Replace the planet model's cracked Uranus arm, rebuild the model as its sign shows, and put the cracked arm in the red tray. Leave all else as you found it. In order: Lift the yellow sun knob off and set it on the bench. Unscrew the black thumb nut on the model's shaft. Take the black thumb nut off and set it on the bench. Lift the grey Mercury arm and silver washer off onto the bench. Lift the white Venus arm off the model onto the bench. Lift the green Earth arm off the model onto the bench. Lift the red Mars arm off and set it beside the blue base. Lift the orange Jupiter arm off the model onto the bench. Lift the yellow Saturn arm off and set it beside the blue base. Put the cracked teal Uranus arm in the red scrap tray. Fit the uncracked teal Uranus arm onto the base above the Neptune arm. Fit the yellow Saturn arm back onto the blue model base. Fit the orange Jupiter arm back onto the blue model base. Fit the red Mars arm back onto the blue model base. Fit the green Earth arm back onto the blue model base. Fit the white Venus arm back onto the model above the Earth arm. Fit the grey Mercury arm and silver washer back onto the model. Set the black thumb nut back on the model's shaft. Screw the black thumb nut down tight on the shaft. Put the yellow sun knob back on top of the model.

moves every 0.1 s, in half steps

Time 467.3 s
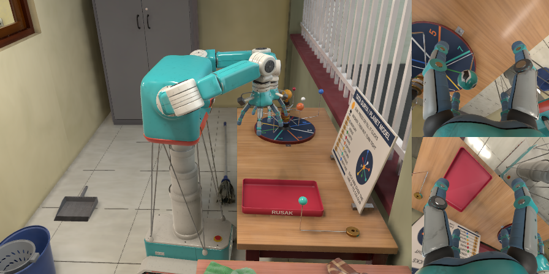C528 R542642542500600500519500598126t500427623i572500623m500572623r428500623e479601506 L565673630500600500481500402126t500573623i573500623m500427623r427500623e565629702

R497498500 L499498501
R497492500 L499492501
R497476500e508502494 L497476500e497474500
R499458501e513494493 L497458500e496452501
R497448500e514486494 L499448499e496444501
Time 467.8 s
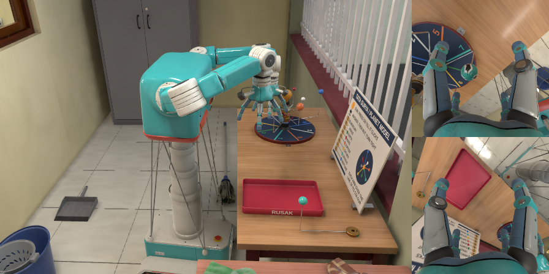C528 R542636542500600500519500598126t500427623i572500623m500572623r428500623e480600505 L565667630500600500481500402126t500573623i573500623m500427623r427500623e564623703

R497448500499500499500e513484496 L499450501e496448501
R500452500e513482496 L500452500e496450501
R499462499e510480496 L500460500e497456500
R499476501e508488497 L497476500e497468500
Re507500498
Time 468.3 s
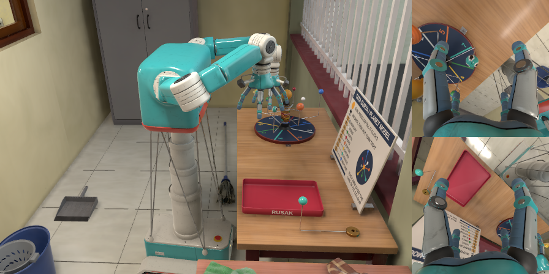C528 R542627542500600500519500598126t500427623i572500623m500572623r428500623e483596504 L565658630500600500481500402126t500573623i573500623m500427623r427500623e563611703

hold
R499498499
hold
hold
B500500497
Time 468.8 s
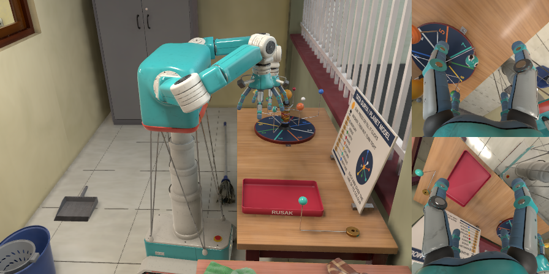C528 R542627542500600500519500598126t500427623i572500623m500572623r428500623e483597504 L565658630500600500481500402126t500573623i573500623m500427623r427500623e563611703

B498500488
B496500473
R492496500500500500500 B494500459
L494496497 B492498448
B491497438
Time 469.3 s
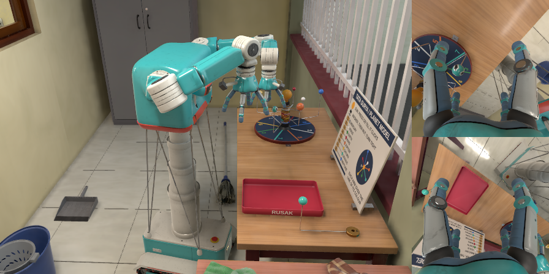C528 R526627535500600500530500595126t500427623i572500623m500572623r428500623e467597504 L559658619500600500470500405126t500573623i573500623m500427623r427500623e566611694

R501498499 B490495428
B489494420
R497496500500502500500 B489492417
L499498499 B489489415
R499498499 B490487416
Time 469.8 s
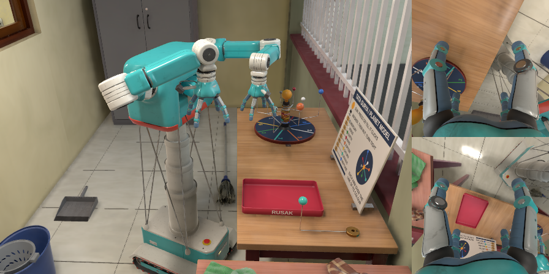C528 R493627527500600500552500585126t500427623i572500623m500572623r428500623e429596511 L546658601500600500448500414126t500573623i573500623m500427623r427500623e570611672

B491486419
B494484425
B496481438
L501498499 B499480456
R504498501 L503498503 B500479475
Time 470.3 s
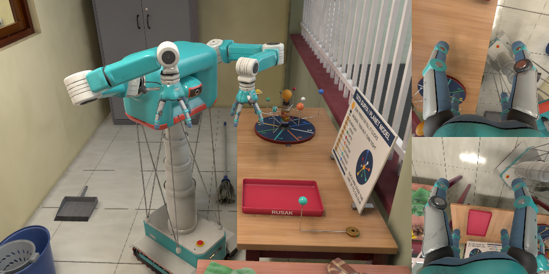C528 R467627525500600500568500573126t500427623i572500623m500572623r428500623e399597523 L533658588500600500433500426126t500573623i573500623m500427623r427500623e570611652

R504498501500498500500
hold
hold
R497496503 L497496503
hold
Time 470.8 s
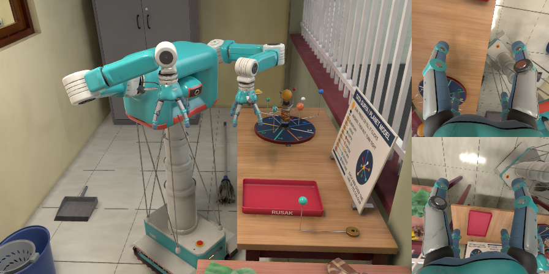C528 R467627525500600500568500573126t500427623i572500623m500572623r428500623e397597524 L533658587500600500432500427126t500573623i573500623m500427623r427500623e571611650

hold
hold
hold
L504496510t500495500i495500500m500505500r505500500 B500500500
L512496520t500488500i488500500m500512500r512500500
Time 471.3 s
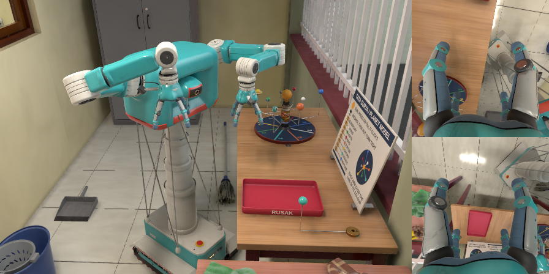C528 R467627525500600500568500573126t500427623i572500623m500572623r428500623e397597524 L534658589500600500432500427126t500570623i570500623m500430623r430500623e571611651

L523494536500498500500t500488500i488500500m500512500r512500500
L538492553t500490500i489500500m500511500r511500500
L549490570500498500500t500494500i489500500m500511500r511500500
L555490581500498500500t500495500i489500500m500511500r511500500
L560488585500496500500t500495500i489500500m500511500r511500500
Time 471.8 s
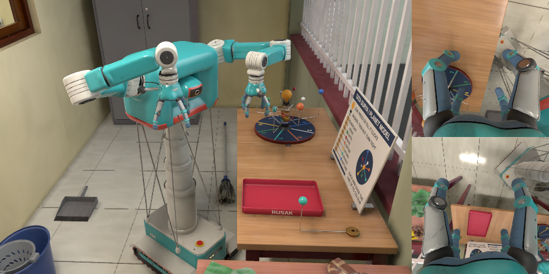C528 R467627525500600500568500573126t500427623i572500623m500572623r428500623e397597524 L546657605500600499434499425094t500556624i552500623m500448623r448500623e580611666

L561488586t500494500i489500500m500511500r511500500
L560490585501496499500t500493500i489500500m500511500r511500500
L560490585t500492500i495500500m500505500r505500500
L560488585501496501500t500491500i495500500m500505500r505500500
L560488585t500491500i496500500m500504500r504500500
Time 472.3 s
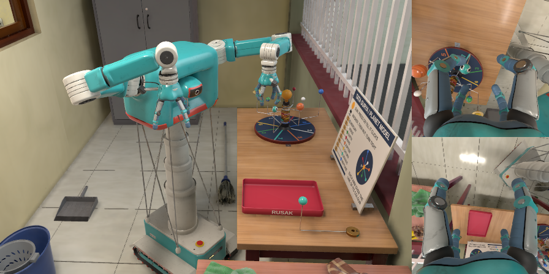C528 R467627525500600500568500573126t500427623i572500623m500572623r428500623e398597524 L563654627499600499436499423072t500544624i541500624m500459624r459500624e587609693

L560488585501498499500t500499500i493500499m500507499r506500499
L560488585501496499500t500487497i477500494m500523494r523500494
L560490585t500496499i495500499m500505499r505500499
L560490585t500498500i505500501m500495501r495500501
L561488584500496500500
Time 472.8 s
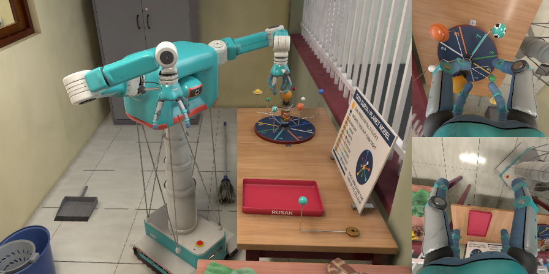C528 R467627525500600500568500573126t500427623i572500623m500572623r428500623e398597524 L579652650500600499438499422057t500537623i533500623m500467623r467500623e584606720

L558488581
L551490574r497500500
L542492560501498499500
L529494542
L517494525
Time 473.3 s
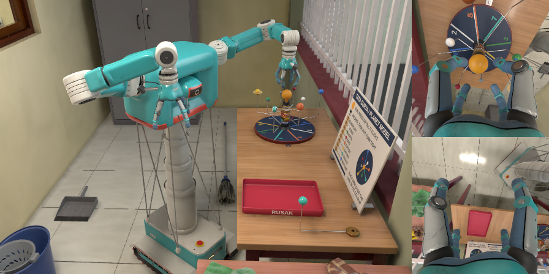C528 R467627525500600500568500573126t500427623i572500623m500572623r428500623e398597524 L591650666500600500440500420063t500538623i538500623m500462623r462500623e577602737

L507496513
hold
hold
hold
hold
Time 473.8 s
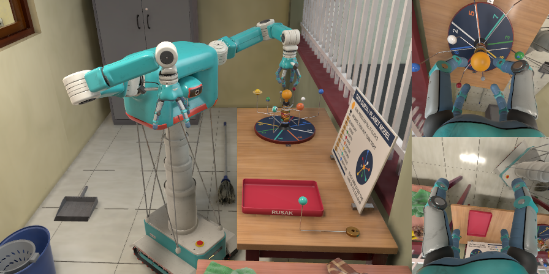C528 R467627525500600500568500573126t500427623i572500623m500572623r428500623e398597524 L592650666500600500440500420063t500538623i538500623m500462623r462500623e576602738

hold
hold
hold
hold
L499494501
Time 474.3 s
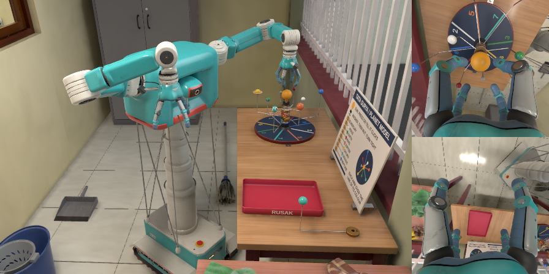C528 R467627525500600500568500573126t500427623i572500623m500572623r428500623e398597524 L592650666500600500440500420063t500538623i538500623m500462623r462500623e576602738

hold
hold
hold
L500506500
L499516499
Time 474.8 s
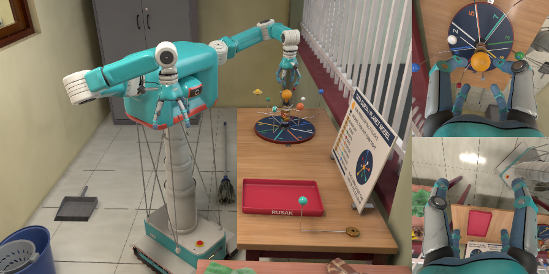C528 R467627525500600500568500573126t500427623i572500623m500572623r428500623e398597524 L592651666500600500440500420063t500538623i538500623m500462623r462500623e576602738

L499532499
L499546499e501506501
L499546499
L497538500t500496500i496500500m500504500r504500500
L499530501t500495500i495500500m500505500r505500500
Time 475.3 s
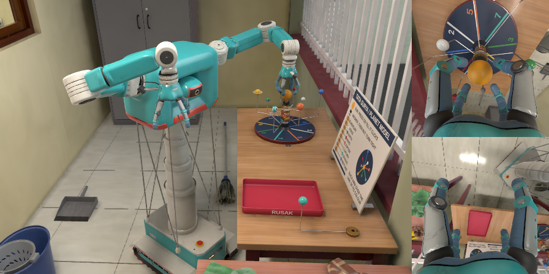C528 R467627525500600500568500573126t500427623i572500623m500572623r428500623e398597524 L591662666500600500440500420059t500536623i536500623m500464623r463500623e577604737

L499520501t500495500i495500500m500505500
Lt500495500i495500500m500505500r505500500
Lt500495500i495500500m500505500r505500500
Lt500495500i495500500m500505500r505500500
Lt500495500i495500500m500505500r505500500
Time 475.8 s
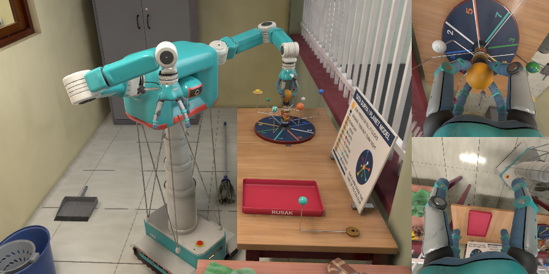C528 R467627525500600500568500573126t500427623i572500623m500572623r428500623e398597524 L591664666500600500440500420045t500529623i529500623m500470623r470500623e577605737

Lt500495500i495500500m500505500r505500500
Lt500495500i499500500m500501500r505500500
Lt500498499i497500499m500503499r502500499
Lt500488495i481500492m500519492r517500493
Lt500477488i466500481m500534481r531500482
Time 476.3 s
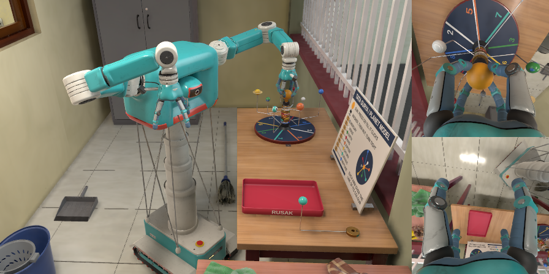C528 R467627525500600500568500573126t500427623i572500623m500572623r428500623e398597524 L591664666500600500440500420040t500526623i527500623m500472623r473500623e577605737

L500494500t500470482i459500472m500541472r539500473
L499488501t500471483i460500474m500540474r538500475
L499484501500500500500i461500474
L499482501
L500482500
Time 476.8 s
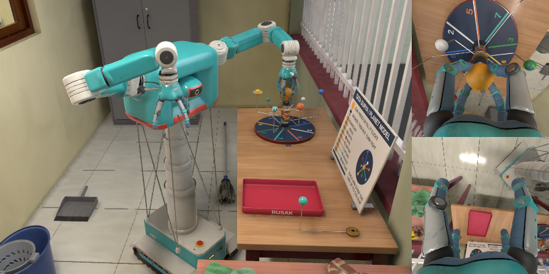C528 R467627525500600500568500573126t500427623i572500623m500572623r428500623e398597524 L592662666500600500440500420038t500525622i526500622m500473622r474500622e577605737

L500478500
L499474501
L499470501
L500454497500502500500
L505440489500504500500
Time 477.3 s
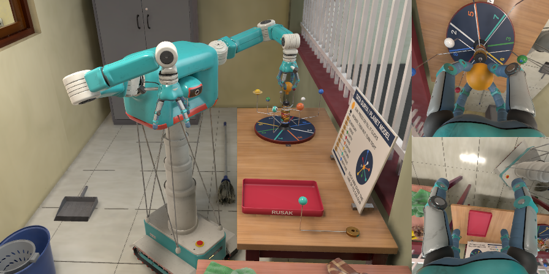C528 R467627525500600500568500573126t500427623i572500623m500572623r428500623e398597524 L592653665500600500439500421038t500525622i526500622m500473622r474500622e577603737

L514446471500512500500
L522464454500520500500
L530486434500528500500
L537500421500534500500
L539506419500538500500
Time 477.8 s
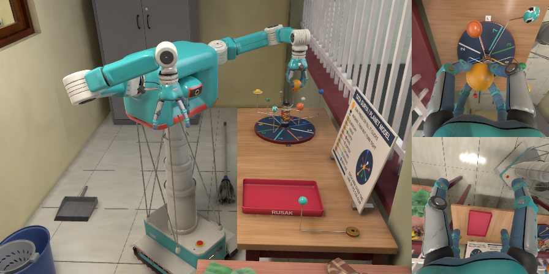C528 R467627525500600500568500573126t500427623i572500623m500572623r428500623e397597524 L599647649500600500422500437038t500525622i526500622m500473622r474500622e584606722

L541504417500538500500e522512410
L539504416500538500500
L539506416499538499500
L537516421499536499500
L534528427500532500500
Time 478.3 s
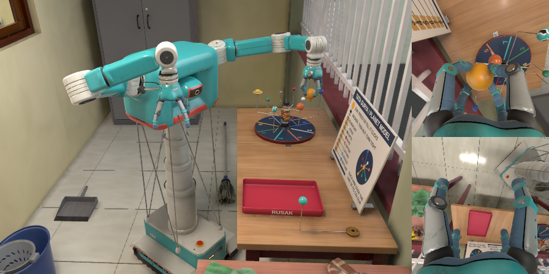C528 R467627525500600500568500573126t500427623i572500623m500572623r428500623e398597524 L610651627500600500406500467038t500525622i526500622m500473622r474500622e588610698

L526552444500524500500
L516574463499516499500
L508594486499508499500
L501604499
L499608501
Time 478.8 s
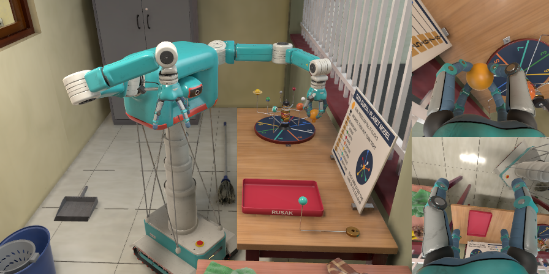C528 R467627525500600500568500573126t500427623i572500623m500572623r428500623e398597524 L613674620500600500403500477038t500525622i526500622m500473622r474500622e587620688

L499604501
L499602501
L497596503
L499576501
L499554501
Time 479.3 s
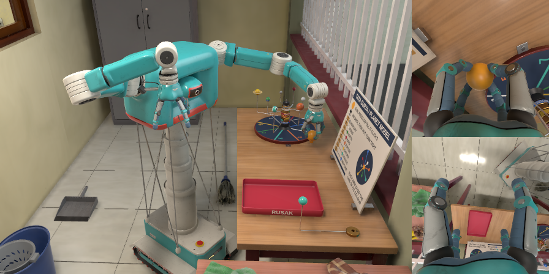C528 R467627525500600500568500573126t500427623i572500623m500572623r428500623e398597524 L613699620500600500403500477038t500525622i526500622m500473622r474500622e586633687

L499536501
L499522501
L499508501
hold
hold
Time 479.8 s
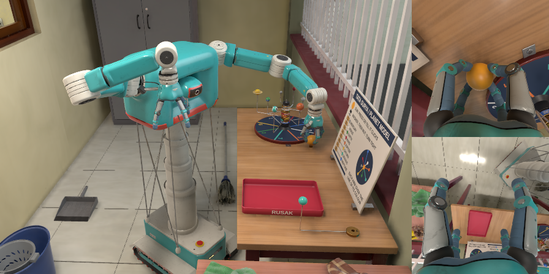C528 R467627525500600500568500573126t500427623i572500623m500572623r428500623e398597524 L613704620500600500403500477038t500525622i526500622m500473622r474500622e585636686

Lt500485493i478500490m500523490r521500491
L500494500500502500500t500499500i499500500m500501500r501500500
Lt500501500i501500500m500499500r499500500
L499494501t500502500i502500500m500498500r498500500
L499488501t500503500i503500500m500497500r497500500
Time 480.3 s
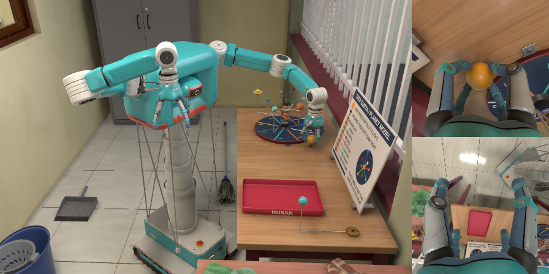C528 R467627525500600500568500573126t500427623i572500623m500572623r428500623e398597524 L613703620500600500403500478044t500528623i529500623m500470623r472500623e585635686

L499474501t500508500i507500500m500493500r492500500
L499450501t500509500i508500500m500492500r491500500
L499430501i506500500m500494500r494500500
L500408500m500497500
L499396501r499500500
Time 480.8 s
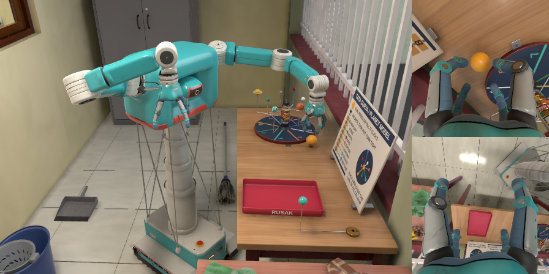C528 R467627525500600500568500573126t500427623i572500623m500572623r428500623e398597524 L613686620500600500403500477061t500537623i537500623m500463623r464500623e587628688

L499390501
L499392501
L500392500
L497396503500502500500t500496500i496500500m500504500r504500500
L492416514500512500500t500490500i495500500m500510500r510500500
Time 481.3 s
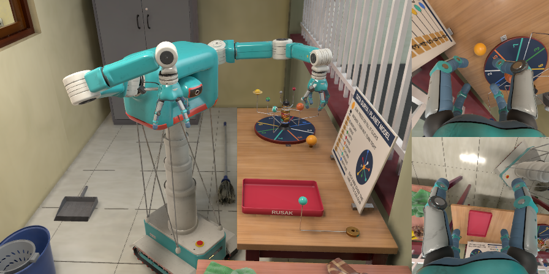C528 R467627525500600500568500573126t500427623i572500623m500572623r428500623e398597524 L613659621500600500402500479057t500535623i535500623m500464623r465500623e587615688

L485438530500526500500i495500500m500505500r504500500
L478464546500540500500t500496500i495500500m500505500r504500500
L473482557500552500500t500498500i495500500m500504500r504500500
L469492564500560500500t500501500i498500500m500501500r501500500
L466496567501564501500t500494499i492500498m500509498r508500498
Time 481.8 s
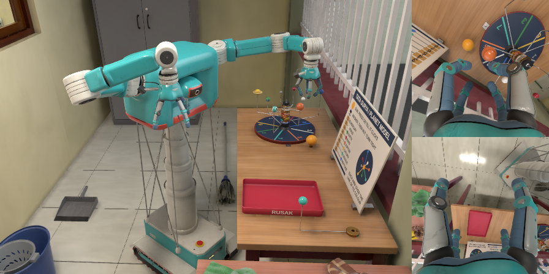C528 R467627525500600500568500573126t500427623i572500623m500572623r428500623e398597524 L607652634501600500403501523043t500528623i529500623m500471623r471500623e588611702

L466498570501564501500t500499500i498500500m500502500r502500500
L467498569501564501500t500494498i491500497m500509497r508500498
L467498569501564501500t500502501i501500501m500498501r498500501
L466500567499562501500t500502501r498500501
L466502570499562501500
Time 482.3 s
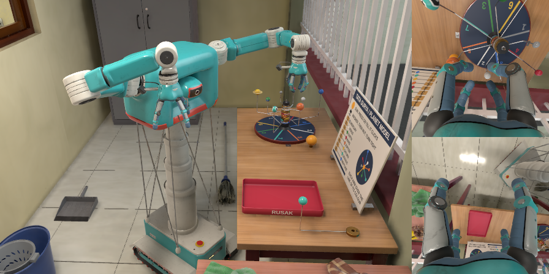C528 R467627525500600500568500573126t500427623i572500623m500572623r428500623e398597524 L598653652500600499432501573039t500526623i526500623m500474623r474500623e584609722

L467506569501562501500
L470520560501556501500m500499500
L474538550501548501500
L484560534500534500500
L492574520500518500500
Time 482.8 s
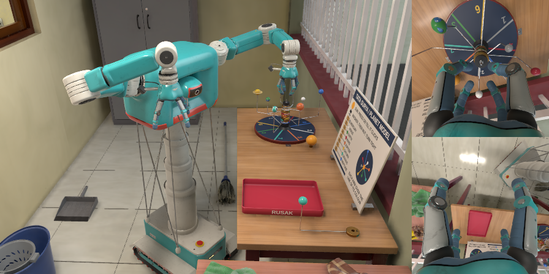C528 R467627525500600500568500573126t500427623i572500623m500572623r428500623e398597524 L592664665500600500468500595040t500527623i527500623m500473623r473500623e578607737

L495568509
L499552501500502500500t500496500i496500500m500504500r504500500
L500536500t500495500i495500500m500505500
L499522501t500495500i495500500m500505500r505500500
L499510501t500495500i495500500m500505500r505500500
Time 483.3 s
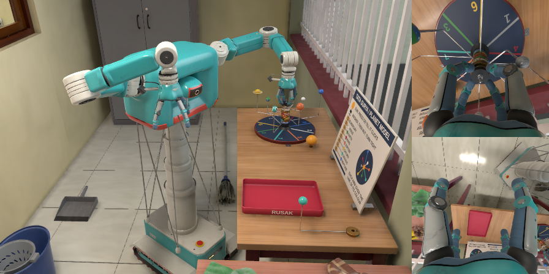C528 R467627525500600500568500573126t500427623i572500623m500572623r428500623e398597524 L591675666500600500470500595031t500522623i522500623m500477623r477500623e578611737

Lt500495500i495500500m500505500r505500500
Lt500495500i495500500m500501500r502500500
Lt500495498i493500497m500507497r507500497
Lt500485492i479500488m500522488r522500488
Lt500477485i468500477m500534477r533500478
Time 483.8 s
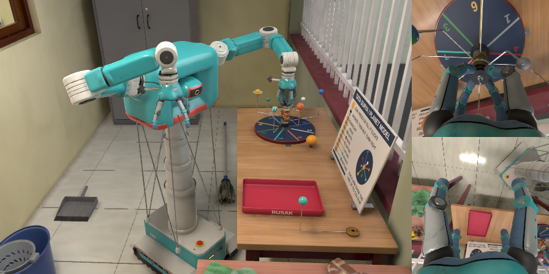C528 R467627525500600500568500573126t500427623i572500623m500572623r428500623e398597524 L591675666500600500470500595025t500519623i519500623m500480623r480500623e578612737

L500498500500492500500t500481489i473500484m500528484r527500484
L500496500500454500500i474500485r526500485e500492500
L500496500500412500500t500481489i473500483m500528483r527500483
L500496500499390499500t500479487i470500480m500531480r530500480
L499496501500386497500t500481489i473500483m500528483r527500484
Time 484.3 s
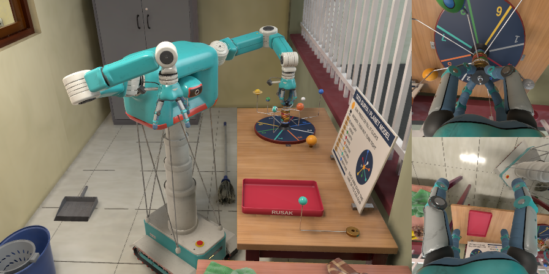C528 R467627525500600500568500573126t500427623i572500623m500572623r428500623e397596524 L591675666500600500419500559025t500518623i519500622m500480622r481500622e578611737

L499496501500386497500t500482490i475500485m500526485r525500486
L500496503500386500500
L500496503500384500500
L500496503499384499500t500481489i473500483m500528483r527500484
L500496503500386497500t500479487i470500480m500531480r530500481
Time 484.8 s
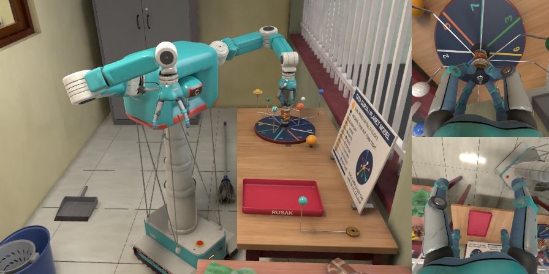C528 R467627525500600500568500573126t500427623i572500623m500572623r428500623e397596524 L592675666500600499409500459025t500518623i519500623m500480623r481500622e578611737

L500496503501386499500t500477485i467500477m500534477r533500478e500494500
L500496503500386500500t500475484i466500475m500535475r534500476
L499496504499386499500
L497496503500386497500t500478487i469500479m500532479r531500480
L497496503501386499500t500477485i468500477m500533477r532500478
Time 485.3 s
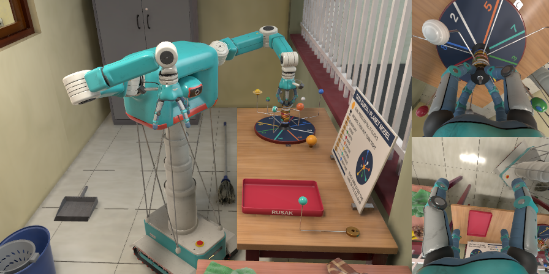C528 R467627525500600500568500573126t500427623i572500623m500572623r428500623e397596524 L592675666500600500490500401024t500518622i519500622m500480622r481500622e578611737

L497496503500386500500t500476485i466500476m500535476r534500477
L497496503500386500500
L497496503500384500500e500494497
L497498503501384499500
L496498501501386499500
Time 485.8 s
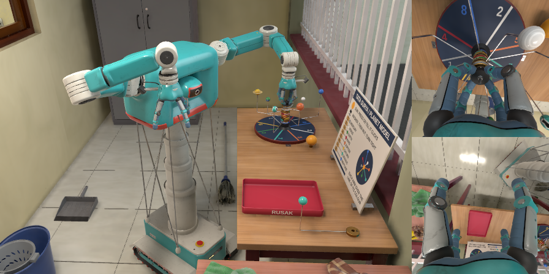C528 R467627525500600500568500573126t500427623i572500623m500572623r428500623e397597524 L592675666500600500581500442024t500518622i519500622m500481622r481500622e578610737

L496498501500386500500t500481489i473499483m500528483r527499484
L497498500499386499500t500480488i472499482m500529482r528499483
L497498500499386499500t500478486i469500479m500532479r531500480
L497498500500386500500t500475484i466500475m500535475r534500476
L497498500500384500500m500534476
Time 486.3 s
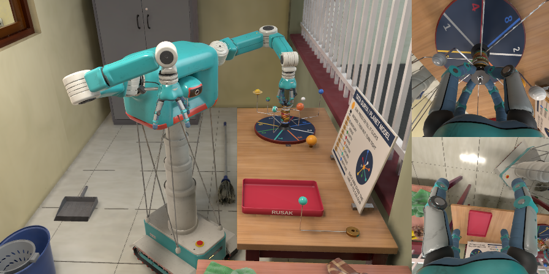C528 R467627525500600500568500573126t500427623i572500623m500572623r428500623e397597524 L592675666500600500591500541024t500518622i519500622m500481622r481500622e578610737

L497498500501386499500t500478486i469499479m500532479r531499480e501494496
L497498500501386499500t500477485i468499477m500533477r532499478
L499498499500386500500t500476485i466499476m500534476r534499477
L499498499499392499500t500483491i475500486m500525486r524500487
L499496499499432499500t500494497i491500496m500509496r509500496
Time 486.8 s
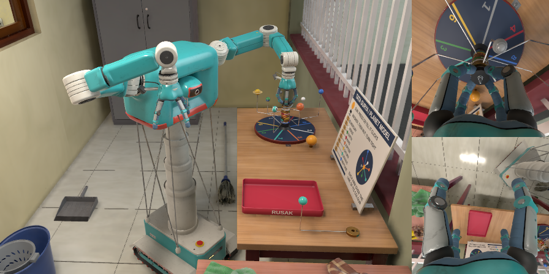C528 R467627525500600500568500573126t500427623i572500623m500572623r428500623e397596524 L592675666500600500516500599025t500519622i519500623m500480622r480500622e578610737

L499494499500482500500t500501500i501500500m500499500r499500500
L500490500500542500500t500502500i502500500m500498500r498500500
L500484500500588500500t500503500i503500500m500497500r498500500
L499480501500610500500r498500500
L499484501501614501500
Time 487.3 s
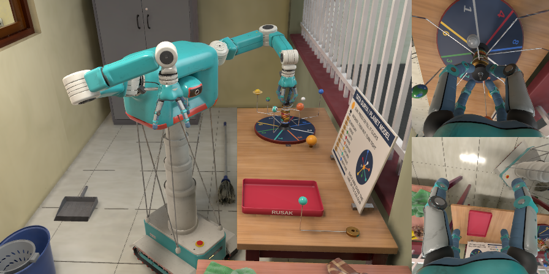C528 R467627525500600500568500573126t500427623i572500623m500572623r428500623e397596524 L592672666500600500568500573032t500523623i522500623m500477623r477500623e578609737

L499490501501614501500t500501500i502500500m500499500
L500496500500614503500t500501500m500499500r499500500
L500498500499614501500t500502500i502500500m500499500r499500500e499496501
L499498501500614500500m500499500r499500500
L499496501500614500500
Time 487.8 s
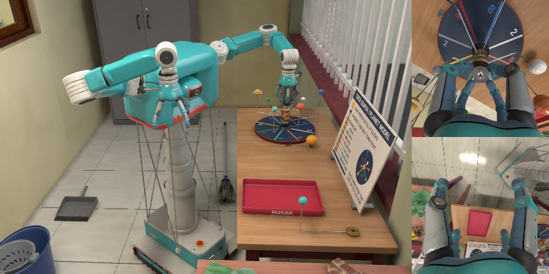C528 R467627525500600500568500573126t500427623i572500623m500572623r428500623e397597524 L592672666500600500597500478035t500525623i524500623m500476623r476500623e578609737

L499498501500614500500r499500500
L499498501501614501500
L499498501501616501500
L499496501499616501500
L499498501499614501500
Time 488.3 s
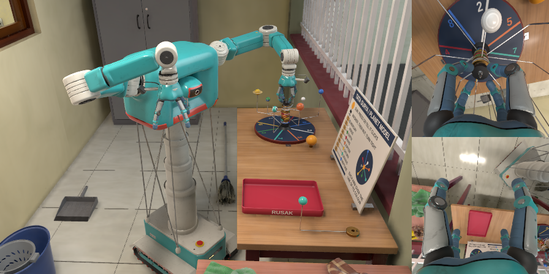C528 R467627525500600500568500573126t500427623i572500623m500572623r428500623e397597524 L592672666500600500529500404036t500525623i525500623m500476623r475500623e578610737

L499498501500614500500e500496497
L500498500500614500500
L500496500501614501500
L499498501501614501500
L499498501499614501500
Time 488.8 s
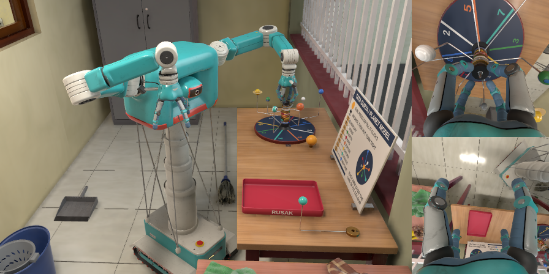C528 R467627525500600500568500573126t500427623i572500623m500572623r428500623e398597524 L592672666500600500431500427036t500525623i525500623m500476623r475500623e578610737

L499498501499614501500
L499496501501614501500
L500496500501614501500
L500498500500614500500e500496500
L499500501500614500500
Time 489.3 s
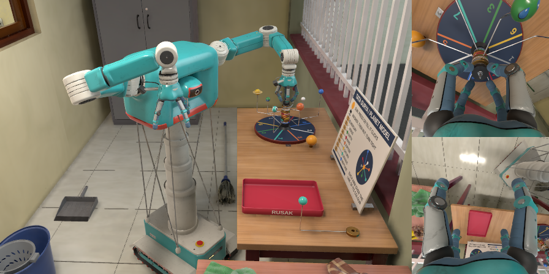C528 R467627525500600500568500573126t500427623i572500623m500572623r428500623e398596524 L592672666500600500403500523036t500525623i525500623m500476623r475500623e578610737

L499500501500614500500
L500506500500614503500
L500510500500614503500
L499514501501606501500t500496500i496500500m500504500r504500500
L499510501500568500500i495500500
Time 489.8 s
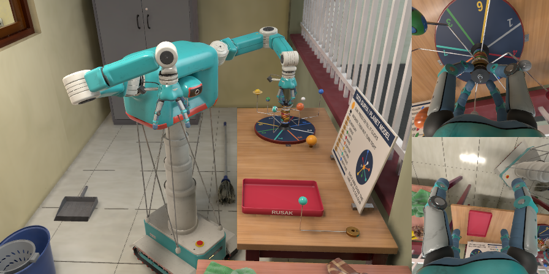C528 R467627525500600500568500573126t500427623i572500623m500572623r428500623e397596524 L592675666500600500465500594033t500523623i523500623m500477623r476500623e578612737

Lt500496500m500504500r504500500
Lt500500501i495500500m500499500r505500500
Lt500491496i487500494m500513494r513500494
L499500501t500481490i474500485m500527485r526500485
Lt500474484i465500474m500535476r535500475
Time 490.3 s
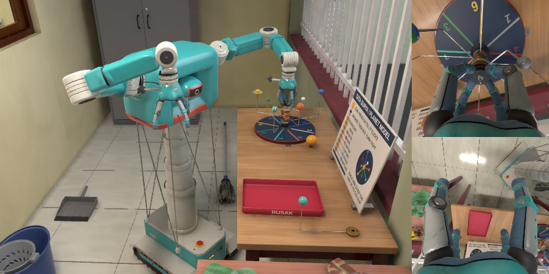C528 R467627525500600500568500573126t500427623i572500623m500572623r428500623e397596524 L592675666500600500469500595026t500520622i520500622m500480622r480500622e578612737

Lt500476485i466500476r533500477
hold
L500496500500476500500t500481489i471500482m500528483r528500483
L500496500500432500500t500483491i475500485m500525486r525500486
L499496501500398497500t500485492i477500487m500522488r522500487
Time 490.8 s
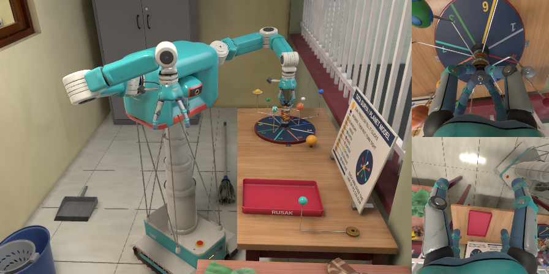C528 R467627525500600500568500573126t500427623i572500623m500572623r428500623e397596524 L592675666500600500441500580026t500519622i519500622m500480622r480500622e578612737

L499496501500388497500t500486493i479500489m500521489r521500489e499492501
L499496501499386499500t500487494i480500490m500519490r519500490
L499496501500384500500t500488494i481500490m500518491r518500491
L499498501500386500500t500488495i482500491m500518492
L499498501499386499500t500489495m500517492r517500492
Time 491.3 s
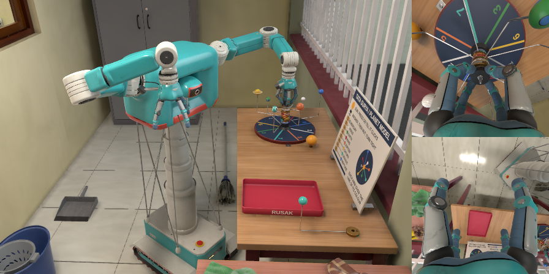C528 R467627525500600500568500573126t500427623i572500623m500572623r428500623e397596524 L592675666500600500401500489026t500520622i520500622m500480622r480500622e578612737

L499498501500386497500i483500491
L499498501501386499500r516500492
L499498501500386500500
L499498501499386499500i483500492m500516492e499494501
L499498501499386499500
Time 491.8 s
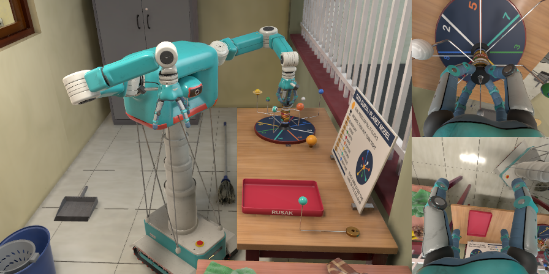C528 R467627525500600500568500573126t500427623i572500623m500572623r428500623e397596524 L592675666500600500460500408026t500520622i520500622m500480622r480500622e578611737

L499498501501386499500
L499498501501386499500m500516493
L499498501499386499500
L499498501499386499500
L499498501500386500500e500494497
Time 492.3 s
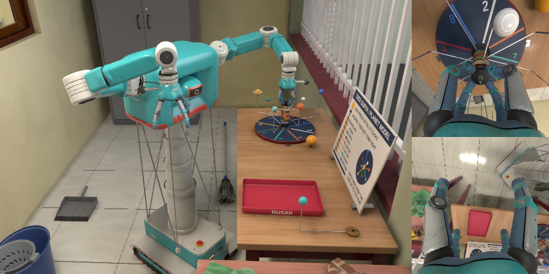C528 R467627525500600500568500573126t500427623i572500623m500572623r428500623e397596524 L592675666500600500559500419026t500520622i520500622m500480622r480500622e578611737

L497498500501384499500
L497498500501384499500
L499498501499386499500
L499498501499386499500
L497498500501386499500
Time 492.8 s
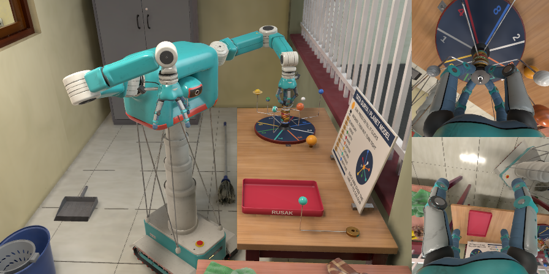C528 R467627525500600500568500573126t500427623i572500623m500572623r428500623e398597524 L592675666500600500599500511027t500520622i520500622m500480622r480500622e578610737

L497498500500386500500
L499498501499386499500
L499498501499386499500
L499498501500386500500e500494500
L500498500500384500500
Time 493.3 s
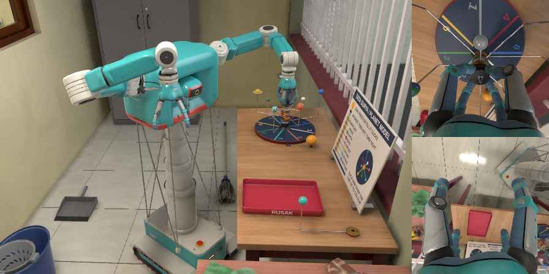C528 R467627525500600500568500573126t500427623i572500623m500572623r428500623e398597524 L592675666500600500540500591027t500520622i520500622m500480622r480500622e578610737

L500496500501410499500t500495498i491500497m500508497r508500497
L499496501500456500500t500501500i499500500m500501500r500500501
L499492501500514500500t500501500i501500500m500499500r499500500
L499486501500568500500t500502500i502500500m500498500r498500500
L500482500500602500500r499500499
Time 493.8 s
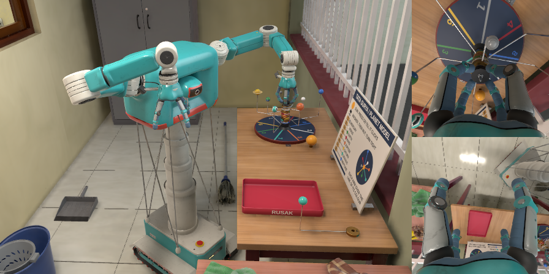C528 R467627525500600500568500573126t500427623i572500623m500572623r428500623e397596524 L592674666500600500543500591032t500523623i523500623m500477623r477500623e578610737

L499482501500612500500
L499486501500614500500i501500500m500499500
L499492501501614501500t500501500i502500500r499500500
L499498501501614501500m500498500r498500501
L499500499500614503500t500502500i502500500e500496500
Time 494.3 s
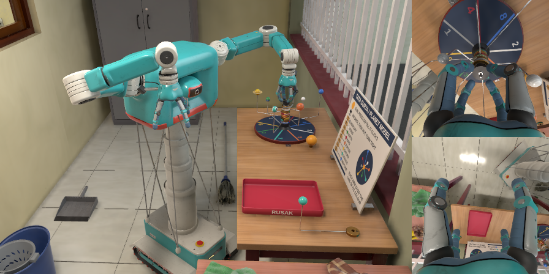C528 R467627525500600500568500573126t500427623i572500623m500572623r428500623e397596524 L591672666500600500600500509034t500524623i524500623m500476623r476500623e578610737

L499498499499614501500
L499496501500614500500
L497498503500614500500
L499498501501614501500
L500496500501614501500
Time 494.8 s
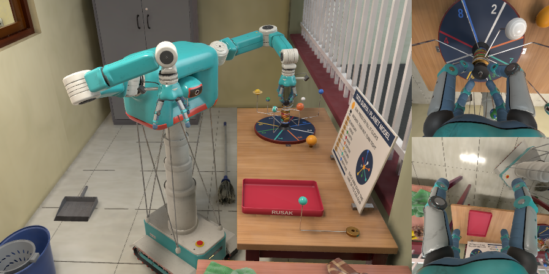C528 R467627525500600500568500573126t500427623i572500623m500572623r428500623e398597524 L591672666500600500557500418036t500525623i525500623m500475623r476500623e578610737

L500498500499614501500
L499498501499614501500
L499498501500614500500
L500496500500614500500
L500498500501614501500e500494500
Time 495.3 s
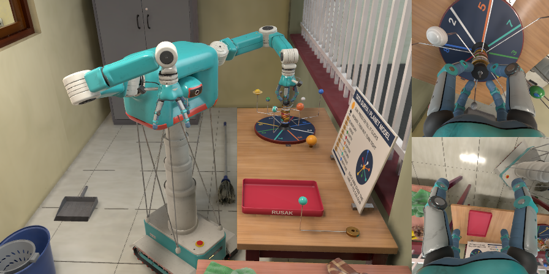C528 R467627525500600500568500573126t500427623i572500623m500572623r428500623e398597524 L592672666500600500458500409036t500525623i525500623m500475623r476500623e578611737

L500498503501616501500
L499496501499614501500
L499498501499614501500
L499498501501614501500
L500498500501614501500
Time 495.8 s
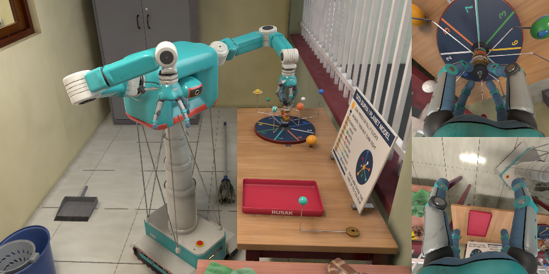C528 R467627525500600500568500573126t500427623i572500623m500572623r428500623e398597524 L592672666500600500400500492036t500525623i525500623m500475623r476500623e578610737

L500496500500614500500
L499500501500614500500
L499504501501614501500
L500508500501614501500
L500512500499614501500
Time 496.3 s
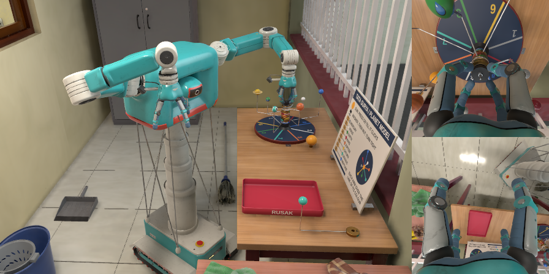C528 R467627525500600500568500573126t500427623i572500623m500572623r428500623e398597524 L592673666500600500443500582036t500525623i525500623m500475623r476500623e578612737

L499512501499590501500t500496500i495500500m500504500r505500500
L499506501500544500500
Li495500500r505500500
L497500500i499500500m500499501r501500500
L499500501500500500500t500496499i493500497m500506498r508500497
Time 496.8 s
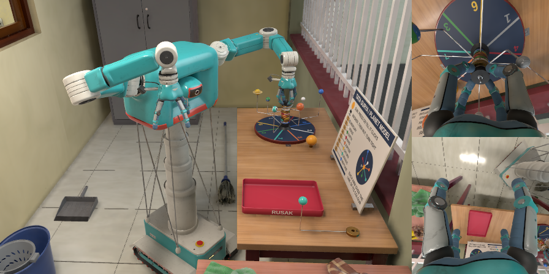C528 R467627525500600500568500573126t500427623i572500623m500572623r428500623e398597524 L592675666500600500470500595031t500522623i522500624m500477623r478500624e578613737

Lt500491496i486500493m500513494r515500493
Lt500488495i481500491m500519491r520500490
L500498500500474500500t500487493i479500489m500521489r522500488e500492500
L499494501500430500500t500486493i477500488m500522489r523500487
L499492501500398500500t500485493m500522488r524500487
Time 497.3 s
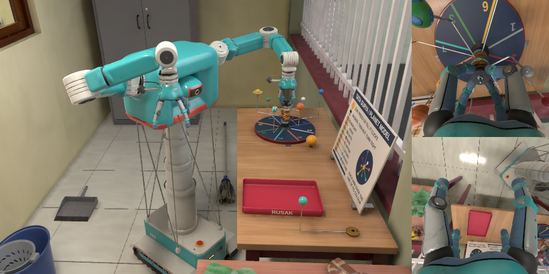C528 R467627525500600500568500573126t500427623i572500623m500572623r428500623e397596524 L592675666500600500441500581027t500520622i520500622m500480622r480500623e578612737

L499492501500388497500t500485492i475500486m500524487r525500486
L499490501500386497500t500484492m500525486r526500485
L499490501499384499500t500484491
L499488501499384499500
L499488501500386497500m500524486
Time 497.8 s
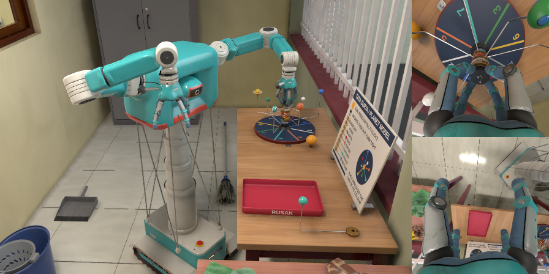C528 R467627525500600500568500573126t500427623i572500623m500572623r428500623e397597524 L592675666500600500401500489026t500520622i520500622m500480622r480500623e578612737

L499490501500386497500
L499490501499386499500e499490499
L499488501499386499500
L499488501500386500500
L499490501501386499500
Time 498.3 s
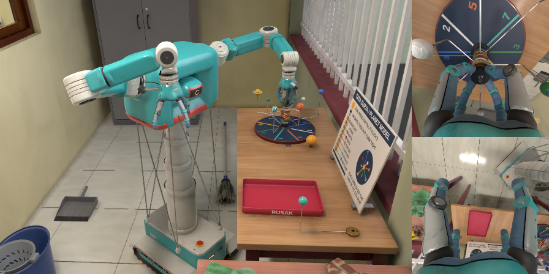C528 R467627525500600500568500573126t500427623i572500623m500572623r428500623e398597524 L592675666499600500460500408026t500520622i520500622m500480622r480500623e578611737

L499490501500386497500
L499490501500386497500
L499490501499386499500
L499490501499386499500
L499490501501384499500
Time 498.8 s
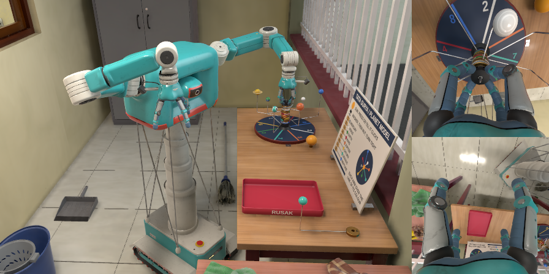C528 R467627525500600500568500573126t500427623i572500623m500572623r428500623e398597524 L592675666500600499559500419026t500520622i520500622m500480622r480500623e578611737

L499490501501384499500e500492500
L499490501500386497500e500492497
L499490501499386499500e499490499
L499490501499386499500e499494501
L499490501500386500500
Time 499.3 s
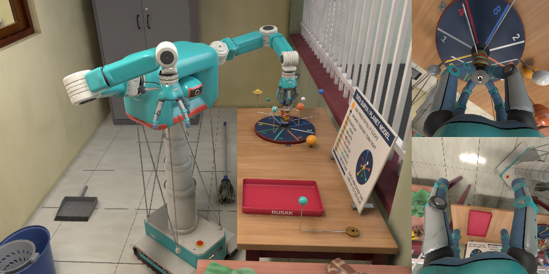C528 R467627525500600500568500573126t500427623i572500623m500572623r428500623e398597524 L592675666500600500599500511026t500520622i520500622m500480622r480500623e578610737

L497490500501386499500
L497490500501386499500
L499490501499386499500
L499490501499386499500
L497490500499386499500
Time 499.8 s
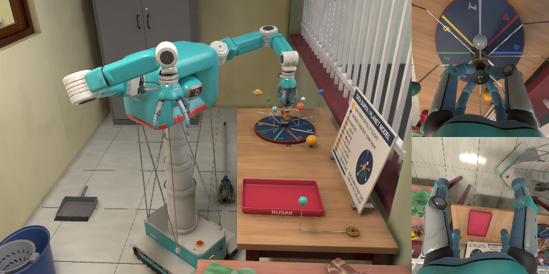C528 R467627525500600500568500573126t500427623i572500623m500572623r428500623e397597524 L592675666500600500541500591026t500520622i520500622m500480622r480500623e578610737

L497490500500410500500
L499490501500454500500
hold
hold
L499492501t500488494i480500490m500519490r520500490
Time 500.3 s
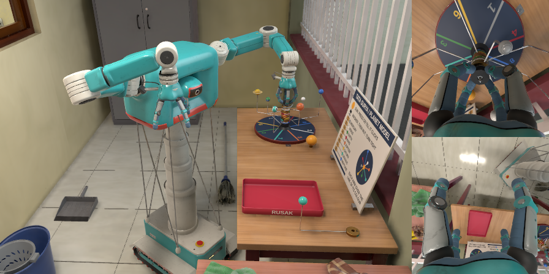C528 R467627525500600500568500573126t500427623i572500623m500572623r428500623e397597524 L592675666500600500511500599026t500520622i520500622m500480622r480500623e578611737

L499494501500508500500t500496498i493500497m500507497r507500497
L499490501500546500500t500501500i501500500m500499500r499500500
L499482501500588500500t500502500i502500500m500498500r498500500
L499480501500610500500t500502500r498500500e499490499
L497484500501614501500t500501500m500499500e500490497
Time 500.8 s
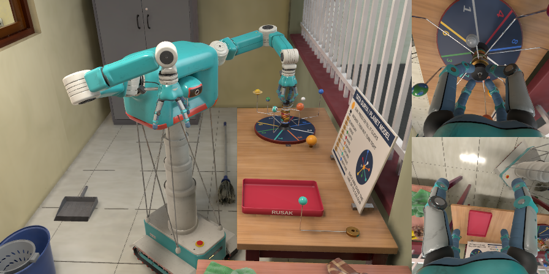C528 R467627525500600500568500573126t500427623i572500623m500572623r428500623e397596524 L592672666500600500568500573031t500522622i522500623m500478622r478500623e578610737

L497492500501614501500t500501500i502500500m500498500r497500500
L499498501501614501500t500502500
L497500503501616501500t500502501i502500500m500498501
L499498501500616500500
L499498501499614501500i501500500
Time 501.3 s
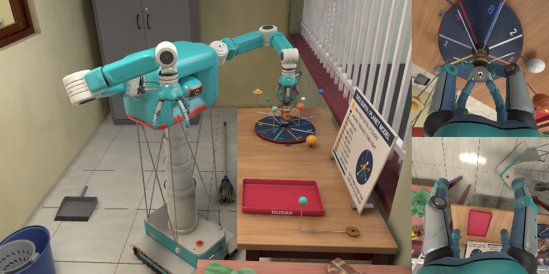C528 R467627525500600500568500573126t500427623i572500623m500572623r428500623e398597524 L592671666500600500597500477035t500524623i524500623m500475623r476500623e578610737

L499498501500614503500
L499498501501612501500
L497496500500614500500
L499496501500614500500t500501500
L499498501500614500500
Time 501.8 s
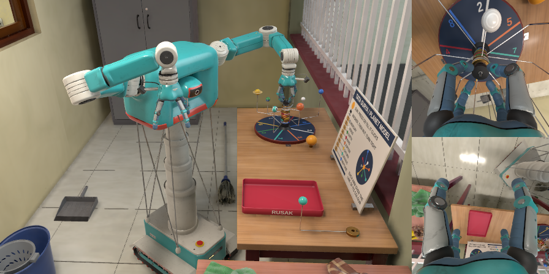C528 R467627525500600500568500573126t500427623i572500623m500572623r428500623e398597524 L592671666500600500529500404036t500525623i525500623m500475623r476500623e578611737

L499498501500614503500e500498500
L500498500500614503500
L500496500500614500500
L499498501500614500500
L499498501500614500500
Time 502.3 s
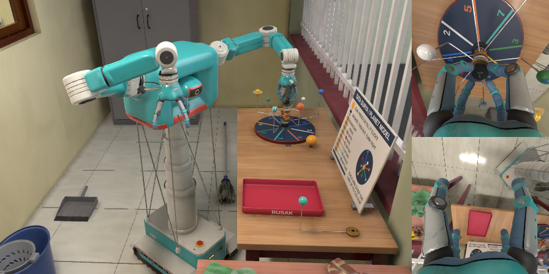C528 R467627525500600500568500573126t500427623i572500623m500572623r428500623e397597524 L592671666500600500432500427037t500525623i525500623m500475623r476500623e578611737

L499498501501614501500
L499496501501616501500
L500496500500614503500e500496500
L500498500499614501500
L500498500500614500500
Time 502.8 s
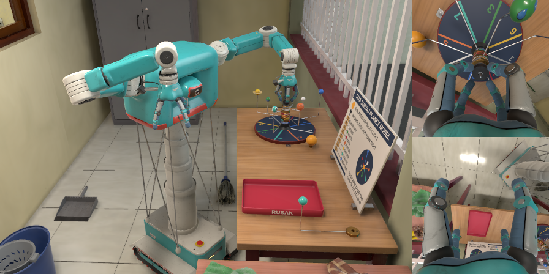C528 R467627525500600500568500573126t500427623i572500623m500572623r428500623e397596524 L592671666500600500403500523037t500525623i525500623m500475623r476500623e578611737

L499502501501614501500
L499506501501614501500
L499510501499614501500
L499512501499606501500t500496500i496500500m500505500r503500500
L499508501500568500500t500495500m500506500r504500500
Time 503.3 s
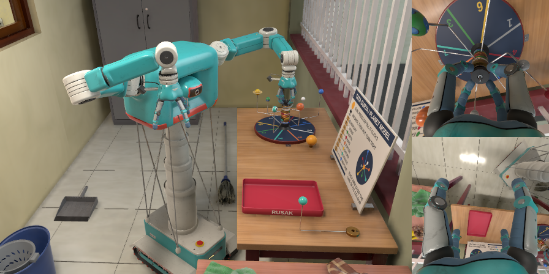C528 R467627525500600500568500573126t500427623i572500623m500572623r428500623e397596524 L592674666500600500465500594033t500524623i523500623m500477624r477500623e578612738

L500504500500526500500t500495500i496500500r504500500
Lt500495500i495500500m500501499r504500500
Lt500499500i500500501r505500500
Lt500496498i495500498m500508497r505500498
L500500500500492500500t500489494i484500492m500519492r516500492
L499498501500452500500t500482490i475500485m500527485r524500485
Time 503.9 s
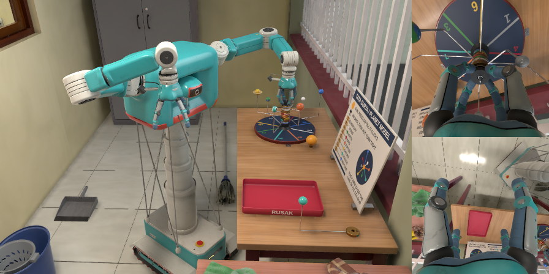C528 R467627525500600500568500573126t500427623i572500623m500572623r428500623e397596524 L592675666500600500468500595026t500520623i520500623m500480623r480500623e578613737

L499496501501410499500t500481490i474500484m500528484r525500485e500494500
L499494501501390499500i475500485
L499492501499388499500
L499490501499386499500
L499490501499386499500
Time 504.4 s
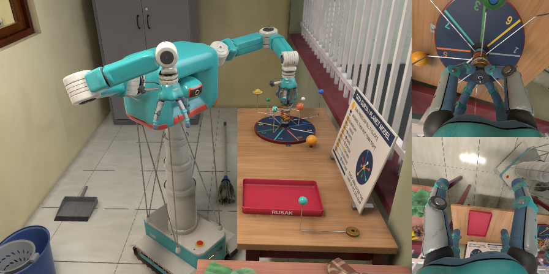C528 R467627525500600500568500573126t500427623i572500623m500572623r428500623e398597524 L592675666500600500405500531025t500519622i519500622m500481623r481500622e578612737

L499490501500384497500
L499490501500384497500
L499490501499386499500e499490499
L499490501499386499500
L499490501500386500500
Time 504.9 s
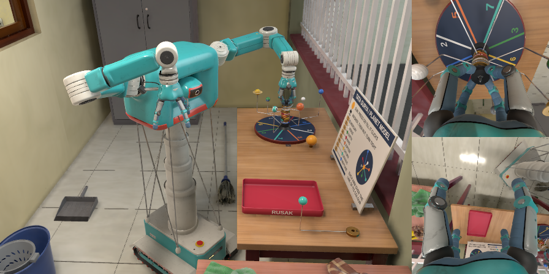C528 R467627525500600500568500573126t500427623i572500623m500572623r428500623e398597524 L592674666500600500426500433025t500519622i519500622m500481623r481500622e578611737

L499490501501386499500
L499490501500386497500
L499490501500386497500
L499490501499386499500
L499490501499384499500
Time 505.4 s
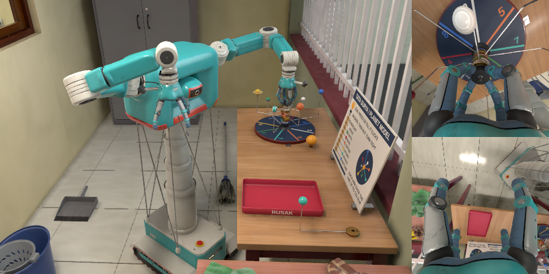C528 R467627525500600500568500573126t500427623i572500623m500572623r428500623e398597524 L592674666500600500521500402025t500519622i519500622m500481623r481500622e578612737

L499490501500384497500
L499490501501386499500e501494496
L499490501500388500500e500490497
L499490501499386499500
L499490501500384497500
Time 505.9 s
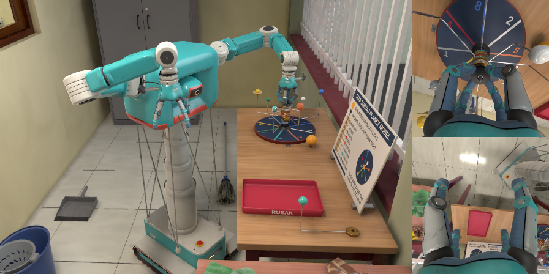C528 R467627525500600500568500573126t500427623i572500623m500572623r428500623e398597524 L592674666500600500595500469025t500519622i519500622m500481623r481500622e578611737

L499490501501386499500
L499490501501386499500
L499490501499392499500
L499490501499430499500
hold
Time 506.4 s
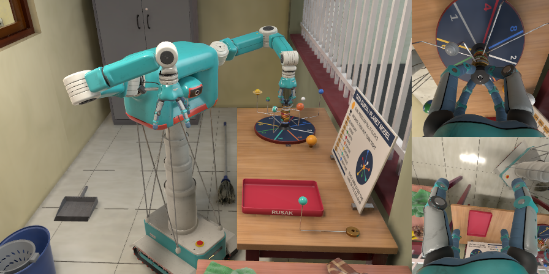C528 R467627525500600500568500573126t500427623i572500623m500572623r428500623e398597524 L592674666500600499582500557025t500519622i519500622m500481623r481500622e578611737

hold
hold
L499490501501454499500
L499490501501406499500
L499490501499388499500
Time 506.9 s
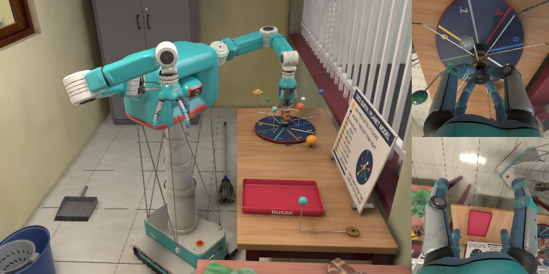C528 R467627525500600500568500573126t500427623i572500623m500572623r428500623e398597524 L592674666500600500558500581025t500519622i519500622m500481623r481500622e578611737

L499490501499394499500
L499490501500432500500e500490497
hold
hold
hold
L499494501t500486493i480500490m500521489r519500490
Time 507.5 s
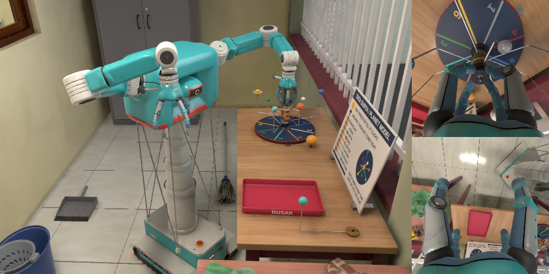C528 R467627525500600500568500573126t500427623i572500623m500572623r428500623e397597524 L592674666500600500511500599025t500519623i519500622m500481623r481500622e578610737

L499496501500508500500t500495498i493500497m500508497r507500497
L499490501500546500500t500501500i501500500m500499500r499500500
L499484501500588500500t500502500i502500500m500498500r498500500
L499480501500610500500t500503500i503500500m500497500r497500500
L496482501501614501500
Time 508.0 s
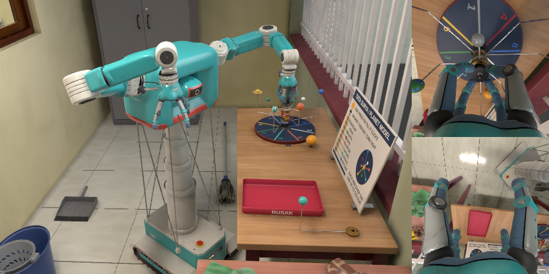C528 R467627525500600500568500573126t500427623i572500623m500572623r428500623e397596524 L592672666500600499561500580030t500522623i523500623m500478623r479500623e578610737

L496492501501614501500m500497500
L497498500501616501500t500501500i501500500r498500500
L499498501501616501500t500501500i501500500
L499498501500614500500t500501500r498500500
L499498501499614501500t500501500i501500500
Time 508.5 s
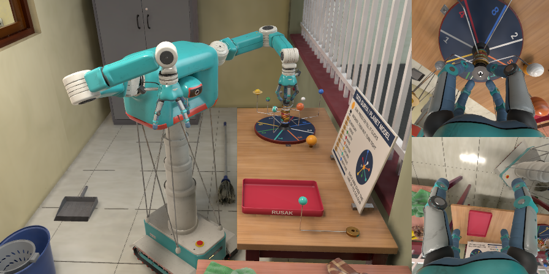C528 R467627525500600500568500573126t500427623i572500623m500572623r428500623e397597524 L592671666500600500599500487035t500524623i524500623m500475623r476500623e578610737

L499498501500614503500
L499498501501614501500e500496500
L499498501500616500500
L500496500500616500500
L499496501500614500500
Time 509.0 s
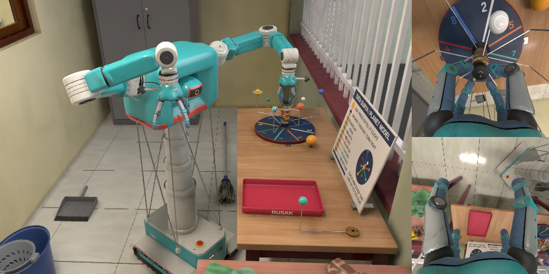C528 R467627525500600500568500573126t500427623i572500623m500572623r428500623e397597524 L592671666500600500537500407036t500525623i525500623m500475623r475500623e578610737

L499496501499614501500
L499498501500614503500
L500498500501614501500
L500498500500614500500
L500496500500614500500
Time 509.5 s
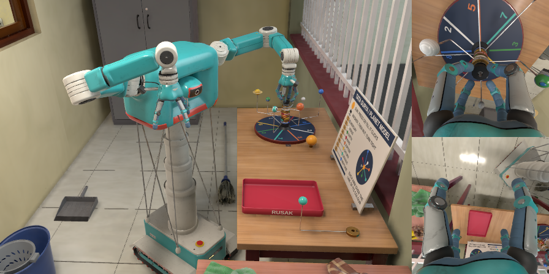C528 R467627525500600500568500573126t500427623i572500623m500572623r428500623e398597524 L592671666500600500439500421036t500525623i525500623m500475623r475500623e578611737

L499498501500616500500e500496497
L499502501501614501500
L499504501500614503500
L499510501500614503500
L500512500500608500500t500496500i496500500m500505499r503500500
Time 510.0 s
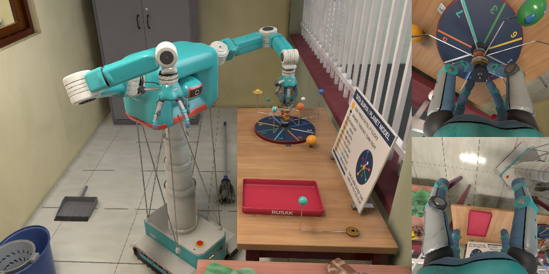C528 R467627525500600500568500573126t500427623i572500623m500572623r428500623e398597524 L591673666500600500401500515036t500525623i525500623m500475623r475500623e578612737

L500510500500568500500t500495500m500506499r504500500
L499506501500526500500t500495500i495500500m500506500
Li495500500m500505500r504500500
Lt500501500i500500501m500499500r504500500
Lt500496499i495500498m500506498r504500499
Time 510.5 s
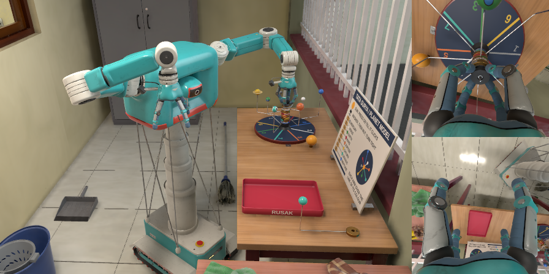C528 R467627525500600500568500573126t500427623i572500623m500572623r428500623e398597524 L592674666500600500410500544029t500521623i522500624m500479624r479500623e578613737

L499500501500492500500t500489495i485500493m500516493r514500494
L499498501500452500500t500482491i475500486m500525486r523500487
L499496501500410500500t500480490i473500484m500528484r525500485
L499494501499390499500t500481490
L499492501499386499500
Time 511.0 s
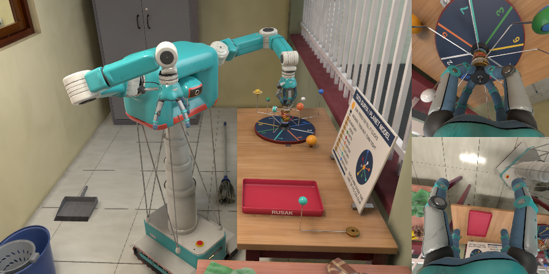C528 R467627525500600500568500573126t500427623i572500623m500572623r428500623e398597524 L592674666500600500402500481025t500519623i519500623m500481623r481500622e578613737

L499490501499386499500e499488499
L499490501501384499500
L499492501501384499500
L499496501499386499500
L499498501499386499500
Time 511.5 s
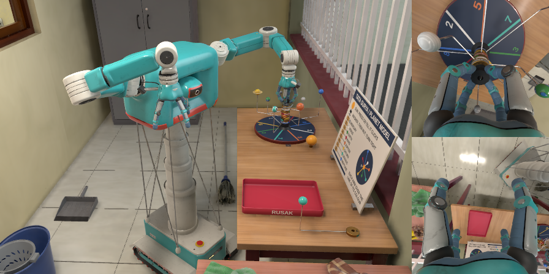C528 R467627525500600500568500573126t500427623i572500623m500572623r428500623e398597524 L592673666500600500468500405025t500519623i519500623m500481623r481500622e578611737

L499498501499386499500
L500498500500386500500
L500496500501384499500
L499496501500384497500
L499496501500386497500
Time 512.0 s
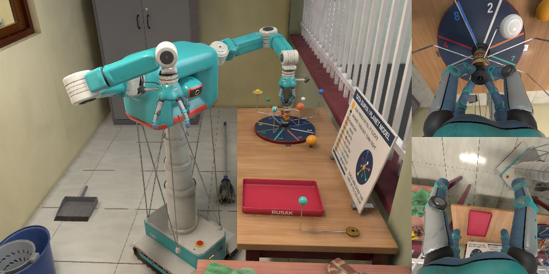C528 R467627525500600500568500573126t500427623i572500623m500572623r428500623e398597524 L592673666500600500567500425025t500519623i519500623m500481623r481500622e578612737

L499498501499386499500
L500498500500384500500e501494496
L499498501500386500500
L500496500499386499500
L499496501500386497500
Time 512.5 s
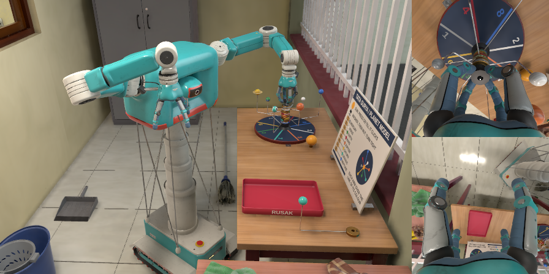C528 R467627525500600500568500573126t500427623i572500623m500572623r428500623e398597524 L592673666500600500598500520025t500519623i519500623m500481623r481500622e578611737

L499496501501384499500
L499498501500384500500
L500498500499386499500
L500498500499386499500
L499498501500392500500
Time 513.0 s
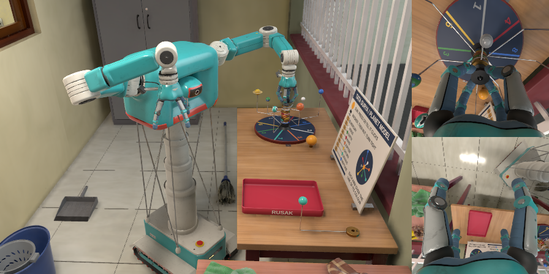C528 R467627525500600500568500573126t500427623i572500623m500572623r428500623e398597524 L592673666500600500531500595025t500519623i519500623m500481623r481500622e578611737

L499498501500432500500
L499496501500474500500
Lt500484492i478500488m501523488r520500489
Lt500487494i482500491m501519491r516500492
Lm501519491
L500488500m501520490
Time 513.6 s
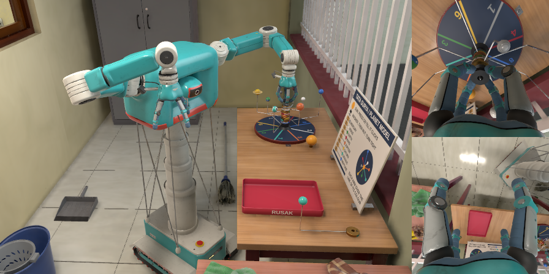C528 R467627525500600500568500573126t500427623i572500623m500572623r428500623e398597524 L592673666500600500511500599026t500519623i520500623m500480623r480500622e578611737

L499474501m501520490
L499452501
L499432501
L506426506500502500500e493470502
L516436512500504500500
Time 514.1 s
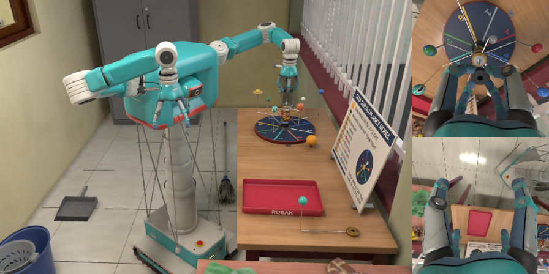C528 R467627525500600500568500573126t500427623i572500623m500572623r428500623e398597524 L593658667500600500512500599026t500519623i520500623m500480623r480500622e577606738

L532460525500506500500
L547486540500508500500
L563508552500512500500
L575520561500514500500
L580526563500516500500
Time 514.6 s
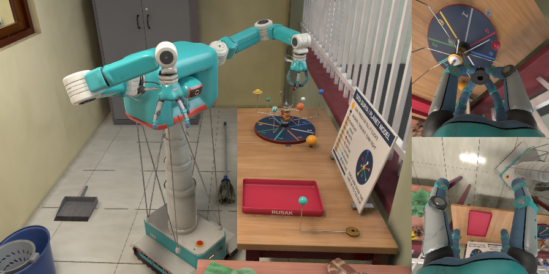C528 R467627525500600500568500573126t500427623i572500623m500572623r428500623e398597524 L609658679499600500522500598026t500519623i520500623m500480623r480500622e573604742

L580526563500516500500
L579526565501516499500
L578528564501514499500
L572540558500514500500
L562556548500512500500t500486493i480500490m501521489r518500491
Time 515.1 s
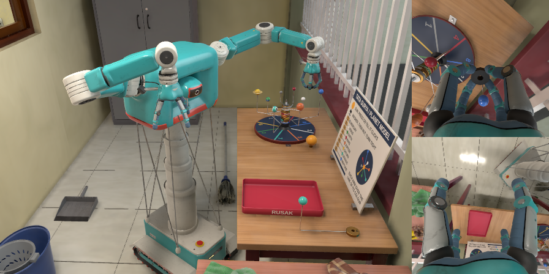C528 R467627525500600500568500573126t500427623i572500623m500572623r428500623e398597524 L629668695499600500534501594026t500519623i520500623m500480623r480500622e574607743

L540576530500508497500m501521489
L522590518500504497500m501521489
L507598510i481500490m501520490r517500491
L500602503m501520490
L499600499500500500500m501520490
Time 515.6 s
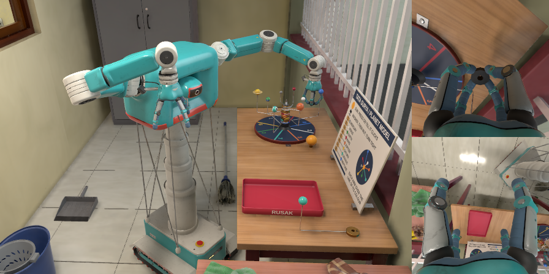C528 R467627525500600500568500573126t500427623i572500623m500572623r428500623e398597524 L634694698500600500537500593025t500519623i520500623m500480623r480500622e577617740

L500592500m501520490
L499572501m501520490
L499552501m501520490
L499532501m501520490
L497520500m501520490
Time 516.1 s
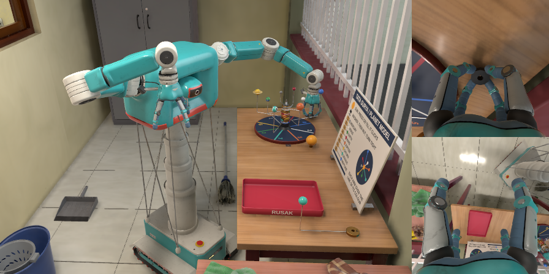C528 R467627525500600500568500573126t500427623i572500623m500572623r428500623e398597524 L634710698500600500537500593025t500519623i520500623m500480623r480500622e579627737

L499508501m501520490
Lm501520490
Lm501520490
Lm501520490r517500492
Lt500490495i486500493m501515493r513500494
L500496500t500497498i495500498m500505498r505500498
L500494500t500501500i501500500m500499500r499500500
Lt500502500i502500500m500498500r498500500
L500494500t500503500i503500500m500497500r497500500
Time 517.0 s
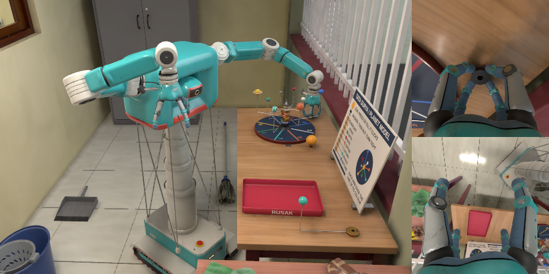C528 R467627525500600500568500573126t500427623i572500623m500572623r428500623e398597524 L634711698500600500537500593030t500521623i522500623m500478623r478500623e579628736

L500486500t500504500i504500500m500496500r496500500
L499472501t500506500i505500500m500494500r494500500
L499448501r496500500
L499426501i503500500r497500500
L499406499
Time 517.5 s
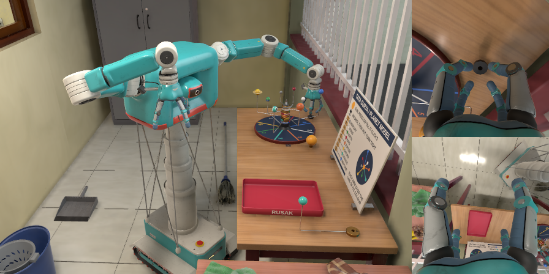C528 R467627525500600500568500573126t500427623i572500623m500572623r428500623e398597524 L634701698500600500537500593042t500528623i527500623m500472623r473500623e578622738

L500392500e492446511
L499388501
L499388501
L496392499
L493396496500502500500t500504500i505500500m500496500r495500500
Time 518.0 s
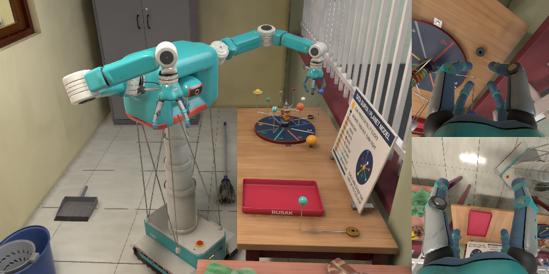C528 R467627525500600500568500573126t500427623i572500623m500572623r428500623e397596524 L634672698500600500537500593043t500528623i528500623m500472623r472500623e575610741

L478418485500508500500t500505500i506500500m500495500r494500500
L460442470500512500500
L440468453500518500500
L421484441500524500500t500501500
L412492435499526501500
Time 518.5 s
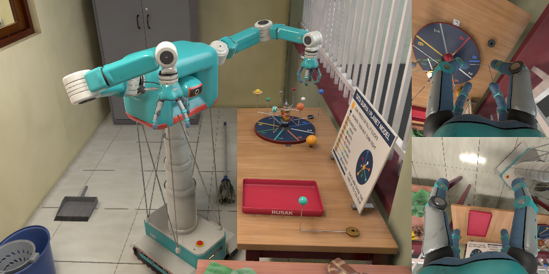C528 R467627525500600500568500573126t500427623i572500623m500572623r428500623e397596524 L621659688501600500549500587052t500533623i533500623m500467623r467500623e573604744

L411492434499526501500
L414492434501526501500
L415494432500526500500
L422508439499524501500
L432526449499520501500
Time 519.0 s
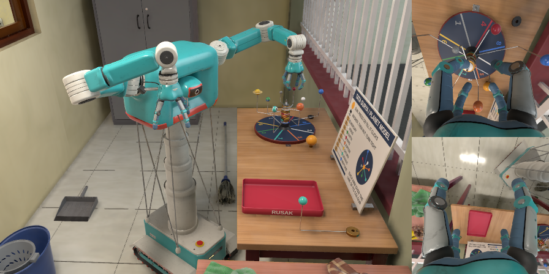C528 R467627525500600500568500573126t500427623i572500623m500572623r428500623e397596524 L598658671500600500568500573053t500533623i533500623m500467623r466500623e575605740

L454554467500514500500e514518483
L474574481500508500500
L489574492
L497562500t500496500i496500500m500505500r503500500
L499544501t500495500i495500500r504500500
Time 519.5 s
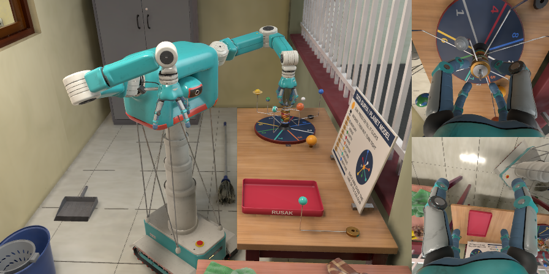C528 R467627525500600500568500573126t500427623i572500623m500572623r428500623e398597524 L592675666500600500573500568051t500533623i533500623m500468623r467500623e578611737

L499526501t500495500i495500500m500506500
L499512501t500495500i495500500m500506500r504500500
Lt500495500i495500500m500506500r504500500
Lt500495500i495500500m500506500r504500500
Lt500495500i495500500m500503500r504500501
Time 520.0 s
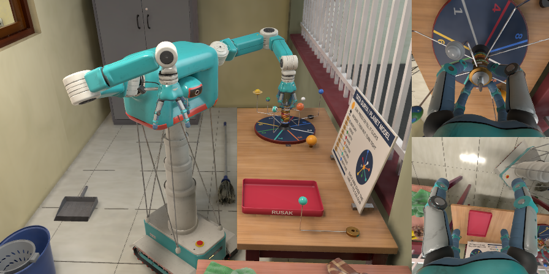C528 R467627525500600500568500573126t500427623i572500623m500572623r428500623e398597524 L592679666500600500573500568037t500525623i526500623m500475624r473500623e578613737

Lt500501500i495500500m500501499r504500500
Li500500499r505500500
L500496500t500496499i496500499m500506498r503500499
L500486500t500490497i489500496m500513496r510500496
L499472501t500489496i486500495m500515495r512500495
L499450501r512500495
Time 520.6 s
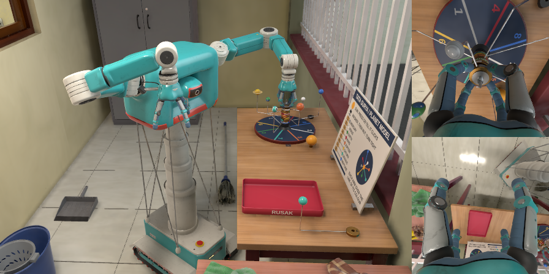C528 R467627525500600500568500573126t500427623i572500623m500572623r428500623e398597524 L592677666500600500573500568034t500524623i524500623m500476623r476500623e578612737

L500428500
L498418493t500490496i485500494m500516494r513500495
L497422480t500488495i484500493m500518492r515500494
L495444456t500487495i482500492m500519492r516500493
L493466432500498500500
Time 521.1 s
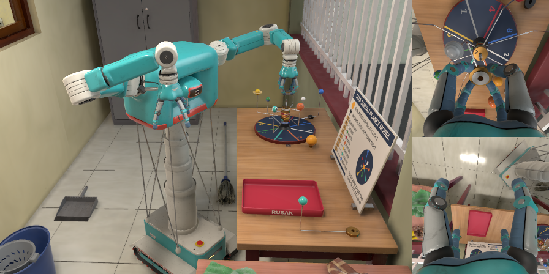C528 R467627525500600500568500573126t500427623i572500623m500572623r428500623e398597524 L591659661500600500573500568034t500524623i523500623m500476623r476500623e580608733

L490484410500496500500
L489492398
L488496394500498500500
L487498393500496500500
L488496391
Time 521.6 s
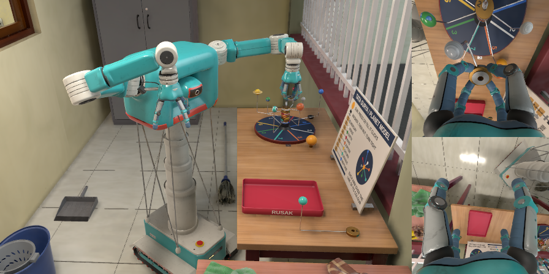C528 R467627525500600500568500573126t500427623i572500623m500572623r428500623e398597524 L588657635500600500571500570034t500524623i523500623m500477623r476500623e588615707

L488498394
L488508403497498500500
L490524415
L493550441499498499500
L495574465
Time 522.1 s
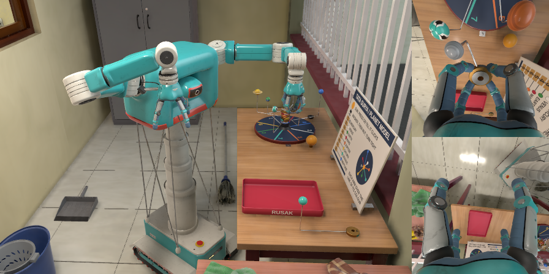C528 R467627525500600500568500573126t500427623i572500623m500572623r428500623e398597524 L586663610500600500570500571034t500524623i523500623m500476623r476500623e587619683

L497592486500498500500
L499602499
L500604503
L497604503
L497600503
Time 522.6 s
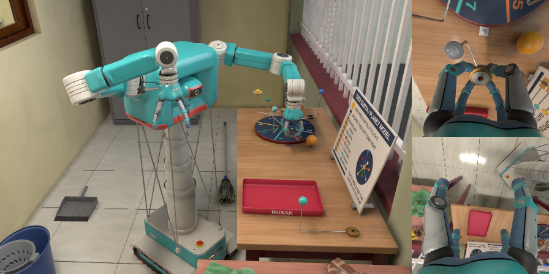C528 R467627525500600500568500573126t500427623i572500623m500572623r428500623e398597524 L586691608500600500570500572034t500524623i523500623m500476623r476500623e585633681

L499592501
L499572501
L499552501
L499532501i482499492m499519491r515499494
L499520501
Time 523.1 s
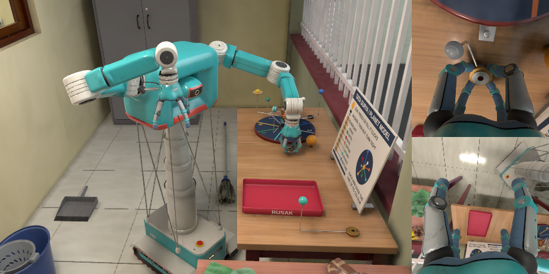C528 R467627525500600500568500573126t500427623i572500623m500572623r428500623e398597524 L586710608500600500570500572034t500524623i523500623m500477623r476500623e582642680

L499506501
L499500501
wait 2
Lt500493498i491499497m500510497r508499498
L499496501t500499500i499500500m500501500r501500500
Lt500501500i501500500m500499500r499500500
L499496501t500503500i503500500m500497500r498500500
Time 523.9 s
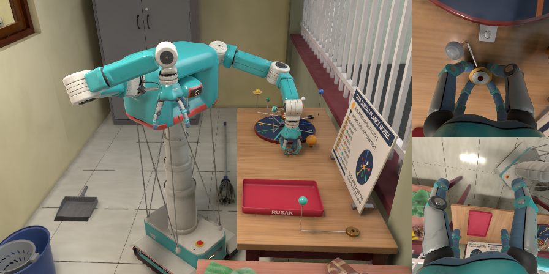C528 R467627525500600500568500573126t500427623i572500623m500572623r428500623e398597524 L586711608500600500570500572036t500525624i525500624m500475624r474500623e582643680

L499486501t500504499i504500499m500497499r497500499
L500472500t500507499i508500499m500492499r493500499
L500450500i506500500m500494500r493500500e509468503
L499428501r496500500
L499408501t500501500m500498500
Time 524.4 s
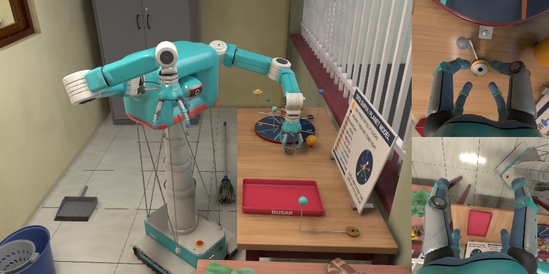C528 R467627525500600500568500573126t500427623i572500623m500572623r428500623e397596524 L586701608500600500570500572051t500532623i532500623m500468623r468500623e584637681

L499396501
L499390499
L500388500
L499390501
L499394507500502500500t500501500i502500500m500499500r499500500
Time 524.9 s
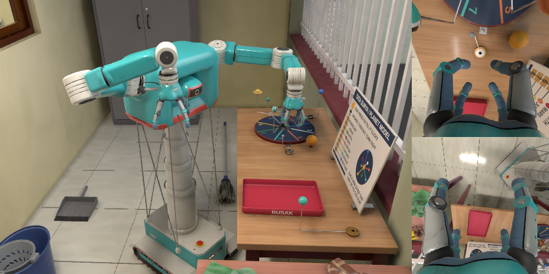C528 R467627525500600500568500573126t500427623i572500623m500572623r428500623e397596524 L586673609500600500570500572052t500533623i532500623m500467623r468500623e586623682

L500414523500506500500
L502438541500510500500i501500500
L506462569500518500500
L507478590500524500500
L511488604500528500500
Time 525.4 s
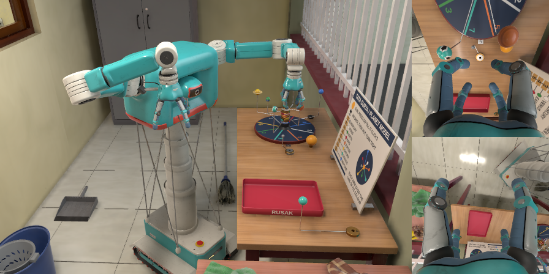C528 R467627525500600500568500573126t500427623i572500623m500572623r428500623e397596524 L587659622500600500578500562053t500533623i533500623m500467623r467500623e588616695

L509492609501528501500
L509492609501528501500
L509494609500528500500
L508496607500528500500
L508500602501528501500
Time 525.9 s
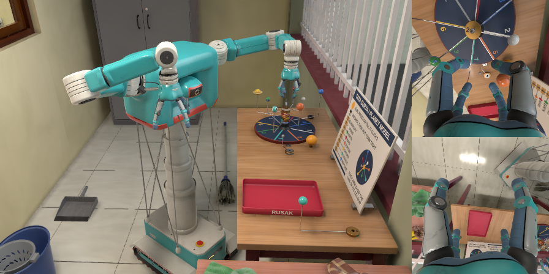C528 R467627525500600500568500573126t500427623i572500623m500572623r428500623e397596524 L590658651500600499592500540053t500533623i533500623m500467623r467500623e584611724

L506518586501524501500
L507542565500516500500
L504568540500510500500
L502582518
L500576506
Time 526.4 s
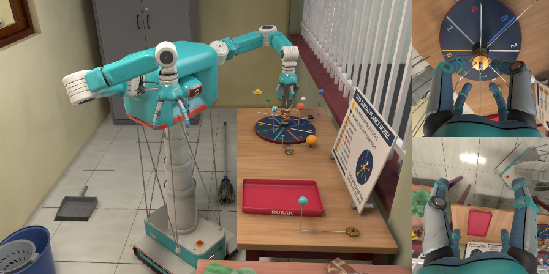C528 R467627525500600500568500573126t500427623i572500623m500572623r428500623e397596524 L592671666500600499596500527053t500533623i533500623m500467623r467500623e578611737

L499562501t500496500i495500500m500504500r503500500
L499540501m500505500r504500500
L499524501t500496500i495500500m500505500
L500510500t500496500i495500500m500505500r504500500
Lt500496500i495500500m500505500r504500500
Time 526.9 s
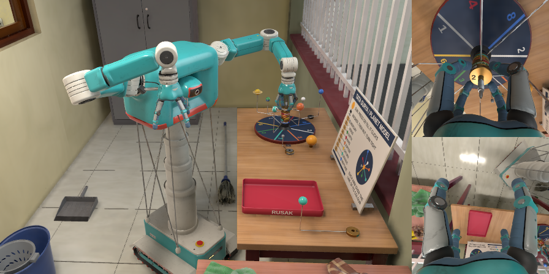C528 R467627525500600500568500573126t500427623i572500623m500572623r428500623e397596524 L592682666500600500596500527044t500529623i528500623m500472623r471500623e579615737

Lt500496500i495500500m500505500r504500500
Lt500496500i499500500m500501500r504500500
Lt500498500i496500499m500504499r502500500
Lt500494498i489500496m500510496r509500497
L499496501t500492497i486500495m500514495r511500496
L499486501m500513495
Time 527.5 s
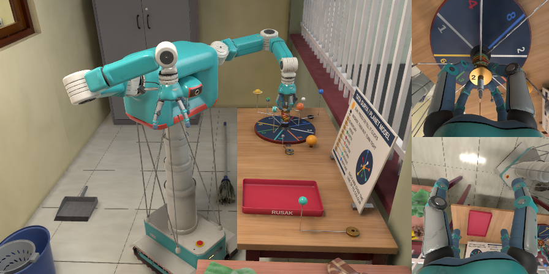C528 R467627525500600500568500573126t500427623i572500623m500572623r428500623e397596524 L592682666500600500596500527038t500526623i525500623m500475623r473500623e579615737

L499472501i488500495r511500496
L500448500
L500426500
L500412503t500491497i487500495m500514495r513500495
L506410511500496500500t500490496i485500494m500515494r515500494
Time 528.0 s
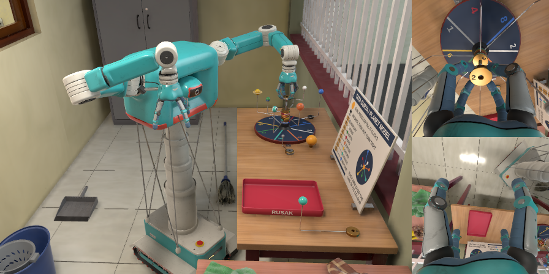C528 R467627525500600500568500573126t500427623i572500623m500572623r428500623e397596524 L592665666500600499596500527037t500526623i524500623m500475623r474500623e577609738

L518428528500490500500t500489495i484500493m500516493r516500493
L532452547500484500500
L545476568500478500500
L555490584500472500500
L560496591500468500500
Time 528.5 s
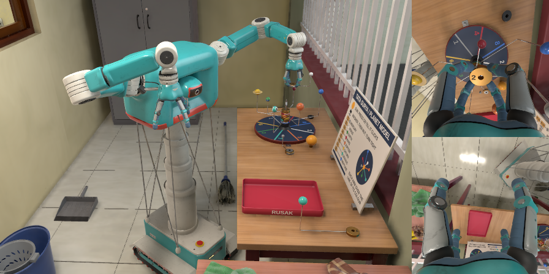C528 R467627525500600500568500573126t500427623i572500623m500572623r428500623e397596524 L603657683500600499589500546037t500525623i524500623m500475623r474500622e570601746

L561496589501468499500
L561496589501468499500
L561496589500468500500
L560496591500470500500
L560498591501470499500
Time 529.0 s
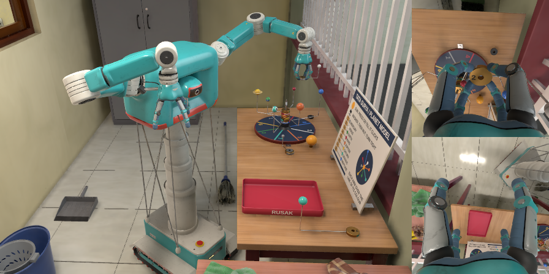C528 R467627525500600500568500573126t500427623i572500623m500572623r428500623e397596524 L620657707500600500572500569037t500525623i524500623m500475623r474500622e563596752

L555506584501470499500
L550522573500474500500
L536548552500482500500
L523572533501488499500
L509590517
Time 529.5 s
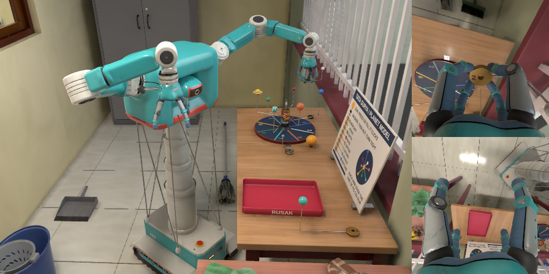C528 R467627525500600500568500573126t500427623i572500623m500572623r428500623e397596524 L631670721500600500558500581037t500525623i524500623m500475623r474500622e565600751

L502600507
L499604501
L500606500e524540484
L499602499e522540483
L499590499e520546485
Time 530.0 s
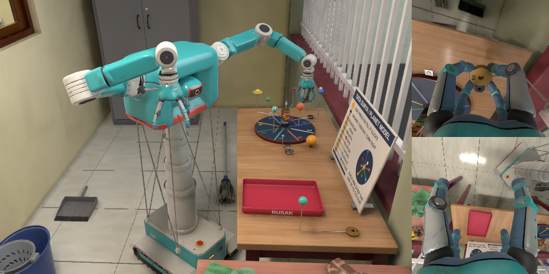C528 R467627525500600500568500573126t500427623i572500623m500572623r428500623e397597524 L631699721500600500558500581037t500525623i524500623m500475623r474500622e571610748

L497574503
L500554503
L499532501i485500494m499516494
L497520500
L499508501m499516494
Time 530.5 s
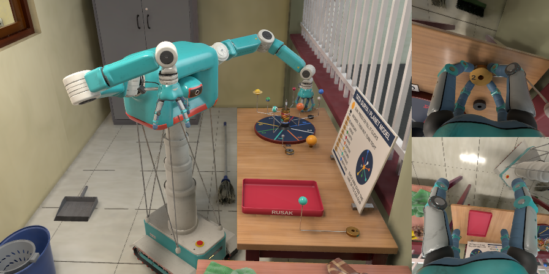C528 R467627525500600500568500573126t500427623i572500623m500572623r428500623e398597524 L631711721500600500558500581037t500525622i524500623m500475623r474500622e573619746

Lm499516494
Lm499516494
Lm499516494
Lt500492497i488500495m499512495r512500495
Lt500497499i496500499m500504499r504500499
Lt500501500i501500500m500499500r499500500
Lt500502500i502500500m500498500r498500500
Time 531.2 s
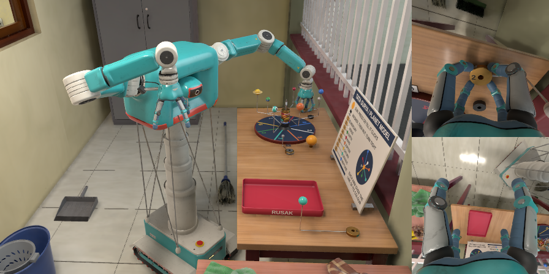C528 R467627525500600500568500573126t500427623i572500623m500572623r428500623e398597524 L631711721500600500558500581040t500527623i526500623m500473623r472500623e573619746

L499494499t500503500i503500500m500497500r497500500
L499484499t500504500i504500500m500496500r496500500
L499472501t500504500i506500500m500495500
L499448501
L499426499t500502500
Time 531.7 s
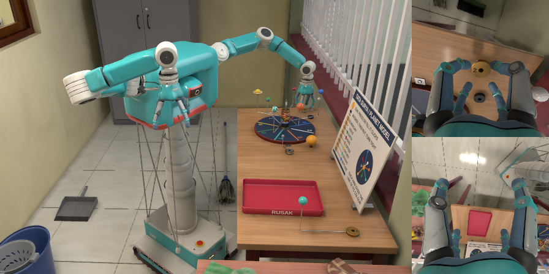C528 R467627525500600500568500573126t500427623i572500623m500572623r428500623e398597524 L631703721500600500558500581050t500531623i532500623m500468623r468500623e572615747

L500404500
L499394501
L500388500
L499388499499500501500
L497390497499502501500
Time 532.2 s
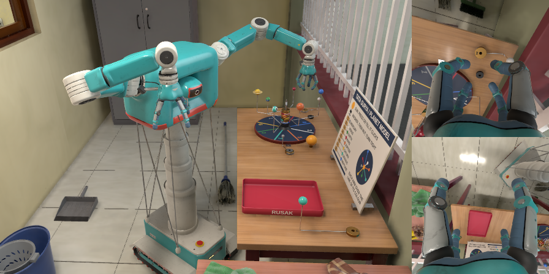C528 R467627525500600500568500573126t500427623i572500623m500572623r428500623e398597524 L631675721500600500558500581051t500532623i533500623m500468623r468500623e567603750

L494396494500504500500t500501500i501500500m500499500r499500500
L483420481500516500500
L472444462500530500500
L458468440500546503500
L448484425500558503500
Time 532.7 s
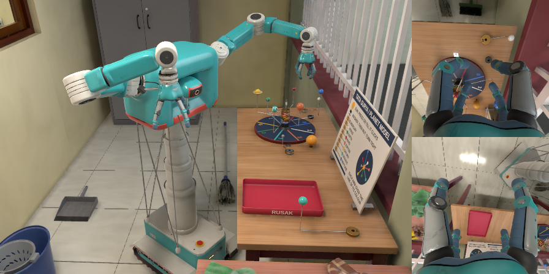C528 R467627525500600500568500573126t500427623i572500623m500572623r428500623e398597524 L623659711500600500578500563053t500533623i533500623m500467623r467500623e564597752

L440494418500564500500
L440494415500564500500
L439494414499566501500
L439494414499566501500
L440494415499566501500
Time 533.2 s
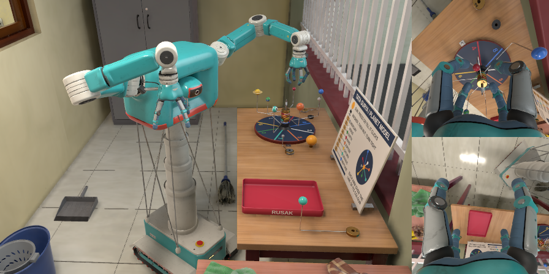C528 R467627525500600500568500573126t500427623i572500623m500572623r428500623e398597524 L607658688500600500600500507053t500533623i533500623m500467623r467500623e566599749

L440494415500564500500e532518470
L440500418500564500500
L443506421499560501500
L453530436499550501500
L467554454500536500500
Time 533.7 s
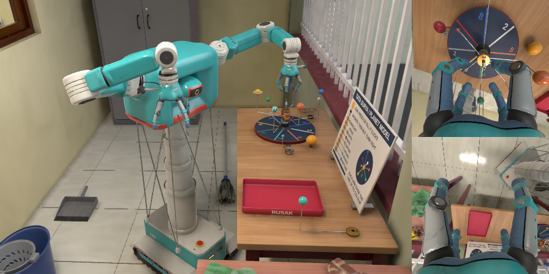C528 R467627525500600500568500573126t500427623i572500623m500572623r428500623e397597524 L593662668500600500589500455053t500533623i533500623m500467623r467500623e575605740

L481578476500520500500
L493590490
L497584500
L500564503t500496500i496500500m500504500r504500500
L499542501i495500500m500505500r505500500
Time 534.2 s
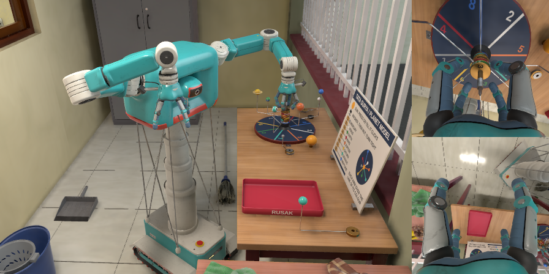C528 R467627525500600500568500573126t500427623i572500623m500572623r428500623e397597524 L592682666500600500587500450050t500531623i532500623m500468623r468500623e579615737

L499526501500500500500t500496500i495500500m500505500
L500512500t500496500i495500500m500505500r505500500
Lt500496500i495500500m500505500r505500500
Lt500496500i495500500m500505500
Lt500498500i499500500m500501500r500500501
Lt500497499i493500498m500507498r506500498
Lt500492497i487500495m500513495r513500495
L499496501t500489495i482500492m500518492r518500492
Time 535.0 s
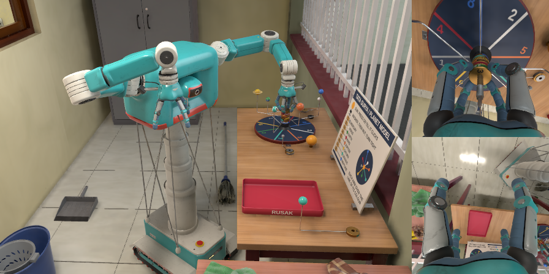C528 R467627525500600500568500573126t500427623i572500623m500572623r428500623e397597524 L592685666500600500587500450038t500526623i526500623m500474623r474500623e579617736

L499486501
L499472501m500516493r516500493
L499448501i484500493
L500426500
L500406500
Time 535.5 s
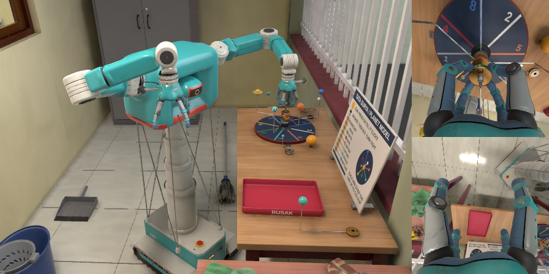C528 R467627525500600500568500573126t500427623i572500623m500572623r428500623e397597524 L592676666500600500587500450037t500526622i525500623m500475623r475500623e578613737

L499396499
L496406493500498500500
L493426482500494500500
L489454459500486500500e519498463
L486480437500478500500e530512440
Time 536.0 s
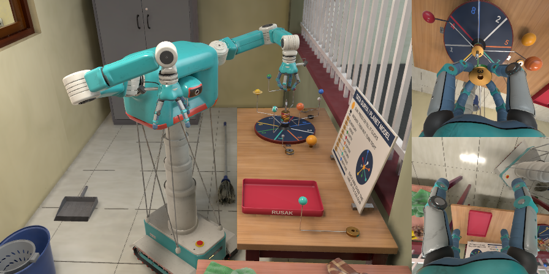C528 R467627525500600500568500573126t500427623i572500623m500572623r428500623e397597524 L590655662501600500589499455037t500526622i525500623m500475623r475500623e579607733

L481500416500472500500e537524419
L477512403500468500500e535528406
L474518397500466500500
L474518397500466500500
L475516396499466499500
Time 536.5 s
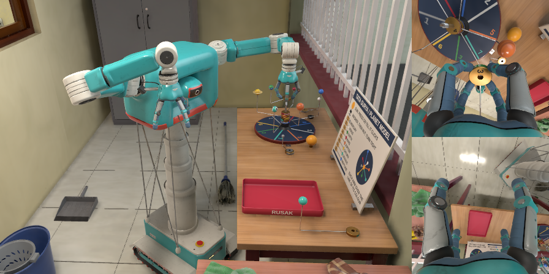C528 R467627525500600500568500573126t500427623i572500623m500572623r428500623e398597524 L585658636500600501598500482037t500526622i525500623m500475623r475500623e588614708

L475518396499466499500
L474518397497466500500
L475516399497466500500
L475516399499466499500
L475518399500466500500
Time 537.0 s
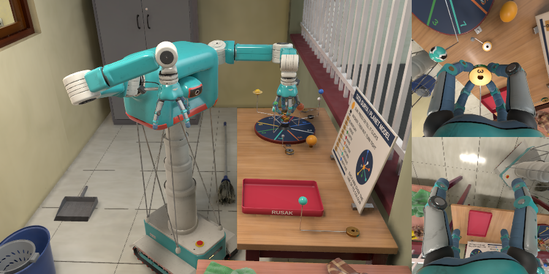C528 R467627525500600500568500573126t500427623i572500623m500572623r428500623e398597524 L578663608500600500599500513037t500526622i525500623m500475623r475500623e586619680

L475530407500470500500
L479546421499474499500
L486568448499482499500
L492586473499490499500
L497600489
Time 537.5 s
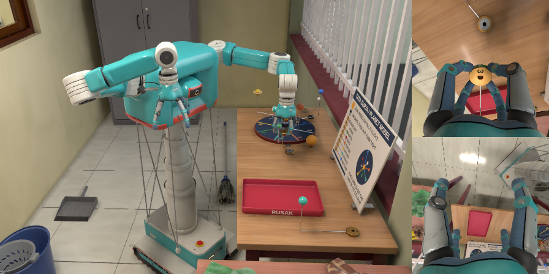C528 R467627525500600500568500573126t500427623i572500623m500572623r428500623e398597524 L574679590500600500594500533037t500526622i525500623m500475623r475500623e579627663

L497604497
L499598501500500500500
L499592504
L497572503
L499554501
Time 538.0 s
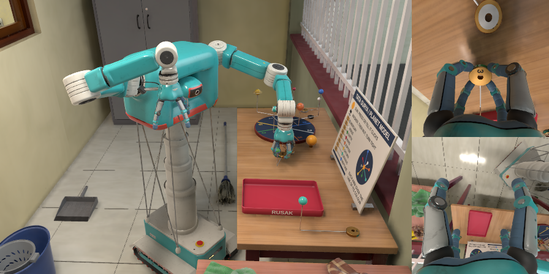C528 R467627525500600500568500573126t500427623i572500623m500572623r428500623e398597524 L574705590500600500594500534037t500526622i525500623m500475623r475500623e575640662

L500532500i484501494r516501494
L499520501i484501494r516501494
L499508501i484501494r516501494
Li484501494r516501494
L499496501i484501493m500515494r516501493
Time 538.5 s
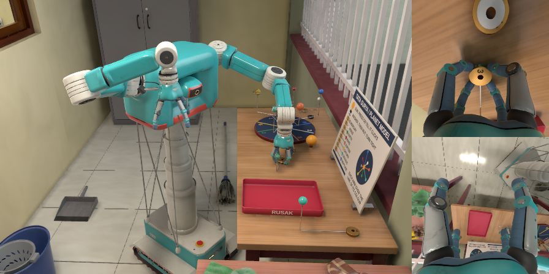C528 R467627525500600500568500573126t500427623i572500623m500572623r428500623e398597524 L574711590500600500594500534037t500526622i525500623m500475623r475500623e574643661

Li484501493r516501493
Lt500492498i488501496m500512496r512501496
Lt500497499i496500499m500504499r504500499
Lt500501500i501500500m500499500r499500500
L499496501t500502500i502500500m500498500r498500500
L499494501t500503500i503500500m500497500r497500500
L499486501t500504500i504500500m500496500r496500500
L499472501t500502500i504500500r496500500
L500448500t500502500m500496500
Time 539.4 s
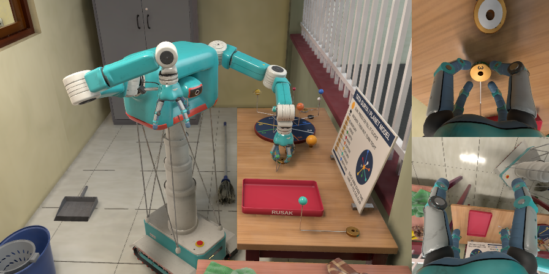C528 R467627525500600500568500573126t500427623i572500623m500572623r428500623e398597524 L574707590500600500594500534047t500531623i531500623m500470623r470500623e575641662

L500426500r498500500
L499404501i501500500
L499392501t500501500r499500500
L500386500
L499386501
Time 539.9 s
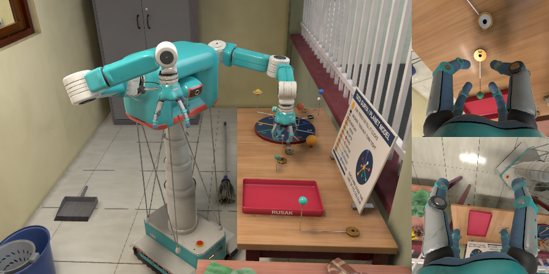C528 R467627525500600500568500573126t500427623i572500623m500572623r428500623e398597524 L574680590500600500594500534051t500532623i532500623m500468623r468500623e578629663

L499390504
L500396508500504500500t500501500i501500500m500499500r499500500
L505418524499516501500
L509442548500530500500r499500500
L517466575500544500500i501500500
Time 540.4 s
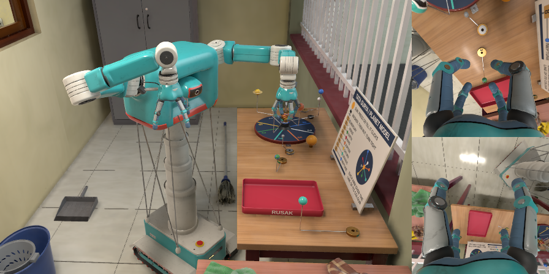C528 R467627525500600500568500573126t500427623i572500623m500572623r428500623e398597524 L575659597500600500598500519052t500533623i533500623m500467623r467500623e581617667

L520484594500558500500
L522494604501564501500
L523494608501566501500
L523494608501566501500
L522494607500566500500
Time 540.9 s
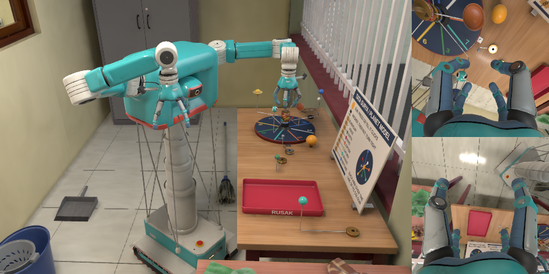C528 R467627525500600500568500573126t500427623i572500623m500572623r428500623e398597524 L582658625500600500592500461052t500533623i533500623m500467623r467500623e588616694

L523494606500566500500
L523492606501568501500
L523492606501566501500
L522496604500566500500
L520504600500564500500
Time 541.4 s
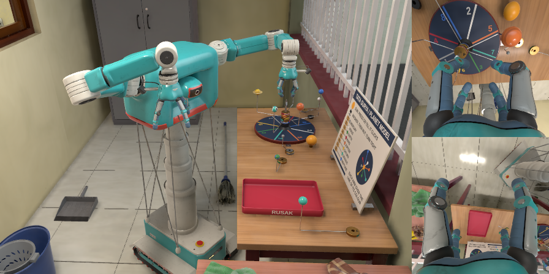C528 R467627525500600500568500573126t500427623i572500623m500572623r428500623e398597524 L588657653500600499553499415052t500533623i533500623m500467623r467500623e584612723

L520514592501558501500
L514540569501544501500
L509568545500528500500
L505588524501514499500
L503594508
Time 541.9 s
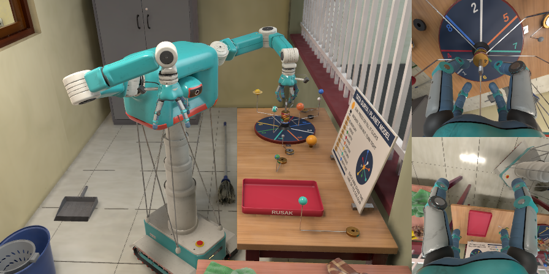C528 R467627525500600500568500573126t500427623i572500623m500572623r428500623e398597524 L592674666500600500526500404053t500533623i533500623m500467623r467500623e578611738

L500584500
L499564499t500496500i496500500m500504500r504500500
L497542500i495500500m500505500r505500500
L499526501t500496500i495500500m500505500r505500500
L499512501t500496500i495500500m500505500r505500500
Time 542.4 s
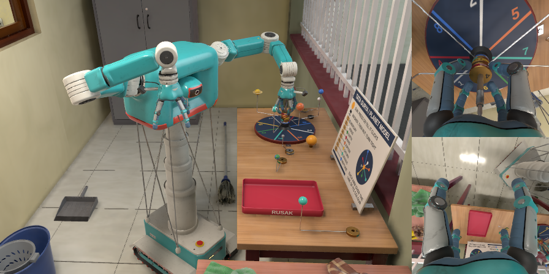C528 R467627525500600500568500573126t500427623i572500623m500572623r428500623e398597524 L592688666500600500527500404044t500529623i529500623m500471623r471500623e579619736

Lt500496500i495500500m500505500r505500500
Lt500496500i495500500m500505500r505500500
Lt500501500i499500500m500505500r501500500
Lt500496499i493500498m500506498r506500498
Lt500492497i487500495m500512495r512500495
L500496500t500487495i482500492m500517492r517500492
L500486500m500516493r517500493
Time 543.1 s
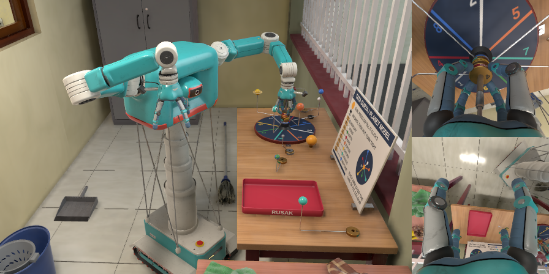C528 R467627525500600500568500573126t500427623i572500623m500572623r428500623e398597524 L591688666500600500527500404037t500527623i526500623m500476623r475500623e579619736

L500472500r516500494
L500448500m500515494
L500426500
L500406500
L499396499
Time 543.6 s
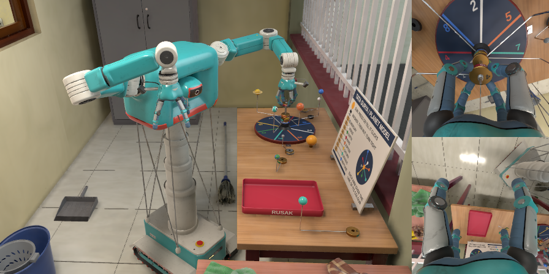C528 R467627525500600500568500573126t500427623i572500623m500572623r428500623e398597524 L592673666500600500527500404037t500526623i525500623m500476623r475500623e578613737

L494398497
L490410496499496501500
L479440488500488500500e503480489
L466468475500480500500i484501494r516501494
L450494463500474500500
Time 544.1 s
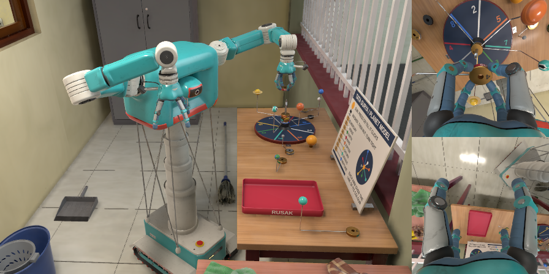C528 R467627525500600500568500573126t500427623i572500623m500572623r428500623e398597524 L587655663500600500534500406037t500526623i525500623m500476623r475500623e578607735

L438510455500468500500i484501494r516501494
L433520452500464500500i484501494r515501494
L431522450500462500500i484501494r515501494
L430522452500462500500i484502494r515502494
L430520452499462499500i484502494r515502494
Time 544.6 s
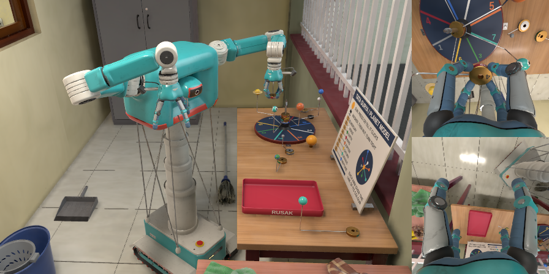C528 R467627525500600500568500573126t500427623i572500623m500572623r428500623e398597524 L570660650500600500562500422037t500526623i525500623m500476623r475500623e585613721

L430520452499462501500i484502494r515502494
L431522450499462501500i484502494r515502494
L434534453500464500500i484502494r515502494
L441550457499466499500i484502494r515502494
L457572470500476500500i484502494r515502494e499544446
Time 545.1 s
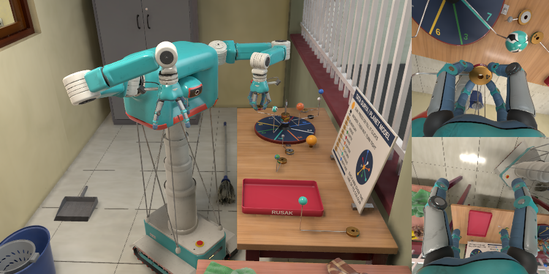C528 R467627525500600500568500573126t500427623i572500623m500572623r428500623e398597524 L552669637500600500584500446037t500526623i525500623m500476623r475500623e588622701

L473590485500486500500i484502494r515502494
L489600495i484502494r515502494
L494604500i484502494r515502494
L499600501500498500500i484503494r515503494
L500592503i484503494m500514494r515503494
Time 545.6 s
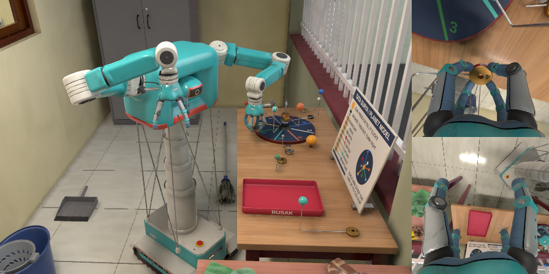C528 R467627525500600500568500573126t500427623i572500623m500572623r428500623e397597524 L549696635500600500588500452037t500526623i525500623m500476623r475500623e586637697

L500574503i484503493r515503493
L499554501i484503493r515503493
L499534501i484503493r515503494
L499520501i484503493r515503494
Li484503493r515503494
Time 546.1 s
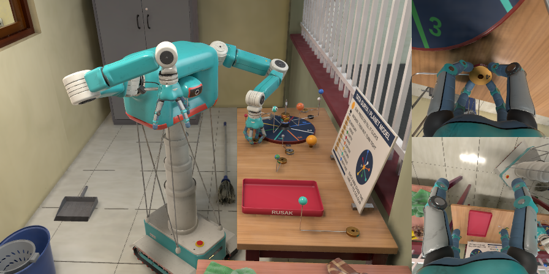C528 R467627525500600500568500573126t500427623i572500623m500572623r428500623e397596524 L549710635500600500588500452037t500526623i525500623m500476623r475500623e584646698

L499500501i484503493r515503494
Li484503493r515503494
Lt500488495i484503493r515503494
Lt500491497i488502496m500511496r512502496
L500496500t500497499i496501499m500504499r504501499
Lt500501500i501500500m500499500r499500500
L500496500t500502500i502500500m500498500r498500500
L499494501t500503500i503500500m500497500r497500500
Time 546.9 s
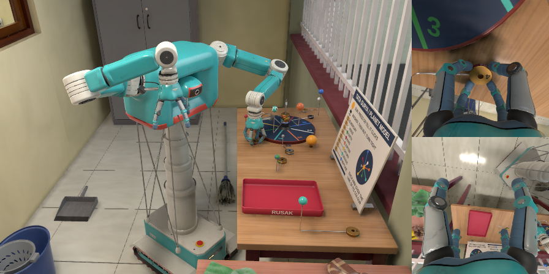C528 R467627525500600500568500573126t500427623i572500623m500572623r428500623e397596524 L549710635500600500588500452041t500529623i528500623m500474623r473500623e584646698

L499486501t500504500i504500500m500496500r496500500
L499472501
L500448500i503500500m500496500r496500500
L500426500m500497500e513456496
L500406500m500497500e515442495
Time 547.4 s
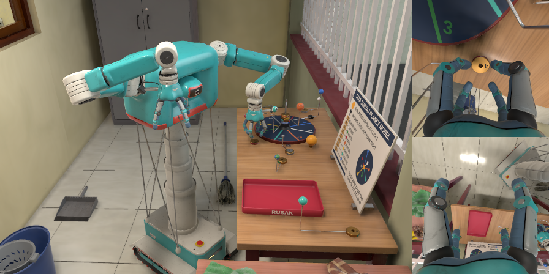C528 R467627525500600500568500573126t500427623i572500623m500572623r428500623e397597524 L549698635500600500588500452050t500532623i532500623m500469623r468500623e586640698

L499392501
L497386500
L499388501
L501390501
L504398504t500501500i501500500m500499500r499500500
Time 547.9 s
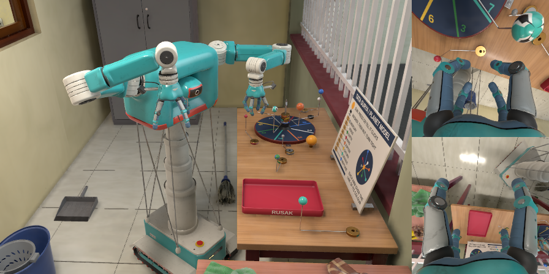C528 R467627525500600500568500573126t500427623i572500623m500572623r428500623e398597524 L549669635500600500588500452051t500532623i532500623m500468623r468500623e588623697

L519418515
L539442529
L560466547500502500500i501500500r499500500
L576484559
L585490565
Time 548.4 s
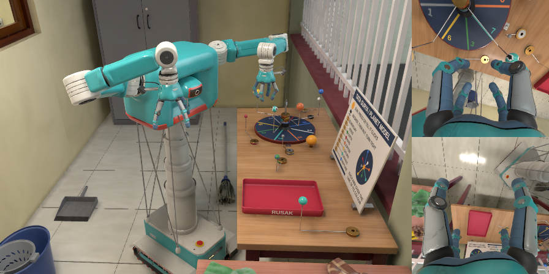C528 R467627525500600500568500573126t500427623i572500623m500572623r428500623e398597524 L564658646500600500588500452053t500533623i533500623m500467623r467500623e587614712

L589492566
L589492566500502500500
L586496563
L579508559
L566526550
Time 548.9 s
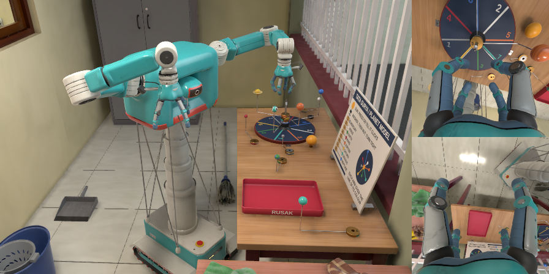C528 R467627525500600500568500573126t500427623i572500623m500572623r428500623e398597524 L587659662500600499587500451053t500533623i533500623m500467623r467500623e579609734

L545554534
L524578521e496514510
L510594510
L503598503
L499586501
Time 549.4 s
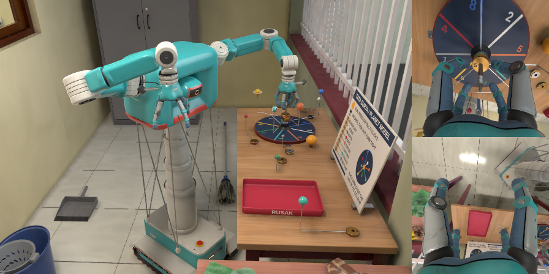C528 R467627525500600500568500573126t500427623i572500623m500572623r428500623e398597524 L592682666500600500587500451053t500533623i533500623m500467623r467500623e578614737

L499564501t500496500i495500500m500504500r504500500
L499542501t500495500m500505500r505500500
L499524499t500495500i495500500m500505500r505500500
L497510500t500495500i494500500m500505500r505500500
Lt500495500i495500500m500505500r505500500
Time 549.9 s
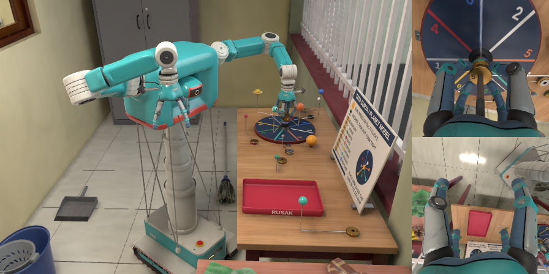C528 R467627525500600500568500573126t500427623i572500623m500572623r428500623e398597524 L592691666500600500587500451041t500527623i527500623m500473623r472500623e579620736

Lt500495500i495500500m500505500r505500500
Lt500499500i498500500m500501500r501500500
Lt500495498i492500497m500508497r507500497
Lt500490496i485500494m500514495r514500495
L500496500t500487495i482500492m500517493r517500493
L500486500
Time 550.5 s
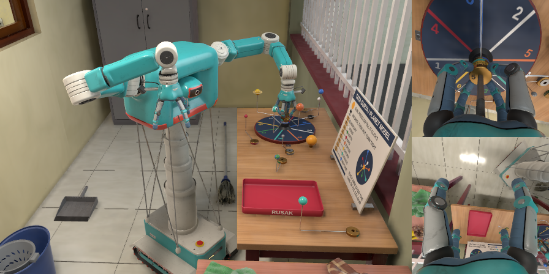C528 R467627525500600500568500573126t500427623i572500623m500572623r428500623e398597524 L592690666500600500587500451037t500525623i525500623m500475623r474500623e579620736

L500472500
L499448501
L499426501
L500404500
L499394499
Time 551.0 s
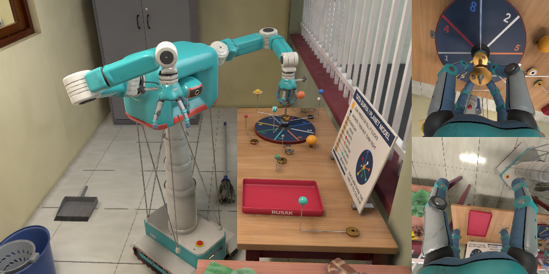C528 R467627525500600500568500573126t500427623i572500623m500572623r428500623e398597524 L592673666500600500587499451037t500525623i525500623m500475623r474500623e578613737

L493402493500504500500
L486416483501506501500
L471442464501512501500
L456468444500518500500
L443486426500522500500e533518431
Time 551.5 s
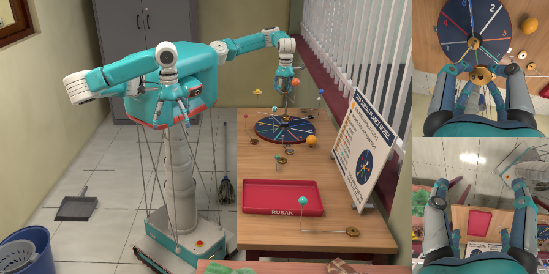C528 R467627525500600500568500573126t500427623i572500623m500572623r428500623e398597524 L584657657500600500581500442037t500525623i525500623m500475623r474500623e581610731

L438494418500526500500e532516414
L433496414500528500500e529518403
L432498412499528501500e523522398
L432496412499528501500
L433496414497528500500
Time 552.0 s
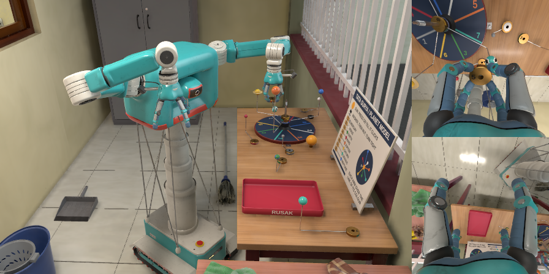C528 R467627525500600500568500573126t500427623i572500623m500572623r428500623e398597524 L567657633500600500564500423037t500525623i525500623m500475623r474500623e588615705

L433496414499526499500
L432498415500526500500
L438508421500526500500
L445522430499524501500
L459548450499516501500
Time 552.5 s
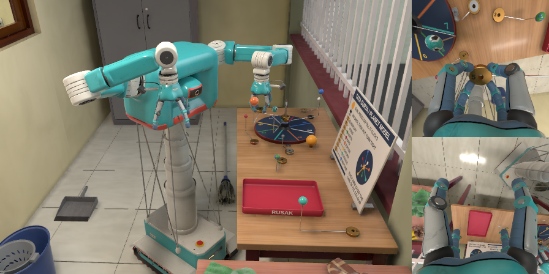C528 R467627525500600500568500573126t500427623i572500623m500572623r428500623e398597524 L550661612500600500544500410037t500525623i525500623m500475623r474500623e585619678

L472572468499510499500t500488495i484501494
L488592486
L496600499499502501500
L499606501
L499606501
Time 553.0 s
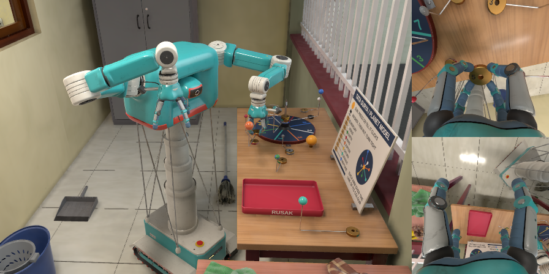C528 R467627525500600500568500573126t500427623i572500623m500572623r428500623e398597524 L548687609499600500541500409037t500525623i525500623m500475623r474500623e583632674

L499602501
L500592503
L499574504
L497554503
L499534501
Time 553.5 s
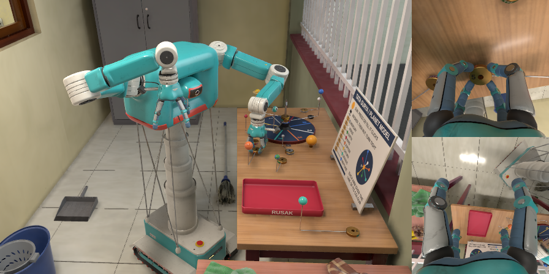C528 R467627525500600500568500573126t500427623i572500623m500572623r428500623e398597524 L548708609499600500541500409037t500525623i525500623m500475623r474500623e580645675

L499520501
L500508500
hold
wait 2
L499498501501500499500t500494498i492500497m500508497r509500497
L499496501t500500501i499500500m500501500r501500500
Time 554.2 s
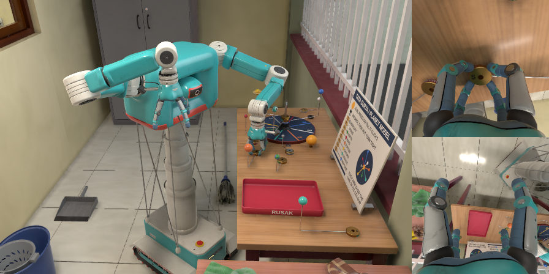C528 R467627525500600500568500573126t500427623i572500623m500572623r428500623e398597524 L548710609500600500541500409037t500525623i525500623m500475623r474500623e580646675

Lt500502500i501500500m500499500r499500500
L500494500t500503500i502500500m500498500r497500500
L500486500t500503500i503500500m500496500r496500500
L500474500t500505500i506500500m500495500r495500500
L499452501
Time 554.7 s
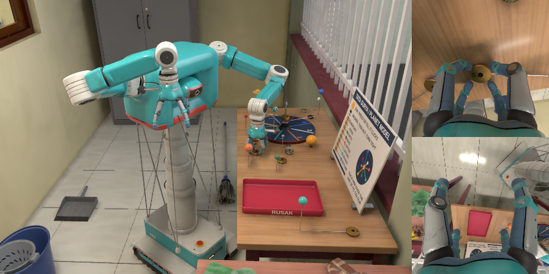C528 R467627525500600500568500573126t500427623i572500623m500572623r428500623e398597524 L548708609500600500541500409046t500530624i529500623m500470623r470500623e580645675

L499430501r498500500
L499410501
L500398500
L499392499
L497390500
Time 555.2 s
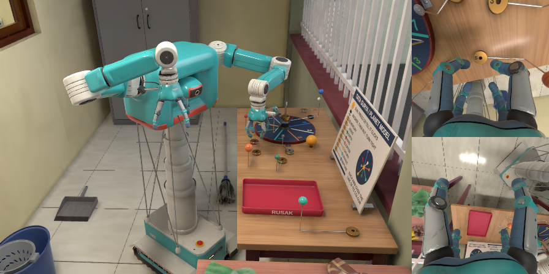C528 R467627525500600500568500573126t500427623i572500623m500572623r428500623e398597524 L548685609500600500541500409051t500532623i533500623m500468623r468500623e583633674

L499392501
L501396504500498500500t500503500i503500500m500496500r496500500
L512412514499488501500t500512500i512500500m500488500r488500500
L523432531500478503500t500512500m500488500r488500500
L542456551501464504500
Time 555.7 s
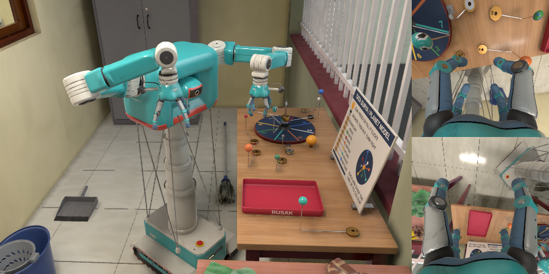C528 R467627525500600500568500573126t500427623i572500623m500572623r428500623e398597524 L551661612499600500549500413068t500541624i541500624m500460624r460500623e585620676

L558474567501452504500
L565484576501444504500
L568486582501440504500
L568486582503440506500
L570486581503440506500
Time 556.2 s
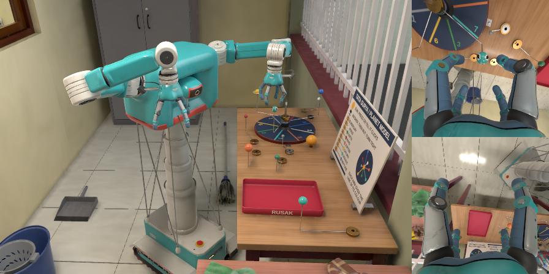C528 R467627525500600500568500573126t500427623i572500623m500572623r428500623e398597524 L568656632495600499585504447076t500545623i544500623m500456623r456500623e588616702

L570486581504442504500
L568486582504442504500
L568486582506440506500
L568488579506440506500
L562500571506448506500
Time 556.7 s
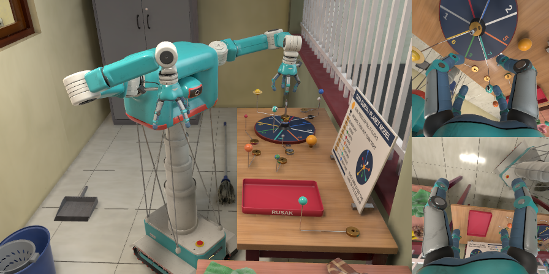C528 R467627525500600500568500573126t500427623i572500623m500572623r428500623e398597524 L587653653490599499599510500076t500545623i544500623m500456623r456500623e583611725

L552518561506456503500
L536546543504468501500
L522572526501480501500
L509590514501492501500e497518511
L501600504e504530499
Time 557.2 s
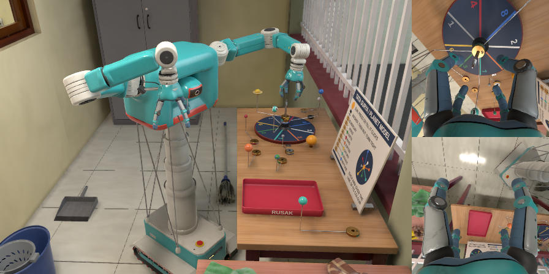C528 R467627525500600500568500573126t500427623i572500623m500572623r428500623e398597524 L596668663487599499596513527076t500545623i544500623m500456623r456500623e580612733

L500600500e507540493
L499596501e504542493
L499578501e504532493
L499558501t500496500i496500500m500504500r504500500
L499538501t500495500i495500500m500505500r505500500
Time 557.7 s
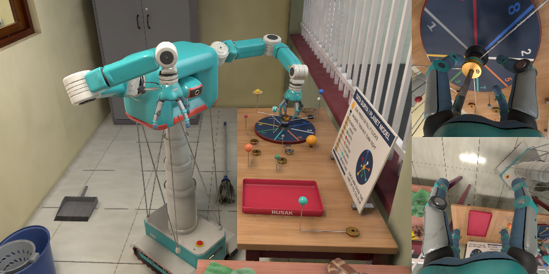C528 R467627525500600500568500573126t500427623i572500623m500572623r428500623e398597524 L596691663487599499596513526075t500544624i544500623m500456623r456500623e581621732

L499524501t500495500r505500500
Lt500495500i495500500m500505500r505500500
L500500500t500494500i495500500m500505500r505500500
Lt500494500i495500500m500505500r505500500
Lt500494500i494500500m500506500r505500500
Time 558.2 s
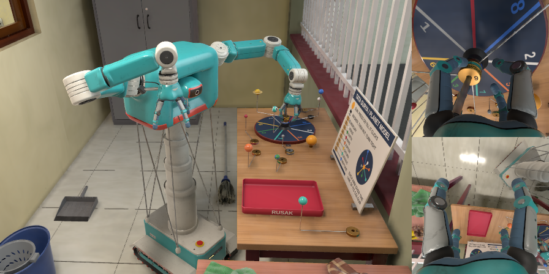C528 R467627525500600500568500573126t500427623i572500623m500572623r428500623e398597524 L596695663487599499596513526059t500535624i537500624m500463624r463500623e581623731

Lt500494500i494500500m500506500r505500500
Lt500494500i499500500m500501500r505500500
L499498501t500494500r506500500
Lt500494499i500500499m500500499r506500499
Lt500494499r506500499
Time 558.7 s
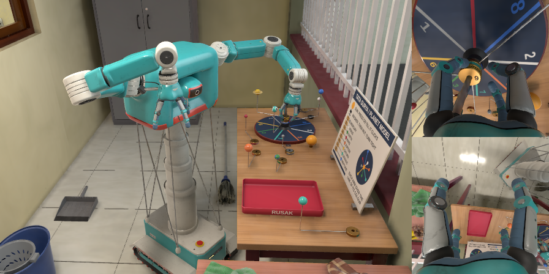C528 R467627525500600500568500573126t500427623i572500623m500572623r428500623e398597524 L596695663487599499596513526048t500526623i535500624m500464624r471500623e581623731

Lt500494500r505500500
Lr504500500
Lt500496500r504500500
Lt500495500r505500500
Lt500495500
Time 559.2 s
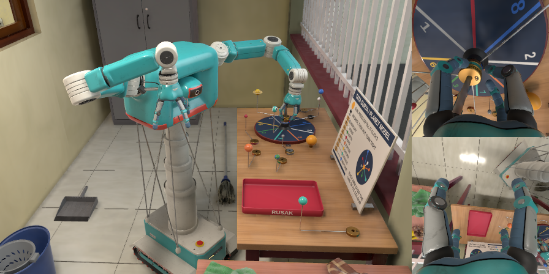C528 R467627525500600500568500573126t500427623i572500623m500572623r428500623e398597524 L596695663487599499596513526041t500519623i535500623m500464623r477500623e581623731

Lt500495500r504500500
Lt500495500r505500500
Lt500495500r505500500
Lt500495500r505500500
Lt500495500r505500500
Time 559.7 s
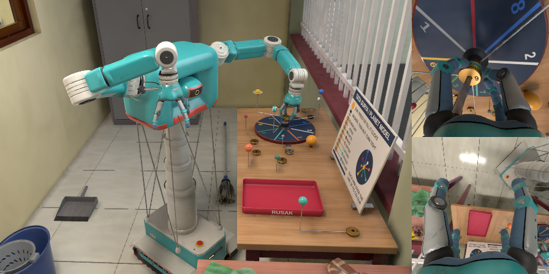C528 R467627525500600500568500573126t500427623i572500623m500572623r428500623e398597524 L596695663487599499596513526034t500511623i535500623m500464623r484500623e581623731

Lt500495500r505500500
Lt500495500r505500500
Lt500500499r505500500
Lr505500500
Lt500501499m500501500r505500500
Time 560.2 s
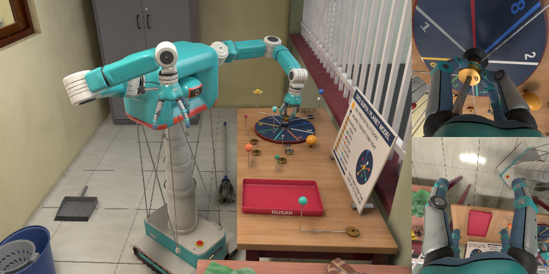C528 R467627525500600500568500573126t500427623i572500623m500572623r428500623e398597524 L596695663487599499596513526031t500509623i535500623m500464623r490500623e581623731

Lr506500500
Lr504500499
Lt500497498i494500499m500506499r506500496
Lt500493497i489500498m500511498r510500493
Lt500492496i487500497m500513497r512500492
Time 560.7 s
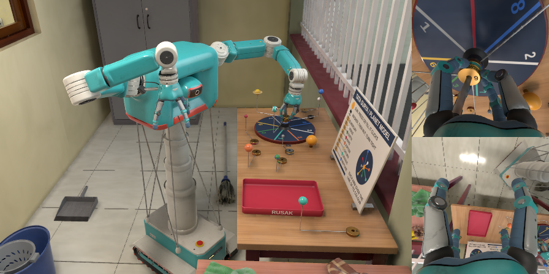C528 R467627525500600500568500573126t500427623i572500623m500572623r428500623e398597524 L596695663487599499596513526029t500508622i534500623m500465623r493500623e581623731

hold
Lt500495497
hold
Lr510500494
L499494501
L499486501
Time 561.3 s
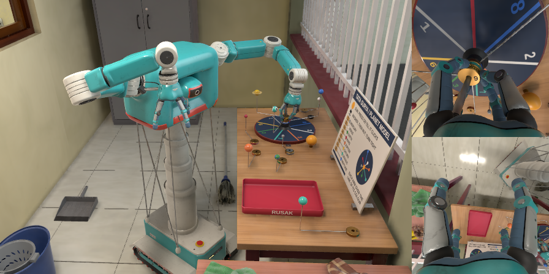C528 R467627525500600500568500573126t500427623i572500623m500572623r428500623e398597524 L596694663487599499596513526027t500506622i534500623m500466623r494500623e581623731

L499472501
L497448500t500494496i486500496m500514496r512500493
L497426500t500493496i484500495m500515495r513500492
L499406501t500492495i482500494m500517495r515500491
L499394501t500493496i484500495m500515495r513500492
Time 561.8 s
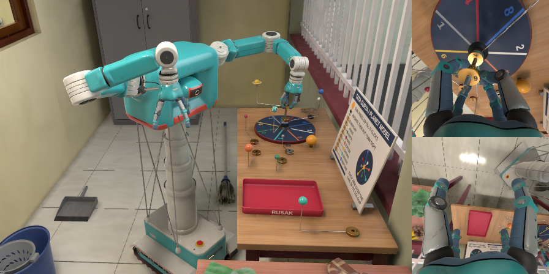C528 R467627525500600500568500573126t500427623i572500623m500572623r428500623e398597524 L596677663488599499596512526027t500506621i534500623m500466623r494500622e581617733

L497398503t500495497i486499496m500513496r511499494
L499412507500498500500m500512497r510499495
L502440521500494500500t500494497i485499495m500514496r511499493
L504470540500492500500t500493496i483499495m500516495r513499492
L503504561500488500500i482499495m500517495r514499491
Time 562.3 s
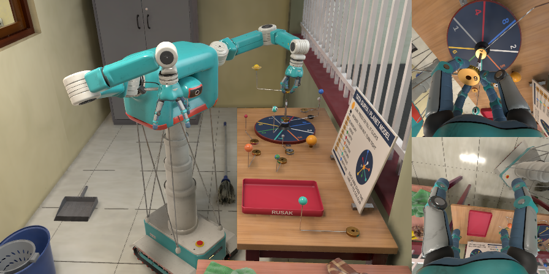C528 R467627525500600500568500573126t500427623i572500623m500572623r428500623e398597524 L597662669488599498594512530027t500506621i534500623m500466623r494500622e578609737

L506528578500484500500i482499495r514499492
L506542589501480501500i482499495r513499492
L506546595500478500500i482499494r513499492
L506548597500478500500
L506548597500480500500
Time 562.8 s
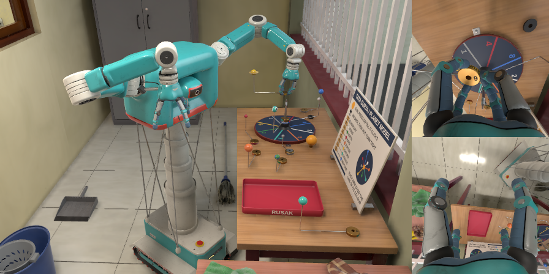C528 R467627525500600500568500573126t500427623i572500623m500572623r428500623e398597524 L599674694488599496587512548027t500506621i534500623m500466623r494500622e565600751

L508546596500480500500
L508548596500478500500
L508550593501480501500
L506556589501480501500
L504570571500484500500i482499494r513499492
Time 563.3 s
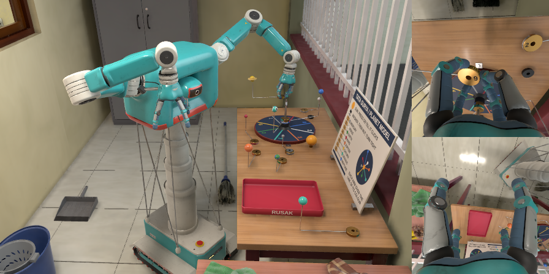C528 R467627525500600500568500573126t500427623i572500623m500572623r428500623e398597524 L601690718489599494576513564027t500506621i534500623m500466623r494500622e558594755

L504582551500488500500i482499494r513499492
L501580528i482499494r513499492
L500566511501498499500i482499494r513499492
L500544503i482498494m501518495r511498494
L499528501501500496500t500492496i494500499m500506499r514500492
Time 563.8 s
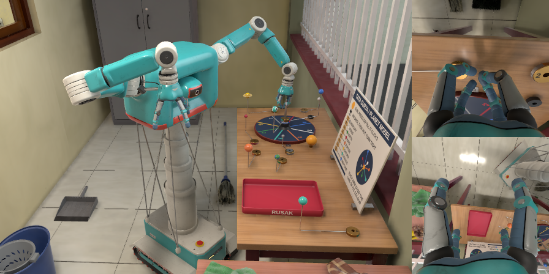C528 R467627525500600500568500573126t500427623i572500623m500572623r428500623e398597524 L602708723490599494574512567010t500505621i517500617m500482618r496500622e563602754

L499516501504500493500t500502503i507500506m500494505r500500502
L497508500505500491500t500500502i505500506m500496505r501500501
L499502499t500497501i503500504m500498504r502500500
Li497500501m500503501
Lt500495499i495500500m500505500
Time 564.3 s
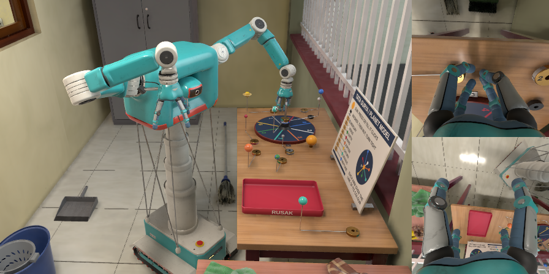C528 R467627525500600500568500573126t500427623i572500623m500572623r428500623e398597524 L601710723494600496574507567014t500507625i521500623m500479623r493500625e563603754

Li495500500m500506500
L499492501t500511498i498500500m500502500r489500498
L499482501t500519499i508500500m500492500r481500498
L499462499500502500500t500527500i517500500m500482500r473500499
L499440496500504500500t500528500i525500500m500475500r470500500
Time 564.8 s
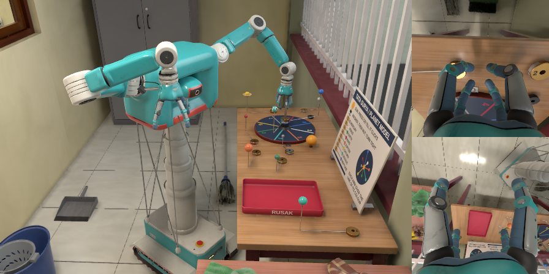C528 R467627525500600500568500573126t500427623i572500623m500572623r428500623e398597524 L601704723494600496575507566042t500528624i527500623m500473624r474500623e562601755

L495426482497516497500t500521499i521500500m500479500r477500500
L492422462494536497500
L489426442493550496500
L489436434493560493500t500502500r497500500
L487444432491564492500
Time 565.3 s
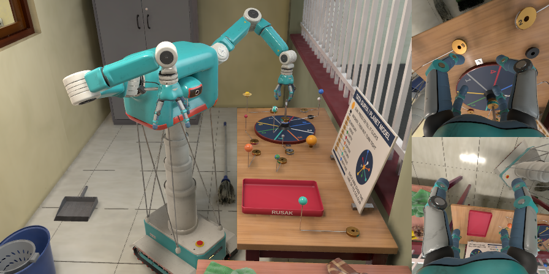C528 R467627525500600500568500573126t500427623i572500623m500572623r428500623e398597524 L599686710497600493595505531075t500544623i544500623m500456623r456500623e557592755

L486446431491564492500
L487444430493564490500
L487444430493562490500
L487446430494562489500
L487446432494562489500
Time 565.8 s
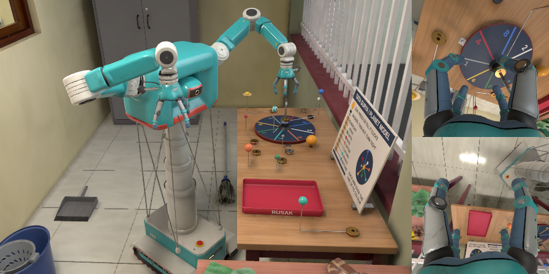C528 R467627525500600500568500573126t500427623i572500623m500572623r428500623e398597524 L596671691501599488596495473076t500545623i544500623m500456623r455500623e557591755

L487446432494564489500
L489448431494562486500
L489460434496558487500
L490478444497550489500
L492502456497540492500
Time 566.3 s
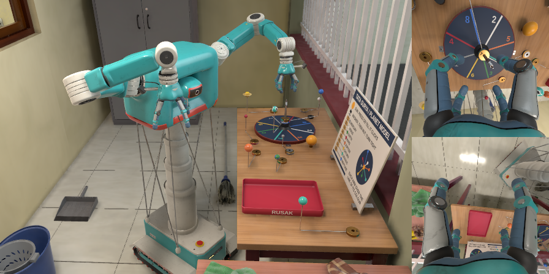C528 R467627525500600500568500573126t500427623i572500623m500572623r428500623e398597524 L593662674505598482568484429076t500545623i544500623m500456623r455500623e564597751

L494530472498526493500
L495560485499514496500
L497584494499506499500
L500598500
L500600503e520544488
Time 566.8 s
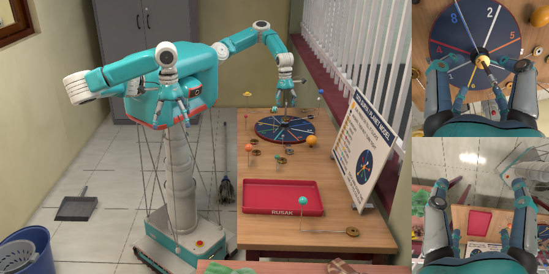C528 R467627525500600500568500573126t500427623i572500623m500572623r428500623e398597524 L592682671505598481561482422076t500545623i544500623m500456623r455500623e570606748

L499590501e518540487
L499570501
L499550501t500495500i495500500m500505500r505500500
L497532503
L499516501t500495500i495500500m500505500r505500500
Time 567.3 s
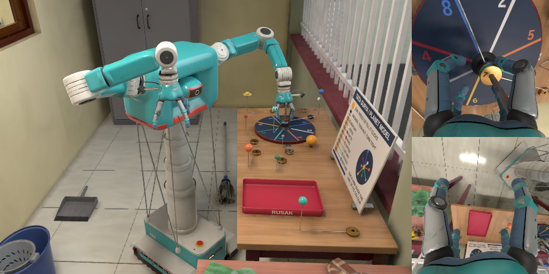C528 R467627525500600500568500573126t500427623i572500623m500572623r428500623e398597524 L592698671505598481561482423068t500541623i541500623m500459623r459500623e573615746

Lt500495500i495500500m500505500r505500500
Lt500495500i495500500m500505500r505500500
Lt500495500i495500500m500505500r505500500
Lt500495500i495500500m500505500r505500500
L500498500t500500499i495500500m500506500r506500500
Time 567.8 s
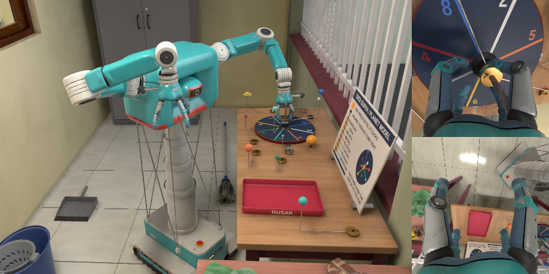C528 R467627525500600500568500573126t500427623i572500623m500572623r428500623e398597524 L592698671505598481561482423056t500535624i534500623m500466623r464500624e573615746

Lt500501500i495500500m500506500r501500500
Li495500500m500506500
Li495500500m500506500
Li495500500m500506500
Li495500500m500506500
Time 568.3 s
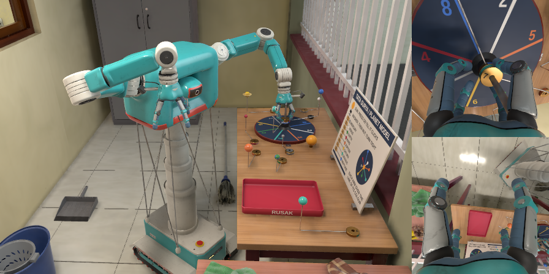C528 R467627525500600500568500573126t500427623i572500623m500572623r428500623e398597524 L592698671505598481561482423049t500537624i527500623m500474624r464500624e573616746

Li495500500m500506500
Li494500500m500506500
Li494500500m500506500
Li494500500m500506500
L499498501i494500500m500506500
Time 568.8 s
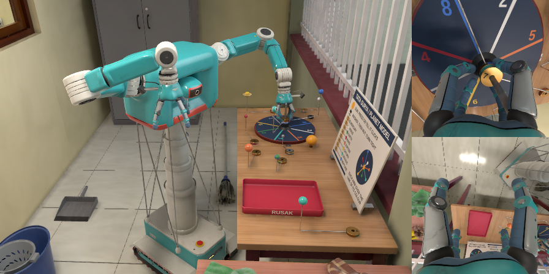C528 R467627525500600500568500573126t500427623i572500623m500572623r428500623e398597524 L592698671505598481561482423041t500537624i520500624m500482624r464500624e573616746

Li494500500m500506500
Li494500500m500506500
Li494500499m500506499
Li494500499m500507499
Li494500500m500506500
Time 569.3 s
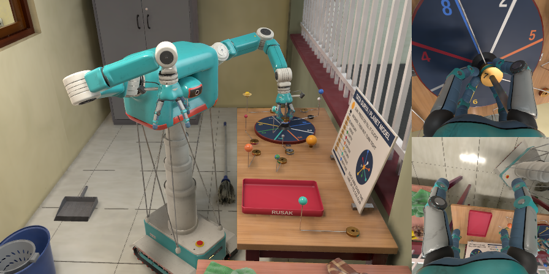C528 R467627525500600500568500573126t500427623i572500623m500572623r428500623e398597524 L592698671505598481561482423033t500537624i511500623m500491623r464500624e573615746

Li495500500m500505500
Li495500500m500501499
Li494500500m500500499
Lt500498499i496500499m500503498r502500499
Lt500494499i493500496m500509496r508500498
Lt500491497i489500492m500514493r513500496
Lt500491498i488500492m500514493r514500497
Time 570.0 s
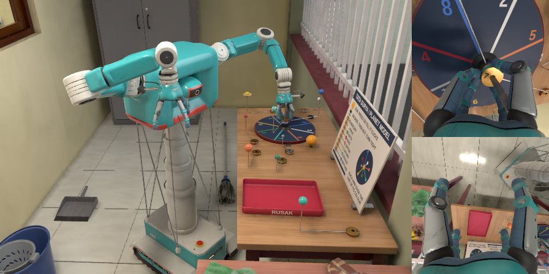C528 R467627525500600500568500573126t500427623i572500623m500572623r428500623e398597524 L592698671505598481561482423029t500535623i507500623m500493623r466500623e573616746

Li489500493
L500490500r512500497
L500480500
L500458500
L500434500
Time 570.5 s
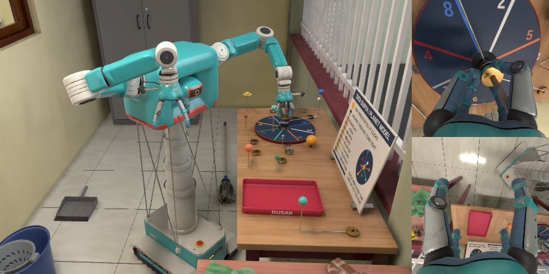C528 R467627525500600500568500573126t500427623i572500623m500572623r428500623e398597524 L592694671505598481561482423027t500535623i506500623m500494623r467500623e573613746

L499410499t500491498i488500492m500514492r514500496
L499394499t500490497i486500491m500516490r516500495
L499392499t500489497i485500490m500517489r517500495
L499402499
L500422500
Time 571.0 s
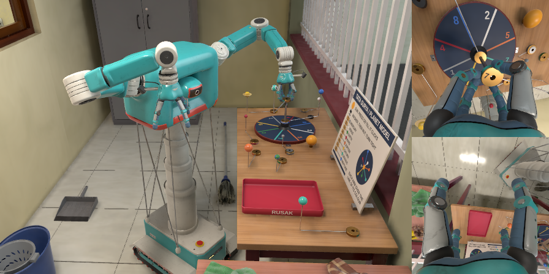C528 R467627525500600500568500573126t500427623i572500623m500572623r428500623e398597524 L592670671506598481560482423027t500534623i506500622m500494623r467500623e568602749

L499448501
L499472501
L500488500
hold
hold
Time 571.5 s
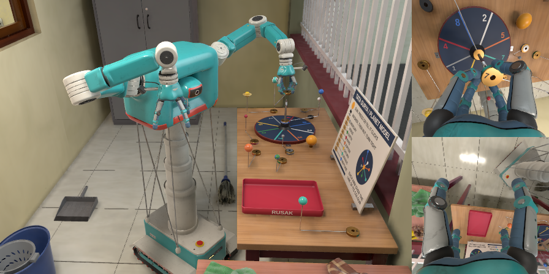C528 R467627525500600500568500573126t500427623i572500623m500572623r428500623e398597524 L592663671505598481561482423027t500534623i506500622m500494623r467500623e567600749

hold
B500500498
B500500491
B500500480
L497496500 B500500468
R496496501 B500499458
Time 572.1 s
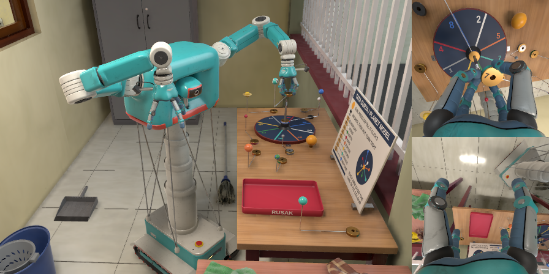C528 R461627525500600500571500570126t500427623i572500623m500572623r428500623e392597527 L593663665504598481557482420027t500534623i506500622m500494623r467500623e572600744

R497498500 L499496499 B500498449
R499500499 B500496441
B500495434
L500498500 B500494429
R499496501 B500492424
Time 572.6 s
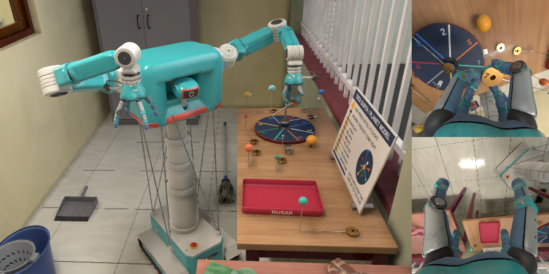C528 R434627528500600500585500553126t500427623i572500623m500572623r428500623e367597545 L593663636500598480538482409027t500534623i506500622m500494623r467500623e590600718

R497498500 B500490421
L499496499500502500500 B500488420
B500486422
B499483425
B499481428
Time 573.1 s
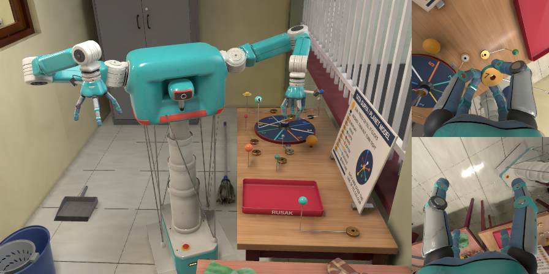C528 R400627540500600500597500526126t500427623i572500623m500572623r428500623e341597577 L584663595494598481509482402027t500534623i506500622m500494623r467500623e605600675

B498479432
B498477438
R501498499 B498475443
B498473448
B497471459
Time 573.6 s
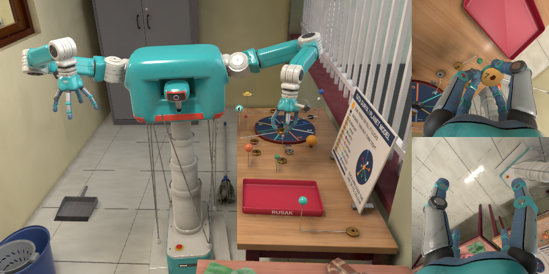C528 R376627556500600500600500502126t500427623i572500623m500572623r428500623e328597605 L568663566490598483485482403027t500534623i506500622m500494623r467500623e608600638

B496469469
L501496504 B496468475
B496467480
B497466490
R503498500 L501498501500498500500 B504466496
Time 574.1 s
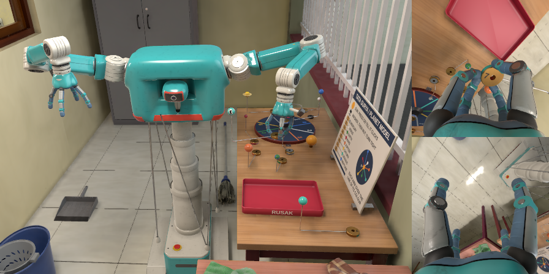C528 R371627561500600500600500495126t500427623i572500623m500572623r428500623e325597614 L562663558489598484479482404027t500534623i506500622m500494623r467500623e607600628

B515466501
L499498499 B528466520
B538468530
R503498494 B547469535
L500496503 B555471540
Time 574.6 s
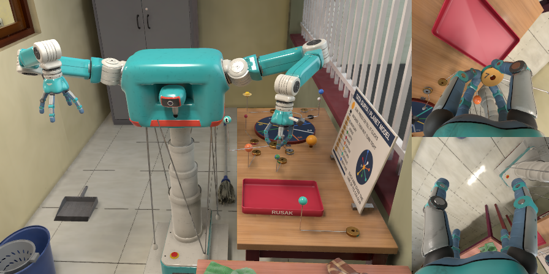C528 R367627547500600500600500492126t500427623i572500623m500572623r428500623e323597601 L558663539489598484477482404027t500534623i506500622m500494623r467500623e604600607

R500498500 B561473543
B565475545
B566477545
L501496501 B566479545
B562481543
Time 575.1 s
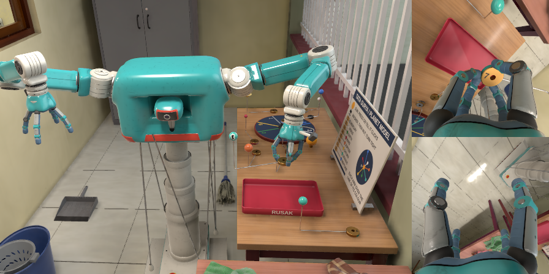C528 R369627507500600500600500497126t500427623i572500623m500572623r428500623e323597559 L561663510490598484482482403027t500534623i506500622m500494623r467500623e603600581

L501496504 B556482542
B548484540
B539485537
B529486534
B518486532
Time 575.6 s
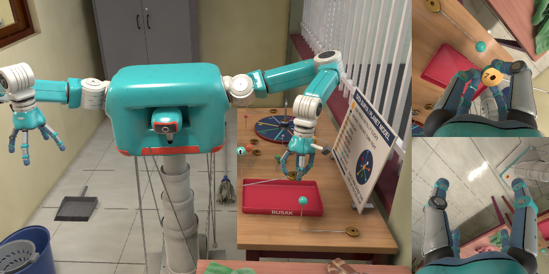C528 R373627480500600500600500501126t500427623i572500623m500572623r428500623e324597531 L564663490490598484485482403027t500534623i506500622m500494623r467500623e604599563

hold
hold
hold
R497498503 L499496499
L499498496
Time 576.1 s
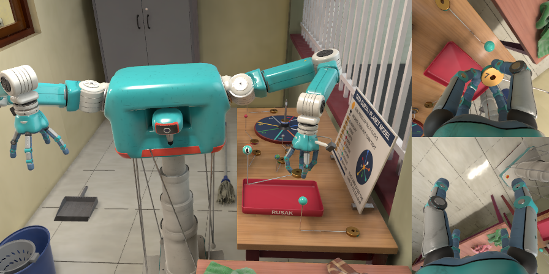C528 R377627474500600500600500507126t500427623i572500623m500572623r428500623e326597522 L568663494491598483491482402027t500534623i506500622m500494623r467500623e604600569

hold
hold
hold
hold
hold
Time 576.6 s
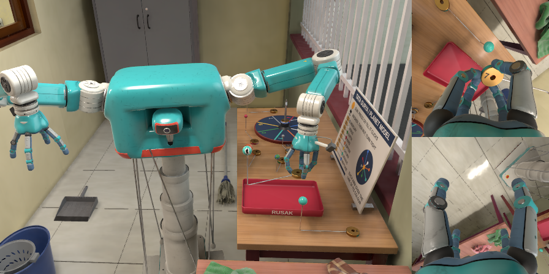C528 R377627475500600500600500507126t500427623i572500623m500572623r428500623e326597522 L568663494491598483491482402027t500534623i506500622m500494623r467500623e604600568

L503504508500504500500 B500500500
L505514518500512500500
L509530531500522500500
L514544546501530499500
L517558560501540499500
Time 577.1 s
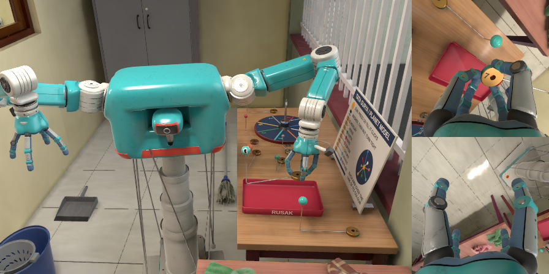C528 R377627474500600500600500507126t500427623i572500623m500572623r428500623e326597521 L570669500489598485476483404027t500534623i506500622m500494623r467500623e603597573

L521568567501546501500
L524574570501548501500
L521574570499548501500
L518580562499544501500
L517584549499534501500
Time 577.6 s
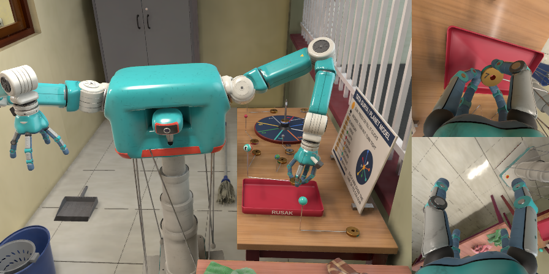C528 R377627475500600500600500507126t500427623i572500623m500572623r428500623e326597522 L575690518484598490439482422027t500534623i506500622m500494623r467500623e601593578

L510582529501522501500
L503572514
L500552506501502499500
L500532503501500496500
L499516501504500490500
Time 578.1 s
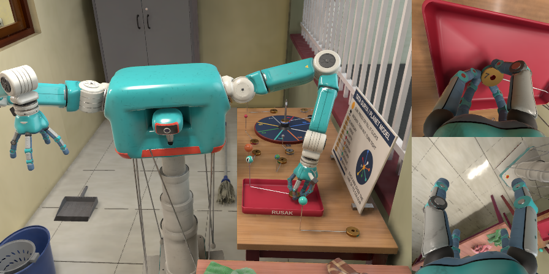C528 R377627475500600500600500507126t500427623i572500623m500572623r428500623e326597522 L577707522483598493432483429027t500534623i506500622m500494623r467500623e605603574

L499508499507500484500
L499502499507500481500
L499500499505500483500
L500498500505500486500
L499498499504500490500
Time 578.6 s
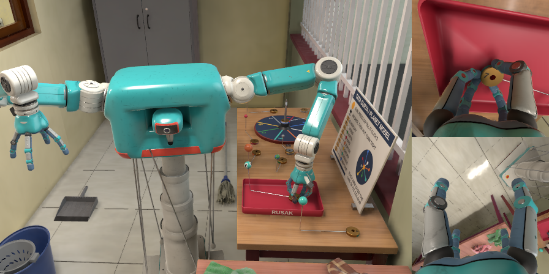C528 R377627475500600500600500507126t500427623i572500623m500572623r428500623e326597522 L577709522498600499430498428027t500534623i506500622m500494623r467500623e606609571

L500498500
hold
hold
hold
hold
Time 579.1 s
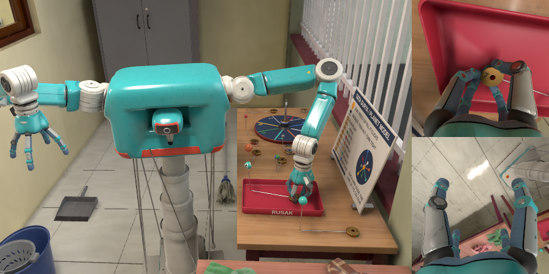C528 R377627475500600500600500507126t500427623i572500623m500572623r428500623e326597522 L577709522500600500430499428027t500534623i506500622m500494623r467500623e606609570

L500498503
L500498503501500499500
hold
hold
Lt500492498i489500493m500513492r513500496
L497496500t500497500i496500498m500505498r505500499
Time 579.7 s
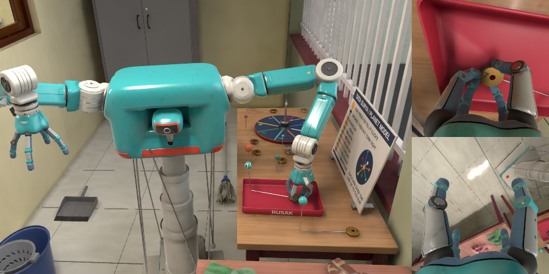C528 R377627475500600500600500507126t500427623i572500623m500572623r428500623e326597522 L577710522500600500430500428027t500534623i506500622m500494623r467500623e606610570

Lt500501500i501500500m500499500r499500500
L500494500t500502500i502500500m500498500r498500500
L500486500t500503500i503500500m500497500r497500500
L500472500t500504500i504500500m500496500r496500500
L503452497499498501500t500512500i520500500m500481500r489500500
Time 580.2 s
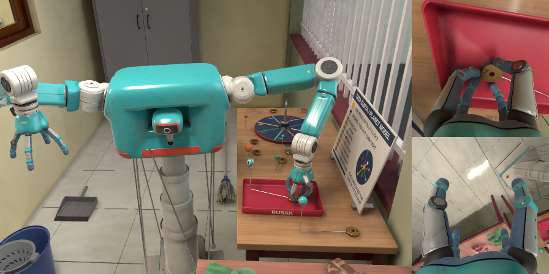C528 R377627475500600500600500507126t500427623i572500623m500572623r428500623e326597522 L577707522500600500430500428034t500538623i510500623m500491624r464500623e606608571

L510436490t500503500i521500500m500480500r497500500
L523444473500494500500t500509500i527500500m500472500r491500500
L542460454500490500500t500509500i523500500m500476500r490500500
L558480434500488500500t500507500i517500500r493500500
L568490421500486500500t500501500r498500500
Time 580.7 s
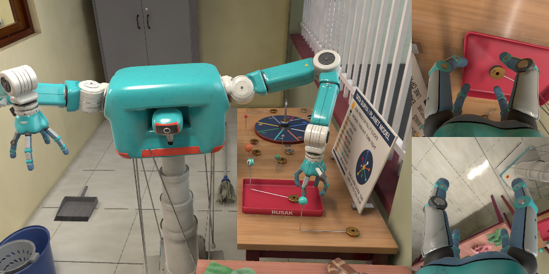C528 R377627475500600500600500507126t500427623i572500623m500572623r428500623e326597522 L585695512500600500435500424079t500552624i541500623m500459624r451500624e605604571

L572494417500484500500t500496500r504500500
L572496417500482500500t500494500
L572496417499484499500e499544443
L570496418499484499500
L565494424499486499500
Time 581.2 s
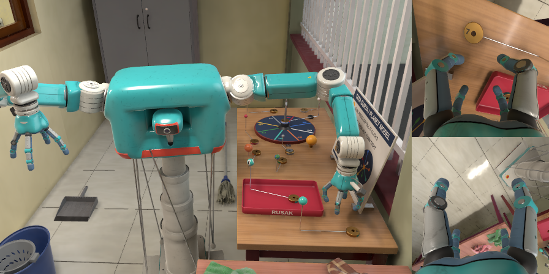C528 R377627475500600500600500507126t500427623i572500623m500572623r428500623e326597522 L604695489500600500447500415076t500546624i545500623m500456624r455500624e605616558

L557496438500486500500
L542496457499490499500
L525496474499494499500
L511496488
hold
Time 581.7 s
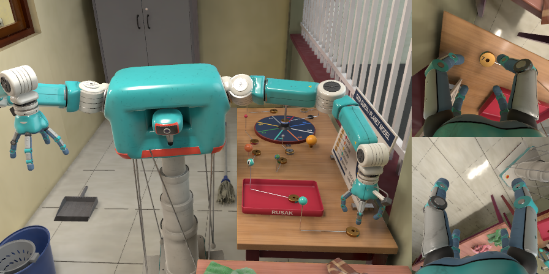C528 R377627475500600500600500507126t500427623i572500623m500572623r428500623e326597522 L614694478500600500454500411076t500546624i545500623m500456624r455500624e603622548

hold
hold
hold
hold
hold
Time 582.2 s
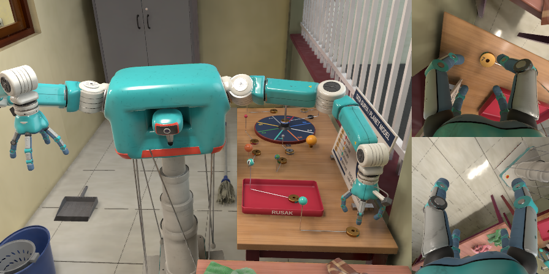C528 R377627475500600500600500507126t500427623i572500623m500572623r428500623e326597522 L614694478500600500454500411076t500546624i545500623m500456624r455500624e603622548

L500506500
L500518500
L501538501
L503552500
L503556500
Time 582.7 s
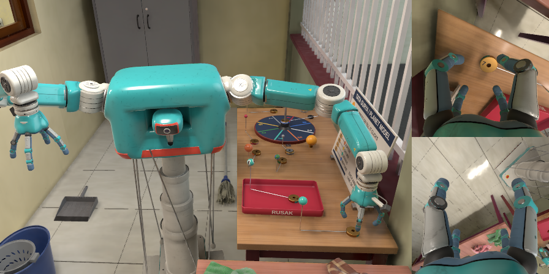C528 R377627475500600500600500507126t500427623i572500623m500572623r428500623e326597522 L614702478500600500454500411076t500546624i545500623m500456624r455500624e602626547

L501548501t500496500i496500500m500504500r504500500
L499534501500502500500t500495500i495500500m500505500r505500500
L499520501i495500500r505500500
L500508500t500495500i495500500m500505500r505500500
Lt500495500i495500500m500505500r505500500
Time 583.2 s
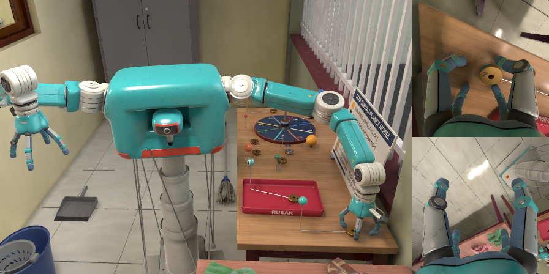C528 R377627475500600500600500507126t500427623i572500623m500572623r428500623e326597522 L614711478500600500453500412066t500541624i540500623m500461624r460500624e601631545

Lt500494500i495500500m500505500r505500500
Lt500494500i495500500m500506500r506500500
Lt500494500i495500500m500506500r506500500
Lt500499500i495500500m500506500r501500500
Li495500500m500506499
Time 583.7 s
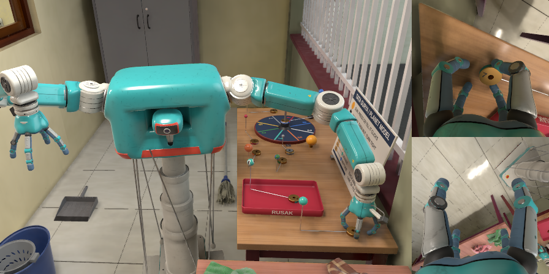C528 R377627475500600500600500507126t500427623i572500623m500572623r428500623e326597522 L614711478500600500453500412052t500534624i533500623m500469624r464500624e601631545

Li495500500m500506499
Li495500500m500506500r501500499
Li495500500
L499498501499500501500i495500500m500505500
Li495500500m500505500
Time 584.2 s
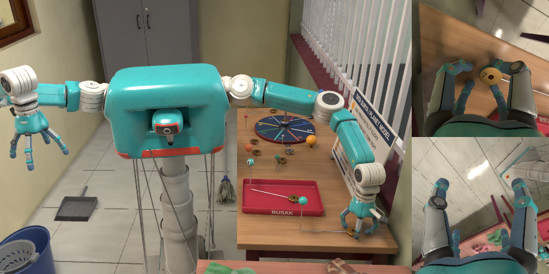C528 R377627475500600500600500507126t500427623i572500623m500572623r428500623e326597522 L614711478499600500453499412046t500535624i526500623m500476623r464500623e601631545

Li495500500m500506500
L501498501499500501500i495500500m500505500
Li495500500m500506500
Li495500500m500506500
L500498503499500501500i495500500m500506500
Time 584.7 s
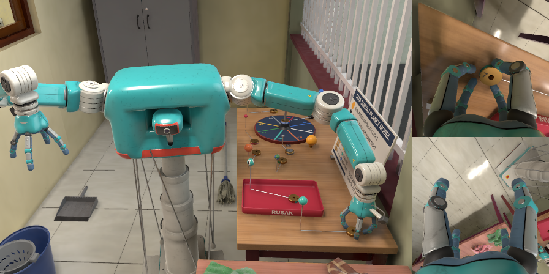C528 R377627475500600500600500507126t500427623i572500623m500572623r428500623e326597522 L614711478498600499453498412038t500535624i519500623m500484624r464500623e601631545

Li495500500m500506500
Li495500500m500506500
Li494500500m500506500
L500498500499500501500i494500500m500506500
Li494500500m500506500
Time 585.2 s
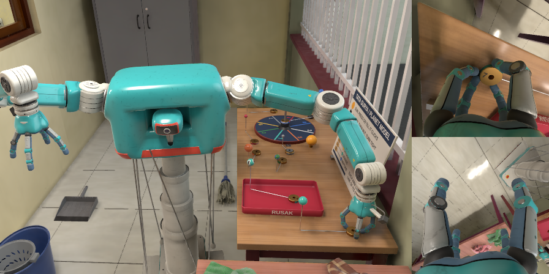C528 R377627475500600500600500507126t500427623i572500623m500572623r428500623e326597522 L614711478497600498453497412031t500535624i512500624m500491624r464500623e601631546

Li494500499m500502499
L499498501499500501500t500499499i494500499
Li494500499
Lt500494499i494500497m500509496r506500499
L501498501t500489497i488500492m500515492r513500497
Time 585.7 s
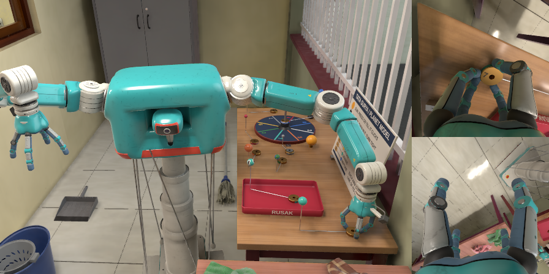C528 R377627475500600500600500507126t500427623i572500623m500572623r428500623e326597522 L614711478497600497453496412029t500535623i507500624m500492624r464500623e602631546

Lt500486496i484500488m500520488r519500494
Li484500489
Lr517500495
hold
L499496501
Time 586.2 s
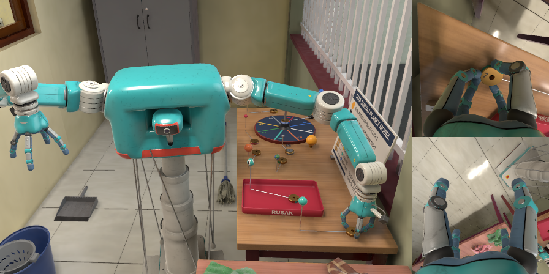C528 R377627475500600500600500507126t500427623i572500623m500572623r428500623e326597522 L614711478497600497453496412025t500533623i506500622m500494623r466500623e601631546

hold
L500496500
hold
hold
hold
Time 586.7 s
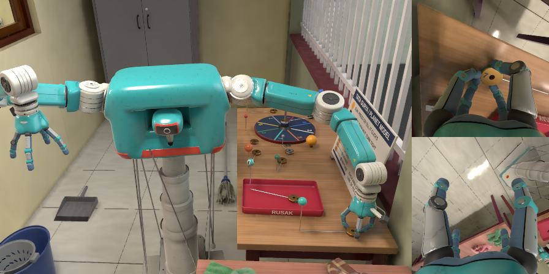C528 R377627475500600500600500507126t500427623i572500623m500572623r428500623e326597522 L614711478497600497453496412025t500533623i506500622m500494623r466500623e601631546

L499486501
L499472501
L497450503
L490430504500498500500
L473418508500494500500
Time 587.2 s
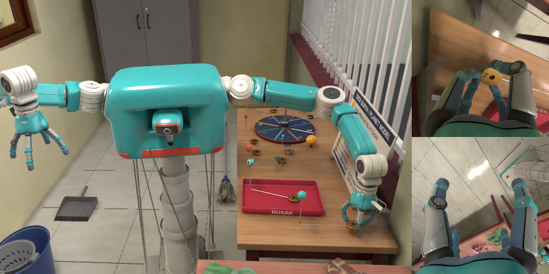C528 R377627475500600500600500507126t500427623i572500623m500572623r428500623e326597522 L613702478497600497454496411025t500533623i506500622m500494623r466500623e603626548

L451416514500490500500
L431422520500486500500
L423428523500484500500
L418432524500482500500
L418434521499482501500
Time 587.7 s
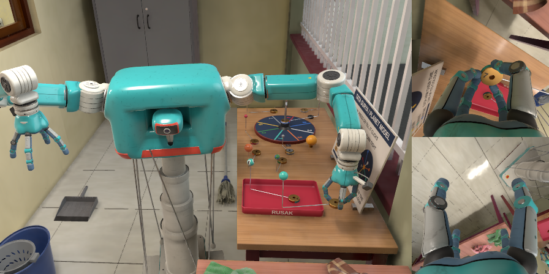C528 R377627475500600500600500507126t500427623i572500623m500572623r428500623e326597522 L596683483498600497465496406025t500533623i506500622m500494623r466500623e604614556

L417434523499484501500
L418434524501484501500
L418434524501482501500
L420434523499484501500
L430442521500486500500
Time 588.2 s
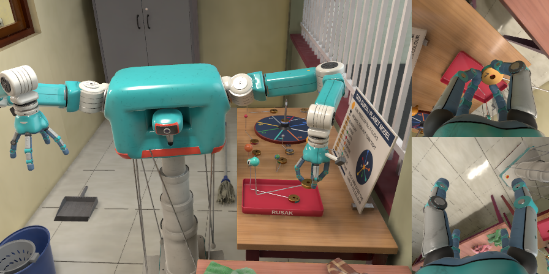C528 R377627475500600500600500507126t500427623i572500623m500572623r428500623e326597522 L574666489498600496480496402024t500533623i506500622m500495623r466500623e604607558

L442450517501488501500
L459466511500490503500
L475478509
L487488504500498500500
hold
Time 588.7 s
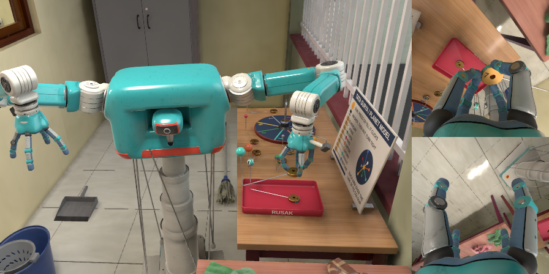C528 R377627475500600500600500507126t500427623i572500623m500572623r428500623e326597522 L564658492498600496487496401024t500533623i506500622m500495623r466500623e603606556

hold
hold
hold
L500496503
B497500499
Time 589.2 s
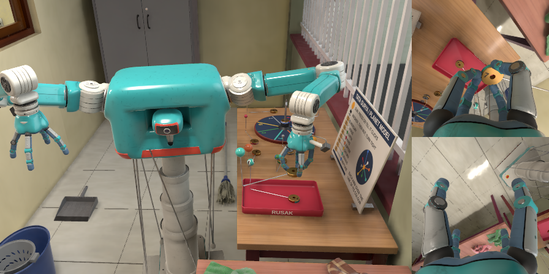C528 R377627475500600500600500507126t500427623i572500623m500572623r428500623e326597522 L564658492498600496487496401024t500533623i506500622m500495623r466500623e603606556

B489500498
B478500495
B468500491
B457500488
B448500485
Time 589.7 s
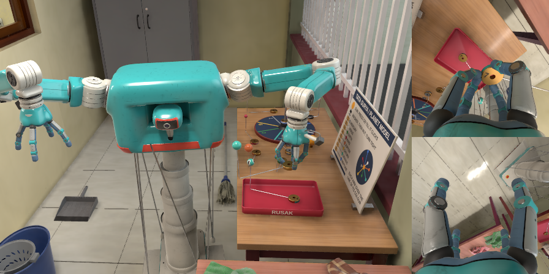C528 R375627489500600500600500505126t500427623i572500623m500572623r428500623e324597537 L562658503498600497486496401024t500533623i506500622m500495623r466500623e602606568

B441500483
B436500482
B433500480
B434500479
R499498501 B436500478
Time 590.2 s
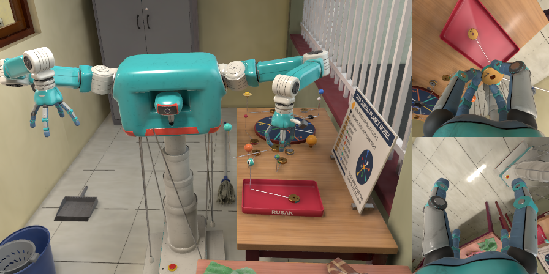C528 R370627527500600500600500501126t500427623i572500623m500572623r428500623e322597577 L558658533498600496481496402024t500533623i506500622m500495623r466500623e601606595

B440500478
L499498499 B447500478
B455500479
B464500480
B476499482
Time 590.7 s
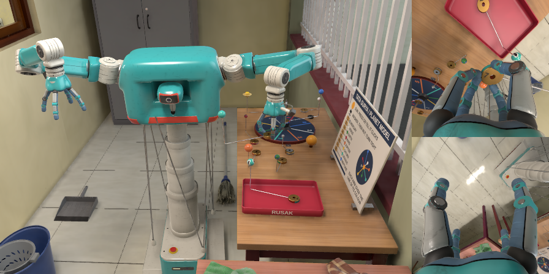C528 R367627557500600500600500497126t500427623i572500623m500572623r428500623e321597608 L555658556498600496478496403024t500533623i506500622m500495623r466500623e600606616

R501498499 L501496501 B488499485
B496499493
B500499505
B500499518
B500499534
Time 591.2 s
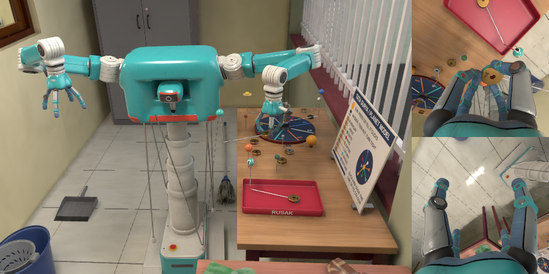C528 R367627559500600500600500497126t500427623i572500623m500572623r428500623e320597611 L555658558498600497477496403024t500533623i506500622m500495623r466500623e600606619

R501496504 B501500545
L503498503t500489497r516499495 B501501552
Lr516499495 B501502562
R501498501 Lr516499495 B501503568
Lr516499495 B501505570
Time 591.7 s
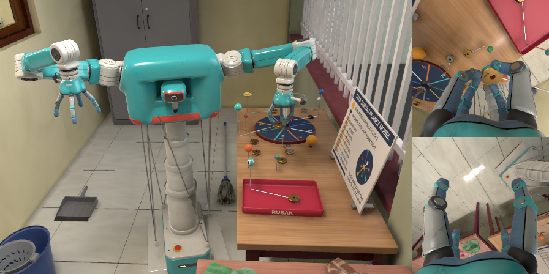C528 R385627544500600500599500516126t500427623i572500623m500572623r428500623e330597585 L570658580498600496497496400024t500533623i506500622m500495623r466500622e602606647

R501498499 L500496500r516499495 B501507574
Lr516499495 B501509580
Lr516499495 B501511580
Lr516499495 B500514578
L500496500r516499495 B500516578
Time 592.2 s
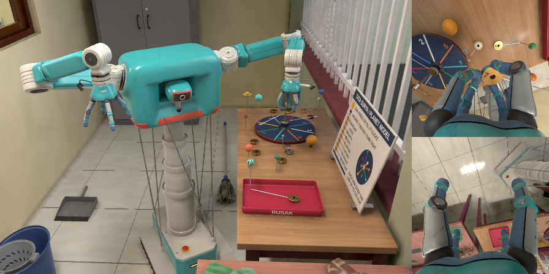C528 R417627527500600500590500543126t500427623i572500623m500572623r428500623e352597551 L584658613500600496525496403024t500533623i506500622m500495623r466500622e596606687

Lr516498495 B502518579
Lr516498495 B503521577
Lr516498495 B503522568
Lr516498495 B503524558
Lr517498495 B503526549
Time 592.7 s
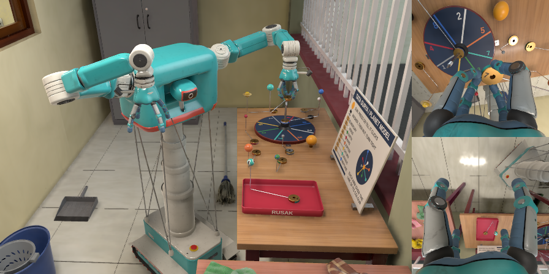C528 R452627519500600500574500567126t500427623i572500623m500572623r428500623e383597524 L588658649501600496551496414024t500533623i506500622m500495623r466500622e579606723

Lr517498495 B502528541
L501498499r517498495 B501529535
R496498501 Lr516498495 B501531530
Lr516498495 B500532522
Lr516498495 B500533509
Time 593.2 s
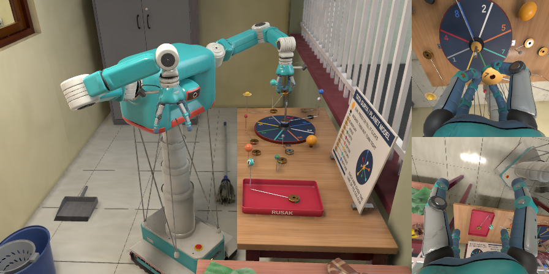C528 R469627519500600500566500576126t500427623i572500623m500572623r428500623e399597515 L588658664501600496561496421024t500533623i506500622m500495623r466500622e569606737

R497498500 L499496499r516498495
L497494500r516498495
Lr516498495
Lr516498495
Lr516498495
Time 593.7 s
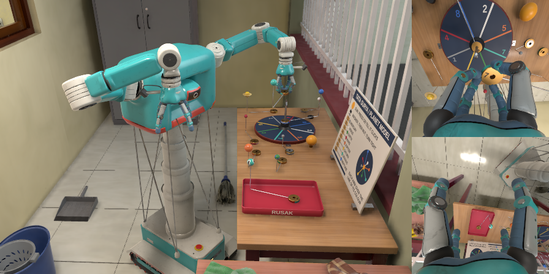C528 R470627518500600500565500576126t500427623i572500623m500572623r428500623e400597514 L588658664501600496562496422024t500533623i506500622m500495623r466500622e569606737

Lr516498495
Lr517498495
Lr517498495
Lr516498495
Lr516498495
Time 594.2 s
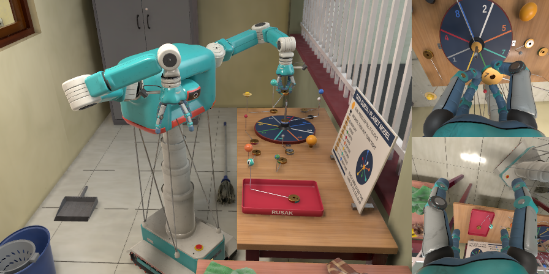C528 R470627518500600500565500576126t500427623i572500623m500572623r428500623e400597514 L588658664501600496562496422024t500533623i506500622m500495623r467500623e569606737

L501496504r517498495 B500500500
L504496510r517498495
L510498518r517498495
R500496503 L513498535r516498495
R500496503 L515498539r517498495
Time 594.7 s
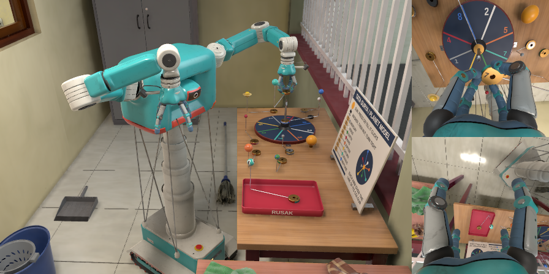C528 R469627518500600500565500576126t500427623i572500623m500572623r428500623e400597514 L591658667501600496561496421024t500533623i506500622m500495623r467500623e568604739

R501498501 L512500528r517498495
L506498514r517498495
Lr517498495
R496496501 L499496501r517498495
R496496501 Lr517498495
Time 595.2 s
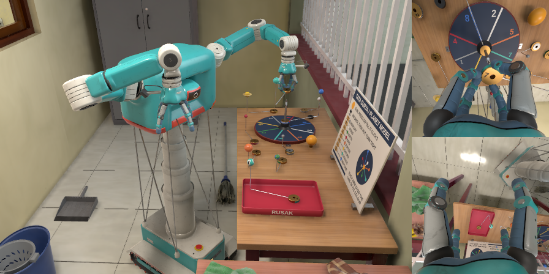C528 R470627518500600500565500576126t500427623i572500623m500572623r428500623e401597514 L592659672501600496562496422024t500533623i506500622m500495623r467500623e565603742

R496498501 L500496497500502500500r517498495
R496498501 L500496497r517498495
Lr517498495
Lr517498495
Lr517498495
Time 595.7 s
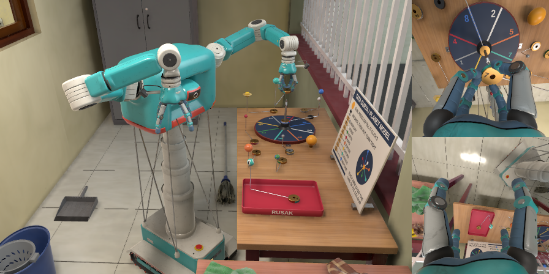C528 R470627518500600500565500576126t500427623i572500623m500572623r428500623e400597514 L592659671501600496561496421024t500533623i506500622m500495623r467500623e565603741

L499502501r517498495
L499512501496500501500r517498495
L499526501494498503500r517498495
L499540501494498503500r517498495
L500544500r517498495
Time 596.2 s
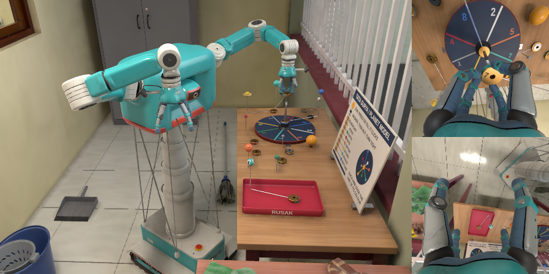C528 R470627518500600500565500576126t500427623i572500623m500572623r428500623e400597514 L592665671500600493562495422024t500533623i506500622m500495623r467500623e565604742

L500536500r517498495
L499530501r517498495
L499528501r517498495
L499534501499500499500r517498495
L499544501497500497500r517498495
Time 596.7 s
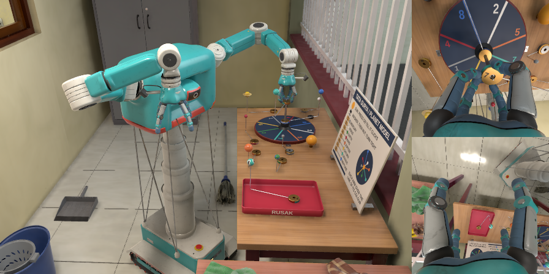C528 R470627518500600500565500576126t500427623i572500623m500572623r428500623e400597514 L592675671500600493562494422024t500533623i506500622m500495623r467500623e566607742

L499554501496500496500r517498495
L499556501r517498495
L499552501496500499500r517498495
L499544501494500497500r517498495
L499536501494500494500r517498495
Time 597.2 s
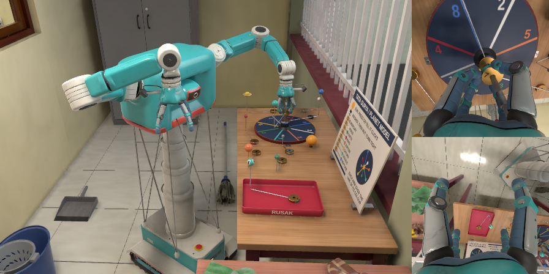C528 R470627518500600500565500576126t500427623i572500623m500572623r428500623e400597514 L592690671502599489562490422024t500533623i506500622m500495623r467500623e567612742

L499532501493500493500r517498495
L499528501494500494500r517498495
L499520501r517498495
L499512501499500499500r517498494
Lr517498494
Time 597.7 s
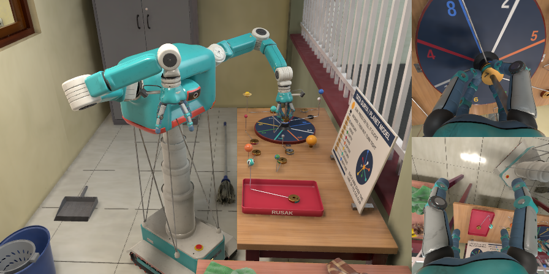C528 R470627518500600500565500576126t500427623i572500623m500572623r428500623e400597514 L592697671506599485562485423024t500533623i506500622m500495623r467500622e567615742

Lr517498495
Lr516498495
Lr516498495
Lt500494499i492500496m500509495r508499498
Lt500501500i499500500m500501500r501500500
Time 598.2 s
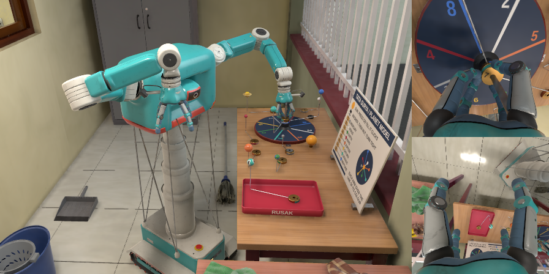C528 R470627518500600500565500576126t500427623i572500623m500572623r428500623e400597514 L592697671506599485562485423025t500533623i506500622m500495623r467500622e567615742

L499496501t500501500i501500500m500499500r499500500
Lt500502499i502500499m500498499r498500500
L499490499t500503500i503500499m500497499r497500500
L499480499t500507499i512500499m500489499r492500500
L500462500t500515500i528500500m500473500r484500500
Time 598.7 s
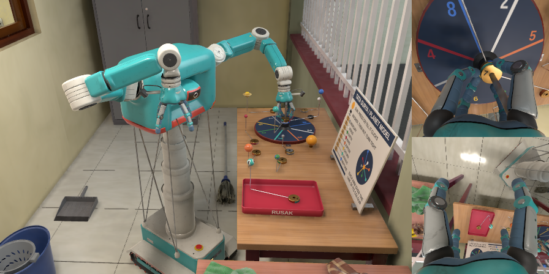C528 R470627518500600500565500576126t500427623i572500623m500572623r428500623e400597514 L592695671506599485562485423035t500538623i511500622m500490623r462500623e567614743

L499440501i533500501m500466500
L499418501t500506500r492500500
L499402501t500498500r500500501
L499398501t500495500r504500500
L499404501t500495500r506500500
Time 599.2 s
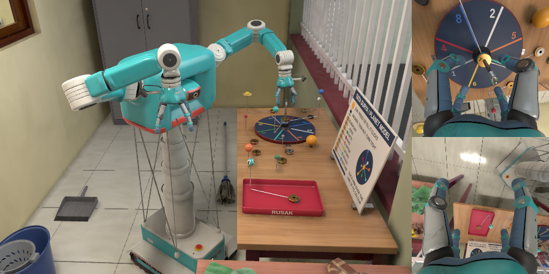C528 R470627518500600500565500576126t500427623i572500623m500572623r428500623e400597514 L592674672506599485562485423077t500547623i543500623m500457623r451500623e562604745

L499422507501494501500i497500500m500503500
L500448517500484503500t500499500i502500500m500499500r502500500
L501478531500470506500i502500500
L499504544502458507500
L500524555502448507500m500498500
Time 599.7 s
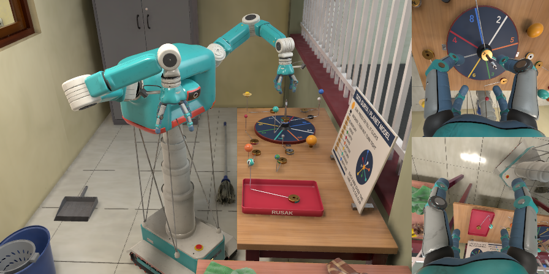C528 R470627518500600500565500576126t500427623i572500623m500572623r428500623e400597514 L592663678505599487576488437075t500544623i544500623m500456623r455500623e557597748

L500536564503442508500
L501542568503438508500
L501544568503436508500
L501544568502436507500
L500544569503436506500
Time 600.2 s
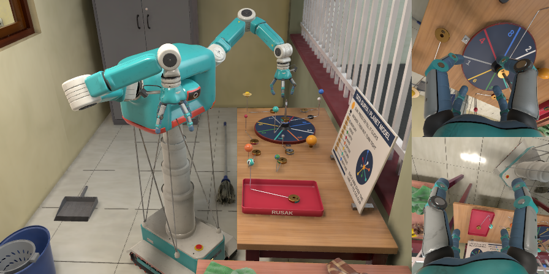C528 R470627518500600500565500576126t500427623i572500623m500572623r428500623e400597514 L593675695503600492599496488076t500544623i545500623m500455623r455500623e550590751

L499544568504436507500
L500542566504436504500e493500504
L501542568504438504500
L501542568504438504500
L500540564506440503500
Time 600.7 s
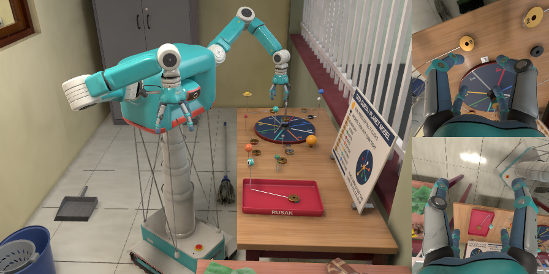C528 R470627518500600500565500576126t500427623i572500623m500572623r428500623e400597514 L593687713501600497589501546076t500544623i545500623m500455623r455500623e548589752

L500534555504448501500
L501526542504460501500
L499518527501474501500
L500508514501486501500
hold
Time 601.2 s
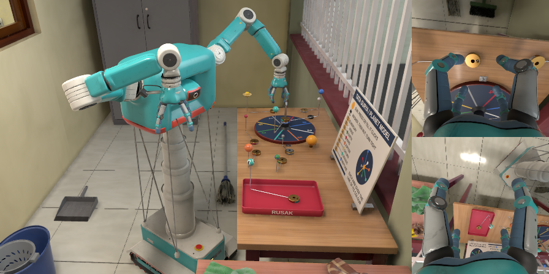C528 R470627518500600500565500576126t500427623i572500623m500572623r428500623e400597514 L593694723500600500569500572076t500544623i545500623m500455623r455500623e549590752

L499498501
hold
hold
hold
hold
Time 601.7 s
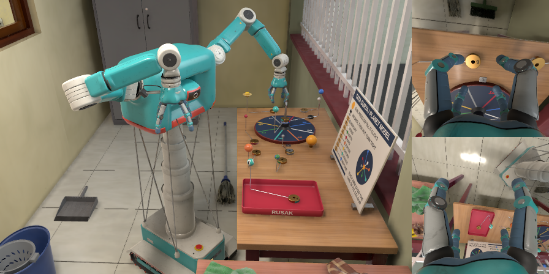C528 R470627518500600500565500576126t500427623i572500623m500572623r428500623e400597514 L593694723500600500569500572076t500544623i545500623m500455623r455500623e549591752

hold
L500506500
L500518500
L500538500
L499554499
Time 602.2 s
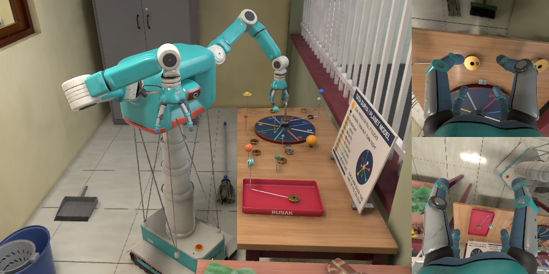C528 R470627518500600500565500576126t500427623i572500623m500572623r428500623e400597514 L593699723500600500569500572076t500544623i545500623m500455623r455500623e551593751

L499556499
L500546500t500496500i496500500m500504500r504500500
L499532501t500495500i495500500m500505500r505500500
L499522501t500495500i495500500m500505500r505500500
L500510500t500495500i495500500m500505500r505500500
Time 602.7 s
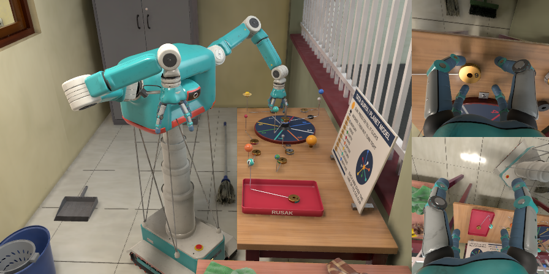C528 R470627518500600500565500576126t500427623i572500623m500572623r428500623e400597514 L593710723499600500569500572068t500540623i541500623m500459623r459500623e555601751

Lt500495500i495500500m500505500r505500500
Lt500495500i495500500m500505500r505500500
Lt500495500i495500500m500505500r505500500
Lt500495500i495500500m500505500r505500500
Lt500495500i499500500m500501500r505500500
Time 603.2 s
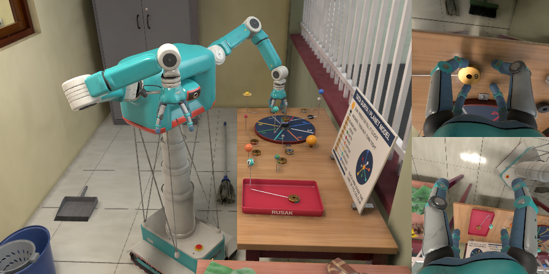C528 R470627518500600500565500576126t500427623i572500623m500572623r428500623e400597514 L593711723500600500569500572055t500533623i535500623m500465623r466500623e555602751

Lt500495500m500499500r505500500
Lt500495500m500499500r505500500
Lt500495500r505500500
Lt500495500r505500500
Lt500495500r505500500
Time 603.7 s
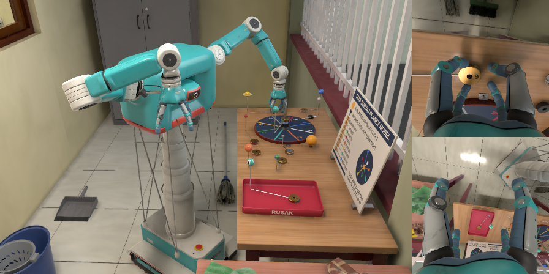C528 R470627518500600500565500576126t500427623i572500623m500572623r428500623e400597514 L593711723500600500569500572048t500525623i536500623m500464623r473500623e555601751

L499498501499500501500t500495500r505500500
Lt500495500r505500500
Lt500495500r505500500
L500500500499498501500t500495500r505500500
Lt500495500r505500500
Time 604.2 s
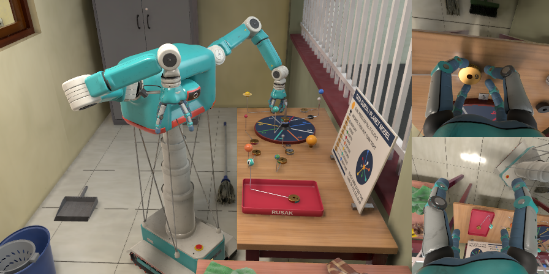C528 R470627518500600500565500576126t500427623i572500623m500572623r428500623e400597514 L593711723499600499569502572040t500517623i536500623m500464623r479500623e556602751

L499498501499500501500t500495500r505500500
Lt500495500r505500500
Lt500495500r505500500
L500498500499500501500t500495500r505500500
Lt500495500r506500500
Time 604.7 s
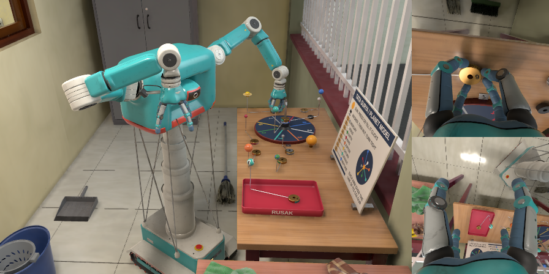C528 R470627518500600500565500576126t500427623i572500623m500572623r428500623e400597514 L593711723497600498569503572033t500510623i535500623m500464623r486500623e556602751

Lt500495500r506500500
L500498500499500501500t500499500r506500500
Lr506500500
Lt500501499r507500499
L499498501t500495498i494500499m500505499r506500496
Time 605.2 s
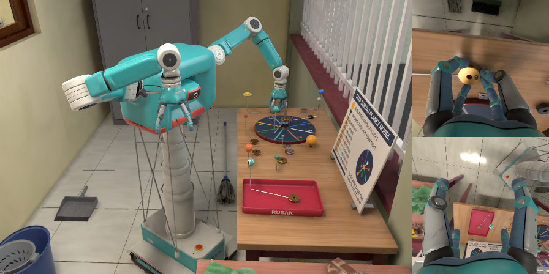C528 R470627518500600500565500576126t500427623i572500623m500572623r428500623e400597514 L593711723497600497569504572032t500508624i535500623m500463623r492500625e556602751

Lt500492497i491500498m500509498r508500494
Lt500492496i489500497m500510497r509500493
L499496501t500492495i487500496m500513497r511500493
L499486501t500493496
L499472499i487500496
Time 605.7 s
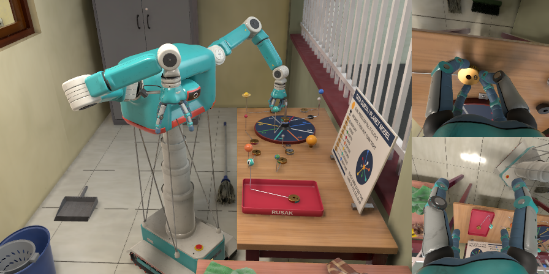C528 R470627518500600500565500576126t500427623i572500623m500572623r428500623e400597514 L593710723496600498569504572027t500505622i534500623m500465623r494500622e555601751

L500446494500502500500m500514496
L501424487500504500500t500493496i486500496
L501416462500510500500t500492495i484499495m500516495r512499493
L503420436500516500500t500491495i483499495m500518495r513499492
L504426418500522500500i482499495r513499492
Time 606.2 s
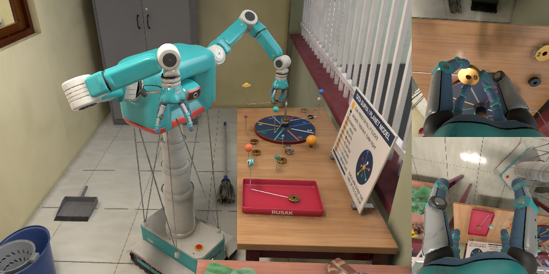C528 R470627518500600500565500576126t500427623i572500623m500572623r428500623e400597514 L594693715497600498574504567026t500504622i534500623m500465623r495500622e551593751

L504434409500524500500t500491495i482499495r513499492
L504438407499524501500i482499495r513499493
L505436405499524501500
L504436407500524500500i482499495r512499493
L504436407500524500500i482499494r512499492
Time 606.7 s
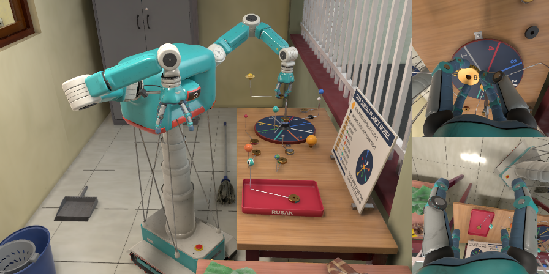C528 R470627518500600500565500576126t500427623i572500623m500572623r428500623e400597514 L595676690496600499587504549026t500504622i533500623m500465623r495500622e558599748

L504436407500524500500i482499494r512499492e552540461
L504438409499524501500i482498494r512499492
L503442416499522501500i482498494m501518495r512498493
L501450429500518500500i482498494m501518495r512498493
L502464452500512500500i482498494m501518495r512498493
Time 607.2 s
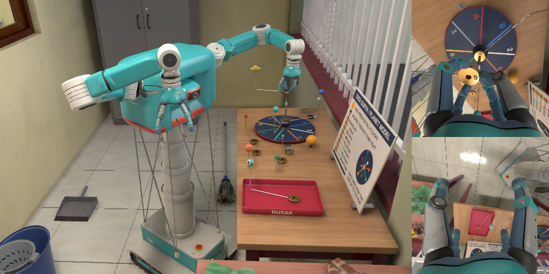C528 R470627518500600500565500576126t500427623i572500623m500572623r428500623e400597514 L596661667496600499595504530026t500504622i533500623m500465623r495500622e571608736

L501476470500508500500i482498494m501518495r512498493
L498488487i482498494m501518495r512498493
Li482498494m501518495r512498493
Li482498494m501518495r512498493
Li482497494m501518495r511498493
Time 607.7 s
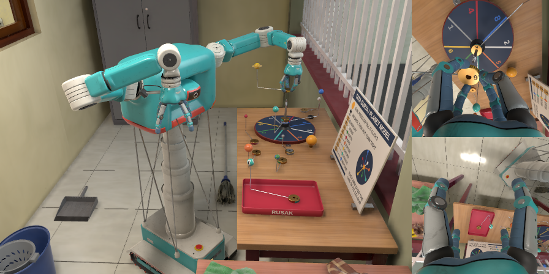C528 R470627518500600500565500576126t500427623i572500623m500572623r428500623e400597514 L596658663496600500596504526026t500504622i533500623m500465623r495500622e573610732

Li482497494m501518495r511497493
Li482497494m501519495r511497493
Li482497494m501519495r511497494
Li482497494m501519495r511497494
Li482497494m501519494r511497494
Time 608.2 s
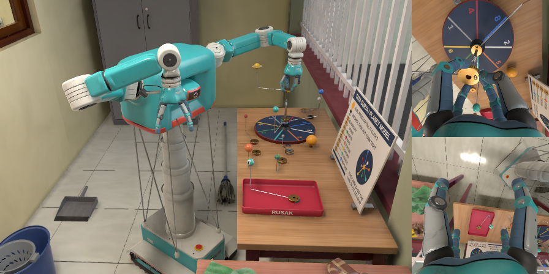C528 R470627518500600500565500576126t500427623i572500623m500572623r428500623e400597514 L596658663496600500596504526026t500504622i533500623m500465623r495500622e573610732

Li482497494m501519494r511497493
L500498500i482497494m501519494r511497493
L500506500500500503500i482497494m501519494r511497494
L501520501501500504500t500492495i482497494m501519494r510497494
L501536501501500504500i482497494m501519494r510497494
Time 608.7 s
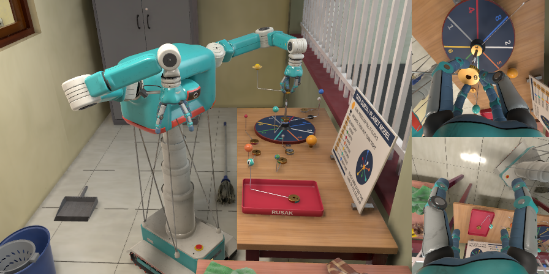C528 R470627518500600500565500576126t500427623i572500623m500572623r428500623e400597514 L596660663495600500596505527026t500504622i533500623m500465623r495500622e573611732

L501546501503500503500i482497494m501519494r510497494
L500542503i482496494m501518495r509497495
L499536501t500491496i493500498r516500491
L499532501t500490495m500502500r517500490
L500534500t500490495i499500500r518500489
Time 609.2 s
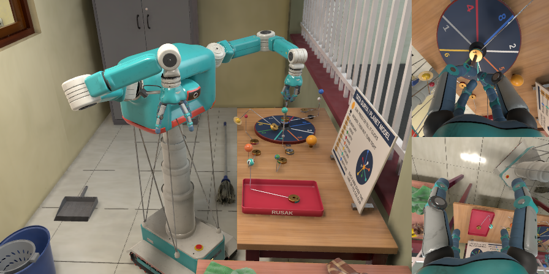C528 R470627518500600500565500576126t500427623i572500623m500572623r428500623e400597514 L597672663493600501596506527006t500501621i517500618m500482618r493500624e574615731

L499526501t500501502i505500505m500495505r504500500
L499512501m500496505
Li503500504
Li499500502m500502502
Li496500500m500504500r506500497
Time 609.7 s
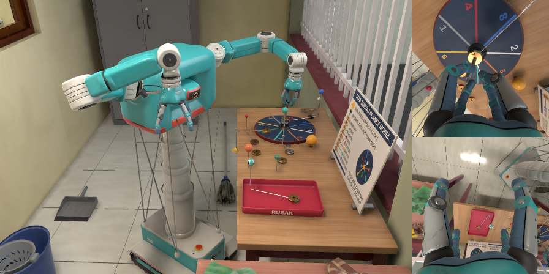C528 R470627518500600500565500576126t500427623i572500623m500572623r428500623e400597514 L597675663493600501596506527012t500504624i521500623m500478623r491500626e574617731

Li495500500m500505500
Li495500500m500506500
L499492501t500512499i498500500m500503500r492500497
L499482501t500520500i507500500m500493500r484500497
L499466501t500525500i517500500m500484500r477500498
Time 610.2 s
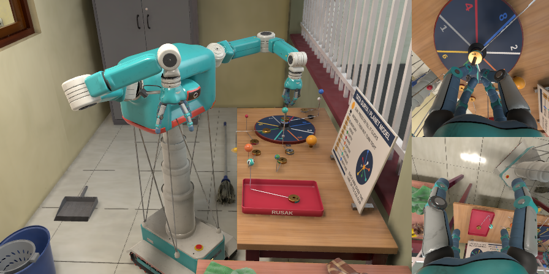C528 R470627518500600500565500576126t500427623i572500623m500572623r428500623e400597514 L597674664493600501596506527016t500513623i517500623m500483623r487500623e574616731

L499448501t500521500m500483500r480500500
L494442500500504500500i512500500m500488500
L487450496499514499500
L476472493499528499500
L466492492497540500500i501500500
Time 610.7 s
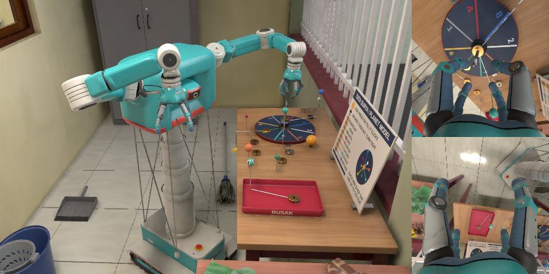C528 R470627518500600500565500576126t500427623i572500623m500572623r428500623e400597514 L594663663494600501599505516054t500534623i533500623m500467623r467500623e574612731

L456510491497552500500
L449522490497560497500
L446528487497562497500
L445528486497562497500
L445530486497564497500
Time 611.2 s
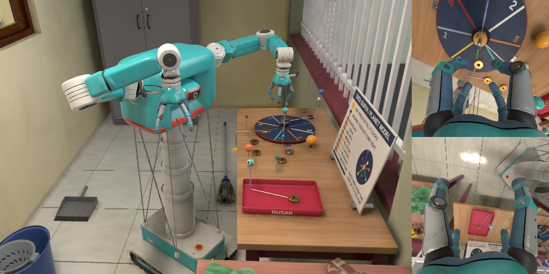C528 R470627518500600500565500576126t500427623i572500623m500572623r428500623e400597514 L581669659497600501593503464054t500534623i533500623m500466623r467500623e574614731

L445532486497564497500
L447538488499560499500
L452548490499556499500
L463560492499544499500
L477568495500526500500
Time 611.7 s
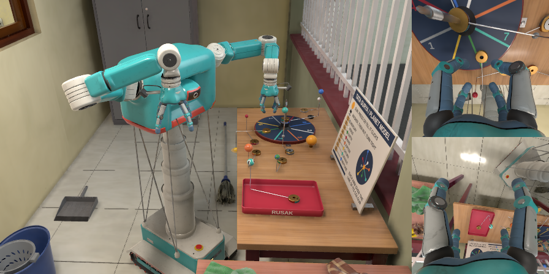C528 R470627518500600500565500576126t500427623i572500623m500572623r428500623e400597514 L568681656500600500562500422054t500534623i533500623m500466623r467500623e576622729

L490562499500510500500
L497544500
L499524501
L499508501500500500500
hold
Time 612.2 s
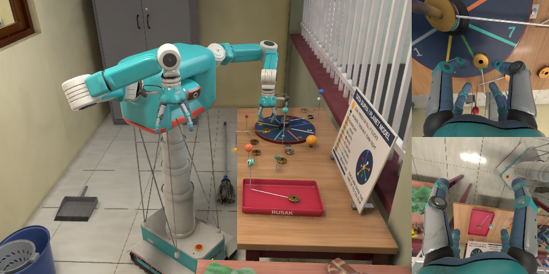C528 R470627518500600500565500576126t500427623i572500623m500572623r428500623e400597514 L567692656500600500558500419054t500534623i533500623m500466623r467500623e576628728

hold
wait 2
L500506500
L500518500
L500536500e501512496
L500548500e500522494
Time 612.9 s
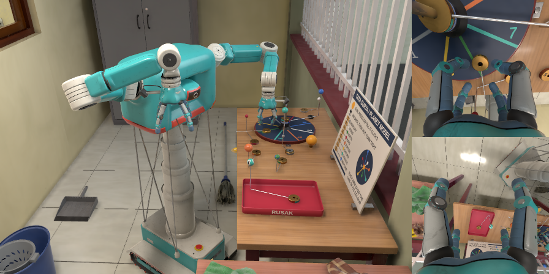C528 R470627518500600500565500576126t500427623i572500623m500572623r428500623e400597514 L567696656500600500558500419054t500534623i533500623m500466623r467500623e576630727

L500548500
L499544501t500495500i496500500m500505500r505500500
L500532503t500494500i495500500r506500500
L499520501t500494500i495500500m500506500
L499508501t500494500i495500500m500506500r506500500
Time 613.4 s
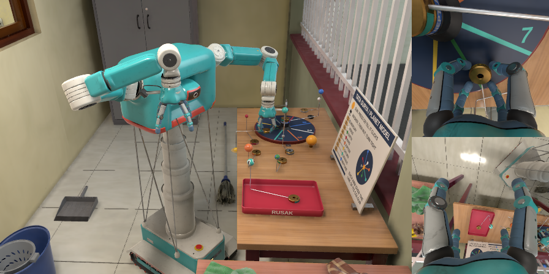C528 R470627518500600500565500576126t500427623i572500623m500572623r428500623e400597514 L567707656500600500558500419044t500528623i530500623m500471623r472500623e575636726

Lt500494500i495500500m500506500r506500500
Lt500494500i495500500m500506500
Lt500499500i500500499m500501500r506500500
Lt500495498i494500498m500507498r507500498
Lt500488494i484500493m500518492r517500492
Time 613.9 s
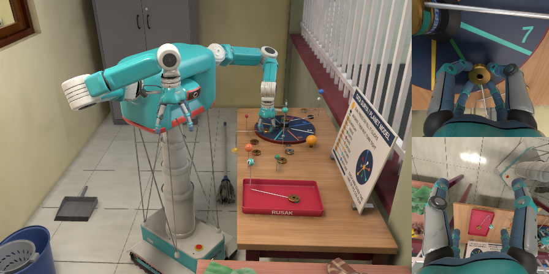C528 R470627518500600500565500576126t500427623i572500623m500572623r428500623e400597514 L567707656500600500558500419038t500525624i527500623m500474624r476500624e575636726

Lt500481491i474500488m500527487r525500487
Lt500481490i474500487m500527485r526500486
L500496500m500527486r525500487
L497486500t500482491i475500488
L492476500
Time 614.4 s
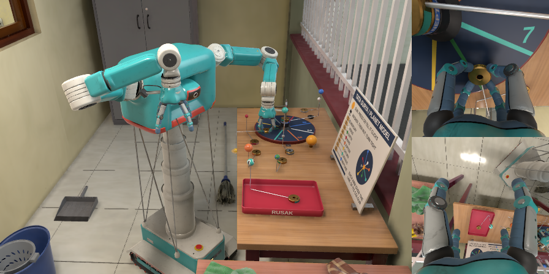C528 R470627518500600500565500576126t500427623i572500623m500572623r428500623e400597514 L567706656500600500558500419034t500523623i525500622m500475623r477500623e575636726

L476466502
L460456501
L460442501
L470430502
L484418502
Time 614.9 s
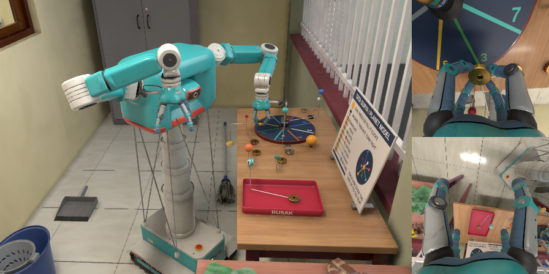C528 R470627518500600500565500576126t500427623i572500623m500572623r428500623e400597514 L559694656500600500558500419034t500523623i525500622m500475623r477500623e576630726

L494412500
L500418506
L503432514499498501500
L513454535497494500500
L525476557497492500500
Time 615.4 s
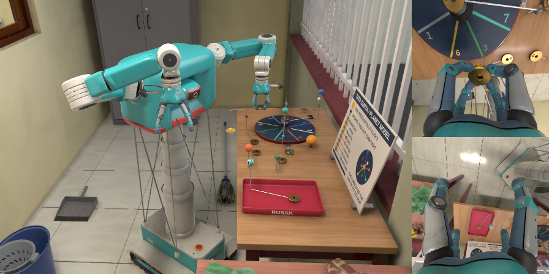C528 R470627518500600500565500576126t500427623i572500623m500572623r428500623e400597514 L560676659500600499560499420033t500523623i524500622m500476623r477500623e574618731

L534490577496490501500
L539494587494488500500
L539496593496488499500
L539496593496488499500
L540496591494486500500e416414527
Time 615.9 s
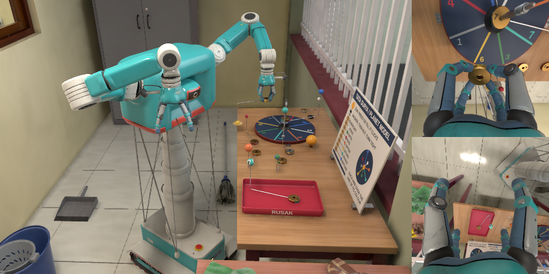C528 R470627518500600500565500576126t500427623i572500623m500572623r428500623e400597514 L570675682500600495568496427033t500523623i524500622m500476623r477500623e553593749

L541496590494486500500
L539496587494488497500
L533496579493488499500
L525498563487488499500
L521502551480490498500
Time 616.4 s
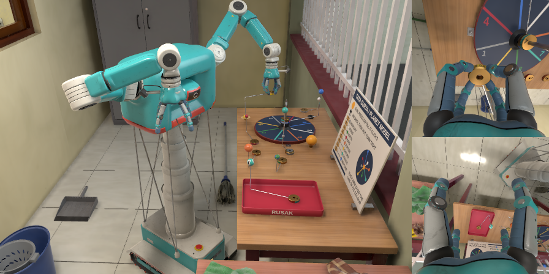C528 R470627518500600500565500576126t500427623i572500623m500572623r428500623e400597514 L580675703502599487576490436033t500523623i524500622m500476623r477500623e537580752

L515504539476490496500
L511504532473490496500
L508504527472490495500
L508506524473492493500
L506506520473492493500
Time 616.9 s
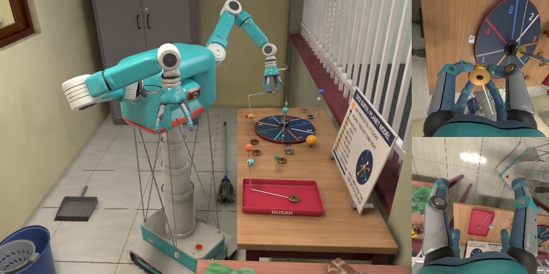C528 R470627518500600500565500576126t500427623i572500623m500572623r428500623e400597514 L584677711509593464581472448033t500523623i524500622m500476623r477500623e530580756

L505506518472492495500
L503508517470490494500
L503508514472490492500
L503508514472492492500
L502510513472494492500
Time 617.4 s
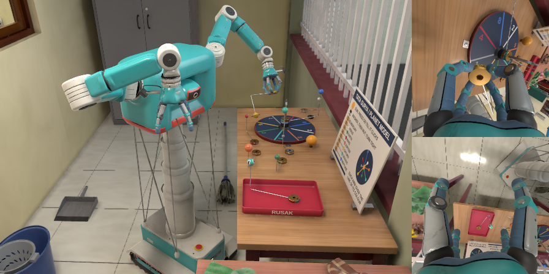C528 R470627518500600500565500576126t500427623i572500623m500572623r428500623e400597514 L585680715518580442583456465033t500523623i524500622m500476623r477500623e523589763

L500514511472494492500
L500516511472492492500e489544517
L500518511472492492500e496542513
L502520510474494492500e497542511
L500516506480496492500e497536509
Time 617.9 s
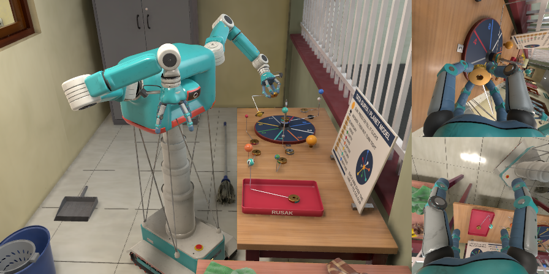C528 R470627518500600500565500576126t500427623i572500623m500572623r428500623e400597514 L586685717527561425581443483033t500523623i524500622m500476623r477500623e520601768

L499510504484498493500e504526504
L493502502487502496500e531490491
L496500499487502499500e576458470
L503512500487498496500e608458454
L506526503480494492500e622490445
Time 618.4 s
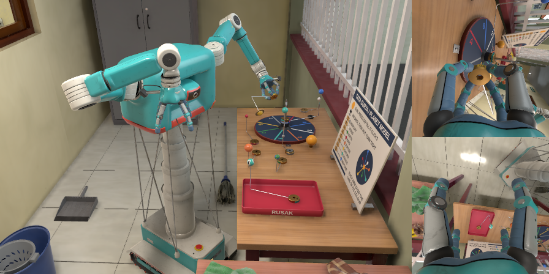C528 R470627518500600500565500576126t500427623i572500623m500572623r428500623e400597514 L586687717529549418578439491033t500523623i524500622m500476623r477500623e534598763

L504530504474494489500e625524439
L503530506471494489500
L500530503471494489500
L501528501474496489500e566580460
L499524501477496492500e539576477
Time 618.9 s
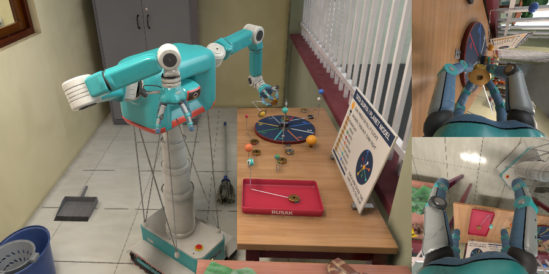C528 R470627518500600500565500576126t500427623i572500623m500572623r428500623e400597514 L586696718537526411573432510033t500523623i524500622m500476623r477500623e560611749

L497516500483498495500e520556488
L497508500490498496500
Lt500483492i476499488m501527485r525499486
Li476499488m501527485r525499486
Li476499489m501527486r525499487
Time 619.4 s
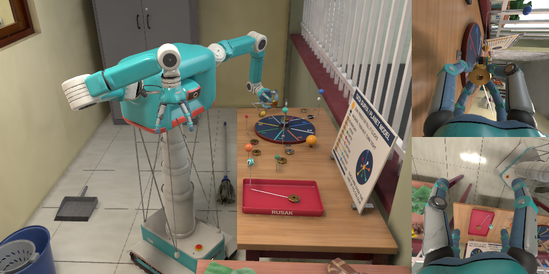C528 R470627518500600500565500576126t500427623i572500623m500572623r428500623e400597514 L586699718539517409570431517033t500523623i525500622m500476623r478500623e563619747

Li476499488m501526486r524499487
L500498500
L500502500500500497500i476499488m501526486r524499487
L500508500501500496500i476499488m501526486r524499487e500510500
L499512501501500496500i476499488m501526486r524499487e497516506
L499512501i476499488m501526486r524499487e499516504
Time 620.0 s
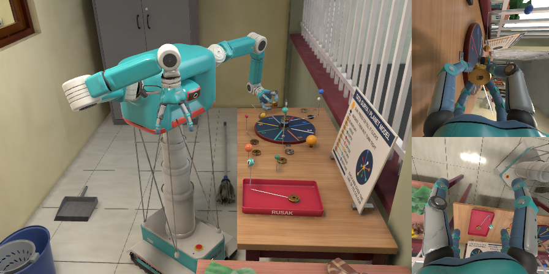C528 R470627518500600500565500576126t500427623i572500623m500572623r428500623e400597514 L586701718539517410569429517033t500523623i525500622m500476623r478500623e563621748

L499510501i476499488m501526486r524499487e499514499
Re500502500 L499510499t500489495i484499493m501518492r517499492e499512501
L500504500501500499500t500497499i496500499m500505499r504500499
Lt500501500i501500500m500499500r499500500
Lt500502500i502500500m500498500r498500500
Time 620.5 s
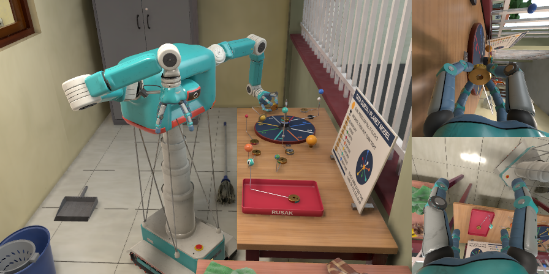C528 R470627518500600500565500576126t500427623i572500623m500572623r428500623e400597514 L586703718539517410568429516036t500524623i526500623m500474623r476500623e563623748

Lt500503500i503500500m500497500r497500500
Lt500505500i505500500m500496500r494500500
Lt500514500i514500500m500487499r486500500
Lt500513500i512500500m500487499r486500500
Lt500510500m500490500
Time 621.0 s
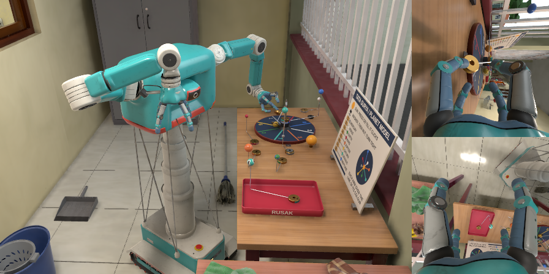C528 R470627518500600500565500576126t500427623i572500623m500572623r428500623e400597514 L586703718539517410568429516059t500536623i538500623m500464623r465500623e563623748

Li503500500m500496500
hold
hold
Lr499500500
hold
hold
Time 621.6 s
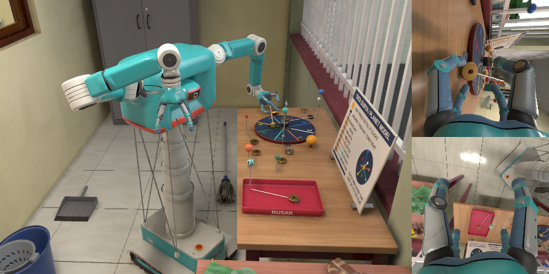C528 R470627518500600500565500576126t500427623i572500623m500572623r428500623e400597514 L586703718539517410568429516067t500540623i541500623m500460623r460500623e563623748

hold
hold
hold
hold
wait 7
L497488506t500495500i495500500m500505500r505500500
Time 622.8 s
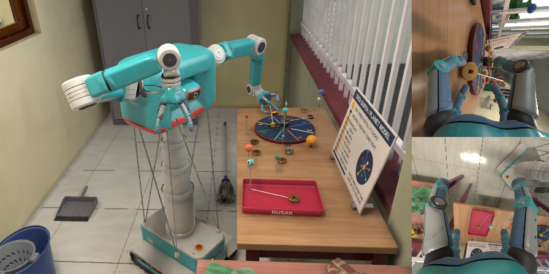C528 R470627518500600500565500576126t500427623i572500623m500572623r428500623e400597514 L586703718539517410568429516067t500540623i541500623m500460623r460500623e563623748

L496476510t500491500i491500500m500509500r509500500
L496470510503502503500t500488500i488500500m500512500r512500500e482466519
L496470507509504505500t500488500i488500500m500512500r512500500e476456522
L500470503517506508500t500498499i497500499m500503499r503500499e474442519
L506472494521508512500t500492497i488500496m500512496r512500496e469432515
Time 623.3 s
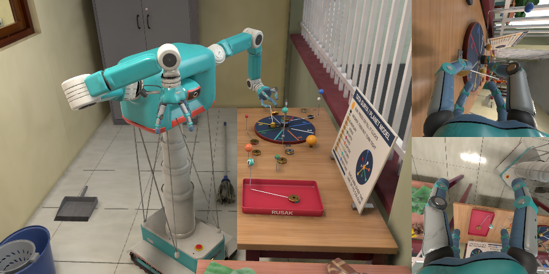C528 R469627518500600500565500576126t500427623i572500623m500572623r428500623e400597514 L586697720536524410571430510041t500527623i528500623m500472623r472500623e558613752

L508472491527508515500t500498500i497500500m500502500r503500500
L507476490529510516500t500493499i490500498m500510498r510500498
L507476490530510518500t500489496i485500494m500516494r515500494
L508476489530510518500t500499500i499500500m500501500r501500500
L508476489530512518500t500495499i493500498m500507498r507500498
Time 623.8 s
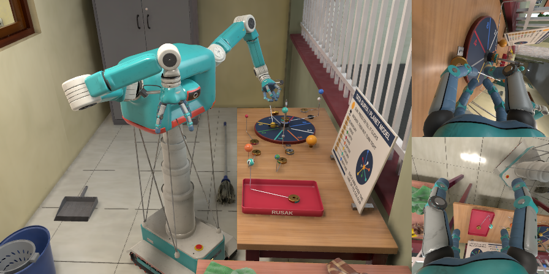C528 R470627518500600500565500576126t500427623i572500623m500572623r428500623e400597514 L588691717523552418581442486018t500517620i515500619m500486619r485500619e548596755

L508476489529512519500t500507504i509500505m500491505r491500505
L510476490529512519500m500493503
L510476490529512519500i508500503m500492503r492500503
L510476487529512519500t500502500
L510476487529514519500
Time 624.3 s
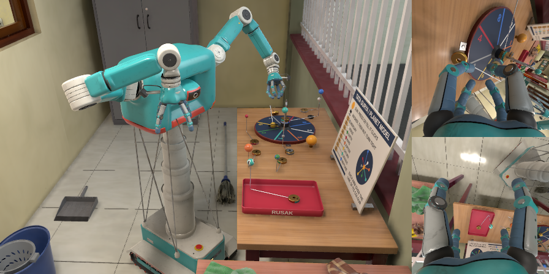C528 R470627518500600500565500576126t500427623i572500623m500572623r428500623e400597514 L590686714504574433586463464033t500524623i523500623m500477623r477500623e543588754

L508478489529514519500
L507478487529512519500
L504478484530512518500
L504478482530514515500
L502480480531514514500
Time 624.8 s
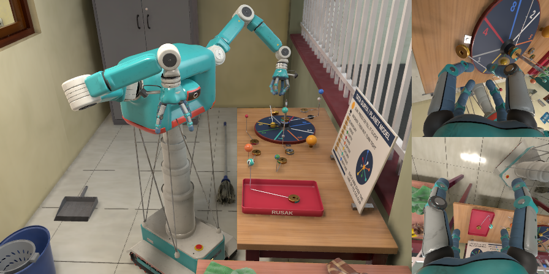C528 R470627518500600500565500576126t500427623i572500623m500572623r428500623e400597514 L591680710484588455584489447034t500524623i524500623m500476623r476500623e546587751

L501482479533512512500
L497484475533512509500
L492484473533514504500
L487488468532514498500
L482490466532512492500
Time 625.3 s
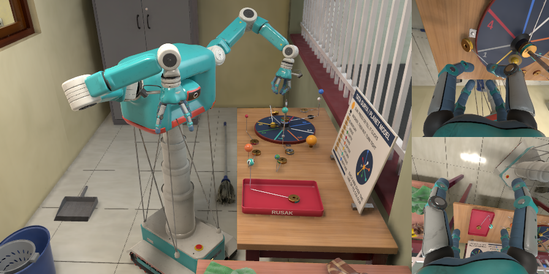C528 R470627518500600500565500576126t500427623i572500623m500572623r428500623e400597514 L590677704475596486577511437034t500524623i524500623m500476623r476500623e552591749

L478494465531512485500
L474498464528512480500
L472502462528512477500
L471502464526512475500
L472502462525510477500
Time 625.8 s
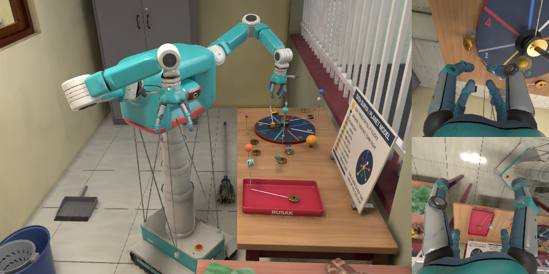C528 R470627518500600500565500576126t500427623i572500623m500572623r428500623e400597514 L583677694493599514572515432034t500524623i524500623m500476623r476500623e557599748

L471502464526510478500e548572476
L471504464528510477500e553578465
L474504464526510478500e554578449
L475504468525510483500
L480500472521508484500e540558444
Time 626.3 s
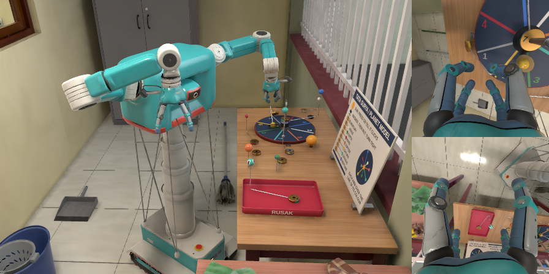C528 R470627518500600500565500576126t500427623i572500623m500572623r428500623e400597514 L577678685514592537568518429034t500524623i524500623m500476623r476500623e570619738

L484500482517506488500e529534453
L488498489510504493500e518510467
hold
L497498500
hold
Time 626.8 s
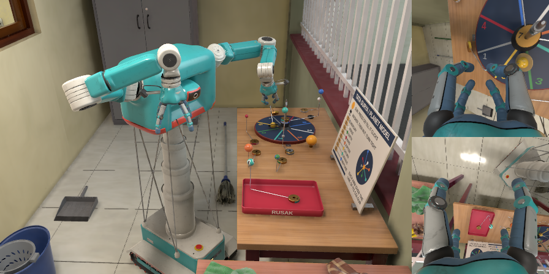C528 R470627518500600500565500576126t500427623i572500623m500572623r428500623e400597514 L575678682521588543567519428034t500524623i524500623m500476623r476500623e575623731

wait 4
L499500501
hold
hold
hold
L501504504t500499500i497500499m500503499r503500499
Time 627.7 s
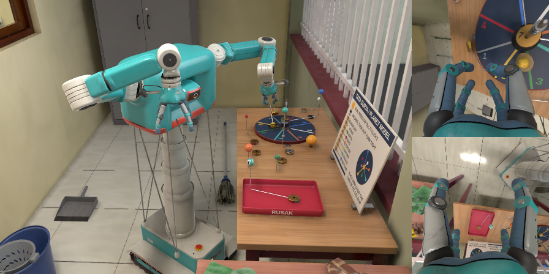C528 R470627518500600500565500576126t500427623i572500623m500572623r428500623e400597514 L575679682521588543567519428034t500524623i524500623m500476623r476500623e575623731

L503512508501500501500t500495498i492500497m500508497r508500497e499492501
L503522514t500499499i498500499m500502499r502500499e496492507
L506530517t500496499i494500498m500506498r506500498e495494511
L506532517t500502501i502500501m500498501r498500501e493504513
L506526514t500498500i497500499m500503499r503500499e495508509
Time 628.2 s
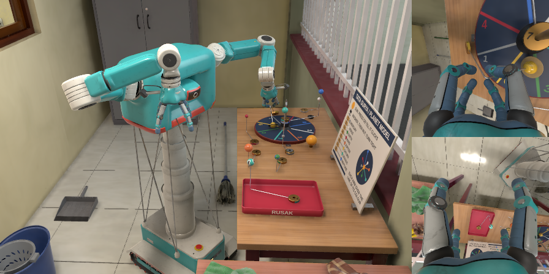C528 R470627518500600500565500576126t500427623i572500623m500572623r428500623e400597514 L576685686520587544567520429025t500520622i518500621m500482621r482500621e573622733

L503516511t500500501i501500502m500498502r499500502
L500512508t500499500i499500500m500501500r501500500
L500504506t500496499i494500498m500506498r506500498
Lt500499500i499500500m500501500r501500500
Lt500497499i496500499m500504499r504500499
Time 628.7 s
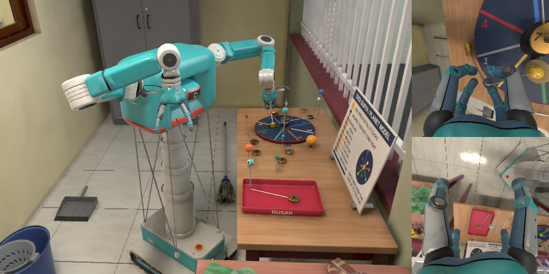C528 R470627518500600500565500576126t500427623i572500623m500572623r428500623e400597514 L577688687520587544567520429020t500518622i515500621m500485621r485500621e573623734

L500498500t500501501i502500501m500498501r498500501
Lt500497499i496500499m500504499r504500499
Lt500498501i499500502m500501502r501500502
Lt500497501
Li499500502m500501502r502500502
Lt500496500i496500500m500504500r504500500
Lt500496500i495500500m500505500r505500500
Lt500495500i495500500m500505500r506500500
Lt500496500i495500500m500505500r505500500
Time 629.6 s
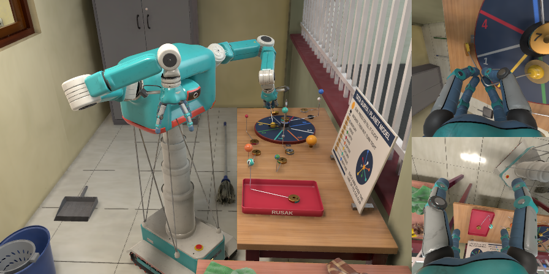C528 R470627518500600500565500576126t500427623i572500623m500572623r428500623e400597514 L577688687520588544567520429009t500511623i511500623m500489623r490500623e573623734

Lt500496500i495500500m500505500r506500500
Lt500496501i494500500m500506500r506500500
Lt500495500i494500499m500506499
Lt500499499i497500498m500504498r504500498
Lt500496497i492500495m500507495r509500494
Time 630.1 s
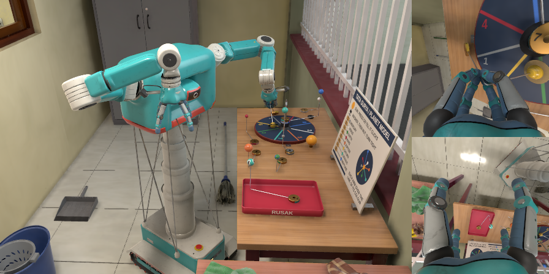C528 R470627518500600500565500576126t500427623i572500623m500572623r428500623e400597514 L577688687520588544567520429000t500507624i507500624m500494624r493500625e573623734

Lt500493495i488500492m500511493r514500491
Lt500491494i486500491m500512492r516500490
Li487500492m500511493r515500491
Lm500510494
Lt500491495
Li488501493r515501491
hold
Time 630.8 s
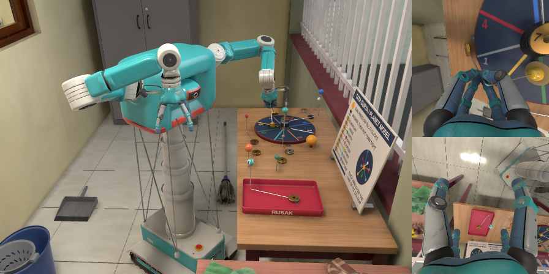C528 R470627518500600500565500576126t500427623i572500623m500572623r428500623e400597514 L577688687520587544567520429000t500507623i505500623m500495622r494500624e573623734

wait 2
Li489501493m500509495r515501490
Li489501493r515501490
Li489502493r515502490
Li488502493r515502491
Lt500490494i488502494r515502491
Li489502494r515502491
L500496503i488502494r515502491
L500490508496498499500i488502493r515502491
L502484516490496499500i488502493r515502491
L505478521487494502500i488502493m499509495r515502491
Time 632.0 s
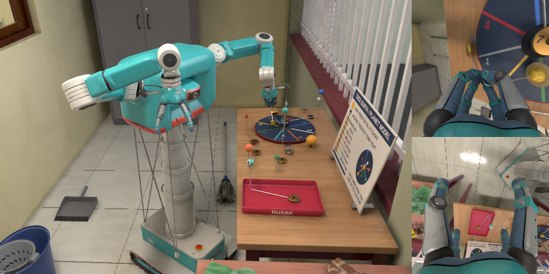C528 R470627518500600500565500576126t500427623i572500623m500572623r428500623e400597514 L577687689520589540569517429000t500507622i505500623m500495623r494500624e571620737

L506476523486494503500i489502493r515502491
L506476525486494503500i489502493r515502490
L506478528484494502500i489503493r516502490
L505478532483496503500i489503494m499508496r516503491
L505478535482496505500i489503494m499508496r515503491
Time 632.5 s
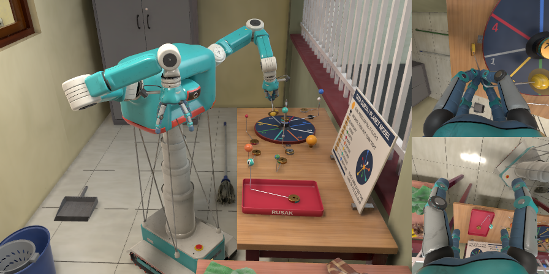C528 R470627518500600500565500576126t500427623i572500623m500572623r428500623e400597514 L579681696515595528572509431000t500507622i505500623m500495623r494500624e561604747

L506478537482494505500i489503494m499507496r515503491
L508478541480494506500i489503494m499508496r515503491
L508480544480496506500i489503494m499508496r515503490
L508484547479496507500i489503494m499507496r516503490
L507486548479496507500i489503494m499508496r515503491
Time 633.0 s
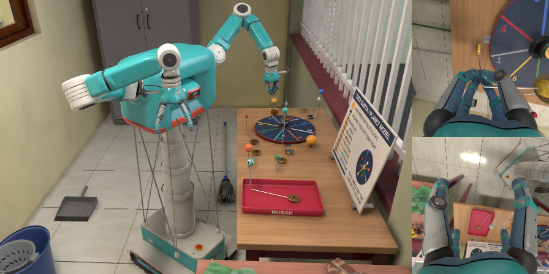C528 R470627518500600500565500576126t500427623i572500623m500572623r428500623e400597514 L581677707508599511575501433000t500507622i505500623m500495623r494500623e544584751

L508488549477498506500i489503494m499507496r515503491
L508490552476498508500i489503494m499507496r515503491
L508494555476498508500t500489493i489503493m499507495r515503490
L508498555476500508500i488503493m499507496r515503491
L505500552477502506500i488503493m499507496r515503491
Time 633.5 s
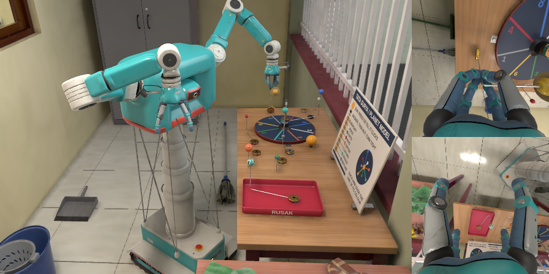C528 R470627518500600500565500576126t500427623i572500623m500572623r428500623e400597514 L584676721502599489576492436000t500507622i506500623m500495623r494500623e533578753

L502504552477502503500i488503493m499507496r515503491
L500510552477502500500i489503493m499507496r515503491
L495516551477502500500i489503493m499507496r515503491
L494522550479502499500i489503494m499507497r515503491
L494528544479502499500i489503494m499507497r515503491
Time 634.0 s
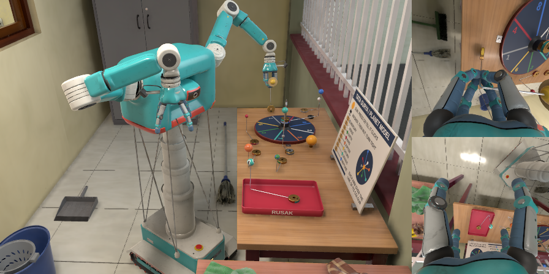C528 R469627518500600500565500576126t500427623i572500623m500572623r428500623e400597514 L584679735503595470575478438000t500505621i506500623m500494623r494500623e527581758

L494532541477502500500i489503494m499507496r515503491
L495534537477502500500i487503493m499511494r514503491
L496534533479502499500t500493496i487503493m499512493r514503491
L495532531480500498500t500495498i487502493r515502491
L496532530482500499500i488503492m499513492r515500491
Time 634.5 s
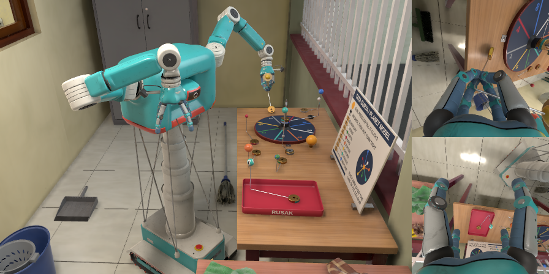C528 R470627518500600500565500576126t500427623i572500623m500572623r428500623e400597514 L583688744503587452575466444000t500504621i506500623m500492624r495500623e528590762

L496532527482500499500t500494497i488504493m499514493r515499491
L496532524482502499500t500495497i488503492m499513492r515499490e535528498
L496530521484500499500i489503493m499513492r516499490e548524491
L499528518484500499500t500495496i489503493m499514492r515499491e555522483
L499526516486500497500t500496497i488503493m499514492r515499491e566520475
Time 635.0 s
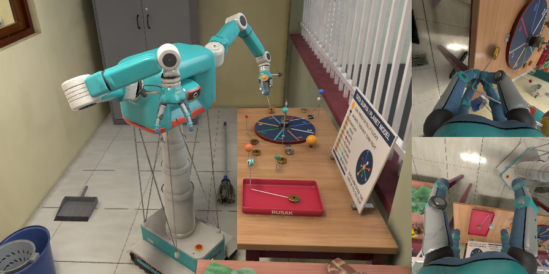C528 R470627518500600500565500576126t500427623i572500623m500572623r428500623e400597514 L582696750504579438574457449000t500504621i506500623m500492624r494500623e538597761

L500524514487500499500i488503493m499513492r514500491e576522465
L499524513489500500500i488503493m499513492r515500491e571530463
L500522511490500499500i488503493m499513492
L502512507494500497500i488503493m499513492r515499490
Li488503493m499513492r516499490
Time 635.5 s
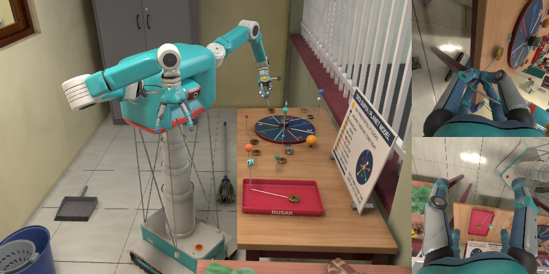C528 R470627518500600500565500576126t500427623i572500623m500572623r428500623e400597514 L582702752504573432574452453000t500504620i506500623m500492624r495500623e553604754

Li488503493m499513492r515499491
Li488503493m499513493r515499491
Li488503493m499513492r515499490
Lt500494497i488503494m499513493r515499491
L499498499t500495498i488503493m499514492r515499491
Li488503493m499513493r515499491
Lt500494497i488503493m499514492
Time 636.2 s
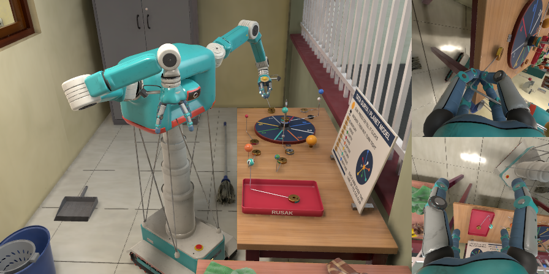C528 R470627518500600500565500576126t500427623i572500623m500572623r428500623e400597514 L582701752504573432574452453000t500504621i506500624m500492624r494500623e553604754

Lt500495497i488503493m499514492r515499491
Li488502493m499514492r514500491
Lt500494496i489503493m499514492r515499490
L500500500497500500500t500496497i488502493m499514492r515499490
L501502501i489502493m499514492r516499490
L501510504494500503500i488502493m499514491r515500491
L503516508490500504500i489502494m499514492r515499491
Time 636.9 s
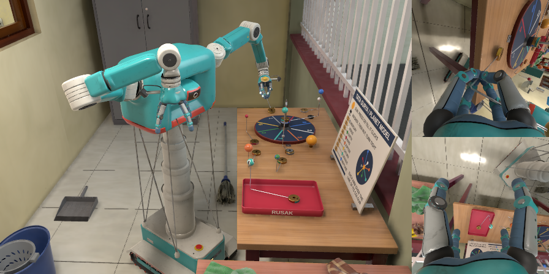C528 R470627518500600500565500576126t500427623i572500623m500572623r428500623e400597514 L582702752504572430574451454000t500504620i506500623m500492624r495500623e556607752

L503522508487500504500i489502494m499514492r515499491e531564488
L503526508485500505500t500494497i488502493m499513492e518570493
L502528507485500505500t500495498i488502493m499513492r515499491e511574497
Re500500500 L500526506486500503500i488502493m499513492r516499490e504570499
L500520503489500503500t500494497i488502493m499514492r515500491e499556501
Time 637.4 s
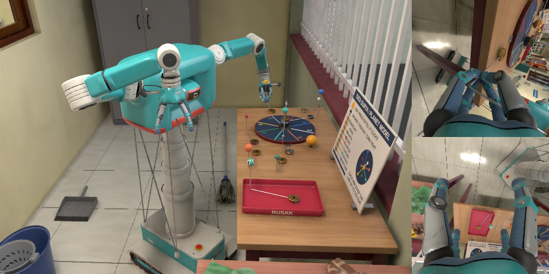C528 R470627518500600500565500576126t500427623i572500623m500572623r428500623e400597514 L583710754501562421576449460000t500504621i507500624m500492624r495500623e561625750

L499514501492500503500t500495497i488502493m499514492e493538504
L499508501t500498499i494501497m499507497r508500496
Lt500501500i499500500m500501500r500500499
L500498500500500500500t500502500i501500500m500499500r499500500
Lt500503500i503500500m500498499r498500499
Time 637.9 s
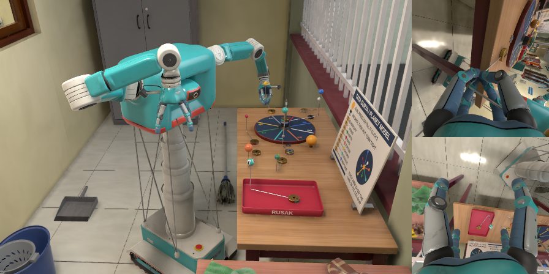C528 R470627518500600500565500576126t500427623i572500623m500572623r428500623e400597514 L583712754500558419577448463001t500505621i508500624m500490625r493500623e560630751

Lt500504500i504500499m500497499r497500500
Lt500509501i509500499m500492499r491500500
Lt500517502i516500499m500484499r484500500
Lt500524502i522500500m500478499r477500500
Lt500528501i526500500m500474499r473500500
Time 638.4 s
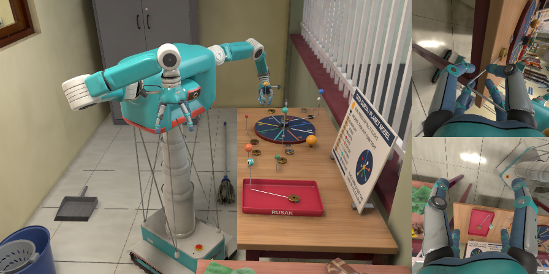C528 R470627518500600500565500576126t500427623i572500623m500572623r428500623e400597514 L583712754500559419577449462039t500527623i526500623m500474623r476500623e560630751

Lt500522500i523500500m500478500r476500500
Lt500514500
hold
Lr496500500
hold
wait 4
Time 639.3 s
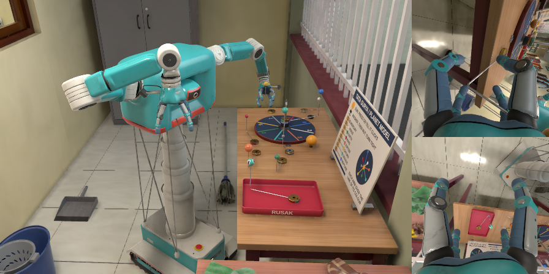C528 R470627518500600500565500576126t500427623i572500623m500572623r428500623e400597514 L583712754500559419577449462076t500545623i545500623m500456623r455500623e560630751

L500496511
L499496524503500500500
L495496543506500500500e481520517
L495494557506500500500e468530525
L494492567507500498500e460542528
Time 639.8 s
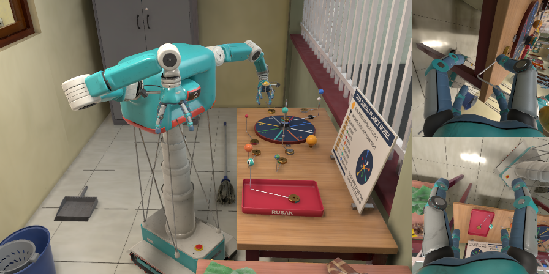C528 R470627518500600500565500576126t500427623i572500623m500572623r428500623e400597514 L582711763500561421577450461076t500545623i545500623m500456623r455500623e556634754

L493490565508500500500
L494478561511500500500
L495470551514500500500
L501458531517500500500
L500450511517500500500
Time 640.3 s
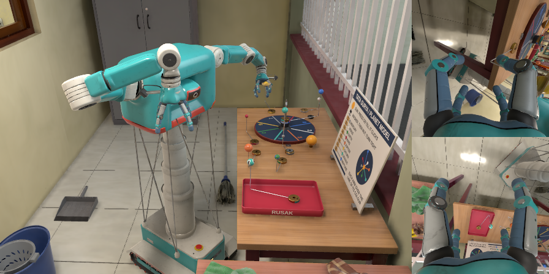C528 R470627519500600500565500576126t500427623i572500623m500572623r428500623e400597514 L581706777500570428577454455076t500545623i545500623m500456623r455500623e551636758

L499444501517500500500
L497432500521498501500
L497408500527498501500
L496394496531500499500
L496392493534502499500
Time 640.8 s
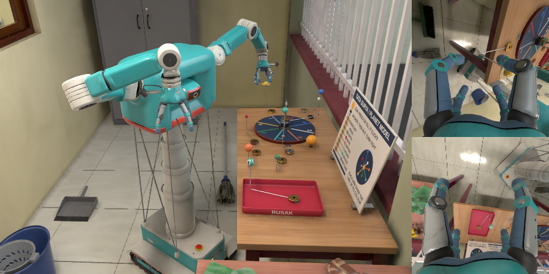C528 R470627518500600500565500576126t500427623i572500623m500572623r428500623e400597514 L581686777501584445577465447076t500545623i545500623m500456623r455500623e550599755

L498408487530508498500e426388493
L502428480525516494500
L504450470521528490500
L503470459518540487500
L505484449514548483500
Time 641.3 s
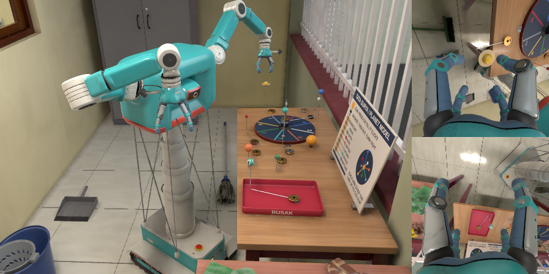C528 R470627518500600500565500576126t500427623i572500623m500572623r428500623e400597514 L582669771500594466562473426076t500545623i545500623m500456623r455500623e535577752

L503494448511552483500
L506498448510552484500
L506500448510552484500
L506500448510554487500
L506500448510554487500
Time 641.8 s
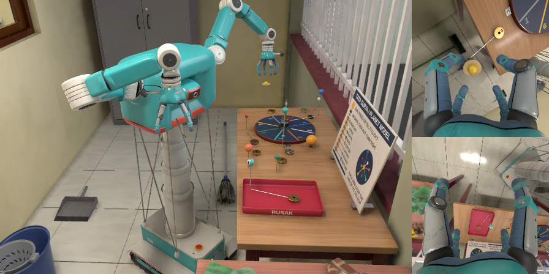C528 R470627518500600500565500576126t500427623i572500623m500572623r428500623e400597514 L584669757500597476516476404076t500545623i545500623m500456623r455500623e530572749

L506500448510552487500
L505500446508552489500
L503500448508554491500
L506500448510554493500
L506498448510554493500
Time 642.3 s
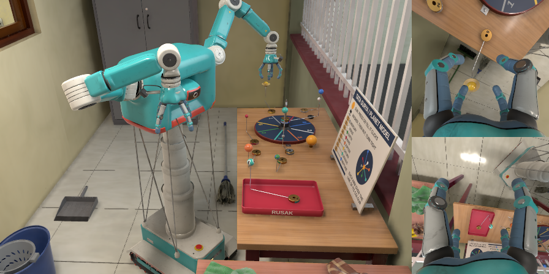C528 R470627518500600500565500576126t500427623i572500623m500572623r428500623e400597514 L585669742500599485466485407076t500545623i545500623m500456623r455500623e529569748

L506498448510554493500
L506500448510554493500
L506500448510554496500
L505502449508554497500
L505506452508554497500
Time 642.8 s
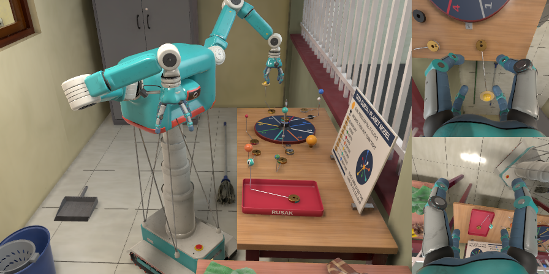C528 R470627518500600500565500576126t500427623i572500623m500572623r428500623e400597514 L587669728500600494424496435076t500545623i545500623m500456623r455500623e532570746

L505512457508554497500
L504522465507554498500
L504532473506556500500
L502544483503556500500
L500556492501554501500
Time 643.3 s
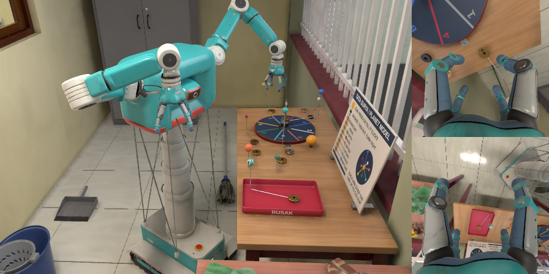C528 R470627518500600500565500576126t500427623i572500623m500572623r428500623e400597514 L588677719500600500402500481076t500545623i545500623m500456623r455500623e540576747

L499564499500554500500
L501562501500552500500
L500554503500546500500
L499542501500534500500
L499526501500522500500
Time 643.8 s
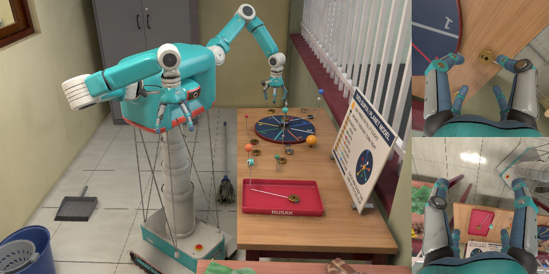C528 R470627518500600500565500576126t500427623i572500623m500572623r428500623e400597514 L588693719500600500403500524076t500545623i545500623m500456623r455500623e548586749

L499514501500512500500
hold
hold
L500496500500500500500
hold
hold
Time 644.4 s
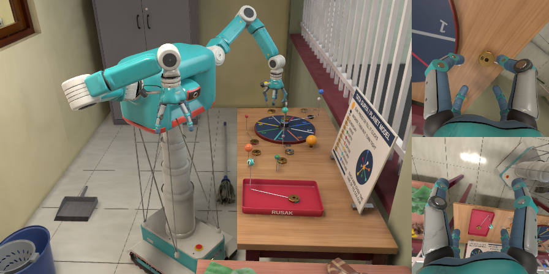C528 R470627518500600500565500576126t500427623i572500623m500572623r428500623e400597514 L588695719500600500405500530076t500545623i545500623m500456623r455500623e549587750

hold
L499508499
L499520499
L499540496500498500500
L497554494500496500500
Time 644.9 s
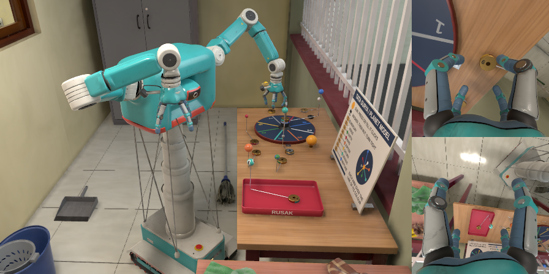C528 R470627518500600500565500576126t500427623i572500623m500572623r428500623e400597514 L588701718500600500404500529076t500545623i545500623m500456623r455500623e551591750

L499556496
L499546499
L499532501
L499520501
hold
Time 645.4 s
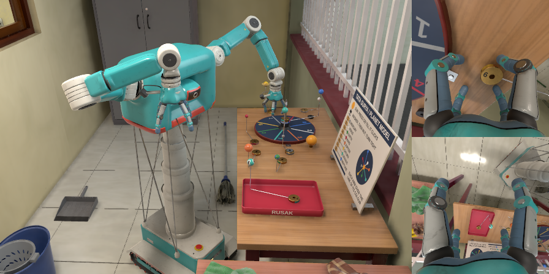C528 R470627518500600500565500576126t500427623i572500623m500572623r428500623e400597514 L588711718500600500404500528076t500545623i545500623m500456623r455500623e555601751

L500500500
hold
hold
L499498501t500495500i495500500m500505500r505500500
L497500503
Lt500495500i495500500m500505500r505500500
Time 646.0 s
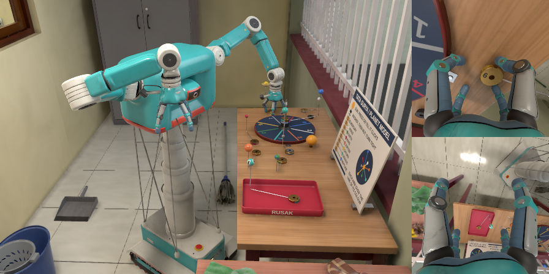C528 R470627518500600500565500576126t500427623i572500623m500572623r428500623e400597514 L587711718500600500404500528068t500541623i541500623m500459623r459500623e555601751

Lt500495500i495500500m500505500r505500500
Lt500495500i495500500m500505500r505500500
Lt500495500i495500500m500505500r505500500
Lt500495500i495500500m500505500r505500500
Lt500494500i495500500m500506500r501500500
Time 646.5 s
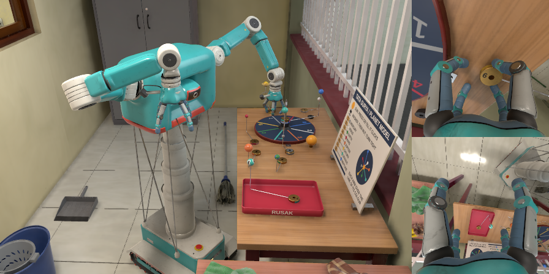C528 R470627518500600500565500576126t500427623i572500623m500572623r428500623e400597514 L587711718500600500404500528056t500535624i535500623m500465623r464500624e555601751

L500498500t500499500i495500500m500506500
Li495500500m500506500
Li495500500m500506500
Li495500500m500506500
L500498500501500501500i495500500m500506500
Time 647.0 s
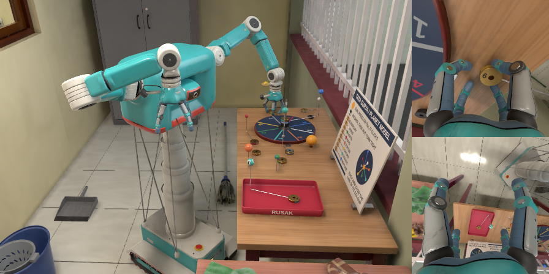C528 R470627518500600500565500576126t500427623i572500623m500572623r428500623e400597514 L587711718500600500404500528048t500535624i528500623m500473623r463500624e555601751

Li495500500m500506500
Li495500500m500506500
Li495500500m500506500
L499500501500500503500i495500500m500506500
Li495500500m500506500
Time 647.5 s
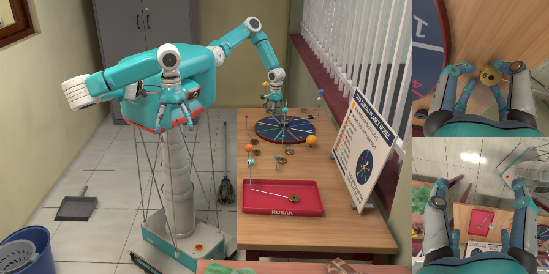C528 R470627518500600500565500576126t500427623i572500623m500572623r428500623e400597514 L588711718498600501404498528040t500535624i521500623m500481623r463500624e556602751

Li495500500m500506500
L497500500501500501500i495500500m500506500
Li495500500m500506500
L499500501501500501500i495500500m500506500
Li495500500m500506500
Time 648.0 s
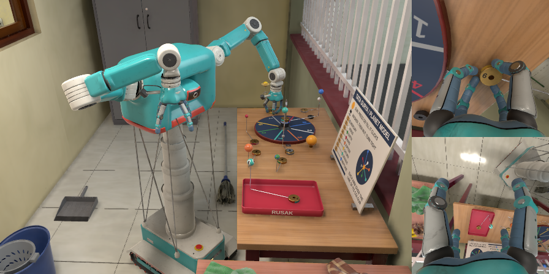C528 R470627518500600500565500576126t500427623i572500623m500572623r428500623e400597514 L588711718498600501404497528032t500535624i514500623m500489623r463500624e556602751

L499500501500500503500i494500500m500506500
Li494500500m500506500
L499500501501500501500i494500500m500502500
Li494500499m500500499
Li493500499
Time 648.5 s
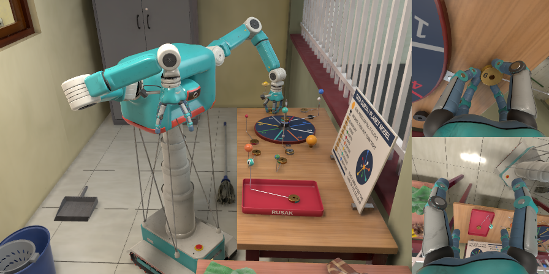C528 R470627518500600500565500576126t500427623i572500623m500572623r428500623e400597514 L588711718497600502404496528030t500535624i507500624m500492624r463500624e556602751

Lt500494498i493500496m500509496r508500498
Lt500489497i489500493m500515492r515500496
Lt500487496i484500488m500520489r519500494
L499498501i484500489m500518489r518500495
L500496500
Li485500490
L500494500
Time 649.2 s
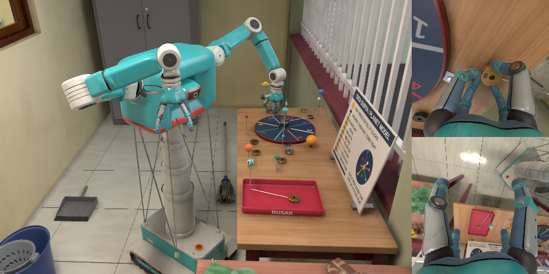C528 R470627518500600500565500576126t500427623i572500623m500572623r428500623e400597514 L587711718496600502404496528025t500532623i506500623m500494623r466500623e556603751

L500490500
L500484500
L500478500
L499474499
L499474499
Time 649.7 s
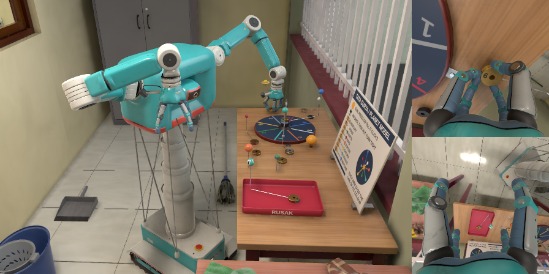C528 R470627518500600500565500576126t500427623i572500623m500572623r428500623e400597514 L588708718497600502404496528025t500533623i506500623m500494623r466500623e555600751

L500480500
hold
L499494501
L499496501
hold
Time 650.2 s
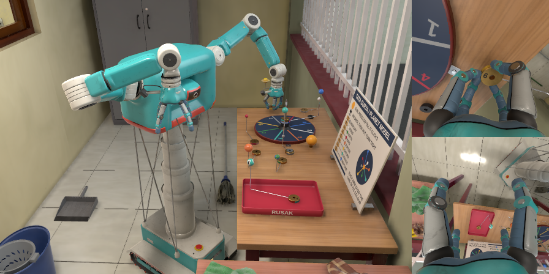C528 R470627518500600500565500576126t500427623i572500623m500572623r428500623e400597514 L588706718497600502404496528025t500533623i506500623m500494623r466500623e554598751

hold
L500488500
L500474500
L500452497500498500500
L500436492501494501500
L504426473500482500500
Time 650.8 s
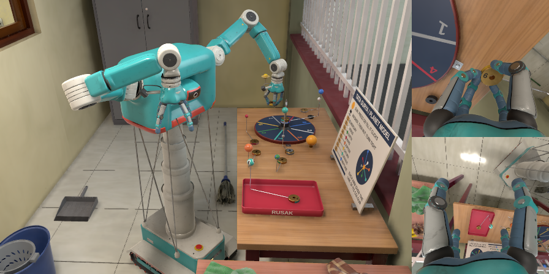C528 R470627518500600500565500576126t500427623i572500623m500572623r428500623e400597514 L588697717496600502404496526024t500532623i506500622m500495623r466500623e551592750

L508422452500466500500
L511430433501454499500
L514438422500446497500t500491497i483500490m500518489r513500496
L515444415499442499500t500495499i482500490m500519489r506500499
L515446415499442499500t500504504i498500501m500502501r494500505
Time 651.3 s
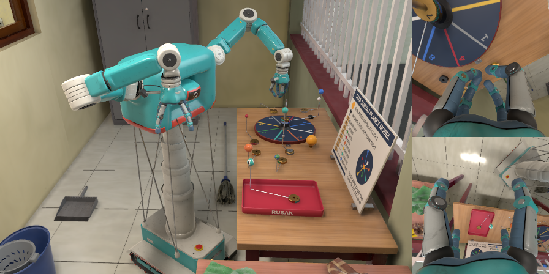C528 R470627518500600500565500576126t500427623i572500623m500572623r428500623e400597514 L591679699496600500401497485012t500520619i506500623m500495623r482500618e553592749

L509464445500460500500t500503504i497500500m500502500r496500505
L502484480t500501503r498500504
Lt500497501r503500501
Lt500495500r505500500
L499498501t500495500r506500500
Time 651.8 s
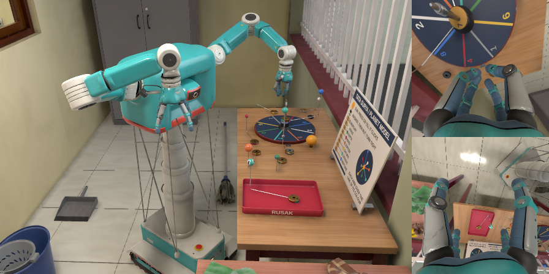C528 R470627518500600500565500576126t500427623i572500623m500572623r428500623e400597514 L592675692496600500405496468014t500521623i507500625m500493625r480500623e556596749

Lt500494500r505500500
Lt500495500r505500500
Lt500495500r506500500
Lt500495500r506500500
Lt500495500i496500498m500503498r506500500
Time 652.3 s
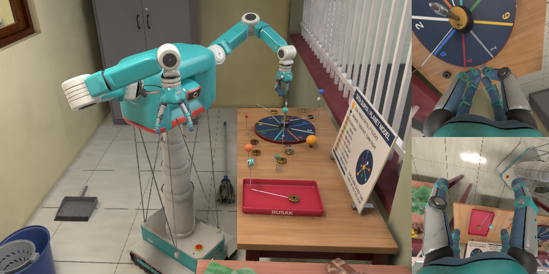C528 R470627518500600500565500576126t500427623i572500623m500572623r428500623e400597514 L592675692496600500405496468006t500513623i507500625m500493625r488500624e556596749

Lt500498500i500500499m500500499r502500500
L499498504500496500500t500508500i513500498m500487498r491500499
L496498510499490499500t500517499i521500498m500479498r482500499
L491498521496480496500t500517500i520500499m500480499r482500500
L485500533494470494500t500511500
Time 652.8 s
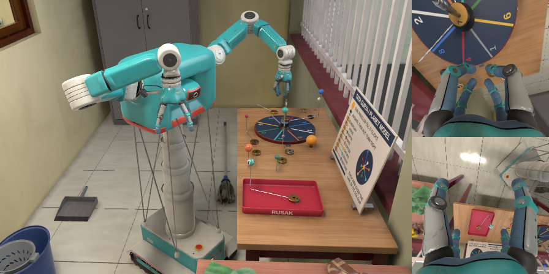C528 R470627518500600500565500576126t500427623i572500623m500572623r428500623e400597514 L591675694497600498408497461033t500524623i522500623m500478623r477500623e553593749

L481502543491458495500i506500500r494500500
L480502550489450495500
L478502554489448495500
L477502556489448497500
L477502556487448499500
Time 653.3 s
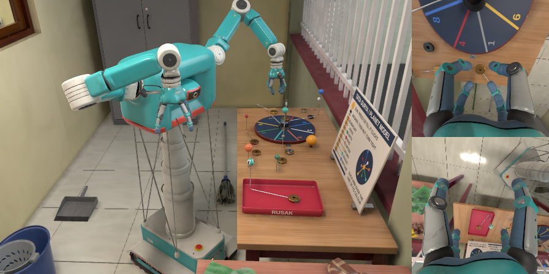C528 R470627518500600500565500576126t500427623i572500623m500572623r428500623e400597514 L586676707504599489433495426044t500529623i528500623m500471623r472500623e540576748

L477502556484448499500
L476502554484448499500
L476502554486448500500
L477504556484448502500
L478504554483448503500
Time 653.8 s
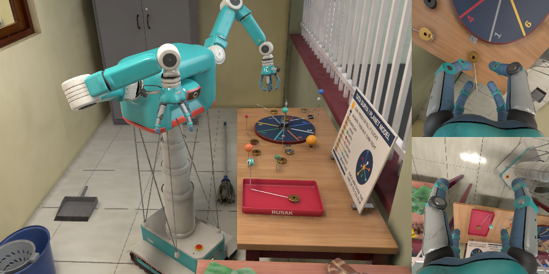C528 R470627518500600500565500576126t500427623i572500623m500572623r428500623e400597514 L581678721512597479476482404044t500529623i528500623m500471623r471500623e529571749

L478504554482448505500
L477502556480450506500
L477502556480450506500
L476504554480450506500
L477504553479452507500
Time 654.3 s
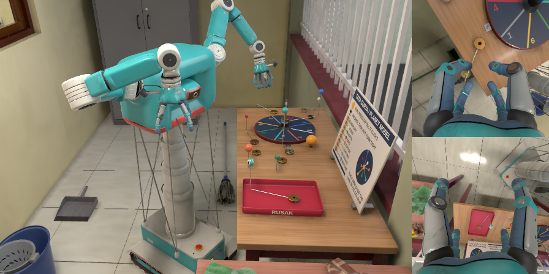C528 R470627518500600500565500576126t500427623i572500623m500572623r428500623e400597514 L575679736519593469523465409044t500529623i528500623m500471623r471500623e518573755

L478504554478452509500
L478506554476452510500e482510510
L478508551476452510500e493508507
L480514547473454510500e499514510
L478520543471456510500e506522514
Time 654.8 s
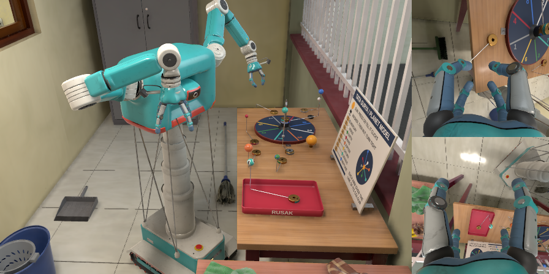C528 R470627518500600500565500576126t500427623i572500623m500572623r428500623e400597514 L570682749527587459562452438044t500529623i528500623m500471623r471500623e513577759

L480530539468458511500e516532518
L481538532463460509500e527540521
L486538523469468506500e529542519
L490530513476478505500e541532509
L490526507479484505500e580522491
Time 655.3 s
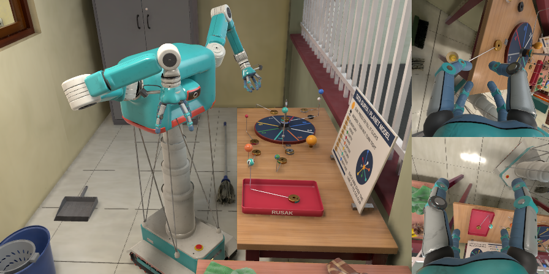C528 R470627518500600500565500576126t500427623i572500623m500572623r428500623e400597514 L565691756535576445580445476044t500529623i528500623m500471623r471500623e520586763

L493524507482486505500e624526472
L497532506480484503500e638552466
L499546501476482502500
L504556493479484502500
L517558477487490502500
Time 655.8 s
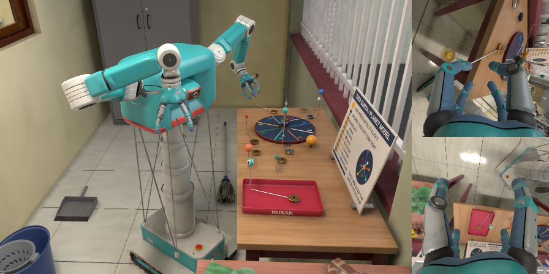C528 R470627518500600500565500576126t500427623i572500623m500572623r428500623e400597514 L564701757541566437584445498044t500529623i528500623m500471623r471500623e550602756

L521550467e525548494
L519536468e508526500
L514524477e506516500
L511516483e503508500
L508512489e501510501
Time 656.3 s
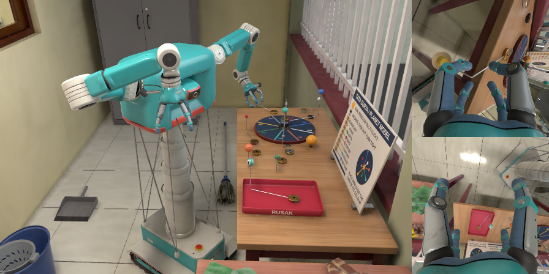C528 R470627518500600500565500576126t500427623i572500623m500572623r428500623e400597514 L569711750542564436584446501044t500529623i528500623m500471623r471500623e554610755

hold
hold
hold
L501500499t500495500i495500500m500505500r505500500
L503504497
L503502497t500495500m500505500
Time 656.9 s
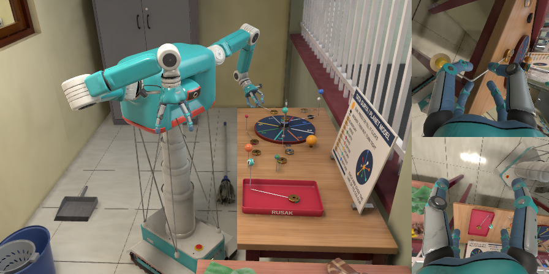C528 R470627518500600500565500576126t500427623i572500623m500572623r428500623e400597514 L570713748542564436584446501038t500525623i526500623m500474623r474500623e554611755

Lt500495500i495500500m500506500r505500500
Lt500495500i495500500m500506500r505500500
Lt500495500i495500500m500506500r505500500
L500498500t500495500i495500500m500506500r505500500
Lt500495500i495500500m500506500r505500500
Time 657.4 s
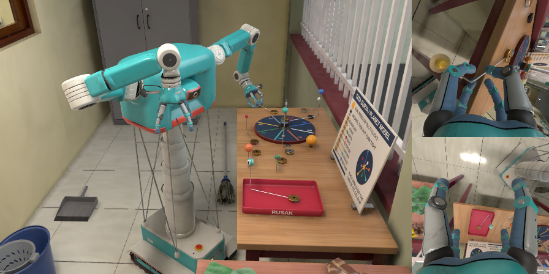C528 R470627518500600500565500576126t500427623i572500623m500572623r428500623e400597514 L570713748542564436584446500023t500518623i519500623m500482624r481500623e554611755

Lt500495500i495500500m500506500r505500500
Lt500495500i495500500m500506500r505500500
Lt500495500i495500500m500506500r505500500
Lt500495500i495500500m500506500r505500500
Lt500495500i495500500m500507499r506500500
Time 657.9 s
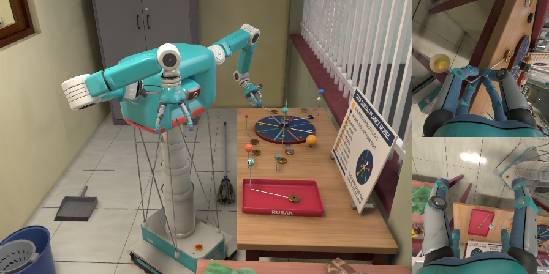C528 R470627518500600500565500576126t500427623i572500623m500572623r428500623e400597514 L570713748542564436584446500007t500511623i512500623m500490624r487500623e554611755

Lt500495500i494500500m500507499r506500500
Lt500495500i494500500r506500500
Lt500500499i494500499m500501499r506500499
Lt500497498i496500498m500505497r504500498
Lt500493496i492500495m500511494r509500495
Lt500490495i487500492m500515492r513500492
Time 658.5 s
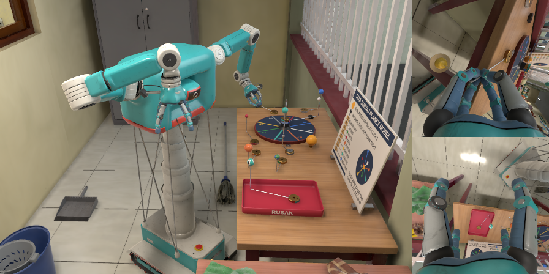C528 R470627518500600500565500576126t500427623i572500623m500572623r428500623e400597514 L570713748542564436584446501001t500507623i508500624m500493624r492500624e554611755

L500492500t500489494i486500491m500517490r515500491
L499482499501500501500r514500491
L500470497503500503500
L504462496506500503500m500515491r512500493
L505452491507500504500
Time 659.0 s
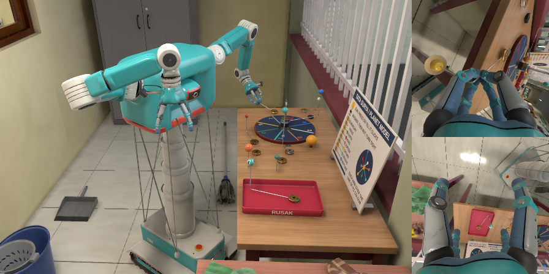C528 R470627518500600500565500576126t500427623i572500623m500572623r428500623e400597514 L570708748541566438585447499000t500506623i507500623m500494624r494500623e551604756

L507446487509500505500e465428499
L510444484509500505500
L511446483509500505500
L515446478506500506500
L516448474507500507500
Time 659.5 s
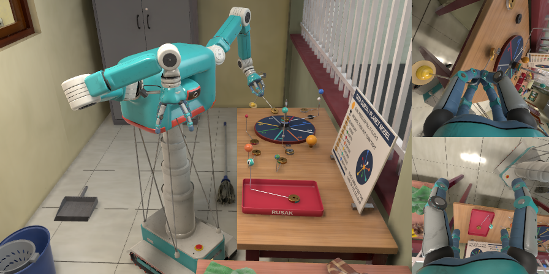C528 R470627518500600500565500576126t500427623i572500623m500572623r428500623e400597514 L573694743538573443587451496000t500506623i506500622m500494624r494500623e541585754

L516452471509500505500
L518456470509500505500
L521460470504496510500
L523464470503492514500
L522472474505486518500i489500494m500515491
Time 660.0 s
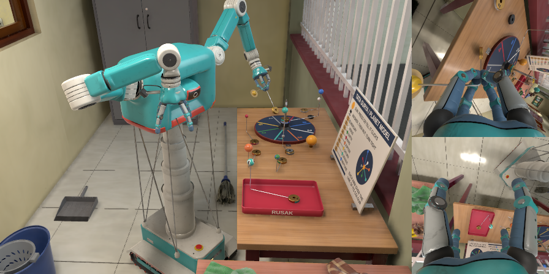C528 R470627518500600500565500576126t500427623i572500623m500572623r428500623e400597514 L579683736533579449591459496000t500506623i505500622m500495623r494500623e535574749

L518480478506482523500
L514484483505480524500
L514486486503476525500
L514488488502472524500
L513490490500472523500
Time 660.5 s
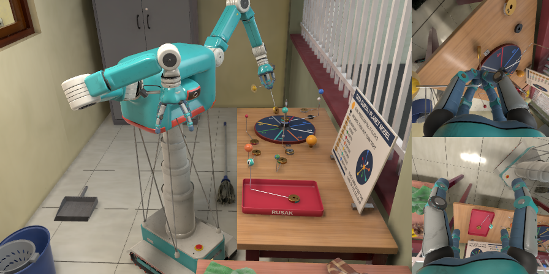C528 R470627518500600500565500576126t500427623i572500623m500572623r428500623e400597514 L583680731524587458597480513000t500506623i505500622m500495623r494500623e539568740

L510490490499472521500
L510492493496470521500
L507494496495468520500
L507494498493468519500
L507496498495468517500i490500494m499515490r512500493
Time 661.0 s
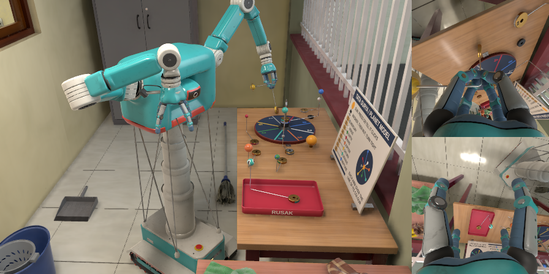C528 R470627518500600500565500576126t500427623i572500623m500572623r428500623e400597514 L585678730518590461592499540000t500506623i505500622m500495623r493500623e544567733

L506496500495468517500
L504498501493468519500
L504498501492468517500i491500495m499515491
L504498501492468517500m499515491
L504498501493468519500m499515491
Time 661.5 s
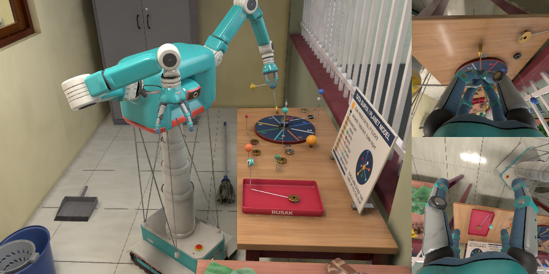C528 R470627518500600500565500576126t500427623i572500623m500572623r428500623e400597514 L587678730515590460575516565000t500506623i505500622m500495623r493500623e547567729

L504498501493468519500m498515491
L506498500495468517500t499490494m498515491
L506498500495468517500m498515491
L504498501495468517500t499490494m498515490
L504498501496468518500t499490494m498515490e503506503
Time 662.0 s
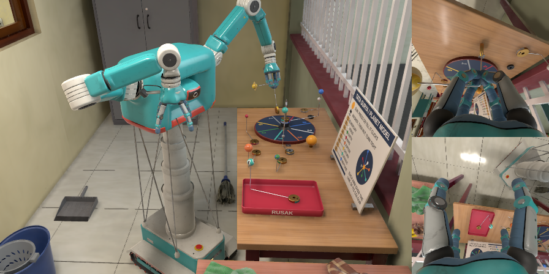C528 R470627518500600500565500576126t500427623i572500623m500572623r428500623e400597514 L588678730512591459548531582000t500506623i505500622m500495623r493500623e551569726

L506498500496468518500t499490494m498515490
L504498501495468517500t499489494m498515491e503506503
L504498501496466518500t499489494m498515491e504506504
L504498501496466518500t499489494m498515491
L504498501496468518500t499490493m498516490e504506501
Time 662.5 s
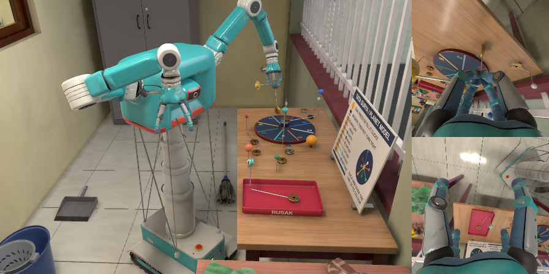C528 R470627518500600500565500576126t500427623i572500623m500572623r428500623e400597514 L589678730509591459516540591000t500506623i505500622m500495623r493500623e551570727

L504498501496468518500t499490493m498516490
L506498500496468518500t499490494m498516490e503506506
L506498503496468518500t499490494m498516490
L504500504493468519500t499490494m498516490
L503500506493468519500t499489494i492500495m497516490
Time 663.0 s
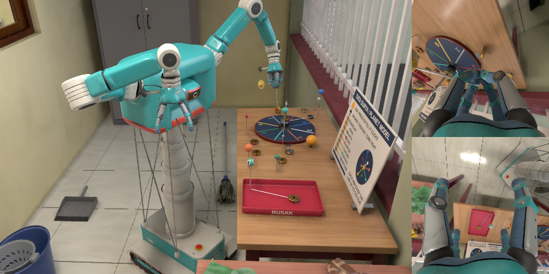C528 R470627518500600500565500576126t500427623i572500623m500572623r428500623e400597514 L591678730505590457482543588000t500506623i505500622m500495623r493500623e553572727

L504502507493468519500t499489494m497516490
L504504510492470520500t499489494m497516490
L504504513490470519500t499489494m497516490
L504506513488472519500t499489494m497516490
L505508515485474519500t499489493i492500496m497516490
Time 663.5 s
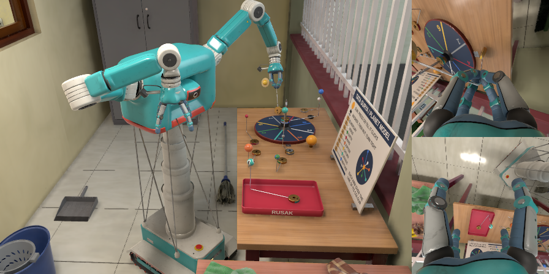C528 R470627518500600500565500576126t500427623i572500623m500572623r428500623e400597514 L592679733503587450451544575000t500506623i505500622m500495623r494500623e556576729

L503510520483476517500t499489493m497516490
L505514524483480517500t499489493m497516490
L503516525483484514500t499489493m497516490
L502518527485486513500t499489493m497516490
L502518524489490509500t499489493m497516490
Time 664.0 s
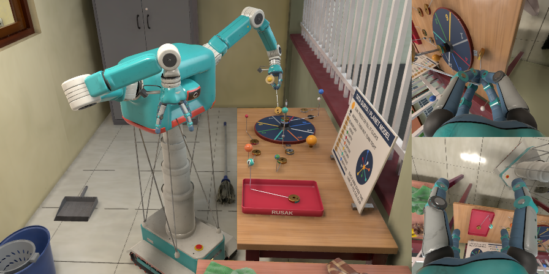C528 R470627518500600500565500576126t500427623i572500623m500572623r428500623e400597514 L593683738500578438432545557000t500506623i506500622m500495623r494500623e557587740

L502516521493496504500t499489493m497516490
L500508511t499489493m497516490
Lt499489493m497516490
L500498500500500500500t499489493m497516490
Lt499489493m497516490
Lt499489493m497516490
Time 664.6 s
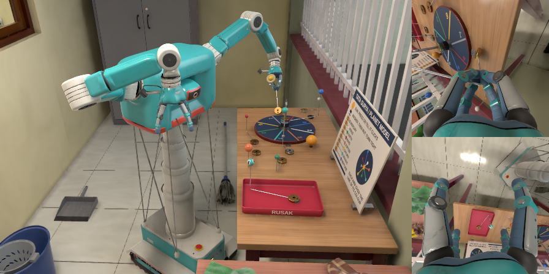C528 R470627518500600500565500576126t500427623i572500623m500572623r428500623e400597514 L593686741499576435430546555000t500506623i505500622m500495623r494500623e556591744

Lt499489493m497516490
L497500503500498500500t499489493m497516490
L497502506t499488493i493500496m497516490
L495508511497496500500t499488493m497516490
L492512514496496499500t499488493m497516490
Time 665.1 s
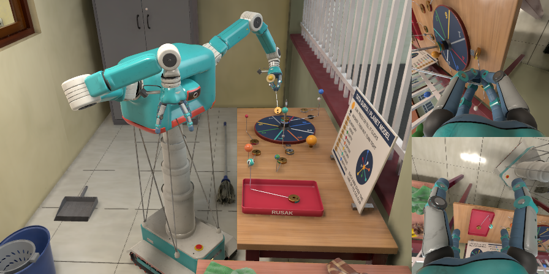C528 R470627518500600500565500576126t500427623i572500623m500572623r428500623e400597514 L593687742500576435429546553000t500506623i505500622m500495623r494500623e556592745

L490518519494494500500t499488493m497516490
L489524523494492500500t499488493m497516490
L486532526493490499500t499488492m497515490
L485536524491490497500t499488492m497515490
L485540524491488497500t499488493i494501497m496515491r512501493
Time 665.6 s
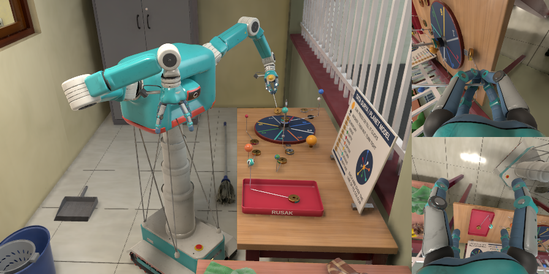C528 R470627518500600500565500576126t500427623i572500623m500572623r428500623e400597514 L590694748506571430426550544000t500507623i505500622m500496623r493500623e553600753

L485542522492488500500t499488493i494501497m496515491r512501493
L485544519492488500500t499488493i494501497m496515491r512501493
L488542513493490499500t499487492i494501497m496514491r512501493
L490540510493490499500t499487492i494501497m496514491r512501493
L490536507493492499500t499487492i494501497m496514491r512501493
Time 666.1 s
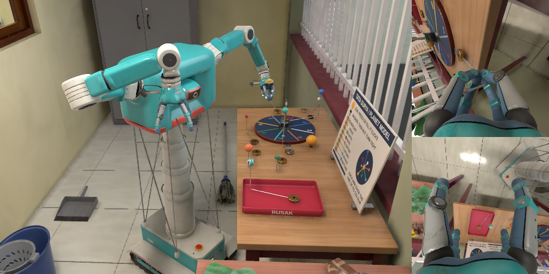C528 R470627518500600500565500576126t500427623i572500623m500572623r428500623e400597514 L587706752514565426422554532000t500507624i505500622m500496623r493500623e547613761

L493530504496492499500t499487492i495501497m496514491r512501493
L494522503496494499500t499487492i495501498m496514491r512501493
L496514501497496500500t499487492i495501498m496514491r512501493
L497508500t499490494i496501498m497511494r509501495
L499502501500498500500t500497498i499500499m499504498r503500498
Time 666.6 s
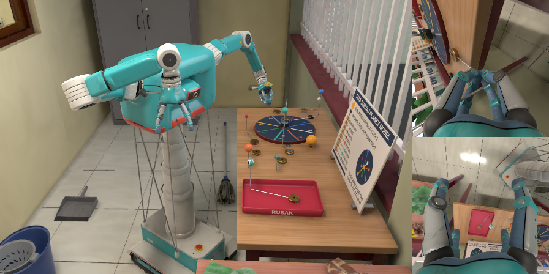C528 R470627518500600500565500576126t500427623i572500623m500572623r428500623e400597514 L586712753518563424421555527000t500507624i505500622m500495623r493500624e545620763

Lt500501500i501500500m500499500r499500500
Lt500502500i502500500m500498500r498500500
Lt500503500i503500500m500496500r497500500
Lt500503499i505500500m500495500r496500499
Lt500511499i513500501m500487500r489500499
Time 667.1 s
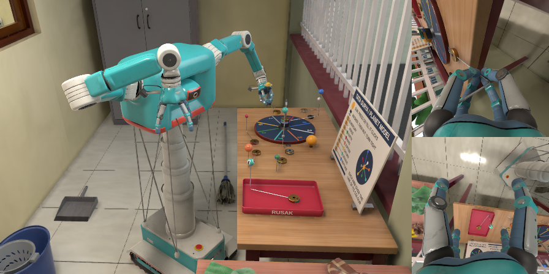C528 R470627518500600500565500576126t500427623i572500623m500572623r428500623e400597514 L585712753518562424421555526007t500512624i509500622m500491623r489500623e545620764

Lt500518499i521500501m500480500r482500499
Lt500520500i522500501m500477501r479500500
hold
Li509500500
hold
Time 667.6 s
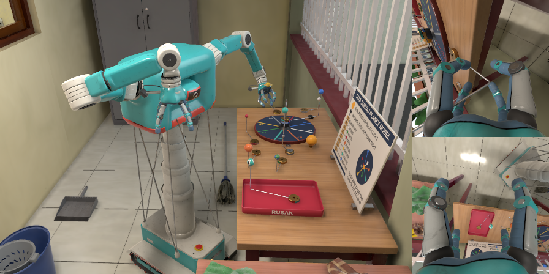C528 R470627518500600500565500576126t500427623i572500623m500572623r428500623e400597514 L585712753518563424421555526052t500533623i532500623m500467624r467500623e545620764

Li502500500
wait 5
L497496509503500500500
L495496520
L491494538507500501500
L488492553509500503500
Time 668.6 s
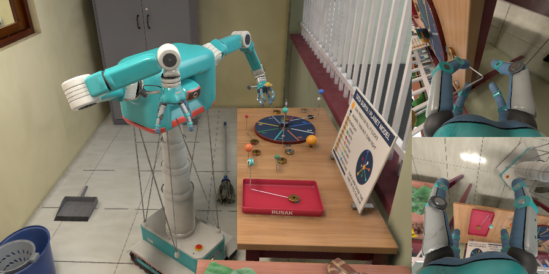C528 R470627518500600500565500576126t500427623i572500623m500572623r428500623e400597514 L584712759518566427420554528053t500533623i533500623m500467624r466500623e544620764

L488490561511500503500
L486488561511500503500
L487474554514500503500
L491458544516500504500
L496432524520500505500
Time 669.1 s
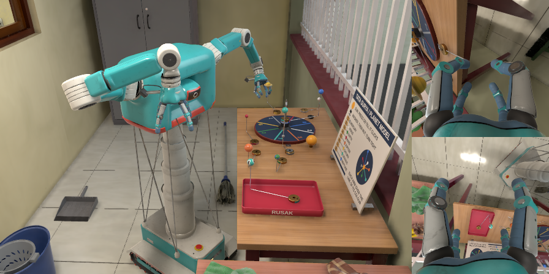C528 R470627518500600500565500576126t500427623i572500623m500572623r428500623e400597514 L581705773516575435419547535053t500533623i533500623m500467624r466500623e544616764

L499414504524502507500
L501402493528502508500
L501396493528500508500e552402406
L501392496528500505500e536410404
L501392496528500505500
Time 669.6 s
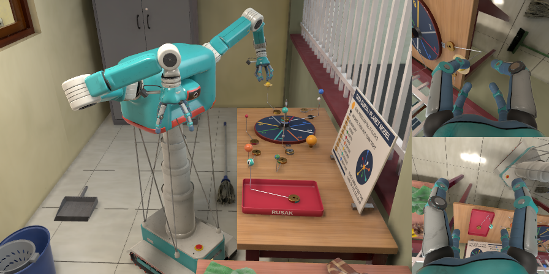C528 R470627518500600500565500576126t500427623i572500623m500572623r428500623e400597514 L581678773511590457417532545053t500533623i533500623m500467624r466500623e557589742

L500408494524500507500
L501424496520500505500
L500446497513500504500
L499466499509500503500
L499484501
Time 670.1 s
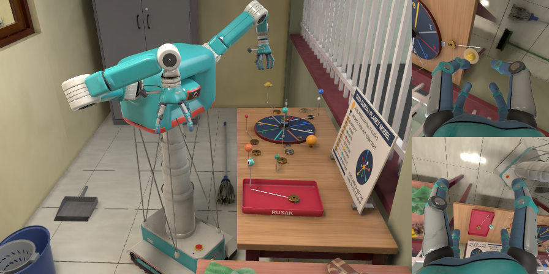C528 R470627518500600500565500576126t500427623i572500623m500572623r428500623e400597514 L581663772507595471415521549053t500533623i533500623m500467624r466500623e559579726

hold
hold
hold
hold
L499498499
L496500496497504500500e494496506
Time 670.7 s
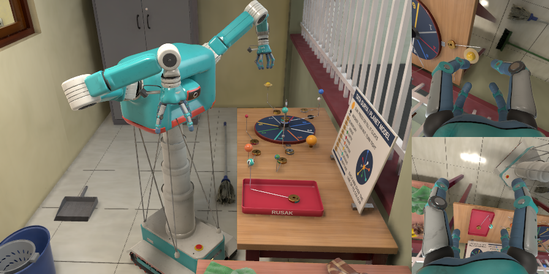C528 R470627518500600500565500576126t500427623i572500623m500572623r428500623e400597514 L581663772507595471416521549053t500533623i533500623m500467624r466500623e559578726

L494500492496508501500e492494509
L488502489496510501500e490492507
L487502485494514503500e490492507
L484504479492518503500e487490510
L481504474489522503500e485490513
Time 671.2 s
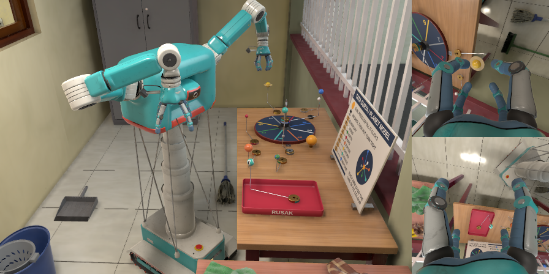C528 R470627518500600500565500576126t500427623i572500623m500572623r428500623e400597514 L578665768501593464422523558053t500533623i533500623m500467624r466500623e556576728

L477506472489526503500e483490514
L474506469487532502500e482490516
L474506467486536500500e479488519
L474508464484538502500e476490522
L472508462483542500500e476492525
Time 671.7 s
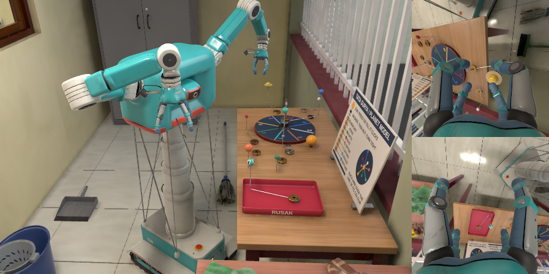C528 R470627518500600500565500576126t500427623i572500623m500572623r428500623e400597514 L571667758487588455444531577053t500533623i533500623m500467624r466500623e551573733

L471508461483548498500e475494526
L471508461482552496500e474494527
L472508462480554495500e474500527
L474508464480558492500e474502530
L478508465481562490500e474504530
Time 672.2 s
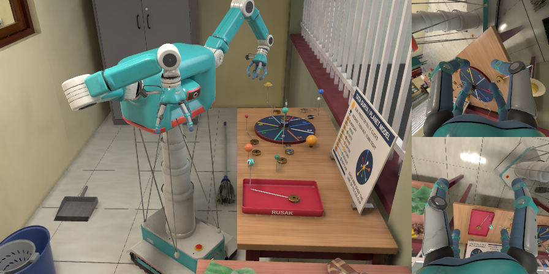C528 R470627518500600500565500576126t500427623i572500623m500572623r428500623e400597514 L564669747467581452489547587053t500533623i533500623m500467624r466500623e544572740

L482508466481564488500e475506532
L487510468481566485500e478512532
L492510470483566483500e479514530
L499510475483568481500e481518529
L507510476484568476500e484518529
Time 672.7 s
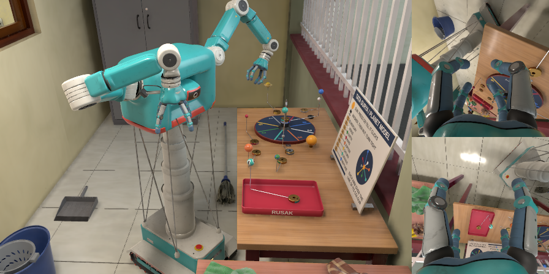C528 R470627518500600500565500576126t500427623i572500623m500572623r428500623e400597514 L562673739453581464548557567053t500533623i533500623m500467624r466500623e538575748

L514510477485568475500e485520527
L519508477488568475500e489522526
L526506478490566473500e492524523
L533504477491564472500e492522520
L539502477492560470500e496524518
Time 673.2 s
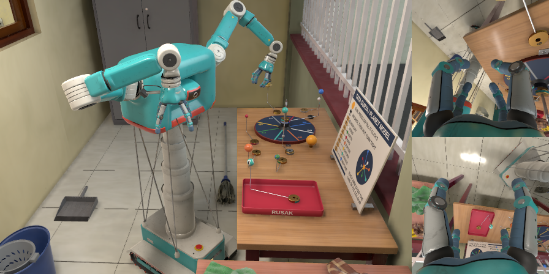C528 R470627518500600500565500576126t500427623i572500623m500572623r428500623e400597514 L569675733459590483588544518053t500533623i533500623m500467624r466500623e535581755

L543498475495558470500e498522517
L543494475495554470500e499522513
L543490475497550472500e499520510
L543486475498546473500e502518510
L543484475499542475500e502518510
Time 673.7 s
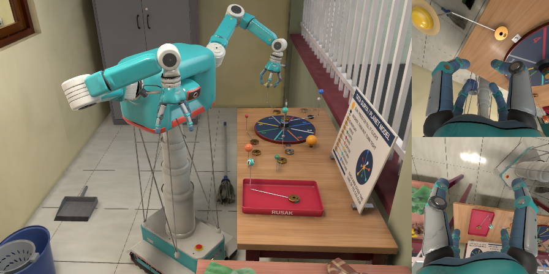C528 R470627518500600500565500576126t500427623i572500623m500572623r428500623e400597514 L581673726479598496594519472053t500533623i533500623m500467624r466500623e535587758

L539484477501536476500e502516507
L535484478500532477500e503514506
L531484480500526480500e501510504
L525486485501522484500e503508503
L520486488501516487500e501506501
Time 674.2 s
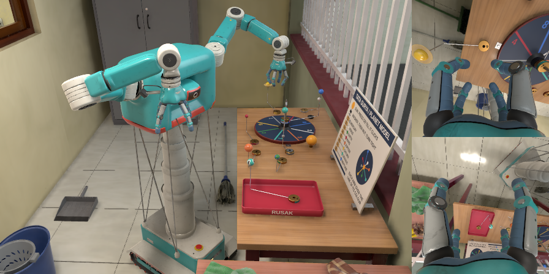C528 R470627518500600500565500576126t500427623i572500623m500572623r428500623e400597514 L590669721497600500586503448053t500533623i533500623m500467624r466500623e536590759

L514488491500510492500e501504501
L507494496500506494500
L501496499
hold
hold
hold
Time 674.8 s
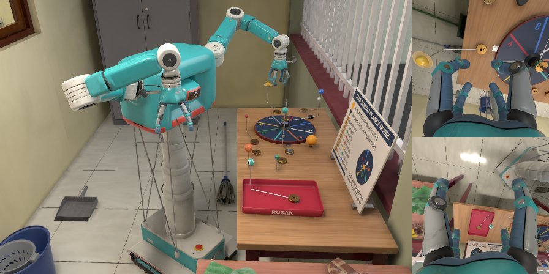C528 R470627518500600500565500576126t500427623i572500623m500572623r428500623e400597514 L592668720500600500584500445053t500533623i533500623m500467624r466500623e536590760

L499508501
L499520501
L499540501
L500558500
L500578500
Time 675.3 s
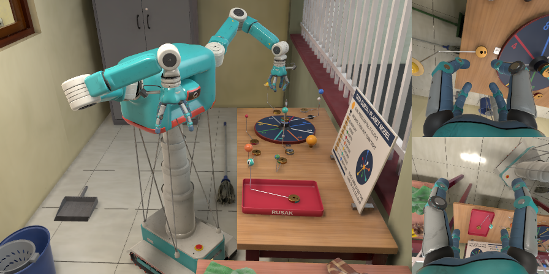C528 R470627518500600500565500576126t500427623i572500623m500572623r428500623e400597514 L592679720500600500584500445053t500533623i533500623m500467624r466500623e539591758

L500588503
L499584501
L499568501
L499546501
L499528501
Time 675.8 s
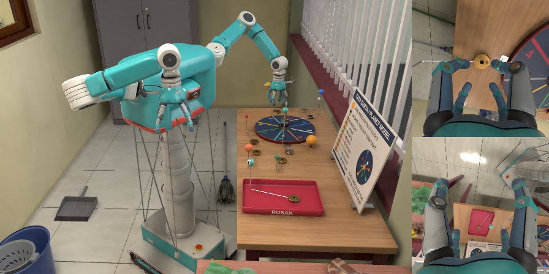C528 R470627518500600500565500576126t500427623i572500623m500572623r428500623e400597514 L592698720500600500584500445053t500533623i533500623m500467624r466500623e548595754

hold
hold
L499498501
L499498501500502500500
hold
hold
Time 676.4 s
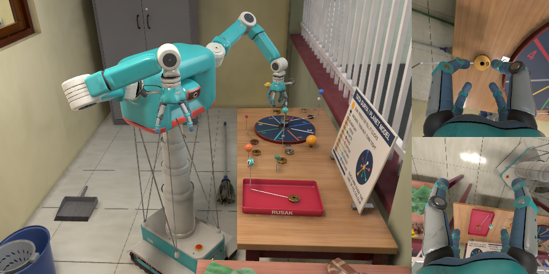C528 R470627518500600500565500576126t500427623i572500623m500572623r428500623e400597514 L592699720500600500583500445053t500533623i533500623m500467624r466500623e549596754

L500504500
L501514499
L503528497
L501540496500502500500
L500540497
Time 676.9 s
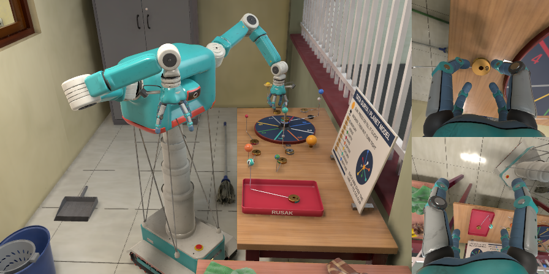C528 R470627518500600500565500576126t500427623i572500623m500572623r428500623e400597514 L592705720500600500583500444053t500533623i533500623m500467624r466500623e553599752

L500536500t500495500i496500500m500505500r504500500
L500526500t500494500i495500500m500506500r505500500
L500516500t500494500m500506500r505500500
L500506500t500494500i495500500m500506500r505500500
L499500501t500494500i495500500m500506500r505500500
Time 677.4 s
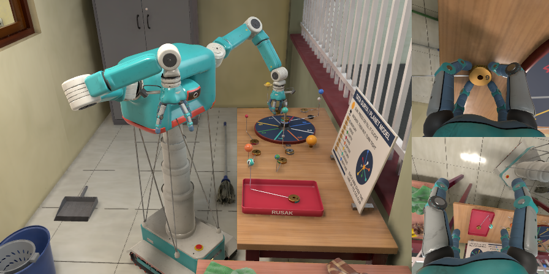C528 R470627518500600500565500576126t500427623i572500623m500572623r428500623e400597514 L592711719500600500583500444041t500527623i528500623m500473624r471500623e557602750

Lt500499500m500501500r505500500
Li498500500m500501499r501500500
Lt500493498i494500498m500509497r507500498
Lt500488496i488500495m500516494r513500495
L499496501t500485494i483500493m500520492r518500493
L500486500r517500493
L499472499
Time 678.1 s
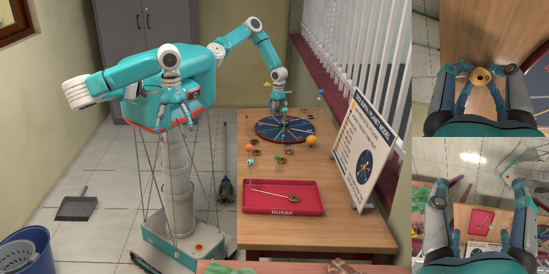C528 R470627518500600500565500576126t500427623i572500623m500572623r428500623e400597514 L592711720500600500583500444037t500524623i525500623m500474623r474500623e556601750

L500448494500498500500t500488495
L500428489500494500500i485500494
L499422472500484500500
L499428458500474500500
L500438445501466499500
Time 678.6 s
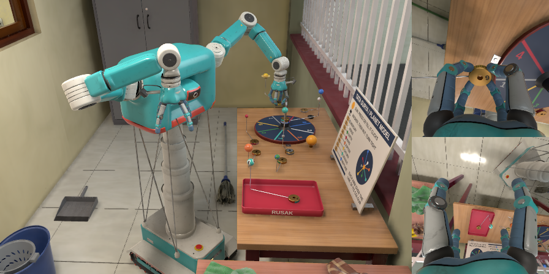C528 R470627518500600500565500576126t500427623i572500623m500572623r428500623e400597514 L592694714500600500588500453037t500524623i525500623m500474623r474500623e550596753

L500446439501462499500
L499450438500462500500
L499452438500462500500
L499452438500462500500
L500452436500462500500
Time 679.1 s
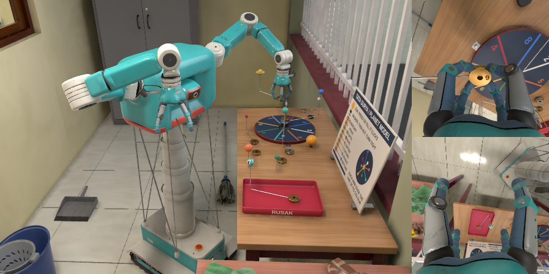C528 R470627518500600500565500576126t500427623i572500623m500572623r428500623e400597514 L592681698500600501599500487037t500524623i525500623m500474623r474500623e553596751

L500452436500460500500
L499452438500460500500
L499450438499462499500
L499450438499462499500
L499452438500462500500e532498464
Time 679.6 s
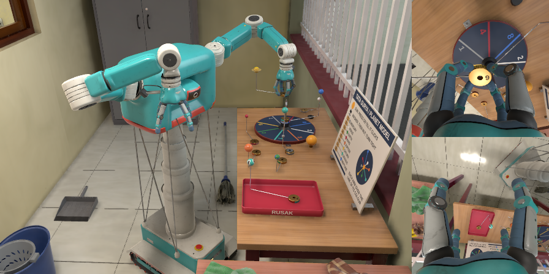C528 R470627518500600500565500576126t500427623i572500623m500572623r428500623e400597514 L592669681500600500598500522037t500524623i525500623m500474623r474500623e561598744

L499452438500462500500
L500456445500466500500
L499464455500470500500
L498472470500480500500
L497480480499488499500
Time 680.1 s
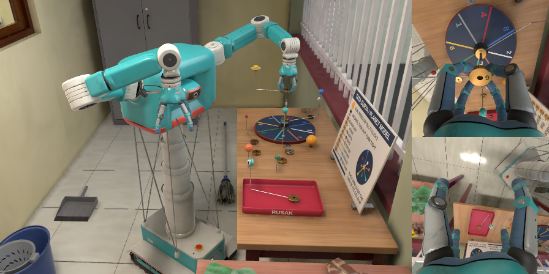C528 R470627518500600500565500576126t500427623i572500623m500572623r428500623e400597514 L592659667500600501587500549037t500524623i525500623m500474623r474500623e568598735

hold
L499496499500498500500
hold
hold
hold
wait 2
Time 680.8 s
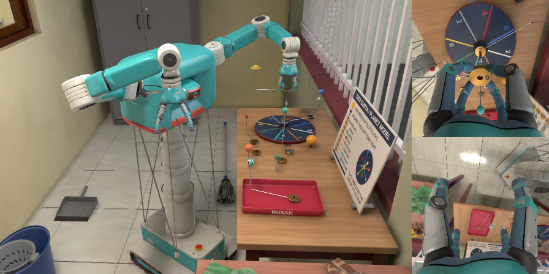C528 R470627518500600500565500576126t500427623i572500623m500572623r428500623e400597514 L592658666500600500586500551037t500524623i525500623m500474623r474500623e568598735

L500506500500502500500
L500518500
L499534501499504501500
L499544501499506501500
L499542501
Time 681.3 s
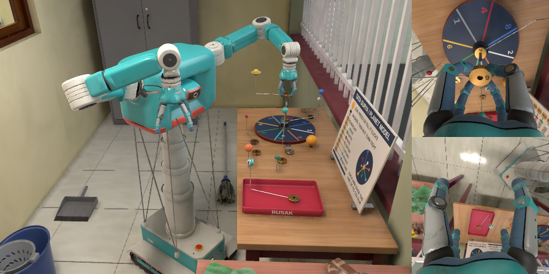C528 R470627518500600500565500576126t500427623i572500623m500572623r428500623e400597514 L592666666499600500588501548037t500524623i525500623m500474623r474500623e569599734

L499534501
L499528501
L499528501
L497536500
L497544500
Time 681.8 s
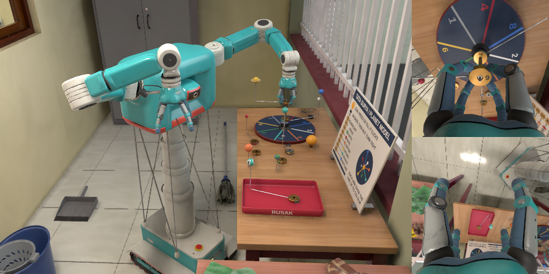C528 R470627518500600500565500576126t500427623i572500623m500572623r428500623e400597514 L592675666499600500588501548037t500524623i525500623m500474623r474500623e571602733

L499550501i485499494r517499493
L499552501
L499546501
L499536501
L500524500
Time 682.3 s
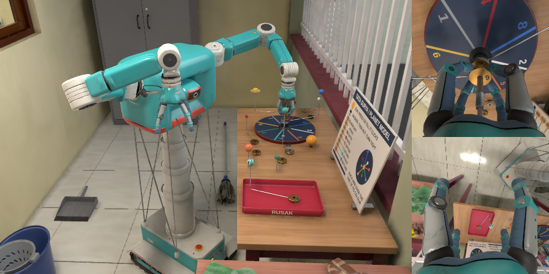C528 R470627518500600500565500576126t500427623i572500623m500572623r428500623e400597514 L592689666499600500588501548037t500524623i525500623m500474623r475500623e573607731

L499514501
L499504501
hold
L499498501501500499500i485499494r517499493
Li485499494r517499493e501494496
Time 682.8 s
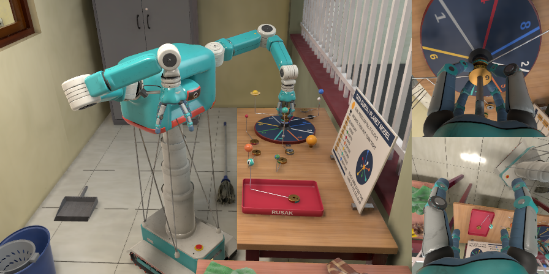C528 R470627518500600500565500576126t500427623i572500623m500572623r428500623e400597514 L592691666500600500588500548037t500524623i525500623m500474623r475500623e574608730

Li485499494r517499493
Li485499494r517499493
Lt500489496i487499495m499516494r515499494
L500498500500502500500t500492497i491499497m499513496r511499496
L500498500500504500500t500494498i494499498m499510497r509499497
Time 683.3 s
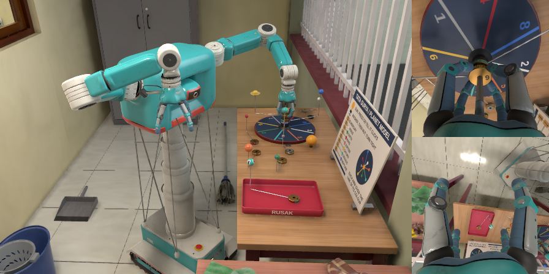C528 R470627518500600500565500576126t500427623i572500623m500572623r428500623e400597514 L592691666500600500588500547037t500524623i525500623m500474624r474500623e574607730

Lt500495498i496499498m499508497r507499497
Lt500496499i497499499m499507498r505499498
Lt500497499i497499499m499506498r504499498
L499500501t500498499i498499500m500504499r503499499
Lt500499500i499500500m500502500r501500500
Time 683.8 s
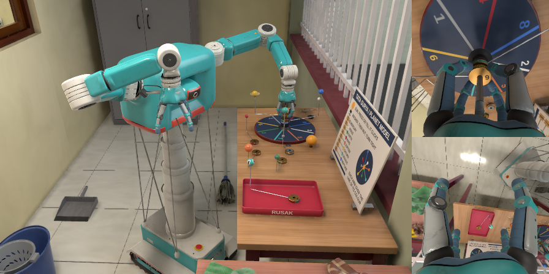C528 R470627518500600500565500576126t500427623i572500623m500572623r428500623e400597514 L592691666500600500589500547039t500525624i527500623m500473624r474500623e574607730

Lt500501500i501500500m500499500r499500500
Lt500502500i502500500m500498500r498500500
Lt500503500i503500500m500497500r497500500
Lt500504500m500497500
Li501500500m500498499
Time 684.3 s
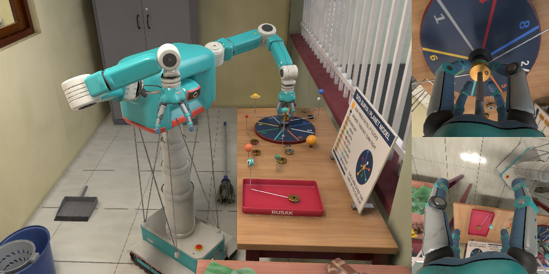C528 R470627518500600500565500576126t500427623i572500623m500572623r428500623e400597514 L592691666500600500589500547046t500529624i529500623m500470624r471500623e574607730

Lm500500499
Lt500500499
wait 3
L499488501
L499474501
L500450500
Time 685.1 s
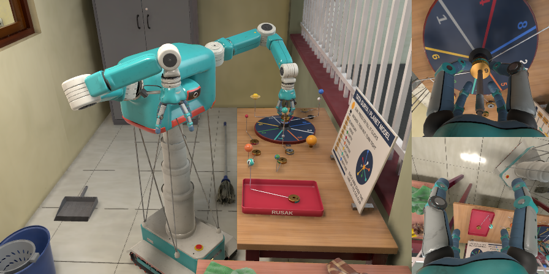C528 R470627518500600500565500576126t500427623i572500623m500572623r428500623e400597514 L592688666500600500589500546046t500530623i529500623m500470623r470500623e573607730

L500428500
L500408500
L497396500500502500500t500504500i505500500m500496500r496500500
L486400500499506501500t500507500i508500500m500493500r493500500
L473414502499512504500i507500500
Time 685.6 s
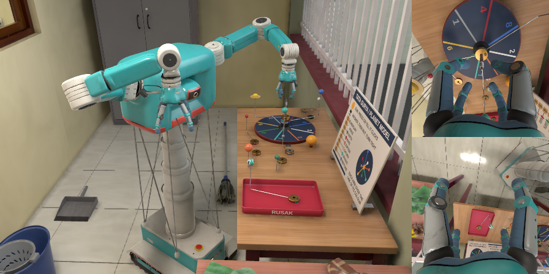C528 R470627518500600500565500576126t500427623i572500623m500572623r428500623e400597514 L590664666499600500590501544055t500534623i534500623m500466623r466500623e569599735

L453436505502520507500
L439456505502528510500
L429470507500534511500
L425474509499536510500
L422476509499536510500
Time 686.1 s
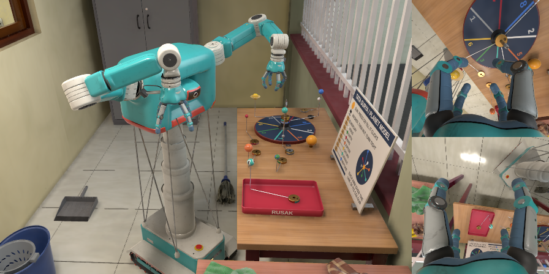C528 R470627518500600500565500576126t500427623i572500623m500572623r428500623e400597514 L573654668492600501598508517060t500536623i537500623m500463623r464500623e565596739

L422478506497534511500
L428488506497532511500
L434500506499530510500
L448524505497524509500
L463546504499518507500
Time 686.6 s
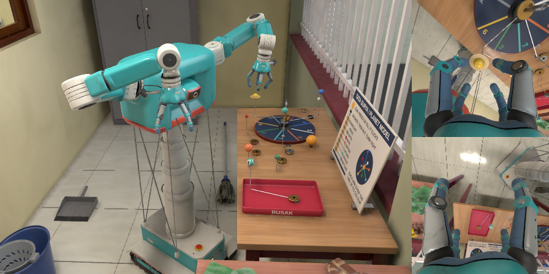C528 R470627518500600500565500576126t500427623i572500623m500572623r428500623e400597514 L556655669484599503598516490060t500536623i537500623m500463623r463500623e563595740

L480556503
L492556500
L497542500
L500526503500502500500
L500512508500506500500
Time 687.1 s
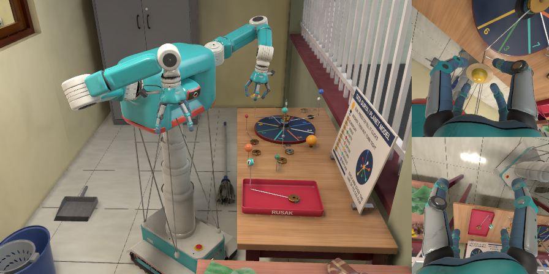C528 R470627518500600500565500576126t500427623i572500623m500572623r428500623e400597514 L554667670483598504598518487060t500536623i537500623m500463623r464500623e566598739

L502502513499510499500
L500498514500510500500
L500496508500506500500
L502498507500504500500
L500498508500506500500
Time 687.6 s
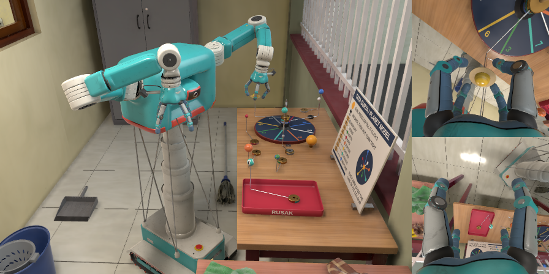C528 R470627518500600500565500576126t500427623i572500623m500572623r428500623e400597514 L555667672483598505596517480060t500536623i537500623m500463623r463500623e564598741

L500498511500508500500
L502496513500510500500
L503496514500510500500
L503498514500510500500
L502498513500510500500
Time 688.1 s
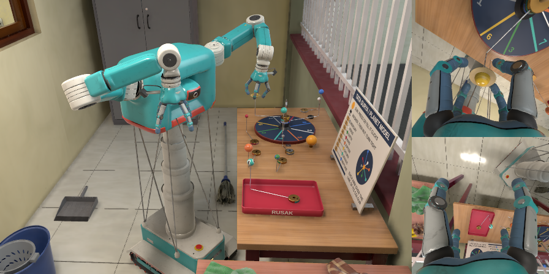C528 R470627518500600500565500576126t500427623i572500623m500572623r428500623e400597514 L555667676484598506594518472060t500536623i537500623m500463623r463500623e562597743

L500498511500508500500
L500498508500506500500
hold
L499498499500498500500
L497498494500494500500
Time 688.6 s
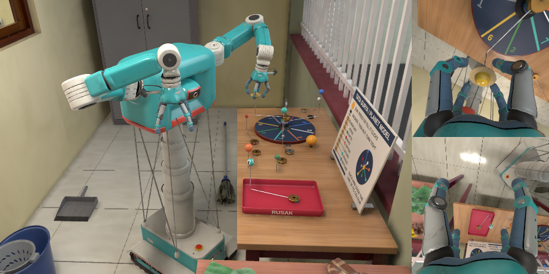C528 R470627518500600500565500576126t500427623i572500623m500572623r428500623e400597514 L556667676484598506594518470060t500536623i537500623m500463623r463500623e561597744

L497496494500494500500
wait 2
L500498500
L500496500
L500488500
L499474501
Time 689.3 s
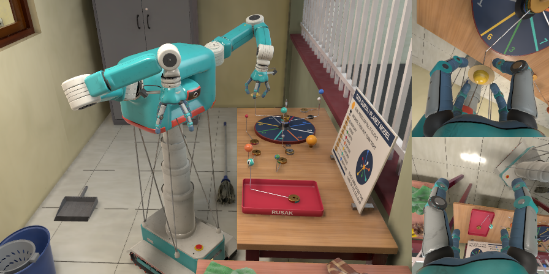C528 R470627518500600500565500576126t500427623i572500623m500572623r428500623e400597514 L555666676483598506594518471060t500536623i537500623m500463623r463500623e562597743

L499450499
L501432493t500496500i495500500m500505500r504500500
L511434477499500499500t500490500i494500500r505500500
L520446459499500496500t500496500m500506500r505500500e526492464
L533468434497500494500t500495500i494500500m500506500r505500500e544494440
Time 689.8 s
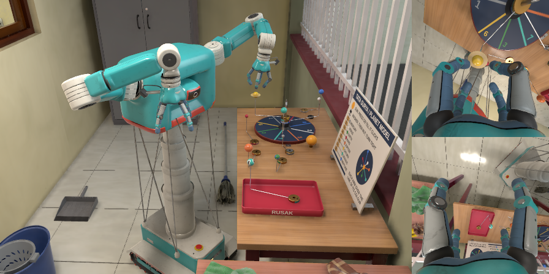C528 R470627518500600500565500576126t500427623i572500623m500572623r428500623e400597514 L558652671485599505594516471049t500530623i532500623m500468623r467500623e563595741

L544484414497500492500t500497500i495500500m500506500r505500500
L548492404497500492500t500499500i497500499m500502499r502500499
L548494401496500490500t500495499i492500498m500508498r508500498
L546494403496500490500t500499499i497500499m500503499r502500499
L548494404496500490500t500495498i492500497m500508497r508500498
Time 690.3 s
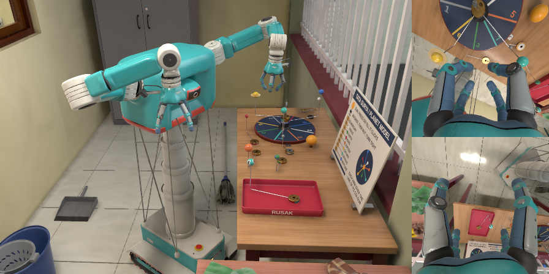C528 R470627518500600500565500576126t500427623i572500623m500572623r428500623e400597514 L570650646493600503595508471037t500526622i525500622m500475622r474500622e576596717

L546500409496500490500t500501501i502500501m500498501r499500501e522502413
L542512416497500492500
L531534433497500492500
L520556456
L511564480
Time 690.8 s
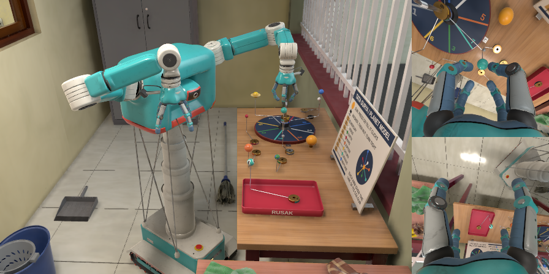C528 R470627518500600500565500576126t500427623i572500623m500572623r428500623e400597514 L580657626499600501596501471039t500527623i526500623m500474623r474500623e581600698

L503558494499500499500
L497542500
L497526503
L492512506499506499500
L486502506500510500500
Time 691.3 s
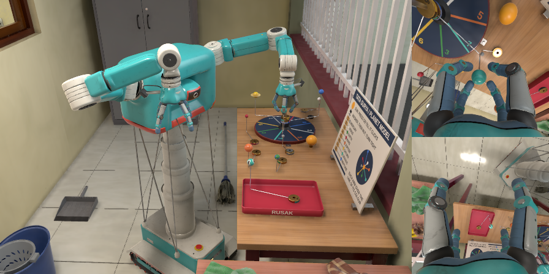C528 R470627518500600500565500576126t500427623i572500623m500572623r428500623e400597514 L580667625500600500595500469039t500527623i526500623m500474623r474500623e582605698

L487496504500508500500
L492496503500504500500
L494496503500504500500
L492496503500506500500
L487496504500506500500
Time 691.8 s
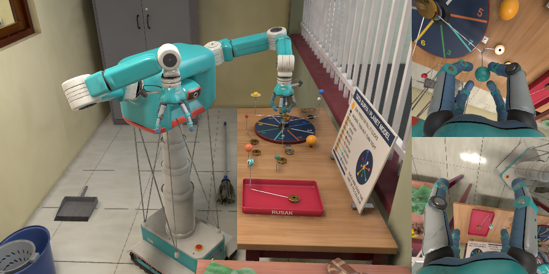C528 R470627518500600500565500576126t500427623i572500623m500572623r428500623e400597514 L578667626500600500593500464040t500527623i526500623m500474623r474500623e582605698

L486498506500508500500
L486498506500510500500
L485498507500512500500
L483496509500512500500
L483498509500512500500
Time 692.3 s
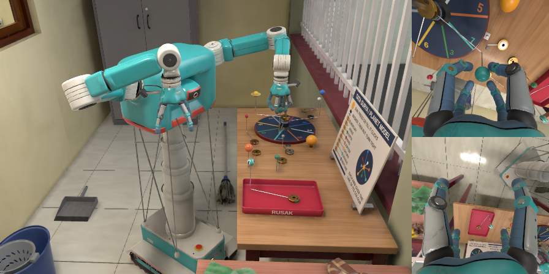C528 R470627518500600500565500576126t500427623i572500623m500572623r428500623e400597514 L574667627500600500589500455040t500527623i526500623m500474623r474500623e582604699

L485498507500510500500
L485498507500510500500
L485496507500510500500
L486496509500510500500
L487496507500508500500
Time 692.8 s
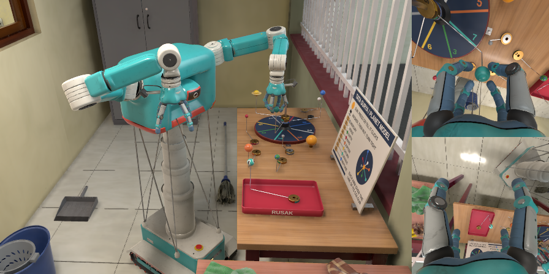C528 R470627518500600500565500576126t500427623i572500623m500572623r428500623e400597514 L570667629500600500585500447040t500527623i526500623m500474623r474500623e582604701

L492498506500506500500
L494498503500504500500
L497498503
L500498500500498500500
L506498497500496500500
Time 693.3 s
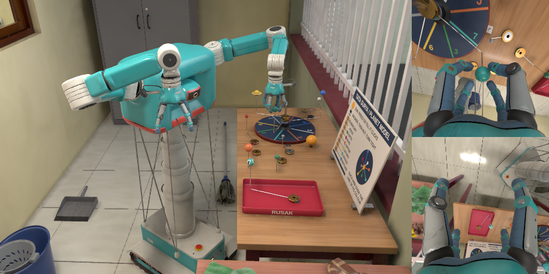C528 R470627518500600500565500576126t500427623i572500623m500572623r428500623e400597514 L569667630500600500583500445040t500527623i526500623m500474623r474500623e582604701

L506498497500496500500
hold
hold
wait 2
L499486501
L499474501
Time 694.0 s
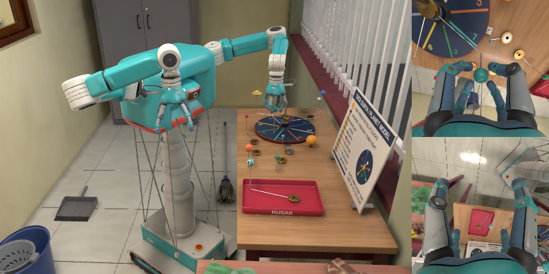C528 R470627518500600500565500576126t500427623i572500623m500572623r428500623e400597514 L570667629500600500584500446040t500527623i526500623m500474623r474500623e582604701

L499452501
L503438503499504501500t500504500i504500500m500496500r496500500
L511440508499514501500t500512500i513500500m500487500r487500500
L523456517499524501500t500520500i521500500m500479500r479500500e492480523
L537480525497538503500t500525500i526500500m500474500r474500500
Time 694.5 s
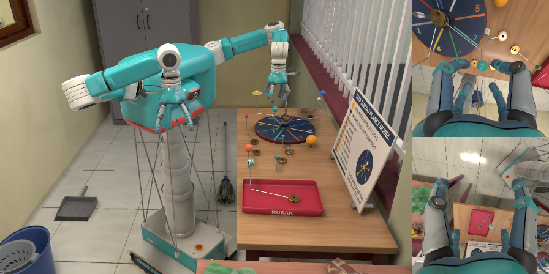C528 R470627518500600500565500576126t500427623i572500623m500572623r428500623e400597514 L573654631499600500579500438060t500538624i536500623m500464623r464500623e580599704

L549498533496550504500t500524500i525500500m500475500r475500500
L556510537494558506500
L559516540493562504500
L560518541492562503500
L562520540492564503500
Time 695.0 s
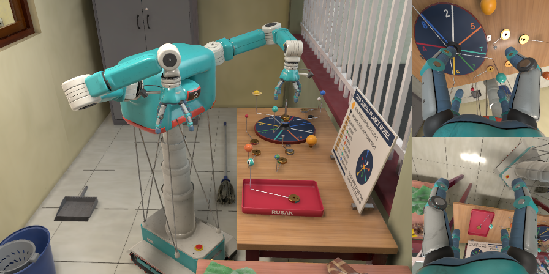C528 R470627518500600500565500576126t500427623i572500623m500572623r428500623e400597514 L588657640494600496538498407108t500561624i561500624m500439624r439500623e579602715

L562524540492564503500
L557532538492560503500
L549550533492552500500
L539568526493542499500
L522588515496526499500
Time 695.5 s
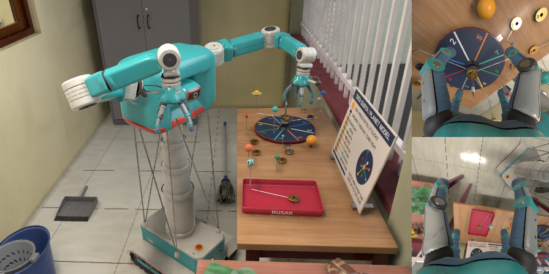C528 R470627518500600500565500576126t500427623i572500623m500572623r428500623e400597514 L602669649489599492489491401109t500561624i561500623m500439623r439500623e578609720

L507598507e507534493
L500596503500502500500e507534490
L499588501e507532487
L499572501e507530487
L499552501e504524490
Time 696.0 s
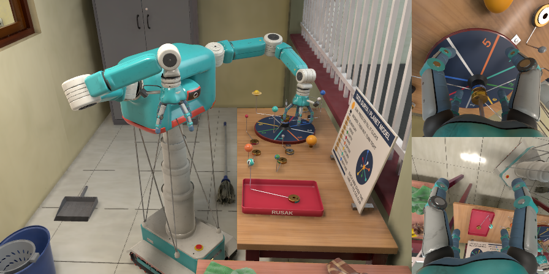C528 R470627518500600500565500576126t500427623i572500623m500572623r428500623e400597514 L603693650489599492484491402109t500561624i561500623m500439623r439500623e580617717

L497534500e501520496
L497522500
L499510501
hold
hold
hold
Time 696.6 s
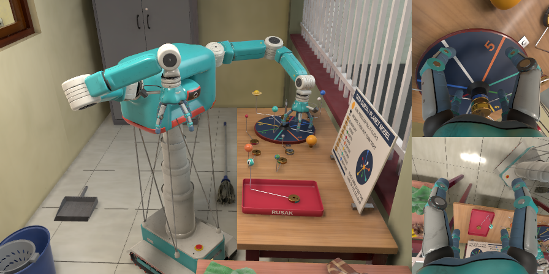C528 R470627518500600500565500576126t500427623i572500623m500572623r428500623e400597514 L603699650489599492484491402109t500561624i561500623m500439623r439500623e581621716

hold
hold
L499496501
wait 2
L497496503
L497496506500502500500
L496498507
L496498507
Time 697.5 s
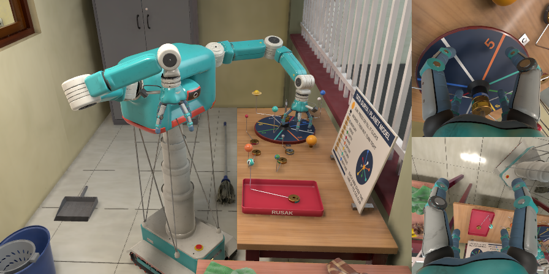C528 R470627518500600500565500576126t500427623i572500623m500572623r428500623e400597514 L603699651489599492483491402109t500561624i561500623m500439623r439500623e580620717

L497498506
L499498504500498500500
L499498504500496500500r499500500
L499498504500496500500m500498500
L499496504500496500500
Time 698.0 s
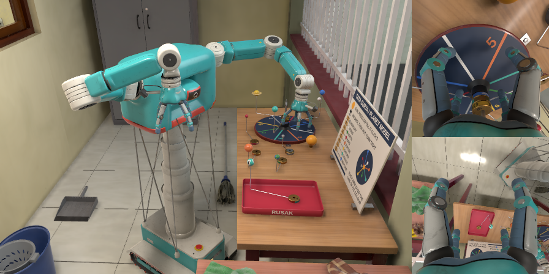C528 R470627518500600500565500576126t500427623i572500623m500572623r428500623e400597514 L603699652489599492486491401108t500561624i561500623m500440624r439500623e580620718

L499496504500496500500m500498499
L499498504m500498499
L499498504500498500500
Lm500497499
hold
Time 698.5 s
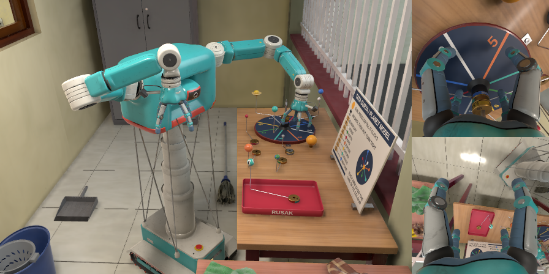C528 R470627518500600500565500576126t500427623i572500623m500572623r428500623e400597514 L603699652489599492488491401109t500561624i561500623m500439623r439500623e580620719

hold
L501494496t500492500i493500500m500508500r507500500
L504492493t500488500i489500500m500512500r511500500
L503484494i489500500m500513501r511500500
L501474499t500493499i489500499m500512500r511500499
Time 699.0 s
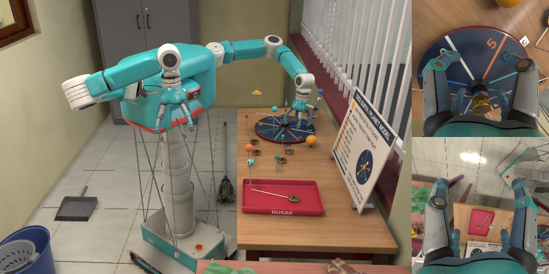C528 R470627518500600500565500576126t500427623i572500623m500572623r428500623e400597514 L603697651489599492488491401087t500550624i551500623m500450623r449500623e580620718

L499452501i489500500m500512500r511500500
L499432501t500496500i488500500m500511500r512500500
L500410500t500495500i495500500m500505500r505500500
L497400500t500492500i495500500m500505500r505500500
L492400506t500491500i496500500r504500500
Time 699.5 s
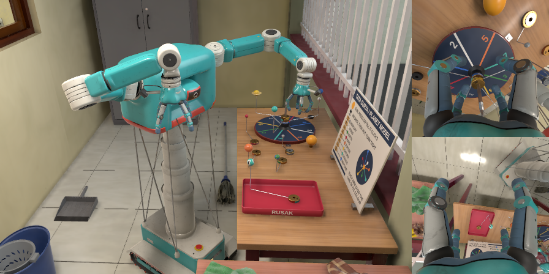C528 R470627518500600500565500576126t500427623i572500623m500572623r428500623e400597514 L603677651489599492488491401068t500542623i540500623m500461623r460500623e579612721

L480408512501504501500t500498500i493500499m500507499r507500499
L461426523501508501500t500498500i498500500m500501500r502500500
L441444538503510503500t500497499i496500499m500505499r504500499
L425456550503514503500t500491499i491500498m500510498r509500498
L418462554503516503500t500499500i499500500m500501500r502500500
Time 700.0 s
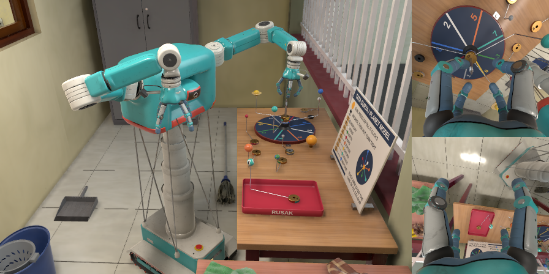C528 R470627518500600500565500576126t500427623i572500623m500572623r428500623e400597514 L589660660488599495479492403052t500535622i531500622m500470622r468500622e573603730

L415464554504516504500t500501501i503500501m500496501r497500501
L415466554504514504500i506500501m500493501
L416466553504514504500
L416468553504516504500
L423478548504514504500
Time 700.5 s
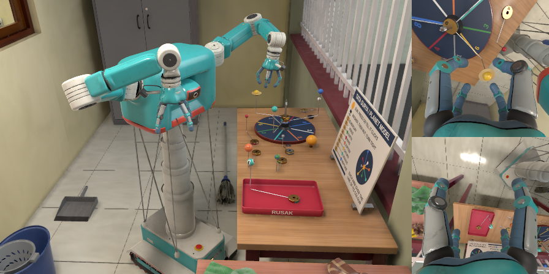C528 R470627518500600500565500576126t500427623i572500623m500572623r428500623e400597514 L567652675485599501465495406060t500537623i537500623m500463623r464500623e560596744

L433494544503512503500
L450524532501510504500
L468548522501506504500
L485556510
L494552503
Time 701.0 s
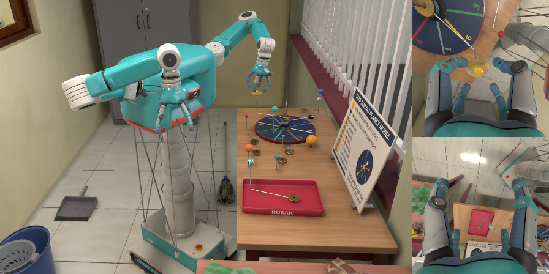C528 R470627518500600500565500576126t500427623i572500623m500572623r428500623e400597514 L557662681482598503460496408061t500537623i537500623m500463623r464500623e553594750

L499538501
L500524503500502500500
L503512506500506500500
L506502511500510500500
L506498511500508500500
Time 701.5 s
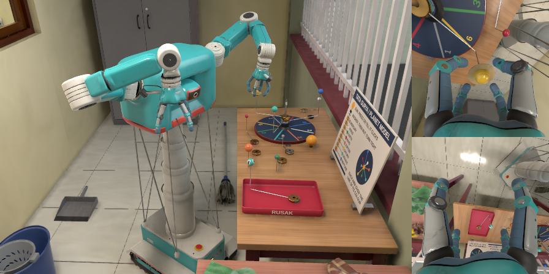C528 R470627518500600500565500576126t500427623i572500623m500572623r428500623e400597514 L558667683482598504456496410061t500537623i537500623m500463623r464500623e554595749

L503498508500506500500
L502498507501506499500
L503496508500506500500
L503496508500506500500
L504498510500508500500
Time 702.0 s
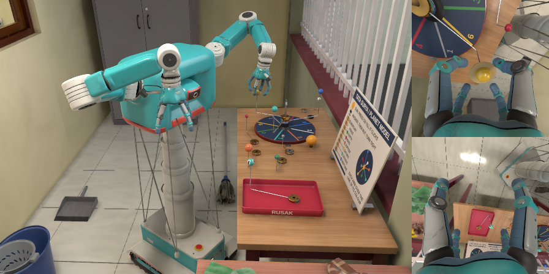C528 R470627518500600500565500576126t500427623i572500623m500572623r428500623e400597514 L559667685483598505451496413061t500537623i537500623m500463623r464500623e553594750

L504498510500508500500
L503498508500506500500
L502498507500506500500
hold
L499498499500498500500
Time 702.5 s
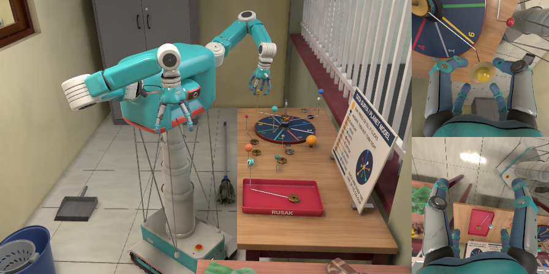C528 R470627518500600500565500576126t500427623i572500623m500572623r428500623e400597514 L560667686483598506447496416061t500537623i537500623m500463623r464500623e552594751

L496498493499494499500
L494498494499494499500
hold
hold
hold
L500486500
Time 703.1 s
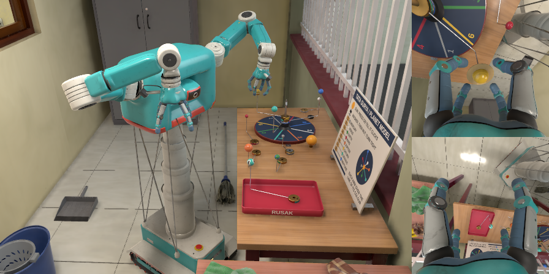C528 R470627518500600500565500576126t500427623i572500623m500572623r428500623e400597514 L559667685483599505449496414061t500537623i537500623m500463623r464500623e552594751

L500472500
L500452500
L499438496500498500500t500496500i497500500m500503500r503500500
L497440480501494499500t500496499i495500499m500505499r505500499
L494454463503488497500t500497500i497500500m500503500r502500500
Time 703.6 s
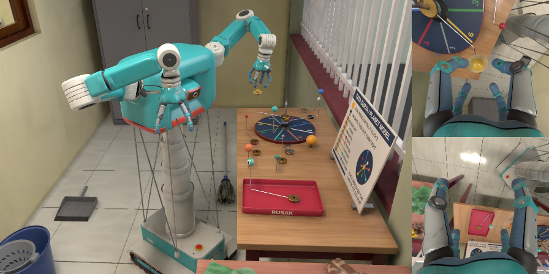C528 R469627518500600500565500576126t500427623i572500623m500572623r428500623e400597514 L559655683484599505451496413056t500535623i535500623m500465623r466500623e551593751

L490478438501480496500t500496499i495500499m500505499r505500499
L487500418503472494500t500492498i490500498m500510498r510500498e576520432
L485512406501466493500t500501500i501500500m500499500r499500500
L487514398501464490500t500503501i503500501m500497501
L484516398503464491500
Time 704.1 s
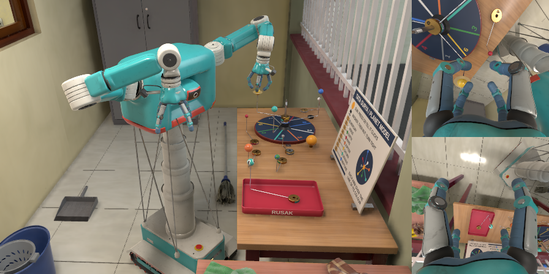C528 R470627518500600500565500576126t500427623i572500623m500572623r428500623e400597514 L556655662488599504475501403049t500532623i531500622m500469622r469500622e570598732

L484516398501464493500
L482516397500462492500
L482516397500462492500e534514386
L484516398498464493500e520506386
L484516398498464493500e512510389
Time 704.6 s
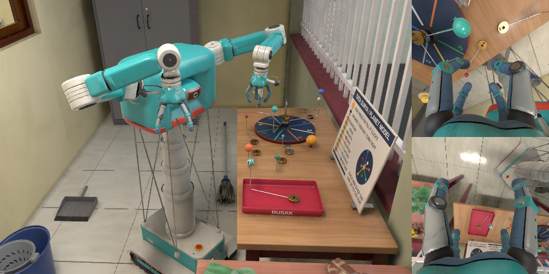C528 R470627518500600500565500576126t500427623i572500623m500572623r428500623e400597514 L552660634494600502508503400053t500533623i533500623m500467623r467500623e582603701

L484520401498464493500e502512388
L484526404498466493500e497518397
L487542421497472494500e493524415
L490564444497478494500e495538439
L495584470e498552462
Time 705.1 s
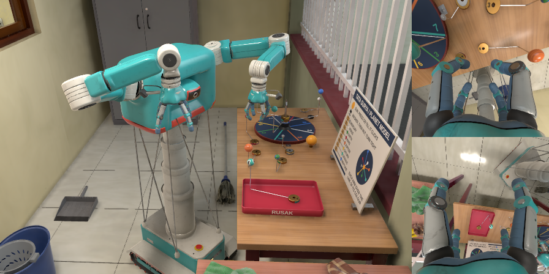C528 R470627518500600500565500576126t500427623i572500623m500572623r428500623e400597514 L548671611499600501536501407053t500533623i533500623m500467623r467500623e581609676

L497596489499496499500e500558480
L499592499e500550489
L499574501e498546493
L499550501e499532496
L497530503
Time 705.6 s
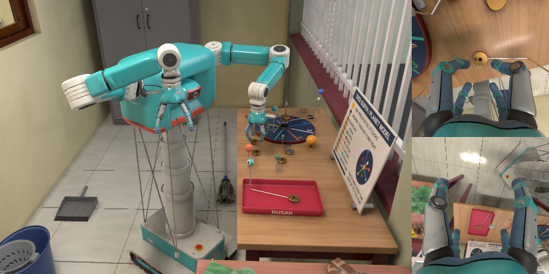C528 R470627518500600500565500576126t500427623i572500623m500572623r428500623e400597514 L548692609500600500537500407053t500533623i533500623m500467623r466500623e581621672

L497514503
hold
hold
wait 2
L500506500
L500518500
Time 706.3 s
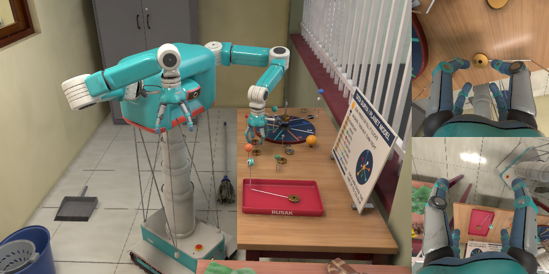C528 R470627518500600500565500576126t500427623i572500623m500572623r428500623e400597514 L548695609500600500537500407053t500533623i533500623m500467623r466500623e581622672

L500538503500498500500
L500552503
L499554501
L500546500t500495500i496500500m500504500r503500500
L499534501m500505500r504500500
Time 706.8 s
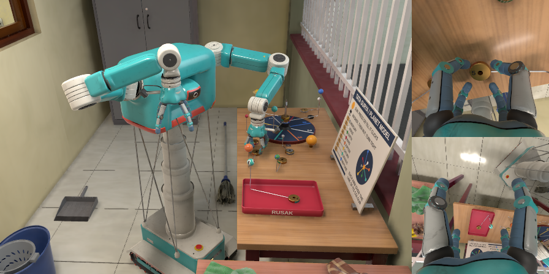C528 R470627518500600500565500576126t500427623i572500623m500572623r428500623e400597514 L548708609500600500538500407049t500531623i532500623m500468623r468500623e580630671

L499522501t500495500i496500500
Lt500495500i496500500m500505500r504500500
L499500501t500495500i496500500m500505500r504500500
Lt500495500i496500500m500505500r504500500
Lt500500499i496500500m500499500r504500500
Lt500500499i501500500r504500500
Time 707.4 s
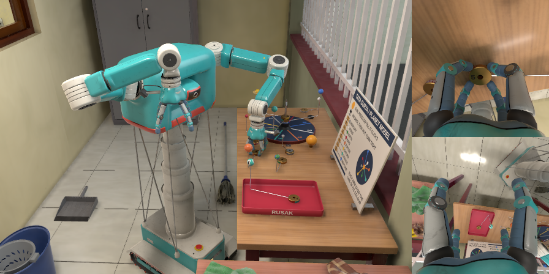C528 R470627518500600500565500576126t500427623i572500623m500572623r428500623e400597514 L548710609500600500538500407041t500526623i526500623m500472624r473500623e579632671

Lt500494498i495500498m500507498r505500499
L500496500t500489496i488500495m500514495r510500496
L500486500t500486495i482500493m500519493r515500494
L500472500t500491497i488500496m500513495r510500496
L499450501
L500430500
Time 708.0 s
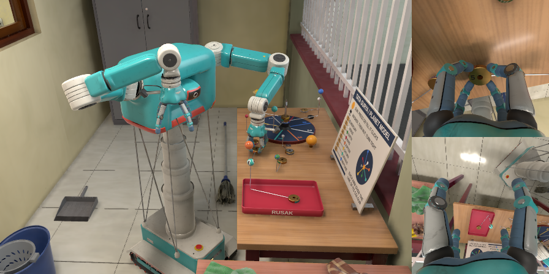C528 R470627518500600500565500576126t500427623i572500623m500572623r428500623e400597514 L548705609500600500538500407037t500524623i525500622m500474623r474500623e580629671

L497410500t500490497i488500496m500515495r512500496
L500396500t500489496i486500495m500517494r514500495
L500390500t500488495i484500494m500518493r515500494e504432510
L499390501
L497390500
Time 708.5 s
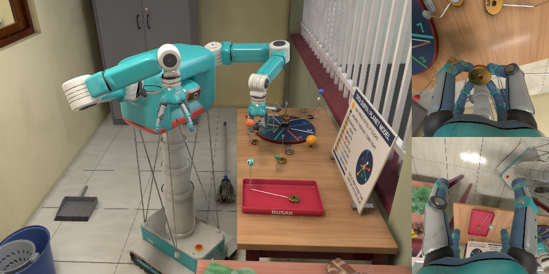C528 R470627518500600500565500576126t500427623i572500623m500572623r428500623e400598514 L548679610500600500538500408037t500524623i525500623m500474623r475500623e581614674

L497388500
L500394503
L503402506
L512422517500494500500
L523446531500488500500
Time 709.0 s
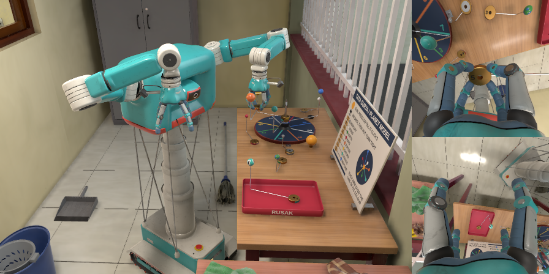C528 R470627518500600500565500576126t500427623i572500623m500572623r428500623e400597514 L549653611500600500539500408037t500524623i525500623m500474623r475500623e580600678

L539474552500482500500
L549496570500478500500
L558508581500474500500e505498596
L563510585500472500500
L564510586500472500500
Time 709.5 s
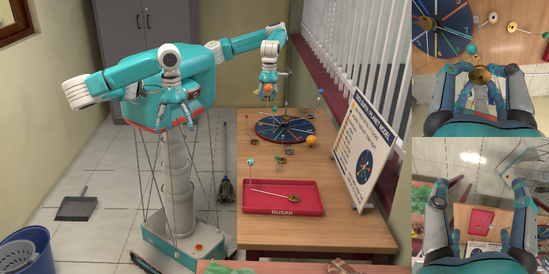C528 R470627518500600500565500576126t500427623i572500623m500572623r428500623e400597514 L563652629500600499558500418037t500524623i525500623m500474623r475500623e581599700

L561510586503472500500
L563508585501472499500
L563510585500472500500
L561510586500472500500
L561508584500472500500
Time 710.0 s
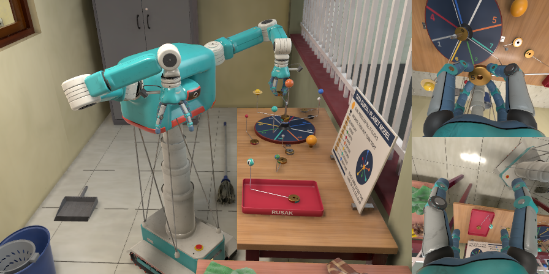C528 R470627518500600500565500576126t500427623i572500623m500572623r428500623e400597514 L580656651500600500577500436037t500524623i525500623m500474623r475500623e575600724

L555506575501476499500
L545506563501480499500
L531504543500486500500
L519500526500490500500
L507498513
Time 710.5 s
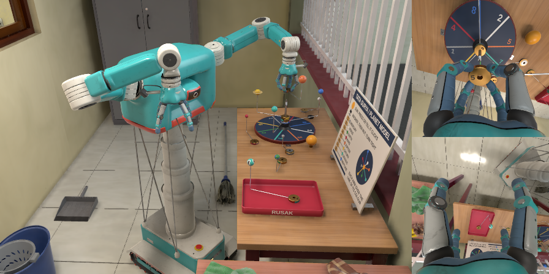C528 R470627518500600500565500576126t500427623i572500623m500572623r428500623e400597514 L591658666500600500587500450037t500524623i525500623m500474623r475500623e569599735

hold
hold
hold
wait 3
L500506500
L499518499500502500500
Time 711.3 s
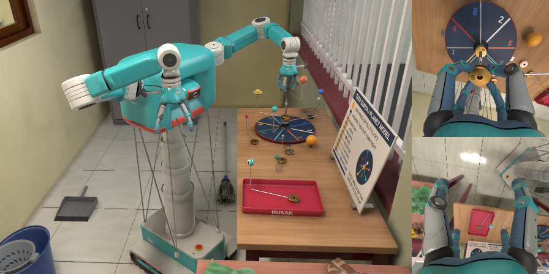C528 R470627518500600500565500576126t500427623i572500623m500572623r428500623e400597514 L592659666500600500587500450037t500524623i525500623m500474623r475500623e569599735

L499536499500504500500
L500546500
L500544500t500489496i485499494m500519492r515499493
L500534500
L499528501
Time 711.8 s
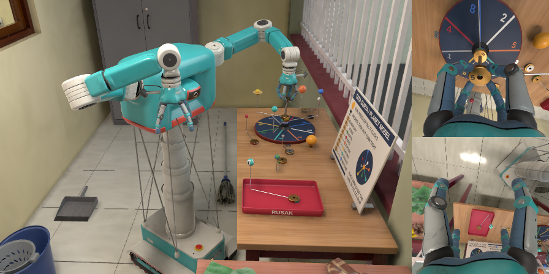C528 R470627518500600500565500576126t500427623i572500623m500572623r428500623e400597514 L592670666500600500586500449037t500524623i525500623m500474623r475500622e570602734

L499528501e504502493
L497536500
L500544500
L499552501
L499554501
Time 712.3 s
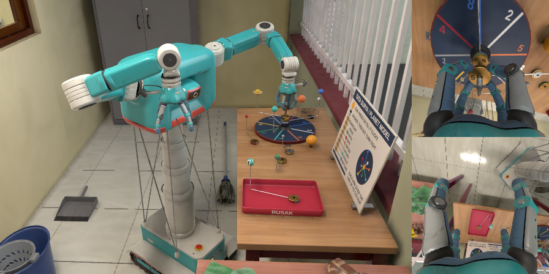C528 R470627518500600500565500576126t500427623i572500623m500572623r428500623e400597514 L592682666500600500586500449037t500524623i525500623m500474623r475500622e572605732

L499546501
L499536501
L499526501
L500516500
hold
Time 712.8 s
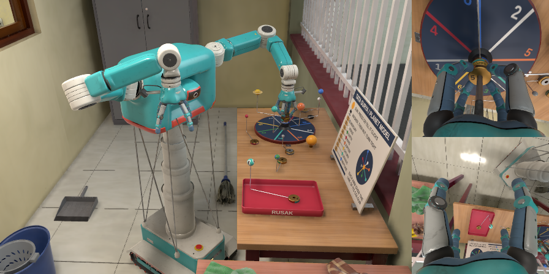C528 R470627518500600500565500576126t500427623i572500623m500572623r428500623e400597514 L592691666500600500586500449037t500524623i525500623m500474623r475500622e574609731

L497498500
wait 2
Lt500492497i488499496m501514495r511499496
Lt500497499i496500499m500505499r504500499
Lt500501500i501500500m500499500r499500500
L500496500t500502500i502500500m500498500r498500500
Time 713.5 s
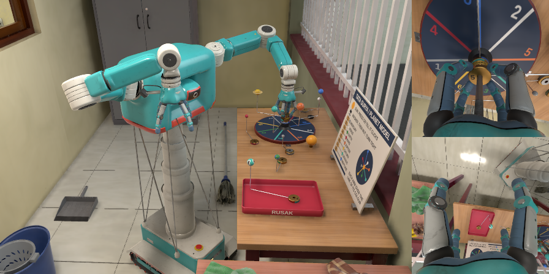C528 R470627518500600500565500576126t500427623i572500623m500572623r428500623e400597514 L592691666500600500586500449040t500526623i527500623m500472623r473500622e574609731

L500486500t500503500i503500500m500497500r497500500
L499474501t500504500i504500500m500496500r496500500
L499450501t500506500i505500500m500495500r495500500
L499428501i503500500m500497500r497500501
L500408500i502500500
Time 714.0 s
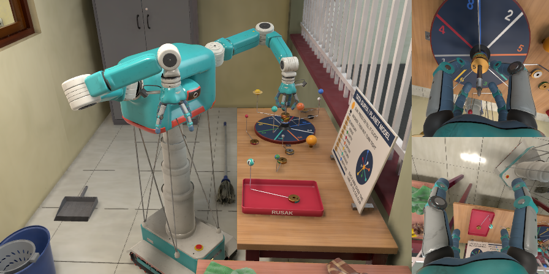C528 R470627518500600500565500576126t500427623i572500623m500572623r428500623e400597514 L592679666500600500586500449051t500532623i532500623m500467623r468500623e572606732

L497400500t500502500i502500500m500499500r498500501
L491408495
L480426486
L460454473
L443480459e514492471
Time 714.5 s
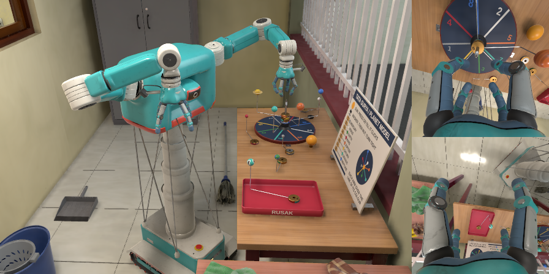C528 R470627518500600500565500576126t500427623i572500623m500572623r428500623e400597514 L586660661500600500586500449053t500533623i533500623m500467623r467500624e570600733

L427496446
L415506438
L412510438
L412510438
L412512438500498500500
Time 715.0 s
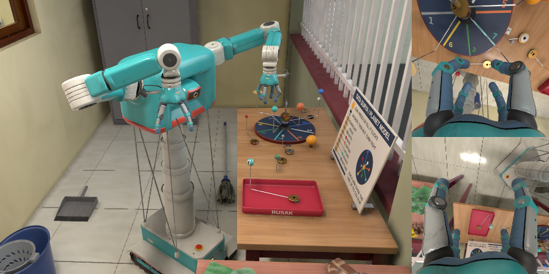C528 R470627518500600500565500576126t500427623i572500623m500572623r428500623e400597514 L563663645500600500586500449053t500533623i533500623m500467623r467500624e577601718

L415518441e527510412
L430538452e521518420
L448558464e517530436
L471582481
L487594493
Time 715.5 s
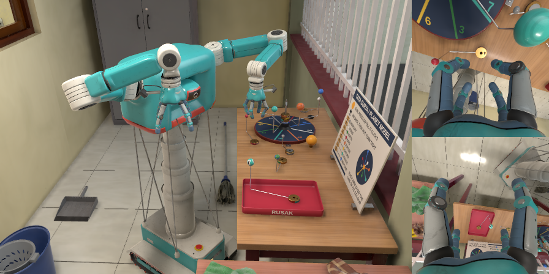C528 R470627518500600500565500576126t500427623i572500623m500572623r428500623e400597514 L549678635500600501586501449053t500533623i533500623m500467623r467500624e583608699

L496592499
L499578501499500499500
L499552501
L499532501
L499514501
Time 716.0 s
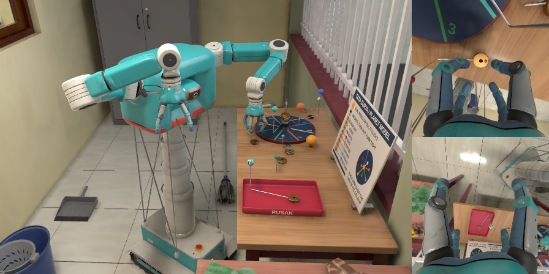C528 R470627518500600500565500576126t500427623i572500623m500572623r428500623e400597514 L549694635500600500586500449053t500533623i533500623m500467623r467500624e584620696

hold
hold
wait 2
L500506500
L500518500500502500500
L500536500500504500500
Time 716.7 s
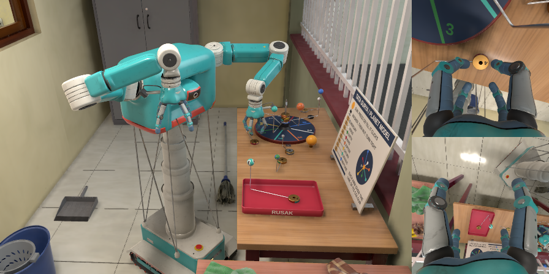C528 R470627518500600500565500576126t500427623i572500623m500572623r428500623e400597514 L549697635500600500586500449053t500533623i533500623m500467623r467500624e584622696

L500550500500504500500e500524492
L499552501
L499546501500502500500t500495500i496500500m500505500r505500500
L499534501i495500500m500506500r506500500
L499522501t500494500i495500500
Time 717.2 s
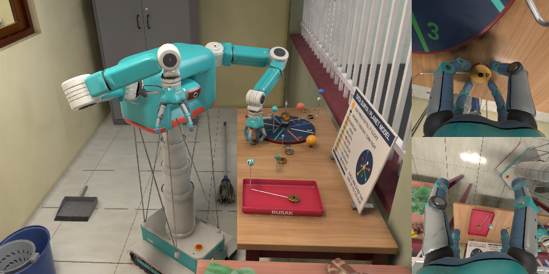C528 R470627518500600500565500576126t500427623i572500623m500572623r428500623e400597514 L549710635500600501585500447045t500529623i530500623m500471623r471500624e583629694

Lt500494500i495500500m500506500r506500500
L500500500t500494500i495500500m500506500r506500500
Lt500500499i495500500m500506500r503500500
Lt500498499i498500500m500503499r503500499
Lt500493497i492500497m500509496r510500496
Lt500487496i486500495m500515494r516500494
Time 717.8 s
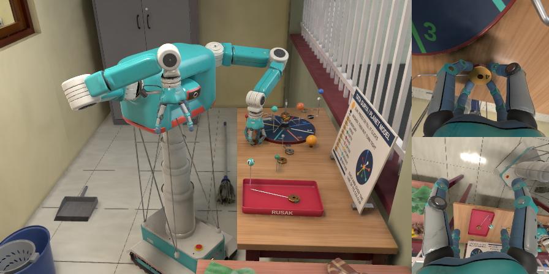C528 R470627518500600500565500576126t500427623i572500623m500572623r428500623e400597514 L549711635500600500585500447038t500526623i526500623m500474623r475500624e583630693

L499496501t500486495i483500493m500518492r519500492
L499486501
L499472501i483500493
L500450500r517500493
L500428500
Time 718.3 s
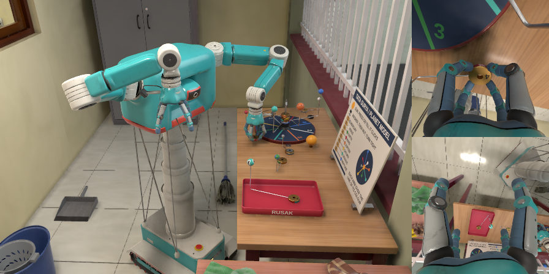C528 R470627518500600500565500576126t500427623i572500623m500572623r428500623e400597514 L549703635500600500585500447037t500525623i526500623m500475623r476500623e584627694

L499406501
L497394500
Re500500500 L499388499e497430514
L500388500e495428514
L500390503500500500500e492436517
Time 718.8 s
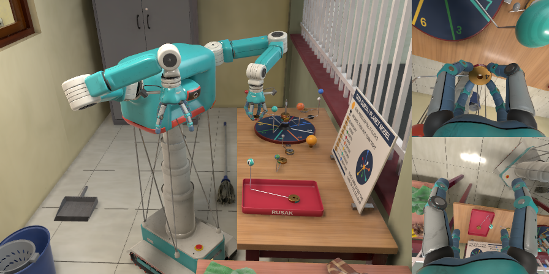C528 R470627518500600500565500576126t500427623i572500623m500572623r428500623e400597514 L550676635500600500585500447037t500525623i526500623m500475623r476500623e583610698

L501398504500502500500e490446519
L514416511500508500500e489456529
L529438522500516500500
L547462537500524500500
L560482547501530501500
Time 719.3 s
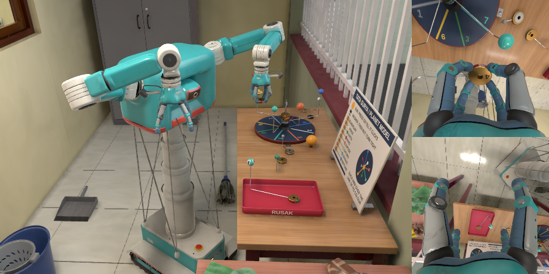C528 R470627518500600500565500576126t500427623i572500623m500572623r428500623e400597514 L557659641500600500577500436037t500525623i526500623m500475623r476500623e580600708

L569492552501536501500
L572496555500538500500
L570496557500538500500
L570494557500538500500
L572494555500538500500
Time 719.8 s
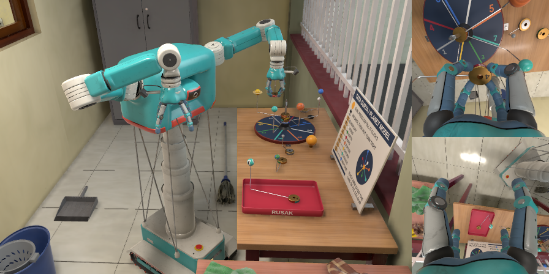C528 R470627518500600500565500576126t500427623i572500623m500572623r428500623e400597514 L577658655499600500551500414037t500525623i526500623m500475623r476500623e574600727

L570494554500538500500
L562494548500534500500
L550494540501528499500
L536496529501520499500
L522496518500512500500
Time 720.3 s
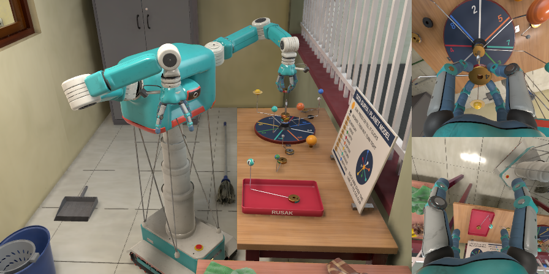C528 R470627518500600500565500576126t500427623i572500623m500572623r428500623e400597514 L591658665500600500528500404037t500525623i526500623m500475623r476500623e569600735

L509496508500506500500
hold
hold
hold
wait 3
L500508500499502499500
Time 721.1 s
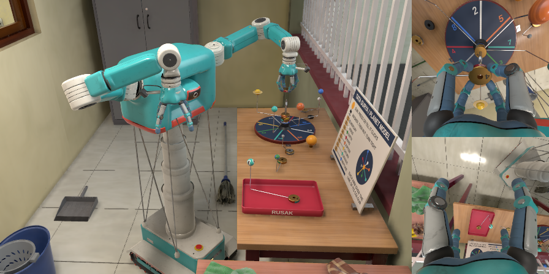C528 R470627518500600500565500576126t500427623i572500623m500572623r428500623e400597514 L591658666500600500526500404037t500525623i526500623m500475623r476500623e569600735

L500522500499504499500
L499538501500506500500
L499548501500506500500
L499546501500504500500
L499536501e504506496
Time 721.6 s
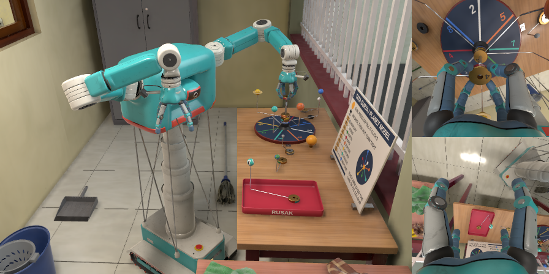C528 R470627518500600500565500576126t500427623i572500623m500572623r428500623e400597514 L592668666500600500522500402037t500525623i526500623m500475623r476500623e570603735

L499530501e503502497
L497532500
L497544500i483501492m501517493r517501493
L499552501
L499552501
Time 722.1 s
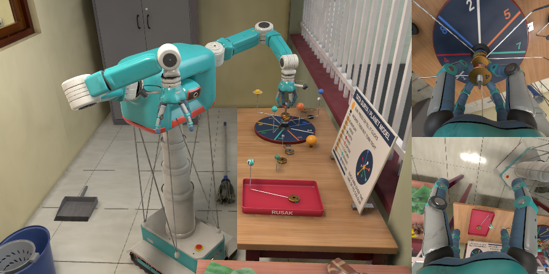C528 R470627518500600500565500576126t500427623i572500623m500572623r428500623e400597514 L592680666500600500522500402037t500525623i526500623m500475623r476500623e572605733

L499544501
L499530501
L499518501
L499508501
Li483501493m501517493r517501493
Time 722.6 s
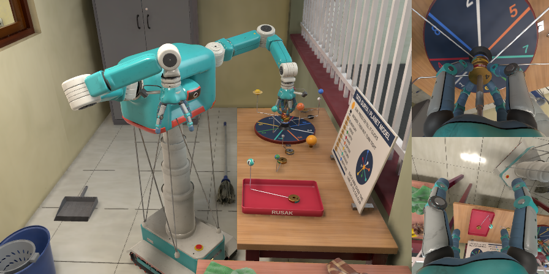C528 R470627518500600500565500576126t500427623i572500623m500572623r428500623e400597514 L592688666500600500522500402036t500525623i526500622m500475623r476500623e573609732

Li483501493m501517493
Li483501493m501517493r517501493
Lt500491497i487501495m501513495r513501495
L499498501t500497499i495500499m500505499r505500499
Lt500501500i501500500m500499500r499500500
Lt500502500i502500500m500498500r498500500
L500496500t500503500i503500500m500497500r497500500
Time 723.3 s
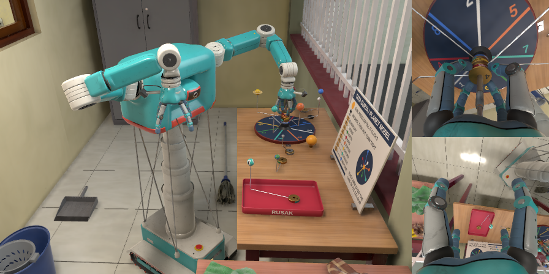C528 R470627518500600500565500576126t500427623i572500623m500572623r428500623e400597514 L591688666500600500522500402041t500527623i528500623m500473623r474500624e573609732

L500486500t500504500i504500500m500496500r496500500
L500470500t500505500i505500500m500495500r494500500
L499446501i503500500
L497424500
L499404501
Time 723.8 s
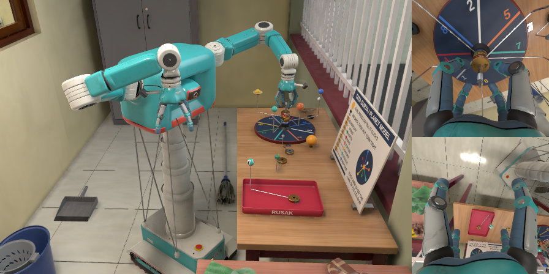C528 R470627518500600500565500576126t500427623i572500623m500572623r428500623e400597514 L591675666500600500522500402051t500532623i532500623m500468623r468500624e571605734

L499394499t500501500i501500500m500498500r499500500
L497402492m500499500
L494420480
L489450456500498500500e518490464
L486478431500496500500e531500444
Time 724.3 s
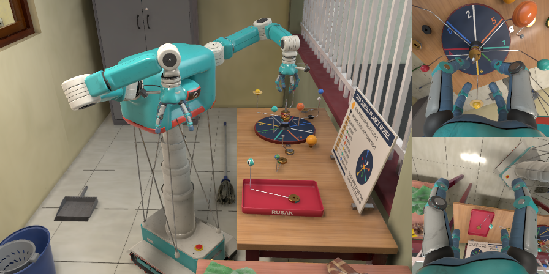C528 R470627518500600500565500576126t500427623i572500623m500572623r428500623e400597514 L590655659500600500523500403053t500533623i533500623m500467623r467500624e571600732

L481498410500496500500e541510423
L477510397500494500500e542514407
L475514393500494500500
L474512394500496500500
L474512394500496500500
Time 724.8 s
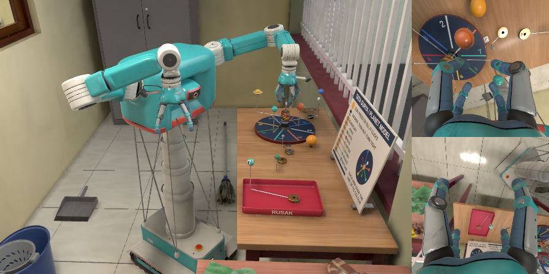C528 R470627518500600500565500576126t500427623i572500623m500572623r428500623e400597514 L584658632500600501527501404053t500533623i533500623m500467623r467500624e581603707

L474512392499494499500
L474514392499494499500
L474514392
L474514394499496501500
L475518399499494501500
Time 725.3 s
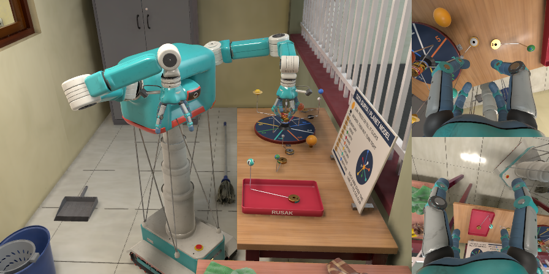C528 R470627518500600500565500576126t500427623i572500623m500572623r428500623e400597514 L577663603499600500532501405053t500533623i533500623m500467623r467500624e582608678

L478536413
L483556431499498499500
L491580461499498499500
L495596485
L497596497
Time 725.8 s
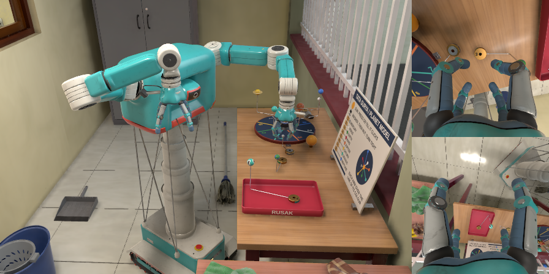C528 R470627518500600500565500576126t500427623i572500623m500572623r428500623e400597514 L574683590500600500534500406053t500533623i533500623m500467623r467500624e577618662

L499582501
L499556501
L499534501
L499514501
Le500496500
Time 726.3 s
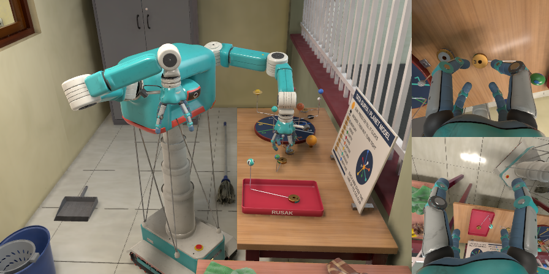C528 R470627518500600500565500576126t500427623i572500623m500572623r428500623e400597514 L574694590500600500534500406053t500533623i533500623m500467623r467500624e577626661

hold
hold
hold
L500506503
L499518501
L499536501500502500500
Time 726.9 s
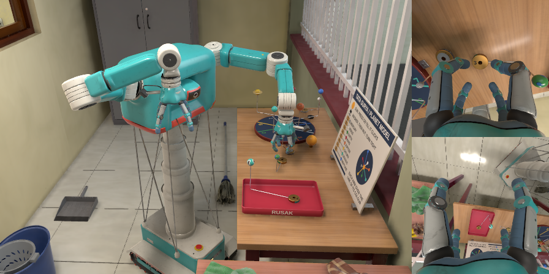C528 R470627518500600500565500576126t500427623i572500623m500572623r428500623e400597514 L574696590500600500534500406053t500533623i533500623m500467623r467500624e577626661

L499550501
L499554501
L499546501t500495500i496500501m500505500r505500500
L499532501t500494500i495500501m500506500r506500500
L497520503t500494500i495500500r506500500
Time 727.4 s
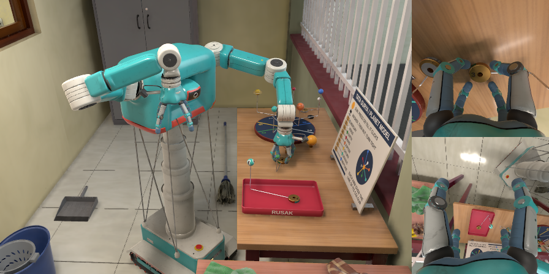C528 R470627518500600500565500576126t500427623i572500623m500572623r428500623e400597514 L574709590500600500533500406046t500530623i531500624m500470623r470500624e575633660

L499508501t500494500i494500500m500506500r506500500
Lt500494500i493500500m500506500r506500500
Lt500499500i494500500m500503500r506500500
Lt500496499i495500498m500506498r506500498
Lt500492496i489500495m500512495r512500495
Lt500487494i483500492m500518492r518500491
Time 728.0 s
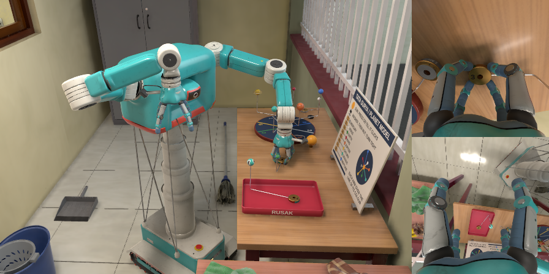C528 R470627518500600500565500576126t500427623i572500623m500572623r428500623e400597514 L574710590500600500533500406038t500525624i527500624m500474624r475500624e575634659

L500496500i482500492m500518492
L500486500
L499470501
L499444501
L500420500
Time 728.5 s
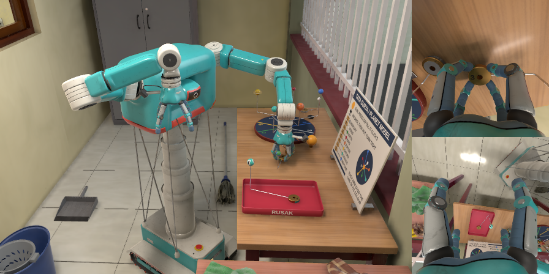C528 R470627518500600500565500576126t500427623i572500623m500572623r428500623e400597514 L574705590500600500533500406036t500524623i526500623m500474623r476500623e576631660

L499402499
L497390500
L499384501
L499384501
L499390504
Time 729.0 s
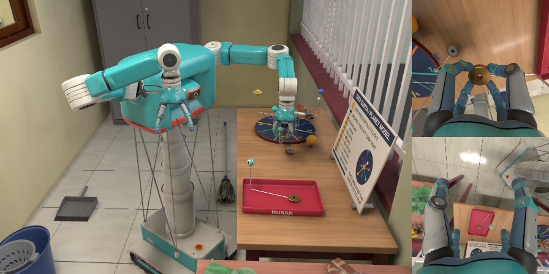C528 R470627518500600500565500576126t500427623i572500623m500572623r428500623e400597514 L574677590500600500533500406036t500524623i526500623m500474623r476500623e578616663

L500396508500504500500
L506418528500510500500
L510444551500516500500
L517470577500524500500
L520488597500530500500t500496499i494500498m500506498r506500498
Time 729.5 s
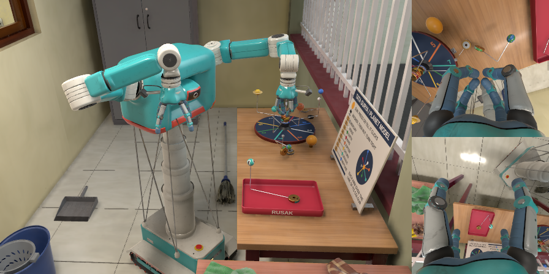C528 R470627518500600500565500576126t500427623i572500623m500572623r428500623e400597514 L576659600500600499522499402011t500514618i510500617m500490617r490500616e580606673

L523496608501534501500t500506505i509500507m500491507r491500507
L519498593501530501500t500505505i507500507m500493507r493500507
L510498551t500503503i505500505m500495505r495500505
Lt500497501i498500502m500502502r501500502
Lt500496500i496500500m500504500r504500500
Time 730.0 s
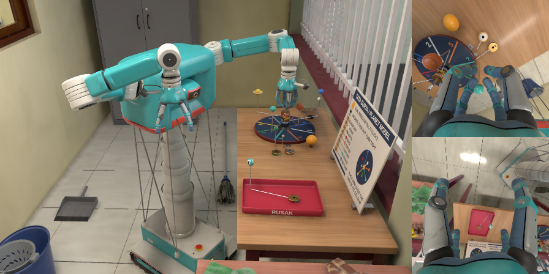C528 R470627518500600500565500576126t500427623i572500623m500572623r428500623e400597514 L580659618500600500502500400019t500517623i516500623m500485623r485500623e583606691

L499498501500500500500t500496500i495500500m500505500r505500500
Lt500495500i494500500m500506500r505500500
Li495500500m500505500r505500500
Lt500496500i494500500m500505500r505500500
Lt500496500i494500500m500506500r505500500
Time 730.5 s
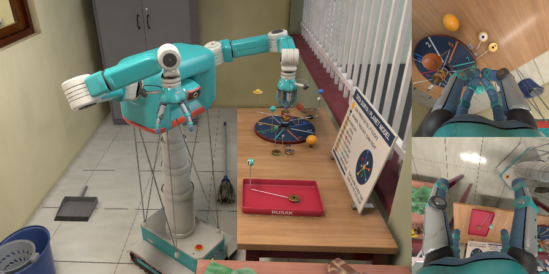C528 R470627518500600500565500576126t500427623i572500623m500572623r428500623e400597514 L580659618500600500502500400006t500510623i509500624m500491624r491500623e583606691

Lt500496501i494500500m500506500r506500500
Lt500503500i504500499m500496499r496500499
L497500497500496500500t500512499i514500498m500487498r486500498
L494502494500492500500t500519499i522500498m500479498r478500499
L491508492500484500500t500521500i523500500m500477500r477500500
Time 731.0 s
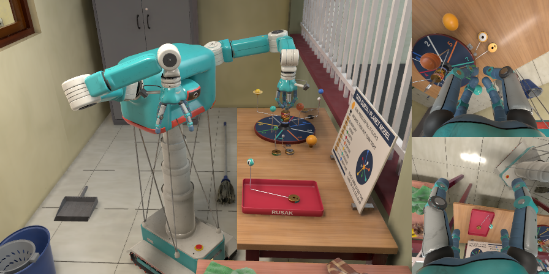C528 R470627518500600500565500576126t500427623i572500623m500572623r428500623e400597514 L580659617500600500505500400023t500519623i517500623m500483623r483500623e583606690

L487514488500476500500
L483520483500470500500i509500500m500491500
L480524481500466500500
L480526481501464499500
L480526481501462499500
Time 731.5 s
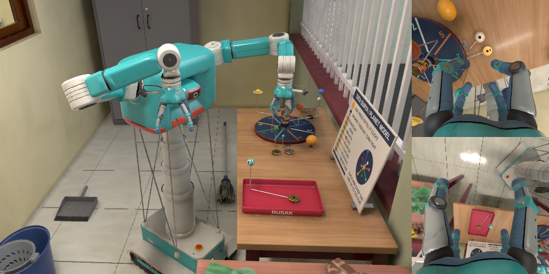C528 R470627518500600500565500576126t500427623i572500623m500572623r428500623e400597514 L576665613500600500532500405053t500533623i533500623m500467623r467500623e583609685

L480524481499462499500
L481526479499464499500
L483530483500470500500
L487536488500478500500
L493554493500486500500
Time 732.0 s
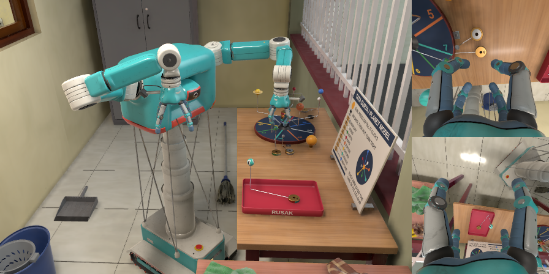C528 R470627518500600500565500576126t500427623i572500623m500572623r428500623e400597514 L571674608500600500558500419053t500533623i533500623m500467623r467500623e582613679

L496570499
L497576500
L499570501
L499552501
L499532501
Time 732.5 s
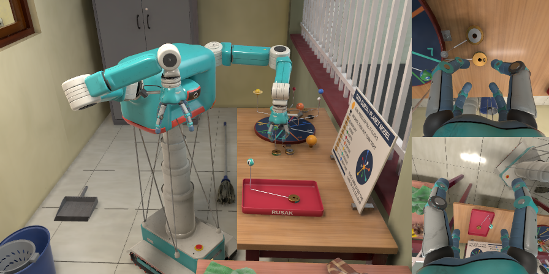C528 R470627518500600500565500576126t500427623i572500623m500572623r428500623e400597514 L571692607500600500561501420053t500533623i533500623m500467623r467500623e582623678

L499512501
hold
hold
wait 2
L499506501
L499518501
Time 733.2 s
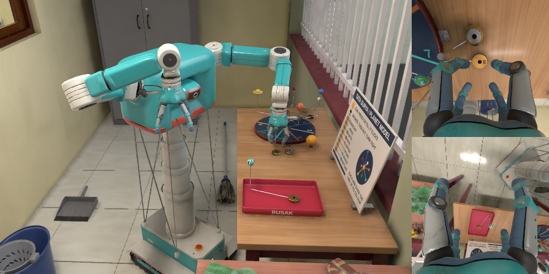C528 R470627518500600500565500576126t500427623i572500623m500572623r428500623e400597514 L571695607500600500561500420053t500533623i533500623m500467623r467500623e582624677

L497538503500502500500
L497552503500504500500
L499554504
L500546503499502499500t500495500i496500500m500504500r504500500
L499532501t500494500i495500500m500505500r505500500e497512494
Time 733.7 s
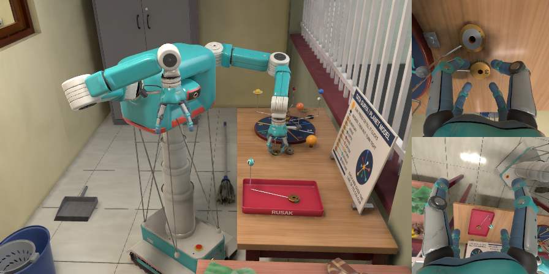C528 R470627518500600500565500576126t500427623i572500623m500572623r428500623e400597514 L571708608500600500559500419052t500533623i533500623m500467623r467500623e581631676

L499520501t500494500i495500500m500505500r505500500
L500508500t500494500i495500500m500505500r505500500
Lt500494500i495500500m500505500r505500500
Lt500499500i495500500m500505500r505500500
Li495500500m500500499r501500500
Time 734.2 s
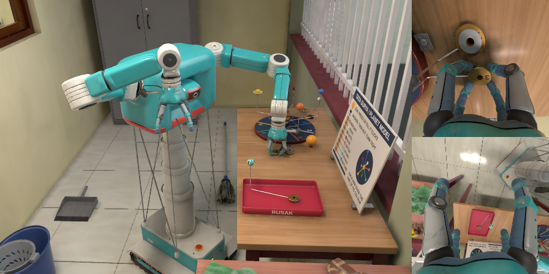C528 R470627518500600500565500576126t500427623i572500623m500572623r428500623e400597514 L571711608500600500559500419040t500526624i527500624m500473624r473500624e581632676

Lt500494498i494500498m500507498r506500498
Lt500489496i488500495m500513495r512500495
L497496500t500489496r513500495
L499486499
L498472493
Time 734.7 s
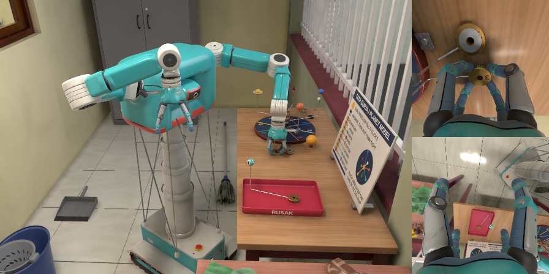C528 R470627518500600500565500576126t500427623i572500623m500572623r428500623e400597514 L571709607500600500559500419037t500524623i525500623m500474623r474500623e581632676

L497456477m500513495
L496440460i489500495m500514495r513500495
L496424449500494500500t500489496i487500495m500515495r514500495
L496412446500488500500t500488495i485500494m500517493r516500493
L496406463500480500500r517500493
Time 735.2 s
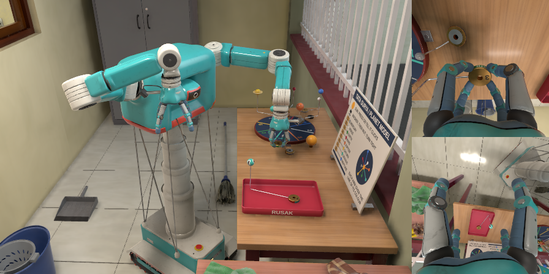C528 R470627518500600500565500576126t500427623i572500623m500572623r428500623e400597514 L570691596500600500564500423036t500524623i525500623m500474623r475500623e579624668

L498402484500470500500
L499402499500464500500
L499404501500462500500
L499404501500462500500
L499406501500462500500
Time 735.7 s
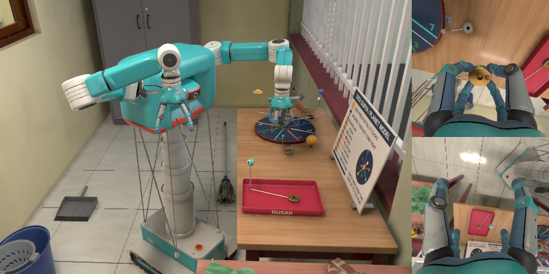C528 R470627518500600500565500576126t500427623i572500623m500572623r428500623e400597514 L570666595500600500585500448036t500524623i525500623m500474623r475500623e579612668

L502416510501462499500
L503428520501464499500
L508448532500464500500
L512468545500462500500
L517484558500462500500
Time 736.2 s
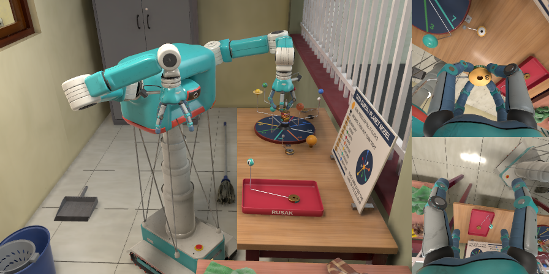C528 R470627518500600500565500576126t500427623i572500623m500572623r428500623e400597514 L572653603500600500598500481036t500524623i525500623m500474623r475500623e580603674

L517492563500462500500
L517498566500462500500
L518500568500464500500
L518500568500464500500
L518498568500462500500
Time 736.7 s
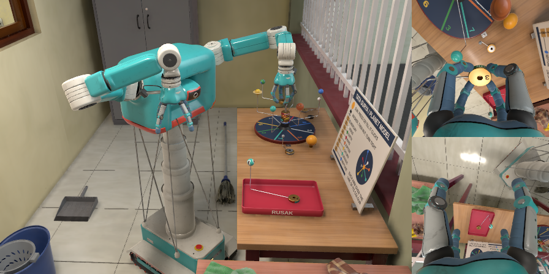C528 R470627518500600500565500576126t500427623i572500623m500572623r428500623e400597514 L578653620500600500599500515036t500524623i525500623m500474623r475500623e582602692

L518500568500462500500e494486567
L518502568500464500500e493492565
L518502568500464500500e490494562
L518502568501462501500
L520502566503462500500
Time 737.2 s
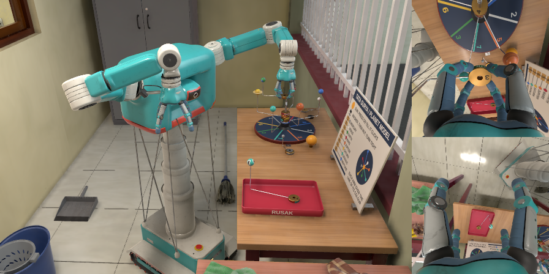C528 R470627518500600500565500576126t500427623i572500623m500572623r428500623e400597514 L583654638500600500587500549036t500524623i525500623m500474623r475500623e580600710

L520504566501462499500
L518506568500462500500
L518506568500464500500
L517504566500464500500
L517504566500464500500
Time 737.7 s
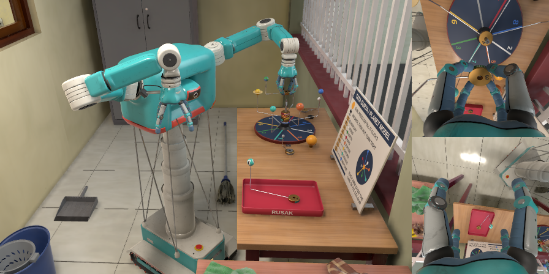C528 R470627518500600500565500576126t500427623i572500623m500572623r428500623e400597514 L588657656500600500566500575036t500524623i525500623m500474623r475500623e574599726

L515504559500466500500
L512504551501472499500
L509500534501480499500
L506498523500488500500
L503498511
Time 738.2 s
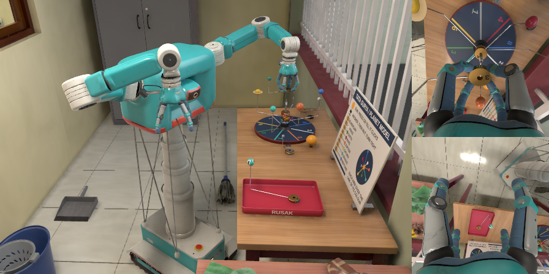C528 R470627518500600500565500576126t500427623i572500623m500572623r428500623e400597514 L591658666500600500549500587036t500524623i525500623m500474623r475500623e569598735

hold
hold
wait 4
L499506501500502500500
L499520501500506500500
L501536501500508500500
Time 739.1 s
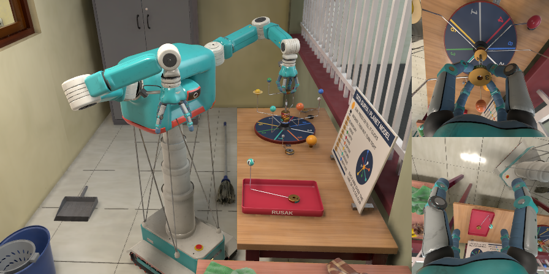C528 R470627518500600500565500576126t500427623i572500623m500572623r428500623e400597514 L592661666500600500552500585036t500524623i525500623m500474623r475500623e569599735

L501546501500510500500
L500544500m499517493
L499536501m499517493
L499528501m499517493
L499528501m499517493
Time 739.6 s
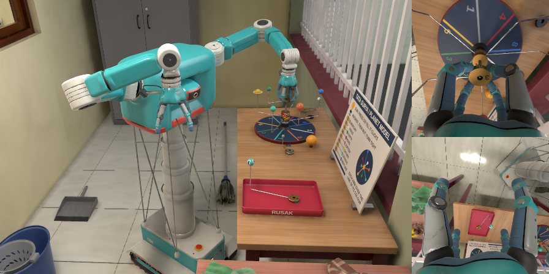C528 R470627518500600500565500576126t500427623i572500623m500572623r428500623e400597514 L592672666500600500555500583036t500524623i525500623m500474623r475500623e570602734

L499536501m499517493
L499546501m499517493
L499544501m499517493
L499536501m499517493
L499524501m499517493
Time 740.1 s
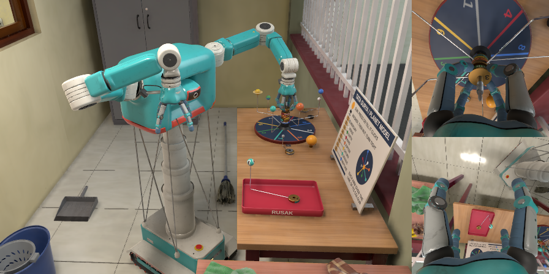C528 R470627518500600500565500576126t500427623i572500623m500572623r428500623e400597514 L592684666500600500555500583036t500524623i525500623m500474623r475500623e572606732

L499516501m499517493
Lm499517493e501494496
L499500501m499517493
Lm498517494
Lm498516494
Lt500491497i488500496m499513496r512500496
Lt500497499i496500499m500504499r504500499
Lt500501500i501500500m500499500r499500500
L499496501t500502500i502500500m500498500r498500500
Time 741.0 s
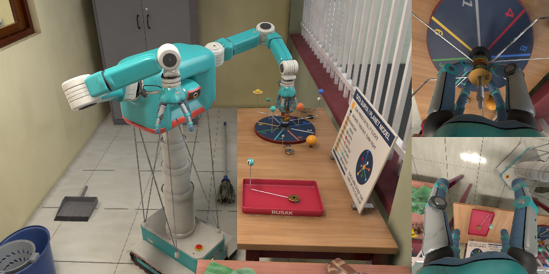C528 R470627518500600500565500576126t500427623i572500623m500572623r428500623e400597514 L592685666500600500555500584039t500525623i526500623m500473623r473500623e572606732

Lt500503500i503500500m500497500r497500500
L499486499t500504500i504500500m500496500r496500500
L499472499t500506500i505500500m500495500r495500500
L499446501m500497500r497500500
L500424503i503500500r498500500
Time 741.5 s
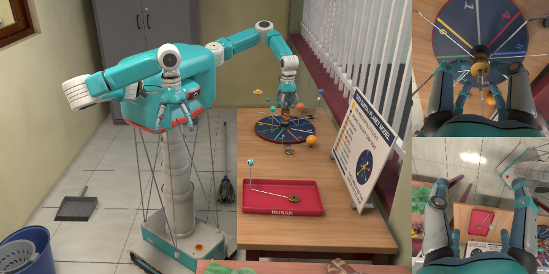C528 R470627518500600500565500576126t500427623i572500623m500572623r428500623e400597514 L592677666500600500555500584051t500532623i531500623m500468623r468500623e571604733

L500410503
L503406508500502500500t500501500i502500500m500499500r498500500
L516424527
L532448547r499500500
L547474570500502500500
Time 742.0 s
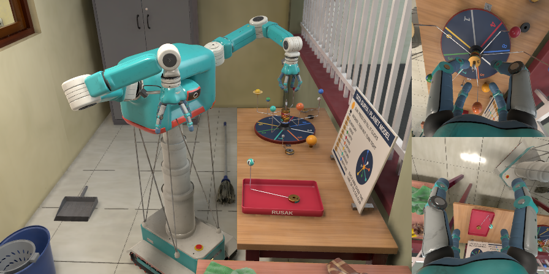C528 R470627518500600500565500576126t500427623i572500623m500572623r428500623e400597514 L597659673500600500556500583052t500533623i533500623m500467623r467500623e566598738

L557488585
L561494592500504500500
L561496592
L563496594500502500500
L563494594500504500500
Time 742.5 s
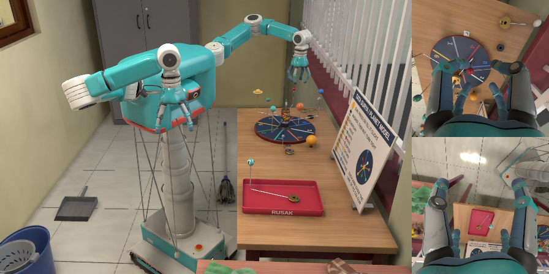C528 R470627518500600500565500576126t500427623i572500623m500572623r428500623e400597514 L614658698500600500558500581053t500533623i533500623m500467623r467500623e560597745

L563494594
L561498589501504499500
L557510582
L548526571500502500500
L534554552500502500500
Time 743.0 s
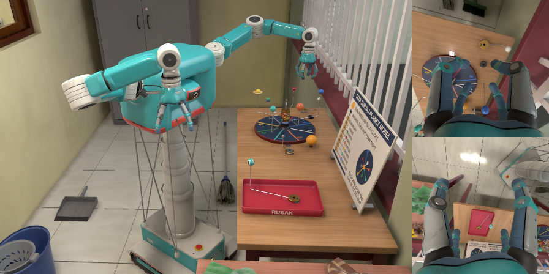C528 R470627518500600500565500576126t500427623i572500623m500572623r428500623e400597514 L629662719500600499560501580053t500533623i533500623m500467623r467500623e561599745

L520578531
L507596513
L501604504e520522485
L499598501
L500580500
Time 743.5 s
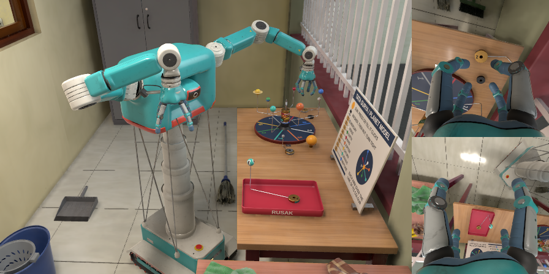C528 R470627518500600500565500576126t500427623i572500623m500572623r428500623e400597514 L631688722500600500561500580053t500533623i533500623m500467623r467500623e566605742

L497558500
L499534501
L499514501
hold
hold
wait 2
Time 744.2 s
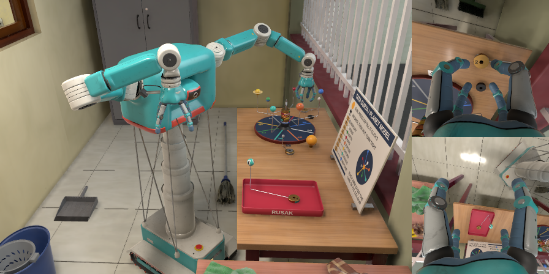C528 R470627518500600500565500576126t500427623i572500623m500572623r428500623e400597514 L631695722500600500561500580053t500533623i533500623m500467623r467500623e568609740

L500506500
L500518500
L500536500
L503550500
L501554499
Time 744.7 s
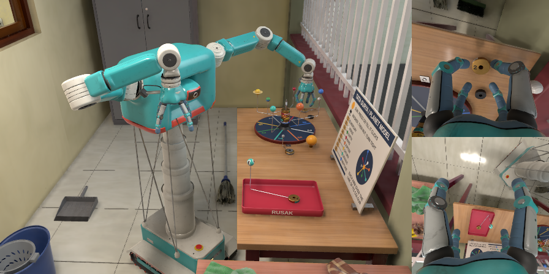C528 R470627518500600500565500576126t500427623i572500623m500572623r428500623e400597514 L631704721500600500561500580053t500533623i533500623m500467623r467500623e570613738

L500546500t500495500i496500500m500504500r504500500
L499534501t500494500i495500500m500505500r505500500
L499520501t500494500i495500500m500505500r505500500
L499508501t500494500i495500500m500505500r505500500
Lt500494500i495500500m500505500r505500500
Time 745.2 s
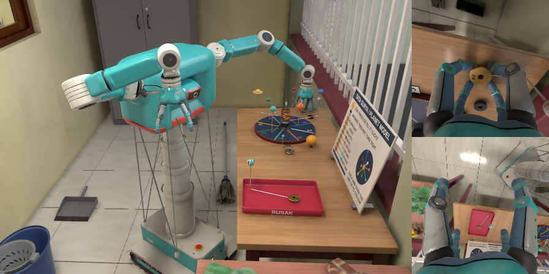C528 R470627518500600500565500576126t500427623i572500623m500572623r428500623e400597514 L631711721500600500561500580040t500526624i528500623m500472623r472500623e571617736

Lt500499500i495500500m500505500r505500500
L499498499t500500499i495500500m500500499r500500499
Lt500495498i497500499m500504498r504500498
Lt500489496i491500496m500510496r511500496
Lt500486495i486500494m500516494r517500494
Lt500490497i489500496m500514496r514500496
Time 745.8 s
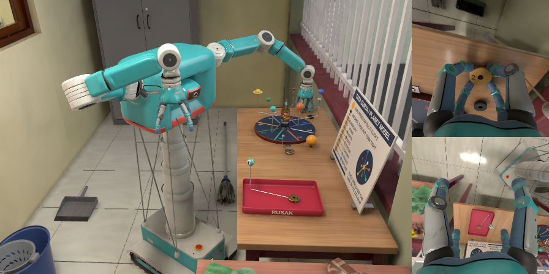C528 R470627518500600500565500576126t500427623i572500623m500572623r428500623e400597514 L631711721500600500561500580037t500524623i524500623m500473623r473500623e572617736

Lt500496498i495500498m500507498r506500498
Lt500501500i501500500m500499500r499500500
Lt500502500i502500500m500498500r498500500
Lt500503500i503500500m500497500r497500500
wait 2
Lt500502500i501500500m500501500r501500500
L499500499i501500500m500501500
Lr501500500
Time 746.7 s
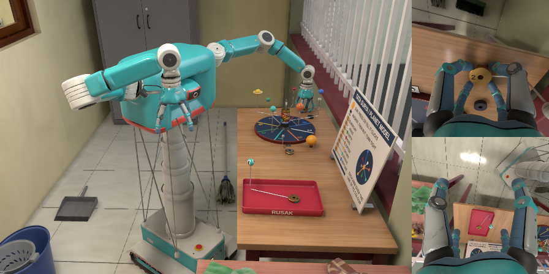C528 R470627518500600500565500576126t500427623i572500623m500572623r428500623e400597514 L631711721500600500560500580044t500529623i528500623m500471623r471500623e572618736

hold
L499500501t500495500i496500500m500504500r504500500
Lm500505500r505500500
L500498500t500494500i496500500m500505500r505500500
Lt500499500m500500499r499500500
Lt500495498i494500498m500507498r507500498
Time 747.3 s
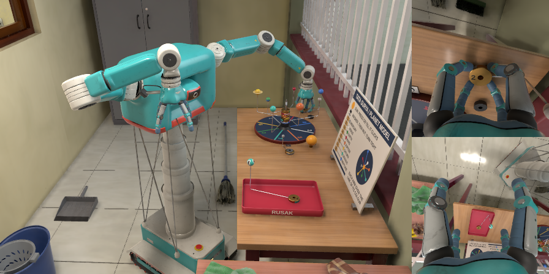C528 R470627518500600500565500576126t500427623i572500623m500572623r428500623e400597514 L631711721500600500560500580039t500526624i526500623m500473624r473500624e572618736

Lt500490496i488500495m500514495r514500495
Lt500489495i486500494m500516494r516500494
Lt500491496i489500496m500513495r512500495
hold
Li489500496r512500495
hold
L499494501i488500496m500513495r513500495
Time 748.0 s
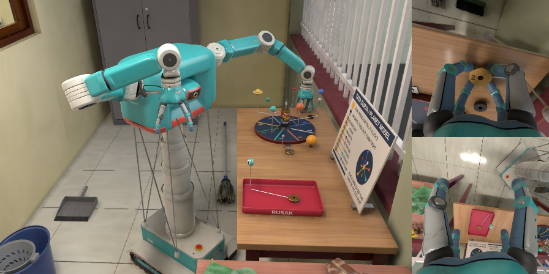C528 R470627518500600500565500576126t500427623i572500623m500572623r428500623e400597514 L631711721500600500561500580037t500525623i525500622m500474623r474500623e572618736

L499486501t500491496m500514495
L499470501t500490496i487500495
L500446500r514500495
L500422500m500515494
L499400501t500489496i485500494m500516493r516500494
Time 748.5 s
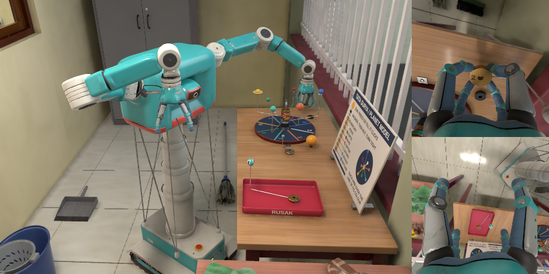C528 R470627518500600500565500576126t500427623i572500623m500572623r428500623e400597514 L631701721500600500561500580036t500524623i524500623m500475623r474500623e569612738

L497390500m500517493
L497386500
L497386500
L500384500
L499386499
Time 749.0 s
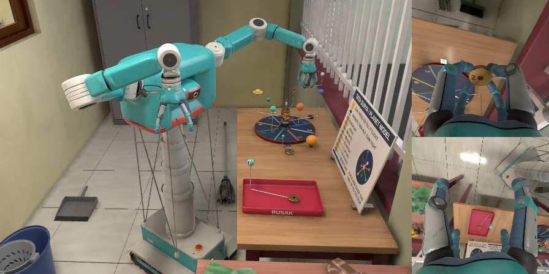C528 R470627518500600500565500576126t500427623i572500623m500572623r428500623e400597514 L631672721500600500561500580036t500524623i524500622m500475623r475500623e563602743

L497394497500502500500
L493408490500504500500
L480434472500510500500
L465462453500516500500
L451488433500522500500
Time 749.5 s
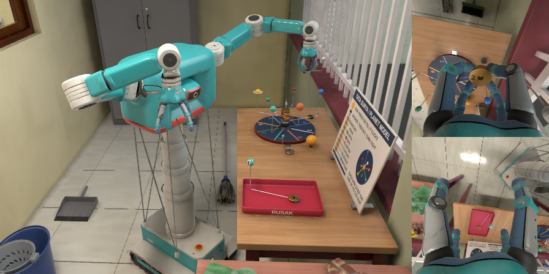C528 R470627518500600500565500576126t500427623i572500623m500572623r428500623e400597514 L627652715500600500566500575036t500524623i524500622m500475623r475500623e560598745

L442502419500528500500
L437510412500530500500
L436512411499530501500
L433512408499532501500
L435510409499532501500
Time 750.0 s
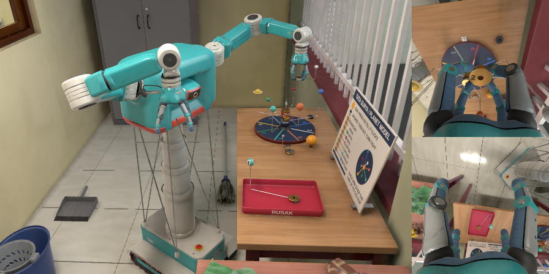C528 R470627518500600500565500576126t500427623i572500623m500572623r428500623e400597514 L610654692500600500584500554036t500524623i524500622m500475623r475500623e560597745

L435510409500530500500e521500476
L437510412500530500500
L443506421500528500500
L451508433499522501500
L464504451499516501500
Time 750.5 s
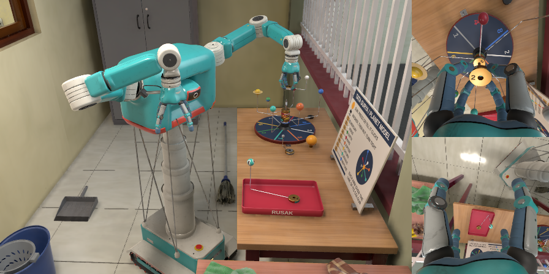C528 R470627518500600500565500576126t500427623i572500623m500572623r428500623e400597514 L595658670500600500595500531036t500524623i524500622m500475623r475500623e567598737

L477502472499510501500
L488498489
hold
hold
L500496500
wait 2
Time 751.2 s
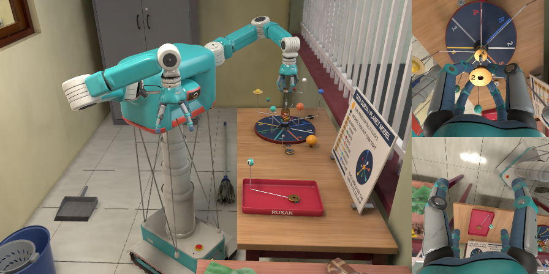C528 R470627518500600500565500576126t500427623i572500623m500572623r428500623e400597514 L592658666500600500596500527036t500524623i524500622m500475623r475500623e568598735

hold
L499504501500498500500
L499514501501494499500
L500528500501488499500
L501536501500486500500
L500538503500490500500
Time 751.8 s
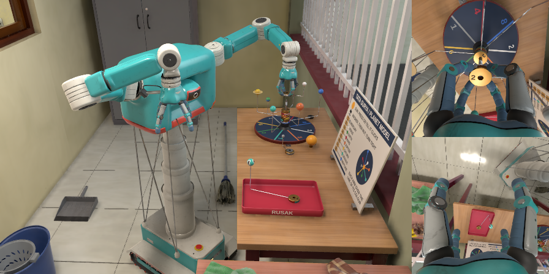C528 R470627518500600500565500576126t500427623i572500623m500572623r428500623e400597514 L592664666500600500594500534036t500524623i524500622m500475623r475500623e569600734

L499536501
L497532500499498499500
L499528501
L499530501
L500534500
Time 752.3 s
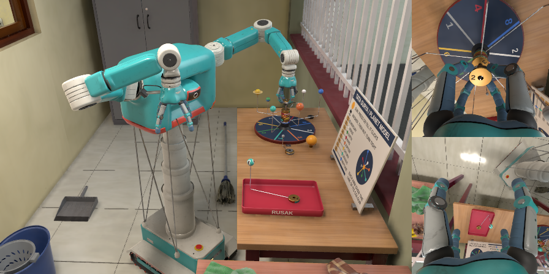C528 R470627518500600500565500576126t500427623i572500623m500572623r428500623e400597514 L592674666500600500593500536036t500524623i524500622m500475623r475500623e570603734

L500536500
L499532501
L499524501
L499516501
L499506501
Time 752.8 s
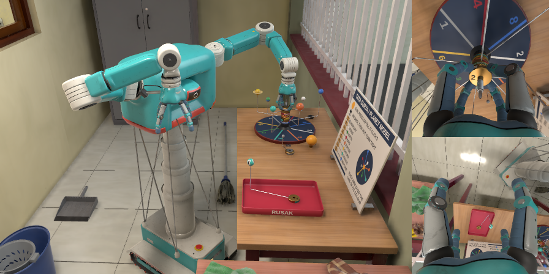C528 R470627518500600500565500576126t500427623i572500623m500572623r428500623e400597514 L592682666500600500593500536036t500524623i524500622m500475623r475500623e572605733

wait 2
Lt500491497i488500496m500512496r512500496
Lt500497499i496500499m500504499r504500499
Lt500501500i501500500m500499500r499500500
L499496501t500502500i502500500m500498500r498500500
L500486500t500503500i503500500m500497500r497500500
L500472500t500504500i504500500m500496500r496500500
L499450501t500505500i505500500m500495500r496500500
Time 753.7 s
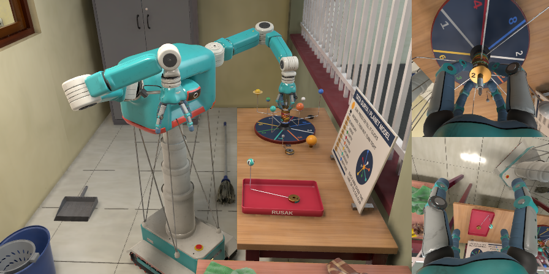C528 R470627518500600500565500576126t500427623i572500623m500572623r428500623e400597514 L592680666500600500593500536043t500528623i528500623m500471623r471500623e571605733

L497430500
L499418496500506500500i503500500m500498500
L498422490501512501500t500502500i503500500m500498500r498500500
L498438479501524501500e504482487
L495458468500538500500
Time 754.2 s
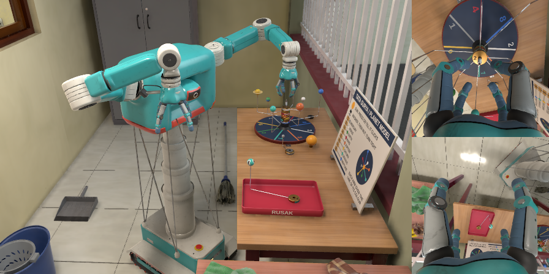C528 R470627518500600500565500576126t500427623i572500623m500572623r428500623e400597514 L592662664500600500596500527052t500533623i533500623m500467623r467500623e570600733

L495476456500552500500
L493488449499562501500
L493492446499564501500
L493494446500564500500
L493496446500566500500
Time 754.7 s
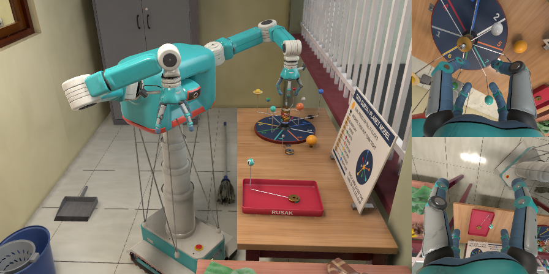C528 R470627518500600500565500576126t500427623i572500623m500572623r428500623e400597514 L590658650500600500596500473053t500533623i533500623m500467623r467500623e576601722

L493496446500566500500
L493496446500564500500e517504447
L493496446500564500500e515502447
L493496446500566500500
L495496448500566500500
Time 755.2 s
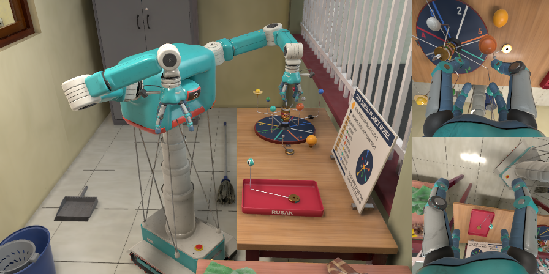C528 R470627518500600500565500576126t500427623i572500623m500572623r428500623e400597514 L588658636500600501564500423053t500533623i533500623m500467623r467500623e581603708

L495496448499566501500
L493496446499564501500
L493496446500564500500
L493496446500566500500
L493500446500566500500
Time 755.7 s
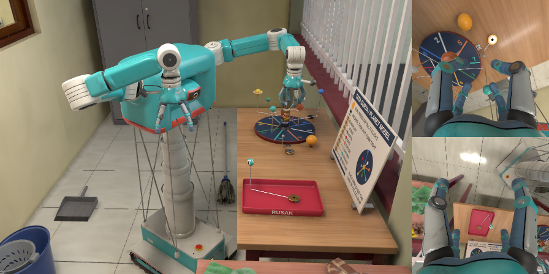C528 R470627518500600500565500576126t500427623i572500623m500572623r428500623e400597514 L587657621500600501508501400053t500533623i533500623m500467623r467500623e583605694

L492506448497564500500
L493518452497558500500
L494532461500550500500
L497556472500536500500
L498576484500522500500e501534482
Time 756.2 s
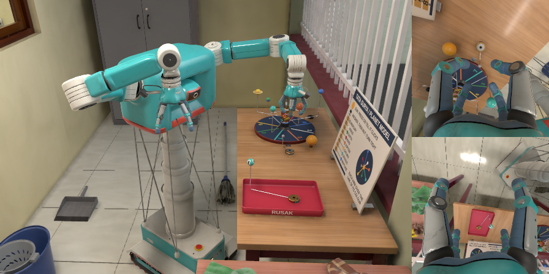C528 R470627518500600500565500576126t500427623i572500623m500572623r428500623e400597514 L586665609500600500460500408053t500533623i533500623m500467623r467500623e583611682

L499592496500510500500
L497598500
L499594501
L500578503499500499500
L499554501
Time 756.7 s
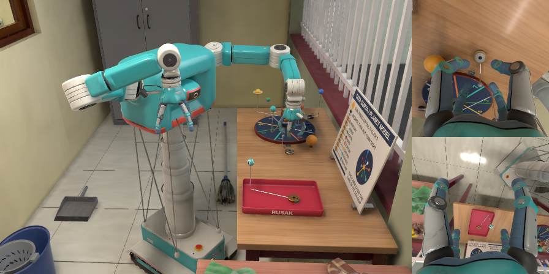C528 R470627518500600500565500576126t500427623i572500623m500572623r428500623e400597514 L586690608500600500456500410053t500533623i533500623m500467623r467500623e583623680

L499532501
L499512501
hold
hold
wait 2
L500506500
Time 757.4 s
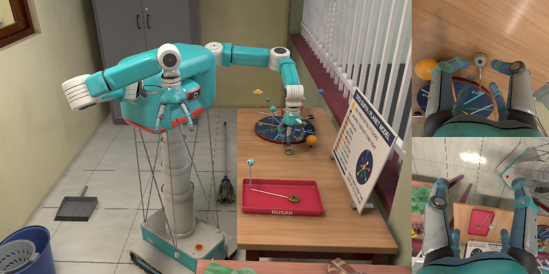C528 R470627518500600500565500576126t500427623i572500623m500572623r428500623e400597514 L586694608500600500456500410053t500533623i533500623m500467623r467500623e583625680

L500518500
L499538501
L499550501
L499552501
L499546501t500495500i496500500m500504500r504500500
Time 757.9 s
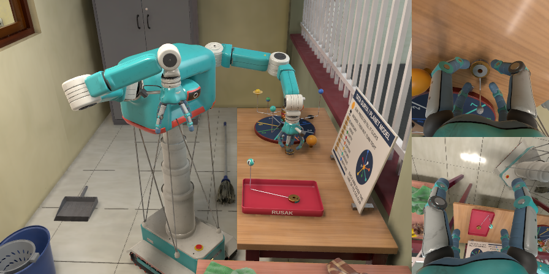C528 R470627518500600500565500576126t500427623i572500623m500572623r428500623e400597514 L586706608500600500456500410053t500533623i533500623m500467623r467500623e582631678

L500532500m500505500r505500500
L499520501t500495500i496500500m500505500r505500500
L499508501t500495500i496500500m500505500r505500500
Lt500495500i496500500m500505500r505500500
L500498500t500495500i496500500m500505500r505500500
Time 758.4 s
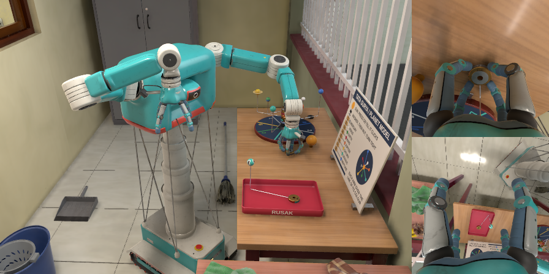C528 R470627518500600500565500576126t500427623i572500623m500572623r428500623e400597514 L586710608500600500456500410039t500526624i527500623m500473624r474500624e581634678

Lt500500499i496500501m500500499r503500500
Lt500497499i497500500m500504499r504500499
Lt500492497i491500497m500511496r510500496
Lt500487496i486500494m500517494r517500493
Lt500487495i484500493m500518493r518500492
L499492501m500518493
L499482501r517500493
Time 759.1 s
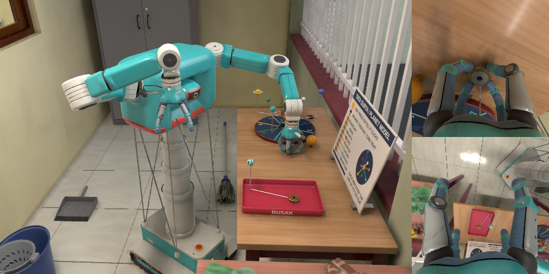C528 R470627518500600500565500576126t500427623i572500623m500572623r428500623e400597514 L586710608500600500456500410037t500524623i525500623m500473623r475500623e581634678

L499462501
L499440499
L499418499
L499402501
L499392501
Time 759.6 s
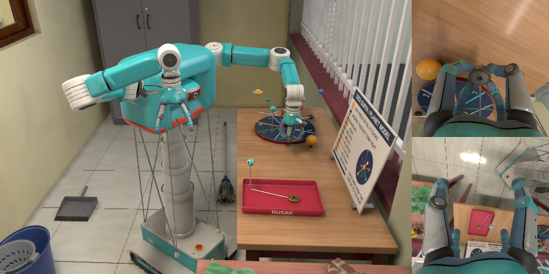C528 R470627518500600500565500576126t500427623i572500623m500572623r428500623e400597514 L586691608500600500456500410037t500524623i525500623m500473623r475500623e582625680

L499390501
L497390500
L497392500
L500392500e496444501
L499396501
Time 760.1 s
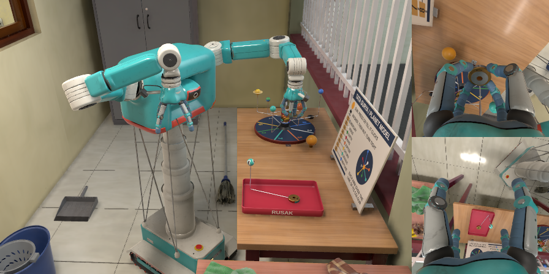C528 R470627518500600500565500576126t500427623i572500623m500572623r428500623e400597514 L586663608500600500456500410037t500524623i525500623m500473623r475500623e582611681

L499408510
L501432525
L504458548500502500500i484499493r516499493
L506484572i484499493r516499493
L507502590501502501500i484499493r516499493
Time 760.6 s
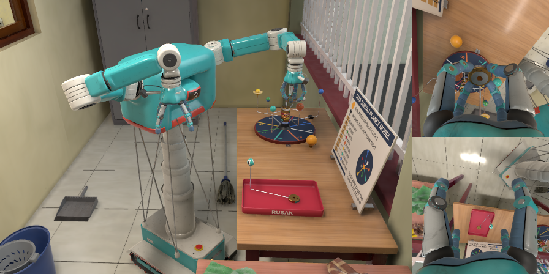C528 R470627518500600500565500576126t500427623i572500623m500572623r428500623e400597514 L587651620500600500455500411037t500524623i525500623m500473623r475500623e582603691

L508510602501504501500i485499493r516499493
L508512605500504500500i485499493r516499493
L508512605500504500500i485498493r516498493
L508512605500504500500i484498493r516498493
L508512605i484498494r516498494
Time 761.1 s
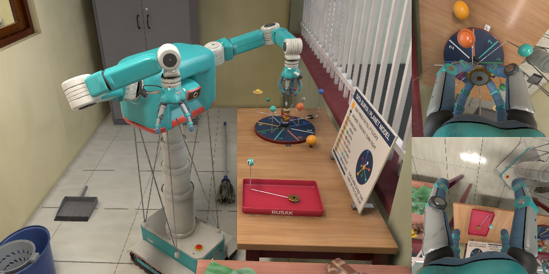C528 R470627518500600500565500576126t500427623i572500623m500572623r428500623e400597514 L590655648500600500452500412037t500524623i525500622m500473623r475500623e578603717

L508510596500502500500i485498494r516498494
L506508583500504500500i485498493r516498493
L506504564i484498493r516498493
L504502542i484498493r516498493
L500500523i485498494r516498493
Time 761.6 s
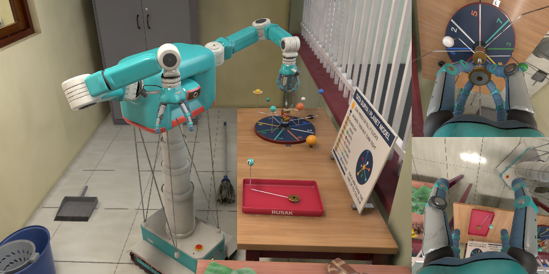C528 R470627518500600500565500576126t500427623i572500623m500572623r428500623e400597514 L591658665500600499451500413037t500524623i525500622m500473623r475500623e569601735

L499498510503500500500i485498494r516498493
Li485498494r516498493
L500496500500500500500i485498493r516498493
Li485498494r516498494
Lt500489496i485498494r516497494
Li485497494r516497494
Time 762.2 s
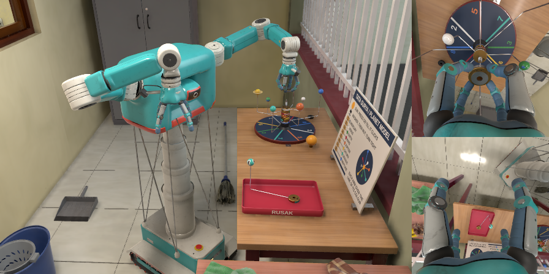C528 R470627518500600500565500576126t500427623i572500623m500572623r428500623e400597514 L592658666500600500450500413037t500524623i525500622m500473623r475500623e569601735

Li485497494r516497493
Li485497494r516497493
Li485497494r516497493
Li485497493r516497493
L499502501i485497493r516497493
L499512501500502500500i485497494m499518493r516497493
L497528500i485497494m499518493r516497493
L499542499500502500500i485497494m499518493r516497493
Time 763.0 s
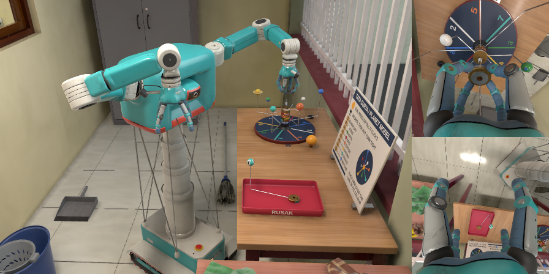C528 R470627518500600500565500576126t500427623i572500623m500572623r428500623e400597514 L591661666500600500450500414037t500524623i525500622m500473623r475500623e569601735

L500546500i485497494m499518493r516497493
L499540501i485497494m499518493r516497493
L499532501i485497494m499518493r516497493
L499528501i485497494m499518493r516497493e503502497
L500528500i485497494m499518493r516497493
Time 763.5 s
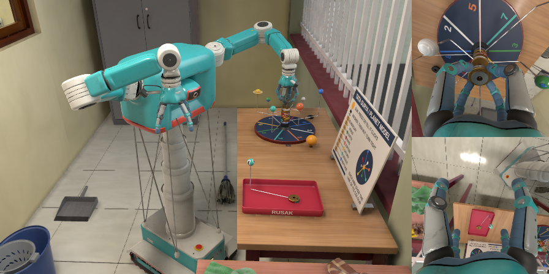C528 R470627518500600500565500576126t500427623i572500623m500572623r428500623e400597514 L592672666500600500449500414037t500524623i525500622m500473623r475500623e571604734

L499528499i485497494m499518493r516497493
L499528501i485497494m499518493r516497493
L499522501i485497494m499518493r516497493
L499512501i485497494m499518493r516497493
Li485497494m499518493r516497493
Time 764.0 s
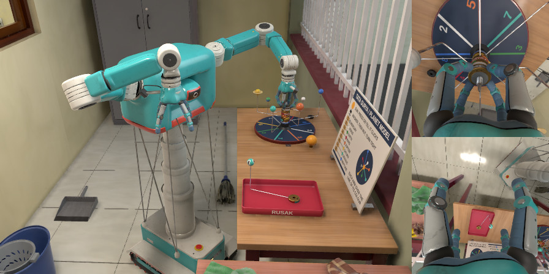C528 R470627518500600500565500576126t500427623i572500623m500572623r428500623e400597514 L592679666500600500449500414037t500524623i525500622m500473623r475500623e572606733

Lt500490496i485497494m499518493r516497493
Li485497494m499518493r516497493
Li485497494m499518493r516496493
Lt500495498i492498497m500510497r508498497
Lt500499500i499500500m500501500r501500500
L499496501t500501500i501500500m500499500r499500500
Lt500503500i502500500m500497500r498500500
L499492501t500504500i503500500m500496500r496500500
L499480501t500507500i506500500m500494500r494500500
L499460499t500505500m500497500
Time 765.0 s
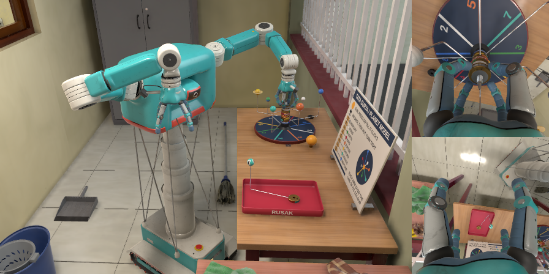C528 R470627518500600500565500576126t500427623i572500623m500572623r428500623e400597514 L592677666500600500449500414047t500529623i530500623m500469623r471500623e571606734

L499438499i502500500
L500422500
L500418503500496500500
L503430506500486500500t500498499i498500499m500503499r503500499
L510450510500474500500t500494498i493500498m500508498r509500498
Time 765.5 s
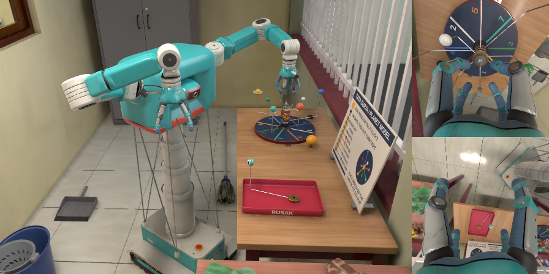C528 R470627518500600500565500576126t500427623i572500623m500572623r428500623e400597514 L592660666500600500453500412051t500532623i532500623m500468623r468500623e569601735

L519470515500458500500t500498500i499500500m500502500r502500500
L523482519500446500500t500495499i494500499m500507498r507500498
L526492522500438500500t500501501i501500501m500499501r498500501
L527500523500436500500t500497499i496500499m500505499r505500499
L529504525500434500500t500502501i502500501m500497501r497500501
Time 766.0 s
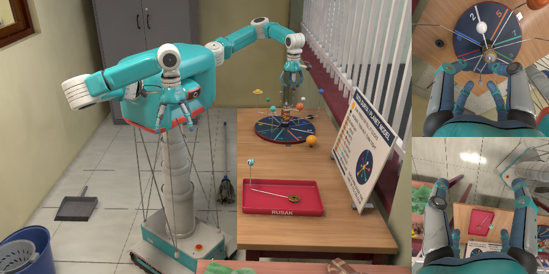C528 R470627518500600500565500576126t500427623i572500623m500572623r428500623e400597514 L598656671500600500500500400041t500528623i528500622m500473622r473500622e568600737

L529504525500434497500m500498501
L527504523500434497500
L527506523500434500500
L529506525500434500500
L529506525501434499500
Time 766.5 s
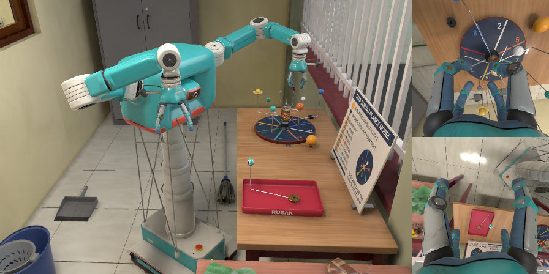C528 R470627518500600500565500576126t500427623i572500623m500572623r428500623e400597514 L606658677500600500558500419044t500529623i529500623m500471623r471500623e567600738

L527504523501436499500
L527504523500434500500
L527506523500434500500e499496499
L527506523500434497500
L529502522500434497500
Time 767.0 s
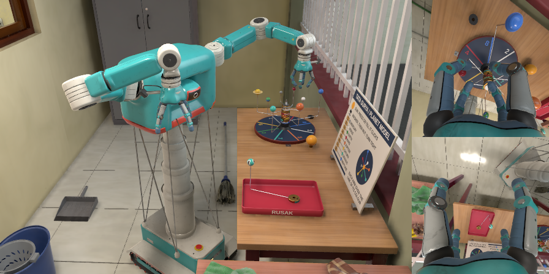C528 R470627518500600500565500576126t500427623i572500623m500572623r428500623e400597514 L614660683500600500594500467044t500529623i529500623m500471623r471500623e567600738

L527504523500434500500
L527506523500434500500
L527506523500436500500
L527504523501434499500
L527504523501434499500
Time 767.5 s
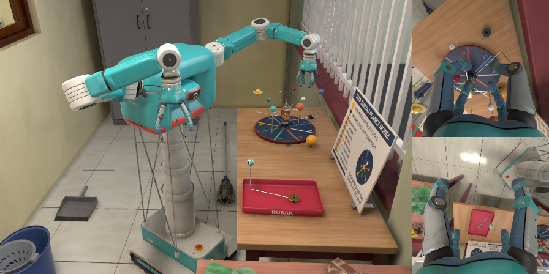C528 R470627518500600500565500576126t500427623i572500623m500572623r428500623e400597514 L622662689500600500596500527044t500529623i529500623m500471623r471500623e568601737

L527506523500434500500
L527510523499434499500
L527514523500436497500
L527520523501436499500
L526530522500440500500
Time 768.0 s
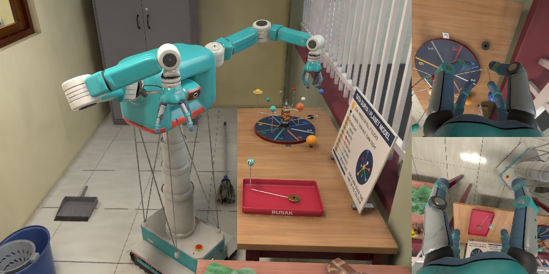C528 R470627518500600500565500576126t500427623i572500623m500572623r428500623e400597514 L630665695500600500563500577044t500529623i529500623m500471623r471500623e569604736

L523542519500448500500
L516558515500462500500
L509578508501478499500
L503586503501490499500e512526487
L499584501e514526486
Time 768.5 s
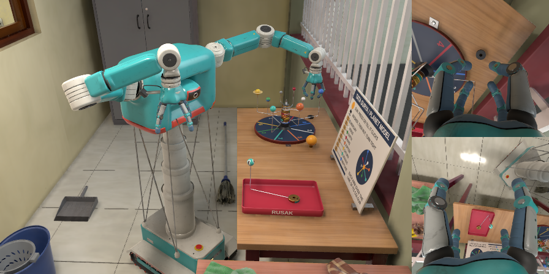C528 R470627518500600500565500576126t500427623i572500623m500572623r428500623e400597514 L634683698500600501537500593044t500529623i529500623m500471623r471500623e573610733

L499566501e508520489
L499544501e508520491
L500522500
hold
hold
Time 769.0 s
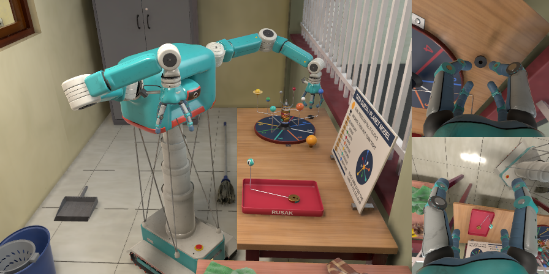C528 R470627518500600500565500576126t500427623i572500623m500572623r428500623e400597514 L634695698500600501537500593044t500529623i529500623m500471623r471500623e574614731

hold
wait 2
L499506501
L500518500
L500538500
L501552499
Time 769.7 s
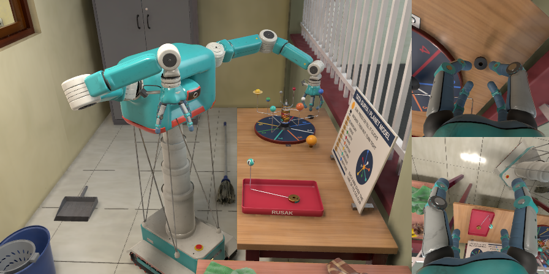C528 R470627518500600500565500576126t500427623i572500623m500572623r428500623e400597514 L634699698500600501537500593044t500529623i529500623m500471623r471500623e575616730

L500552500
L500546500t500496500i497500500m500504500r503500500
L499532501t500495500i496500500m500505500r504500500
L499520501t500495500i496500500m500505500r504500500
L499510501t500495500i496500500m500505500r504500500
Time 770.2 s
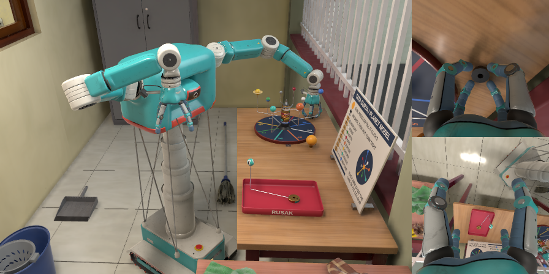C528 R470627518500600500565500576126t500427623i572500623m500572623r428500623e400597514 L634710698500600500537500593036t500525623i526500623m500475623r474500623e576622727

Lt500495500i496500500m500505500r504500500
Lt500495500i496500500m500505500r504500500
L500496500t500495500i496500500m500506500r504500500
Lt500500499i496500500m500501499r504500500
Li496500500r502500500
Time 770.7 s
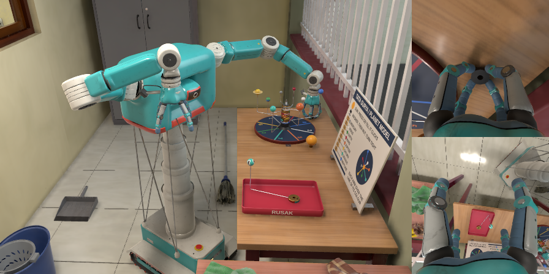C528 R470627518500600500565500576126t500427623i572500623m500572623r428500623e400597514 L634711698500600501537500593028t500521624i521500623m500479624r478500623e577623727

L499496501t500495498i497500499m500506498r503500499
L499486501t500490497i492500496m500513495r509500496
L499472501t500487495i486500493m500519492r515500493
L499448499t500487494i485500492m500520491r517500492
L499424499i485500493
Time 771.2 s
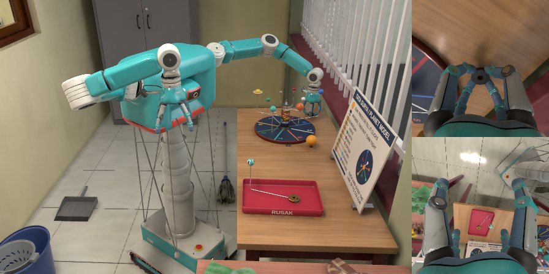C528 R470627518500600500565500576126t500427623i572500623m500572623r428500623e400597514 L634705698500600501537499593026t500519623i519500622m500480623r480500623e576619728

L500404500
L499392501
L499386501
L497386500
L497390500499500501500
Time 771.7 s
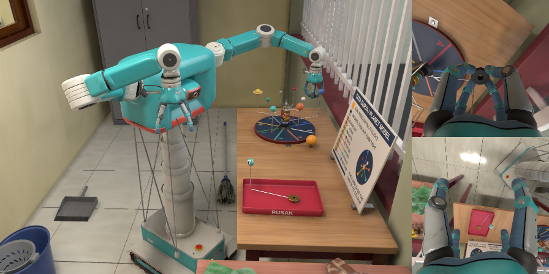C528 R470627518500600500565500576126t500427623i572500623m500572623r428500623e400597514 L634678698500600500537499593026t500519623i519500622m500480623r480500623e572608733

L493400496
L478420485500496500500
L461446471500492500500
L441472455500488500500
L424490444500484500500
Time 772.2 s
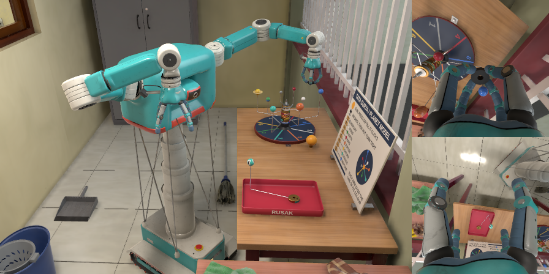C528 R470627518500600500565500576126t500427623i572500623m500572623r428500623e400597514 L626660692500600500532500595026t500519623i519500622m500480623r480500623e568602737

L414496437500482500500
L411498434500482500500
L410500433500482500500
L414500434499484501500e503490491
L422498442499484501500
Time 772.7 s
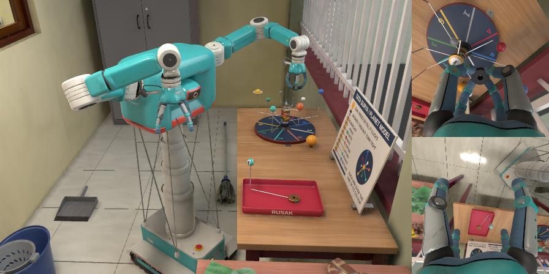C528 R470627518500600500565500576126t500427623i572500623m500572623r428500623e400597514 L603660675500600500517500599026t500519623i519500622m500480623r480500623e567599738

L434498450500486500500
L453498466500490500500
L471498478499494501500
L486498492
L494498497
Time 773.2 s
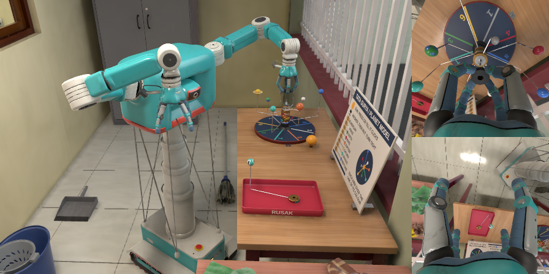C528 R470627518500600500565500576126t500427623i572500623m500572623r428500623e400597514 L591660666500600500509500600026t500519623i519500622m500480623r480500623e569599735

hold
hold
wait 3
L501506501
L501516501
L500530500
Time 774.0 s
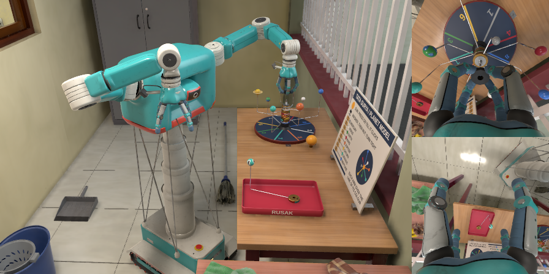C528 R470627518500600500565500576126t500427623i572500623m500572623r428500623e400597514 L592662666500600500509500600026t500519623i519500622m500480623r480500623e569599735

L500538500
L500534500
L499526501
L499522501t500488495m499518492r516500492
L499522501
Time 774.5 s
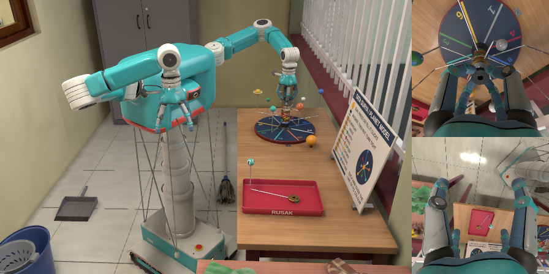C528 R470627518500600500565500576126t500427623i572500623m500572623r428500623e400597514 L592671666500600500509500600026t500519623i519500622m500480623r480500623e570602734

L499518501
L499514501
hold
L500500500
hold
hold
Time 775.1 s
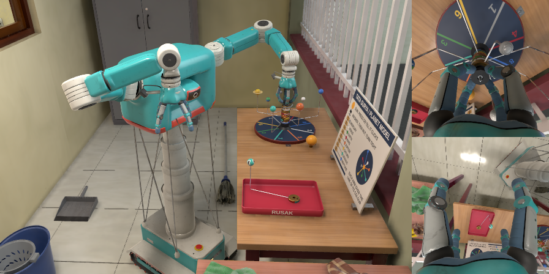C528 R470627518500600500565500576126t500427623i572500623m500572623r428500623e400597514 L592674666500600500509500600026t500519623i520500622m500480623r480500622e571603734

L500500500500548500500
L500500500500598500500
L500500500500620500500
L500500500500622500500
L499500501500622500500e500496497
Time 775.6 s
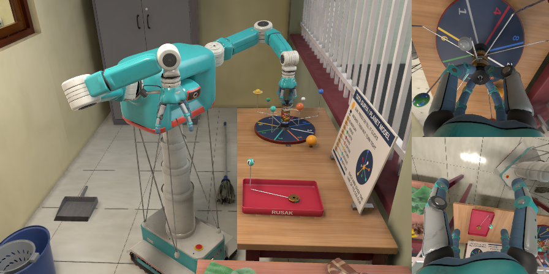C528 R470627518500600500565500576126t500427623i572500623m500572623r428500623e400597514 L592674666500600500576500564026t500519623i520500622m500480623r480500622e571604734

L499500501499622501500
L499500501500622503500
L497500500501622501500
L497500500500620500500
L497500500500622500500
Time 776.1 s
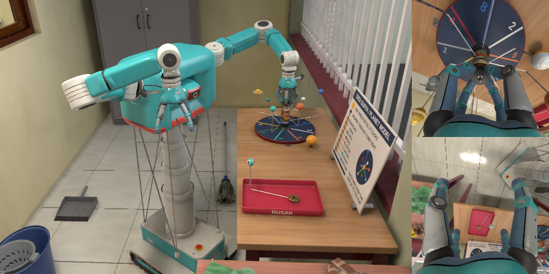C528 R470627518500600500565500576126t500427623i572500623m500572623r428500623e400597514 L592674666500600500592500461026t500519623i520500622m500480623r480500622e571604734

L499498501501622501500
L499498501501622501500e501498496
L499500501500620503500
L499500501499620501500
L499498501500622500500
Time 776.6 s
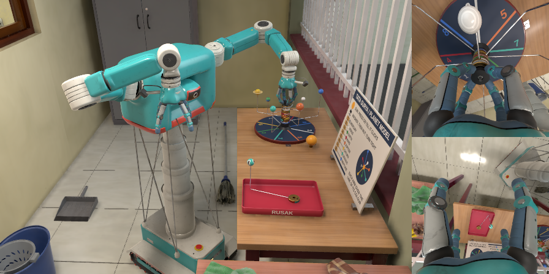C528 R470627518500600500565500576126t500427623i572500623m500572623r428500623e400597514 L592674666500600500506500400026t500519623i520500622m500480624r480500622e571604734

L499498501501620501500
L499500501501620501500
L499498501500622500500
L499498501500620500500e499496501
L499500501501620501500
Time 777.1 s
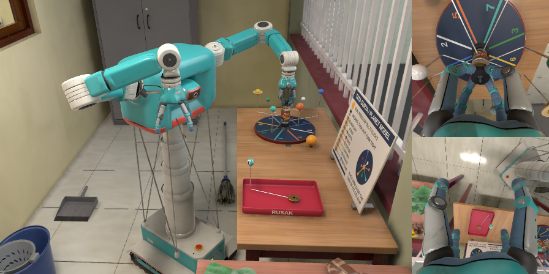C528 R470627518500600500565500576126t500427623i572500623m500572623r428500623e400597514 L592674666500600500414500450026t500519623i520500622m500480624r480500622e571604734

L499498501501622501500
L499498501501620501500
L499498501500620500500
L499498501500620500500
L499498501501622501500e501496496
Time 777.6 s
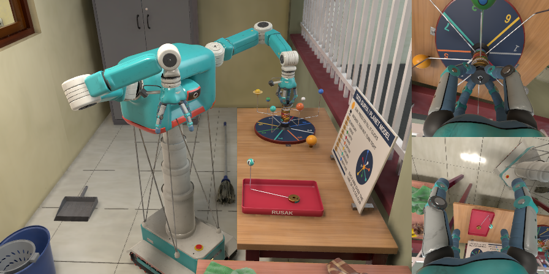C528 R470627518500600500565500576126t500427623i572500623m500572623r428500623e400597514 L592674666501600500416501555026t500519623i520500622m500480624r480500622e571605734

L500498500501612501500t500491496i489500495m499514494r512500494
L500498500500572500500t500497499i496500499m500505499r504500499
L499496501500520500500t500501500i501500500m500499500r499500500
L499490501500456500500t500502500i502500500m500498500r498500500
L500484500500406500500t500503500i503500500m500497500r497500500
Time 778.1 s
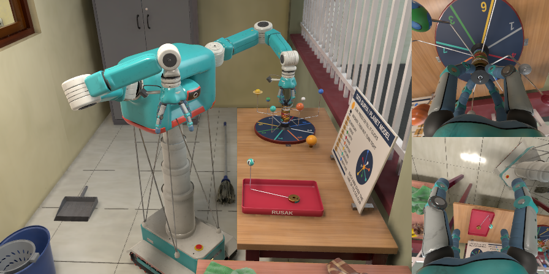C528 R470627518500600500565500576126t500427623i572500623m500572623r428500623e400597514 L592674666500600500444500583029t500521624i521500623m500478624r478500623e571604734

L499480501499384499500t500503500i504500500m500497500r497500500
L499484501499380499500t500503500
L499490501499380499500i501500500m500498500r499500500
L500496500501380499500m500499499
L500498500501378499500e501494496
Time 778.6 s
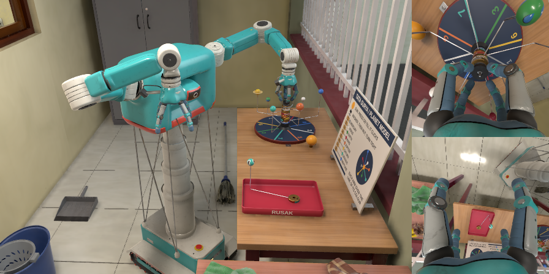C528 R470627518500600500565500576126t500427623i572500623m500572623r428500623e400597514 L592671666500600500401500490036t500525624i524500623m500475624r475500623e570604735

L499498501499378499500i501500500
L499496501499380499500
L499498501500380500500
L500498500500380500500
L499498499500380497500
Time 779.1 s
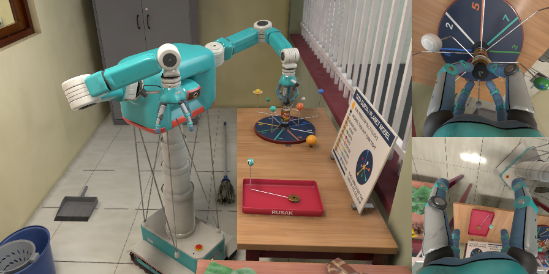C528 R470627518500600500565500576126t500427623i572500623m500572623r428500623e400597514 L592671666500600500465500406037t500525624i525500623m500475623r475500623e570603734

L497498500500380497500
L499498501499380499500e499494499
L499498501499380499500
L500496500500380500500
L499498501500380500500
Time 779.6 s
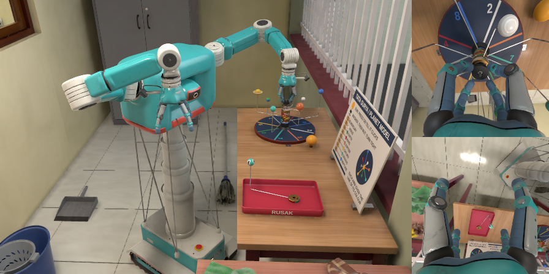C528 R470627518500600500565500576126t500427623i572500623m500572623r428500623e400597514 L592671666500600500568500426037t500525624i525500623m500475623r475500623e570603734

L499498501501380499500
L499496501500380497500
L500496500499378499500e500494497
L499498501499378499500
L499498501500380500500
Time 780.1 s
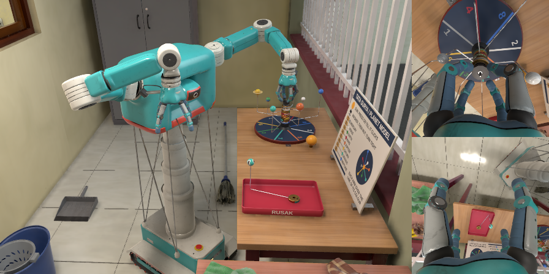C528 R470627518500600500565500576126t500427623i572500623m500572623r428500623e400597514 L592671666500600500596500528037t500525624i525500623m500475623r475500623e570602734

L499502501500380500500
L500506500500380500500
L500512500501380499500
L499512501500388497500t500494499i497500500m500504500r504500500
L499508501499428499500i496500500m500505500r505500500
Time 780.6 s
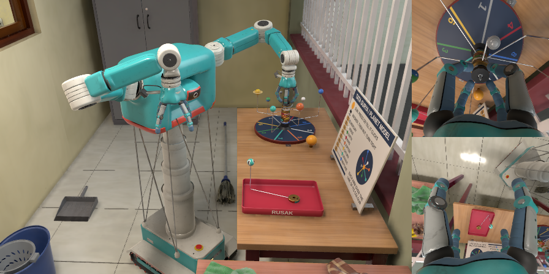C528 R470627518500600500565500576126t500427623i572500623m500572623r428500623e400597514 L592674666500600500521500598035t500524624i525500623m500475623r476500623e571603734

L499504501t500494499i496500500m500505500
Lt500501500i496500500m500505500r505500500
Lt500501500i496500500m500501500r499500500
Lt500498500i499500500m500503499r502500499
Lt500493497i494500497m500508496r508500496
L499500501500508500500t500489495i488500494m500514493r515500493
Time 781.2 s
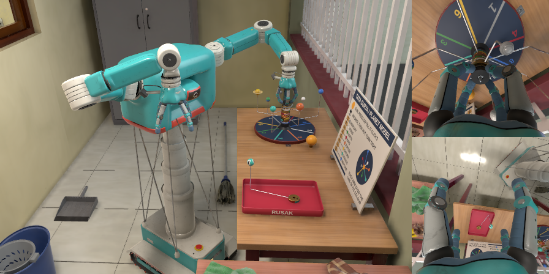C528 R470627518500600500565500576126t500427623i572500623m500572623r428500623e400597514 L592674666500600500509500600028t500521623i521500623m500479623r479500623e571603734

L499500501501546501500t500489495i487500494m500515493r515500493e501496496
L499498501501588501500t500492497i490500496m500512495r512500495
L499498501500608500500t500492497
L499498501500612500500r511500496
L499498501500614500500
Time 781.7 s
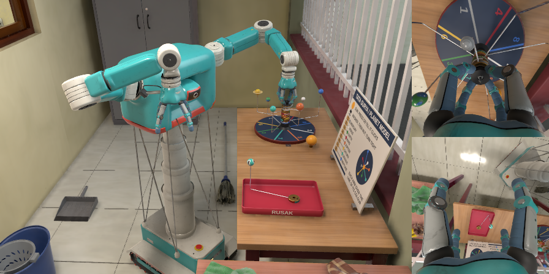C528 R470627518500600500565500576126t500427623i572500623m500572623r428500623e400597514 L592675666500600500574500568026t500520623i520500622m500480623r480500622e571603734

L499498501501614501500t500491496i489500495m500513495r513500495
L499498501501614501500t500492496i490501496m500511495r511501495e500496500
L499498501500614503500
L499498501499614501500t500491496i489501495m500513494r513501494
L499498501500614500500t500492497i490501496m500511496r511501496
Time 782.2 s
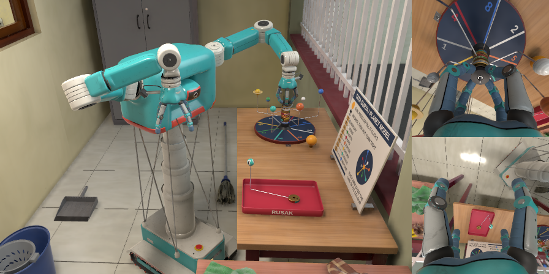C528 R470627518500600500565500576126t500427623i572500623m500572623r428500623e400597514 L592675666500600500596500470026t500520623i520500622m500480623r480500622e571603734

L499498501500614500500i490501496r511501496
L499498501501614501500i490501496r511501496
L499498501501614501500t500491496i489501495m499512494r512501495
L499498501500614500500t500492497i490501496m499511495r511501496e499498501
L499498501499614501500i490501496r511501496
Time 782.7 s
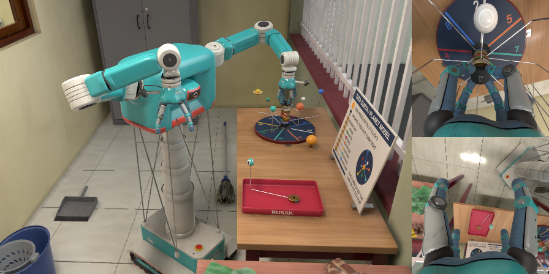C528 R470627518500600500565500576126t500427623i572500623m500572623r428500623e400597514 L592675666500600500522500403026t500520623i520500622m500480623r480500623e571604734

L499498501499614501500i490501496r511501496
L499498501501614501500i490501496r511501496
L499498501500614500500
L499498501500614500500e500496497
L499498501500614500500t500491496i489501495m499512495r512501495
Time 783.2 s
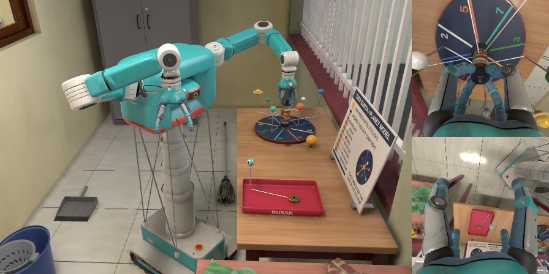C528 R470627518500600500565500576126t500427623i572500623m500572623r428500623e400597514 L592675666500600500427500432026t500520623i520500622m500480623r480500623e571604734

L499498501501614501500t500492496i490501495m499511495r511501495
L499498501501614501500i490501495m499511495r511501495
L499498501500614500500i490501496m499511495r511501495
L499498501499614501500t500492497i490501496m499511495r511501495
L499498501501614501500i490501496m499512495r511501495
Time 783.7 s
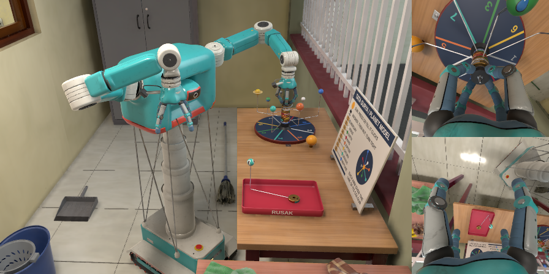C528 R470627518500600500565500576126t500427623i572500623m500572623r428500623e400597514 L592675666500600500404500529026t500520622i520500622m500480623r480500623e571605734

L500498500501606501500t500494498i492501497m499509497r508501497
L499498501500568500500t500498499i497500499m500503499r503500499
L499496501500518500500t500501500i501500500m500499500r499500500
L499490501500458500500t500502500i502500500m500498500r498500500e499490499
L499484501500412500500t500503500i503500500m500497500r497500500
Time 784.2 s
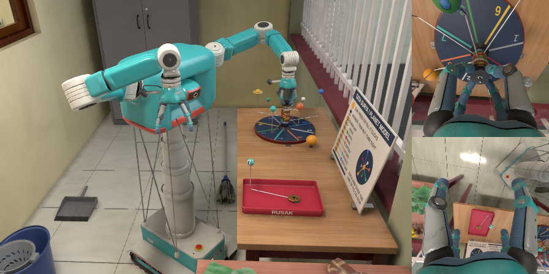C528 R470627518500600500565500576126t500427623i572500623m500572623r428500623e400597514 L592674666500600500421500562030t500521623i522500623m500478623r478500623e571604734

L499480501499392499500
L499484501499388499500
L500490500499386499500t500501500r499500500
L500496500500386500500t500501500m500499500r499500500
L497498500501386499500t500501500r499500500
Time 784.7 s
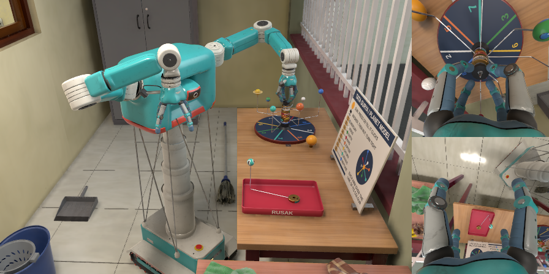C528 R470627518500600500565500576126t500427623i572500623m500572623r428500623e400597514 L592672666500600500406500465035t500524623i524500623m500476623r476500623e570603734

L497498500501386499500t500501500i501500501r499500500e501496496
L499498501499388499500
L500496500499386499500
L499498501499386499500
L499498501500386500500
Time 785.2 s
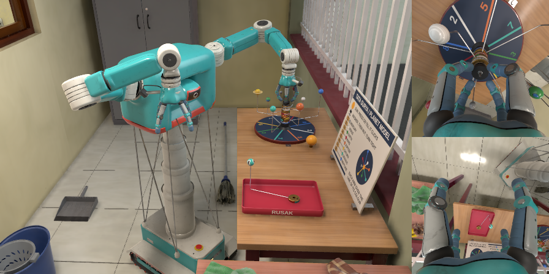C528 R470627518500600500565500576126t500427623i572500623m500572623r428500623e400597514 L592672666500600500483500401036t500525623i525500624m500475623r475500623e570603734

L499498501501386499500
L500498500501386499500e501494496
L500498500499386499500
L500496500499386499500
L499498501500386500500
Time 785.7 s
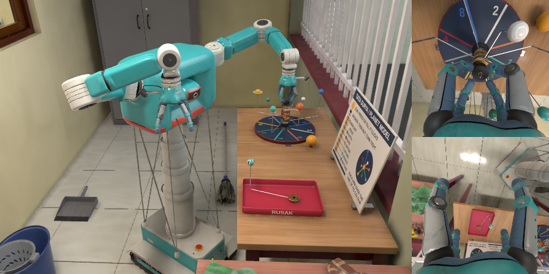C528 R470627518500600500565500576126t500427623i572500623m500572623r428500623e400597514 L592672666500600500577500436036t500525623i525500624m500475623r475500623e570602734

L499498501501386499500
L499498501501386499500
L497496500499386499500
L499496501499386499500
L499498501500386500500e500494497
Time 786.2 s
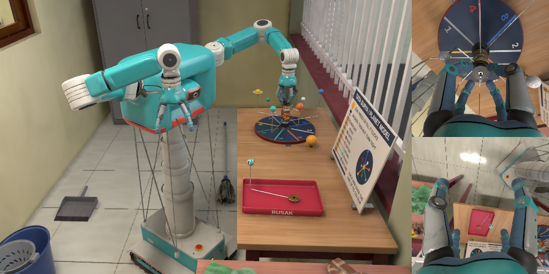C528 R470627518500600500565500576126t500427623i572500623m500572623r428500623e400597514 L592672666500600500594500534036t500525623i525500624m500475623r475500623e570603734

L500502500500386500500
L500506500500386497500
L499510501501386499500
L499512501500394500500t500496500i495500500m500505500r504500500
L500510500500432500500t500495500i494500500r505500500
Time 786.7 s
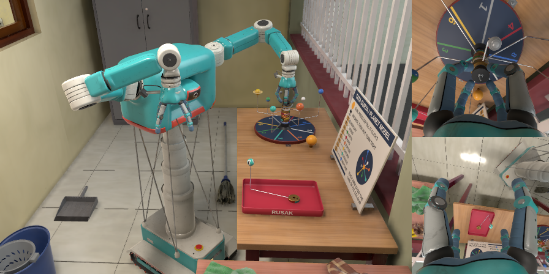C528 R470627518500600500565500576126t500427623i572500623m500572623r428500623e400597514 L592674666500600500520500598035t500524623i524500624m500476623r476500623e571603734

L499506501500474500500i494500500m500506500r505500500
L499500501t500495500i494500500m500506500r505500500
Lt500498500i496500499m500503499r503500499
Lt500494497i490500495m500510495r510500495
Lt500490495i484500492m500516492r516500493
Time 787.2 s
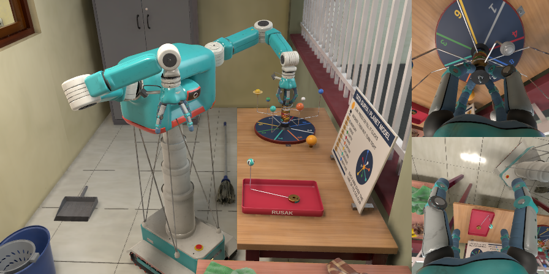C528 R470627518500600500565500576126t500427623i572500623m500572623r428500623e400597514 L592675666500600500509500600027t500520623i520500624m500480623r480500623e571603733

Lt500489494i482500491m500517491r517500492
hold
L499498501500524500500t500491496i486500493m500514494r514500494
L499498501500568500500t500493497i488500494m500511495r511500495
L499498501500602500500i488500495e499496501
L499498501500612500500
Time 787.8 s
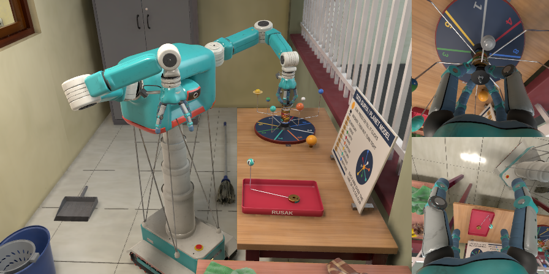C528 R470627518500600500565500576126t500427623i572500623m500572623r428500623e400597514 L592675666500600500549500587026t500520623i519500623m500480623r480500623e571603733

L499498501500612500500
L499498501499612501500
L499498501500614503500
L499498501501612501500
L499498501500612500500
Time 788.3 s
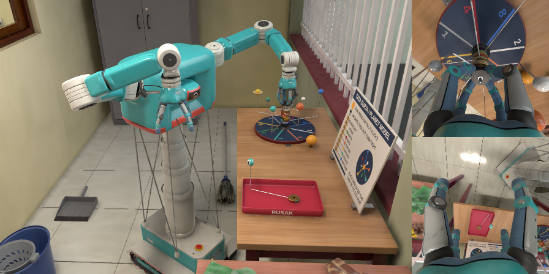C528 R470627518500600500565500576126t500427623i572500623m500572623r428500623e400597514 L592675666500600500600500502026t500520623i520500623m500480623r480500623e571604734

L499498501500614500500e500494497
L499498501500614500500
L497498500500612500500
L499498501500612503500
L499498501501614501500
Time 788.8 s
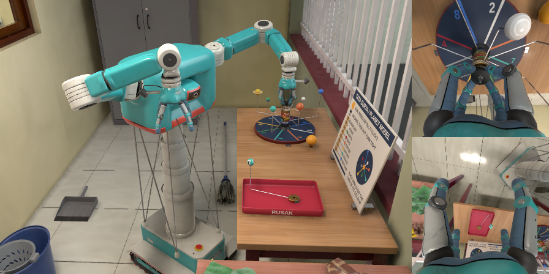C528 R470627518500600500565500576126t500427623i572500623m500572623r428500623e400597514 L592675666500600500553500415026t500520623i520500623m500480623r480500623e571603734

L499498501500614500500t500492496i486500493m500513494r513500494
L499498501500612500500t500493497i488500494m500512495r511500495
L499498501501612501500
L499498501501612501500i488500495
L499496501500614503500e499494501
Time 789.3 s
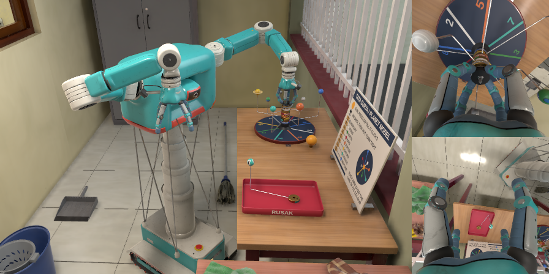C528 R470627518500600500565500576126t500427623i572500623m500572623r428500623e400597514 L592675666500600500454500411026t500520622i520500623m500480623r480500623e571604734

L499496501499612501500
L499498501500612500500
L499498501500612500500
L499498501501614501500
L499496501501614501500
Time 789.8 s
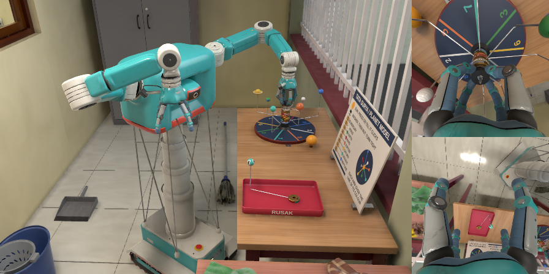C528 R470627518500600500565500576126t500427623i572500623m500572623r428500623e400597514 L592675666500600500400500494026t500520623i520500623m500480623r480500623e571604734

L499498501501614501500
L499498501500614500500
L499496501500588500500t500496499i494500498m500506498r506500498e500494497
L499496501500544500500t500499500i500500501m500501500r501500500
L499492501500488500500t500502500i502500500m500499500r499500500
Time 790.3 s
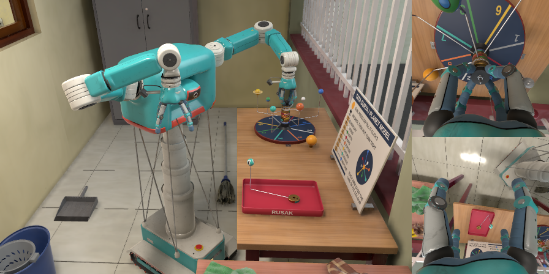C528 R470627518500600500565500576126t500427623i572500623m500572623r428500623e400597514 L592675666500600500427500569027t500521623i520500624m500480623r480500623e571604734

L499484501500432500500t500503500i503500500m500497500r497500500
L499480501500398500500
L499482501499388499500
L499488501499388499500i502500500m500498500r499500500
L500494500500388500500t500501500r499500500
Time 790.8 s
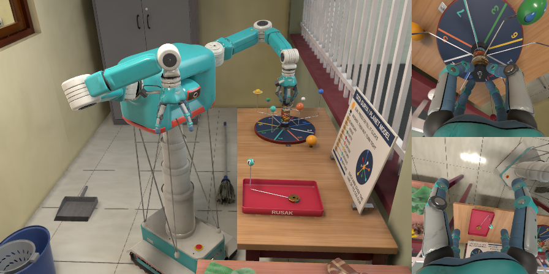C528 R470627518500600500565500576126t500427623i572500623m500572623r428500623e400597514 L592672666500600500400500492033t500523623i524500624m500477623r477500623e570603734

L499498499500388500500r499500500
L497498500501386499500t500501500r499500500
L499498501500386497500r499500500e499492499
L499498501500388497500
L500496500499388499500
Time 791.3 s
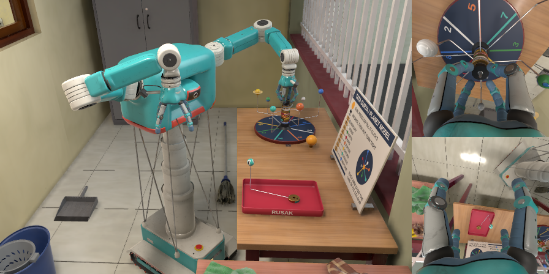C528 R470627518500600500565500576126t500427623i572500623m500572623r428500623e400597514 L592672666500600500456500410036t500525623i525500624m500475624r476500623e570602734

L499498501500388500500
L499498501500386500500
L499498501499388499500
L500496500500388497500
L500496500501388499500
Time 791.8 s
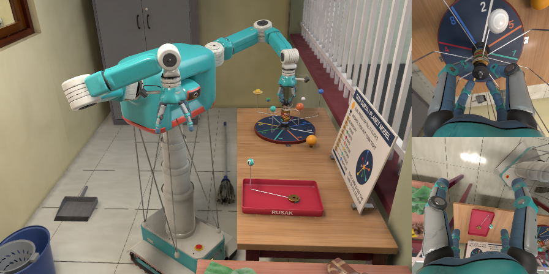C528 R470627518500600500565500576126t500427623i572500623m500572623r428500623e400597514 L592672666500600500555500416036t500525623i525500624m500475624r475500623e570603734

L499498499500388500500e501496496
L499498501499386499500
L499496501500386497500
L499498501500388500500
L500498500500388500500
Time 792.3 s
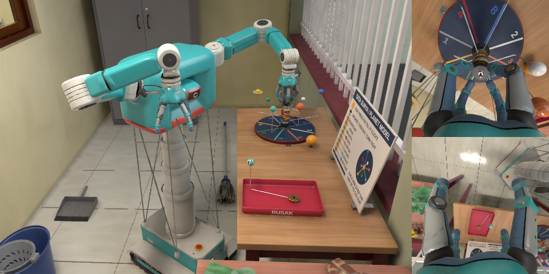C528 R470627518500600500565500576126t500427623i572500623m500572623r428500623e400597514 L592672666500600500600500505036t500525623i525500624m500475624r475500623e570602734

L500498500499388499500
L499500501500386497500e500494497
L499504501500386500500
L500506500500388500500
L499512501500388500500
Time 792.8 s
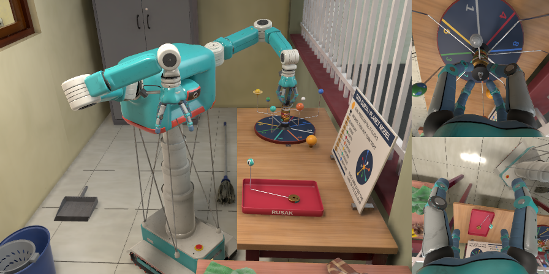C528 R470627518500600500565500576126t500427623i572500623m500572623r428500623e400597514 L592673666500600500547500588036t500525623i525500624m500475624r475500623e570602734

L499512501500412497500t500495500i494500499m500506499r505500500
L499508501500456500500
Lt500495500i494500500m500506500r505500500
L499498501500498500500t500499500i497500500m500501500r506500500
L499498501t500496498i494500497m500506497r506500497
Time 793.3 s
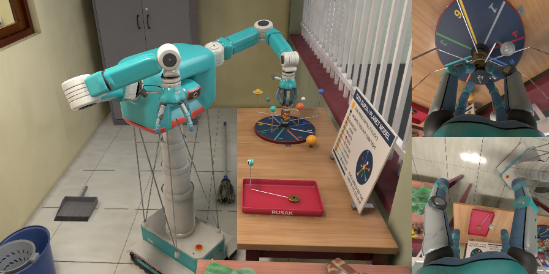C528 R470627518500600500565500576126t500427623i572500623m500572623r428500623e400597514 L592675666500600500509500600029t500521624i521500624m500479624r479500624e571603733

Lt500492496i488500494m500512494r512500494
Lt500491496i488500494r512500494
Lt500492497
L499498501500508500500
L499498501500550500500
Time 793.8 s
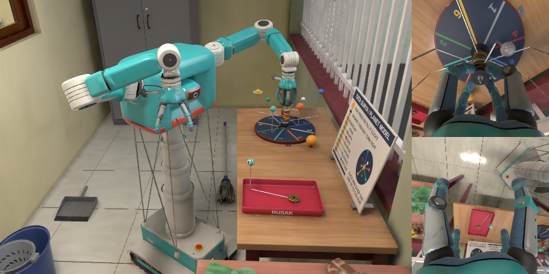C528 R470627518500600500565500576126t500427623i572500623m500572623r428500623e400597514 L592675666500600500510500599027t500520623i520500623m500480623r480500623e571603733

L499498501500594500500
L499498501500616500500e500496497
L499498501501620501500
L499498501500620503500
L499498501500620503500
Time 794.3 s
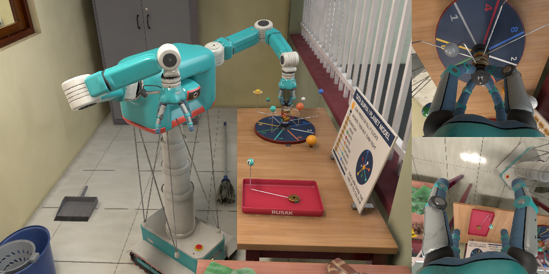C528 R470627518500600500565500576126t500427623i572500623m500572623r428500623e400597514 L592675666500600500589500546027t500520623i520500623m500480623r480500623e571603733

L499498501500620500500
L497498500500620500500
L497498500500620500500
L499498501500620503500
L499498501500620503500t500491496i486500494m500513494r513500494e500494497
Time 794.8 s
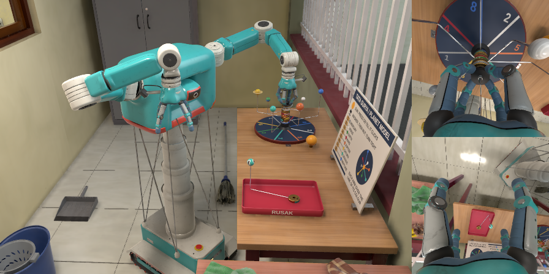C528 R470627518500600500565500576126t500427623i572500623m500572623r428500623e400597514 L592675666500600500581500442027t500520623i520500623m500480623r480500623e571604734

L497498500500622500500t500490495i485500493m500515493r515500493
L497498500500622500500t500489495i484500493m500516493r516500493
L499498501501620501500
L499498501501620501500
L499498501499620501500
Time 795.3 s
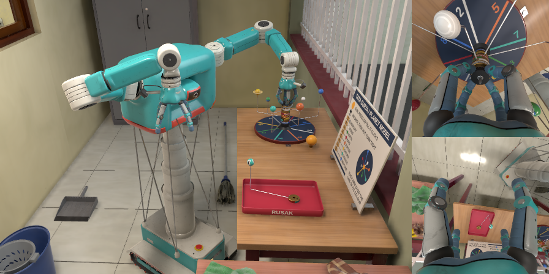C528 R470627518500600500565500576126t500427623i572500623m500572623r428500623e400597514 L592675666500600500484500401026t500519623i520500623m500480623r480500623e571604733

L499498501499620501500
L499498501500622500500
L499498501501622501500
L499498501501620501500e501496496
L499498501500620500500
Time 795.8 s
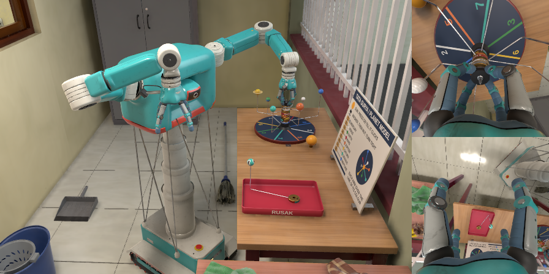C528 R470627518500600500565500576126t500427623i572500623m500572623r428500623e400597514 L592676666500600500405500470026t500519623i520500623m500480623r480500623e571604734

L499496501500620500500
L499498501501620501500
L499498501501612501500t500492497i488500495m500512495r512500495
L499496501500572500500t500497499i496500499m500504499r504500499
L499494501500520500500t500501500i501500500m500499500r499500500
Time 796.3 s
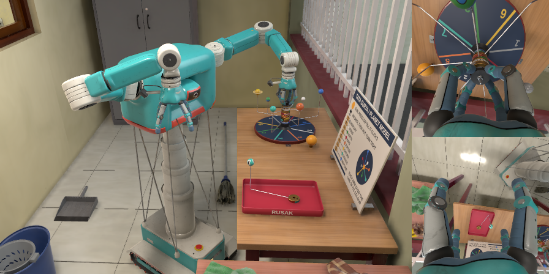C528 R470627518500600500565500576126t500427623i572500623m500572623r428500623e400597514 L592675666500600500420500560027t500520623i520500623m500480623r480500623e571604734

L499488501500456500500t500502500i502500500m500498500r498500500
L499482501500406500500t500503500i503500500m500497500r497500500
L500480500499384499500e497488500
L500484500499380499500
L499492501499380499500t500501500i501500500r498500500
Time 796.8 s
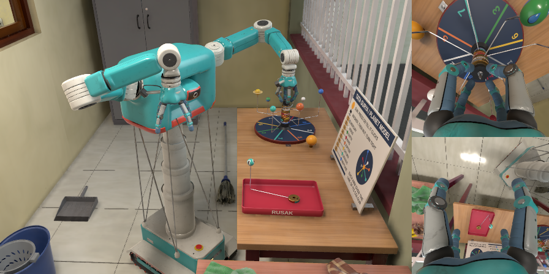C528 R470627518500600500565500576126t500427623i572500623m500572623r428500623e400597514 L592672666500600500401500489034t500523623i523500623m500476623r477500624e570603734

L499496501500380500500t500501500i501500500
L499498501501380499500t500501500i501500500m500499500
L497498500501380499500t500501500
L497498500499380499500
L500498500499380499500e499494499
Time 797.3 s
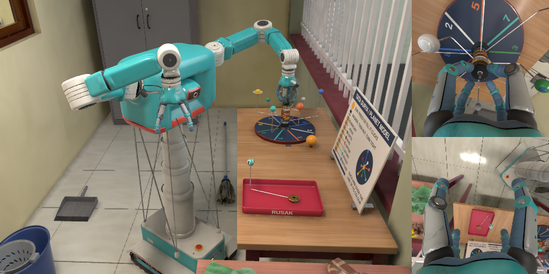C528 R470627518500600500565500576126t500427623i572500623m500572623r428500623e400597514 L592672666500600500465500406036t500525623i524500623m500475623r475500623e570603734

L500498500500380500500
L500496500501380499500
L499496501500380497500
L499498501500380497500
L499498501499380499500
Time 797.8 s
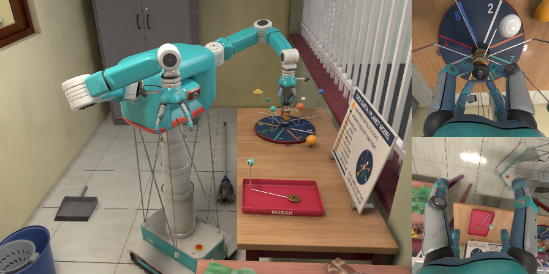C528 R470627518500600500565500576126t500427623i572500623m500572623r428500623e400597514 L592672666500600500568500427036t500525623i525500623m500475623r475500624e570602734

L499498501500380500500e500494497
L499498501500378500500
L500496500499380499500
L499498501499378499500
L499498501501380499500
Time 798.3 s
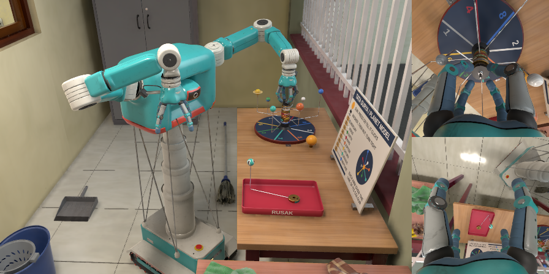C528 R470627518500600500565500576126t500427623i572500623m500572623r428500623e400597514 L592672666500600500596500528036t500525623i525500623m500475623r475500624e570602734

L500502500501380499500
L500506500499380499500
L499510501499380499500e500498500
L499512501500388500500t500496500i495500500m500505500r505500500e503498494
L499508499500430500500t500495500r506500500
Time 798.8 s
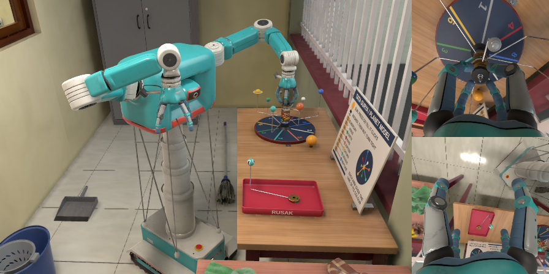C528 R470627518500600500565500576126t500427623i572500623m500572623r428500623e400597514 L592675666500600500520500598035t500524623i524500623m500476623r476500624e571602733

L500504500500474500500t500495500i494500500m500506500r506500500
Lt500499499i498500499m500502499r502500499
L499500501t500495497i492500496m500508496r508500496
L499502501500500500500t500491495i485500493m500514493r514500493
L499500501t500488495i482500492m500517492r518500492
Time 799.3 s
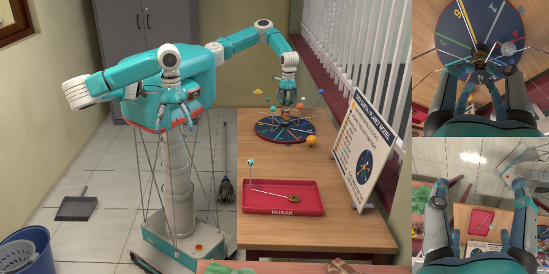C528 R470627518500600500565500576126t500427623i572500623m500572623r428500623e400597514 L592675666500600500509500600029t500521622i521500623m500479623r479500623e571602733

L499498501500508500500t500485494i479500489m500521490r521500489
L499498501500546500500t500477487i467500478m500532479r533500478
L499498501500586500500t500471480i460500467m500540468r540500467
L499498501500608500500t500471480r540500467
L499498501501612501500r540500468
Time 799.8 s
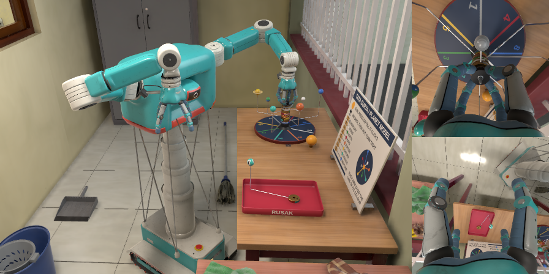C528 R470627518500600500565500576126t500427623i572500623m500572623r428500623e400597514 L592676666500600500557500582025t500519622i519500622m500481622r480500622e571603733

L499498501501612501500
L499498501500612500500
L499498501499612501500e499496501
L499498501501612501500
L497498500501610501500
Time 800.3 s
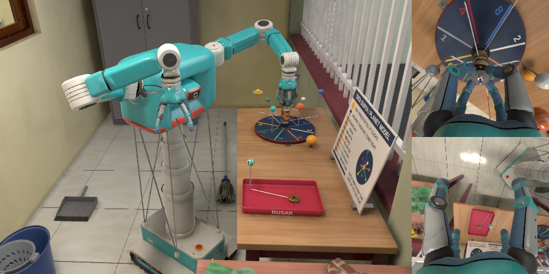C528 R470627518500600500565500576126t500427623i572500623m500572623r428500623e400597514 L592676666500600500600500493025t500519622i519500622m500481622r481500622e571603733

L497498500500610500500
L499498501499612501500
L499498501499612501500
L497498500501612501500
L497498500500610500500e501498496
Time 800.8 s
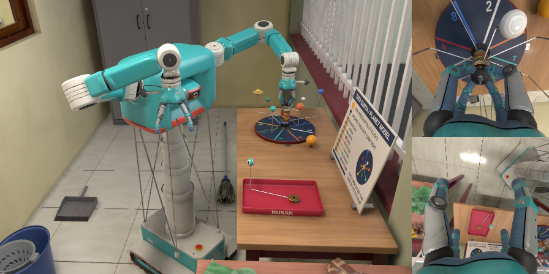C528 R470627518500600500565500576126t500427623i572500623m500572623r428500623e400597514 L592676666500600500547500412025t500519622i519500622m500480622r481500622e571604734

L499498501500598500500
L499498501500584500500
L499498501501572501500
L499498501501564501500
L499498501500552500500
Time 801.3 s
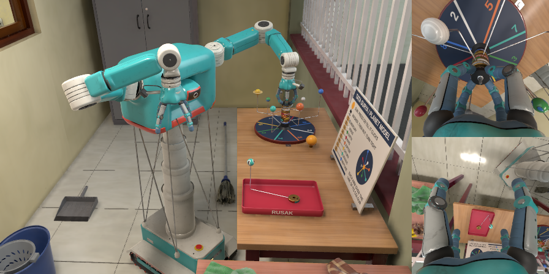C528 R470627518500600500565500576126t500427623i572500623m500572623r428500623e400597514 L592676666500600500476500403025t500519622i519500622m500480622r480500622e571604733

L499498501500542500500
L499498501500526500500
hold
hold
hold
hold
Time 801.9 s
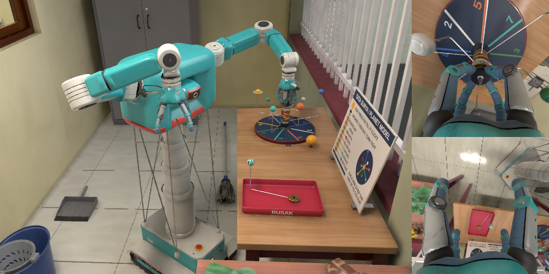C528 R470627518500600500565500576126t500427623i572500623m500572623r428500623e400597514 L592676666500600500459500409026t500519622i519500622m500480622r480500622e571604734

L499498501500534500500
L499498501500560500500
L499498501500548500500
L499498501500522500500
hold
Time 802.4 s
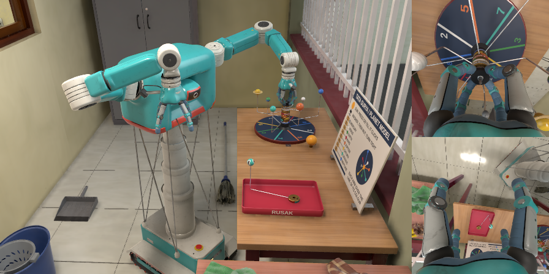C528 R470627518500600500565500576126t500427623i572500623m500572623r428500623e400597514 L592676666500600500436500423026t500519622i519500622m500480622r480500622e571604734

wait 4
L497500503
hold
hold
L499500501501536501500
L499500501501562501500e501496496
L497500503500550500500
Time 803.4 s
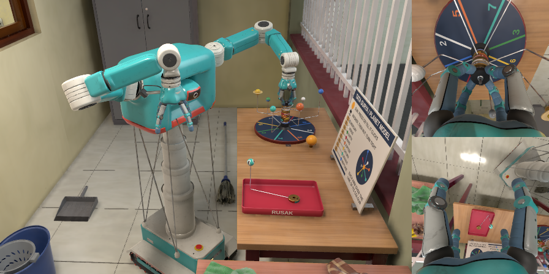C528 R470627518500600500565500576126t500427623i572500623m500572623r428500623e400597514 L592676666500600500419500441026t500519622i520500622m500480622r480500622e571604733

hold
hold
hold
L497500503501552501500
L497500503501590501500
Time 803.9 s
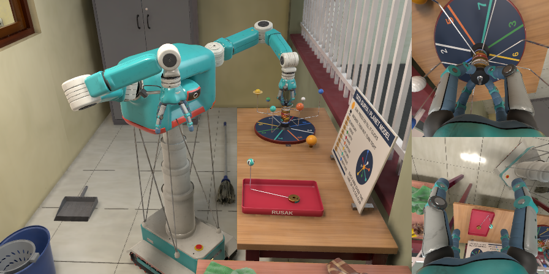C528 R470627518500600500565500576126t500427623i572500623m500572623r428500623e400597514 L592676666500600500407500464025t500518621i519500622m500480622r481500622e571604733

L500500503500570500500m500540466
hold
L499498501500508500500t500473482m500539468r538500470
hold
Lt500479487i468500478m500532478r531500479
Lt500492497i487500495m500512495r512500495
L499496501t500501500i501500500m500499500r499500500
Lt500502500i502500500m500498500r498500500
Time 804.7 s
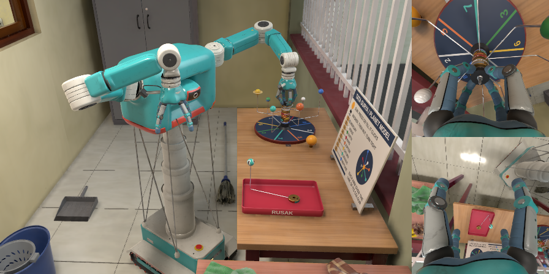C528 R470627518500600500565500576126t500427623i572500623m500572623r428500623e400597514 L592676666500600500402500483026t500520622i520500623m500480623r481500623e571604734

Lt500503500i502500500m500498500r497500500
hold
L499496501m500499500
L499486501t500500499
L500472500i500500499
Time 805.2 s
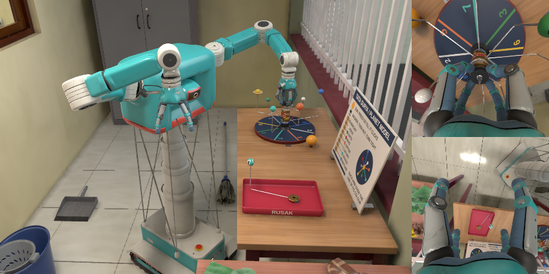C528 R470627518500600500565500576126t500427623i572500623m500572623r428500623e400597514 L592675666500600500401500484032t500522622i523500623m500477623r478500623e571604734

L500450500t500499500
L499432499t500501501i502500500m500499500r498500500
L500420494t500502501m500498500r497500500
L505422486t500506501i506500501m500494500r494500500
L516442466500498500500t500514501i514500501m500486501r486500501
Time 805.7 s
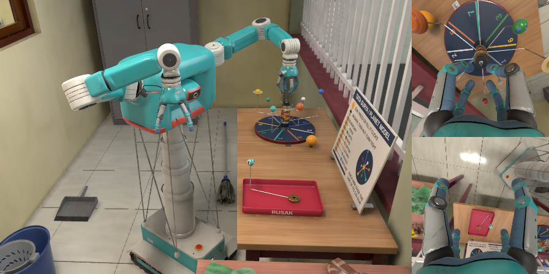C528 R470627518500600500565500576126t500427623i572500623m500572623r428500623e400597514 L592658665500600500401500484036t500524622i525500622m500475623r475500623e569600734

L527468443t500514501e531498444
L538490423500496500500i510500500m500490500r490500500
L543502409500496500500
L545508404500496500500
L546510403500496500500m500499500
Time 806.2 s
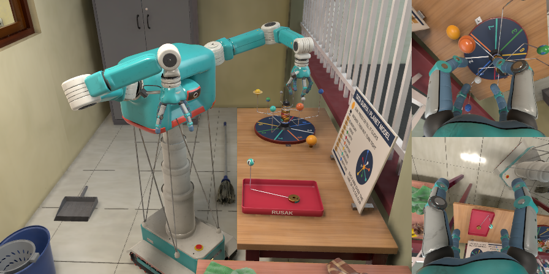C528 R470627518500600500565500576126t500427623i572500623m500572623r428500623e400597514 L602655644500600500402500481062t500538623i538500623m500462623r462500623e579602713

L545512404500494500500
L543516409
L535534426499496499500
L527556446
L515580470
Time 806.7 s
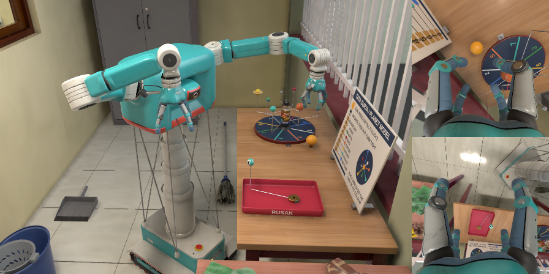C528 R470627518500600500565500576126t500427623i572500623m500572623r428500623e400597514 L612664622499600500403499478063t500538623i538500623m500462623r462500623e583610689

L505594489
L501592499e501536493
L499578501e501530493
L499552501e500522497
L499532501e499518501
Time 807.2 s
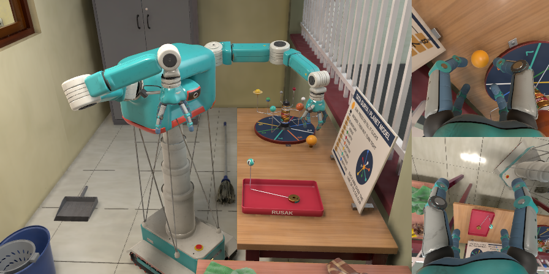C528 R470627518500600500565500576126t500427623i572500623m500572623r428500623e400597514 L613686620500600500403500477063t500538623i538500623m500462623r462500623e583619685

L499512501e500510500
hold
hold
hold
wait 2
L499506501
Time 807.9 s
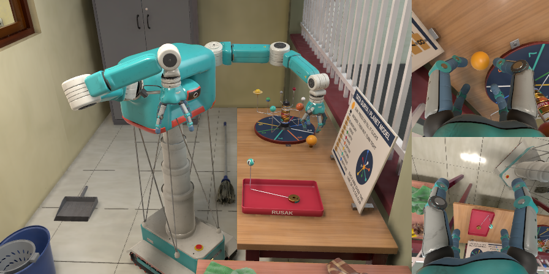C528 R470627518500600500565500576126t500427623i572500623m500572623r428500623e400597514 L613688620500600500403500478063t500538623i538500623m500462623r462500623e583620685

L500518500
L500536500
L500550500
L499552501
L499546501t500496500i496500500m500504500r504500500
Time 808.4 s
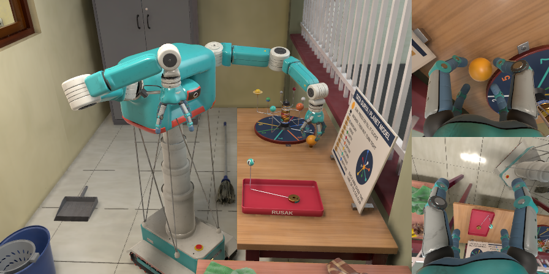C528 R470627518500600500565500576126t500427623i572500623m500572623r428500623e400597514 L614699620500600500403500478063t500538623i538500623m500462623r462500623e583626684

L499532501t500495500i495500500m500505500r505500500
L497520500t500495500m500505500
L499506501t500495500i495500500m500505500r505500500
L499500501t500495500i495500500m500505500r505500500
Lt500495500i495500500m500505500r505500500
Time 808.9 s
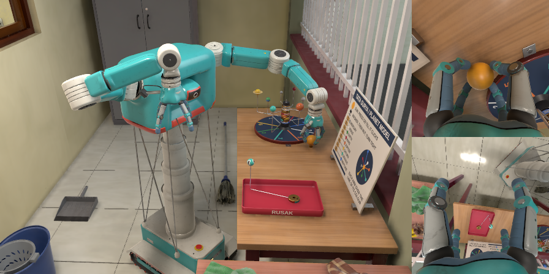C528 R470627518500600500565500576126t500427623i572500623m500572623r428500623e400597514 L613704620500600500403500478047t500530623i531500623m500469623r469500623e583629683

Lt500495500i495500500m500505500r505500500
Lt500495500i495500500m500505500r505500500
Lt500499500i495500500m500501500r505500500
Lt500495498i493500498m500508498r507500498
Lt500484493i478500490m500523490r522500490
Lt500475487i466500480m500535480r534500480
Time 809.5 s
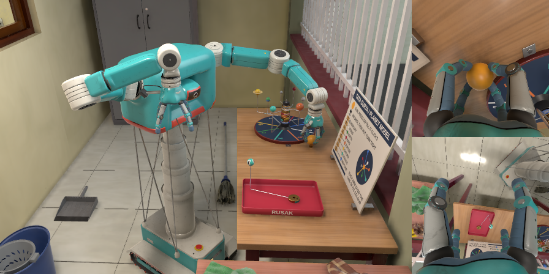C528 R470627518500600500565500576126t500427623i572500623m500572623r428500623e400597514 L613704620500600500403500478040t500526623i527500623m500473623r473500623e583629683

L499486501t500473485i463500477m500538476r537500477
L499472501m500537477
L500448500
L500426500
L499404499
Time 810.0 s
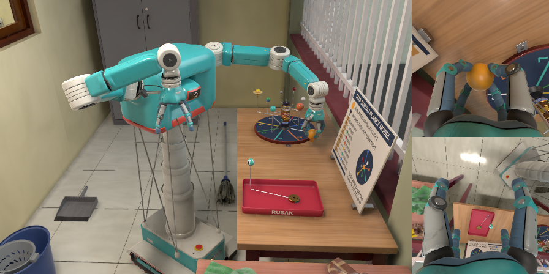C528 R470627518500600500565500576126t500427623i572500623m500572623r428500623e400597514 L614694620500600500403500478038t500525622i526500622m500473622r474500622e583624685

L499392501
L499386501
L497386500
L497386500
L499388501
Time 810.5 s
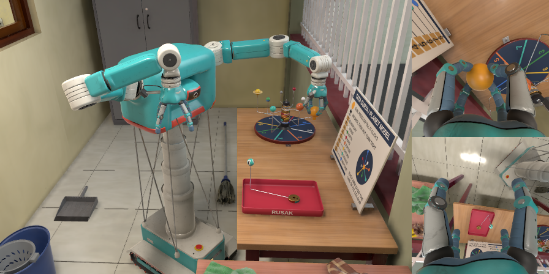C528 R470627518500600500565500576126t500427623i572500623m500572623r428500623e400597514 L613665620500600500403500478038t500525622i526500622m500473622r474500622e583610687

L499394504
L495408509500502500500
L486432523500510500500
L478460543500516500500
L469488567500524500500
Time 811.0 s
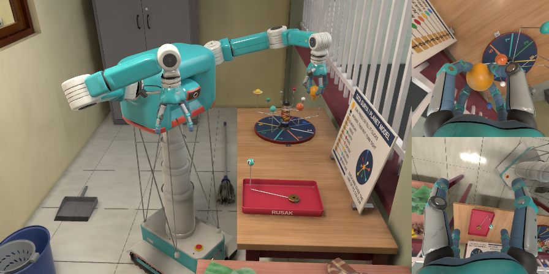C528 R470627518500600500565500576126t500427623i572500623m500572623r428500623e400597514 L611645625500600500401500484038t500525622i526500622m500473622r474500622e582601691

L461510584500532500500e493494596
L455520593500536500500e485494605
L452520596500538500500
L451520597501538501500
L452520596501538501500
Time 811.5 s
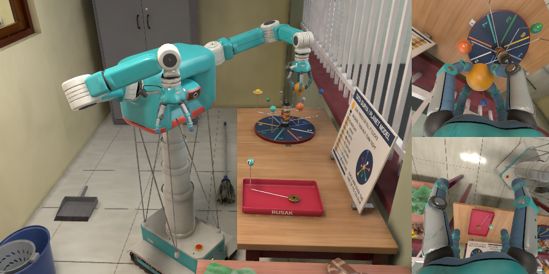C528 R470627518500600500565500576126t500427623i572500623m500572623r428500623e400597514 L600649649501600500401501516038t500525622i526500622m500473622r474500622e577600719

L456520586501534501500
L463514570500528500500
L476508549500520500500
L484504531501512501500
L492502514
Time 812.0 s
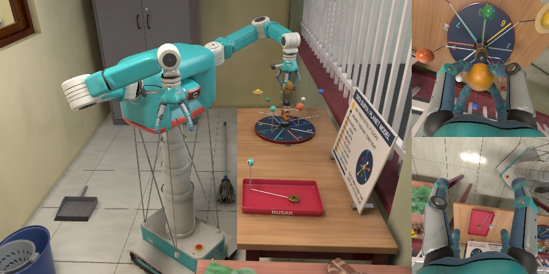C528 R470627518500600500565500576126t500427623i572500623m500572623r428500623e400597514 L591654665501600500408501538038t500525622i526500622m500473622r474500622e569599735

hold
hold
hold
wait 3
L500504503
L500514503
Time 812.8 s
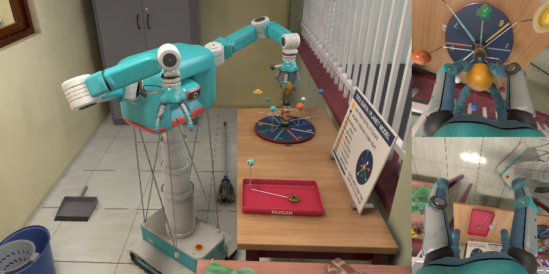C528 R470627518500600500565500576126t500427623i572500623m500572623r428500623e400597514 L591655666500600501408500539038t500525622i526500622m500473622r474500622e568599735

L501526501
L500532500
L499530501
L499522501
L499516501
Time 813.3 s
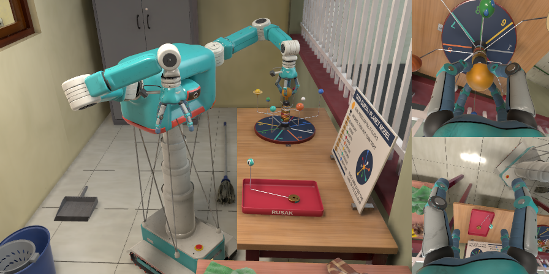C528 R470627518500600500565500576126t500427623i572500623m500572623r428500623e400597514 L591662666500600501408500539038t500525622i526500622m500473622r474500622e569601735

L500512500499500499500
hold
hold
hold
hold
L499504501
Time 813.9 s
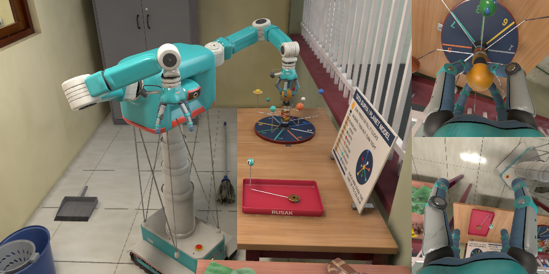C528 R470627518500600500565500576126t500427623i572500623m500572623r428500623e400597514 L592664666501600500408501539038t500525622i526500622m500473622r474500622e569601735

L499510501
L499516501
L499520501
L500524503t500475487i465499478r535499478
L500528503
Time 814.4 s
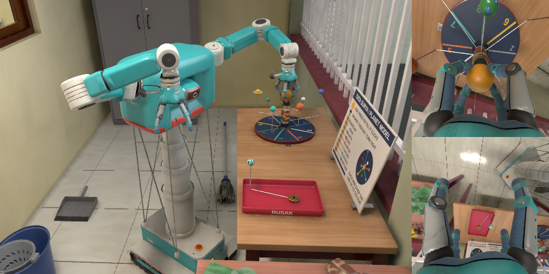C528 R469627518500600500565500576126t500427623i572500623m500572623r428500623e400597514 L591665666501600499408502538038t500525622i525500622m500473622r474500622e569602735

L500530503
L500528503
L500518503
L500508503
L500498503
L499490501
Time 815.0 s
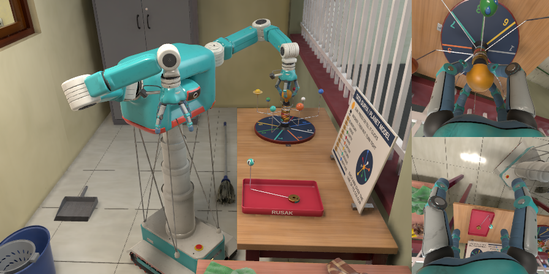C528 R470627518500600500565500576126t500427623i572500623m500572623r428500623e400597514 L592665666500600500408501538038t500525622i525500622m500474622r474500622e569602735

L499490501
L499490501
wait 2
L499494501
L499498501t500480490i472500485m500529485r528500485
Lt500493498i489500497m500511497r511500497
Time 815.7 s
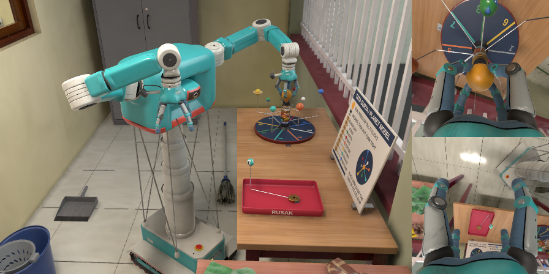C528 R470627518500600500565500576126t500427623i572500623m500572623r428500623e400597514 L592665666501600500408501538038t500525622i526500622m500473622r474500622e569601735

L499496501t500501500i501500500m500499500r499500500
Lt500502500i502500500m500498500r498500500
Lt500503500i503500500m500497500r497500500
Lt500504500i503500500m500497500r497500500
L499496501t500510500i509500500m500491500r491500500
L499486501m500492500
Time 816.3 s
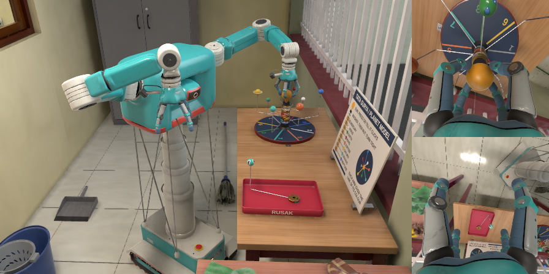C528 R470627518500600500565500576126t500427623i572500623m500572623r428500623e400597514 L592665666501600500408501539050t500532623i531500623m500468623r469500623e569601735

L500472500m500494500
L500448500
L499428504t500504500i505500500m500496500r495500500
L496422516500496500500t500512500i513500500m500488500r488500500
L492430531500490500500t500520500i520500500m500480500r480500500
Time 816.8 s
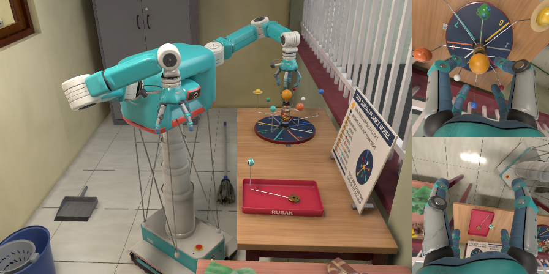C528 R470627518500600500565500576126t500427623i572500623m500572623r428500623e400597514 L591651667501600500407501538069t500542623i541500623m500459623r459500623e567598736

L487450560500482500500t500520500i521500500m500479500r479500500
L485472585500474500500
L482486602500468500500t500506500
L480490608500466500500
L478492609501466501500i501500500r499500500e408488564
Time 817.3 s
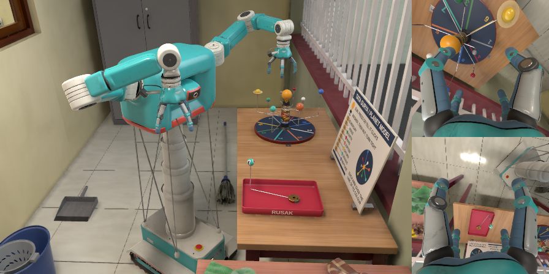C528 R470627518500600500565500576126t500427623i572500623m500572623r428500623e400597514 L588643689501600500401501514109t500561623i561500623m500439623r439500623e550593752

L478492609501466501500e409494554
L482492599500468500500e416496544
L485494585500474500500
L488494558500482500500
L494496535500488500500
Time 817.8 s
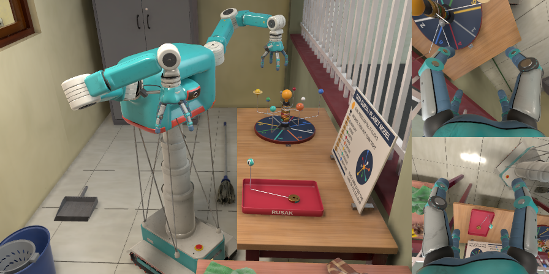C528 R469627518500600500565500576126t500427623i572500623m500572623r428500623e400597514 L583642713500600500401500489110t500562623i562500623m500438623r438500623e530591763

L498496517
L500498506
hold
hold
hold
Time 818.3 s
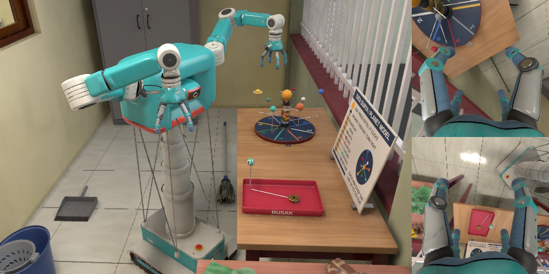C528 R470627518500600500565500576126t500427623i572500623m500572623r428500623e400597514 L583642715501600500401500486110t500562623i562500623m500438623r438500623e528591763

hold
hold
hold
hold
hold
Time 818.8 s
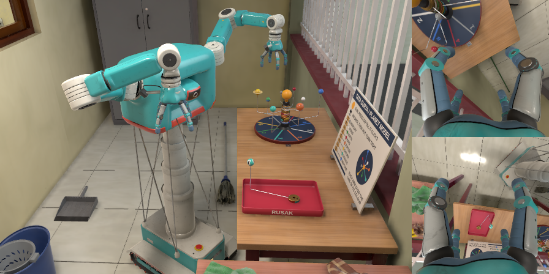C528 R470627518500600500565500576126t500427623i572500623m500572623r428500623e400597514 L583642715501600500401500486110t500562623i562500623m500438623r438500623e528591763

done
